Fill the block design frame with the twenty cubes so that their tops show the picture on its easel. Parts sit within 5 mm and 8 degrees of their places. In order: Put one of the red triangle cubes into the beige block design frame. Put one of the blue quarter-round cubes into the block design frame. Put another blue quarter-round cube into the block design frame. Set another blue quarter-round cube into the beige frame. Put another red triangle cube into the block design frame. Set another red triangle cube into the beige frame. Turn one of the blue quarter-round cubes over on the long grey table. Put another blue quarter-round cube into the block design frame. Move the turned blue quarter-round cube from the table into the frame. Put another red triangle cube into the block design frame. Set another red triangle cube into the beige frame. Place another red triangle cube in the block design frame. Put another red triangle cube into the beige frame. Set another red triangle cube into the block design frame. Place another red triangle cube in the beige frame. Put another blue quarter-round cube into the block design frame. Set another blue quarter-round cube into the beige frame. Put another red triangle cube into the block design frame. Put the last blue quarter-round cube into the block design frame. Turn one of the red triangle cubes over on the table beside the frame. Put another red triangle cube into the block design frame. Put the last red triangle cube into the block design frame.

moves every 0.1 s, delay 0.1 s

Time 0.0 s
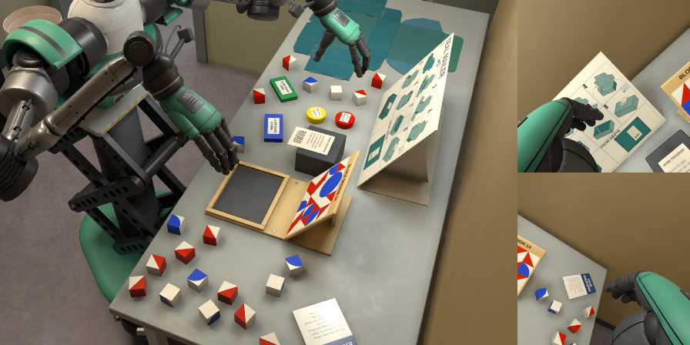C548 R480678425500600499587499451096t515488623i521606624m504606625r487607622l472604602e391674409 L552702524500600500413500549096t515512623i521394624m504394625r487393622l472396602e506704600

hold
R500500501501500500500
R502501504503500499500
R505504510508500498500
R509506517514500496500
R512508524520501495500
R514507530527502494500
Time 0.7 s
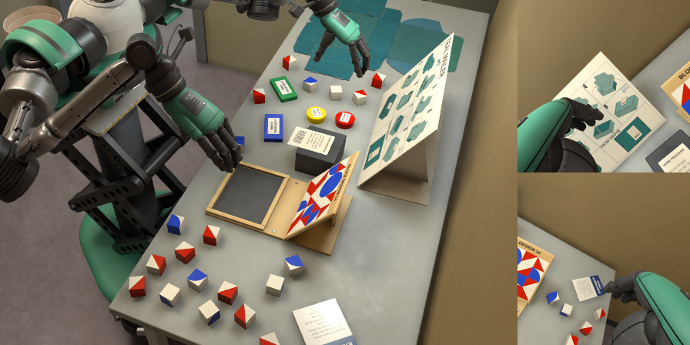C548 R482679431504599514587503451096t515488623i521606624m504606625r487607622l472604602e392676409 L552702524500600500413500549096t515512623i521394624m504394625r487393622l472396602e506704600

R515505536534503494500e498509500
R516500541540505495500e498510500
R516493543547507497500e498513500
R515484542553509499500e499516501
R515475535560512502500e495517501
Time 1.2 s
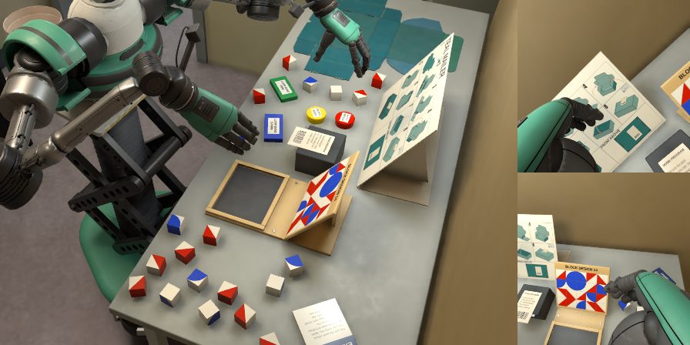C548 R490679453514568572584530455096t515488623i521606624m504606625r487607622l472604602e391682409 L552702524500600500413500549096t515512623i521394624m504394625r487393622l472396602e506704600

R516466524566515506500
R518460509571516511500
R520457491575516515500
R522462470578516519500
R524472450581516523500
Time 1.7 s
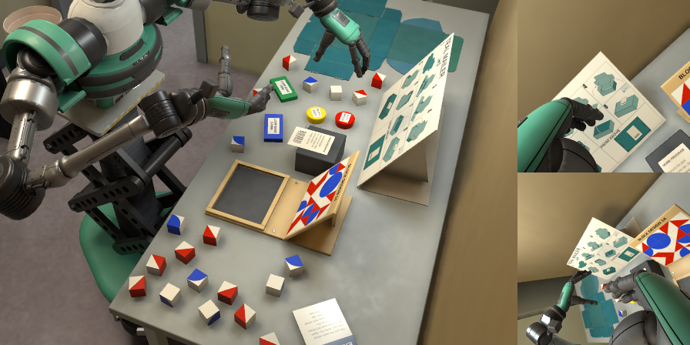C548 R500656460536465586566575503096t515488623i521606624m504606625r487607622l472604602e389692410 L552702524500600500413500549096t515512623i521394624m504394625r487393622l472396602e506704600

R524487433583515525500
R523507420585514525500
R519529413585514525500
R514551413584513524500
R507568420582513523500
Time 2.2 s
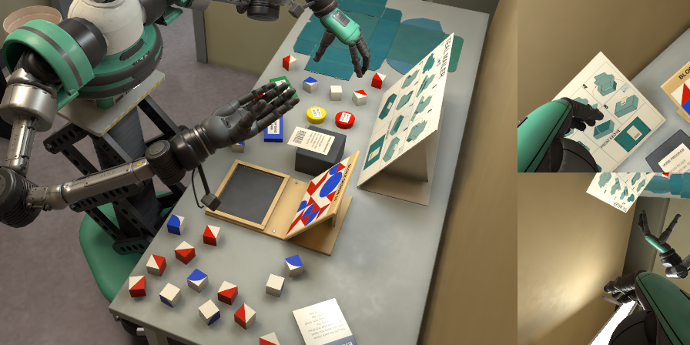C548 R514657419575438479548531582096t515488623i521606624m504606625r487607622l472604602e384701413 L552702524500600500413500549096t515512623i521394624m504394625r487393622l472396602e506704600

R499583431580514521500
R491590444576516519500
R484594460571517517500
R479591474565517516500
R475585486559517515500
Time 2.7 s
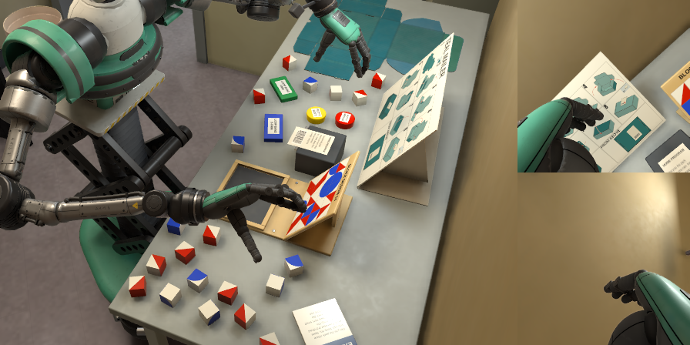C548 R511703388568535436572451550096t515488623i521606624m504606625r487607622l472604602e377707416 L552702524500600500413500549096t515512623i521394624m504394625r487393622l472396602e506704600

R474575495552516513500
R474564502544515512500
R476551506536514511500e493507505
R480540508529511509500
R485530508522508507500
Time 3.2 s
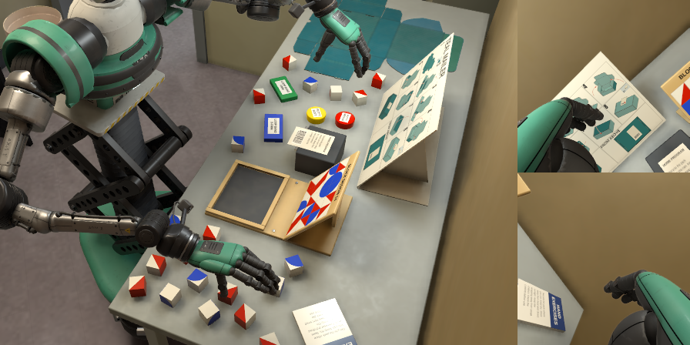C548 R498739389541587474588454486096t515488623i521606624m504606625r487607622l472604602e373710418 L552702524500600500413500549096t515512623i521394624m504394625r487393622l472396602e506704600

R489518505514506505500
R494509503507503503500
R498502501502501501500
hold
hold
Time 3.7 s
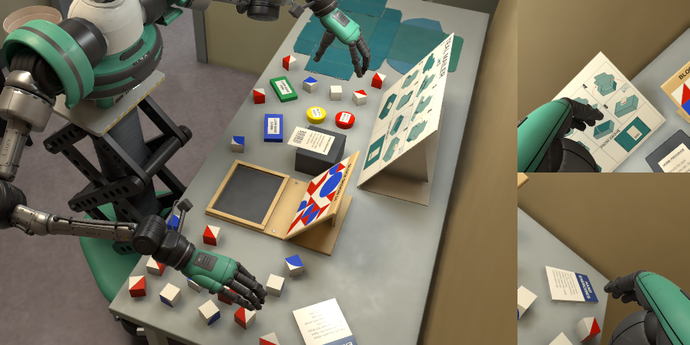C548 R493747391534593487589464472096t515488623i521606624m504606625r487607622l472604602e372711418 L552702524500600500413500549096t515512623i521394624m504394625r487393622l472396602e506704600

hold
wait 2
Ri499500500m500495500r500499500
Ri497500500m500471496r500482501l500495503
Ri496500500m501446477r501452490l503467506
Ri495500500m502447460r502437461l507440489
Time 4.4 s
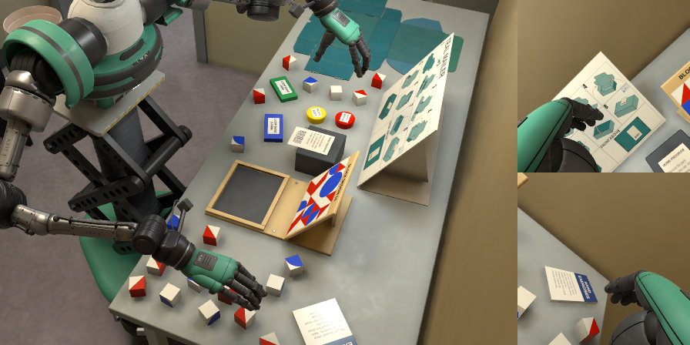C548 R494746391534593487589464472088t515488623i518606624m504576620r488585622l472595607e372711418 L552702524500600500413500549096t515512623i521394624m504394625r487393622l472396602e506704600

Rm502468455r502455449l507442460
Rl502470454
Rm500499489r501498480l501494469
Rm500499496l501501491
Rr500500495l501500496
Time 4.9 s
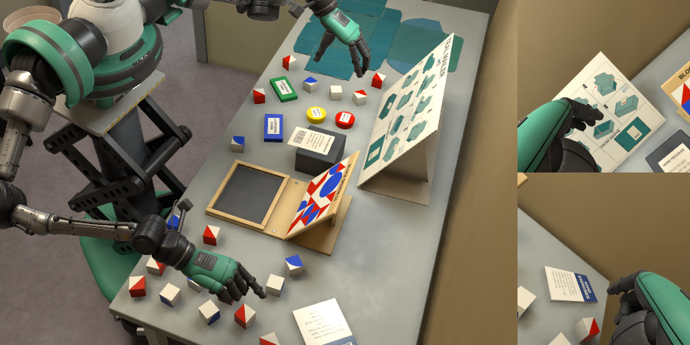C548 R494746391534593487589464472072t515488623i515605624m506544576r490540568l479539562e372711418 L552702524500600500413500549096t515512623i521394624m504394625r487393622l472396602e506704600

Rr500500498
Lm500502500
Li498500500m500519499r500511501l500502501
Li496500500m500544485r500542494l502524507
Li495500500m501555462r502564467l506554496
Lm502542456r503552448l507561468
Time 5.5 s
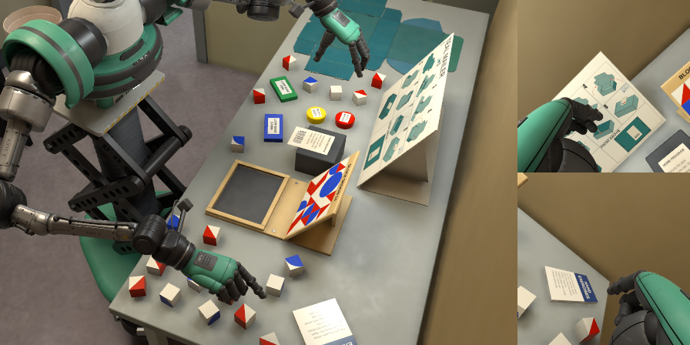C548 R494746391534593487589464472072t515488623i515605624m506543574r490540566l479539560e372711418 L552702524500600500413500549086t515512623i518395624m504427618r487422620l473410608e506704600

Li498500500m502518468r502524456l504538454
Ll502512463
Lm501501494r500500495l500500483
Lm500500496r500499495l501500494
Lr500499496
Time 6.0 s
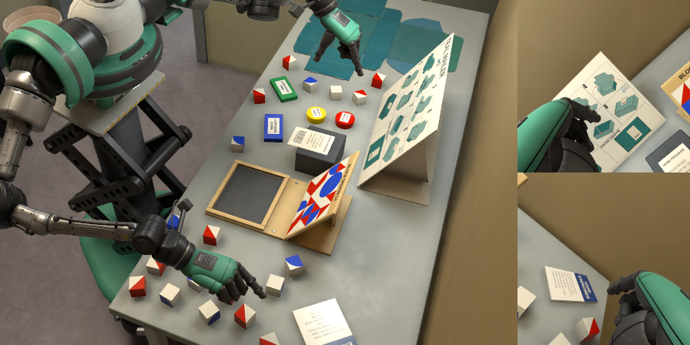C548 R494746391534593487589464472072t515488623i515605624m506543574r490540566l479539560e372711418 L552702524500600500413500549072t515512623i516395624m506456577r490460570l478461561e506704600

Rt500505502i500490502 L497501498t500495501i500505501
R501500500501501501500t500510501i500484500 L491505494500499500500t500490501i500510501r500500499
R501500501501503502500t500511501i500484497 L482511488t500488501i500511501
R502499501501504503500t500511500i500488491 L470519480500498500500t500489500i499513496
R502499501501504504500t500510495 L462524474500498500500t500489494i499513488
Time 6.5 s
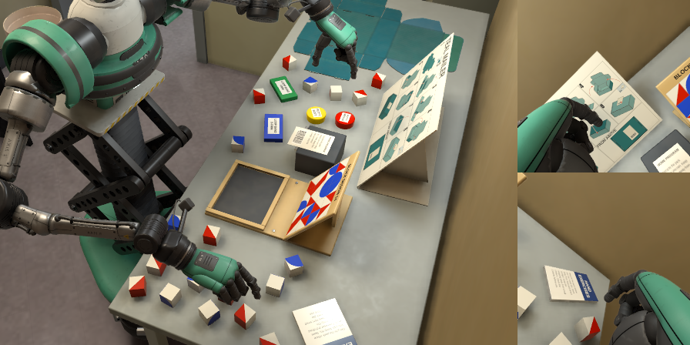C548 R494746391532594487589466469052t515498624i515588623m506543574r490540566l479539560e374712419 L548705521500600500412500548055t515501624i516406625m506456575r490460567l479461559e505707599

R503499500502504504500t500512488i500496492 L458526471500498500500t500488487i500509490
R503500500502504504500t500509488i500497493 L457527471500498500500t500493491i500504493
R503500500502504504500t499503494 L457527471500497500500t499498495i500502495
R502499501502504504500t499501498i500499499 L457527471t500499497i500502498
R502499501502505504500t500501496i500500499 L457527470500498500500t500495497i501504499m500500498r500500498l500500499
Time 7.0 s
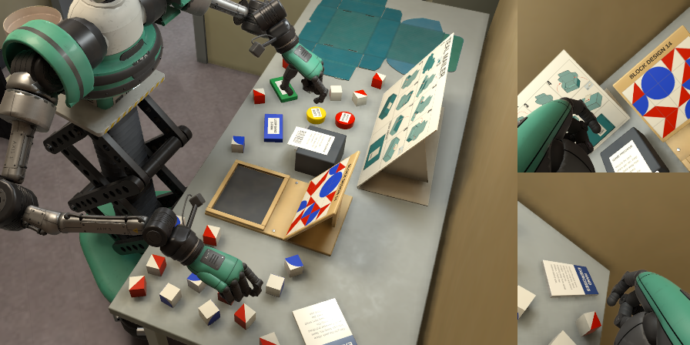C548 R495747391524596488588473462035t515512613i515581611m506543574r490540566l479539560e378713419 L526719506500600500410500543036t515489614i515419612m506456575r490460566l479461559e503716589

R502499500502505504500 L457528470500498501500t500498497i500501500m500500499r500500499l500499500
R503500500502504504500 L457527471500497501500t500497500i500504498r500500499
R503499500502504504500 L457527471t500502499i500498498r500500501l500500501e490513471
R503500501502504504500 L457527471500498500500t500499500i500499500e488512470
R502500500502504504500 L457527471500498500500t500501498i500497500e485513469
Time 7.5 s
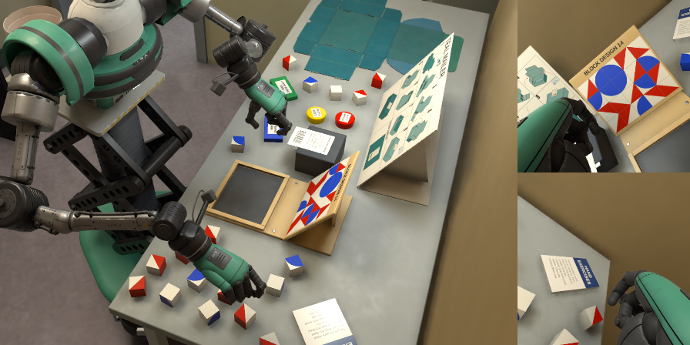C548 R496746391517598490587481454034t515513609i515581610m506543574r490540566l479539560e384715419 L505733490500600500408500540032t515486611i515421610m506456574r490460566l479461560e498723574

R502502501502504503500 L457527471500498500500e482513468
R502506500502504503500 L457528470499498500500e481512468
R503512500503504504500 L457527470499497500500
R503517500503504504500 L457527471
R502520500502505503500 L458527471500498500500
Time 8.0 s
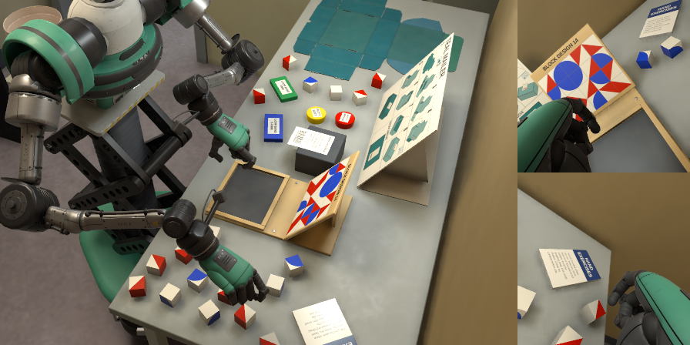C548 R497750391510599494584488447034t515513609i515581610m506543574r490540566l479539560e389717420 L483747475500600500407500536034t515486610i515419611m506456574r490460566l478461560e488730557

R502523501502505503500 L457527471500498500500
R502523501503504504500 L456527471500498501500e475501469
R502522500503504504500 L457527471500498501500e483491467
R502521500502504503500 L459526472499498500500e488483464
R502520501502504503500 L464523476499498500500e486484468
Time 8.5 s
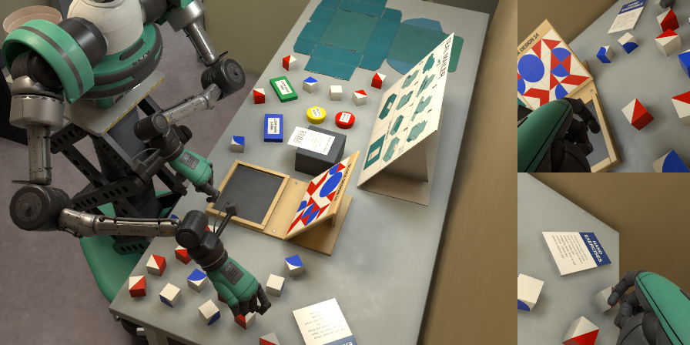C548 R498761391503600498580496440034t515513609i515581610m506543574r490540566l479539560e393720423 L461761459500600500405500532034t515486610i515419611m506456574r490460566l478461560e477728540

R502514500502504502500 L474516482500498500500e485491478
R501507500 L485509490
R500503501501501501500 L493504496
L498500499499500501500
L500499500
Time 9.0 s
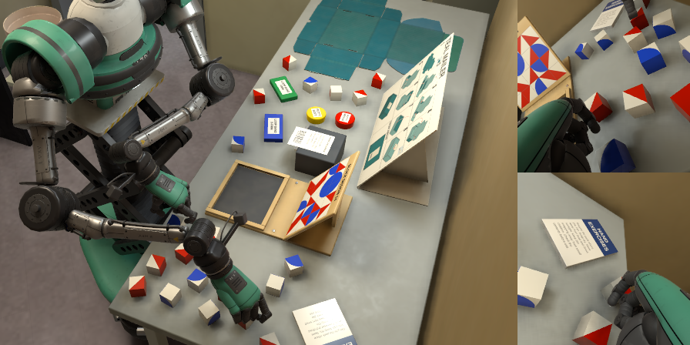C548 R498767392500600500578500437034t515513609i515581610m506543574r490540566l479539560e396722424 L452768453501600500405500530034t515487610i515419611m506456574r490460566l478461560e472726533

R500500500
R500501500t501506497i501495497 L502498503
R500503500499500499500 L506495510500501500500
R500506500t501505498i501495498 L513493520500503500500
R500509499t501505500i501496500 L522493532500504500500
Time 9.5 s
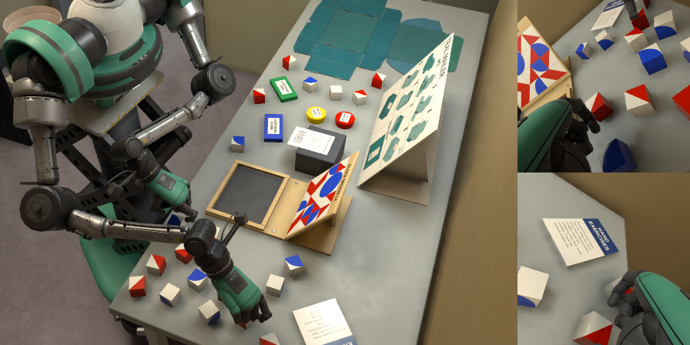C548 R498768391500600500578499437027t516518607i516576608m506543574r490540566l479539560e395722425 L453766455500600500405500531034t515487610i515419611m506456574r490460566l478461560e475727537

R500509500i500495500 L529494541500504500500e535502539
R500508500t500503500i500495500 L532497546501504500500e536500545
R500505500i500495500 L532499547501505500500e533498549
Rt500501499i501495500 L531500547501505500500e530496553
Rt500501500i500495500 L531499547500504500500e527492555
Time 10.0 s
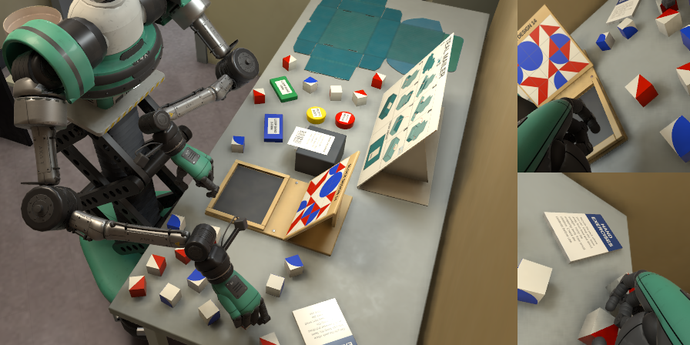C548 R498772391501600500578499437019t516523607i517569608m506543574r490540566l479539560e396723425 L467765477500600500408500539034t515487610i515419611m506456574r490460566l478461560e492727561

Rt500504500i500498500 L531499547500504500500e523488558
Rt500502499i500498499r500500499 L532500547500504500500e519484560
Rt501503499i501496498m500501498r500500498l500501498 L532500546501505499500e514480562
Rt501505499i501494498m500500497r500500497l500500497 L532500546501504499500e509476564
Rt500505499m500500497r500500497 L531499547500504500500e503471565
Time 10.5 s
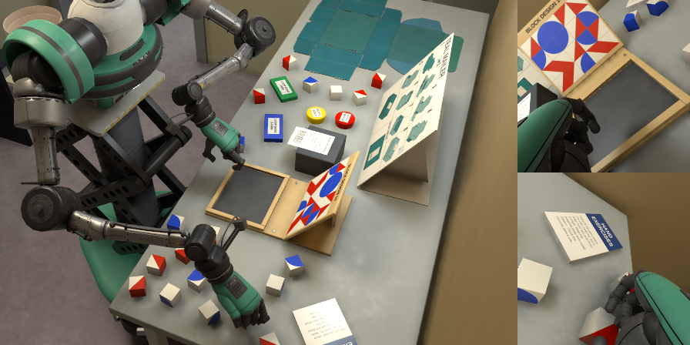C548 R498772391501600500578499437018t517523607i517568608m506544573r490540565l479539559e396723425 L483764501500600500411500546034t515487610i515419611m506456574r490460566l478461560e500718593

Rt500506498i501493498m500500497r500500497l501500497 L531500547500504500500e498467565
Ri501492497m500500497r500500497 L531500547501505500500
R500500500t500507497m500500497r500500497l501501498 L533500546501505500500
Rt500508497i501491496m500500497l500501498 L534500546500504500500
Ri502490496m500500497r500501498l500500498 L534500546500504500500
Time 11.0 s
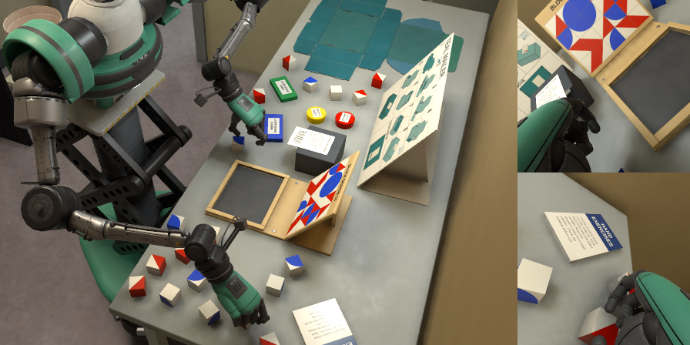C548 R498771391501600500578499437017t517524607i517568608m506543568r490540561l479540555e396723425 L499765525500600500415500553034t515487610i515419611m506456574r490460566l478461560e494699624

L531500547500504500500
Rt500509497m500500497r500501498l500501498 L530500548500504500500
L530499548500504500500
L531499547500505500500
Rm500501499r500501498l500501499 L531500546500505500500
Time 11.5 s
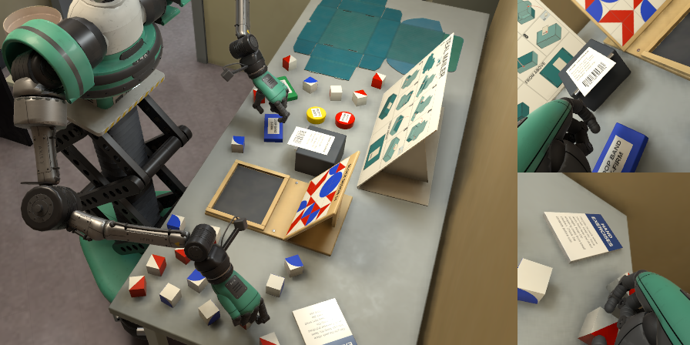C548 R498771391501600500578499437017t517524607i518568608m506544564r490541558l478541552e396723425 L514764549500600500419500559034t515487610i515419611m506456574r490460566l478461560e478679642

L532500546500504500500
L532500547500504500500e480480509
Rm500501499r499501499 L531500547500505500500e484483506
L531501546500505500500e490485503
L531502545500505500500
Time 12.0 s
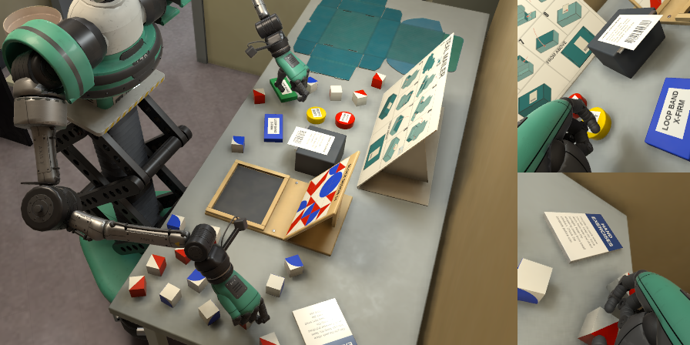C548 R498771391501600499578499437018t517524607i518568608m506545563r490542556l478542551e396723425 L530765574500600500424500566034t515487610i515419611m506456574r490460566l478461560e469668646

L530504543501504500500
L526506538501504500500e501502500
L519505528500503500500
L512504518499503500500
L506502509
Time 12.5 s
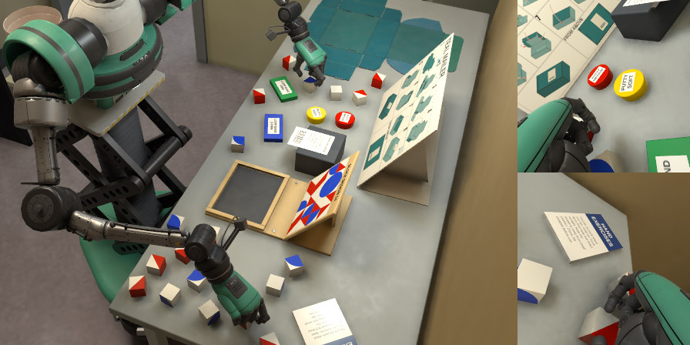C548 R498771391501600499578499437018t517524607i518568608m506545562r490542556l478542551e396723425 L543767593500600500429500570034t515487610i515419611m506456574r490460566l478461560e469669646

hold
hold
R500494501500499500500 L498502500t500499499i500501498
R501486504 L498505501t501496497i501505497
R503473515500498500500 L498509502500499499500t501496497
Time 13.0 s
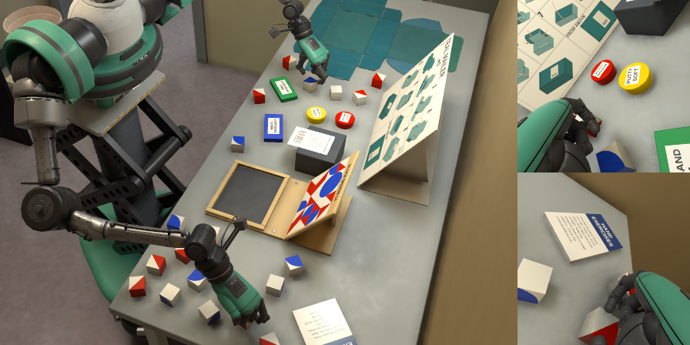C548 R498770392500600500578499437018t517524607i518568608m506545562r490542556l478542551e395722425 L543768594500600500430500571033t515486609i516420609m506456574r490460566l478461560e470669646

R505466529500497500500 L499511502t501496498i501505499
R508467542500496500500 L500510502t501496499i501505500
R510475550500495500500 L500507501t501495500i501505500
R511486554501495500500 Li500505500
R510494554501496500500 Li500505500
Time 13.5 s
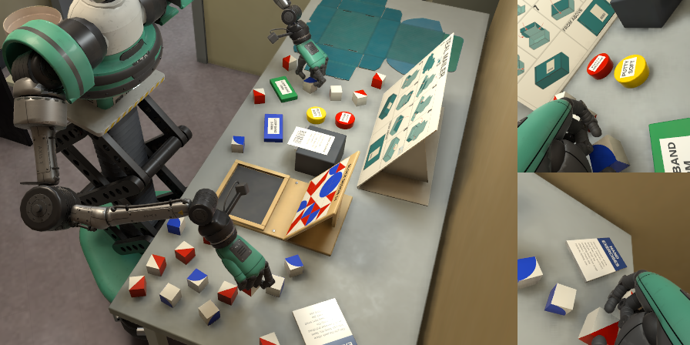C548 R502756410501600499582499442018t517524607i518568608m506545562r490542556l478542551e397723425 L543772595501600500429501570022t517479607i517429608m506456574r490460566l478461560e471671646

R510499555501496500500 Lt500498500i500505500
R510500555501495500500 Li501505500
R510500555501495500500 L500500500t500498500i500503500
R510499554501496500500e517507513 Lt500498499i500503499r500500499l500500499
R510499554501496500500 Lt500494498i501506497m500500497r500500497l501500497
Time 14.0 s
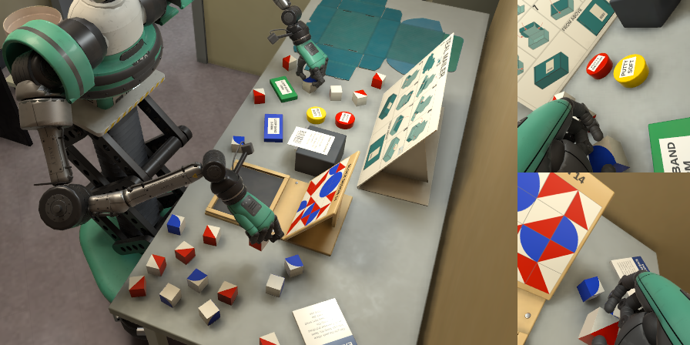C548 R506756438501600501586499449018t517524607i518568608m506545562r490542556l478542551e404728432 L543772595501600500429501570018t517477607i517433608m506456574r490460566l478461560e471671646

R511499554501495500500 Lt501492497i502509496
R510501554501495500500 Lt500492497m500500497r500500497
R510500554501495500500 Lm500500497r500500497l501499497
R510500555501496500500 Lm500500497
R510501554501496500500 Lm500500497r500500497
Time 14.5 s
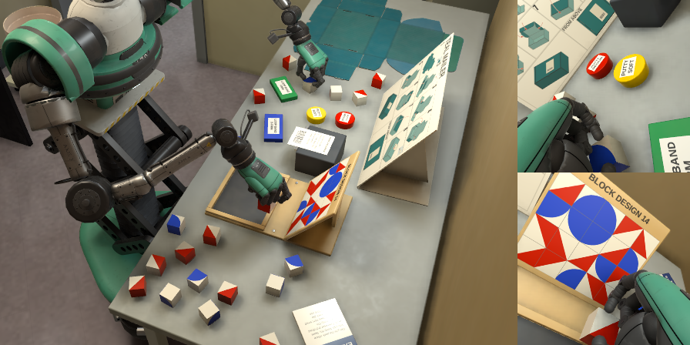C548 R511756466501600502590500456018t517524607i518568608m506545562r490542556l478542551e415732443 L543772595501600500429501570018t517477607i518433608m506456569r490460562l479460556e471671646

R510504553501496500500e522504522 Lm500500497r500500497l500500498
R509506550500495500500
R507506539500496500500 Lm500500497r500499497l500500498
R505505525501497500500
R502503512
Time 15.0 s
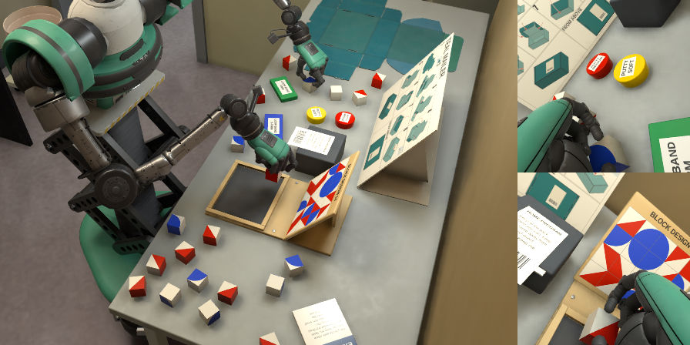C548 R515758490501600503593500462018t517524607i518568608m506545562r490542556l478542551e423734453 L543772595501600500429501570018t517477607i518432608m506456565r490460558l479460553e471671646

Lm500499498r500499499l500499499
hold
hold
R501502499504501498500 Lr499499499l500499499
R501505499508501497500
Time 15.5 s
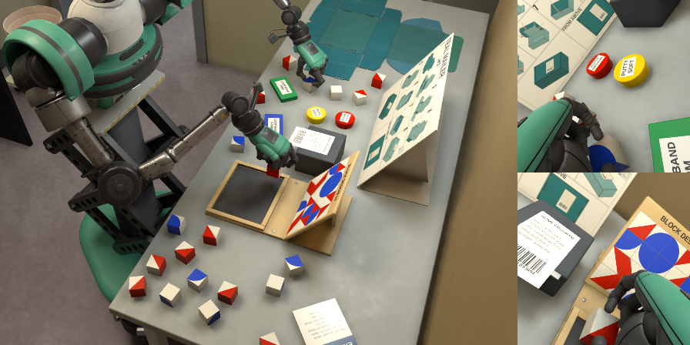C548 R515759492502600505593500463018t517524607i518568608m506545562r490542556l478542551e423735453 L543772595501600500429501570018t517477607i518432608m506455563r490458557l478459551e471671646

R501510499507501498500
R501513499
R501514500
R501514501
R501512501
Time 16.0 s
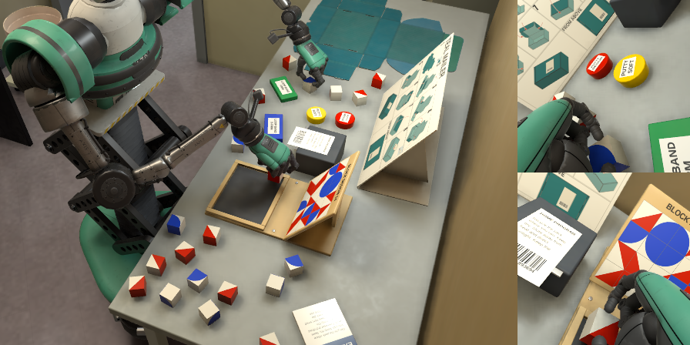C548 R516765492503599511592501462018t517524607i518568608m506545562r490542556l478542551e420737453 L543772595501600500429501570018t517477607i518432608m506455563r490458556l478458551e471671646

R501508501
R501506501
R502505501
R502504500
hold
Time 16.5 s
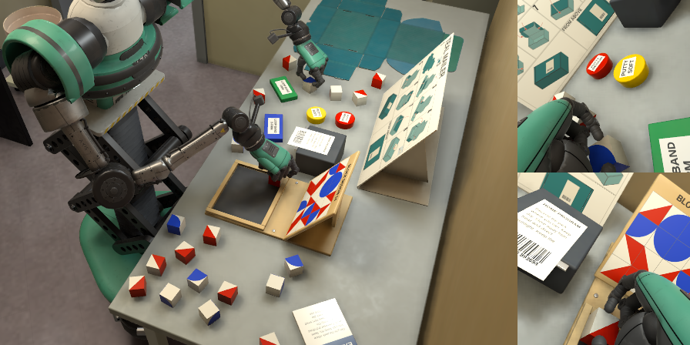C548 R517769493503599511592501462018t517524607i518568608m506545562r490542556l478542551e419737454 L543772595501600500429501570018t517477607i518432608m506455563r490458556l478458551e471671646

hold
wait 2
Rt501507497i501493497r500501500
Rt500502499i500497499r500501500
Rt500499500i500501500r500499500
R500499500t500498500r500499500
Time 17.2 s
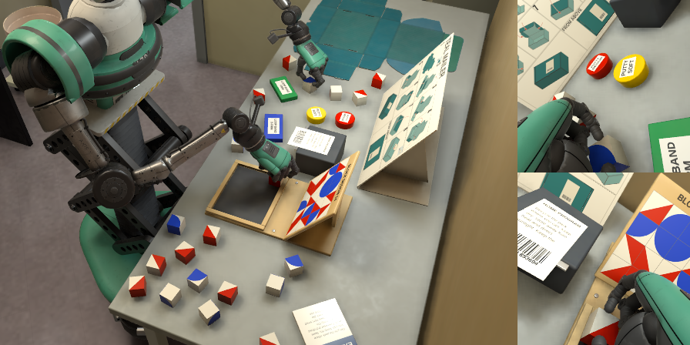C548 R517769492503599511592501462018t517524607i517568609m506545562r490543556l478542551e419737454 L543772595501600500429501570018t517477607i518432608m506455563r490458556l478458551e471671646

R500495500t500497500i500503500
R500490499500501500500t500496500i500504500m500500501
R500486494502505499500t499494500i499508499m500499505r500499502l500500502
R499486486504511498500t498491503i498510502m500499506r500499506l501498505
R498490475505515497500t499494502m500500506r500500505l500499503e491501493
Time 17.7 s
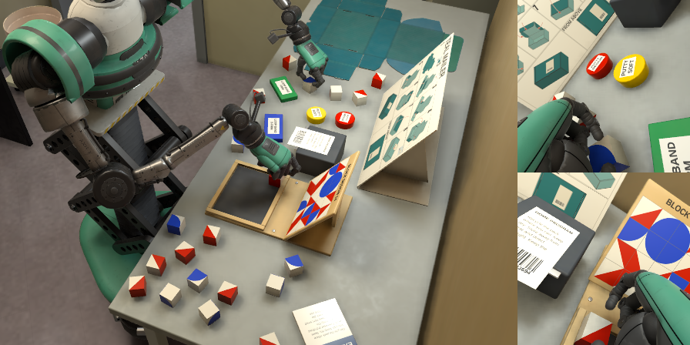C548 R517764490506599514589501455029t516516608i517576608m506544566r490541559l478541553e419737454 L543772595501600500429501570018t517477607i518432608m506455563r490458556l478458551e471671646

R497496467506518496500m500500506r500500503l501498505e487502491
R497500463507519495500m500499505r500500502l500499504
R497501463507519495500m500499504r500500502l501499503
R497501462506519495500r500500502l500500502
R497500462505519494500r500500502
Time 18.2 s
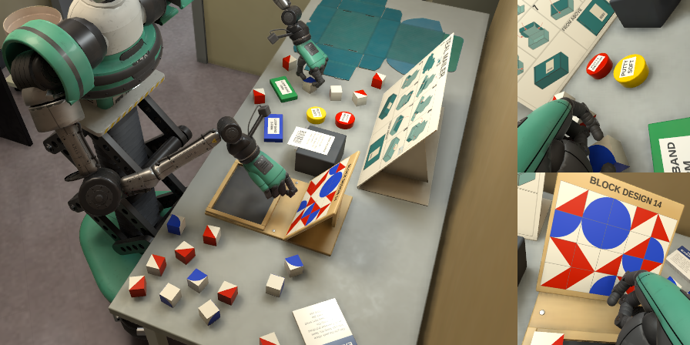C548 R516763472520596521570501429034t516513609i516580610m506543574r490541563l479539559e411739450 L543772595501600500429501570018t517477607i518432608m506455563r490458556l478458551e471671646

R496501462504519494500r500500502
R496501463504519493500
R497501463504519493500r500499501
R497501464503519493500e489501498
R497501464503519493500e491501498
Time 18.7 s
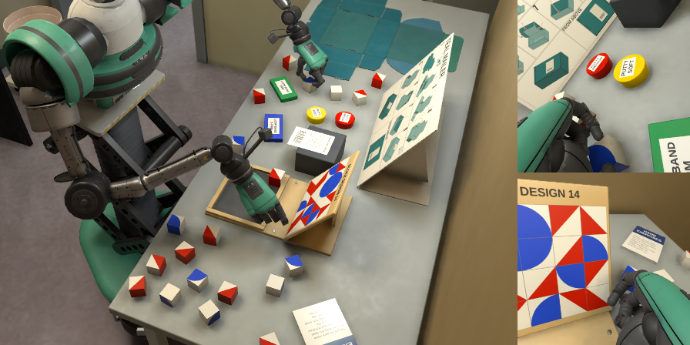C548 R516763453538590519543501410034t516513609i516580610m506543574r490540566l478539559e405741450 L543772595501600500429501570018t517477607i518432608m506455563r490458556l478458551e471671646

R496501464502519492500
R496501463502519492500
R497500464501519492500
R498501464501519492500 Lt501492497r500499500
R497501465500519492500
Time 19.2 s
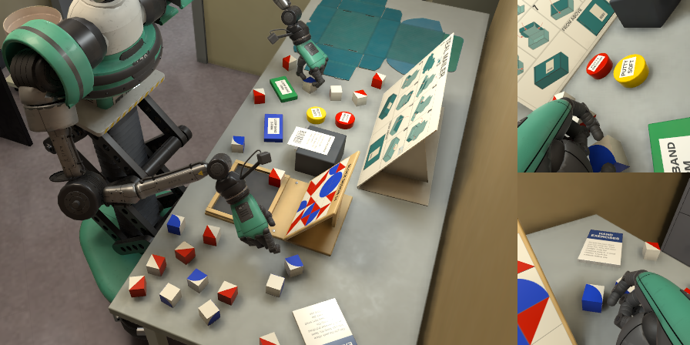C548 R515763434555583507511501401034t516513609i516580610m506543574r490540566l478539559e402742451 L543772595501600500429501570018t517477607i518432608m506455563r490458556l478458551e471671646

R497502465500519492500e502501502
R497502465499519492500
R498505465498519492500
R498508468498518492500
R498508476498516493500
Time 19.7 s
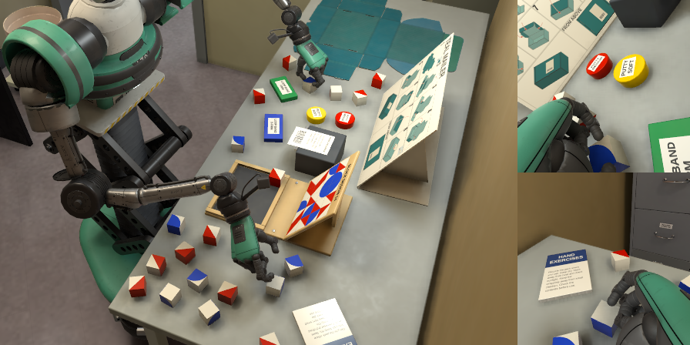C548 R514765415566574486479500402034t516513609i516580610m506543574r490540566l478539559e404743453 L543772595501600500429501570018t517477607i518432608m506455563r490457556l478458551e471671646

R499505485498513495500
R500502493
R500501497499503499500
hold
hold
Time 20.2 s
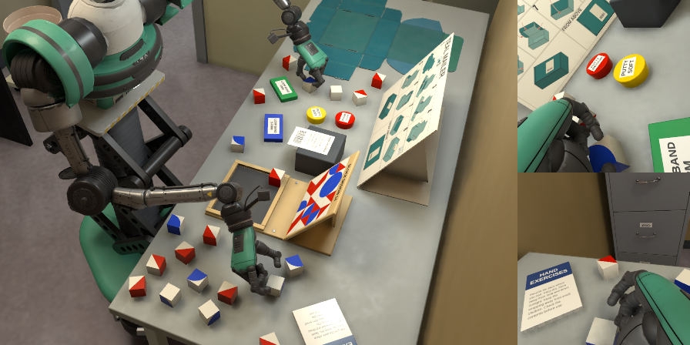C548 R514766410567570476467500406034t516513609i516580610m506543574r490540566l478539559e406743455 L543772595501600500429501570018t518477607i518432608m506455563r490457556l478458551e471671646

R500503501t500504497i500497497
R500506500t501506497i501495497
R500512500
R500515500501499500500t501505499i501496499
R499515501t500504500i500495500
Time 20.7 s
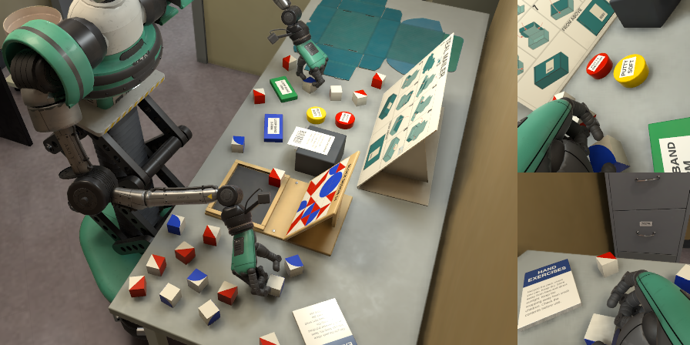C548 R514770410567571477467500405026t517519606i516575607m506543574r490540566l478539559e406743456 L543772595501600500429501570018t518477607i518432608m506455563r490457556l478458551e471671646

R499510500500500500500t500504500i500495500
R500505500i500495500e499499498
Ri500495500
Rt500501500i500495500
Rt500499500i500499500
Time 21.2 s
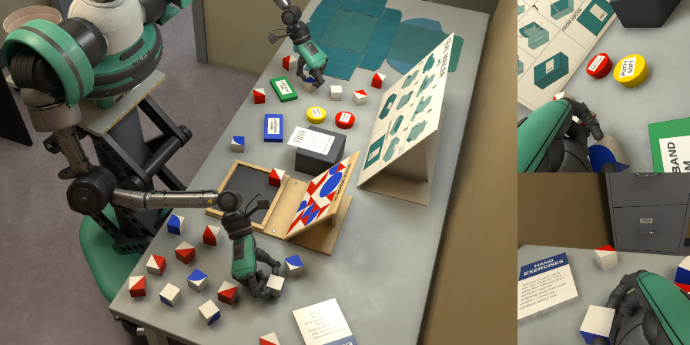C548 R514773410567571477467500405019t516522607i517568608m506543574r490540566l478539559e406743455 L543772595501600500429501570018t518477607i518432608m506455563r490457556l478458551e471671646

Rt500503499i501497498m500500498r500501498l501500498
Rt500506498i501494497m500500497r500500497
Rt500507498i501493497m500500497l501501497
Rt501508498i501491497m500500497r500500497
R500499500m500500497r500500497l501500498
R500494501m500500497l500500498
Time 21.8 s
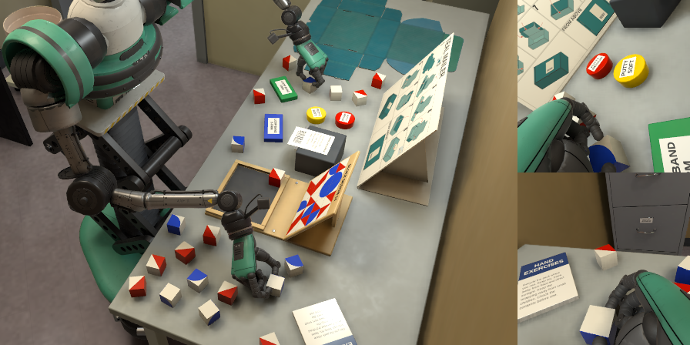C548 R514773410567571477467500405018t517523607i517568607m506544570r490540562l479540556e406743455 L543772595501600500429501570018t518477607i518432608m506455563r490457556l478458551e471671646

R500486502501498502500t500508497m500500497r500500497l500500498
R500474506502494506500
R501464510503490510500m500500497r500501497l500501498
R502466516503487512500
R502474520503486513500e507492489
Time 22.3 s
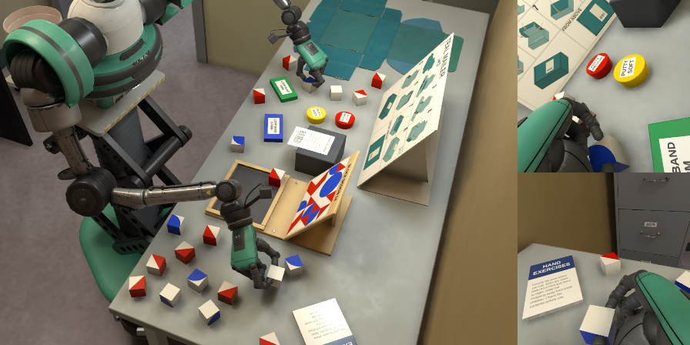C548 R514762414562577485477500403017t517524607i517568608m506544565r490541558l478541553e407742452 L543772595501600500429501570018t518477607i518432608m506455563r490457556l478458551e471671646

R501485522502486514500i502490496m500501498r500501499l500501498
R501493522502486514500
R502498523501486514500
R502498523501486514500r499501499
R502498523500486514500
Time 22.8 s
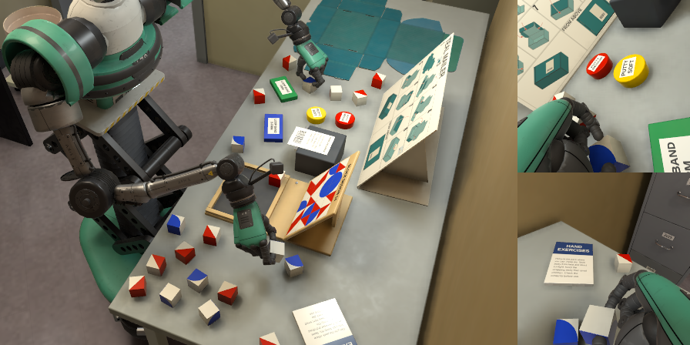C548 R514757426542591500501500400018t517524607i518568608m506545563r490542557l478542551e411739450 L543772595501600500429501570018t518477607i518432608m506455563r490457556l478458551e471671646

R502499523499486514500
R502499524498486514500
R502499524498486514500
R502499524497486514500
R502499524497486514500
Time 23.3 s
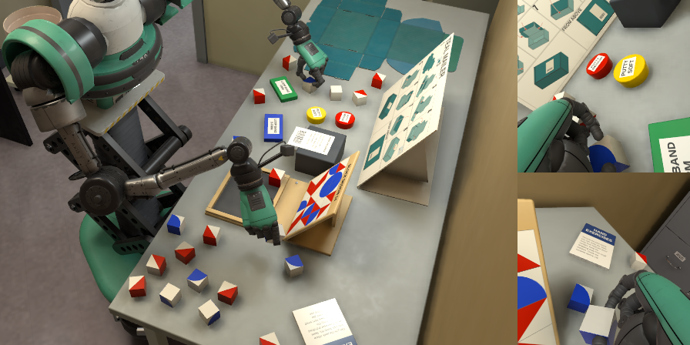C548 R513757438518598504525500403018t517524607i518568608m506545563r490542556l478542551e418736450 L543772595501600500429501570018t518477607i518432608m506455563r490457556l478458551e471671646

R502500524496486514500
R502499524495486513500
R502500525494487512500e515492501
R502499525494487512500
R501500525494486512500
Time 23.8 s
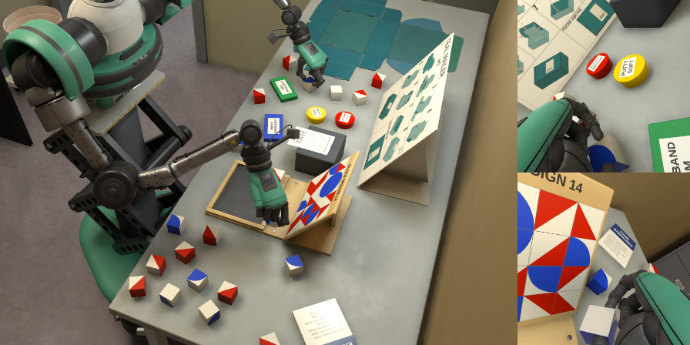C548 R513757450494600496548499412018t517524607i518568608m506545563r490542556l478542551e426732451 L543772595501600500429501570018t518477607i518432608m506455563r490457556l478458551e471671646

R501499525493486512500
R501500525492486512500
R502500525491486511500
R501501526491486510500
R500500526491487510500
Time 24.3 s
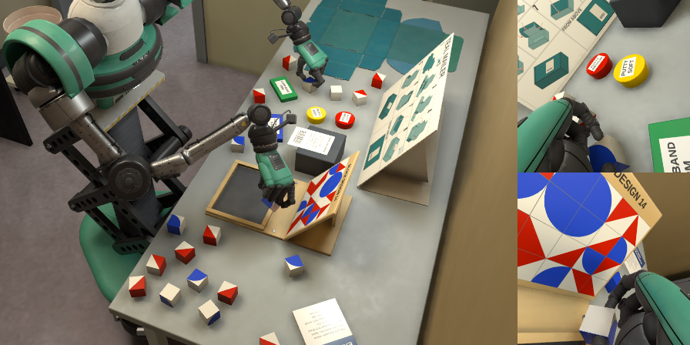C548 R513757462477595478568500427018t517524607i518568608m506545563r490542556l478542551e432729456 L543772595501600500429501570018t518477607i518432608m506455563r490457556l478458551e471671646

R500500526490487510500
R501500526490486509500
R500502526489486508500
R500503526489486508500
R500505526488486508500e511493511
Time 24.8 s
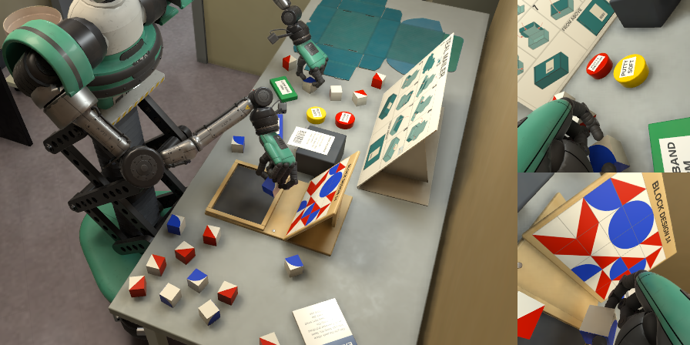C548 R512758475470584455583500445018t517524607i518568608m506545563r490542556l478542551e438727462 L543772595501600500429501570018t518477607i518432608m506455563r490457556l478458551e471671646

R499507524488487507500e513488506
R499507519490489505500e512487502
R499506512493491504500e509488500
R500503506496495502500e505493499
R500501502
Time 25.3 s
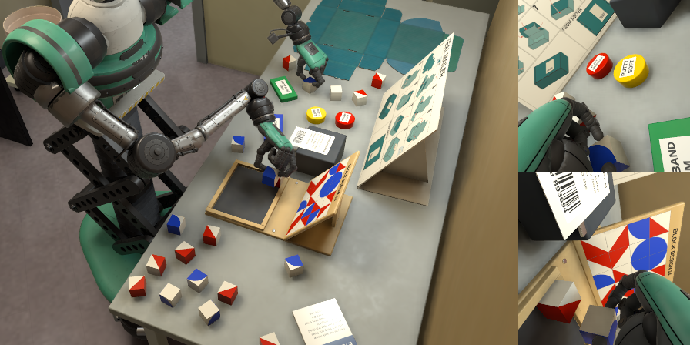C548 R512760484474571435593500463018t517524607i518568608m506545563r490542556l478542551e443721464 L543772595501600500429501570018t518477607i518432608m506455563r490457556l478458551e471671646

hold
hold
R500503500497499499500
R500507501495499499500
R500511501496499499500
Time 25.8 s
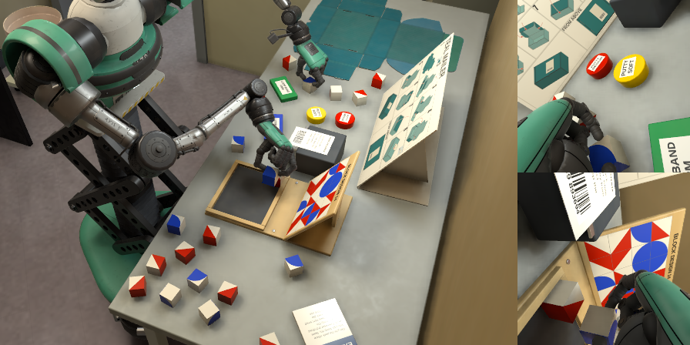C548 R512761484475569432593498464018t517524607i518568608m506545563r490542556l478542551e443721464 L543772595501600500429501570018t518477607i518432608m506455563r490457556l478458551e471671646

R500513501
R500515500
R501514500
R501511500
R501508501
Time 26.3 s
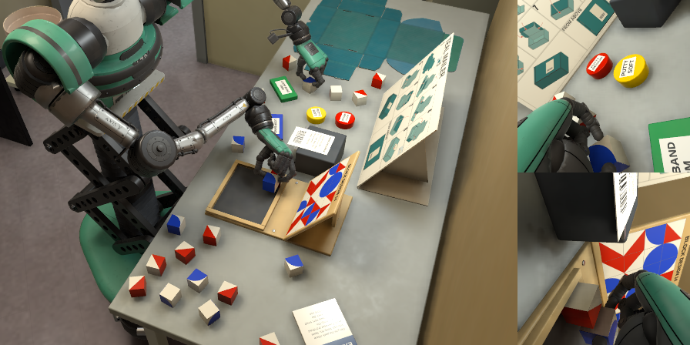C548 R512768484476568431593497464018t517524607i518568608m506545563r490542556l478542551e442723467 L543772595501600500429501570018t518477607i518432608m506455563r490457556l478458551e471671646

R502507501
R503506501
hold
R500501501
R500500501
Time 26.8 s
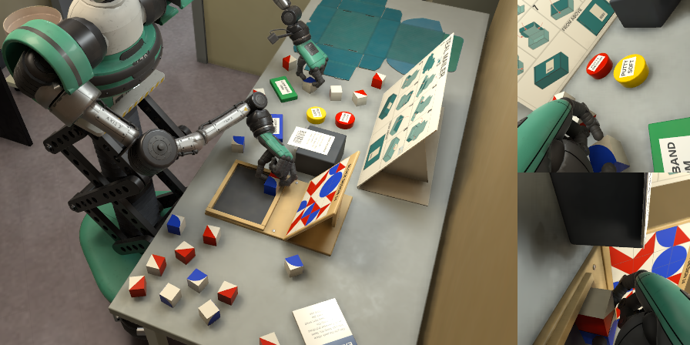C548 R513771484476568431593497464018t517524607i518568608m506545563r490542556l478542551e442724468 L543772595501600500429501570018t518477607i518432608m506455563r490457556l478458551e471671646

hold
hold
Rt500504499i500495499 L499494499
Rt500500499i500499500 L498487496
R500500500501500500500t500499500i500501500 L493474487500498500500
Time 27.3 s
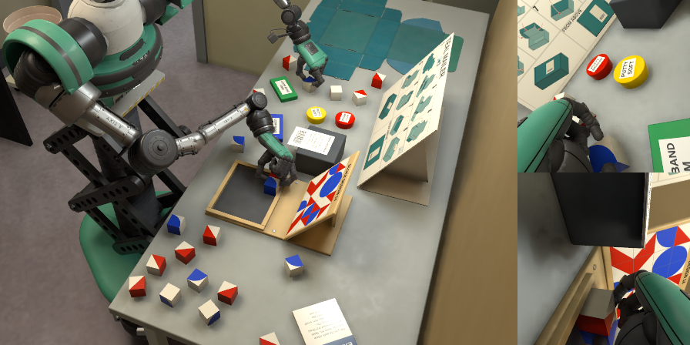C548 R513771484476568431593497464018t517524607i517569608m506545563r490542556l478542551e442724468 L543770594501600500429501570018t518477607i518433608m506455563r490457556l478458551e470669646

R500499500t500498500i500502500 L486465476500497500500
R499494500500500500500t500497500i500502499 L480466465500496501500
R498489499499500500500t500497500i500503500 L477474457500496501500e496492500
R495483492499501500500t499492502i499508500m500499504r500500503l501498502 L476486454499495501500e501506501
R490481484t498493503i498509503m500500506r500499504l501498503 L477494454499495500500e506517501
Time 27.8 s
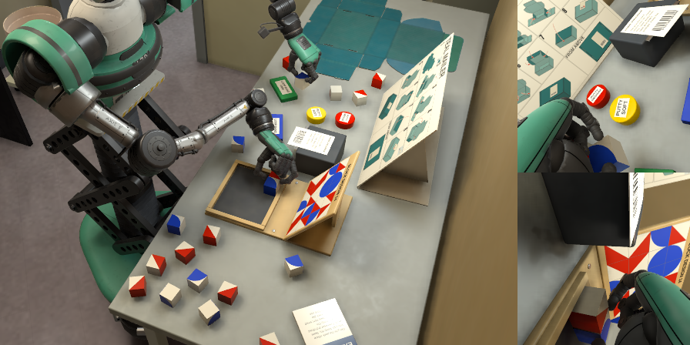C548 R512767484475568431593497464025t517519607i517573608m506544564r490542557l478541551e442723466 L533757576500600500425500566018t518477607i518433608m506455563r490457556l478458551e467663646

R482486474500502500500m500500506r501497505l501498506 L478499454499495500500
R475494466501502501500m500500506r500499505 L480499453499495500500
R471499460501503501500i500501500m500499505r500499504e477502460 L481499452499495500500
R470499459r500501503l500500502 L481499452500495500500
R470500460500502500500m500500502r500500502l500500502 L482500452500496500500
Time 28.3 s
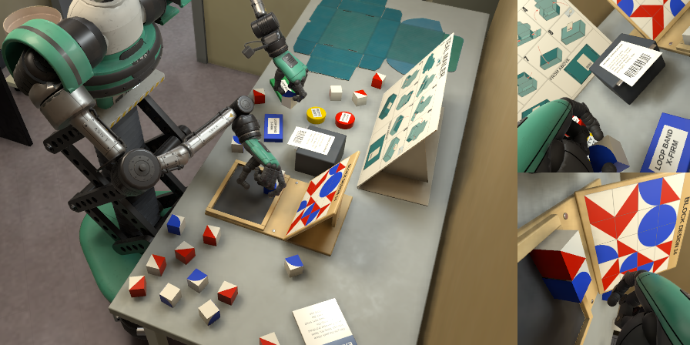C548 R500763467473569432592497461033t515514610i515580611m506543573r490540564l479539557e432724447 L523756552500600499419500559018t518477607i518433608m506455563r490457556l478458551e477676643

R471500460500502500500r500500502 L483500453499496500500
R471500460500503501500 L484500452499496501500
R470500460501503501500l500500501e468492469 L485500452500495501500
R470500460 L486499451500495500500
R471500459500502500500 L487499451500495500500
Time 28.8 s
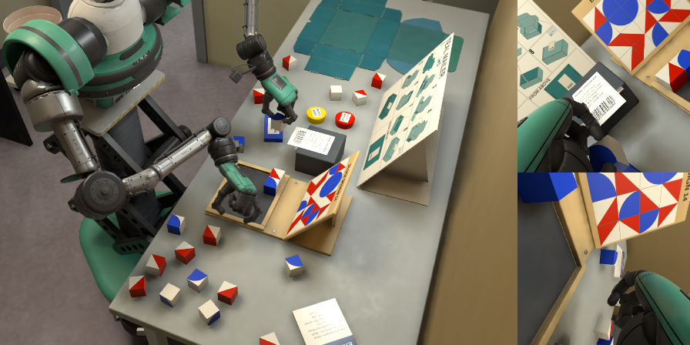C548 R486763446471570434591498458034t515514610i515580610m506544574r490540566l478539559e415721430 L516756527499600498415500552018t518477607i518433608m506455563r490457556l478458551e493696627

R470500459500503501500 L488500451499496500500e522533450
R470499460 L488500451499496500500e519528447
R471499460501502500500 L489500451500496500500e515525444
R471500460501502500500 L490500450500495500500e511522443
R470501460501503500500 L491500449499495500500
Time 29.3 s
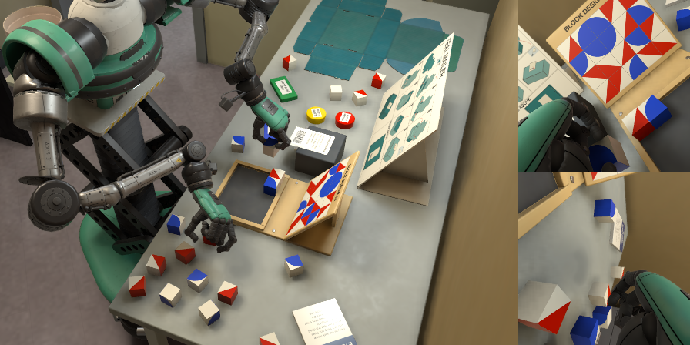C548 R471763425468570436589499454034t515514610i515580610m506544574r490540566l478539560e396713419 L511756502499600498411500545018t518477607i518433608m506455563r490457556l478458551e503711600

R470501460 L492501449499496500500
R471504461501502500500 L493504450499496500500
R473506463500502500500 L495506453499496500500
R479507472500502500500 L496507464500496500500
R486505481 L498505476e497501474
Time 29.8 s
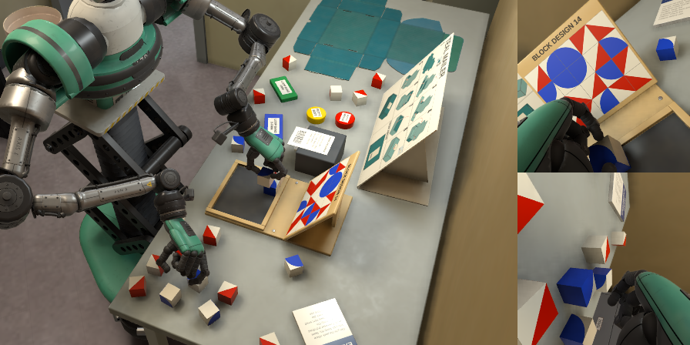C548 R457766406466571438587499451034t515514610i515580610m506544574r490540566l478539560e379704414 L508758478498600497408499539018t518477607i518433608m506455563r490457556l478458551e502717573

R493502491 L499502489499498500500
R498500497500501500500
L500500501
hold
Rt501502497i501497497
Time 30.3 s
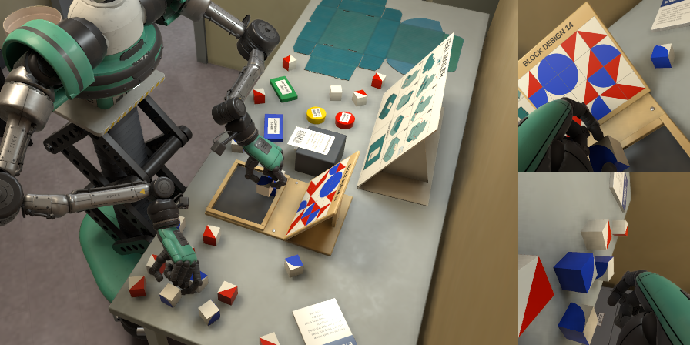C548 R455766404465571439587500450034t515514610i515580610m506544574r490540566l478539560e377703414 L508759475498600496407500537018t518477607i518433608m506455563r490457556l478458551e502717570

R499503501t501504497i501495497 L501503500
R499507501500499501500t501504497i501495498 L502506501
R499512501t500504499i500496500e504501500 L502510501
R500515501t501505500i501495500 L501512501
R501514501i501495500 L500514501
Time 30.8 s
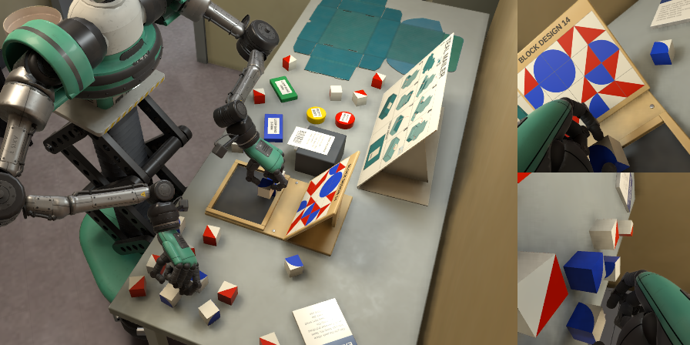C548 R455771404465570438587500451025t516519607i516574608m506544574r490540566l478539560e378703414 L508763475498600497407500537018t518477607i518433608m506455563r490457556l478458551e501718571

R500511501t501503500i501495500 L500513500
R499505500t500502500i500495500 L501511500
Rt500502500i500495500 L501508500
Rt500498500i500499500 L501506501
Rt500501499i501497498m500500499r500500499l501500499 L502505502
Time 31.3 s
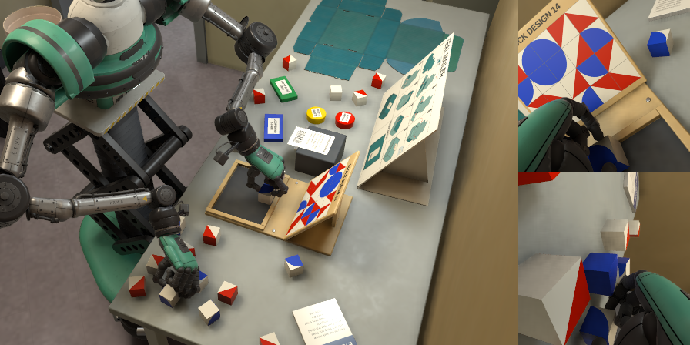C548 R455774404465570438587500451019t517522607i517568608m506544574r490540566l478539560e379705415 L509768475498600496407500537018t518477607i518433608m506455563r490457556l478458551e500720572

R500500500t500505498i501494497m500500497r500500497l501500497 L502504501
Rt500508498i501493497
Rm500500497r500500497 L500500500
Rt501508497i502491497m500500497r500500497l501500498
Rm500500497l501501498
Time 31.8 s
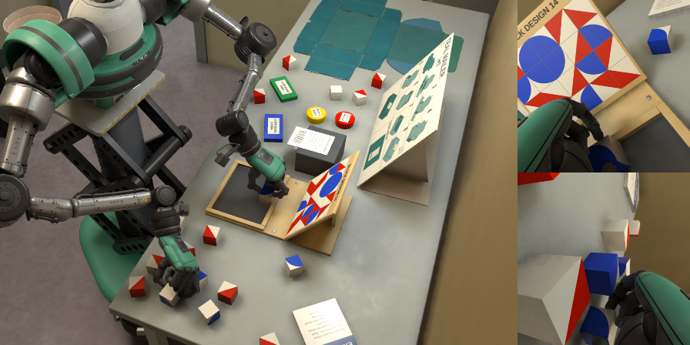C548 R455774404465570438587500451018t517523607i517568608m506544570r490540562l479539556e379705415 L509769476498600496407500537018t518477607i518433608m506455563r490457556l478458551e500720572

Rt501508497m500500497r500500497l500500498
R500499500i501490496m500500497r500500497l500500498 L500500500501500500500t499494498i500507497
R501494500500501499500 Lt500498499i500502499
R504486501501502499500m500500497r500501498l500501498 L500500500501500499500t500501500i500499500
R514473503505506497500 Lt500502500
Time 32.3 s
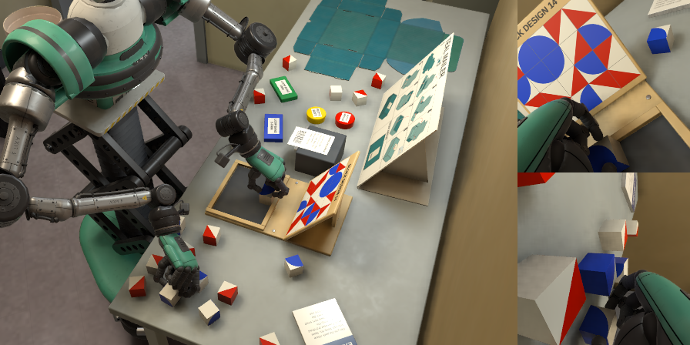C548 R456771404465571439587500450017t518523607i517568608m506544566r490540558l479540553e379704414 L509770475499600498407500537018t518477607i517432608m506455563r490457556l478458551e500720572

R525464506509510494500 L500498500t500503500i500498500
R535465510512512492500m500501498r500501499l500501498 L500493500t499505500i499494500m500501503r500501502l500501501
R541473513512513491500 L501486502499499501500t498509502i499489500m500501506r500502504l501503503
R542484516511514490500 L506475508499498501500i498490502r500501503l500501504e507490506
R539492517511514490500r499501499 L512467516500496500500t498504502m500500506r500501506l500501503e510486511
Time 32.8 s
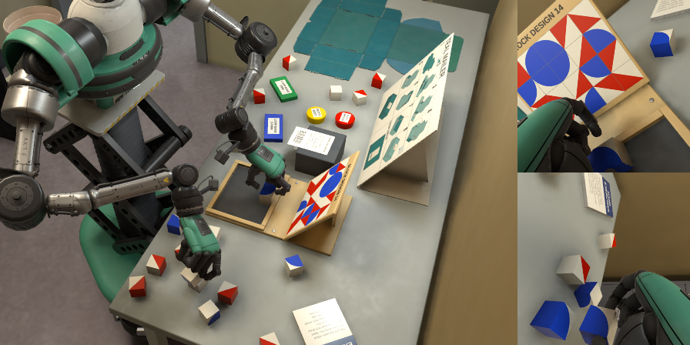C548 R473758410465585461574500433018t518523607i517568608m506545563r490541557l478541551e392707415 L510764477499600497407500536032t516486609i516422609m506456568r490459559l478460553e501718573

R536497518510514489500 L520469527500494500500m500500506l501500505e511486521
R534498519509514488500 L526478536501492500500t499500500r500501505e508489530
R532499521509514488500 L530488542501492500500r500500502l501501504e505490536
R530498522509513487500 L531495543501492500500m500500501r500500502l500500502e502491538
R526500524508513487500 L531500543501492500500l500500501e500491538
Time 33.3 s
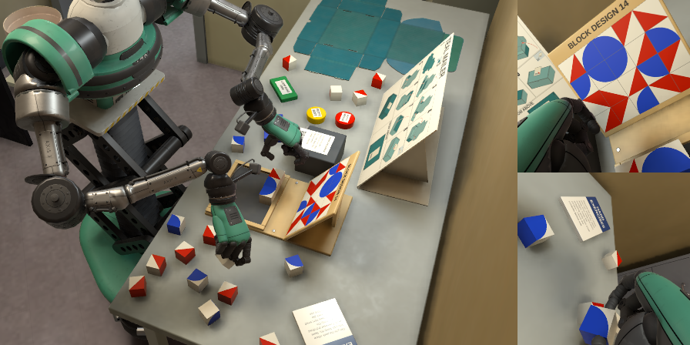C548 R491757422477596485556500417018t518523607i517568608m506545563r490542556l478541551e407713421 L523754495499600497403500524034t515487609i515420610m506456574r490460565l479461559e504712588

R524500525507514487500 L531499542500492500500e499490537
R522499526506514486500 L531499542500492500500
R520499528506514486500e515510513 L531500543501492500500
R518499529505514486500 L531499543501493500500
R516500530505514486500 L531499543501492500500
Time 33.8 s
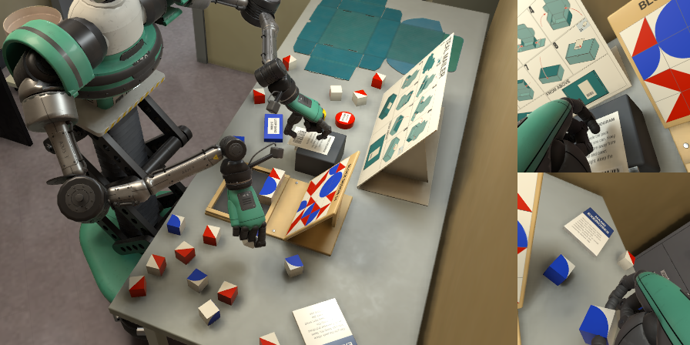C548 R502757436499600500534500406018t518523607i517568608m506545563r490542556l478541551e415719429 L539754517499600498400499510034t515487609i515420610m506456574r490459566l479461559e502707606

R513500532504513485500 L531500543501492499500
R511499534503513485500 L531500542501492499500
R509500536502514485500t499508497r500501499 L531499542500492500500
R508501537502514485500e510513521 L531500543500492500500e493484522
R505501538501514485500e510513521 L531500543500492500500
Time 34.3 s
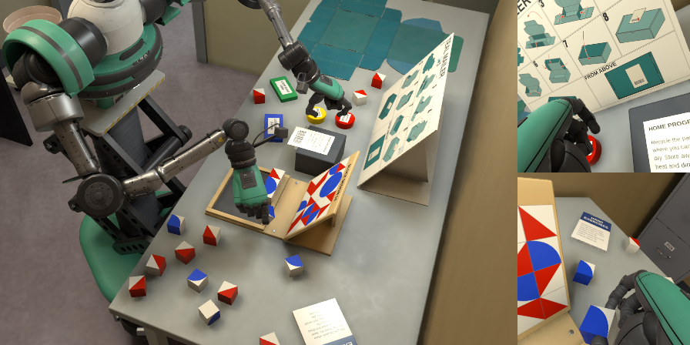C548 R509757454526597502510500400018t517524607i517568608m506545563r490543556l478541551e420727439 L554754539500600498400500496034t515487609i515420610m506456574r490459566l479461559e498700619

R503500539500514485500e510513524 L532501542501492500500
R500501541500514486500 L531506542501492500500
R499500543499513485500 L531510542501492500500
R497502544498513485500 L531516543500492499500
R496503546497514485500e501523549 L531518543500492499500
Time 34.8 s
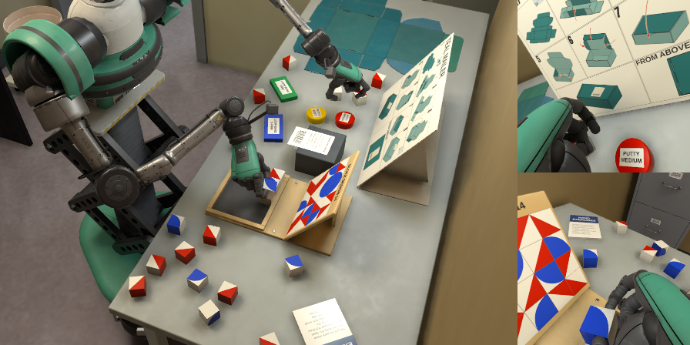C548 R509757475550586493486500401018t517524607i517568608m506545563r490543556l478541551e424734453 L570758561500600499402500482034t515487609i515420610m506456574r490459566l479461559e495696625

R494506546497514486500e493528563 L530520542501492500500
R491509544496514487500e488524564 L529519539501493500500
R492507535496512488500e491513548 L522515530500494499500
R494505524496509490500e494506532 L514510520500495499500
R497503511497505494500e497503516 L506504509
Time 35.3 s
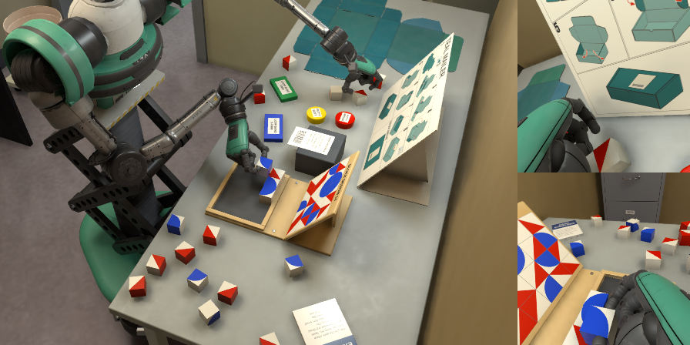C548 R506760494565572476465500406018t517524607i517568608m506545563r490543556l478541551e420743479 L582767579500600499405500470034t515487609i515420610m506456574r490459566l479461559e494697625

hold
hold
hold
hold
L500500500
R500501500 L500501500500499500500t501495497i501505497
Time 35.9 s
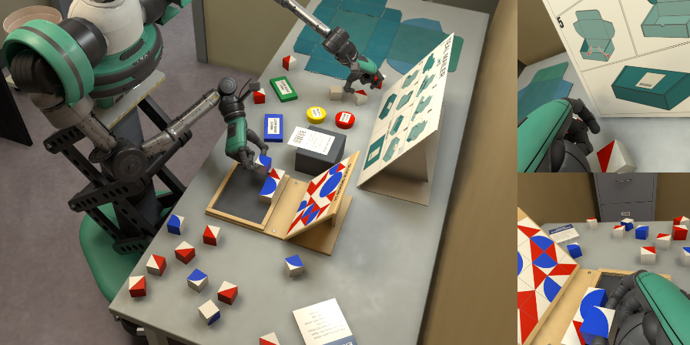C548 R506760494566571474463500407018t517524607i517568608m506545563r490543556l478541551e419744480 L583767579500600500405500469034t515487609i515420610m506456574r490459566l479461559e494697625

R500505501500499499500e500499496 L500503499500498500500
R501510501e501499494 L499506500
R501513501499499499500e502499494 L499510500500498500500t501496499i501504500
R500514500e502499496 L499512500t501495500i501505500
R500514500e502499496 L500509499
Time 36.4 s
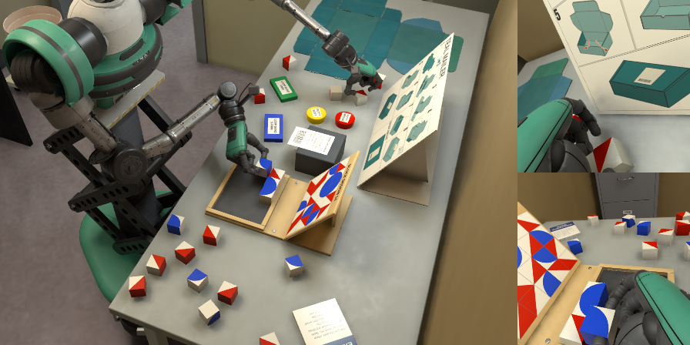C548 R507765495567569474464499407018t517524607i517568608m506545563r490543556l478541551e420743478 L583771579500600500406500467023t516480607i517427608m506456574r490459566l479461559e495699624

R501512500e502498496 L500505500i500505500
R501509501e503498497 Li500505500
R501506501e504497497 Lt500499500i500505500
R502506501e505497497 Lt500497500i500505500
R502505501e506497497 Lt500499499i500502499
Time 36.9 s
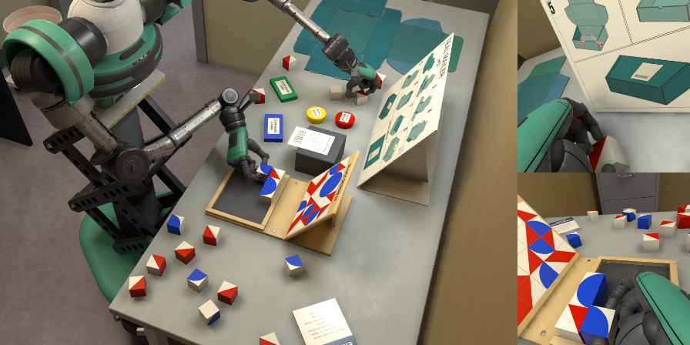C548 R507770495567569474464499407018t517524607i517568608m506545563r490543556l478541551e422742477 L583772579500600500406500467018t517477607i517433608m506456574r490459566l479461559e495700623

Re505497496 Lt500495498i501505498m500500498r500500498l500500498
Lt500492497i501508496m500500497r500500497
R500500500 Lm500500497l501500497
Lm500500497r500500497
Lm500500497r500500497l501499498
Lm500500497l501500498
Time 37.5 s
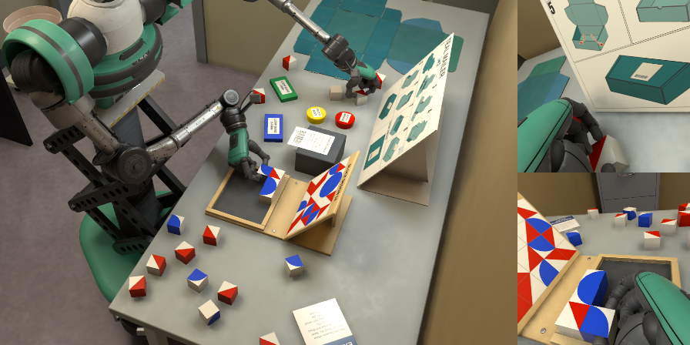C548 R508771495567569474464499407018t517524607i517568608m506545563r490543556l478541551e423741476 L583772579500600500406500467017t517477607i517432608m506456570r490460562l479461556e495700623

Rt500504498i501495498 L500497500m500500497r500500497l500500498
Rt499500500i500499500e503498496 L500490500
R500500500500500499500t500499500i500501500 L500479500500501500500m500500497r500499497l500500498
Rt500498500i500502500 L500467500500503500500
R500497500500500500500t500497500i500502500 L498458497500504500500m500500497r500499498l500499498
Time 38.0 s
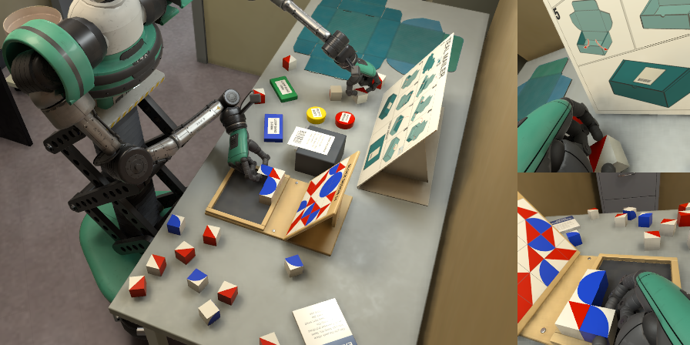C548 R508771495567569474464500407019t517523607i517569608m506545563r490543556l478541551e424741475 L583767579500600500405500467017t517477607i517432608m506456566r490459558l479460553e494697625

R500492500500500501500t500497500i500503500 L495455494500506500500
R499486496501497502500t499492502i499509500m500499504r500499504l500499503 L489459485500507500500
R498482489502493504500t498492503i498509503m500499506e493502485 L481468474500507500500m500499499r500499499l500499499
R496484479502489506500t499494502m500500506r500498507l501498506e483505478 L474479463500507500500
R494491470502485508500i499503502m500500506l501499503e476504468 L470490458499507501500
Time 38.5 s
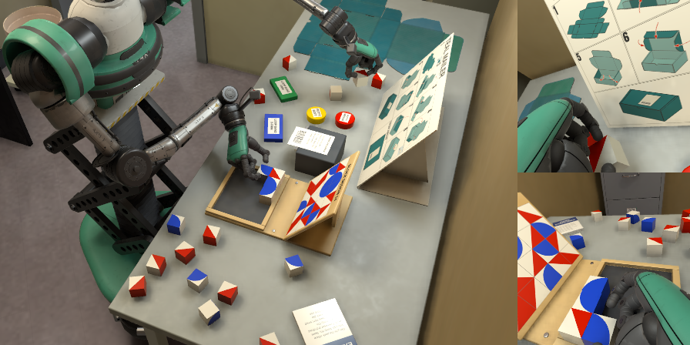C548 R507765493566572479470500404032t515514609i516579610m506544567r490542559l478540553e421741469 L577748572501600500402501478018t517477607i517432608m506455563r490458557l478459551e493692628

R492496463502483508500m500500506r500500504 L468497456499507501500
R491498461501483508500r500500502l500500502 L468500456500507500500e507505490
R492499461501483509500r500500502 L468500456500507500500
R493499461500483509500 L469499457499507500500
R492499462500483509500r500500502l500500502e476484459 L469500457499508501500
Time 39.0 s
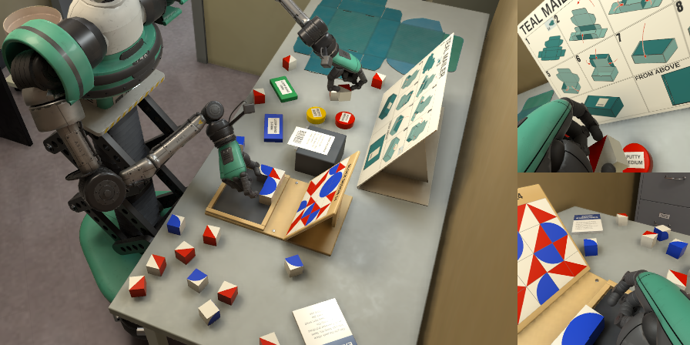C548 R503764475557582500500500400034t516513609i515581611m506544574r490541565l478539558e408739448 L561746549501600499400501490018t517477607i517432608m506455563r490458556l478459551e497695623

R491499462500483509500 L469501457500508501500
R492498462499483509500 L469500456500507500500
R493498462498483508500l501500501 L468500456499507500500
R493498462498483508500 L469499457499507500500
R492499462497483508500e479473471 L469500457500507501500e510511470
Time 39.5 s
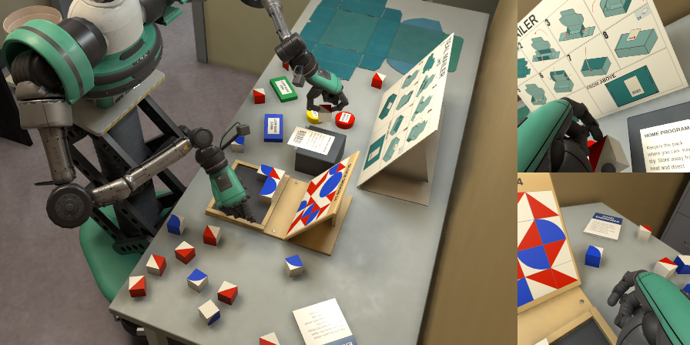C548 R499764456541590512530499405035t516513609i515581611m506544574r490541566l479539560e397728430 L546746526500600498400500503018t517477607i517432608m506455563r490458556l478459551e502703611

R492499462497483508500 L469500457500507501500e510510467
R492499462496483508500 L469500457499507500500e508510466
R492499463496483508500 L468500457499507500500
R492499464495483508500 L468500456499507500500
R493499464495482507500 L469503457499507500500
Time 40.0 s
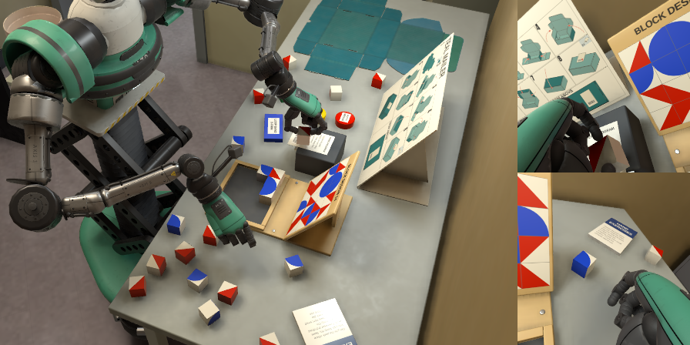C548 R495764437523596516557500418035t516513609i515581611m506544574r490541566l479539560e388715419 L530746504500600498401500516018t517477607i517432608m506455563r490458556l478459551e506708593

R493499463494482507500 L469508457499507500500
R492499463494483506500 L469514457500507500500e497509461
R492500464493483506500 L468518456500507500500e495509460
R492503465493483505500 L469520457499508500500e492510462
R492506466493483505500 L469520459499508501500e489511464
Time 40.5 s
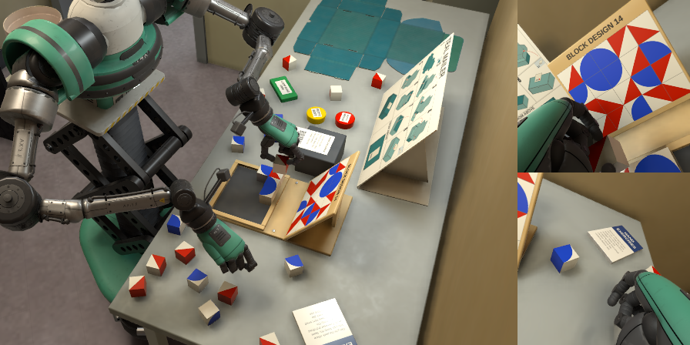C548 R491764418507599509580500439035t516513609i515581611m506544574r490541566l479539560e383706415 L514752481499600497404500528018t517477607i517432608m506455563r490458556l478459551e504714572

R493506471493484504500 L474517465499506500500e489508469
R495506479494487504500 L481512475499505500500
R497504489495491502500 L490507486499504500500
R499501496 L496503495
hold
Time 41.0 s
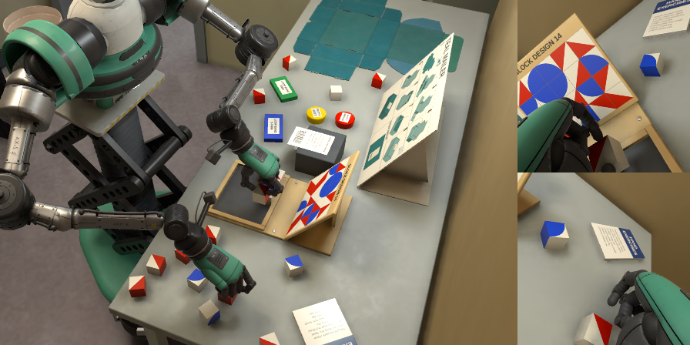C548 R488767406500600500591500459035t516513609i515581611m506544574r490541566l479539560e382704414 L505759467499600497407500537018t517477607i517432608m506455563r490458556l478459551e501716563

hold
L500499500
R500501500t501506497i501495497 L500501499
R500503501 L501504499501499500500
R500507502500499500500 L501509499
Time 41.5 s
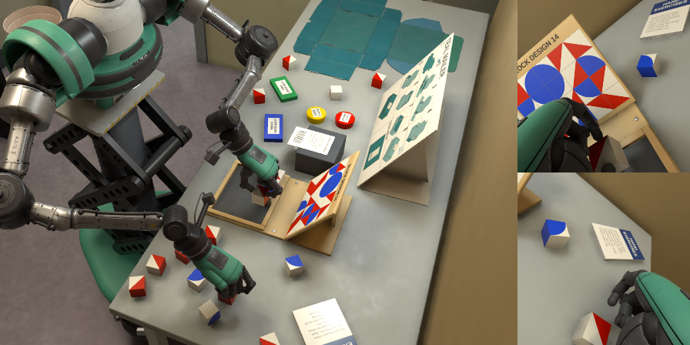C548 R488767406500600500591500459030t516516608i516578609m506544574r490541566l479539560e382704414 L505760467499600496407500537018t517477607i517432608m506455563r490458556l478459551e500717562

R500510502t500504499i500497499 L501512500
R500511502t501504500i501495500 L501513500
R500508501i501495500 L501514501
R499505501t500503500i500495500 L501512501
R499502500t500502500i501495500 L500510501
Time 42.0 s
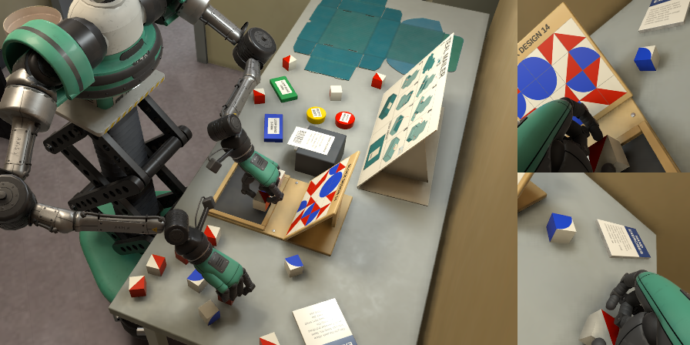C548 R488771407500600500591500460021t517522607i517571608m506544574r490541566l479539560e382706415 L505766467499600497407500537018t517477607i517432608m506455563r490458556l478459551e499719563

Ri501495500 L501507501
Rt501503500i501495500 L502506501
Rt500501499i500498499 L503504501
Rt500504498i500496497m500500498r500500498l500500498
Rt500508497i501493496m500500497r500500497 L500501500
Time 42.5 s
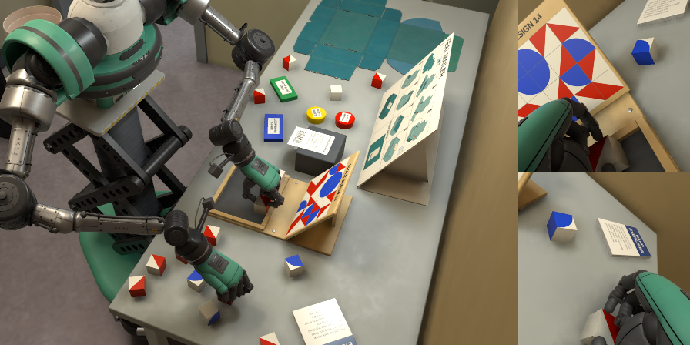C548 R488772407500600500591500460018t517523607i517567608m506544574r490541566l479539560e382706415 L506770467499600497407500537018t517477607i517432608m506455563r490458556l478459551e498720563

Ri501492496m500500497l501500497
Rt500509497i502490496m500500497r500500497
Rm500500497r500500497l501500497
Rm500500497
Rm500500497r500500497l500500498 Lt500496498i501505498
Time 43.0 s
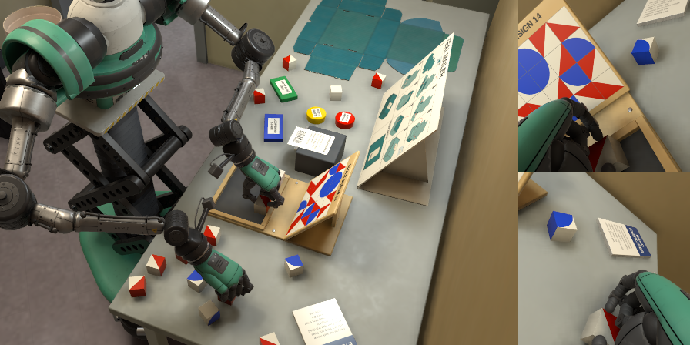C548 R488772407500600500591500460017t517524607i518568608m506544569r490541562l479539556e382706415 L506770467499600497407500536018t517477607i517432608m506455563r490458556l478459551e498720563

Rm500500497l500500498 L500500500501500500500t501500500i500501500
R500497500 Lt500501500i500499500
R501491501m500500497r500501497l500501498 Lt500502500i500498500
R502480507 L500497500t499503500i499497500
R503469517 L500491500t499504500i499496500
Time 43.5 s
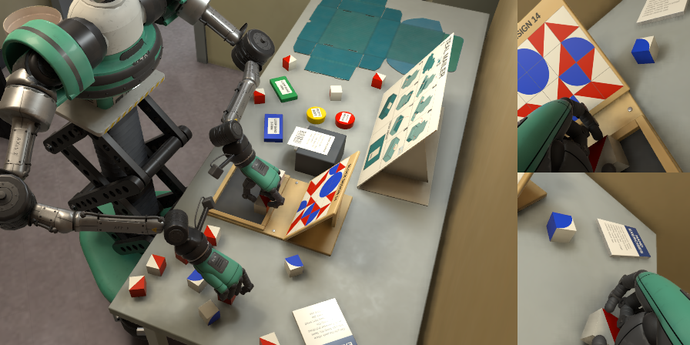C548 R488770407500600500591500459017t517524607i518568608m506544565r490541558l479540553e382705414 L506770467499600498407499536020t517478607i517431608m506455563r490458556l478459551e498720563

R504465528m500501499r500501498l500501499 L500483504499503500500t499508501i499491499m500501505r500500503l500500503e507492506
R505469535 L500476511499508500500t499508503i499490503m500501506r500501504l500501503e512488516
R505480540501499500500 L500476522500514500500t499505502m500500506r500502507l501502506
R506491541 L500484531500518500500i499497502m500500506
R506497542e514508502 L500492538501520500500m500500505r500501505l500500503
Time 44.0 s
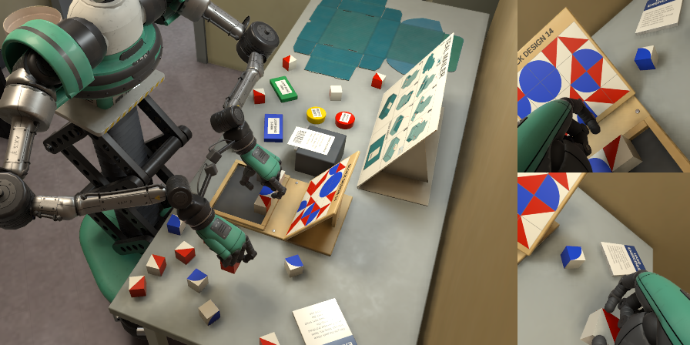C548 R490756423501600500592499460018t517524607i518568608m506545563r490542556l478541551e384704414 L506761473499600498413500549034t516487609i516420611m506456569r490460562l479460556e503715574

R506499542 L500497541501520500500m500501504r500500502l500500502
R506499541500499500500 L500499541500520500500r500500502l500500502
R506500541501499500500 L499500541500520500500m500500501
R505500541 L499500542501521500500
R505500541 L499500542501521500500
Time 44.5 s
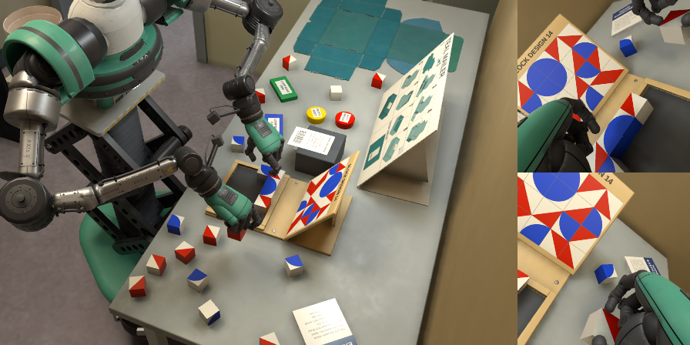C548 R493756444501600501592499461018t517524607i518568608m506545563r490542556l478541551e393711417 L505759494499600499436500576034t515487609i515420610m506457574r490460566l479461559e504708601

R506500540 L500500541500520500500e490473549
R506500541501499500500 L499500541500520500500
R506500541 L500500541501521500500
R506500541e525511513 L499501542501521500500
R506499541500499500500 L500500541500520500500
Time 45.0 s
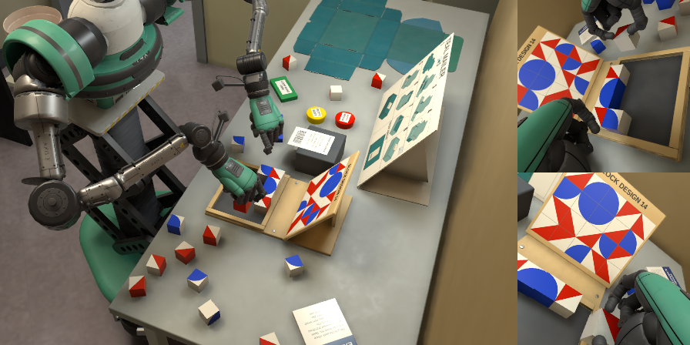C548 R495756465501600502592500461018t517524607i518568608m506545563r490542556l478541551e405718424 L505760515499600500468500595034t515487609i515420610m506456574r490460566l479461559e496694624

R506499540 L500500541500520501500
R505500540 L500500541501521500500
R505501541501500500500 L500501542501521500500
R506502541501499500500 L499503541500521500500
R506505540 L499506540500521500500
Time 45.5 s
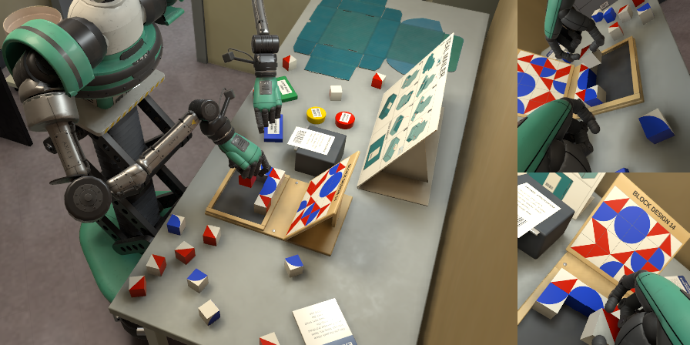C548 R498756486501600503593500462018t517524607i518568608m506545563r490542556l478541551e417724434 L504760536500600500503500600034t515487609i515420610m506456574r490460566l479461559e484683638

R505506533 L500507534500519500500
R503506524e513504513 L500506524500516500500
R502504513 L500504514500512500500
R501501505
hold
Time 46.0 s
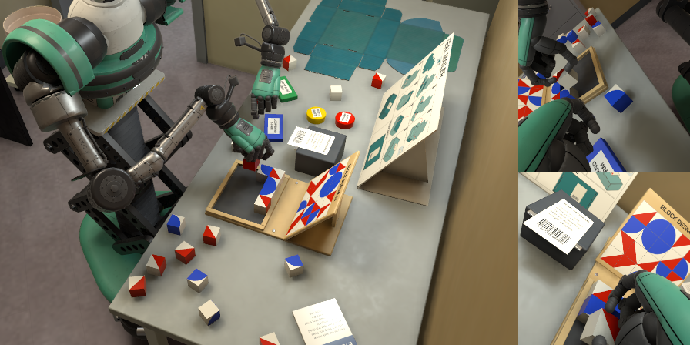C548 R500759499501600503593500463018t517524607i518568608m506545563r490542556l478541551e423726441 L504762550500600499530501596034t515487609i515420610m506456574r490460566l479461559e480680641

L499500500
hold
hold
R500504500
R500508501501501501500
R500511501
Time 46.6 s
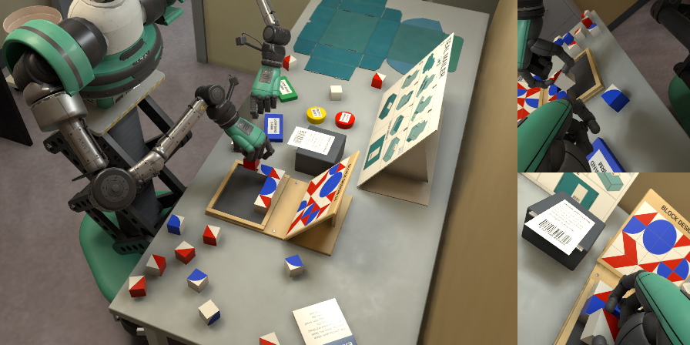C548 R500760499501600503593500463018t517524607i518568608m506545563r490542556l478541551e423727441 L504762550500600499530501595034t515487609i515420610m506456574r490460566l479461559e480680641

R501512501500501501500
R501514500
R500514500i501491497r499501500l500501500
R500511501
R501508501
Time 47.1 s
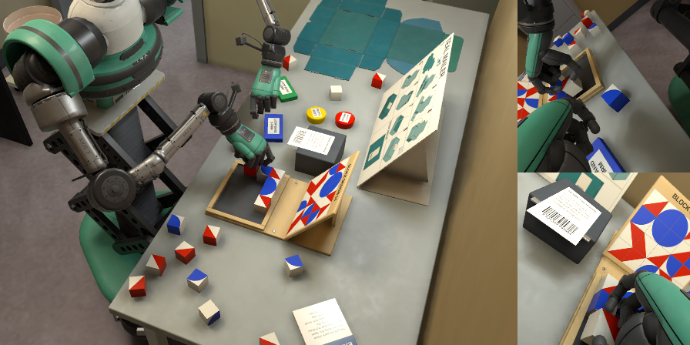C548 R500767499499600503592502462018t517524607i517568608m506545563r490542556l478542551e422729442 L504762550500600499530500595034t515487609i515420610m506456574r490460566l479461559e480680641

R502504501
R502502501
R502500501
R501500500
hold
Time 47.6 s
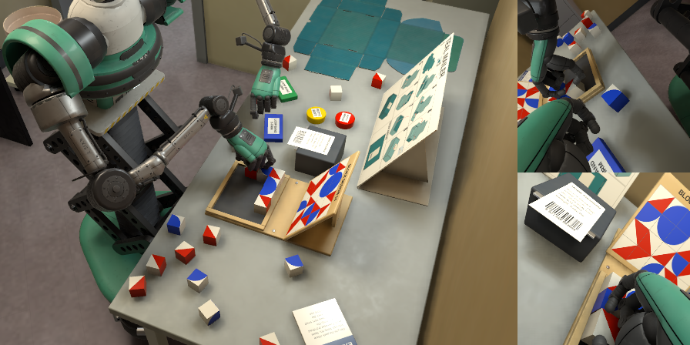C548 R501768500500600503592502462018t517524607i517568608m506545563r490543556l478542551e422729443 L504762550500600499530500595034t515487609i515420610m506456574r490460566l479461559e480680641

hold
Rt500504498i500495498
R500500500501500499500t500501500i500499500
Rt500499500i500501500
Rt500498500i500502500 L499500499
R499496500500500501500t500497500i500503500 L497500494
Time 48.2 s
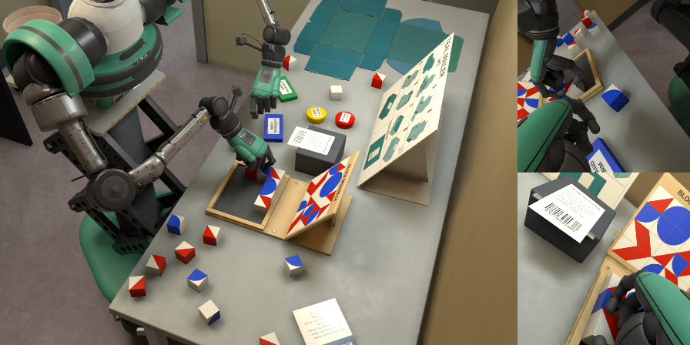C548 R501768500501600504592501462018t517524607i517568608m506545563r490543556l478542551e421729443 L504762550500600499530500595034t515487609i515420610m506456574r490460566l479461559e480680641

R499491499499499501500t500496500i500504500 L492500486
R498487492496496501500t499492501i499509500m500499504r500499502l501498502 L485499474
R496487481494492502500t498492502i498509502m500498507r500498506l500499503 L479499464
R493491467492488503500m500498508r500499505l501498505e490482474 L476499458500500500500
R490496456490486503500m500500506l500499504e481479467 L475499456
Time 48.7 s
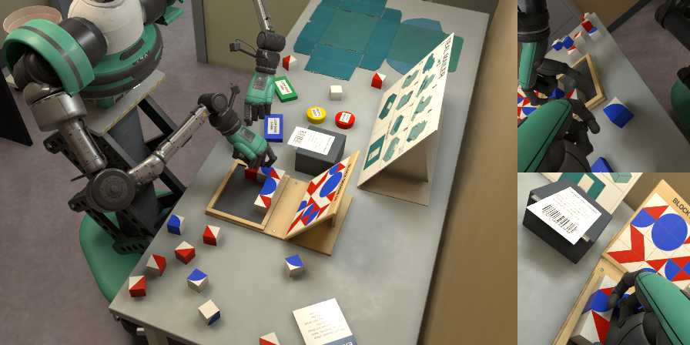C548 R500764495498600498595501469032t516514608i516579609m506543568r490541560l478541554e420725437 L497763538500600500530500595034t515487609i515420610m506456574r490460566l479461559e487687635

R488499449489485503500m500501504r500500502e474479466 L475499456
R487501448489485502500r500500502l500500502e470479468 L475500457e524521467
R487500449489485501500m500500502r500500502 L474500457e523520464
R487500449489486501500r500500502l501500502 L475499457
R487500448489486500500 L475499457
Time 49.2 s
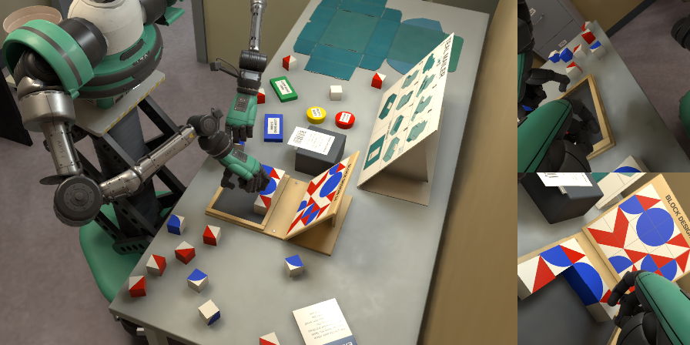C548 R494763468498597478600501494034t515513609i515580610m506544574r490541564l478540558e406713421 L485763515500600500530500595034t515487609i515420610m506456574r490460566l479461559e500698618

R487501448489485500500r500500501 L475499457
R486501448489485499500r500499501l500499501 L475499456
R486501448489486498500 L475499456
R486500448490486498500r500499501 L475500457
R486501448490485498500 L474500457e502514450
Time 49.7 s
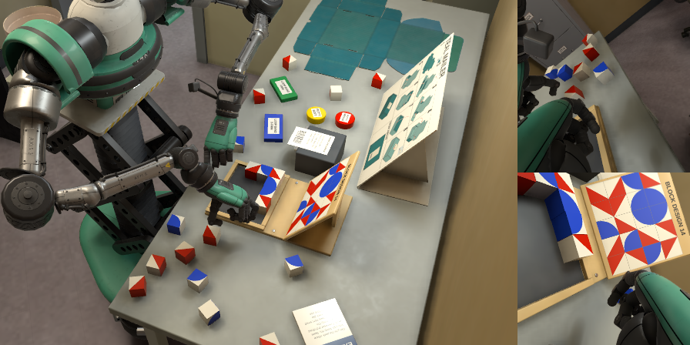C548 R488763441508591460598500520034t515513609i515580610m506543574r490540566l478539560e386702413 L473762493500600500530500595034t515487609i515420610m506456574r490460566l479461559e505709593

R486500448490485497500 L474500457e500511450
R485501448489486496500 L475499457
R485502448490486495500 L475501457
R486502448490485495500 L475503457
R486505448490485494500 L475508458
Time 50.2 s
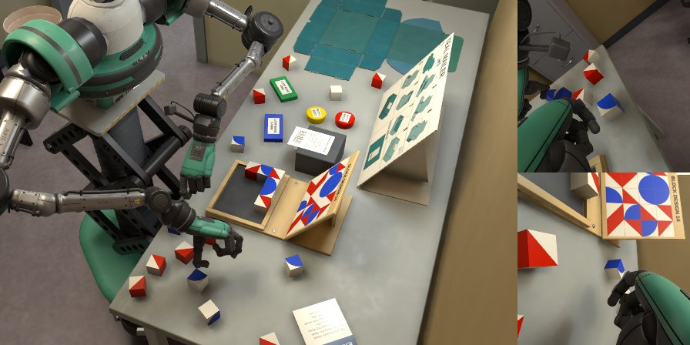C548 R482764413525582448590500544034t515513609i515580610m506543574r490540566l478539560e371691412 L460763470500600500530499595034t515487609i515420610m506456574r490460566l479461559e503715567

R487508452491485494500 L477511461
R490508463492488495500 L483510470
R494504475494491495500 L489507480
R497502488496494497500 L495503491
R499499495
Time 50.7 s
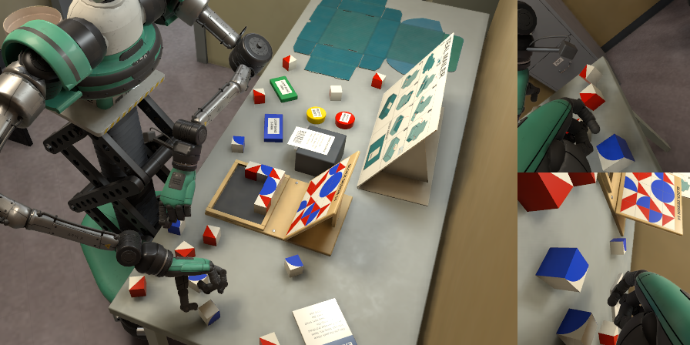C548 R477766394544571445578500562034t515513609i515580610m506543574r490540566l478539560e368687412 L451767454501600500530499595034t515487609i515420610m506456574r490460566l479461559e496718553

hold
hold
R500503501t501504497i501497497 L501502500500500501500t501497497i501503497
R499507501t501506497i501495497 L502505499t501495497i501505497
R499513502 L502509499t501495498
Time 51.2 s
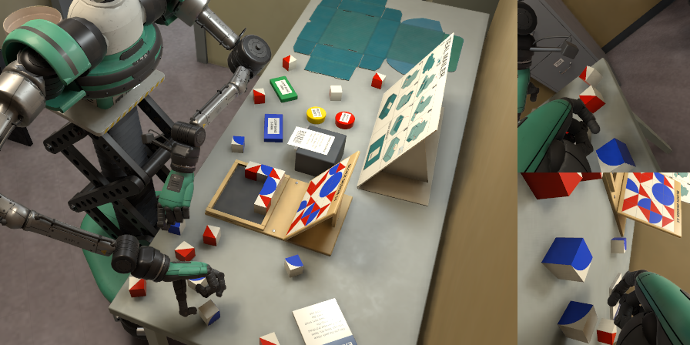C548 R477767394545571445577500563031t516515608i516578609m506543574r490540566l478539560e368687412 L451768454500600500530500595031t516485608i516422609m506456574r490460566l479461559e496718553

R499517501500499499500t501505500i501495500 L501511499t500495499i500504499
R499515501t501504500i501495500 L501510500t500495500i500505500
R500510500i501495500 L500507500
R500505500t500502500i500495500 Li500505500
Rt500502500i500495500 L500501500i501505500
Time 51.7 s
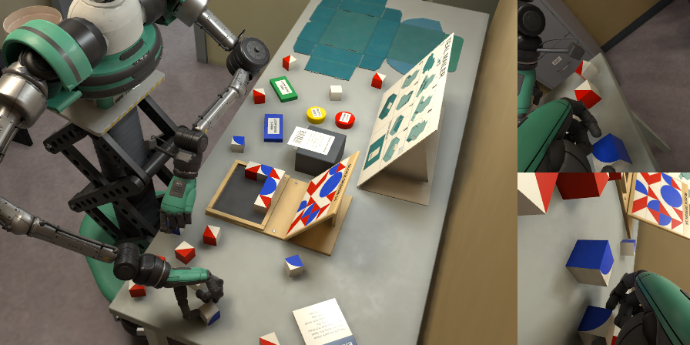C548 R477774394546570446577500564020t517522606i517571607m506543574r490540566l478539560e369691412 L452772454500600500530500595021t516478607i517429608m506456574r490460566l479461559e495720554

Ri500495500 Lt501499500i501505500
Rt500500499i500498499 Lt501497499i501505500
Rt500504499i501496498m500500497r500500498l501501498 Li499500500
Rt500507498i501493497r500500497 Lt500497499i500503499
Rm500500497l501501497 Lt500496498i501505498m500500497r500500498l500500498
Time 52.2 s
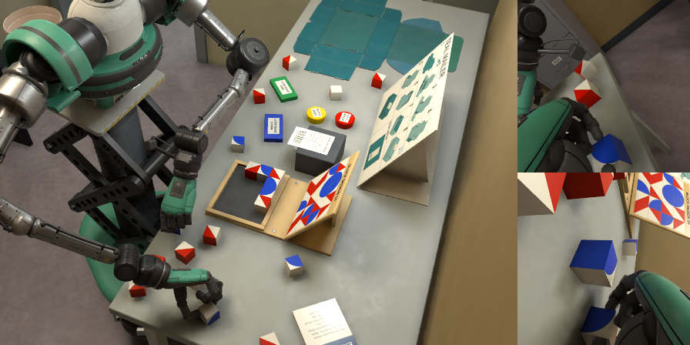C548 R477774394546570446577500564018t517523606i517568607m506543573r490540565l479539559e369691412 L452772454500600500530500595018t517477607i517432608m506456574r490460566l479461559e495720554

Rt501509497i502490497m500500497r500500497 Lt500495498i501507497r500500497
R500499500m500500497r500500497l501500498 L500499500t500494498i502508497m500500497l501500497
R500495500500501501500m500500497l500500498 L500494501m500500497r500500497
R501492500501501502500i501490496m500500497r500500497l500500498 L501487501500499500500t500493498i502509497m500500497r500500497l501499498e505493500
R502490501504502503500e507485496 L504479503500495500500t500492497i501510496m500500497l500500498e507491502
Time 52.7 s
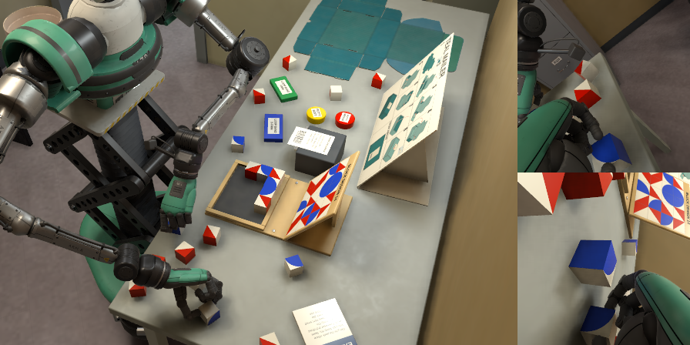C548 R477773394545571445577500563017t517524607i518568608m506543568r490540561l479540555e369690412 L452771454500600500530500595017t517476607i518432608m506456570r491460562l479461556e496719554

R503490501507504505500m500500497r500501497l500501498e510481494 L507474504500492500500m500500497r500500497l500500498
R503492501509506507500e511484494 L510473506500490500500
R504495502511507508500m500500497r500501498l500501498e512489496 L514475508500488500500m500500497r500499497l500499498
R505497503513507509500 L517479511500486500500
R506497503515507510500 L520486512500485500500
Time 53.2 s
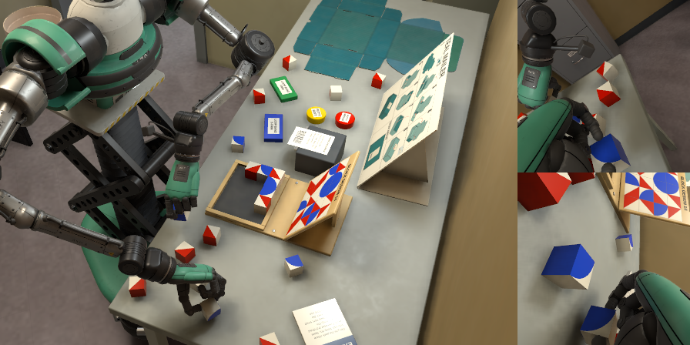C548 R478770395532582453583500556017t518524607i517568608m506544564r490541557l478541552e375683410 L457759457500600500514500599017t517476607i517432608m506456565r491460558l479460553e500715558

R507498504516508509500m500502499r500501499l500501499 L520495512500485500500t500491496m500499498r499499499l500499498
R506498503516508508500 L519500512501484501500
R506498503516508508500 L519500512501484501500
R505498503516508508500r500501499 L519500512500485500500r500499499
R506499503516508508500 L519500513500485500500
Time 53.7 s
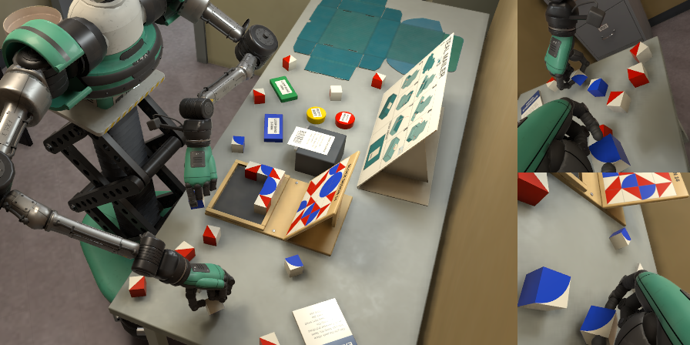C548 R480770397513596475589500545018t518524607i517568608m506545563r490542556l478542551e382683409 L467756463498600500486500599018t517476607i517432608m506455563r490459557l478459551e501717566

R506499503516508507500 L520500513500485500500
R505499502516508506500 L519499512500485500500
R505499502516508505500 L519500512500485500500
R505500502516508505500 L519500512500484500500e502499510
R505500502517508505500 L520500512500484500500
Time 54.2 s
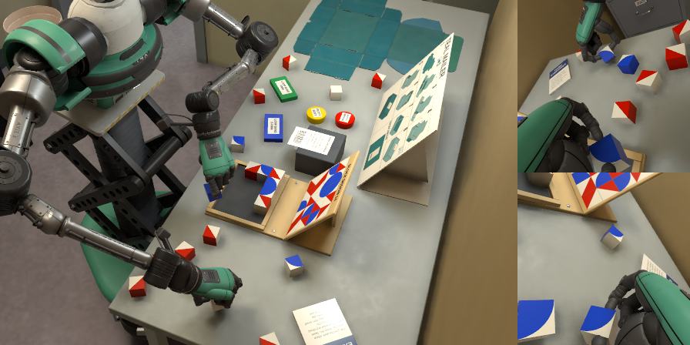C548 R483770400499600503595500531018t518524607i517568608m506545563r490543556l478542551e390686410 L477756470498600499460500592018t517476607i517432608m506455563r490458556l478459551e501718572

R505500502517508504500 L519499512500485500500
R504500503517508504500e513505502 L520500513501485500500
R504500502517508503500e514506502 L519500512501485500500
R504500502517508503500 L519499512500485500500
R504501502517508502500 L519500512500485500500
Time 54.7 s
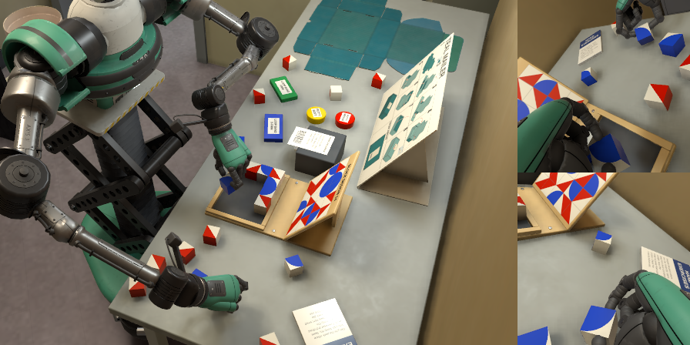C548 R485770402494594533598500518018t518524607i517568608m506545563r490543556l478542551e397690411 L487756476498600499437500577018t517476607i517432608m506455563r490458556l478459551e501719577

R504501502517508502500e509517505 L520500512500484500500
R504502502518508501500e508521506 L520500512500484500500
R503505502518508501500e509522508 L519500512500485500500
R502506502517508501500t499508497e509522508 L519501512500485500500
R502505502514507500500e508519508 L519504512500485500500
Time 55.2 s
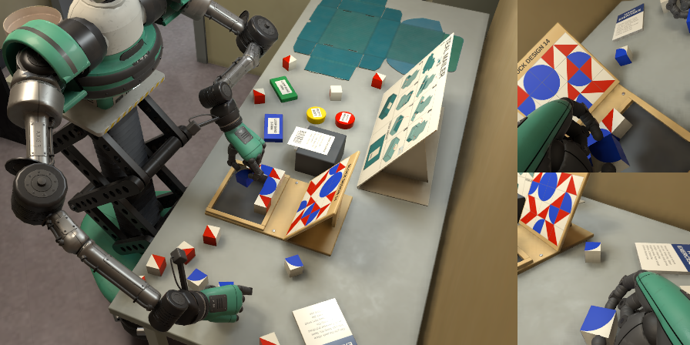C548 R487771404498579561600500503018t517524607i517568608m506545563r490543556l478542551e402700414 L496757482498600498418500557018t517476607i517432608m506455563r490458556l478459551e501719580

R501506501511505500500e507517508 L517507512500485500500
R500505501506503500500e505512505 L513506509500487500500
R500505501 L508505506500490500500
R500502500 L504502502
L501501501500498500500
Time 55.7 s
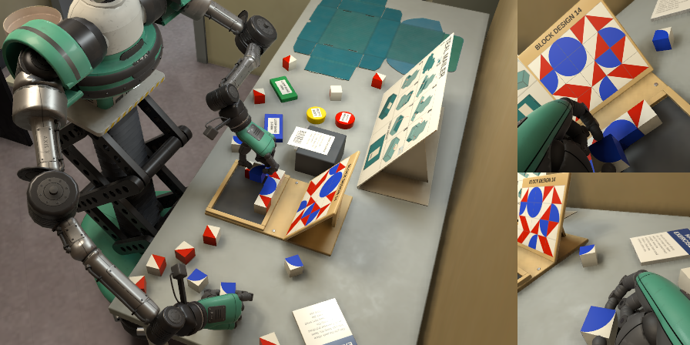C548 R487773405502571571600500497018t517524607i517568608m506545563r490543556l478542551e404705416 L503759487499600497407500538018t517476607i517432608m506455563r490458556l478459551e500721582

hold
hold
R500500500501500500500t500506498i501492497 L500501500493501504500
Rt500502499i500498499 L501504501487502507500
Rt500499500i500501500 L501509502489501506500t499491496i502511495r500499499
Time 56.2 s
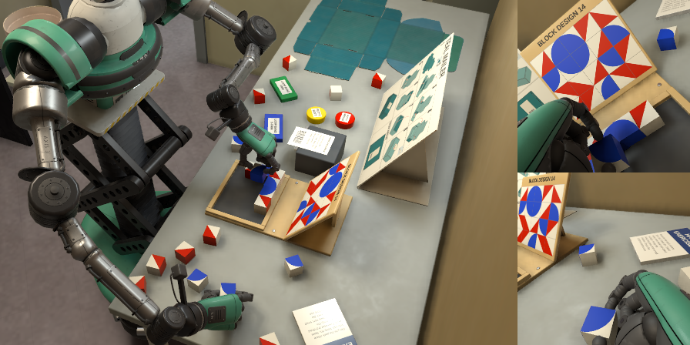C548 R487773405502570571600500497018t517524607i517568608m506545563r490543556l478542551e405705417 L503760486495599491407499538018t517476607i517432608m506455563r490458556l478459551e499721586

R500498500t500498500i500501500 L501512502
R499495500t500497500i500502500e494501499 L501514501
R499491499498500500500t500497500i500502500e489499497 L501515501
R499487500493500500500t499494500i499507499m500499502r500499502l500499501e481493493 L502513501
R501484502488500500500t498491503i498510502m500498506r500499504l501498503e475487491 L502510501
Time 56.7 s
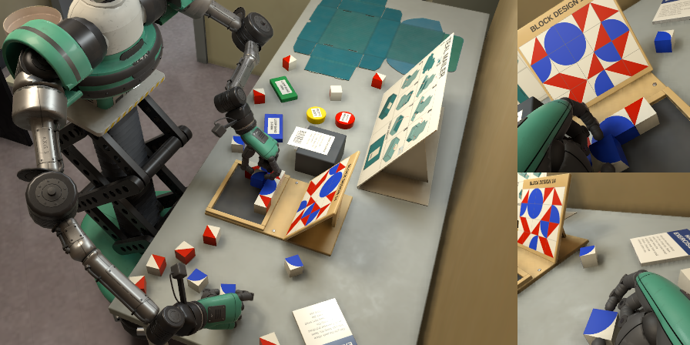C548 R487771405502572570600500497023t517520607i517571608m506545563r490543556l478542551e400704415 L504767487492598484408498538018t516476607i518432608m506455563r490457556l478459551e497723590

R500487504484500501500t499494502m500498507l501498506 L502506501
R500493504481500501500m500499507r500499506l500500504 L501503501
R500497504479500501500m500500506l500499502
R500499504479500501500r500500503l500500502
R500499504479500501500r500500502
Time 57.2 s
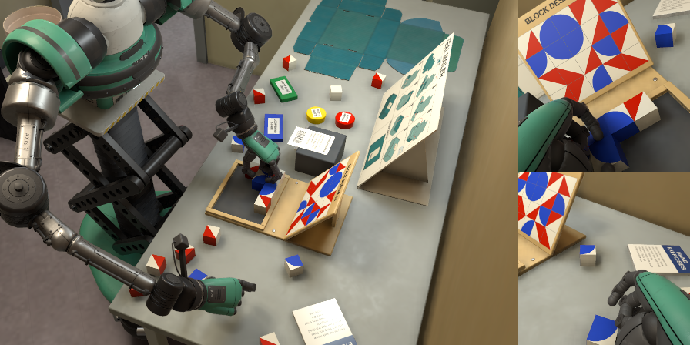C548 R487767406501590544600500497034t515513609i515581610m506543573r490541563l478540556e389696411 L505769487492598484408498538018t516476607i518432608m506455563r490457556l478459551e497724590

R500499504479500501500r500500502
R500500504479500501500l500500501
R500501504480500501500r500500502
R500501503483500501500l501500501
R501501503486499501500
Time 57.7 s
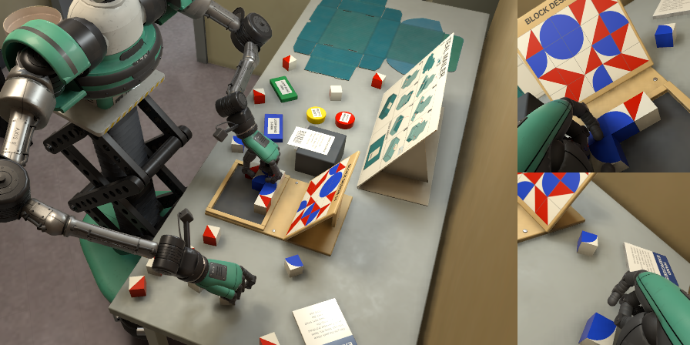C548 R487768406500600510600500497034t515513609i515581610m506543574r490541566l478540558e385691410 L505769487492598484408498538018t516476607i518432608m506455563r490457556l478459551e497724590

Rl501499501
R500500500497500500500
hold
hold
R500502500t501504497i501497497 Lt500493498i501508497
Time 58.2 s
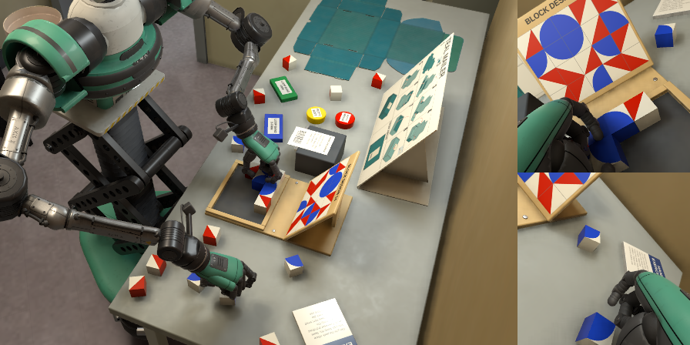C548 R487768406500600500600500497034t515513609i515581610m506543574r490541566l479539560e385690410 L505769487492598484408498538018t516476607i518432608m506455563r490457556l478459551e497724590

R500504499499499500500t501506497i501495497 L500500500501500500500t500498499i500503499
R500507499i501495498 Lt500501500i500499500
R499508500t500505500i500496500 L500499500t500502500
R499507500t500504500i500495500 L500494500t500503500i500497500
R500505500i500495500 L501487501499500500500t500503500i500496500m500500501r500500501e505493502
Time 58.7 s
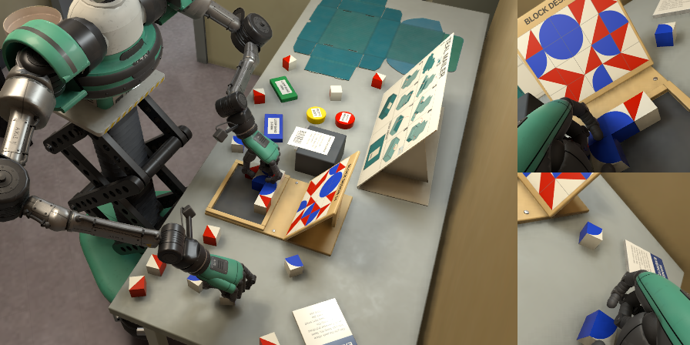C548 R487771406500600499600500498024t516520606i516575608m506543574r490541566l479539560e386691410 L505769487492599485408498538019t516478607i518432608m506455563r490457556l478459551e497723590

Ri501495500 L506475507499496500500t499507500i499491500m500501505r500501502l501502503
Rt501502500i501495500 L512467515500492500500t499508503i498490503m500500506r500502506l500502505
Ri501495500 L521470525501489500500t499506502i498492502m500500506r500501504l500501504
Rt500503500i500495500 L529479534502487499500m500500506r500503504l500501502
R500500500t500500499i500498499 L534489539502486499500m500501505r500502503l500500502
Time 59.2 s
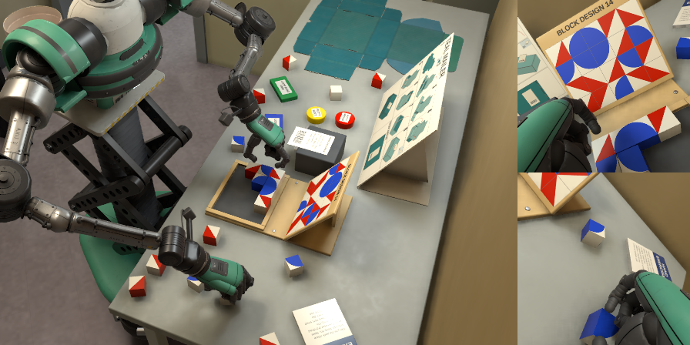C548 R487772406500600499600500498018t517523607i517568608m506543574r490541566l479539560e386692410 L511756495494599484404498527034t515486610i516420610m506456570r490459561l478460555e499718596

Rt500504499i501496498m500500498r500500498l500501498 L535496540502486500500r500502503e500485528
Rt500508497i501493496m500500497r500500497l500500497 L535499540502486500500r500500502e499485527
Ri501492496m500500497 L535499540502486499500m500500501r500500502l501500502e498486526
Rt501509497i502490496m500500497r500500497l501500497 L534500540502485499500r500499501e497487524
Rm500500497r500500497 L534500540502485500500r500499501
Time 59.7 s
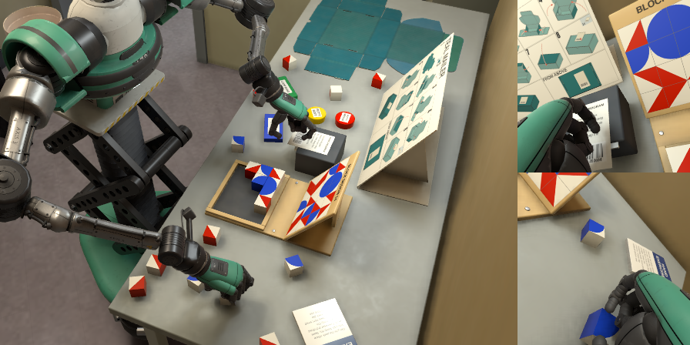C548 R487772406500600499600500498017t517524607i517568608m506543571r491541564l479539557e386692410 L529754516499599486400499502034t515487609i516419610m506457574r490461565l479461558e498711610

Rm500500497l501501498 L535499539502486500500r500499501l500500502
Rt500509497i501490496m500500497r499500497l500500498 L535500539503486500500
L535500540503486500500
Rm500500497r500500497l500500498 L535500540502486500500
L534499540502486500500
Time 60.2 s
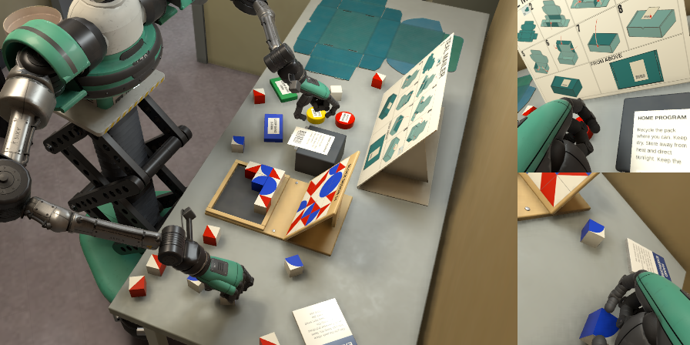C548 R487772406500600499600500498017t517524607i517568608m506544566r490540560l479539554e386692410 L546754536501599490403499477034t515487609i516419610m506456574r490460566l479461560e496705619

L534499539502485500500e499489509
Rm500501498r500501498l500501499 L535499539502485500500
L535500539502486500500
L535500540502486501500
Rm500501499r499501499l500501499 L535500540502486501500
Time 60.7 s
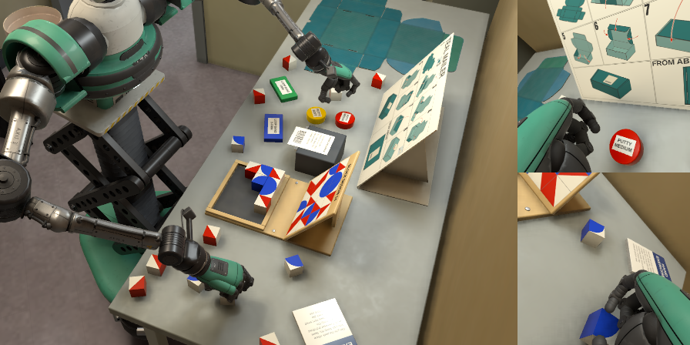C548 R487772406500600499600500498018t517524607i517568608m506544563r490541557l479541552e386692410 L564754557502600493412499453034t515487609i516419610m506456574r490460566l479461560e495701622

L535499540502485500500
L535501539502486500500
L535505539502486500500
L535510539502486500500e507502488
L535516540502485501500e509503483
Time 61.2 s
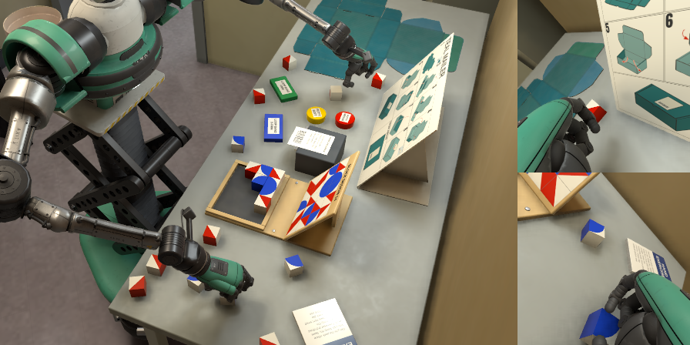C548 R487772406500600499600500498018t517524607i517568608m506545562r490542556l478541551e386692410 L581756578502600497427499432034t515487609i516419610m506456574r490460566l479461560e498702619

L535519539501485501500
L535521538501486501500
L533520536502486500500
L525516528502488500500
L516510518502491500500
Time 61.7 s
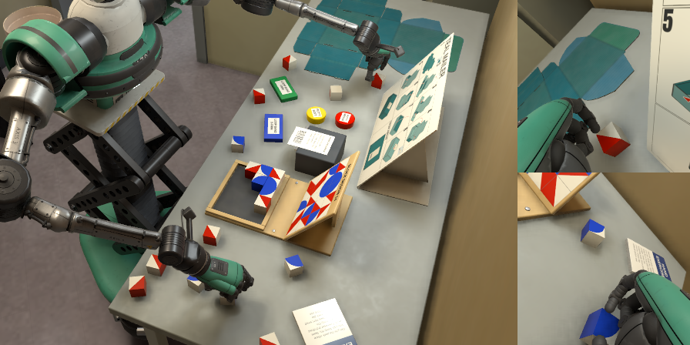C548 R487772406500600499600500498018t517524607i517568608m506545562r490542556l478541551e386692410 L598766598500600499446499416034t515487609i516419610m506456574r490460566l479461560e505704603

L508504508501495500500
L503501502501498499500
hold
hold
R500494501 L499502500t500497497i500503497
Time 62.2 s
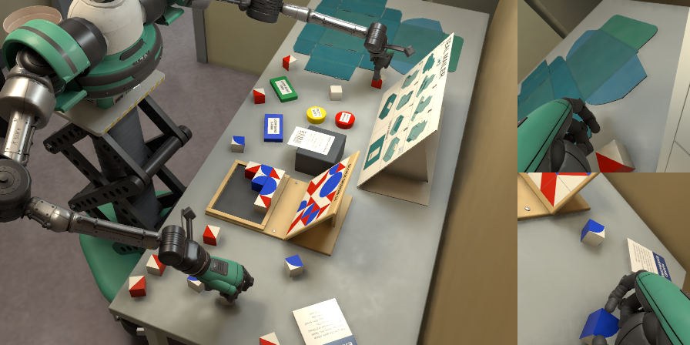C548 R487772406500600499600500498018t517524607i517568608m506545562r490542556l478541551e386692410 L601767601500600500452500412034t515487609i516419610m506456574r490460566l479461560e506704599

R501486504 L497505501500501500500t501495497i501505497
R503473515500502500500 L497508501500502500500t501495497i501505498
R505466528501505500500 L497510502t501496499i501505500
R508466540501506500500 L499509500t501495500i501505500
R510474547501507500500e507494499 L499507500i500505500
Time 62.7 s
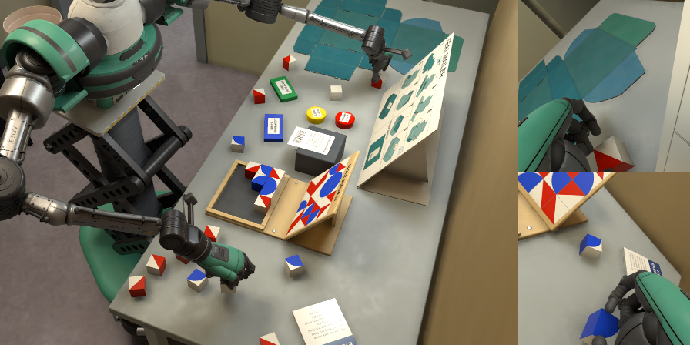C548 R489761414500600500600500493018t517524607i517568608m506545562r490542556l478541551e384689410 L600771602500600500450500413025t516481606i517426608m506456574r490460566l479461560e505705599

R511486551501506500500 L500504499i500505500
R511494551501507500500 Li500505500
R510499552501507500500 Lt500499500i501505500
R510499552501507500500 Lt500497500i501505500
R510500552501506500500 Lt500500499i500501499
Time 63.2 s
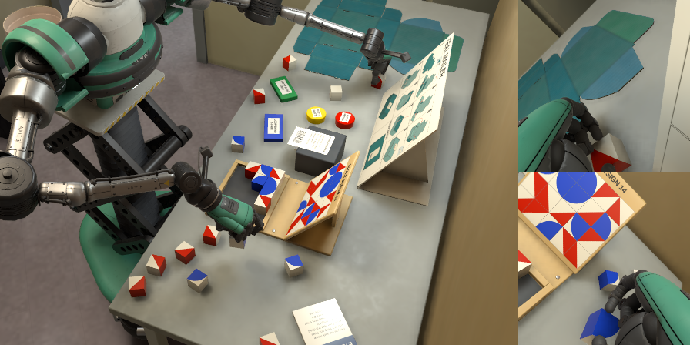C548 R494756440501600501598500482018t517524607i517568608m506545562r490542556l478541551e394691411 L600772602500600500450500413018t517478607i517433608m506456574r490460566l479461560e505705599

R511500552501506500500e536510507 Lt500496498i500504498m500500498r500500499l500500498
R511501551501507500500 Lt500492497i501507496m500500497r500500497
R510501551501507500500 Lt500491497i501508496m500500497l501500497
R509504551501507500500 Li502510496m500500497r500500497
R509506547500506500500 Lm500500497r500500497l501499497
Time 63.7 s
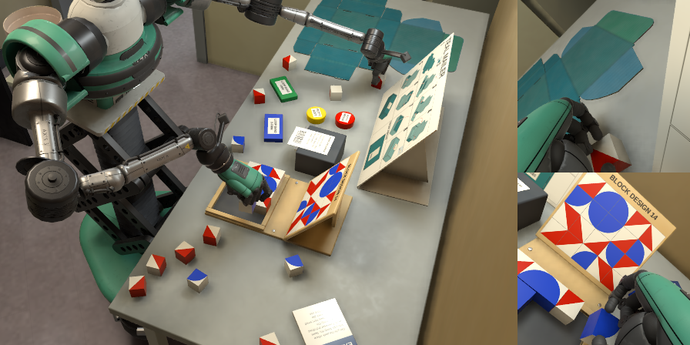C548 R499756466501600503595500470018t517524607i517568608m506545562r490542556l478541551e412698417 L600772602500600500450500413017t517476607i517432608m506456571r490460563l479461557e505705599

R507506536500505500500e531511517 Lm500500497
R505505524501504500500e521506513 Lm500500497r500500497l500500498
R502503511 Lm500500497r500500497l500500498
R500501504500501500500
Lm500500497r499499498l500499498
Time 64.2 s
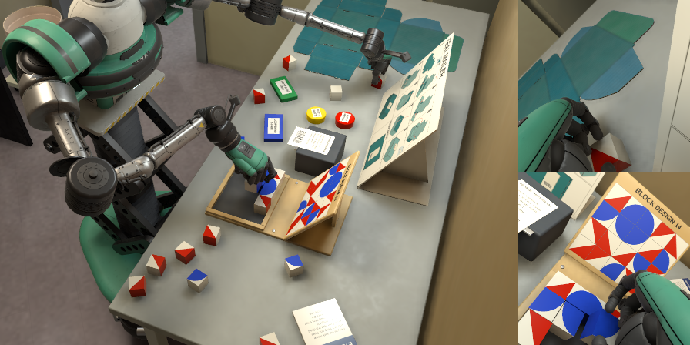C548 R501759480501600503593500463018t517524607i517568608m506545562r490542556l478541551e422702422 L600772602500600500450500413017t517476607i518432608m506456567r491460559l479460554e505705599

R500499500
hold
R501502500 Lm500499498r500499499l500499498
R501505500501500501500
R501510500
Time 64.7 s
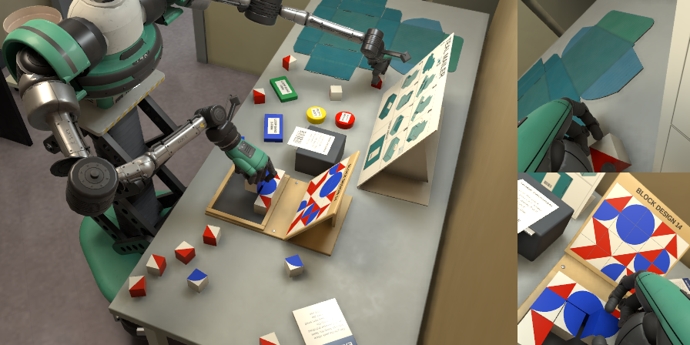C548 R501760480501600503593501463018t517524607i517568608m506545562r490542556l478541551e422702423 L600772602500600500450500413018t517476607i518432608m506455563r490459557l478458551e505705599

R501513500 Lr500499499
R501515500
R501514501
R502511501
R502508502
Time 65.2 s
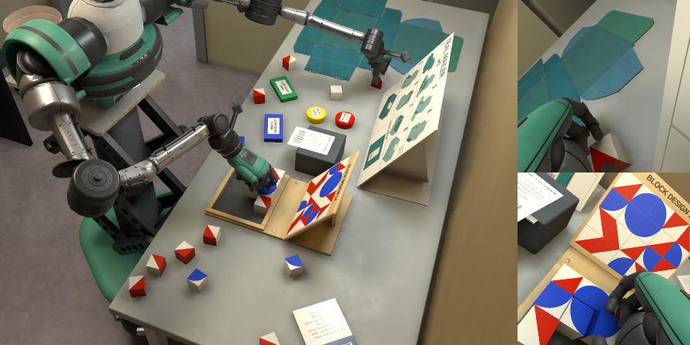C548 R502767480500600504593501463018t517524607i517568608m506545562r490542556l478541551e422705424 L600772602500600500450500413018t517476607i518432608m506455563r490458556l478458551e505705599

R501505501
R501503500
hold
hold
hold
Rt500505498i501495498r500501500 L500493500
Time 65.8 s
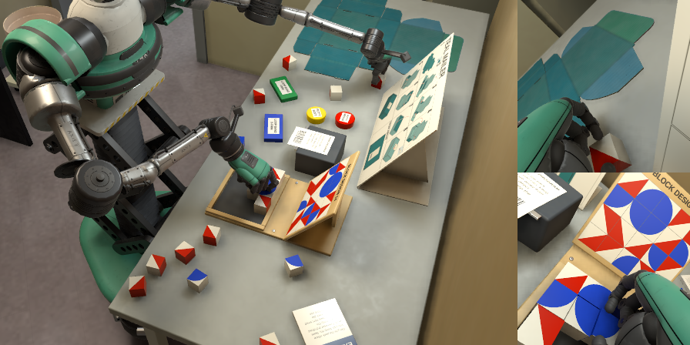C548 R503768480500600504593501463018t517524607i517568608m506545562r490542556l478541551e422706425 L600772602500600500450500413018t517476607i518432608m506455563r490458556l478458551e505705599

R500500500501501500500t501500500i500499500r500500499 L499486500500501500500
Rt500499500i500501500r500499500 L496474499500504500500
R500499500t500498500i500502500r500499500 L490466496500507500500
R500495500t499497500i499503500 L478466489500510499500
R499491499499500500500t499495500i499506500m500499502r500500502l500499501 L464474482500513500500e480487548
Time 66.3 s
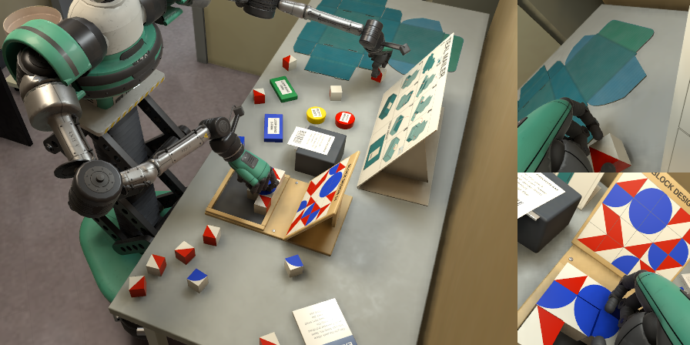C548 R503768480500600505593502462020t517522607i517569608m506545562r490541556l478541551e422706425 L598761601501600500445501417018t517476607i518432608m506455563r490458556l478458551e501703611

R500489493499502500500t498491502i498510501m500498506r500499505l500499503e500492496 L453486476500514500500e478485545
R501490484499505500500i499509502m500498507l501497504 L448495472499514501500e479484538
R502493471499507500500i499506502m500499507l501499505 L448499469499514501500
R502498462499508501500m500500506r500500502 L449500468499515501500
R503499457500509500500r500500502l500500503 L450500467499515501500
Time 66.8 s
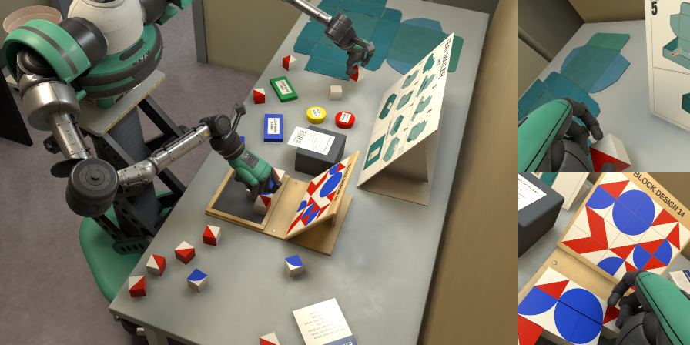C548 R503764472501600503590501456034t515513609i515580610m506543571r490540561l479539556e419703421 L574756587502600500426501433018t517476607i518432608m506455563r490458556l478458551e491695629

R503499456500510500500r500500502 L451501467499514501500
R502500456500509500500r500500502l500500502e487492492 L453501466499514501500
R503500456499509500500m500500501r500500502 L455500465500514501500
R503500456499509500500r500500502l501500502 L456500463500515501500
R503500456499509500500r500500502 L457501462499514501500
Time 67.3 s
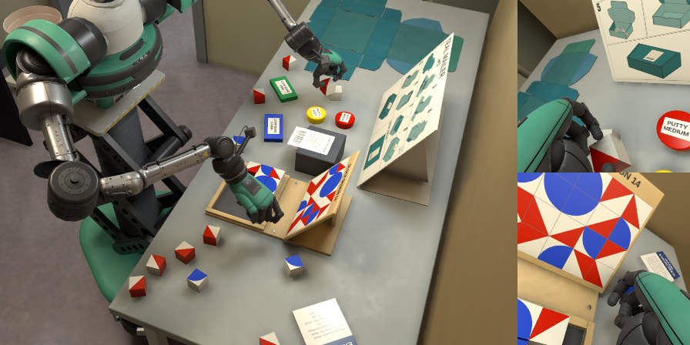C548 R505764450501600503581501442034t515513609i515580610m506543574r490540564l478539559e413700417 L551756570502600500412501453018t517476607i518432608m506455563r490458556l478458551e488692633

R503500456499509500500 L459500461499514501500
R503500456499510500500 L460500460499514501500
R503500456500510500500e497494497 L461500459500514500500
R503500456500509500500 L462500458499514500500
R503499456499509500500 L464500457499514500500t501492497r500499500e510522477
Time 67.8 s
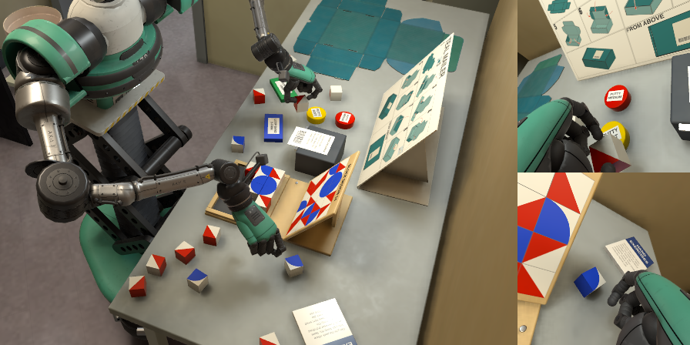C548 R507764427501600502570501429034t515513609i515580610m506543574r490540566l479539560e410698416 L530756549501600498403501477018t517476607i518432608m506455563r490458556l478458551e491701627

R503499456499509500500 L465500456500514501500
R503499456499509500500 L466500454500514501500
R503500456499509500500 L467500453499514500500
R503500457499509500500 L469500453499514500500
R503500457499510500500 L470500452499514500500e507521459
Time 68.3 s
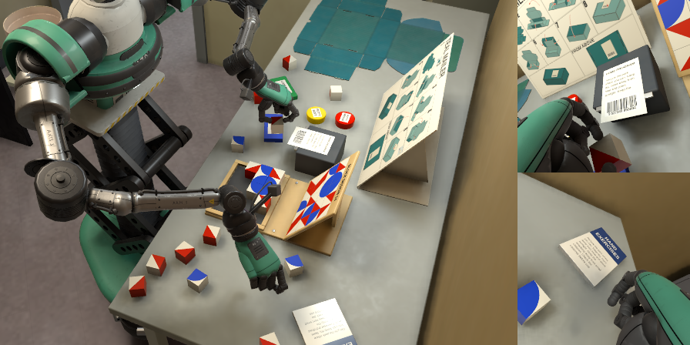C548 R509764404500600501558501419034t515513609i515580610m506543574r490540566l479539560e411698416 L513756525500600497400501502018t518476607i518432608m506455563r490457556l478458551e495715611

R503500457499509500500 L471500450500514501500e507517456
R503501456500509500500 L472502449500514501500e505515454
R503504457500509500500 L474504449499514500500e502514455
R503507460499509500500 L476507452499514500500e500512459
R502506469499508500500 L482506462499512500500
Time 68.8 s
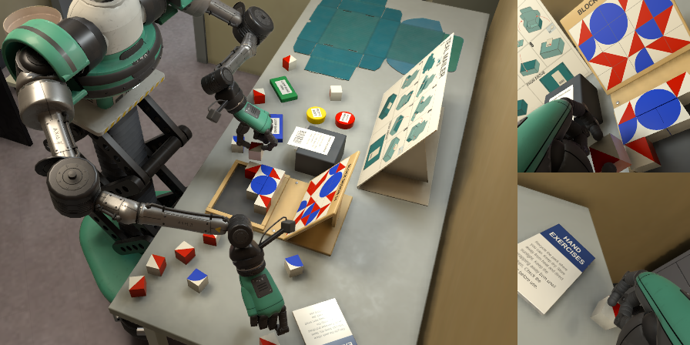C548 R511765382500600501544501410034t515513609i515580610m506543574r490540566l479539560e419698419 L499758499499600497404500526018t518476607i518432608m506455563r490457556l478458551e498723587

R502504480499506500500 L489505475499509500500
R501501491499504500500 L495502488499505500500
hold
hold
hold
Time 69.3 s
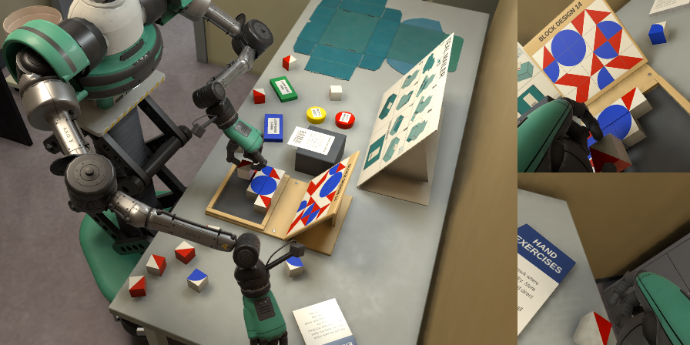C548 R512767375500600500537500407034t515513609i515580610m506543574r490540566l479539560e423699422 L495759490499600497407500537018t518476607i518432608m506455563r490457556l478458551e498724582

R501502500t501504497i501497497 L500503500499501502500
R501505500499499500500t501506497i501495497 L500506501499501503500
R502509501 L501510501
R501511501t501504499i501496500 L501512501
R501510501t501505500i501495500 L501514501
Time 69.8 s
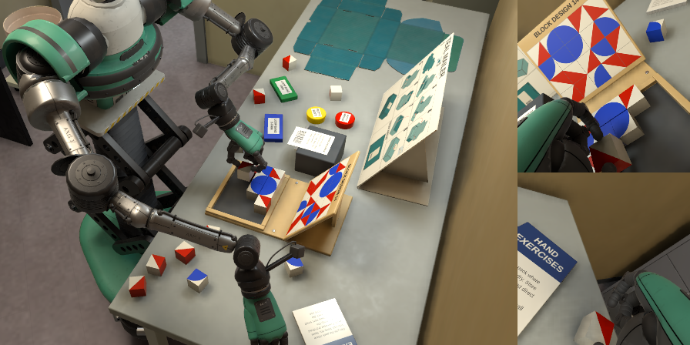C548 R513769375500600499538500407026t516518606i516576607m506543574r490540566l479539560e424700423 L495762490496600496407498538018t518476607i518432608m506455563r490457556l478458551e497725584

R500507500 L501514501
Ri500495500 L502512501
Ri500495500 L503509501
Rt500501500i500495500 L503505502
Rt500503500i500495500 L501503501
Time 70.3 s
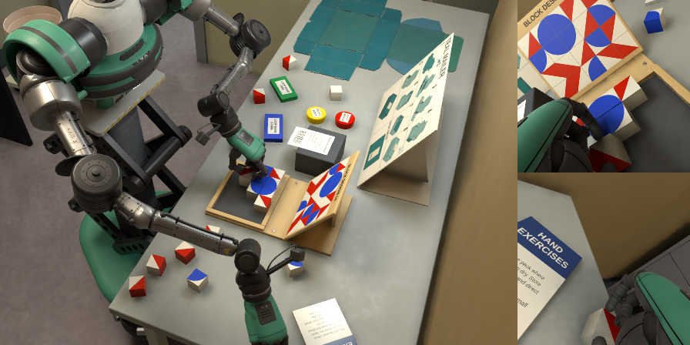C548 R513772375500600499538499407018t517523607i517568608m506543574r490540566l479539560e425701424 L496768490496600496407498538018t518476607i518432608m506455563r490457556l478458551e496726586

Rt500500499i500499499
Rt500503498i501497498m500500498r500500498l500500498 L500500500
Rm500500497r500500497
Rt500505499i501495499m500500497l500500497
R500499500t500505499i501493498m500500497r500500497 Lt500493497i501507497
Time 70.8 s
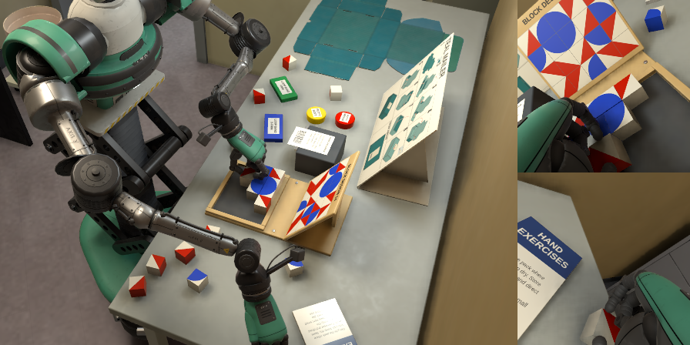C548 R513772375500600499538499407017t517524606i518568607m506543572r490540564l479539558e425701424 L497769491496600496407498538018t518477607i518432608m506455563r490457556l478458551e496726586

R500494501m500500497r500500497l501500497 L500500500501500500500t500498499i500503499
R499487503500501499500t500506498i501492497m500500497 Lt500501500i500499500
R498474513500504499500t500507497m500500497r500501497l501501498e489487490 Lt500502500
R497466525500507500500e488484489 Lt500503500i500497500
R496466536501509500500t500509496i501491496m500500497r500501498l500501498e489486490 L499496501t500503500i500496500
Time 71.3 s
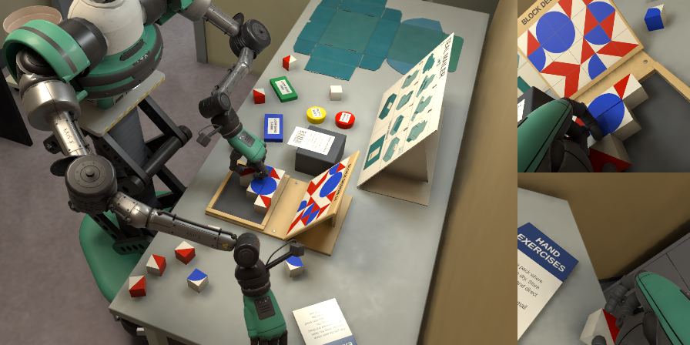C548 R512765378501600499535499406017t517524607i517568608m506543568r490541560l479540555e421697420 L497769490496600497407498538019t518478607i518432608m506455563r490457556l478458551e496725586

R494475543501510500500e492491493 L500492502499501500500t499505500i499493500m500501503r500501502l500501502
R494485546501510500500i502490496m500500497r500501498l500500498e497496497 L504488509499505500500t498508503i498489503m500501507r500503504l500501503
R494493547500510501500 L509488520500509500500t498506502m500501509r500502507l501502506
R494499548500510501500 L513492536501514500500i499495502r500500504l500501504e507476548
R494499549501511500500m500501499r499501498l500501499 L516496547501516499500t499501500m500500505r500500503l500500502e503467563
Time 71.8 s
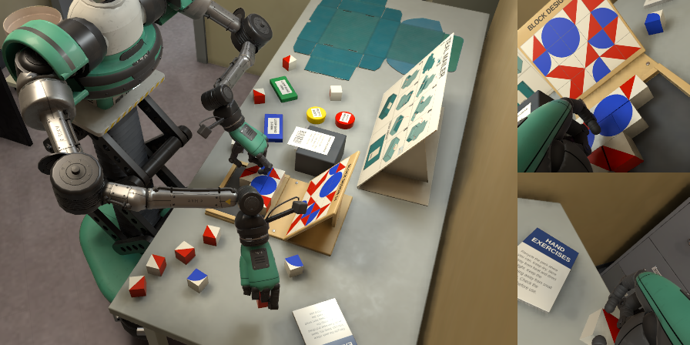C548 R509756400501600499518499402017t517524607i518568608m506543564r490542557l479540552e419695419 L499765496496600497411498546033t516486609i516420610m506457570r490460561l479460555e498720596

R494500549501511500500 L516499554500517499500r500500502l500500502e496460570
R493500548501510500500 L514500556500518499500
R493501548500510501500 L511500557501518500500r500500502
R494499547500510500500 L510499556501518500500r500500502l500500502
R494500548500510500500 L507500556500517500500
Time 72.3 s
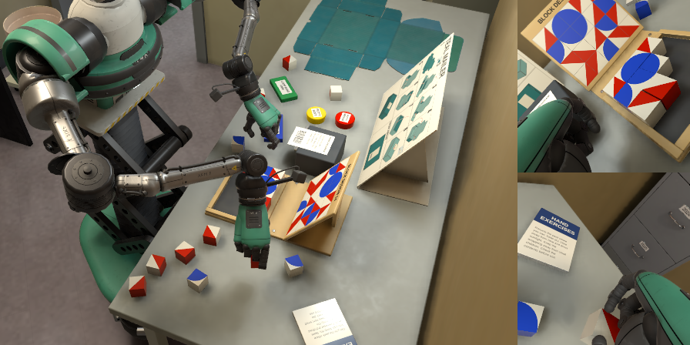C548 R505756424502600499499499400017t517524607i518568608m506544563r490542556l478541551e424699423 L505764524497600499429499571034t516487609i516420610m506457574r490459565l478460558e490697629

R494500548501510500500 L505500557500517499500
R494500548501511500500e520503515 L502500558501518499500l501501501
R494500546500510500500e523493514 L499500556501518500500
R495499539500509501500e521487512 L498500549500515500500
R496500533500507501500e518488512 L498500541499512500500
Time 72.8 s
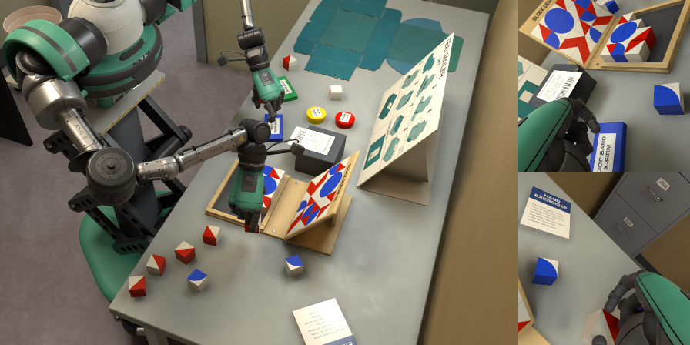C548 R502756447503600499482499402017t517524607i518568608m506544563r490542556l478541551e434699430 L506764553498600500454499589034t516487609i516420610m506457574r490459566l479461560e473670644

R496500529501506500500e516489511 L497501536500511500500
R496502526501506500500e514492511 L496503532501510500500
R497503524501506500500e513495511 L496504529501510499500e489483500
R498504522500505500500e512496512 L496504528500509499500e480497507
R497504522500505500500e512496512 L495504527500509500500
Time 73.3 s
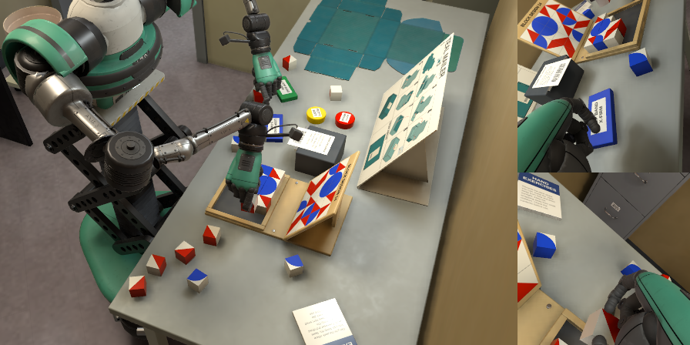C548 R500757461503600499471500404017t517524607i518568608m506544563r490542556l478541551e441695436 L504766570500600501471499596034t516487609i516420610m506457574r490459566l479461560e466659645

R497503520500505500500e511495512 L494503525500510500500
R497504518500505500500e511494511 L494504522500510500500
R498503511500504500500e507495507 L496503514499508500500
hold
hold
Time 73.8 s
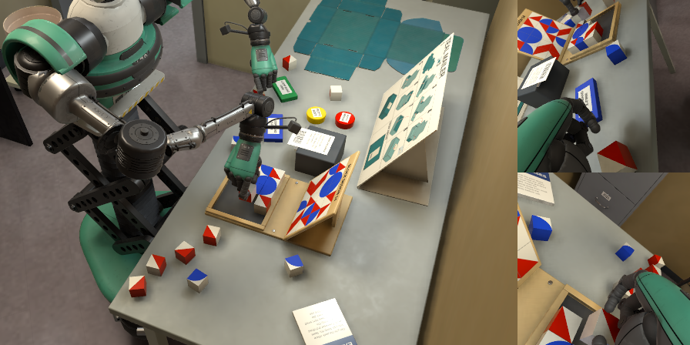C548 R498759470503600498463500407017t517524607i518568608m506544563r490542556l478541551e445693440 L502767580500600499485501599034t516487609i516420610m506457574r490459566l479461560e459661648

hold
R501502500501500501500 L500502500t500498498i500502497
R502506501500501502500 L500505500500499500500t501495497i501505497
R502510501 L500509500
R501513500500500501500t501508497r500501500l500501499 L500511500500499500500t500495499i500504500
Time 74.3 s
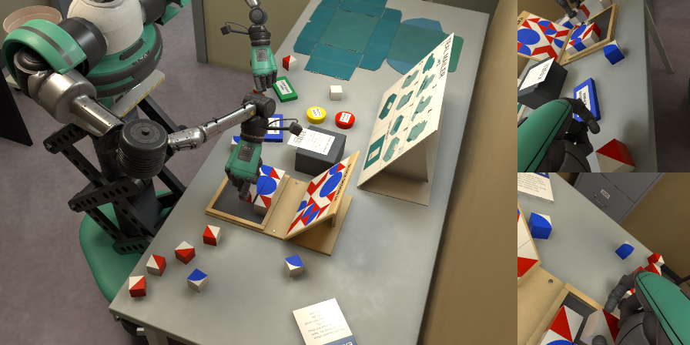C548 R499761470502600499462499407017t517524607i518568608m506544563r490542556l478541551e446694442 L502769580500600500484500599029t516484607i516423608m506457574r490459566l479461560e460662648

R501514500 L500510500t500495500i500505500
R501514500 L500507500i500505500
R502512501 Lt501497500i501505500
R502509501 Li501505500
R502506501 Li501505500
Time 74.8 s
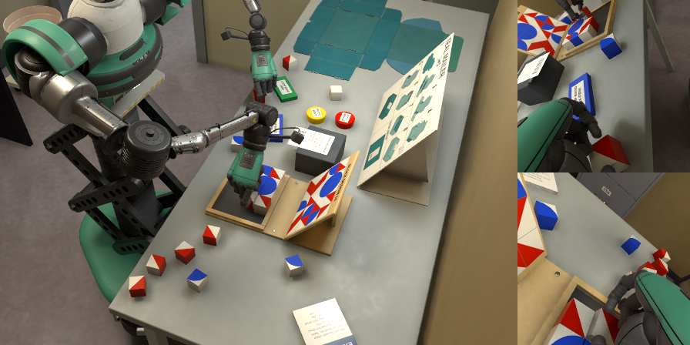C548 R500767470501600499463499407018t518524607i518568608m506544563r490543556l478542550e446697444 L502773580500600500484500599019t517478607i517430608m506457574r490459566l479461560e462664648

Lt500498500i500505500
R500501500 Lt500499500i500501500
Lt500497499i500503499l500500499
Lt500496498i501503498m500500497r500500498l500500498
Lt500495498i501506498r500500497l500500497
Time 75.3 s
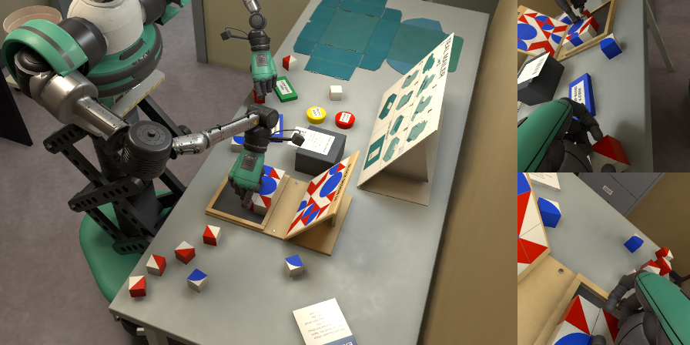C548 R500768470501600499463499407017t518524607i518568608m506544563r490543556l478542550e446698444 L502772580500600500484500599017t517477607i517432608m506457574r490459566l479461559e462664648

Rt500507498i500493497 L500499500m500500497
Rt500502499i500497499 L499494499t500495498i501508497m500500497r500500497l501500497
R500500500499500499500t500499500i500501500 L499487497500501500500t500494498m500500497r500500497
Rt500498500 L498475489500503500500
Rt500497500i500502500 L497466480500505500500t500492497i501509496m500500497r499500497l500499498
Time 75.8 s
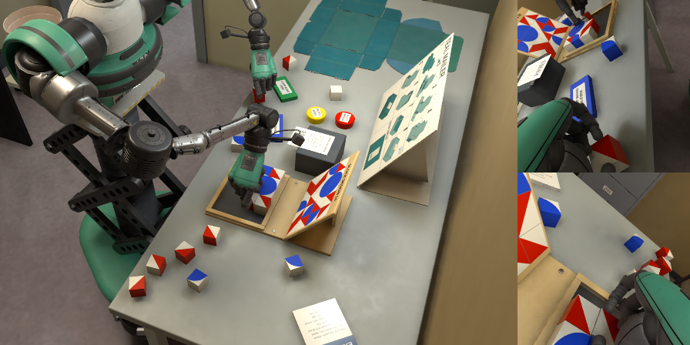C548 R500768470502600498463499407018t518524607i517568608m506544563r490543556l478542550e446698444 L502769580500600500485500599017t517476607i517432608m506457569r491460561l479461555e460661648

R500496500t500496500i500503500 L494467470500507500500
R499491499501499501500t499494500i499507500m500500502r500499501l500499501 L493475464500507501500t500491497i502510496m500500497r500499497l500499498
R493488493501498501500t498491504i498511502m500499506r500500503l501497503e495490488 L493486461500507501500
R485488486500495501500t498494502i498509502m500498507r500499505l500499504e490482479 L494494461500507501500t500491496m500499498r500499498l500499498
R474493476500493500500i499505502m500499507r500497505l501498504e481479469 L493499461500507500500
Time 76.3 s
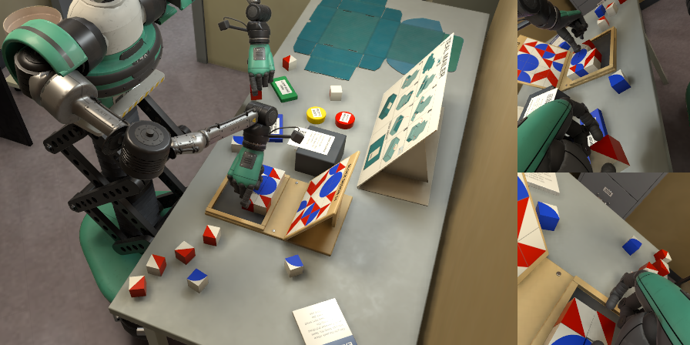C548 R498765468501600499465499406031t516515609i516578609m506544567r490543558l478540552e444694440 L499757563499600500497500600017t517477607i517432608m506456565r490459558l479460553e467662646

R465497467500492500500t499499500m500500505r500498505l501499505e471481463 L493499461499507500500
R459499462500492501500m500501504r500499504 L492499461499507500500m500499498r500499499l500499499
R458499462500492501500r500501503l500500503 L493499462500507500500
R459500462500491501500r500500502l500500502 L493500462500507500500
R459500462500491501500 L494500462500507501500
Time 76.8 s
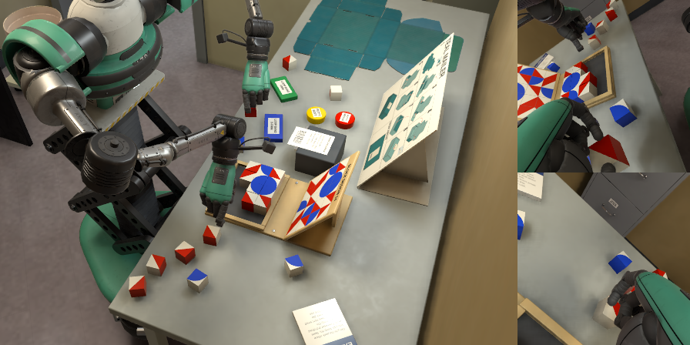C548 R480764451501600499479499402034t515513609i515581611m506543574r490541565l478539558e425687420 L496756543499600500509500600018t517476607i518432608m506455562r490458556l478458551e480679641

R459500461500491501500r500499501e447487474 L493499461500507501500
R459500461500492500500e442490478 L493499461500507500500
R459500462500492500500 L493499462500507500500
R458500462500492501500 L493500462500507500500
R459500461500491501500 L493500462499507500500
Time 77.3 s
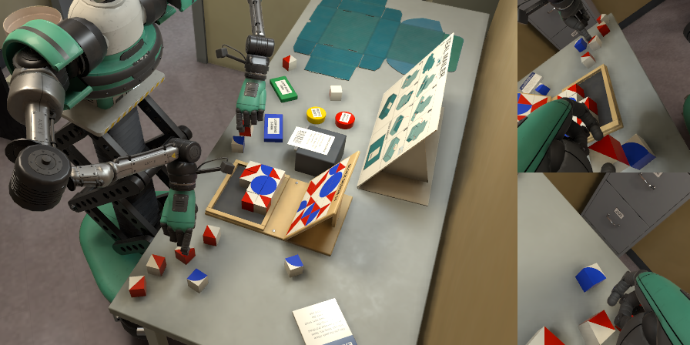C548 R459764431501600500494500400034t515513609i515581611m506544574r490540566l478539559e395682409 L493756523497600501522500598018t517476607i518432608m506455562r490458556l478458551e492699627

R459501461500491500500 L493501462499507500500e517525463
R459504463500492500500 L493504463500507500500
R461506465500492500500 L494506465500507500500
R470507473500493501500 L495507473500506501500
R480505482499494500500 L497505482500505500500
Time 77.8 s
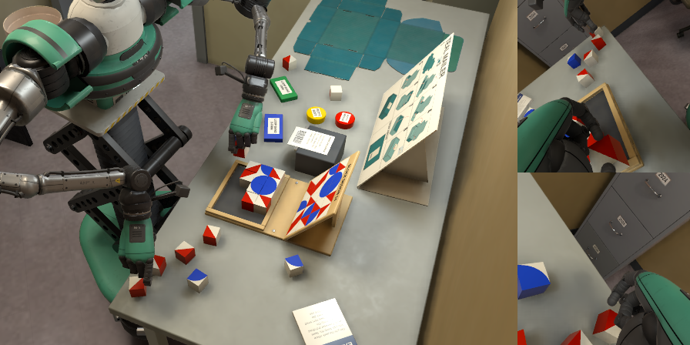C548 R439766412500600501510501400034t515513609i515581611m506544574r490540566l478539559e361682414 L490758505497600501534500594018t517476607i518432608m506455562r490458556l478458551e499710609

R491502492499497500500 L498502492
R497501497
R500500500 L500500500
hold
Rt501503498i501497497
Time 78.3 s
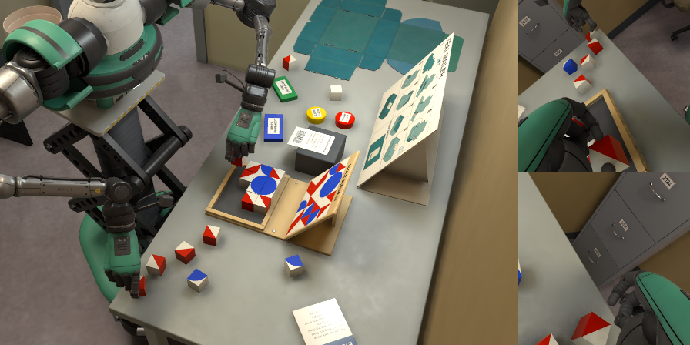C548 R436767409500600500513500401034t515513609i515581611m506544574r490540566l478539559e357682415 L489759501497600502537500593018t517476607i518432608m506455562r490458556l478458551e500712606

R501502500t501505497i501495497 L501501500500500502500
R502505501t501505497 L503504500499499503500
R502509501t501504498i500496499 L503508500
R502511501t501505500i501495500 L502512500500500501500
R501510500i501495500 L502513500
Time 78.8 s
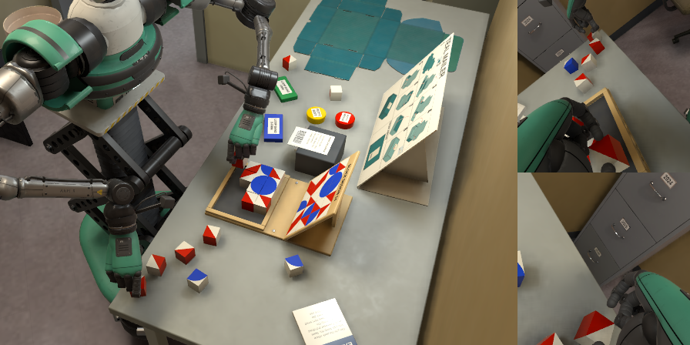C548 R437770409500600500513500401026t516519606i516575608m506544574r490540566l478539559e360682414 L490762501494600501536502593018t517476607i518432608m506455562r490458556l478458551e499713606

R500507500i500495500 L502512500
Rt500502500i500495500 L502509500
Ri500495500 L501506500
Rt500502500i500495500 L500504500
Rt500500499i500499500 L500504501
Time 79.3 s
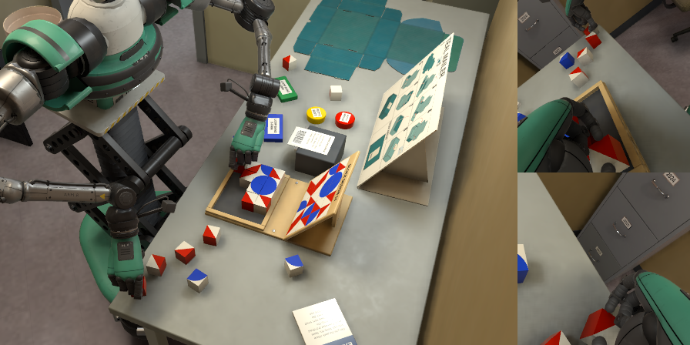C548 R437772409500600500513500401018t517523607i517568608m506544574r490540566l478539559e361683414 L491767501494600501537501593018t517476607i518432608m506455562r490458556l478458551e498714606

R500500500t500503499i500497499m500500499r500500499 L500505502
Rm500500497r500500498l501501498 L501506502
Rt501505499i501495498r500500497 L501505501
Rt500505498i501493497m500500497r500500497l501500497
Rt500506498m500500497r500500497l500500498
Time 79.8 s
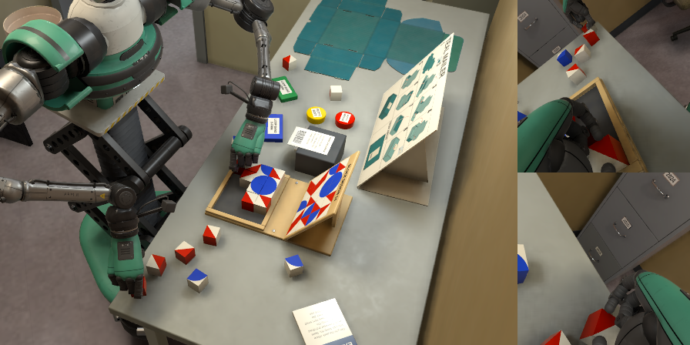C548 R437772409500600500513500401017t517523607i517568608m506544571r490540564l479540557e361683414 L491769502494600501537501593018t517476607i518432608m506455562r490458556l478458551e498715606

Ri501492497m500500497r500500497l500500498 L499500500
Rt501507497i502491496m500500497r500500497l500500498
hold
R500499500t501508497i502490496m500500497r500501498l501501498 Lt501493498i501508497
R500494500 Lt500498499i500503499
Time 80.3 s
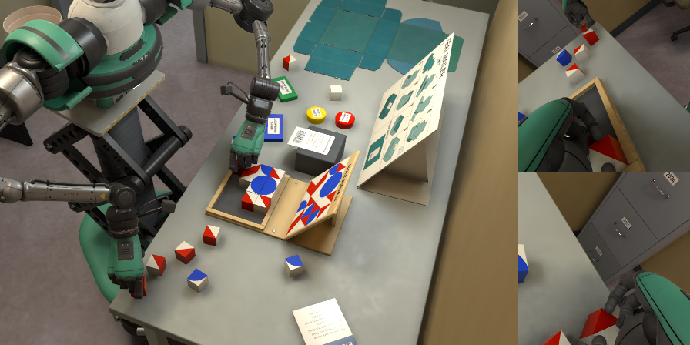C548 R437772409500600500513500401017t517524607i518568608m506544567r490540560l479540554e361683414 L491770502494600501537501593018t517476607i518432608m506455562r490458556l478458551e498715606

R501487500t500509497m500500497r500501498l500501498 L500500500500500499500t500501500i500499500
R502475502500498500500 Lt500502500
R505466505500495499500 L500499501t499503500i500497500
R513466512500492499500m500501499r500501498l500501499 L500495501t500503500i500497500
R521474519500490500500 L501490502500499501500t499507500i499492499m500501505r500500503l500502504
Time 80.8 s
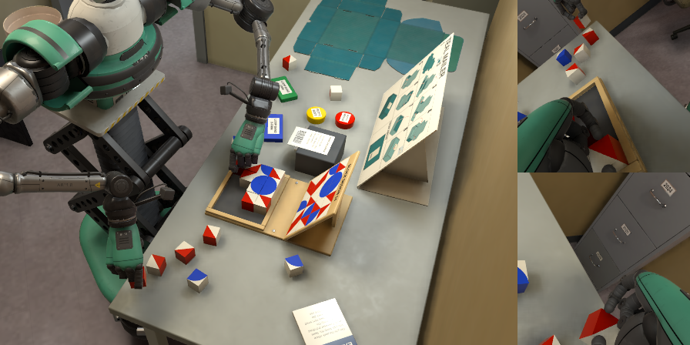C548 R439759411501600500519499402017t517524607i518568608m506544564r490541557l478541552e356681416 L491769502495600501537501593022t517479607i517430609m506455562r490458556l478458551e498714606

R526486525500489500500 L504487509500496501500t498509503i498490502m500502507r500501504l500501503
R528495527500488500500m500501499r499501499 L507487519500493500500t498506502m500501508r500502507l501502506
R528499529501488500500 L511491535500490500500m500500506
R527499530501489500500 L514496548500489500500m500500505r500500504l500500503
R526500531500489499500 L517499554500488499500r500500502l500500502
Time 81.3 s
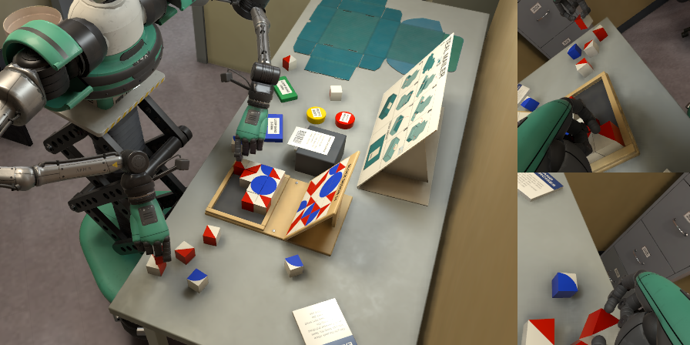C548 R453756425501600500539500408018t517524607i518568608m506545563r490542556l478542551e370681411 L495764515494600500524501597034t515487609i515420610m506456572r490460564l479461557e494706620

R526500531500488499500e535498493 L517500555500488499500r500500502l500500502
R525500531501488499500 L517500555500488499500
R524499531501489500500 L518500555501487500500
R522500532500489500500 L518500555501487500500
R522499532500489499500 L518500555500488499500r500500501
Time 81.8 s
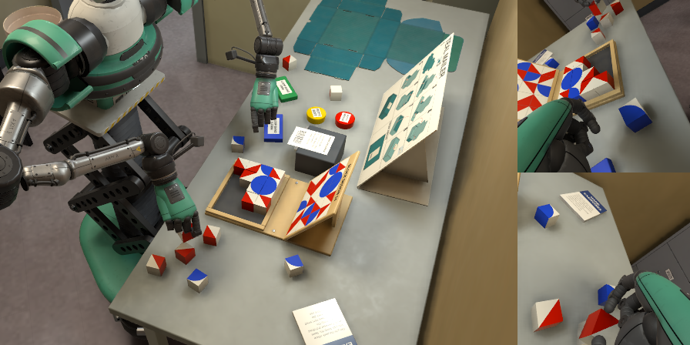C548 R465756442501600501556500417018t517524607i518568608m506545563r490542556l478542551e389681409 L504764543496600499502501600034t515487609i515420610m506457574r490460565l479461559e482682640

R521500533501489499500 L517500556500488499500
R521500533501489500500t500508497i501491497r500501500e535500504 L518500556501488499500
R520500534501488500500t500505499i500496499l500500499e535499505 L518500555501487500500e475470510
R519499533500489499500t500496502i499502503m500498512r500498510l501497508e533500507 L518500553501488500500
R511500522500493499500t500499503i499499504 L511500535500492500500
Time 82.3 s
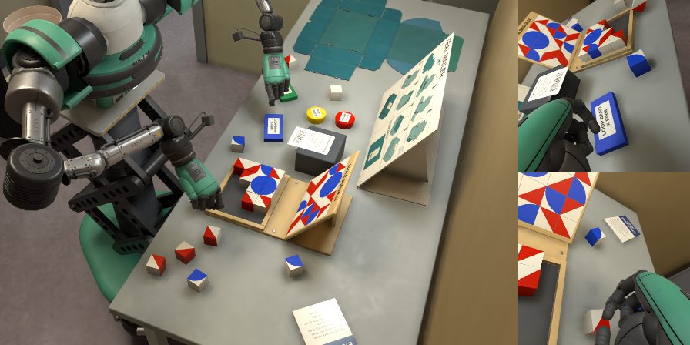C548 R475756459501600501572500430002t517534604i519557605m506544565r490542558l478541552e406682412 L512764571497600499480501598034t515487609i515420610m506457574r490460566l479461559e469663645

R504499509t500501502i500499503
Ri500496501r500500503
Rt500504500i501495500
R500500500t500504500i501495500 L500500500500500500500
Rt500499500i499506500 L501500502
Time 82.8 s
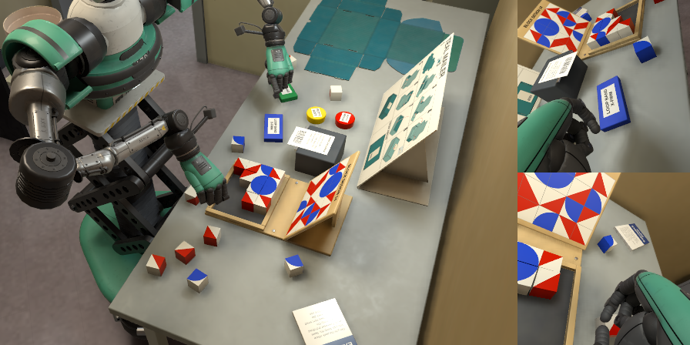C548 R476756461502600502573500432000t517536607i519553608m506543574r490540566l479539559e408682412 L513764575498600499477501597034t515487609i515420610m506457574r490460566l479461559e467662646

R498500502503499497500t500492500i498513499 L502499507500498500500
R495500503506497494500t499486500i497518499 L504499513500495500500
R491500506510495492500t499483500i498518499 L507499524500493499500
R489500509512495490500t498486503i498516503 L510499534501492499500
R493500509513494489500t498490503 L512499540501491499500
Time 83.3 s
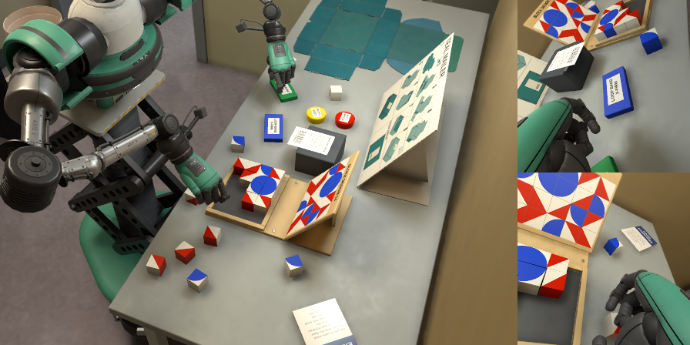C548 R474756464512598514577500436026t516519607i516576608m506543574r490540566l479539559e397684410 L516764584498600499469501595034t515487609i515420610m506457574r490460566l479461559e462661647

R498501508514494489500 L513500541500491500500
R499503507514494489500 L514500542500491500500
R495506508514495489500t500499500 L514500542501491500500
R486511510514494489500 L513500542501491499500
R479516514515494490500 L513501541501491499500
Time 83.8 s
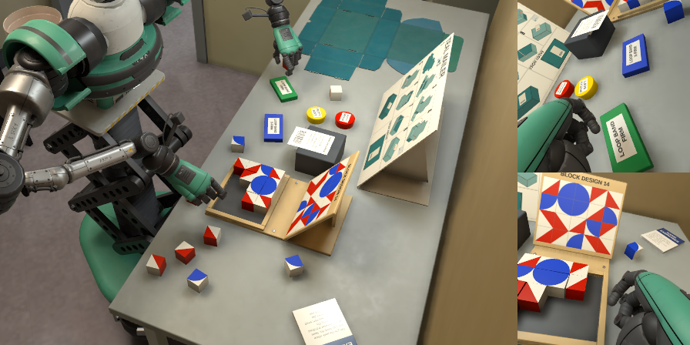C548 R472758470526588539583500445033t515514610i516581611m506543574r490540566l479539559e379687410 L523764606499600499454500589034t515487609i515420610m506457574r490460566l479461559e455661649

R474519517515494490500 L512504541501490500500e491511504
R475519518515495491500 L512507539501491500500e491515505
R482516514513495493500 L510507530501492499500e495512503
R490511508510496494500 L506505519501494499500e498506501
R496506502506498497500 L503503509
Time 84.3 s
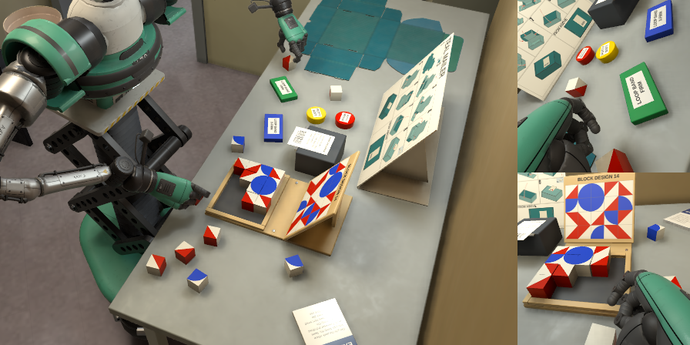C548 R462766478533572561588500452033t515514610i516581611m506543574r490540566l479539559e368690413 L527767623500600500441500581034t515487609i515420610m506457574r490460566l479461559e451666651

hold
R501499500 L500499500500500500500
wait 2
L500500500
R500501500t501504497i501495497 L500501500t502495497i501505497
R500504501500500499500 L501504501
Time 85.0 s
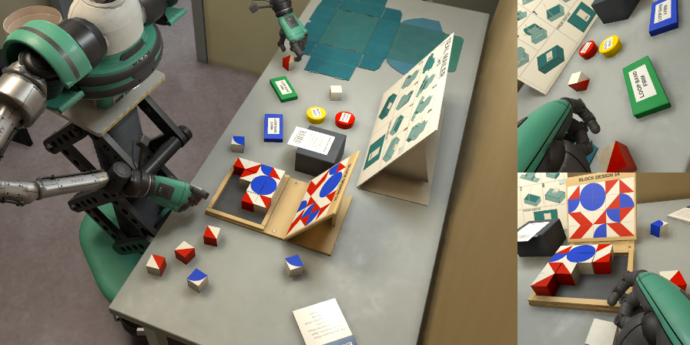C548 R461766478533571563588501453032t515514609i516580610m506543574r490540566l479539559e368691413 L528767624500600500441500581032t515486609i516421610m506457574r490460566l479461559e451666651

R500510502t501504498 L501507502t501495498e501507501
R500515502t500504499i500496499 L501511503500499499500t500495499i500504499e499511502
R500516501499501500500t500505500i500495500 L500511502t500495500i500505500e501509501
R499513500 L500509501e503506500
R499508500t501503500i501495500 L500506500i501505500e502504500
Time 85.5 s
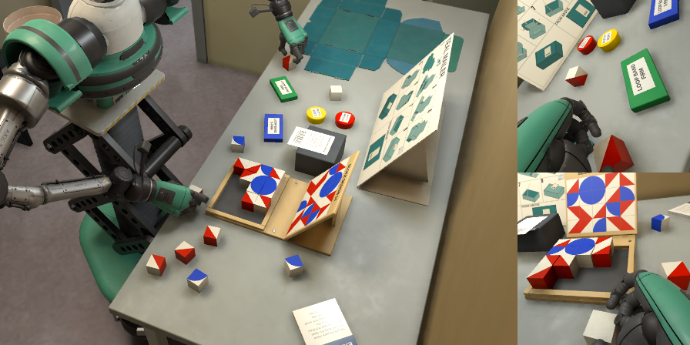C548 R461773478534571562588500452021t516521607i517572608m506543574r490540566l479539559e371695413 L528772625501600500440500580020t516478607i517429608m506457574r490460566l479461559e452670651

Ri501495500 Li501505500
Ri501495500 Li501505500
Rt500498499i500499499 Lt501497499i500505500
Rt500502498i500497498m500500498r500500498l500501499 Lt500499499i500501499r500500499
Rt500507498i501494497m500500497r500500497l501500497 Lt500496498i500503498m500500498r500500498l500500498
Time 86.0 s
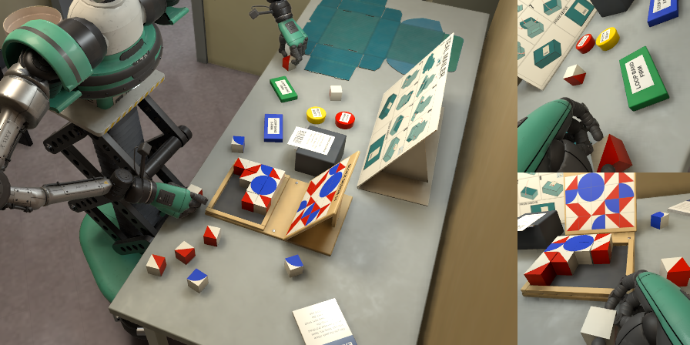C548 R461774478534571562588499452020t517521606i517568607m506543574r490540566l479539559e371695413 L528772624501600500440500580018t517477607i517433608m506457574r490460566l479461559e452671651

Rm500500497 Lt500496498i501504498m500500497r500500497
Rt500508498i501492497m500500497r500500497l501500497 Lt500494498i501507498m500500497r500500497l501500497
Ri501491498m500500497r500500497l501500497 Lt500494498m500500497r500500497
R501497499i501491497m500500497 Lt500493498i501509497m500500497r500500497l501499498
R501491498t501508498i502490497m500500497r500500497l500500498 Lm500500497r500500497l500500498
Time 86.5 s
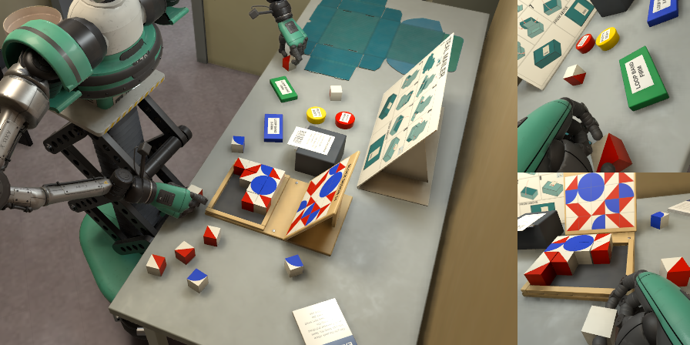C548 R461773478534571562588499452017t517524607i517568608m506544569r490540561l480539555e371695413 L528772624501600500440500580017t517476607i517432608m506456569r491460562l479460556e452671651

R506481494496499502500 Lt500492497i502510496m500500497l500500498
R514471488490497505500m500500497r500501497l500501498e503478494 Lt500491497m500500497r499500497l500500498
R521468480486495508500
R525473474484494509500t500508497m500500497r500501498 Lm500500497r500499498l500499498
R526482470484494509500r500501498l500501499 L500500500
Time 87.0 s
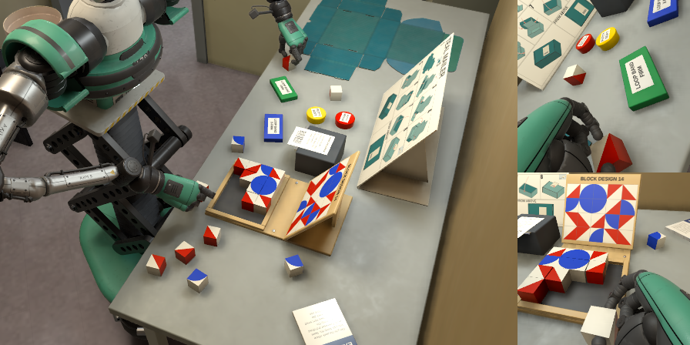C548 R469761470524583550590499457017t517523607i518568608m506544565r490541558l479540552e373685411 L528772624501600500440500580017t517476607i518432608m506456565r490460558l479460553e452671651

R525491467483494508500
R523496467483494508500m500501499r500501499l500501499e523489496 Lm500499499r500499499l500499499
R521499467482494508500
R519499467482494507500
R516499467482494506500m500501499r499501499l500501500 Lr499499499
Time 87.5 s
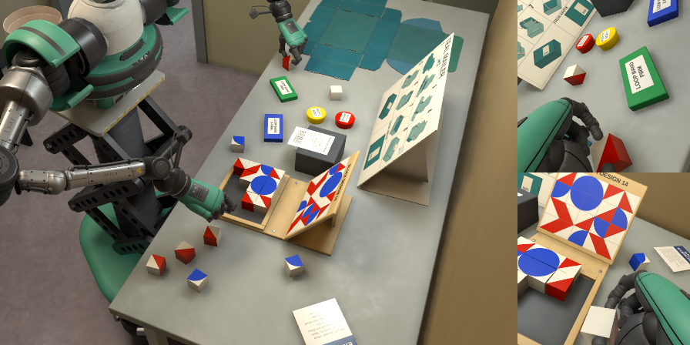C548 R480759452508597524594500467018t517524607i518568608m506545563r490542556l478541551e385679409 L528772624501600500440500580018t517476607i518432608m506455563r490458557l478458551e452671651

R513499466482495506500
R511499466481495506500
R509499465481494506500e510498500
R506500465481494505500e506500500
R503500465482495504500e504497500
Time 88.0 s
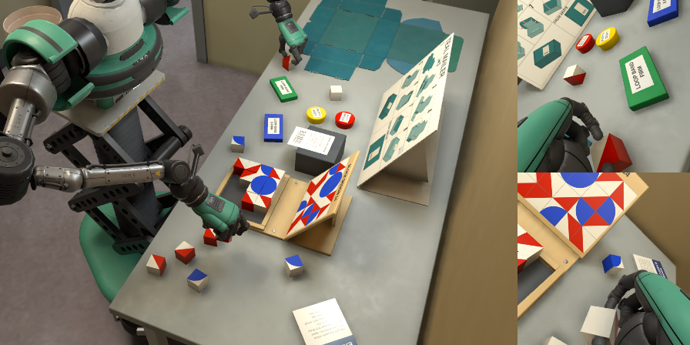C548 R485759433498600492597500477018t517524607i518568608m506545562r489543556l478542551e392677409 L528772624501600500440500580018t517476607i518432608m506455563r490458556l478458551e452671651

R501501465482495504500
R498504464481494504500
R496508463481494504500e498509500
R493514463481494503500
R491519462481495503500
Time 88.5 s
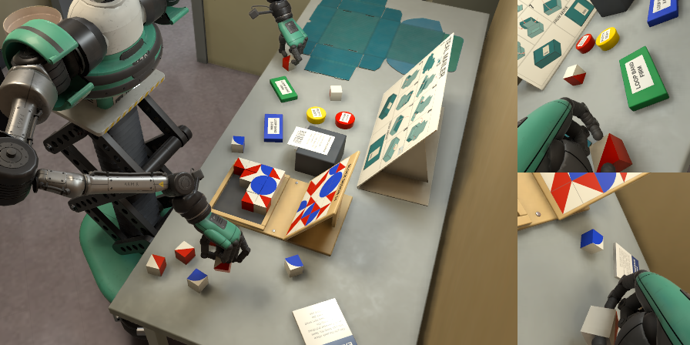C548 R484762414494591460599500487018t517524607i518568608m506545562r489543556l478542551e392678409 L528772624501600500440500580018t517476607i518432608m506455563r490458556l478458551e452670651

R488522462481495502500e494515500
R486522463481494502500e493518501
R486520468482494501500e493514501
R489514476485495501500
R493510486490497501500
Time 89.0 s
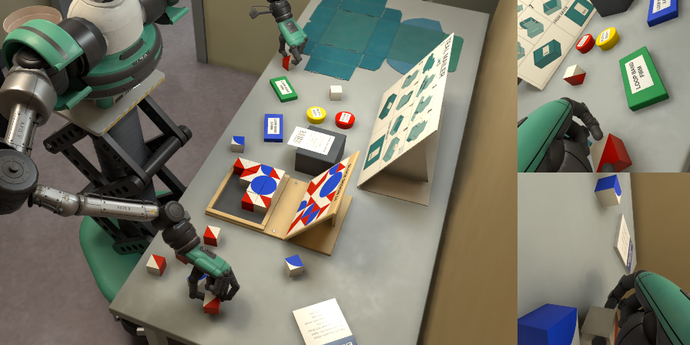C548 R478772395497574433600500496018t517524607i518568608m506545562r489543556l478542551e390685409 L528772624501600500440500580018t517476607i518432608m506455563r490458556l478458551e452670651

R497507494495499500500
R500505499
hold
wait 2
Rt500504499i500494498
R500500500501500500500t500501500i500499500
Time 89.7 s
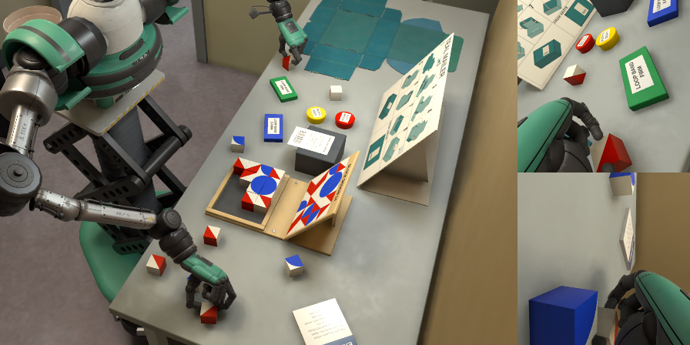C548 R478774394498571430600500497018t517524607i518568608m506545562r489543556l478542551e390686410 L528772624501600500440500580018t517476607i518432608m506455563r490458556l478458551e452670651

Rt500499500i500501500
R500498500t500498500i501502500
R500495500t499497500i500502500
R500491500t500497500i500502500
R500487499504500500500t499493500i499508499m500499504r500499502l500499501
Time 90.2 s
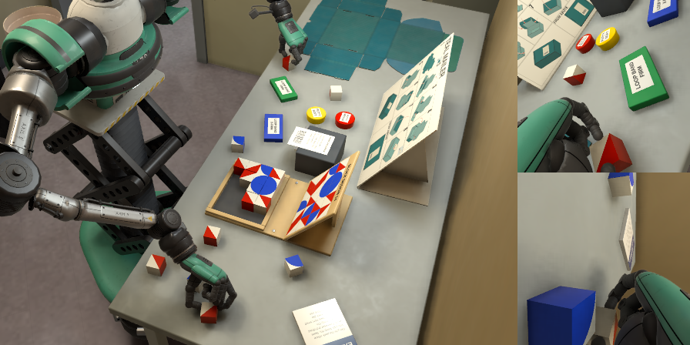C548 R478773394498572430600500497022t517521607i518570609m506545562r489543556l478542551e389685409 L528772624501600500440500580018t517476607i518432608m506455563r490458556l478458551e452670651

R499485498511500500500t499492503i498510502m500499506r500498506l500499503
R499488498516500499500t498494502r500499505l500499504
R500494498519500499500m500500506r500499503l501498506
R500497498521500499500m500500505r500500502
R500498498522500499500m500499505r500500502l501499504
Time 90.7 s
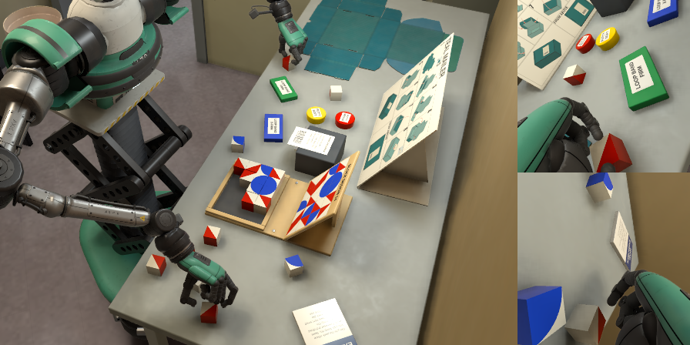C548 R478769394498586449600500497035t515513609i516581610m506544570r490541561l478540556e383681409 L528772624501600500440500580018t517476607i518432608m506455563r490458556l478458551e452670651

R500498498521500499500r500500502
R500499498521500499500r500500502e497498500
R500499498521501499500m500500501r500500502
R499500498521501499500
R501498498518500498500r500500502
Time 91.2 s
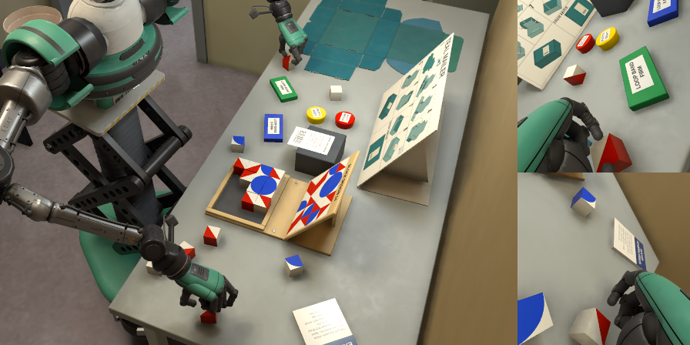C548 R477769394499599483600501497034t515513609i516581611m506543574r490541565l479539559e381679409 L528772624501600500440500580018t517476607i518432608m506455563r490458556l478458551e452671651

R501500499514500499500
R500500500508500500500r500499501
hold
R500500500501500500500
R500500501
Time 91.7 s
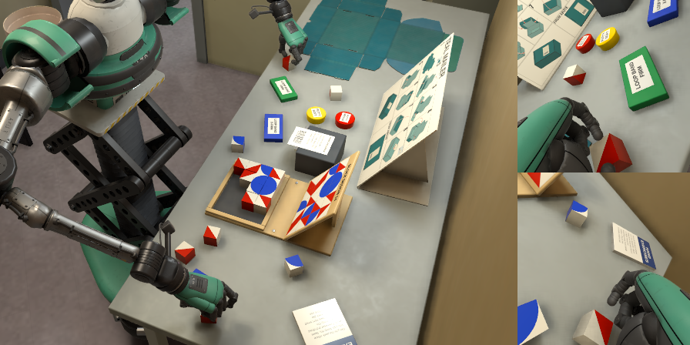C548 R478768394500600500600500497034t515513609i516581611m506543574r490540566l479539559e382680409 L528772624501600500440500580018t517476607i518432608m506455563r490458556l478458551e452671651

hold
Rt501503497i500497497
R500501500t501505497i500495497
R500503499500501499500t501506498
R500507499t501504499i501496499
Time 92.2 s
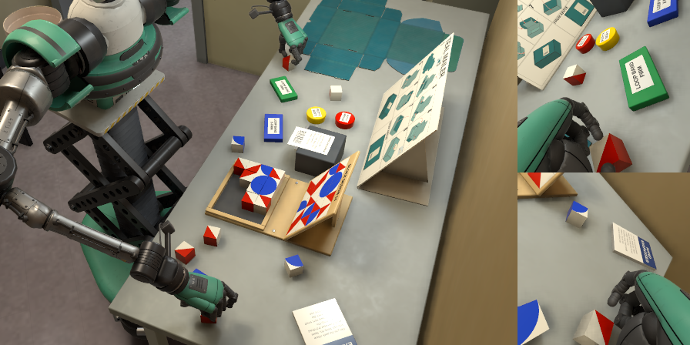C548 R478769394500600500600500497029t516517607i516577608m506543574r490540566l479539559e382680409 L528772624501600500440500580018t517476607i518432608m506455563r490458556l478458551e452671651

R499509499t501505500i501495500
R500507500i501495500
R500504500i500495500
R500502500t500502500i500495500
Ri500495500
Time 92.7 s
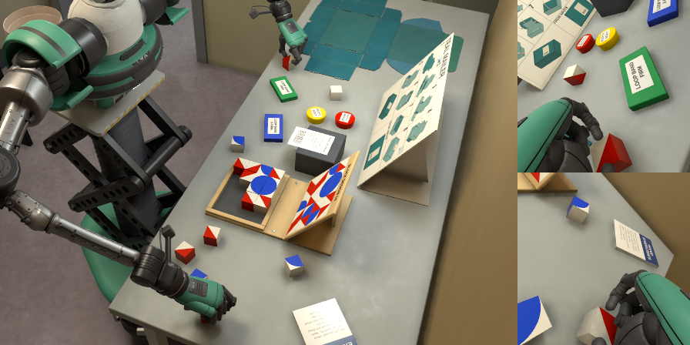C548 R478772394501600500600499496020t517522607i517570607m506543574r490540566l479539559e383681409 L528772624501600500440500580018t517476607i518432608m506455563r490458556l478458551e452671651

Rt500503499i500495500
Rt500500499i500499499
Rt500503498i500497498m500500498r500501498l500500499
Rt500504499m500500497r500500497l500500498
Rt501505499i501494499m500500497l501500497
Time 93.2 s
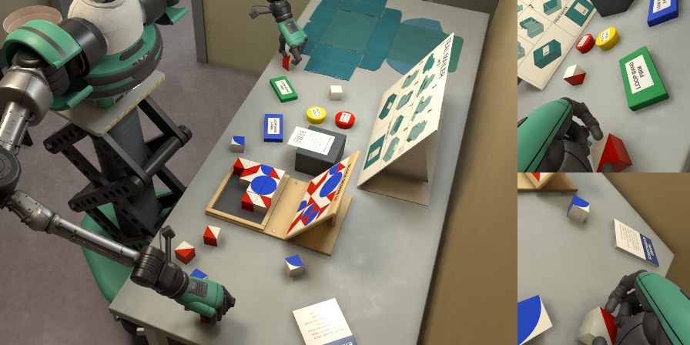C548 R478772394501600500600499496018t517523606i517568607m506543573r490540565l478539559e383681409 L528772624501600500440500580018t517476607i518432608m506455563r490458556l478458551e452671651

Rt500505499i501493498m500500497r500500497
Rt500506498i501492497m500500497r500500497l501501498
R500495501m500500497l500500498
R501487505500498500500t500507497i501491496m500500497r500500497l500500498
R502474516500493500500t501508497i502491496m500500497l500500498
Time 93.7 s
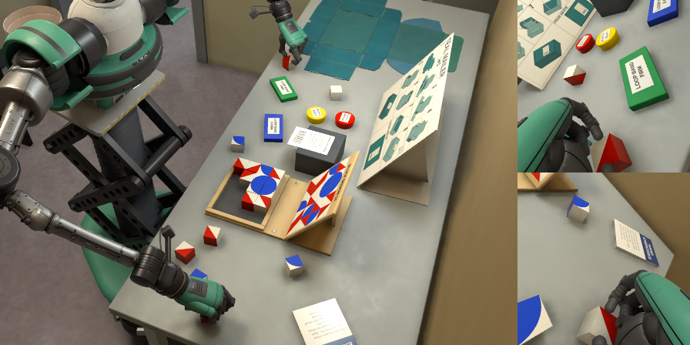C548 R478771394501600500600499496017t517524607i517568608m506543569r490540561l479540555e382681409 L528772624501600500440500580018t517476607i518432608m506455563r490458556l478458551e452671651

R504465529500487500500
R505467541501483500500i502490496m500500497r500501498l500501498
R506474549501482500500
R506486554501482501500
R507494555501482501500t499509497m500501498r500501498l500501499
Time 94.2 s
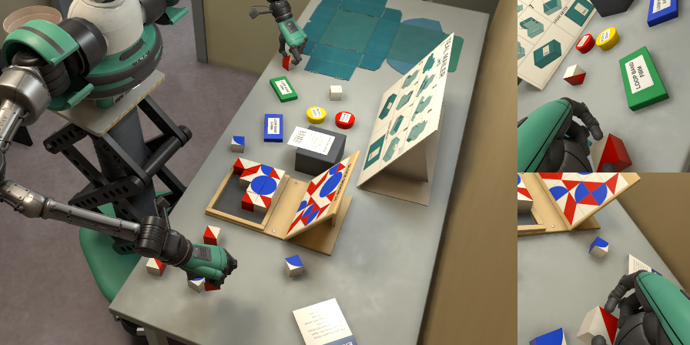C548 R479757412501600500598499521017t518524607i518568608m506544564r490541558l478540552e379678409 L528772624501600500440500580018t517476607i518432608m506455563r490458556l478458551e452671651

R507499555501482500500e515497498
R506500554501482500500
R506500554501482500500
R506499554501482501500t501509496r500502499
R506499554501482501500
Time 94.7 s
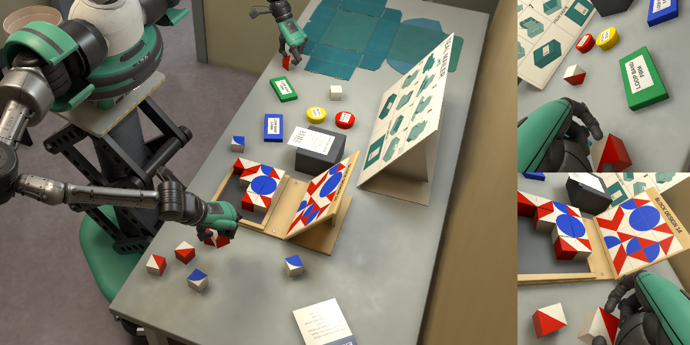C548 R482756440500600501586500551018t517524607i518568608m506545563r490542556l478541551e388678409 L528772624501600500440500580018t517476607i518432608m506455563r490458556l478458551e451671651

R507499554501482500500
R507500554501482500500e532498503
R506500554501482500500e537498506
R506500554501482500500
R506502554501482501500
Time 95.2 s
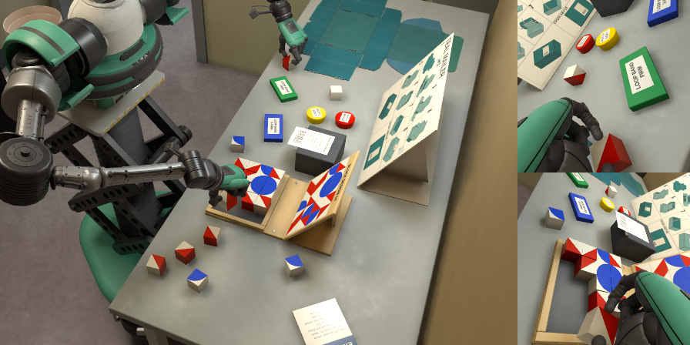C548 R485756468498600502566500575018t517524607i518568608m506545563r490543556l478541551e405678411 L528772624501600500440500580018t517476607i518432608m506455563r490458556l478458551e452671651

R506503553501482500500
R506506550501482500500e539507515
R504506538501485500500
R503505525500488500500
R501502512
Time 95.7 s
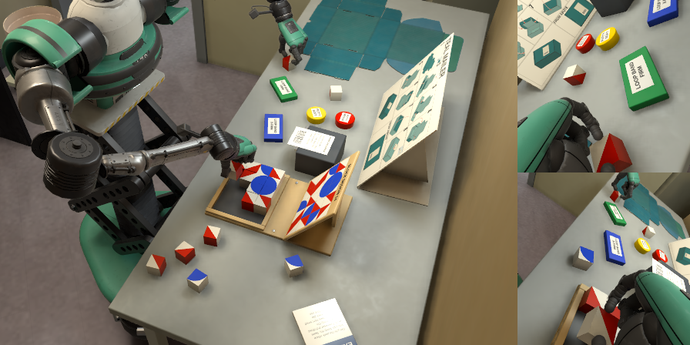C548 R487759491496600501541500591018t517524607i518568608m506545563r490543556l478541551e422681418 L528772624501600500440500580018t517476607i518432608m506455563r490458556l478458551e452670651

R501500504
R500499500501500500500
hold
hold
R499502499499500501500
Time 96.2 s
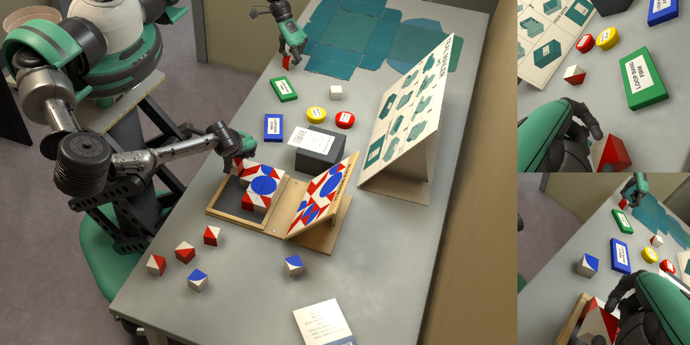C548 R487759493497600502537499593018t517524607i518568608m506545563r490543556l478541551e423682419 L528772624501600500440500580018t517476607i518432608m506455563r490458556l478458551e452670651

R499505499499499501500
R500509499499499501500
R501512500
R502513500
R502512500
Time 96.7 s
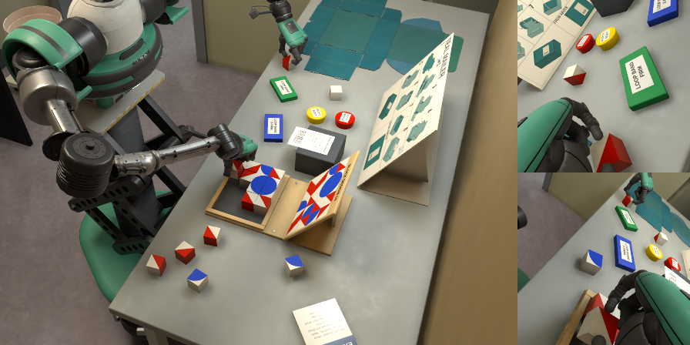C548 R487763493495600501536501593018t517524607i518568608m506545563r490543556l478541551e424684420 L528772624501600500440500580018t517476607i518432608m506455563r490458556l478458551e452670651

R502509500
R501506500
R500504500
R500504500
R501503501
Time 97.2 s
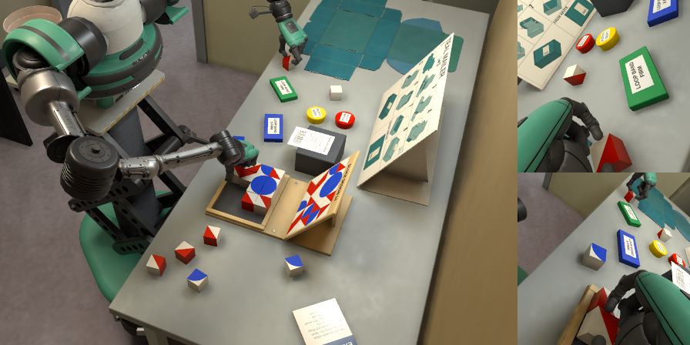C548 R488767493495600501536501593018t517524607i518568608m506545563r490543556l478541551e425687420 L528772624501600500440500580018t517476607i518432608m506455563r490458556l478458551e452670651

R501503502
hold
R500501501
hold
R500500500
hold
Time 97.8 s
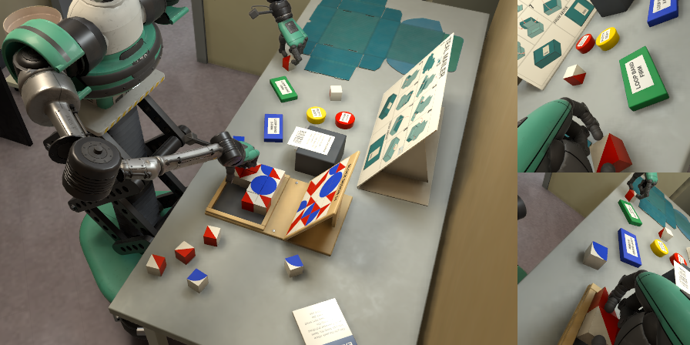C548 R488768493495600501536501593018t517524607i518568608m506545563r490543556l478541551e426687421 L528772624501600500440500580018t517476607i518432608m506455563r490458556l478458551e452670651

hold
Le497504501
Le495507501
Re502497500 Le492511502
Le491513502
Rt500507497i501492497 Le491513502
Rt500503499i500496499 L500495500
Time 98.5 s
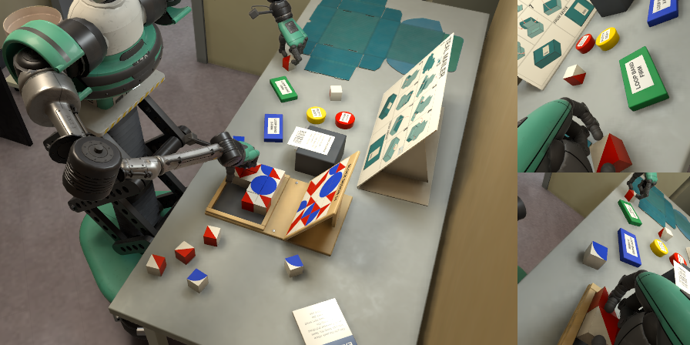C548 R488768493495600501536501593018t517524607i518568608m506545563r490543556l478541551e426686421 L528772624501600500440500580018t517476607i518432608m506455563r490458556l478458551e448676652

R500500500500500501500t500499500i500501500 L500489500
L500477496500499500500
Rt500498500i500502500 L499467491500498501500
R499496500t499496500i499505500m500499502r500499502l500500501 L498465478500496501500
R499492499500500499500t498491501i498510500m500499506r500498504 L498471462499495500500
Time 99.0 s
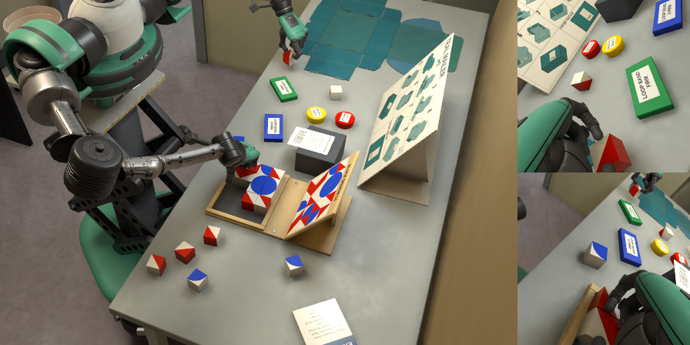C548 R488768493494600501536501593020t517522607i517569608m506545563r490543556l478541551e426686421 L528762622500600501438500579018t517476607i518432608m506455563r490458556l478458551e444670652

R499489496t498492502i498510502m500498507r500496505l501498505 L497483449499494500500
R497489491500499499500m500499507r500498506l501499503 L496493444500494500500
R495492485m500500506r500500504l500499502 L494498443500494501500e523482494
R494496480500498499500m500501504r500501503l501499503 L493499444499495501500e526487493
R493499478r500500502 L492499446499495500500e526494493
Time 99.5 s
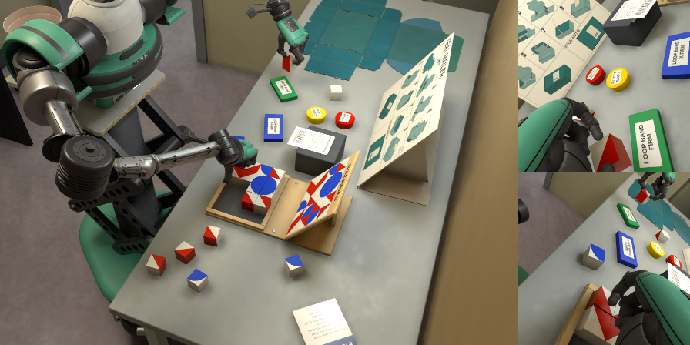C548 R487764489496600501535501594033t515514609i515580610m506543573r490540563l478540555e421685418 L526756596499600500431499572018t517476607i518432608m506455563r490458556l478458551e452660650

R492500477500498500500r500500502 L491500447499495500500e525504495
R492500476500498500500r500500502l500500502 L491500447499494500500
R492500475 L491500446499494500500
R491500474500498499500 L490500445499493500500
R492500474e483498494 L488499444499493500500
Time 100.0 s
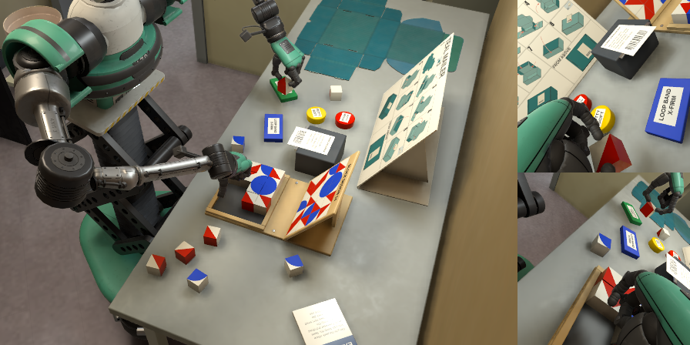C548 R483764477497600501533500595033t515514609i515580610m506543574r490540566l479539559e412686414 L522756568499600499425500566018t517476607i518432608m506455563r490458556l478458551e466669648

R492500473500498500500 L487499443500493500500
R492500473500498500500 L485499443500494500500
R491500473500498500500 L484499444499494500500
R491500474 L483500444499494500500
R492500474500498499500 L481500445500494500500
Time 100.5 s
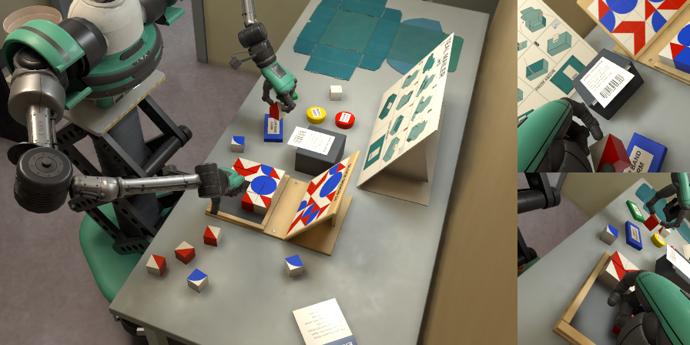C548 R479764463498600501529500596033t515514609i515580610m506543574r490540566l479539559e403685411 L515756539499600498418500557018t517476607i518432608m506455563r490458556l478458551e488686634

R492501473 L480500445500494500500e539534446
R491502473500498499500 L480500445499494500500e534531441
R492505474 L479500445499494500500e528529437
R493507477499498500500 L477500446500494500500e521528433
R495506484 L476500446500495500500e514525432
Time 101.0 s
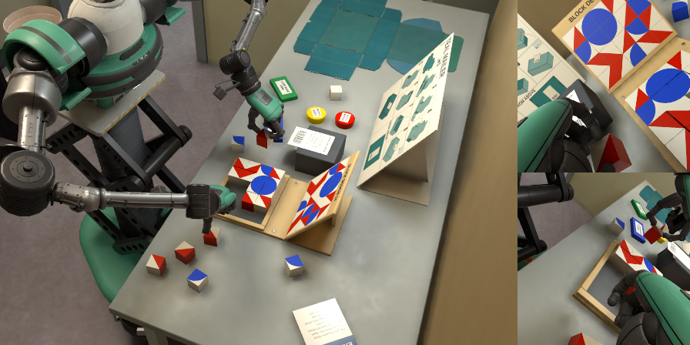C548 R475765449500600501527499596033t515514609i515580610m506543574r490540566l479539559e397686410 L505756511499600498412500548018t517476607i518432608m506455563r490458556l478458551e505702604

R496504490500499500500 L475502447500495500500e507522432
L475505448499494500500e501516433
R500500499 L477506454499495500500e497510441
L482506466499496500500e495507457
L488504480499497500500
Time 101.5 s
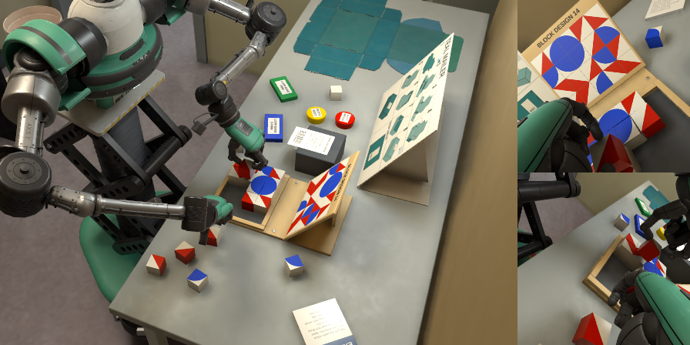C548 R474767446500600501525500597033t515514609i515580610m506543574r490540566l479539559e396687410 L494758485499600497408500539018t517476607i518432608m506455563r490458556l478458551e506710574

L495501491
R500499500
L500500501
hold
R500501500t501505497i501496497 L500501501
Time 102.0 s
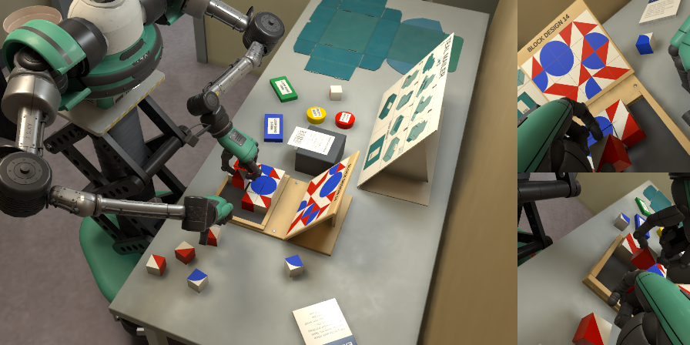C548 R474767446500600500525500597033t515514609i515580610m506543574r490540566l479539559e396687410 L492759482499600497407500537018t517476607i518432608m506455563r490458556l478458551e505711571

R500503500499499499500i501495497 L500503501501499501500
R501505500 L501507502
R501509500t501504499i501495500 L501510502
R500511500t500505500i500495501 L501513502
R500509500i500495500 L501514501
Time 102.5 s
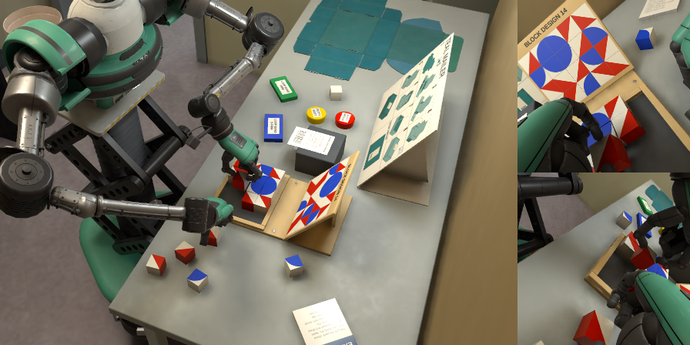C548 R475770445500600500524500597024t517519606i517573607m506543574r490540566l479539559e397688410 L492763482498600497407499536018t517476607i518432608m506455563r490458556l478458551e505712572

R500505500i500495500 L501514501
R500502500i501495500 L502511501
Rt501501500i501495500e502497500 L502509501
Rt501503500i500498500 L502505501
Rt500502499i500498499 L501502501
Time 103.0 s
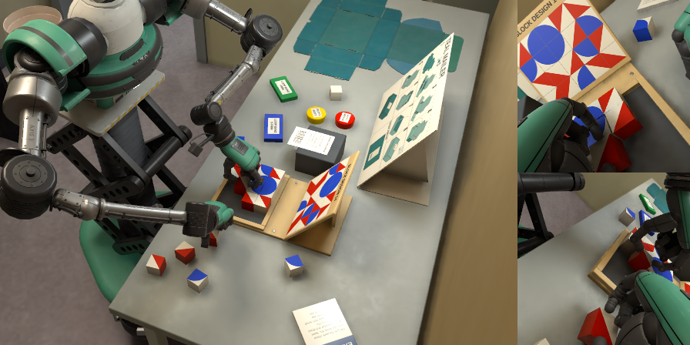C548 R475772445500600500524500597018t517522607i517567608m506543574r490540566l479539559e398688411 L493769483498600498407499536018t517476607i518432608m506455563r490458556l478458551e504714573

Rt500505498i501495497m500500497r500500497l500501498
Rt500508497i501491496l501500497
Rm500500497l501500497
Rt501509497i502490496m500500497r500500497l501500498
R500498500t500509497m500500497l500500498 Lt500494498i501506498
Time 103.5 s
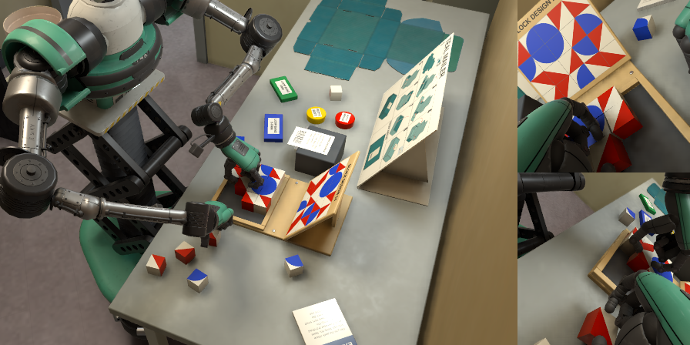C548 R475772445500600500524500597017t517524607i517568608m506543571r490540563l479539556e398688411 L494769483498600497407499536018t517476607i518432608m506455563r490458556l478458551e504714573

R500492500m500500497r500500497l500500498 L500501500501500500500t500499500i500501500
R502483501500504500500 Lt500501500i500499500
R505472502500511500500i501490496m500500497r500500497l500501498 L499500500501500500500t500502500i500498500
R508467503500516500500 L499499500t500503499i500497500
R510471505500519501500 L500495500t499503500i499496501
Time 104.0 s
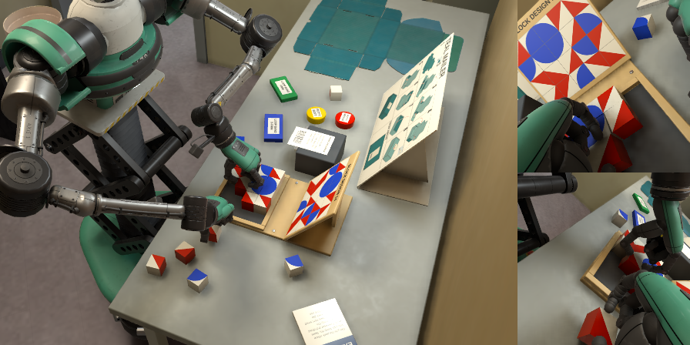C548 R476764446500600499534500594017t517523607i517568608m506544566r491540559l479540553e394684410 L493769483498600499407499536019t517478608i518432608m506455563r490458556l478458551e504714572

R511480506500520501500m500501498r499501498l500501498 L500491502499499500500t499507500i499491500m500501503r500501502l500501501
R512490506501521501500e497491499 L500488506499498500500t499508503i498490503m500500506r501503503l501503503
R512497506501521500500 L499490512500497500500t499506502m500500506r500502506l501502505
R512499506500521500500m500501499r500501499l500501499 L498494519500497500500m500500506e504496512
R512499506500521500500 L497498524500496500500i499499500m500501505r500500503l500500502e503496517
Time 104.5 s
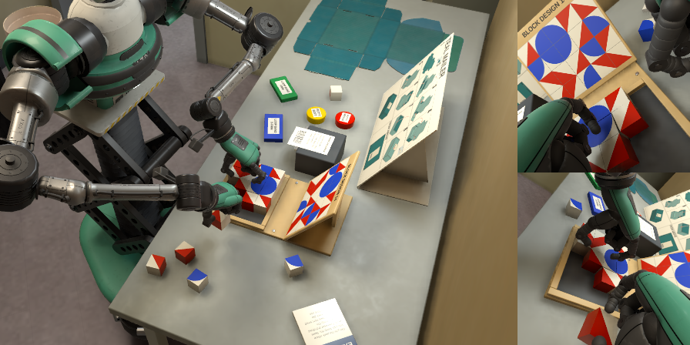C548 R482757449499600500565500576018t517523607i517568608m506545564r490541557l478541551e393680409 L493765486498600498406499533034t515487609i516420611m506456569r490460561l479461555e505713576

R512499507500521500500 L497499527501496500500m500501504r500500502l500500502
R512500507501520500500t500509496r500502499 L497499528501496500500r500500502
R512500506501520500500 L498500528501496499500r500500502
R512500506500521500500 L497501527501496499500r500500502l500500502
R513499506500521500500 L497500527501496500500r500500502
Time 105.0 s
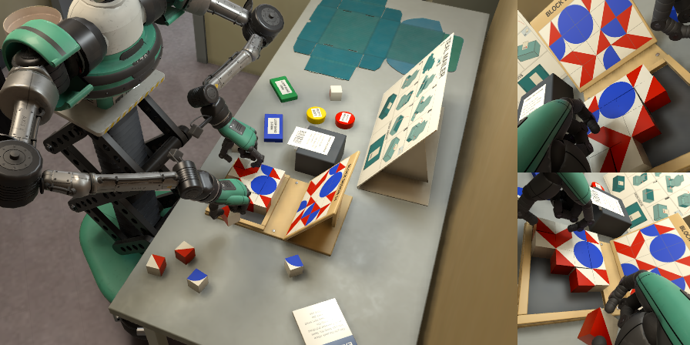C548 R488757452499600501587500548018t517524607i517568608m506545563r490543556l478542551e396678410 L492764500499600498404500527034t515487609i515420610m506457574r490460564l478461558e505712586

R512500507501521501500 L497500527501496500500
R512500506501522500500 L498500528501495500500l501500501
R512500506500522500500 L498500527501495500500e499495521
R512499506500521500500 L497500527500496500500e498494521
R512499506500521500500 L497502527501496500500e497495521
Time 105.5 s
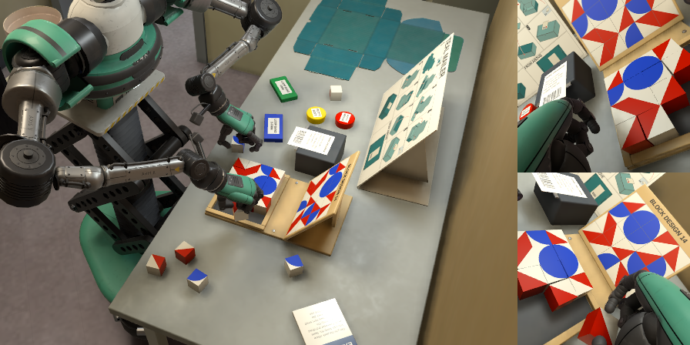C548 R494757455499600502599500513018t517524607i517568608m506545563r490543556l478542551e402680411 L490764514499600499402500519034t515487609i515420610m506457574r490460566l479461560e504711597

R512500506500521500500 L497505527501496500500e495497521
R513501506501521500500 L498506524501496500500
R512504506501521500500 L498506518501497500500
R511504505500520499500 L499504510500498499500
R507504504500516500500e518505507 L499502504500499500500
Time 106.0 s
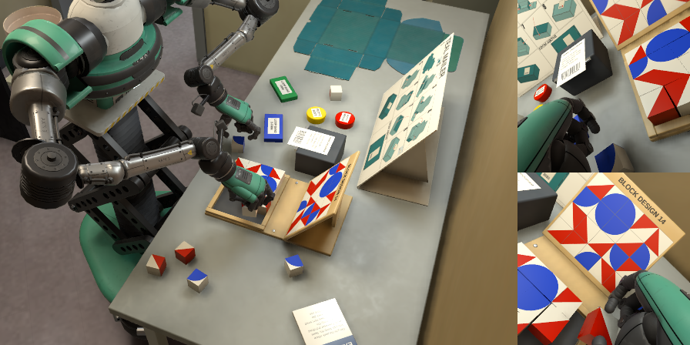C548 R500758459500600504597501476018t517524607i517568608m506545563r490543556l478542551e412684414 L489767525500600500401500513034t515487609i515420610m506457574r490460566l479461560e501710605

R504503503500512500500e513502505
L500500500
hold
hold
R501501501499500501500 L500502501500499499500t501498498i501502497
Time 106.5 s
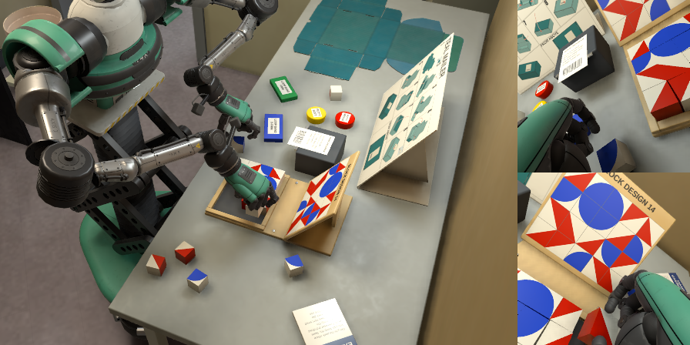C548 R502759460501600504593500463018t517524607i517568608m506545563r490543556l478542551e415685415 L488767526500600500401500513034t515487609i515420610m506457574r490460566l479461560e501710606

R502504502498500501500 L500505502500498499500t501495497i501505497
R502508502 L500509502501498500500t501494498i501505498
R501511502 L500511501t501495499i501504500
R501512502 L500510500500499500500t501495499i501505500
R502512503 L500507500i501505500
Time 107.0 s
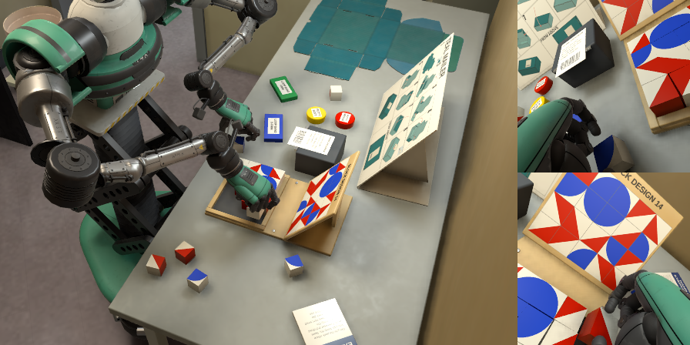C548 R503763460500600502593500463018t517524607i517568608m506545563r490543556l478542551e418687416 L489772526500600501400500510024t516480607i517426608m506457574r490460566l479461560e500712605

R501509502 Lt500497500i500505500
R501506501 Li500505500
R500504500 Lt500499500i500505500
R500505500 Lt501497500i501505500
R501506499 Lt500500499i500501499
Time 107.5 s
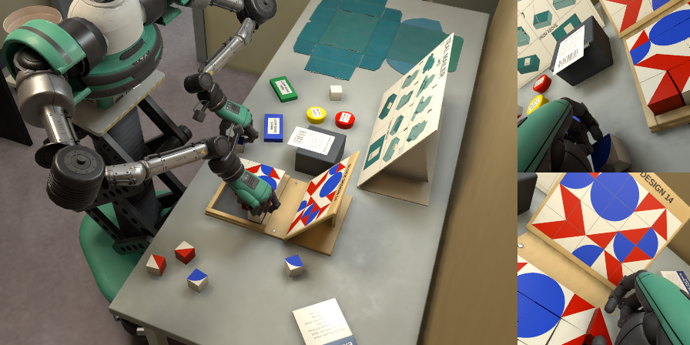C548 R503767461500600502593500463018t517524607i517568608m506545563r490543556l478542551e419689417 L489772526500600500400500510018t517478607i517433608m506457574r490460566l479461560e500712605

R502506499 Lt500496499i500503498m500500499r500500498l500500499
R501504500 Lt500496498i501504498m500500497r500500497l500500497
Lt500494498i501506498
R500500500 Li501507498m500500497r500500497l501500497
Lt500494498i501508497m500500497r500500497l501499498
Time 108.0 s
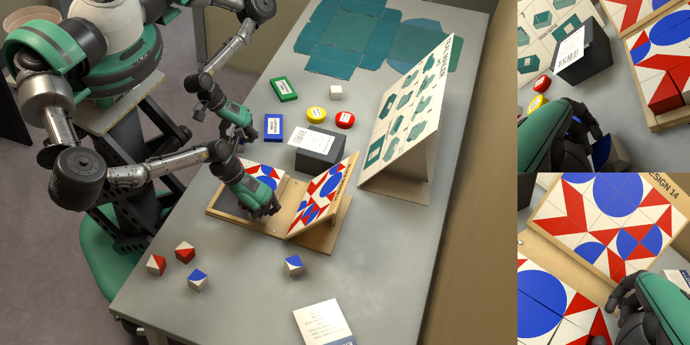C548 R504769461500600502593500463018t517524607i517568608m506545563r490543556l478542551e419690418 L489772526500600500400500510017t517476607i517432608m506457571r490460563l479461557e500712605

Lt500493498i501509497m500500497l501499498
Lt500493497m500500497r500500497l500500498
Rt500507497i502492497 L500499500t501492497i502510496m500500497l500500498
Rt500502499i501497499 L500494500500501500500
R500500500501500500500t500499500i500501500 L500487497500503500500t500492497m500500497r500499498l500499498
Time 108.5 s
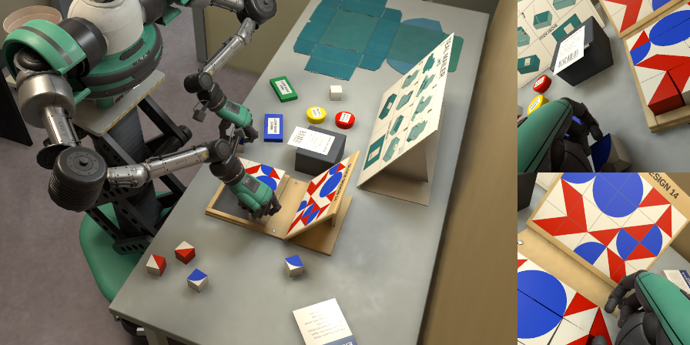C548 R504769461500600502593500463018t517524607i518568608m506545563r490543556l478542551e419690418 L489772526500600500401500510017t517476607i517432608m506457566r490460559l479460554e500712605

Rt500498500 L503475487500508500500e509488495
R500499500t499497500i499503500 L506466476500515500500
R500495500t499495500i499506500m500499503r500499502l500499501 L506466471500519500500m500499499r500499498l500499499
R499491499499500500500t498491502i498510500m500498506r500496504l501497503 L503474473499520500500
R497488496499501500500t499493502i498510502m500498507r500499505l500499504e497491497 L500486479499520500500
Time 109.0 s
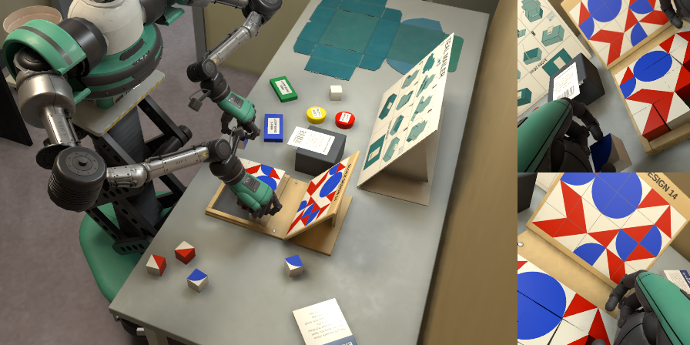C548 R504767460500600502593501463026t516518608i516574608m506544566r490542557l478541552e419690417 L491758516500600500406500534017t517476607i518432608m506456563r490459557l478459552e505705602

R493487492m500499507r500499503l500499503 L497494485499521500500m500499499r499498499
R489491486500502500500m500500505r500500506l500499506 L495499489499521500500
R485497480500503500500 L494500490499521501500
R483500477500503500500r500499505 L495500487500521501500
R482500477500503501500m500500501r500500502 L497499483500520500500e504492499
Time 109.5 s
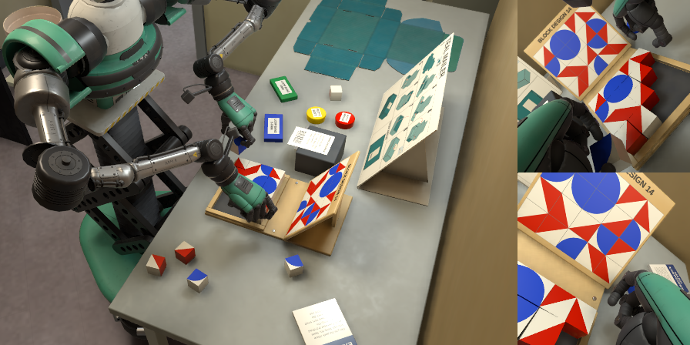C548 R498764453501600502591500459034t515513609i515581610m506543573r490540565l478539559e410687413 L489756509499600500425500566018t517476607i518432608m506455562r490457556l478459551e505701604

R482500477499503501500 L498499480499520500500e505491496
R482500477499503500500 L499500480499520501500
R483500477500503500500 L500500479499521501500
R482500477500503500500e477495496 L500500479499521501500
R483500476500503500500 L500499479499520500500
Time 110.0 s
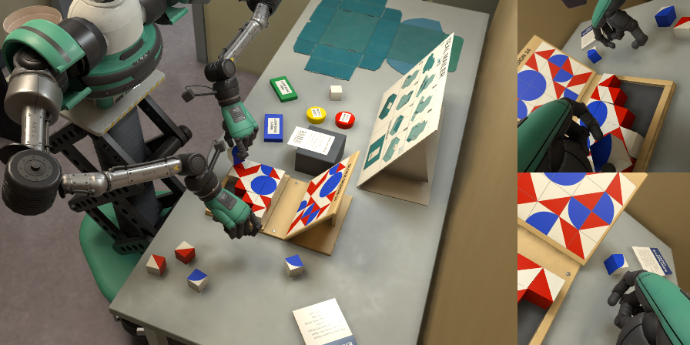C548 R489764441500600501589500455034t515513609i515581610m506543574r490540566l478539559e398685410 L488757498498600499454500589018t517476607i518432608m506455562r490457556l478459551e508698601

R483500476500503500500 L499499479500520500500
R482500477500503501500 L500499479500521501500
R482499477499503501500 L500500479500521501500
R483499477499504500500 L500500479499520501500
R483500477500503500500 L499500479499520500500
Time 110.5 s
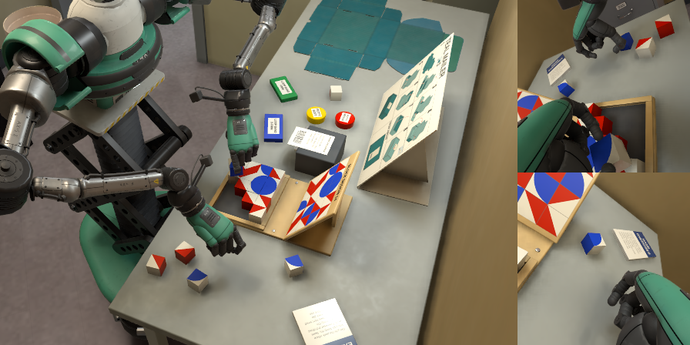C548 R481764429500600500586500450034t515513609i515581610m506543574r490540566l478539559e386684409 L488757487497600500489499599018t517476607i518432608m506455562r490457556l478459551e510695593

R482501477500503500500 L499499479499521500500
R482501476500503500500 L499500479500521500500
R483504477500503500500 L500504479500520501500e503495475
R484507479500503500500 L500507481500520501500
R488507484500503500500 L500507485500518500500
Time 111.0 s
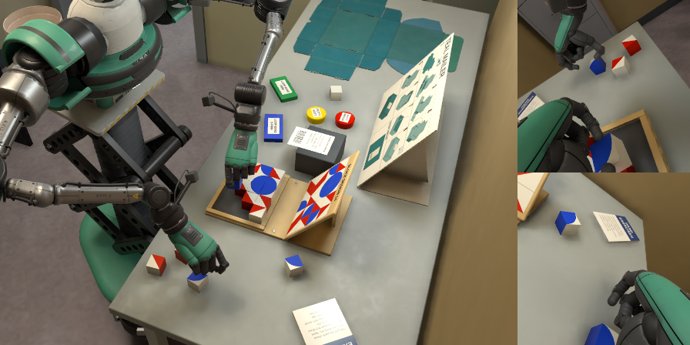C548 R472766417500600501584500445034t515513609i515581610m506543574r490540566l478539559e375683410 L488758477496600501525500597018t517476607i518432608m506455562r490457556l478459551e512693581

R492505489 L500505490500514500500
R496502495499501500500 L500502496499508500500
hold
hold
hold
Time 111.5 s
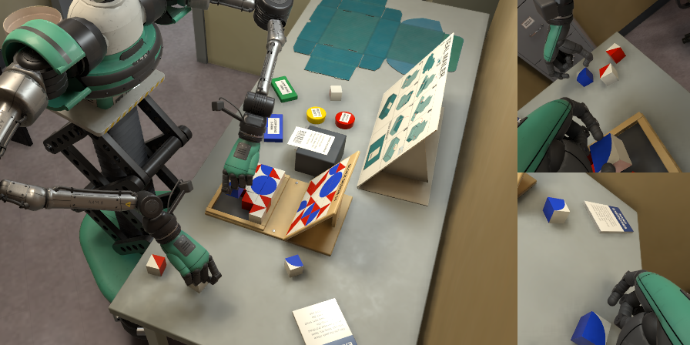C548 R470767414500600500583500444034t515513609i515581610m506543574r490540566l478539559e373683411 L488759474497600501537500593018t517476607i518432608m506455562r490457556l478459551e512694577

R500502500t501502497i501497497 L501502500500499500500
R499504499t501505497i501495497 L502505500500498500500
R499508499t501505498i501495498 L502509500
R499510500t501505499i501496499 L501512500
R499510500t501505500i501495500 L501514500
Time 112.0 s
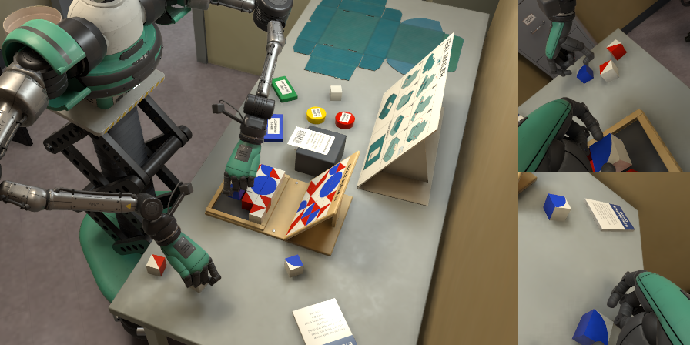C548 R470770413500600500583500444026t516519607i516575608m506543574r490540566l478539559e374684410 L489763474496600501536500593018t517476607i518432608m506455562r490457556l478459551e511696577

R500507500i500495500 L501514501
Ri500495500 L502512501
Ri500495500 L502510501
Rt500501500i501495500 L502506501
Rt500503500i501495501 L501503501
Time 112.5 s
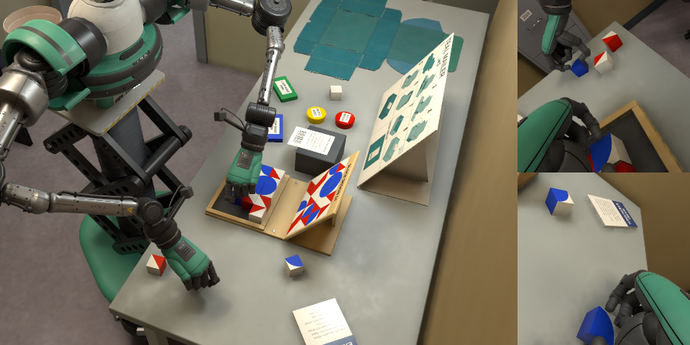C548 R470772413500600500583500444018t517523607i517568608m506543574r490540566l478539559e375685410 L490769474496600501536500593018t517476607i518432608m506455562r490457556l478459551e511699577

Rt500501500i500499500
Rt500503498i500497498m500500499r500500499
Rt500506497i501494496m500500497r500500497l501501498
Rt500508497i501491496l501501497
R500499500m500500497r500500497 Lt500493497i501508497
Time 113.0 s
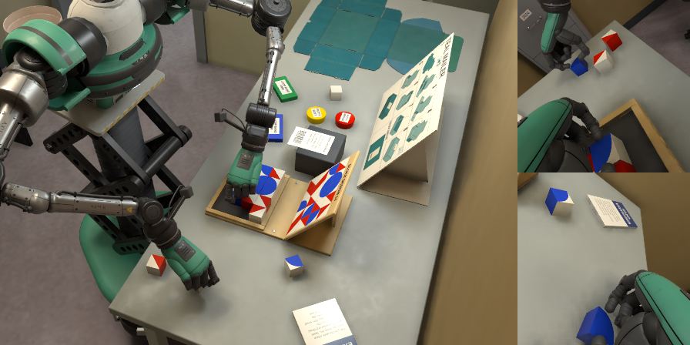C548 R470772413500600500583500444017t517524607i517568608m506543572r490540564l479539558e375685410 L490769474497600501536500593018t517476607i518432608m506455562r490457556l478459551e511699577

R500494501500499500500t500509497i502490496m500500497r500500497l501500498 Lt500498499i500503499
R501486502500497500500m500500497r500500497l500500498 L500500500500500499500t500501500i500499500
R502474508500491500500m500500497r500500497l500500498 Lt500502500i500499500
R503466515500486500500 Lt499503500i500498500
R505467522501482500500m500500497r500501497l500501498 L500494500t500503500i500497500
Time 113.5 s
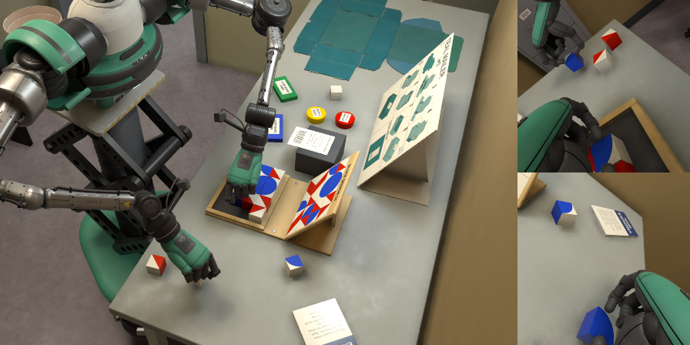C548 R470763417500600500588500453017t517524607i518568608m506543567r490540560l479540554e371683411 L490769474497600501536500593020t517478607i517431608m506455562r490457556l478459551e511699577

R506475527501481500500e496491500 L500488501500500501500t499505500i499493499m500501502r500501501l500501501
R506486529501480500500m500500497l500501498 L502480505500501501500t498509504i498489502m500501506r500501502l500501504e504489506
R507494529501480500500m500501498r499501498l500501498 L504477510500502500500t498507502i498491502m500502507r500502506l500501503e504487511
R506499529501480500500 L507482517500503500500t499504502i499495502m500501507r500501504l501502504e503489517
R507500529501480499500 L509490523500504500500m500500506r500503504l501502503
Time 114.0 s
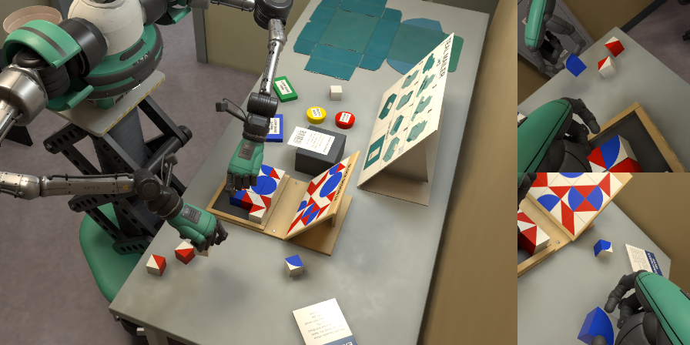C548 R473756431500600501599500486017t517524607i518568608m506544564r490542556l478541551e372680411 L492760478497600501538500593033t515487609i515420610m506457570r490459561l478460555e512694581

R506500529501480500500m500501499r500501499 L511497526500504500500r500502503l501501503
R507500529501480500500 L511499527500504500500r500501503
R507499529500480500500 L511501527500504500500m500500501l501500502
R506500529501480500500 L511500527500504499500
R506499529501480500500 L511500527500504499500r500499501
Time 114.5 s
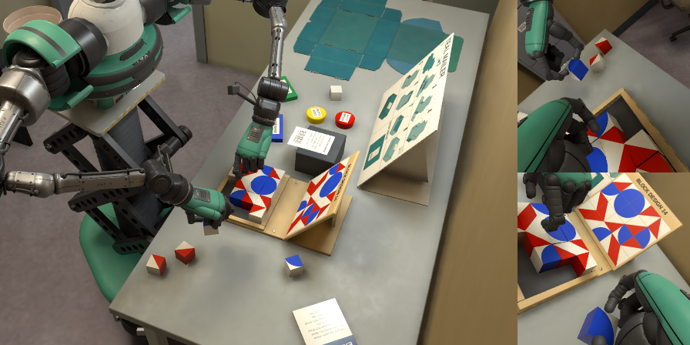C548 R476756446499600501598500522018t517524607i518568608m506545563r490543556l478541551e379680409 L497760492498600501544500590034t515487610i515419610m506457574r490461564l479461559e511693594

R506499529501480500500 L511500527500504500500r500499501
R507499529501480500500 L511500527500504500500r500499501l500499501
R507500529501480500500e524496499 L511499527500504500500e494494521
R506500529501481500500e525496500 L511500527501503500500r500500501
R506499529500481500500 L511500527500503500500
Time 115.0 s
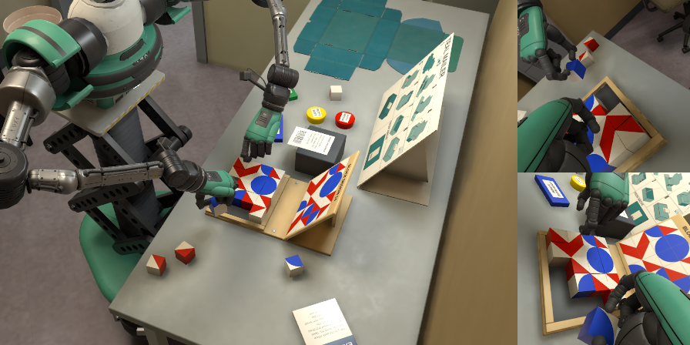C548 R479756461498600502584500554018t517524607i518568608m506545563r490543556l478541551e391679409 L503759506499600500550500587034t515487610i515419610m506457574r490460566l479461560e507692606

R506500529500480500500 L511500527500504499500
R507499529501480500500 L511499527500504499500
R506500529501480500500 L511500527501504500500
R506501529501480500500 L511502527501504500500
R506504529501480500500 L511504526500504500500
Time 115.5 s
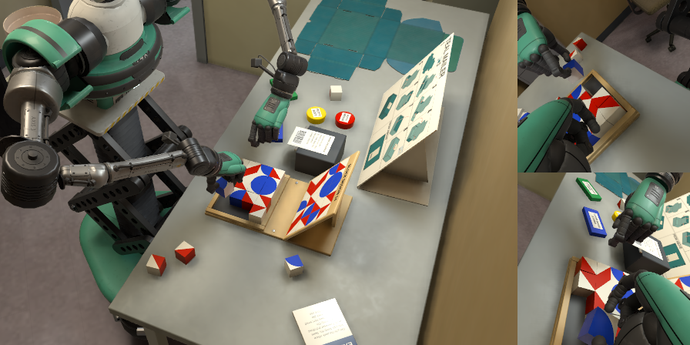C548 R482756476497600502560500580018t517524607i518568608m506545563r490543556l478541551e405681411 L508760520499600501556500583034t515487610i515419610m506457574r490460566l479461560e503690616

R506506527501481500500e530506509 L510507525500504500500
R505506521500484500500 L508507520500503500500
R503504513500487499500 L505505513500502500500
R501502506 L502503506
R500501502500497500500
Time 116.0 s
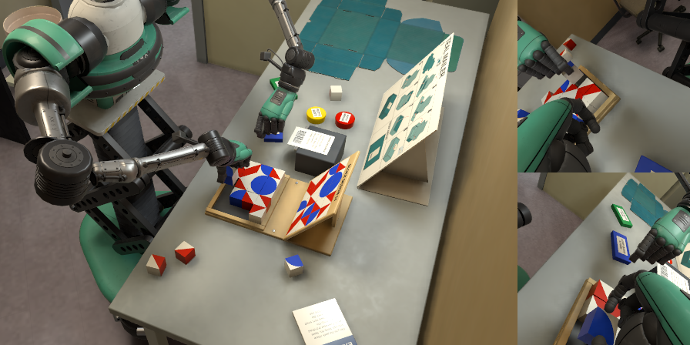C548 R484759485497600502537500593018t517524607i518568608m506545563r490543556l478541551e415684415 L511763529499600500560500580034t515487610i515419610m506457574r490460566l479461560e500690620

hold
hold
R499500500500501503500
R499500500500501506500
R499502500
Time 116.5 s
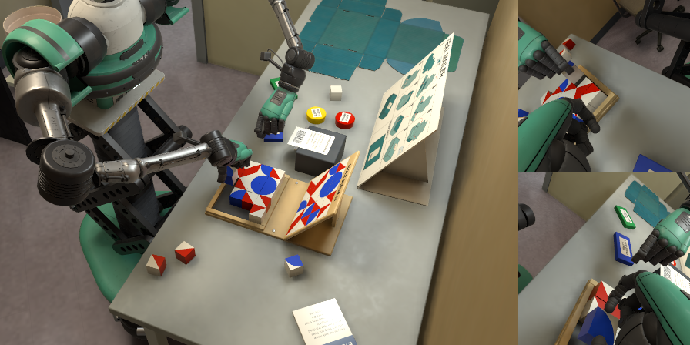C548 R484759485493600501537501593018t517524607i518568608m506545563r490543556l478541551e417684415 L511763529500600500560500580034t515487610i515419610m506457574r490460566l479461560e500690620

R500505500
R500509500
R501512500
R502513500
R502512500
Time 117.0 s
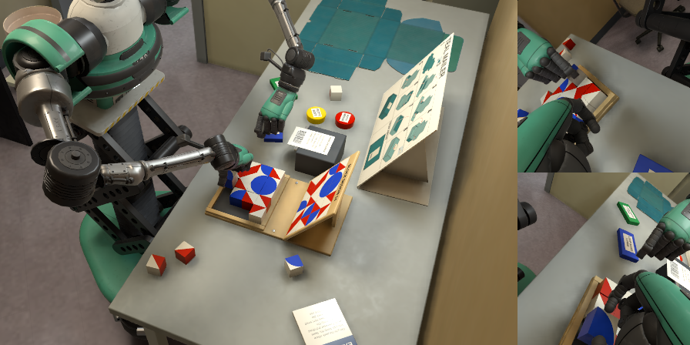C548 R484764485491600501538502593018t517524607i518568608m506545563r490543556l478541551e418686416 L511763529500600500560500580034t515487610i515419610m506457574r490460566l479461560e500690620

R502509500499500500500
R501506500
R500504500
R500504501
R501504502
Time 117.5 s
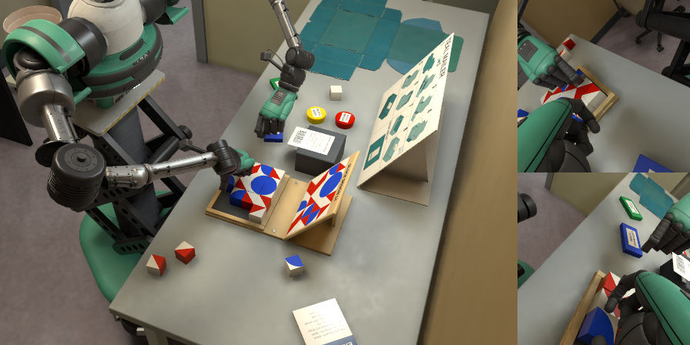C548 R485767485491600501538503593018t517524607i518568608m506545563r490543556l478541551e419688417 L511763529500600500560500580034t515487610i515419610m506457574r490460566l479461560e500690620

R501504503
hold
R500501501
hold
hold
R500500500501500501500t501505498i501495498
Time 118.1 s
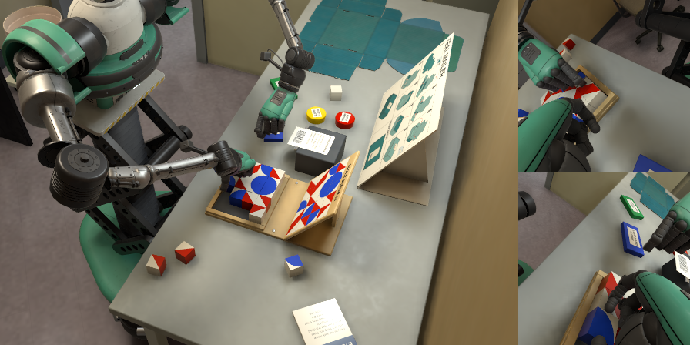C548 R485769486491600501538503593018t517524607i518568608m506545563r490543556l478541551e420689418 L511763529500600500560500580034t515487610i515419610m506457574r490460566l479461560e500690620

Rt500500499i500499500 L499499499
Rt500499500i500501500 L497499495
R500499500t499498500i499502500 L494499489
R499496500t499497500i499503500 L489500480e508501487
R498491498499501499500t499496500i499504500 L484500472e511502481
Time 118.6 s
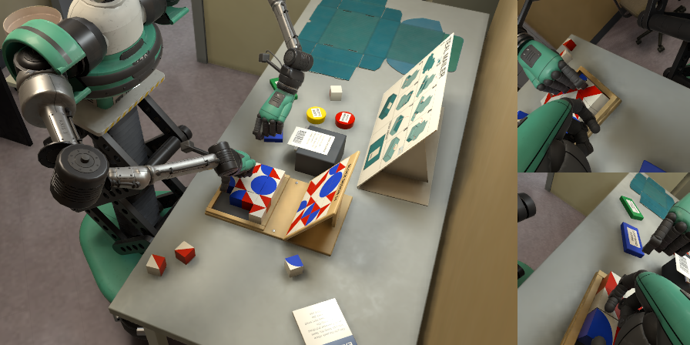C548 R485768486490600501537502593021t517522607i517569608m506545563r490543556l478541551e420689418 L509763524499600500560500580034t515487610i515419610m506457574r490460566l479461560e502691618

R494488490499503499500t499492501i499509500m500499505r500500503l500500503e488489493 L481500468
R488488479500505499500t499493503i499510503m500499506r500499504l500499503e477488489 L480499467
R480492464500507499500t499495502m500500506r500498507l501498506e462491485 L480499466
R475497454500509499500i499503502m500500506r500499504l500499503e452495485 L479499466
R476500449500509499500m500499505r500500504l500500503e450496488 L480500466
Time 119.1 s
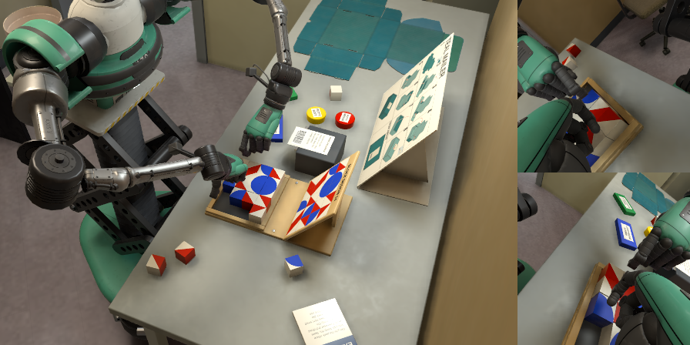C548 R478764473493600502547502588034t515513609i516580611m506544570r490541562l478540556e405684412 L500763507499600501560500580034t515487610i515419610m506457574r490460566l479461560e508693605

R479500450500509500500m500499504r500500502l500500502 L481499466
R483501454500509500500r500500502 L480500466
R488500457499509500500r500500502 L481499467
R493500460499509499500r500500502l501500501 L480499467
R498500462499509499500 L481499466
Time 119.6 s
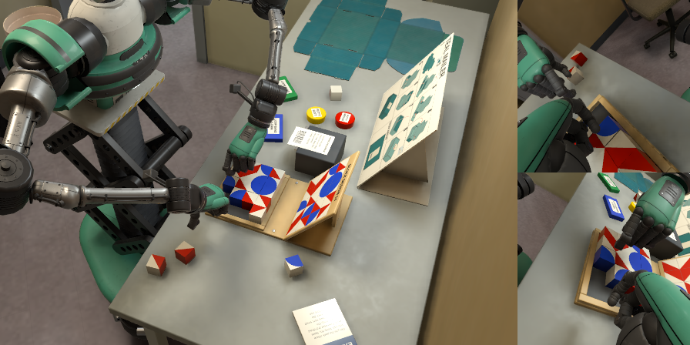C548 R471764449495600502560501580034t515513609i515580611m506543574r490541565l478540558e387684409 L490763490500600501560500580034t515487610i515419610m506457574r490460566l479461560e511696589

R502500465499510500500r500499501 L480500466e501502465
R506500468499510500500l500499501 L481500466e500500465
R511499471500509499500 L481500467
R515500474500509499500 L480500467
R521500477499509499500e514497499 L480499467
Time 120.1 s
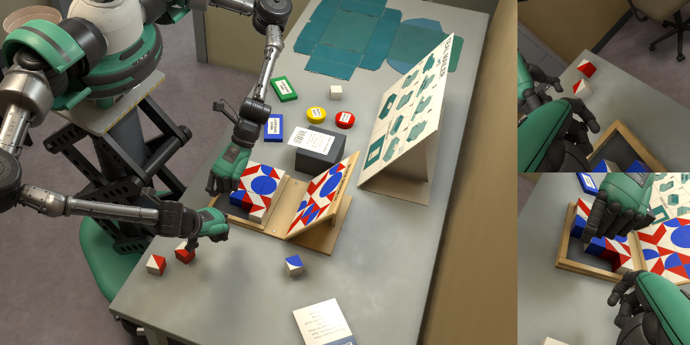C548 R475764433496600503573501568034t515513609i515580611m506543574r490540566l479539560e385684409 L480763472500600501560500580034t515487610i515419610m506457574r490460566l479461560e511697571

R525500480499509499500e518497499 L480499467
R529499483499509499500e522500500 L481500467
R533500486499510499500 L481500466
R538499489499510499500 L480499466
R541500491499509499500 L480500467e485500466
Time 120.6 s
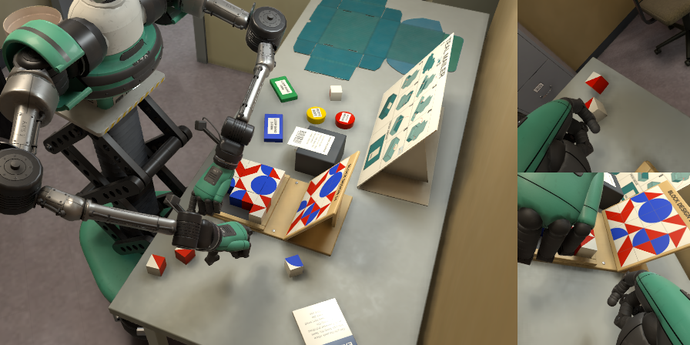C548 R491764425498600502583501555034t515513609i515580611m506543574r490540566l479539560e397684410 L470763455500600501560500580034t515487610i515419610m506457574r490460566l479461560e505699553

R547500494498509499500 L481501467
R551501497498509499500 L481503467
R555504501499510499500 L481507467
R555507503499509499500e549507520 L482510469e473515473
R545507504499508499500e541505520 L486510477e476514480
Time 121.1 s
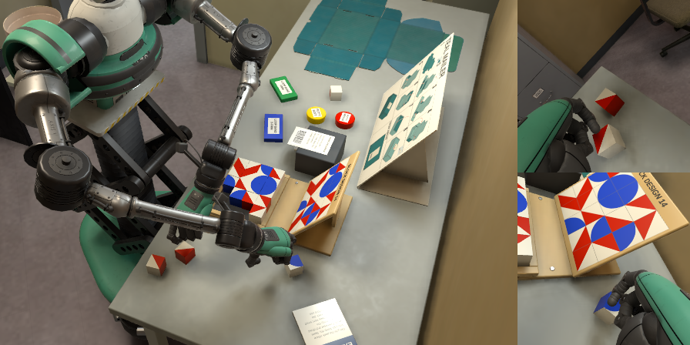C548 R517766424499600502591501541034t515513609i515580611m506543574r490540566l479539560e419688417 L461765437500600501560500580034t515487610i515419610m506457574r490460566l479461560e495702536

R531504503498506499500 L491507485
R515502502499504499500 L496502493
L497501498
hold
hold
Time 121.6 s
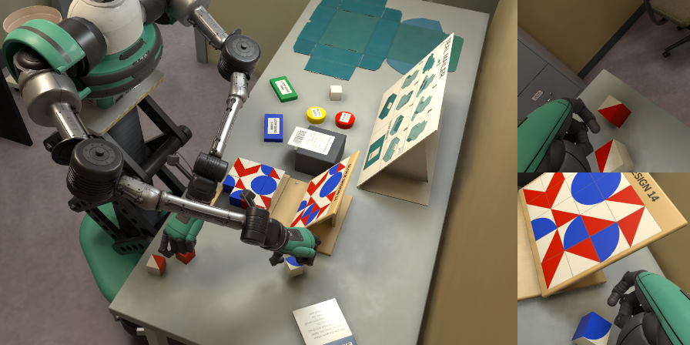C548 R525767425500600501593500536034t515513609i515580611m506543574r490540566l479539560e426689422 L458767433500600500560500580034t515487610i515419610m506457574r490460566l479461560e490704532

R500502499t501503498i501498497 L502502499t501497497i501503497
R501505498499500499500t501505497i501495497 L503505498t501495497i501505497
R501509498t501505497 L502508498i501505498
R500511498499499500500t500504498i500496499 L502510499499501499500t500496499i500504500
R500510499t500505500i500495500 L501509499t500495499i500505500
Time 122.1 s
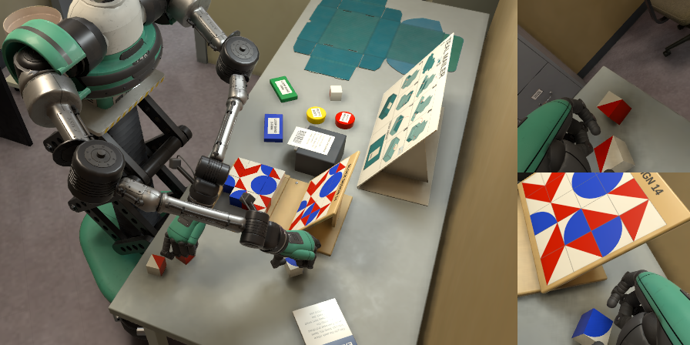C548 R526770424500600500593500536026t516519606i516575608m506543574r490540566l479539560e427691422 L459770433500600500560500580026t516482607i516425608m506457574r490460566l479461560e489706532

R500507500i500495500 L500507500500500500500t501496500i501505500
Ri501495500 L499503500t501497500i501505500
Ri501495500 Lt501498500i501505500
Rt501501500i501495500 Li500505500
Rt501503500i501495500 Lt500497500i500505500
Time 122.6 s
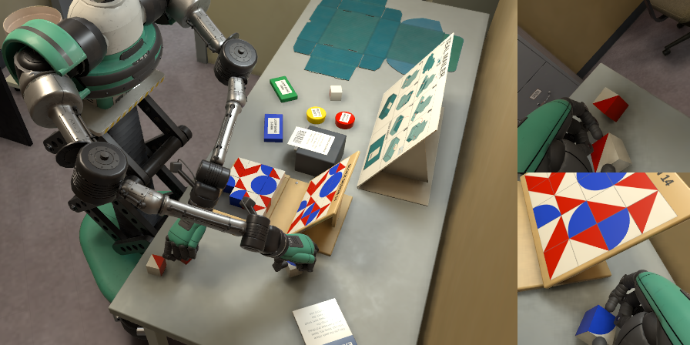C548 R526772424500600499593500537018t516522607i517568608m506543574r490540566l479539560e428692423 L459772432500600500560500580018t517477607i517432608m506457574r490460566l479461560e488707531

Rt500500499i500499499 Lt500500499i500501499
Rt500503498i500497498m500500499r500500498l500501498 Lt500496499i501504498m500500498r500500498l500500498
Rm500500497r500500497 Lt500492497i501507496m500500497r500500497
Rt500505499i500495499r500500497l501500497 Li501508497m500500497l501500497
Ri501494498m500500497r500500497l501500498 L500499500t501491497i502510496m500500497r500500497
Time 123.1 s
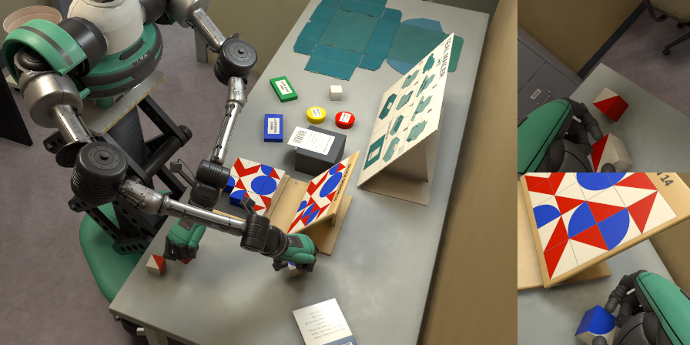C548 R526772424500600499593500536017t517523606i517568608m506543571r490540564l478539558e427692423 L460772433500600500560500580017t517477607i517432608m506457571r490460564l479461558e488707531

Rt500505499i501493498m500500497r500500497l501501498 L501494501m500500497r500500497l501499497
Rt500506498m500500497l500500498 L502486503m500500497
Ri501492497m500500497r500501497l500500498 L506474512500497500500m500500497r500500497l500500498
L511466523500495500500t500491496i501510496m500500497l500500498
Rt500508497i502491496m500500497r500501498l500501498 L517468534501494501500m500500497r500499497l500500498e535481534
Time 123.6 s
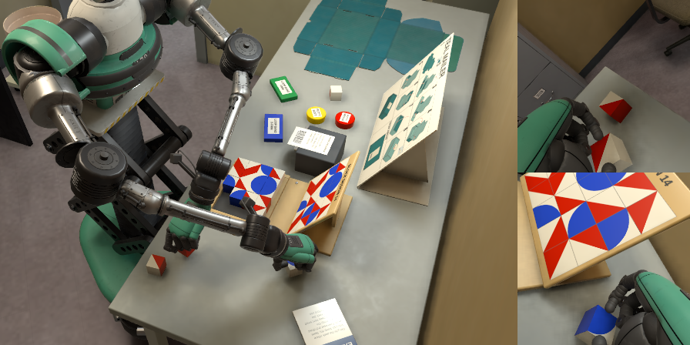C548 R526772424500600499593500537017t517524607i517568608m506543567r490541560l479540554e428692423 L462763437500600500557500582017t518477607i518432608m506457567r490460560l479460554e495702537

Ri502490496r500501498l500501498 L520475540501494501500e533483539
L522486543501493501500m500499498r500499498l500499498e528489543
Rm500501498r500501498l500501498 L522494544501493501500e523495545
L521500544502493502500e518497546
L521503544502494502500m500499499r499499499l500499499e514498545
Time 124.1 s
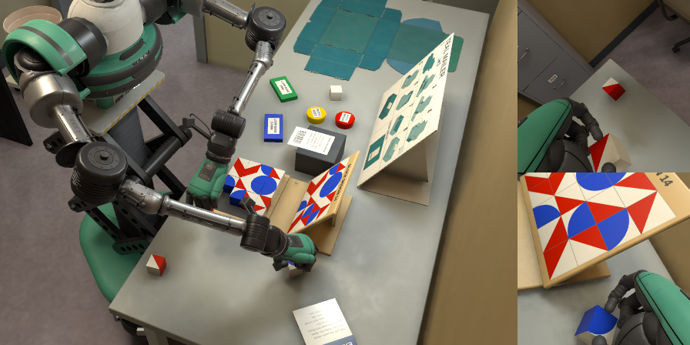C548 R526772424500600499593500536018t517524607i518568608m506544564r490542557l478541552e427692423 L472756459499600500547500588017t518476607i517432608m506456564r490459557l478459552e508697559

Rm500501499r499501499 L521505542501494501500e511498545
L520508540501494501500e507499543
L515507531501494501500t499491497r500498499
L510505521501496501500
L504503510501498501500
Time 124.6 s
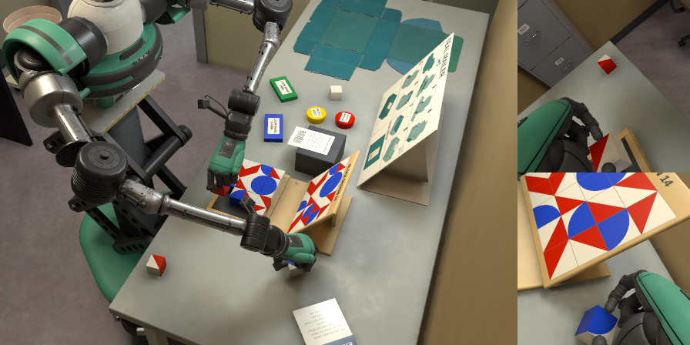C548 R526772424500600499593500537018t517524607i518568608m506545563r490543556l478541551e428692423 L480759476497600501538500593018t517476607i517432608m506455563r490457556l478458551e511697578

hold
hold
L501502499501499500500
L502506498
L502510498
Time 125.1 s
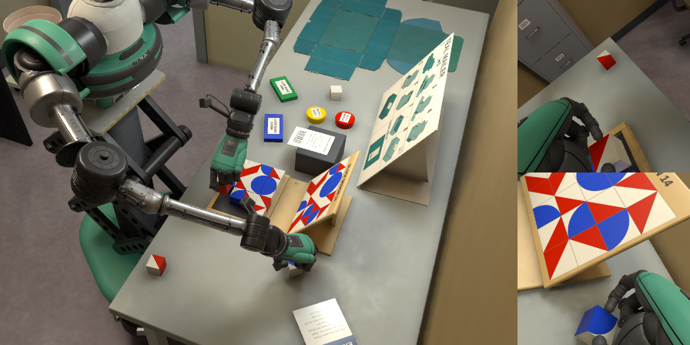C548 R526772424500600499593500537018t517524607i518568608m506545563r490543556l478541551e428692423 L481760477496600502536499593018t517476607i517432608m506455563r490457556l478458551e511697579

L501512499
L502513500
L502512500
L502509500
L501506500
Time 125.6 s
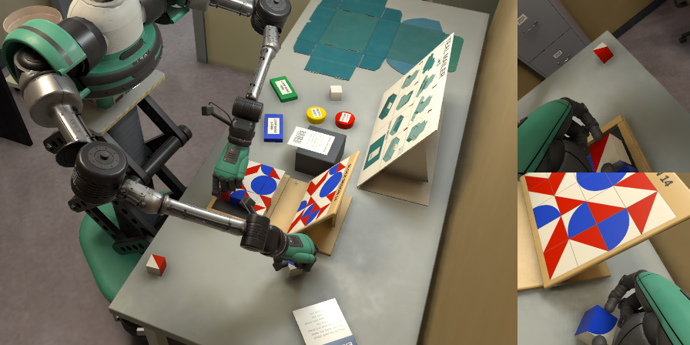C548 R526772424500600499593500537018t517524607i518568608m506545563r490543556l478541551e428692423 L482766477496600502536499593018t517476607i517432608m506455563r490457556l478458551e510700578

L500504500
L500504501
L501504502
L501504503
hold
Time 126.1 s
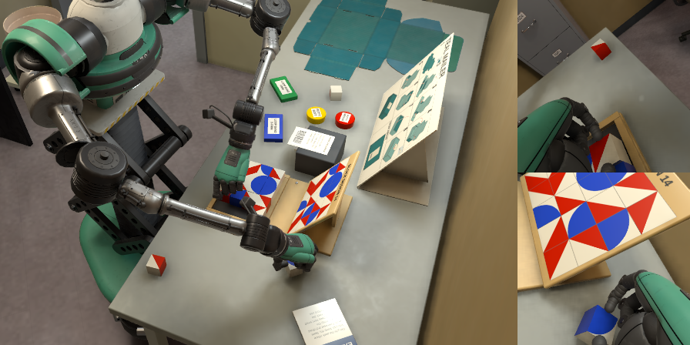C548 R526772424500600499593500537018t517524607i518568608m506545563r490543556l478541551e428692423 L482769477496600502536499593018t517476607i517432608m506455563r490457556l478458551e510701579

L500501501
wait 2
R499494500 L500501500500500499500t500496498i501505498
R497486500500499500500 Lt500500501i500501500
R490474500500496500500 Lt500501500i500499500
R481466502501492500500 L500500501t500502500i500498500
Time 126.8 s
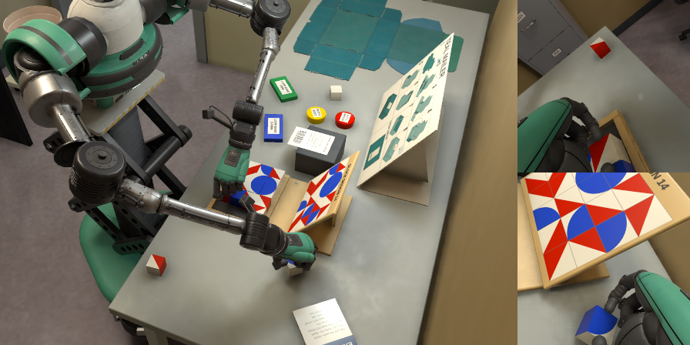C548 R525769424500600499593500538018t517524607i518568608m506545563r490543556l478541551e425689421 L482769477497600502536499593018t517476607i517432608m506455563r490457556l478458551e510701579

R474466503501490500500e473481483 L500495501t500503500i500497500
R470474505501489500500e472484485 L501487501t499504500i499497500
R469485507501489500500 L506477507499499498500t499508501i499491499m500501504r500502504l501502502
R470493508501489501500 L512473516498497496500t498508503i498490502m500500506l500501503
R473498510501489501500 L520478529497496494500t499506502m500500506r500502507l501502506e503482536
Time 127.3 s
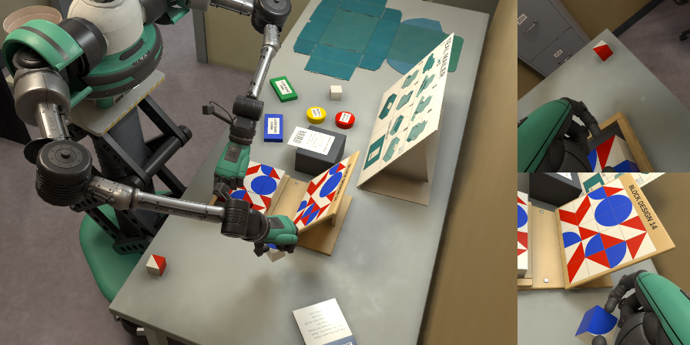C548 R511756426501600500585500553018t517524607i518568608m506545563r490543556l478541551e411683413 L484763479499600501535499594028t516483608i516425608m506456565r490458557l478459552e511697583

R476500513501488501500 L528486538497496492500i499497502m500500506l500500504
R479500515501489501500 L533495544497496491500m500501505r500500503l500500502
R481499516501489501500 L533499545497496491500m500501504r500500502l500500502
R482499518501489501500e492498498 L533500545498496491500r500500502
R484500520501489500500e495497499 L533500544498496491500r500500502
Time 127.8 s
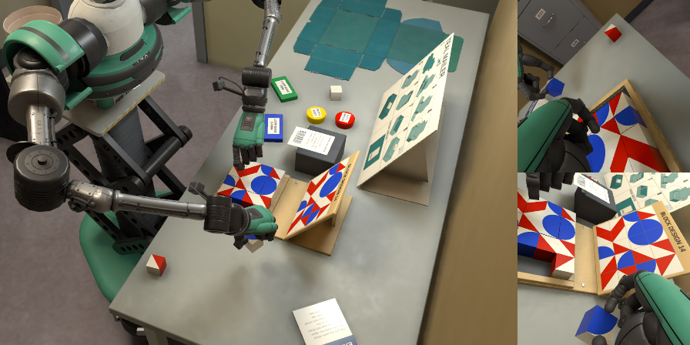C548 R499756433499600501573500569018t517524607i518568608m506545563r490543556l478541551e404684411 L499758500514599496528500596034t515487609i515420610m506456573r490459564l478460557e506691609

R487500521501489500500 L533500544498496491500r500500502l500500501
R490500523501489501500 L533501545498496491500
R492500525500489501500 L533501545498496491500
R495499527500489501500 L534500544498496491500l501501501
R497500528501489501500 L534500544498496491500
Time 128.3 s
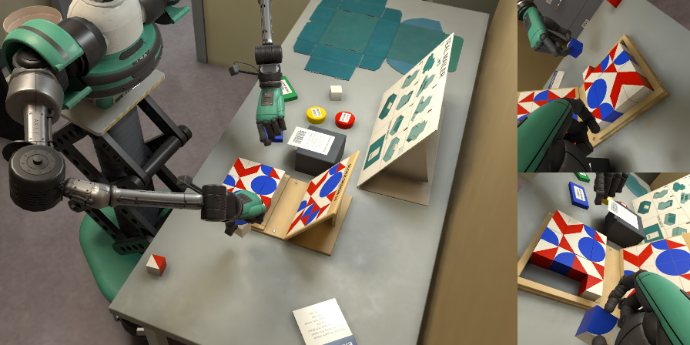C548 R493756444498600501558500582018t517524607i518568608m506545563r490543556l478541551e405683411 L516758523530595494521500598034t515487609i515420610m506456574r490459566l478460559e493685629

R499501530501489501500 L534501544499496491500
R501504532501490500500 L533501544499496491500
R502506531500490500500e518502505 L533500544499495491500
R503506525500491500500e517501505 L533500545499495490500
R503505517500493500500 L533501544499496490500
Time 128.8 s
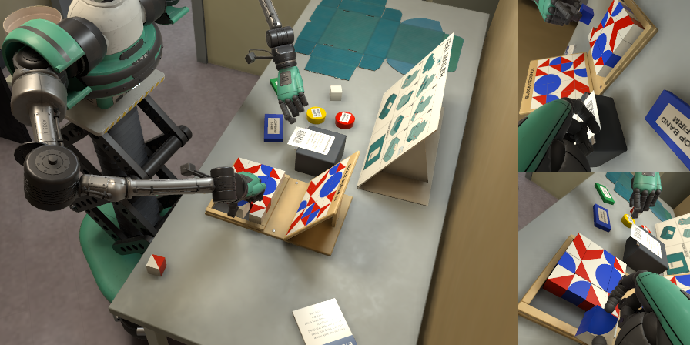C548 R493758460497600501542500591018t517524607i518568608m506545563r490543556l478541551e412685414 L534758545545589494513500599034t515487609i515420610m506456574r490459566l479461559e480680641

R502502508501496500500 L534502544499496491500
L534503544499496491500
R500499500500500500500 L534508544499496490500
L533513544499496490500
L531516541500496491500
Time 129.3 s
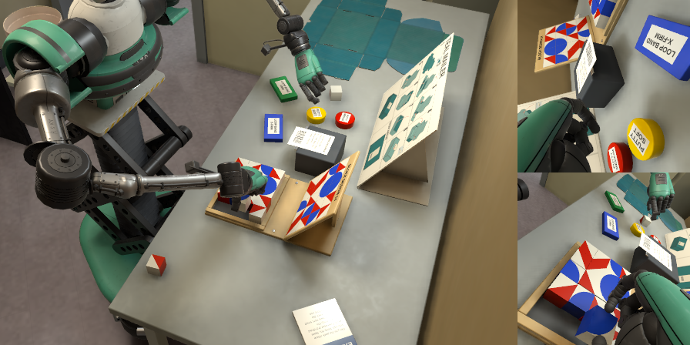C548 R494759463497600502537500593018t517524607i518568608m506545563r490543556l478541551e414685415 L551760568560580496506500600034t515487609i515420610m506456574r490459566l479461559e473678645

L528516537500496491500
L522514529500497492500
R499500500 L517511522500497493500
L509507513500498495500
L503503505
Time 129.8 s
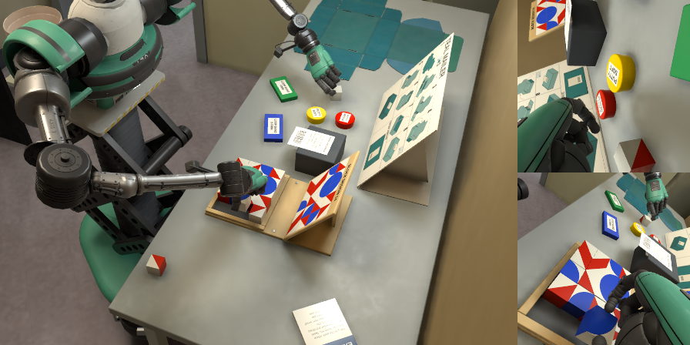C548 R494759463497600502537500593018t517524607i518568608m506545563r490543556l478541551e414685414 L563767585570572500500500600034t515487609i515420610m506456574r490459566l479461559e472683645

Rt499508496 L500501501
hold
hold
L500498500
R501502500 L500494505500499500500
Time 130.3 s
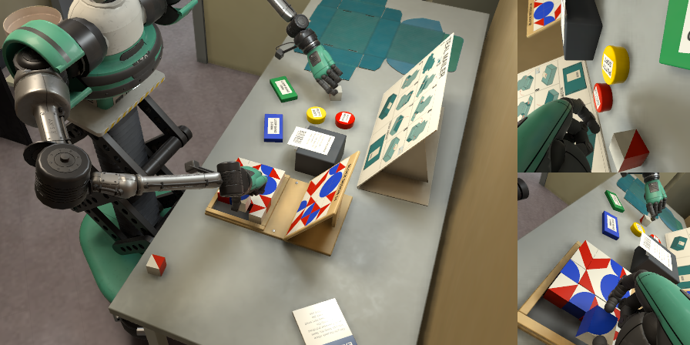C548 R494759463497600502537500593018t516524607i518568608m506545563r490543556l478541551e414685414 L564767585571571500500500600034t515487609i515420610m506456574r490459566l479461559e472684645

R502505499499501501500 L501488511500498500500
R502509500 L502482520500497500500e485496507
R501511501 L504479527500497500500
R501513502 L504485532500496500500
R501513503 L504495531500496500500
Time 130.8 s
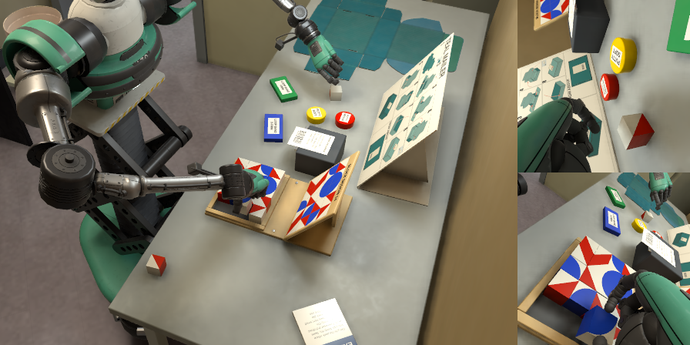C548 R494763463496600501538501592018t516524607i518568608m506545563r490543556l478541551e416687416 L565760594571571503496500600034t515487609i515420610m506456574r490459566l479461559e465682648

R502509502 L504500524500497500500
R501506501 L502502516500498500500
R500504500 L501502508
R500504500
R501504499
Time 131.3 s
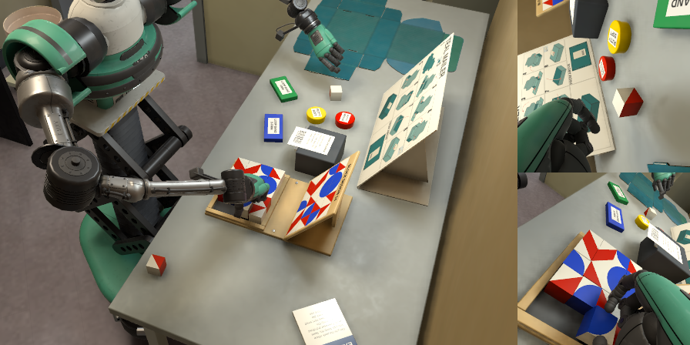C548 R495767463496600501538501592018t516524607i518568608m506545563r490543556l478541551e417689416 L566760604570571506491500600034t515487609i515420610m506456574r490459566l479461559e463683649

R502503499
R501502499
hold
R500500500
hold
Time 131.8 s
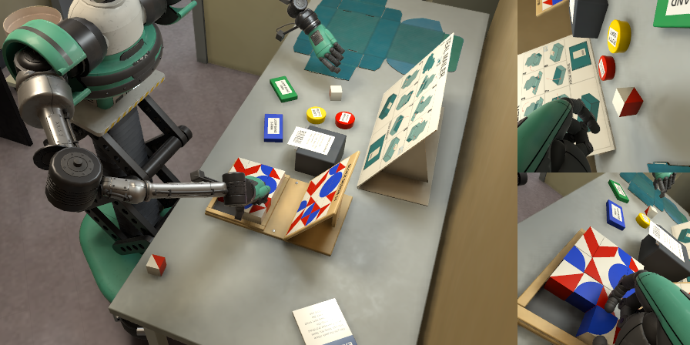C548 R495768463496600501538501592018t516524607i518568608m506545563r490543556l478541551e417690417 L566760603570571506491500600034t515487609i515420610m506456574r490459566l479461559e463683649

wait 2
Rt500504498i501495498
R500500500500500501500t499500500i500499500
Rt500499500i500501500
R500499500t500498500i500502500
R500494500t500497500i500503500
R498488499500499499500t500496500i500504500m500500501
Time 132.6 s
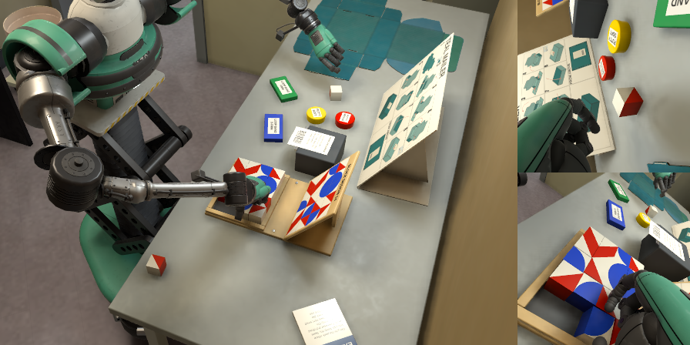C548 R495768463495600501538501592021t516522607i518570608m506545563r490543556l478541551e418690417 L566760603570571506491500600034t515487609i515420610m506456574r490459566l479461559e463683649

R492479493500497498500t499492501i498509499m500499505r500498504l500499504
R483475486500495498500t499492502i498510502m500498507r500499504l500499503e482487491
R472481476500493499500i498507502m500498508r500500505l501497504e472487489 L499499500
R464492470500492499500i499503502m500500506r500499504l501499504e466493489
R468499473500493499500t500500501r500499505l501499504
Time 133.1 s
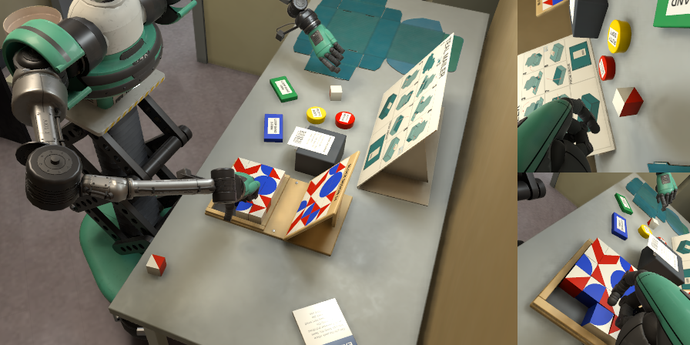C548 R485759454498600500529500596034t515513609i515580610m506543572r490541562l478539556e406685412 L566760604571571506491500600034t515487609i515420610m506456574r490459566l479461559e463683649

R478501482500494500500m500500502r500498503
R490501491500496500500m500500501r500500502l500500502
Rr500500501
Rr500500501
hold
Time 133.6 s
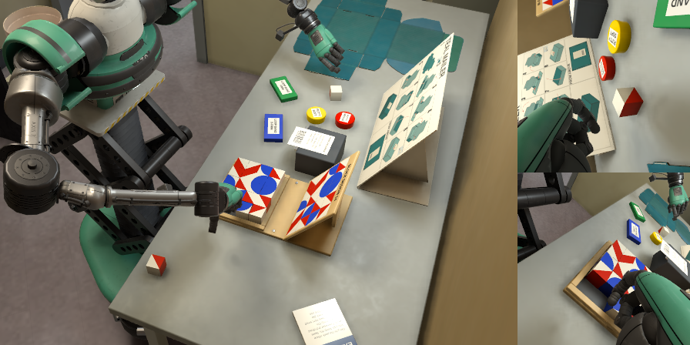C548 R480760449499600500524500597034t515513610i515581610m506544574r490540565l478539559e401685411 L566760604570571506491500600034t515487609i515420610m506456574r490459566l479461559e463683649

R499500500 B500499499
B497493490
B492482475
B486471461
R496500497 B484467456
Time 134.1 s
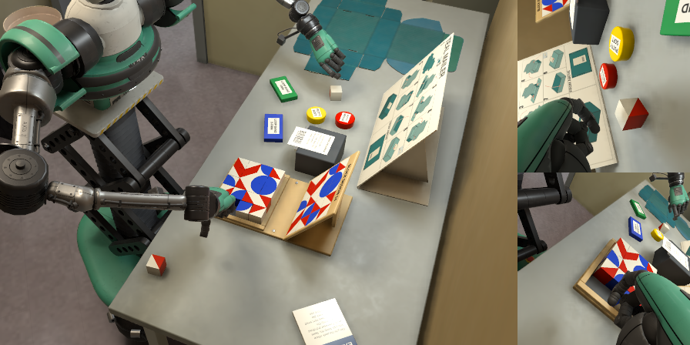C548 R470760441498600500530501596034t515513610i515581610m506544574r490540566l478539559e388685407 L565761590570571501498500600034t515487609i515420610m506456574r490459566l479461559e464683641

B486471461
B492482476
hold
hold
hold
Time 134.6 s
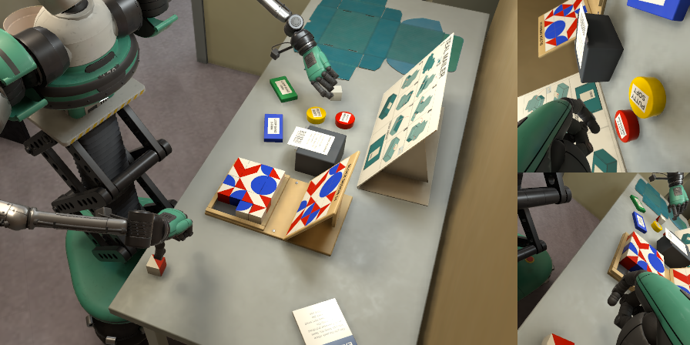C548 R454760431499600500537500593034t515513610i515581610m506544574r490540566l478539559e371685403 L560760572571571497505500600034t515487609i515420610m506456574r490459566l479461559e464683631

hold
hold
hold
hold
hold
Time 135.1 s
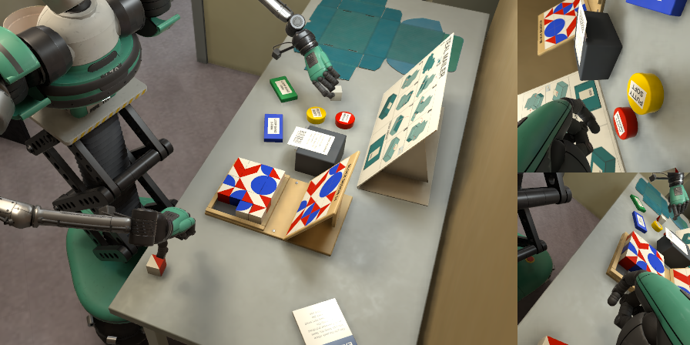C548 R454760431499600500537500593034t515513610i515581610m506544574r490540566l478539559e371685403 L560760572571571497505500600034t515487609i515420610m506456574r490459566l479461559e464683631

hold
hold
R494503497500498500500 L501502505500499500500
R488507493500497499500 L503506512500498500500
R479512487500495499500 L506512523500497500500
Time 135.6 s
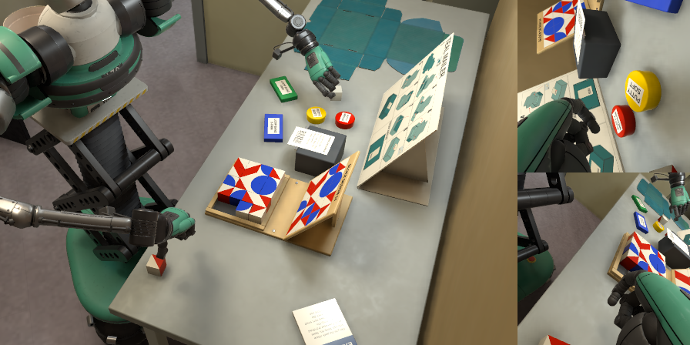C548 R452761430499600500535500594034t515513610i515581610m506544574r490540566l478539559e370686403 L561761574571571498504500600034t515487609i515420610m506456574r490459566l479461559e464684631

R474515484500495499500 L507515529500497500500
R476514486500495500500 L506514527500497500500e493514501
R483510490500496500500 L504509518500497500500e496514500
R491505495500497500500 L503505509
L501502503
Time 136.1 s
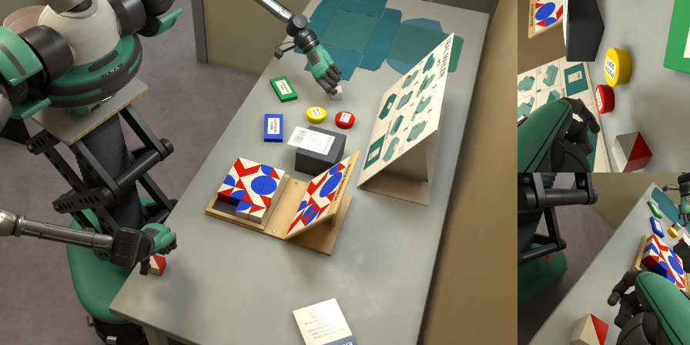C548 R442767424500600500527500596034t515513610i515581610m506544574r490540566l478539559e363687404 L563767585571571501499500600034t515487609i515420610m506456574r490459566l479461559e462690631

hold
hold
hold
Le497508500
Le493516500
Le490519500
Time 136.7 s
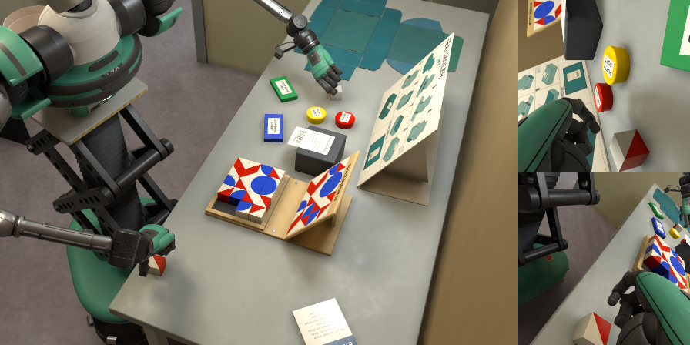C548 R443767424500600500527500596034t515513610i515581610m506544574r490540566l478539559e363687404 L563767585571571501499500600034t515487609i515420610m506456574r490459566l479461559e460693631

Le489521499
Le490524497
Le489527495
Rt501502497i501497497 L500500500t501497498i501502497e489526494
R501502500t501504497i501495498 L500503500t501494497i501505497e493520494
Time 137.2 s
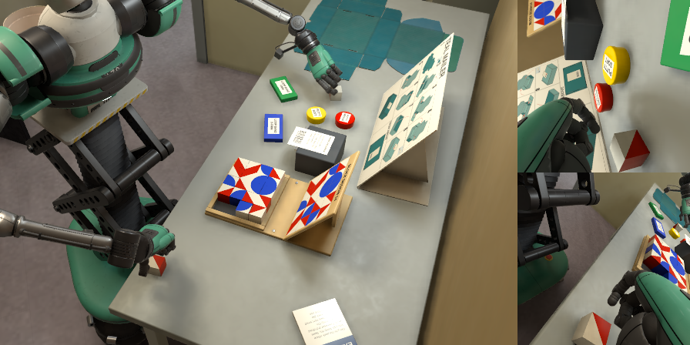C548 R443767424500600500527500596034t515513610i515580610m506544574r490540566l478539559e363687404 L563767585571571501499500600034t515487609i515420610m506456574r490459566l479461559e455705630

R502505499499500500500t501505497i501495498 L500506500i501505498e496515495
R503509499t500504499i500496500 L500511501t501496499i501504500e491530487
R502512500t501505500i501495500 L500516501t501496500i501505500e487547476
R501510500500499500500i501495500 L500516499i501505500e489541476
R500508500t501503500i501495500 L499512499t500497500i500505500e495522486
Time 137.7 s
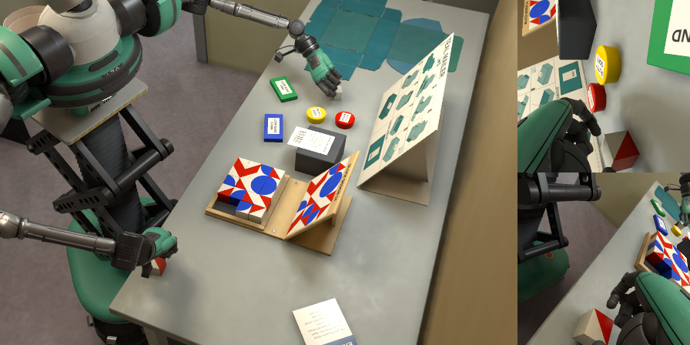C548 R444771424500600499527501596023t516520607i517573608m506544574r490540566l478539559e366689404 L563772586571571501499500600023t517479607i517427608m506456574r490459566l479461559e451721621

Rt500502500i500495500 L500505499i500505500
Ri500495500 Lt500498500i500505500
Rt500502500i500495500 Lt500502500i500501500
Rt500500499i500499499 Lt500498499i500503498m500500499r500500498l500500499
R500500500t500504498i501497498m500500499r500500499l501500499 Lt500494498i501506497m500500497r500500497l500500497
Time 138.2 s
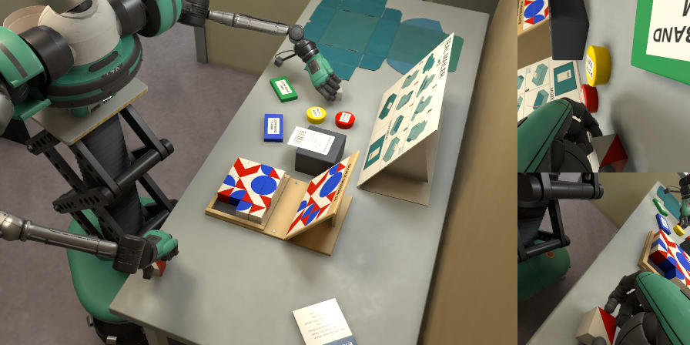C548 R444772424500600500526500596018t517522607i517567608m506544574r490540566l478539559e366689404 L563774585571571501499500600020t516479607i517432608m506456574r490459566l479461559e451723620

Rt500507497i501494496m500500497r500500497l501500497 Lt500492498i501507497l501500497
Rt500508497i501491496 Lt501491497i502509497m500500497r500500497
Rt501508497i502490496m500500497r500500497 Lm500500497r500500497l501499498
R500499500m500500497r500500497l501501497 Lm500500497l500500498
R500494500t500508497m500500497 L499495500i501510497m500500497r500500497l500500498e500493505
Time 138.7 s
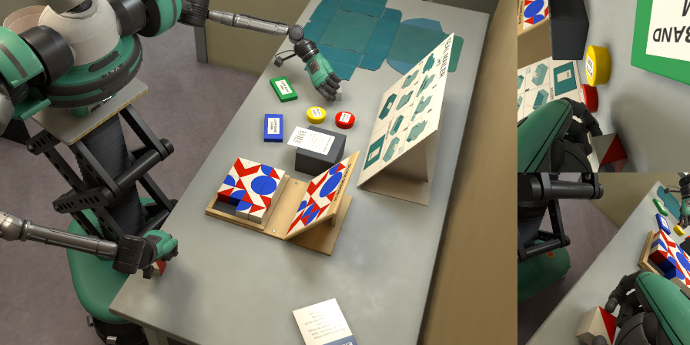C548 R444772423500600500526501596017t517524607i517568608m506544570r490540562l479539556e366689404 L563774585571571501499500600017t517476607i518432608m506456569r490460562l479460556e451723620

R501487501m500500497r500500497 L498487499500500502500m500500497l500500498e502483511
R506475506500501500500m500500497r500501497l500500498 L494474491499499507500e506472517
R510467511 L489465482499499513500m500500497r500499497l500499498e510467518
R515467515500501500500m500500497r500501498l500500498 L482467473500499517500e514468514
R519474518500501501500 L478475468500498519500e514473509
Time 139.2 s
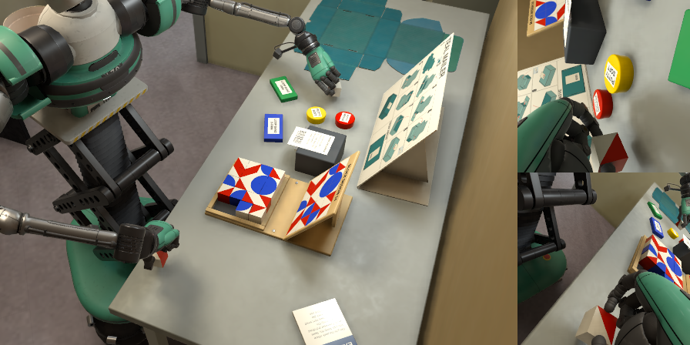C548 R446761427500600499527501596017t517524607i518568608m507544566r490541558l479540553e366685403 L560763580562579501498501600017t517476607i517432608m507456565r490459558l479460553e454710628

R521484520501502501500 L475486467500498519500t500493497m500499498r499499499l500499499e514475506
R521494521m500501498r500501499l500501499 L474494468500498519500e519471504
R521499521500502500500 L474498469499499520500e522468502
R521500520 L473498470499498520500i502511495r500499499l500499499e523469499
R521499520500501500500i501490496r499501499l500501499 L472498471499498519500e521472497
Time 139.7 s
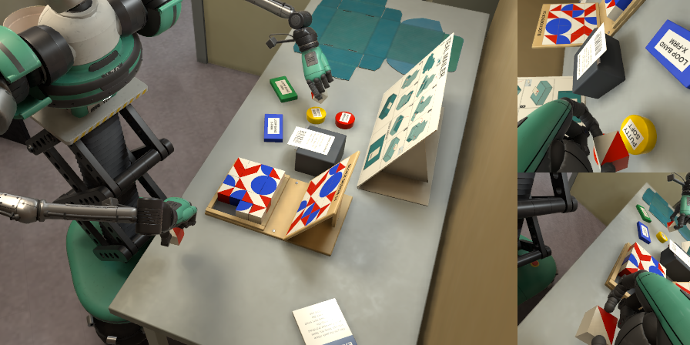C548 R457756437499600500530501595018t517524607i518568608m507545563r490542557l478541551e376685404 L546759564532595502495500600018t517476607i517432608m507455563r490458557l478459551e463695630

R521499520501501500500 L471499472499499519500e520475495
R520499520501502500500 L471499472498499519500e521478492
R520500521500502500500 L471499473498498519500e520480491
R520500521500502500500 L469499475499498519500e517485491
R521500520 L468500476499499519500e517489490
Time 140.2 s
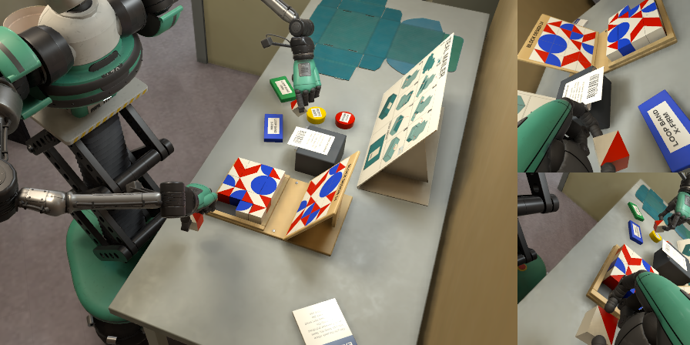C548 R467756448498600500532500595018t517524607i517568608m507545563r490542556l478542551e387685406 L530759549499600500492500600018t517476607i517432608m507455563r490457556l478458551e473684626

R521499520500501500500 L468500477498499519500e515491491
R521499520500501500500 L467502478498498520500
R520500521500502500500e523499509 L466506479498498520500
R520501521e522500509 L466511480498498519500
R520503520501501500500e522502510 L465516481498498519500
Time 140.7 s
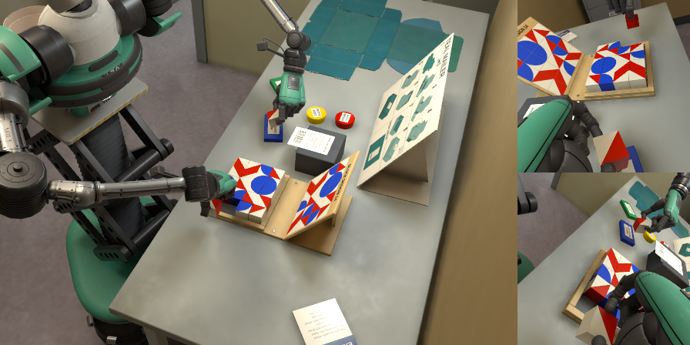C548 R478756458497600501535500594018t517524607i517568608m507545563r490542556l478542551e399686411 L512761537465594496489500599018t517476607i517432608m507455563r490457556l478458551e481681621

R519506519501501500500 L464521483498498519500
R515506515500502500500 L465521483498499519500e515505482
R510505510 L466521485498499518500
R505503504 L471517489498498516500
L480512493498498513500
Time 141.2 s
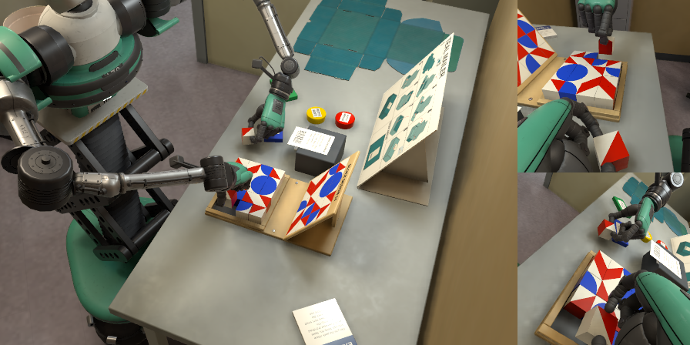C548 R486759466497600501537500593018t517524607i517568608m507545563r490542556l478542551e406687415 L493770528437577492487499599018t517476607i517432608m507455563r490457556l478458551e489684612

L490508497
L496506499499500503500
L500503500e500505499
hold
hold
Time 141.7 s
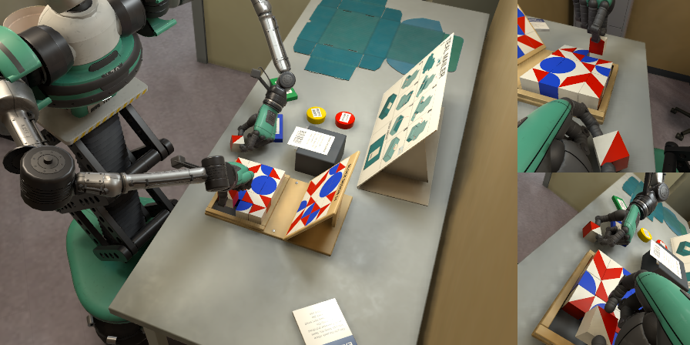C548 R486759466497600501537500593018t517524607i517568608m507545563r490542556l478542551e406687415 L489773526430570490486500599018t517476607i517432608m507455563r490457556l478458551e490687610

hold
R500502500 L500500500500500499500t499494498i501509496
R501505500499500500500 Lt500498499i501503499
R502509501 L499500500500500499500t500501500i500499500
R501512501 L499499500
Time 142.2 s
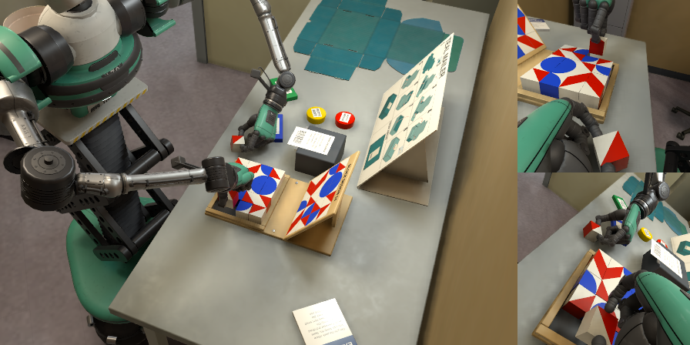C548 R486760466497600500537501593018t517524607i517568608m507545563r490542556l478542551e407688416 L489774526430571490485500599018t517476607i517431608m507455563r490457556l478458551e490687610

R501513502 L500495500t500503500i500498500
R501512502 L500490500t500503500i500498500
R501509502 L499486500501500495500t499505500i499494499m500500501r500500501l500500501
R500506501 L498485500502500489500t498509504i498490502m500501505r500500503l500502504
R500504500 L497489500502500484500t498507503m500501506r500501504l500501503
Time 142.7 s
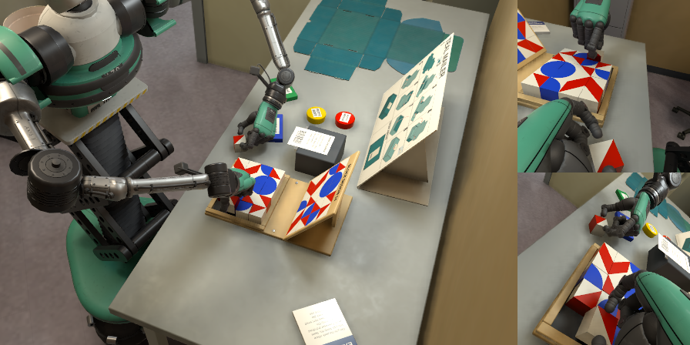C548 R487766467497600500537501593018t517524607i517568608m507545563r490542556l478542551e408692417 L489770526434574490486500599026t517481607i517426608m507455563r490458556l478458551e487684614

R500504500 L496494500502500481500m500500506r500502507l501501504
R501504500 L496497499503500480500m500500506r500501504
R502503500 L496498499503500479500m500500505r500499504l501502504
R502502499 L496498499502500479500m500500504r500500502
L496499500502500479500r500500502l501501503
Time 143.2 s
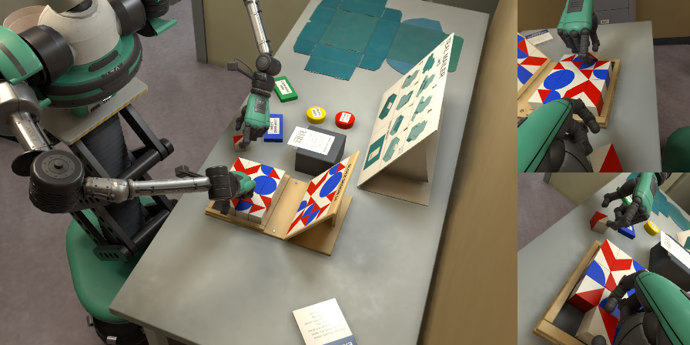C548 R487768466497600500537501593018t517524607i517568608m507545563r490542556l478542551e409693418 L488768526463593495485500599034t515487610i515419610m507456573r490459564l479461557e479681622

R500500500 L496500500503500479500l500500502
L496501500503500480500r500501501
L497501499502501482500r500501501
L498501499502500486500
L499501500501500492500
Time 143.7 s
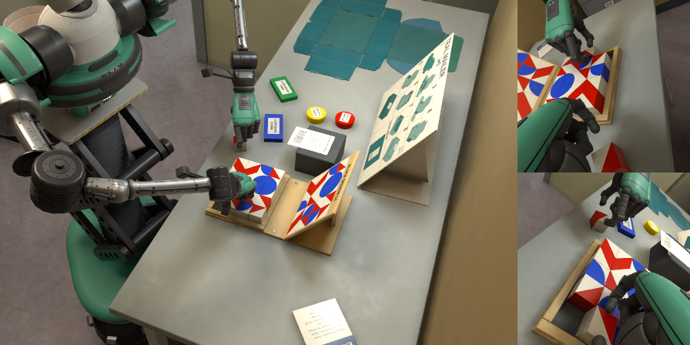C548 R487769466497600500537501593018t517524607i517568608m507545563r490542556l478542551e409693418 L488768526495600499486500599034t515487610i515419610m506456574r490460566l478461560e476681624

hold
hold
hold
Rt500504498i501495498 L502501501500499500500t501495497i501505497
R500500500501500501500t500501500i500499500 L504503502
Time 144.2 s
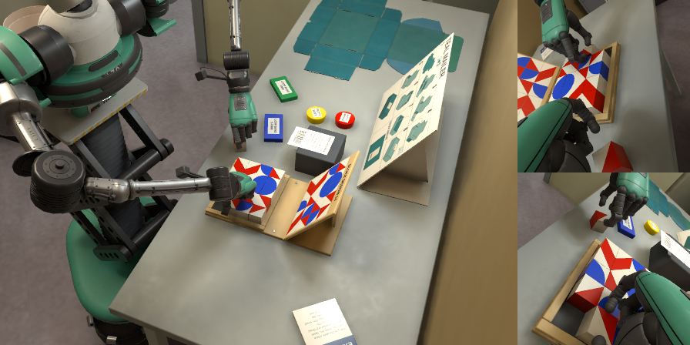C548 R487769466497600500537501593018t517524607i517568608m507545563r490542556l478542551e409693418 L488769526500600500485500599033t515486609i515420610m506456574r490460566l478461560e476681624

Rt500499500i500501500 L504506503500498499500i501505498
R500499500t500498500i500502500 L503508502t500497499i500504500
R499493500t500497500i500503500 L502508501t501495499i501505500
R499485499499500499500t499496500i499505500m500500501r500500501l500500501e497488495 L501506501i501505500
R495473494499501499500t498492502i498509500m500499505r500500503l500499504e492481491 Li501505500
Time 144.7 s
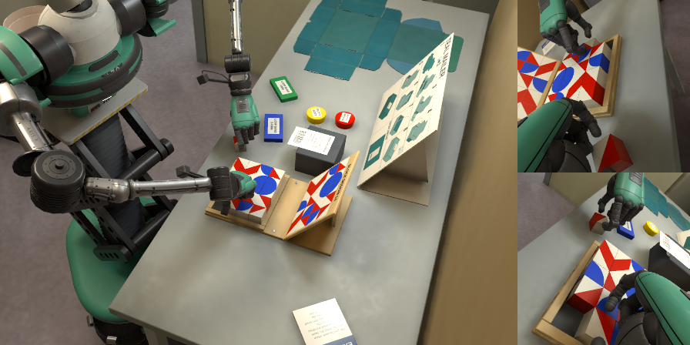C548 R487766466497600501537501593022t517521607i517571608m507545563r490542556l478542551e408691417 L490772527501600500483500599022t517479606i517429608m506456574r490460566l478461560e477681624

R490464488t498492502i498509502m500499506r500499504l501497504e484478487 L500500500t500498500i500505500
R483458478500502499500t499495502m500500506r500498507l501499504e473478482 Li500505500
R477461471m500500506e468481481 Lt500497500i500505500
R475470467500502500500i500501501m500500505r500500503l500500502e465486483 Lt500499500i500502499
R474481466500502500500r500500502l500500502e467491487 Lt500496499i501505498m500500498r500500498l501500498
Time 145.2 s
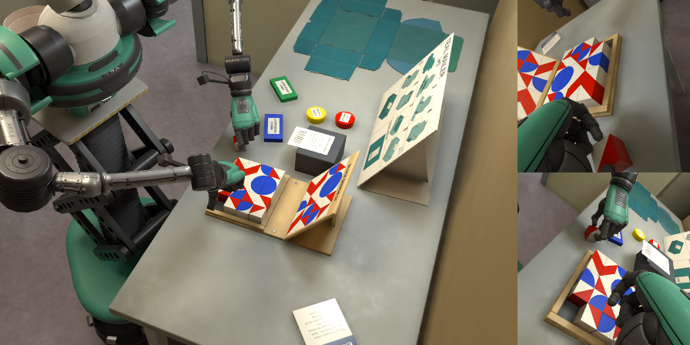C548 R479748455499600500539501592034t516513610i515580610m507544572r490540564l478540556e395681409 L490772527501600500483500599018t517477607i517433608m507456574r490460566l478461560e477681624

R474491466m500500502r500500502e466495489 Lt501492497i502508496m500500497r500500497
R474497466500502500500l500500502e467499491 Lm500500497l501499497
R473501466500502500500e468501493 Lt501491497i502511496m500500497r500500497
R474502465500502500500r500500501l501500501e470500495 Lt500491497m500500497r500500497l501500498
R474505467500501500500 Lm500500497l500500498
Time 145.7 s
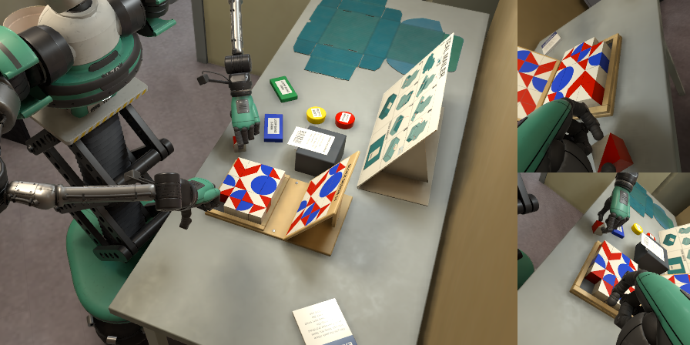C548 R465746437500600500543500590034t516513610i515580611m507544574r490540566l478540559e378680404 L490772527501600500483500599017t517477607i518433608m507456569r490460562l479460556e477681623

R476507469500502500500l501499501 Lm500500497r500500497l500500498
R482506476
R488505484500501500500 Lm500500497r500499497l500499498
R495503493
Lm500500497r500499498l500499498
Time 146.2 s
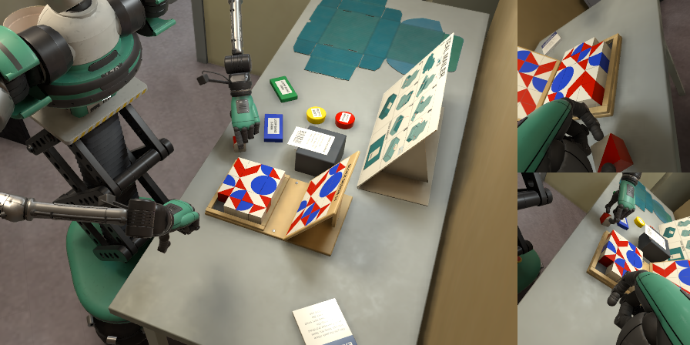C548 R457749426500600500545500589034t516513610i515580611m507544574r490540566l479539559e369682403 L490772527501600500483500599017t517477607i518433609m507456565r490459558l479459553e477681623

hold
hold
L500495499m500499499r499499499l500499499
L499487496500501500500
L497474486500505501500
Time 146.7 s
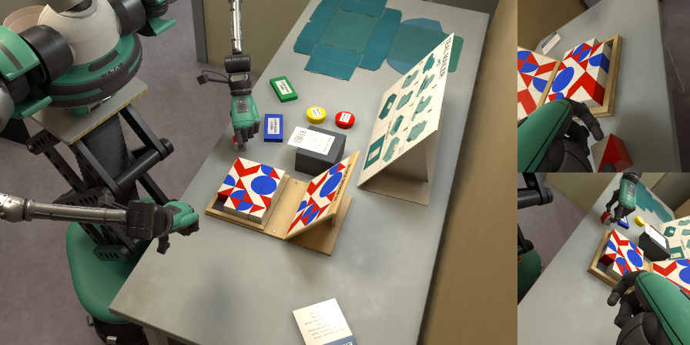C548 R457749426500600500545500590034t516513610i515580611m507544574r490540566l479539559e369682403 L489770526501600500484500599018t517477607i518433609m507455563r490458556l478458551e477681624

L495466476500508501500r500498499
L492467465500511501500
L491475457500512501500
L491486454500512501500
L491494453500511501500e536504456
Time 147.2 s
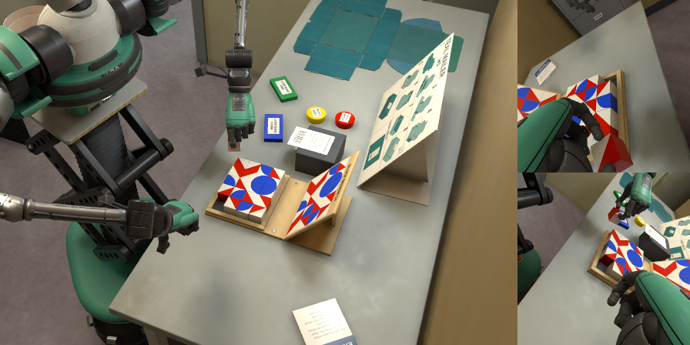C548 R457749426500600500545500590034t516513610i515580611m507544574r490540566l479539559e369682403 L486757509499600500502500600018t517477607i518433609m507455563r490457556l478458551e488682613

L490499454499511501500e533501451
L490500454499512500500e528502449
R499499500 L490500454500512500500e523503449
L490500454500511501500e519502448
L490504455500511501500
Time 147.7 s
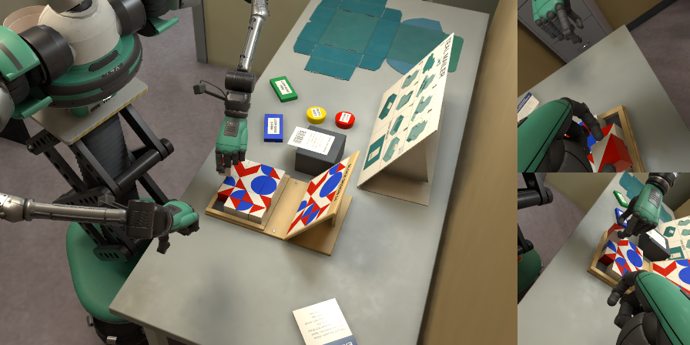C548 R457748426500600500545500590034t516513610i515580611m507544574r490540566l479539559e369682403 L481757485498600501522499597018t517477607i518433609m507455563r490457556l478458551e503683587

L491507458500511501500
L493506467499510501500
L496505479499508500500
L498502490
hold
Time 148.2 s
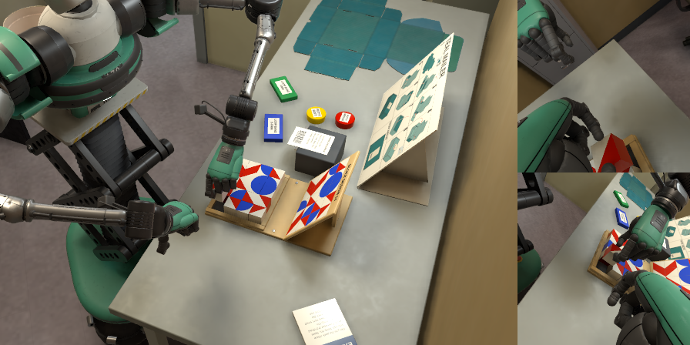C548 R457749426500600500545500589034t516513610i515580611m507544574r490540566l479539559e369682403 L478759470497600502537500593018t517477607i518433609m507455563r490457556l478458551e506686570

hold
hold
L499500499499500499500
R500500500 L498500498499499498500
L498501499499499499500
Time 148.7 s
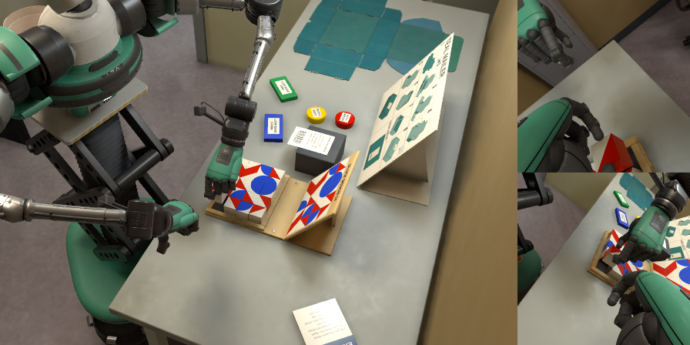C548 R457749426500600500545500590034t516513610i515580611m507544574r490540566l479539559e369682403 L478760469498600500536500593018t517477607i518433609m507455563r490457556l478458551e506686570

L499502500
L501507501
L502511501
L503513501
L503512501
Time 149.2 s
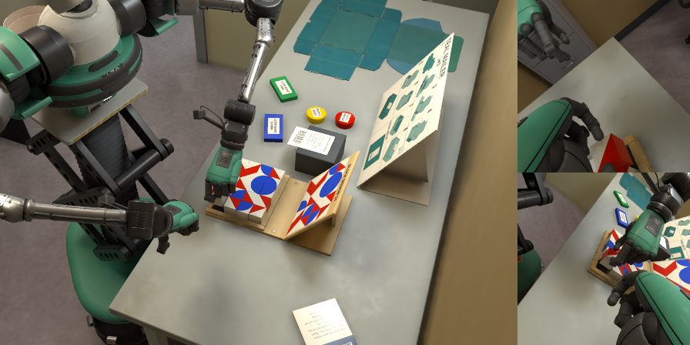C548 R457749426500600500545500590034t516513610i515580611m507544574r490540566l479539559e369682403 L479764470498600500536501593018t517477607i518433609m507455563r490457556l478458551e505688570

L502509501
L501505501
L500504500
L500504500
L500505500
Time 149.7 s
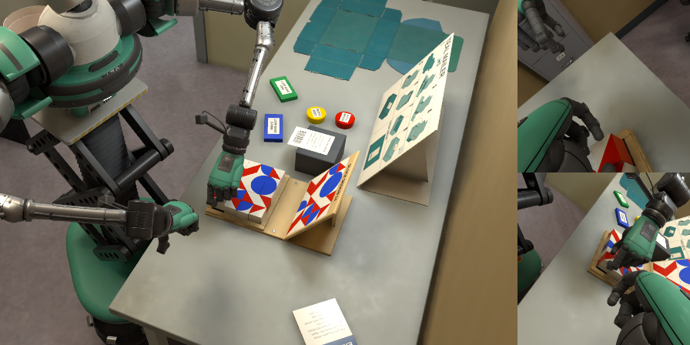C548 R457749426500600500545500590034t516513610i515580611m507544574r490540566l479539559e369682403 L479767470498600500536501593018t517477607i518433609m507455563r490457556l478458551e505690569

L500505500t501490496i501510496
hold
L499501500
hold
L500500501
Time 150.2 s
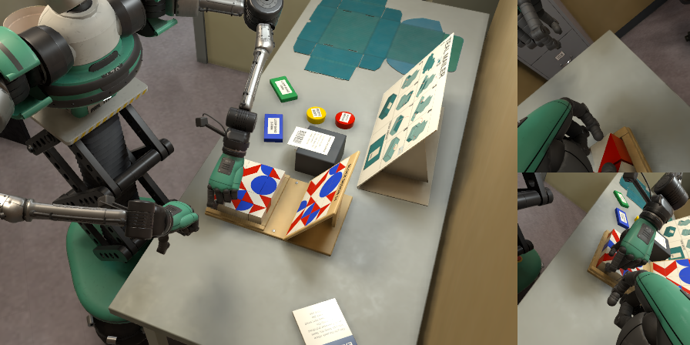C548 R457749426500600500545500590034t516513610i515580611m507544574r490540566l479539559e369682403 L479769470498600500536501593018t518476607i517432609m507455563r490457556l478458551e505691569

hold
hold
L500500500500500499500t500493497i501508497
Lt500498499i500503499
Lt500501500i500499500
L500499500t500502500
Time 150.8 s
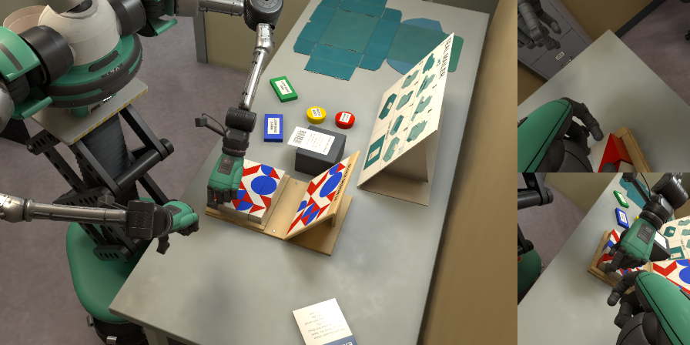C548 R457749426500600500545500590034t516513610i515580611m507544574r490540566l479539559e369682403 L479769470499600500536500593018t518476607i517432609m507455563r490457556l478458551e505690569

L500493500t500503500i500498500
L500485501t499504500i499495500m500501502r500501501l500501501e501491503
L501473506t499508501i499490499m500501505r500501502l500500503e502484511
L502463512t498508503i498489501m500502507r500502506l500501504e501481518
L505457520t498505502m500501507r500501504l501503504
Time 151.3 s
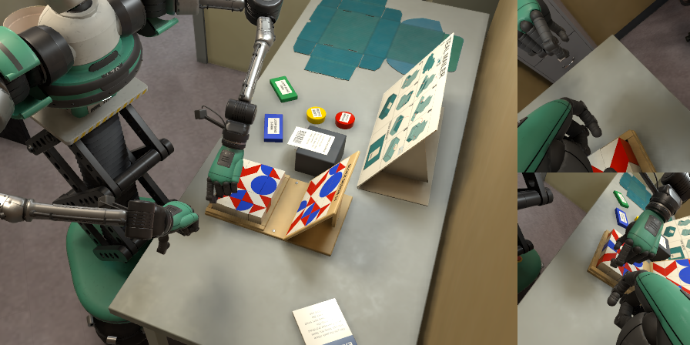C548 R457749426500600500545500590034t516513610i515580611m507544574r490540566l479539559e369682403 L480759472499600500536501593030t517485608i516423609m507456567r490458558l478459554e506685573

L507454527i499497502m500500506r500502506l501502505
L507458531r500501505
L507464529m500500503
L505477523501500500500r500500502l500500502
L504487515r500500501
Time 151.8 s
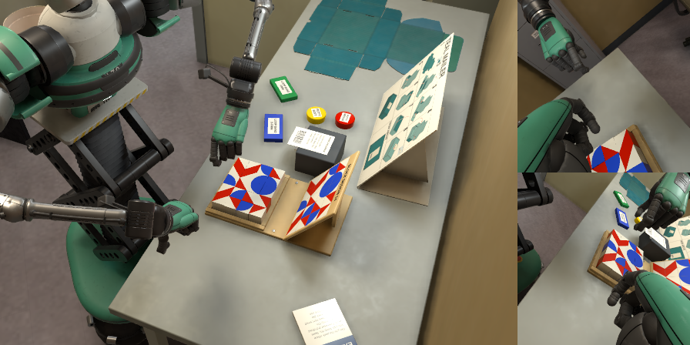C548 R457749426500600500545500590034t516513610i515580611m507544574r490540566l479539559e369682403 L483740486500600499536501593033t515486609i515420611m507457574r490460565l478461559e502679590

hold
L501498502
hold
hold
L500500500
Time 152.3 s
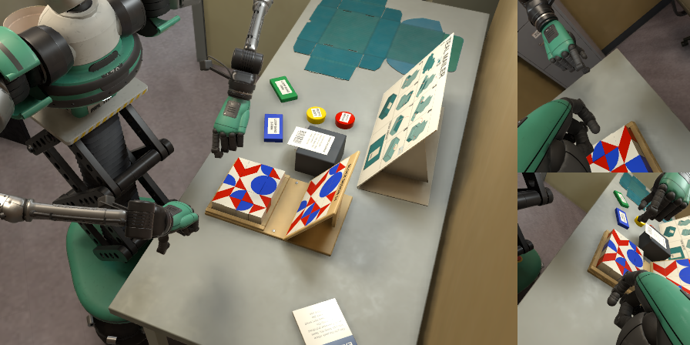C548 R457749426500600500545500590034t516513610i515580611m507544574r490540566l479539559e369682403 L483739488500600500536500593033t515486609i515420611m507457574r490460566l478461560e501678592

hold
hold
hold
hold
hold
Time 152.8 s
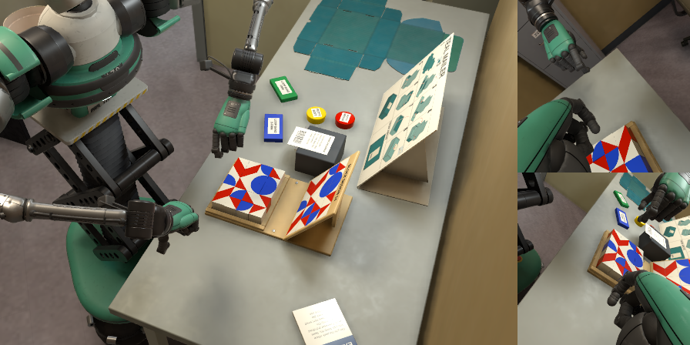C548 R457749426500600500545500590034t516513610i515580611m507544574r490540566l479539559e369682403 L483739488500600500536500593033t515486609i515420611m507457574r490460566l478461560e501678592

done
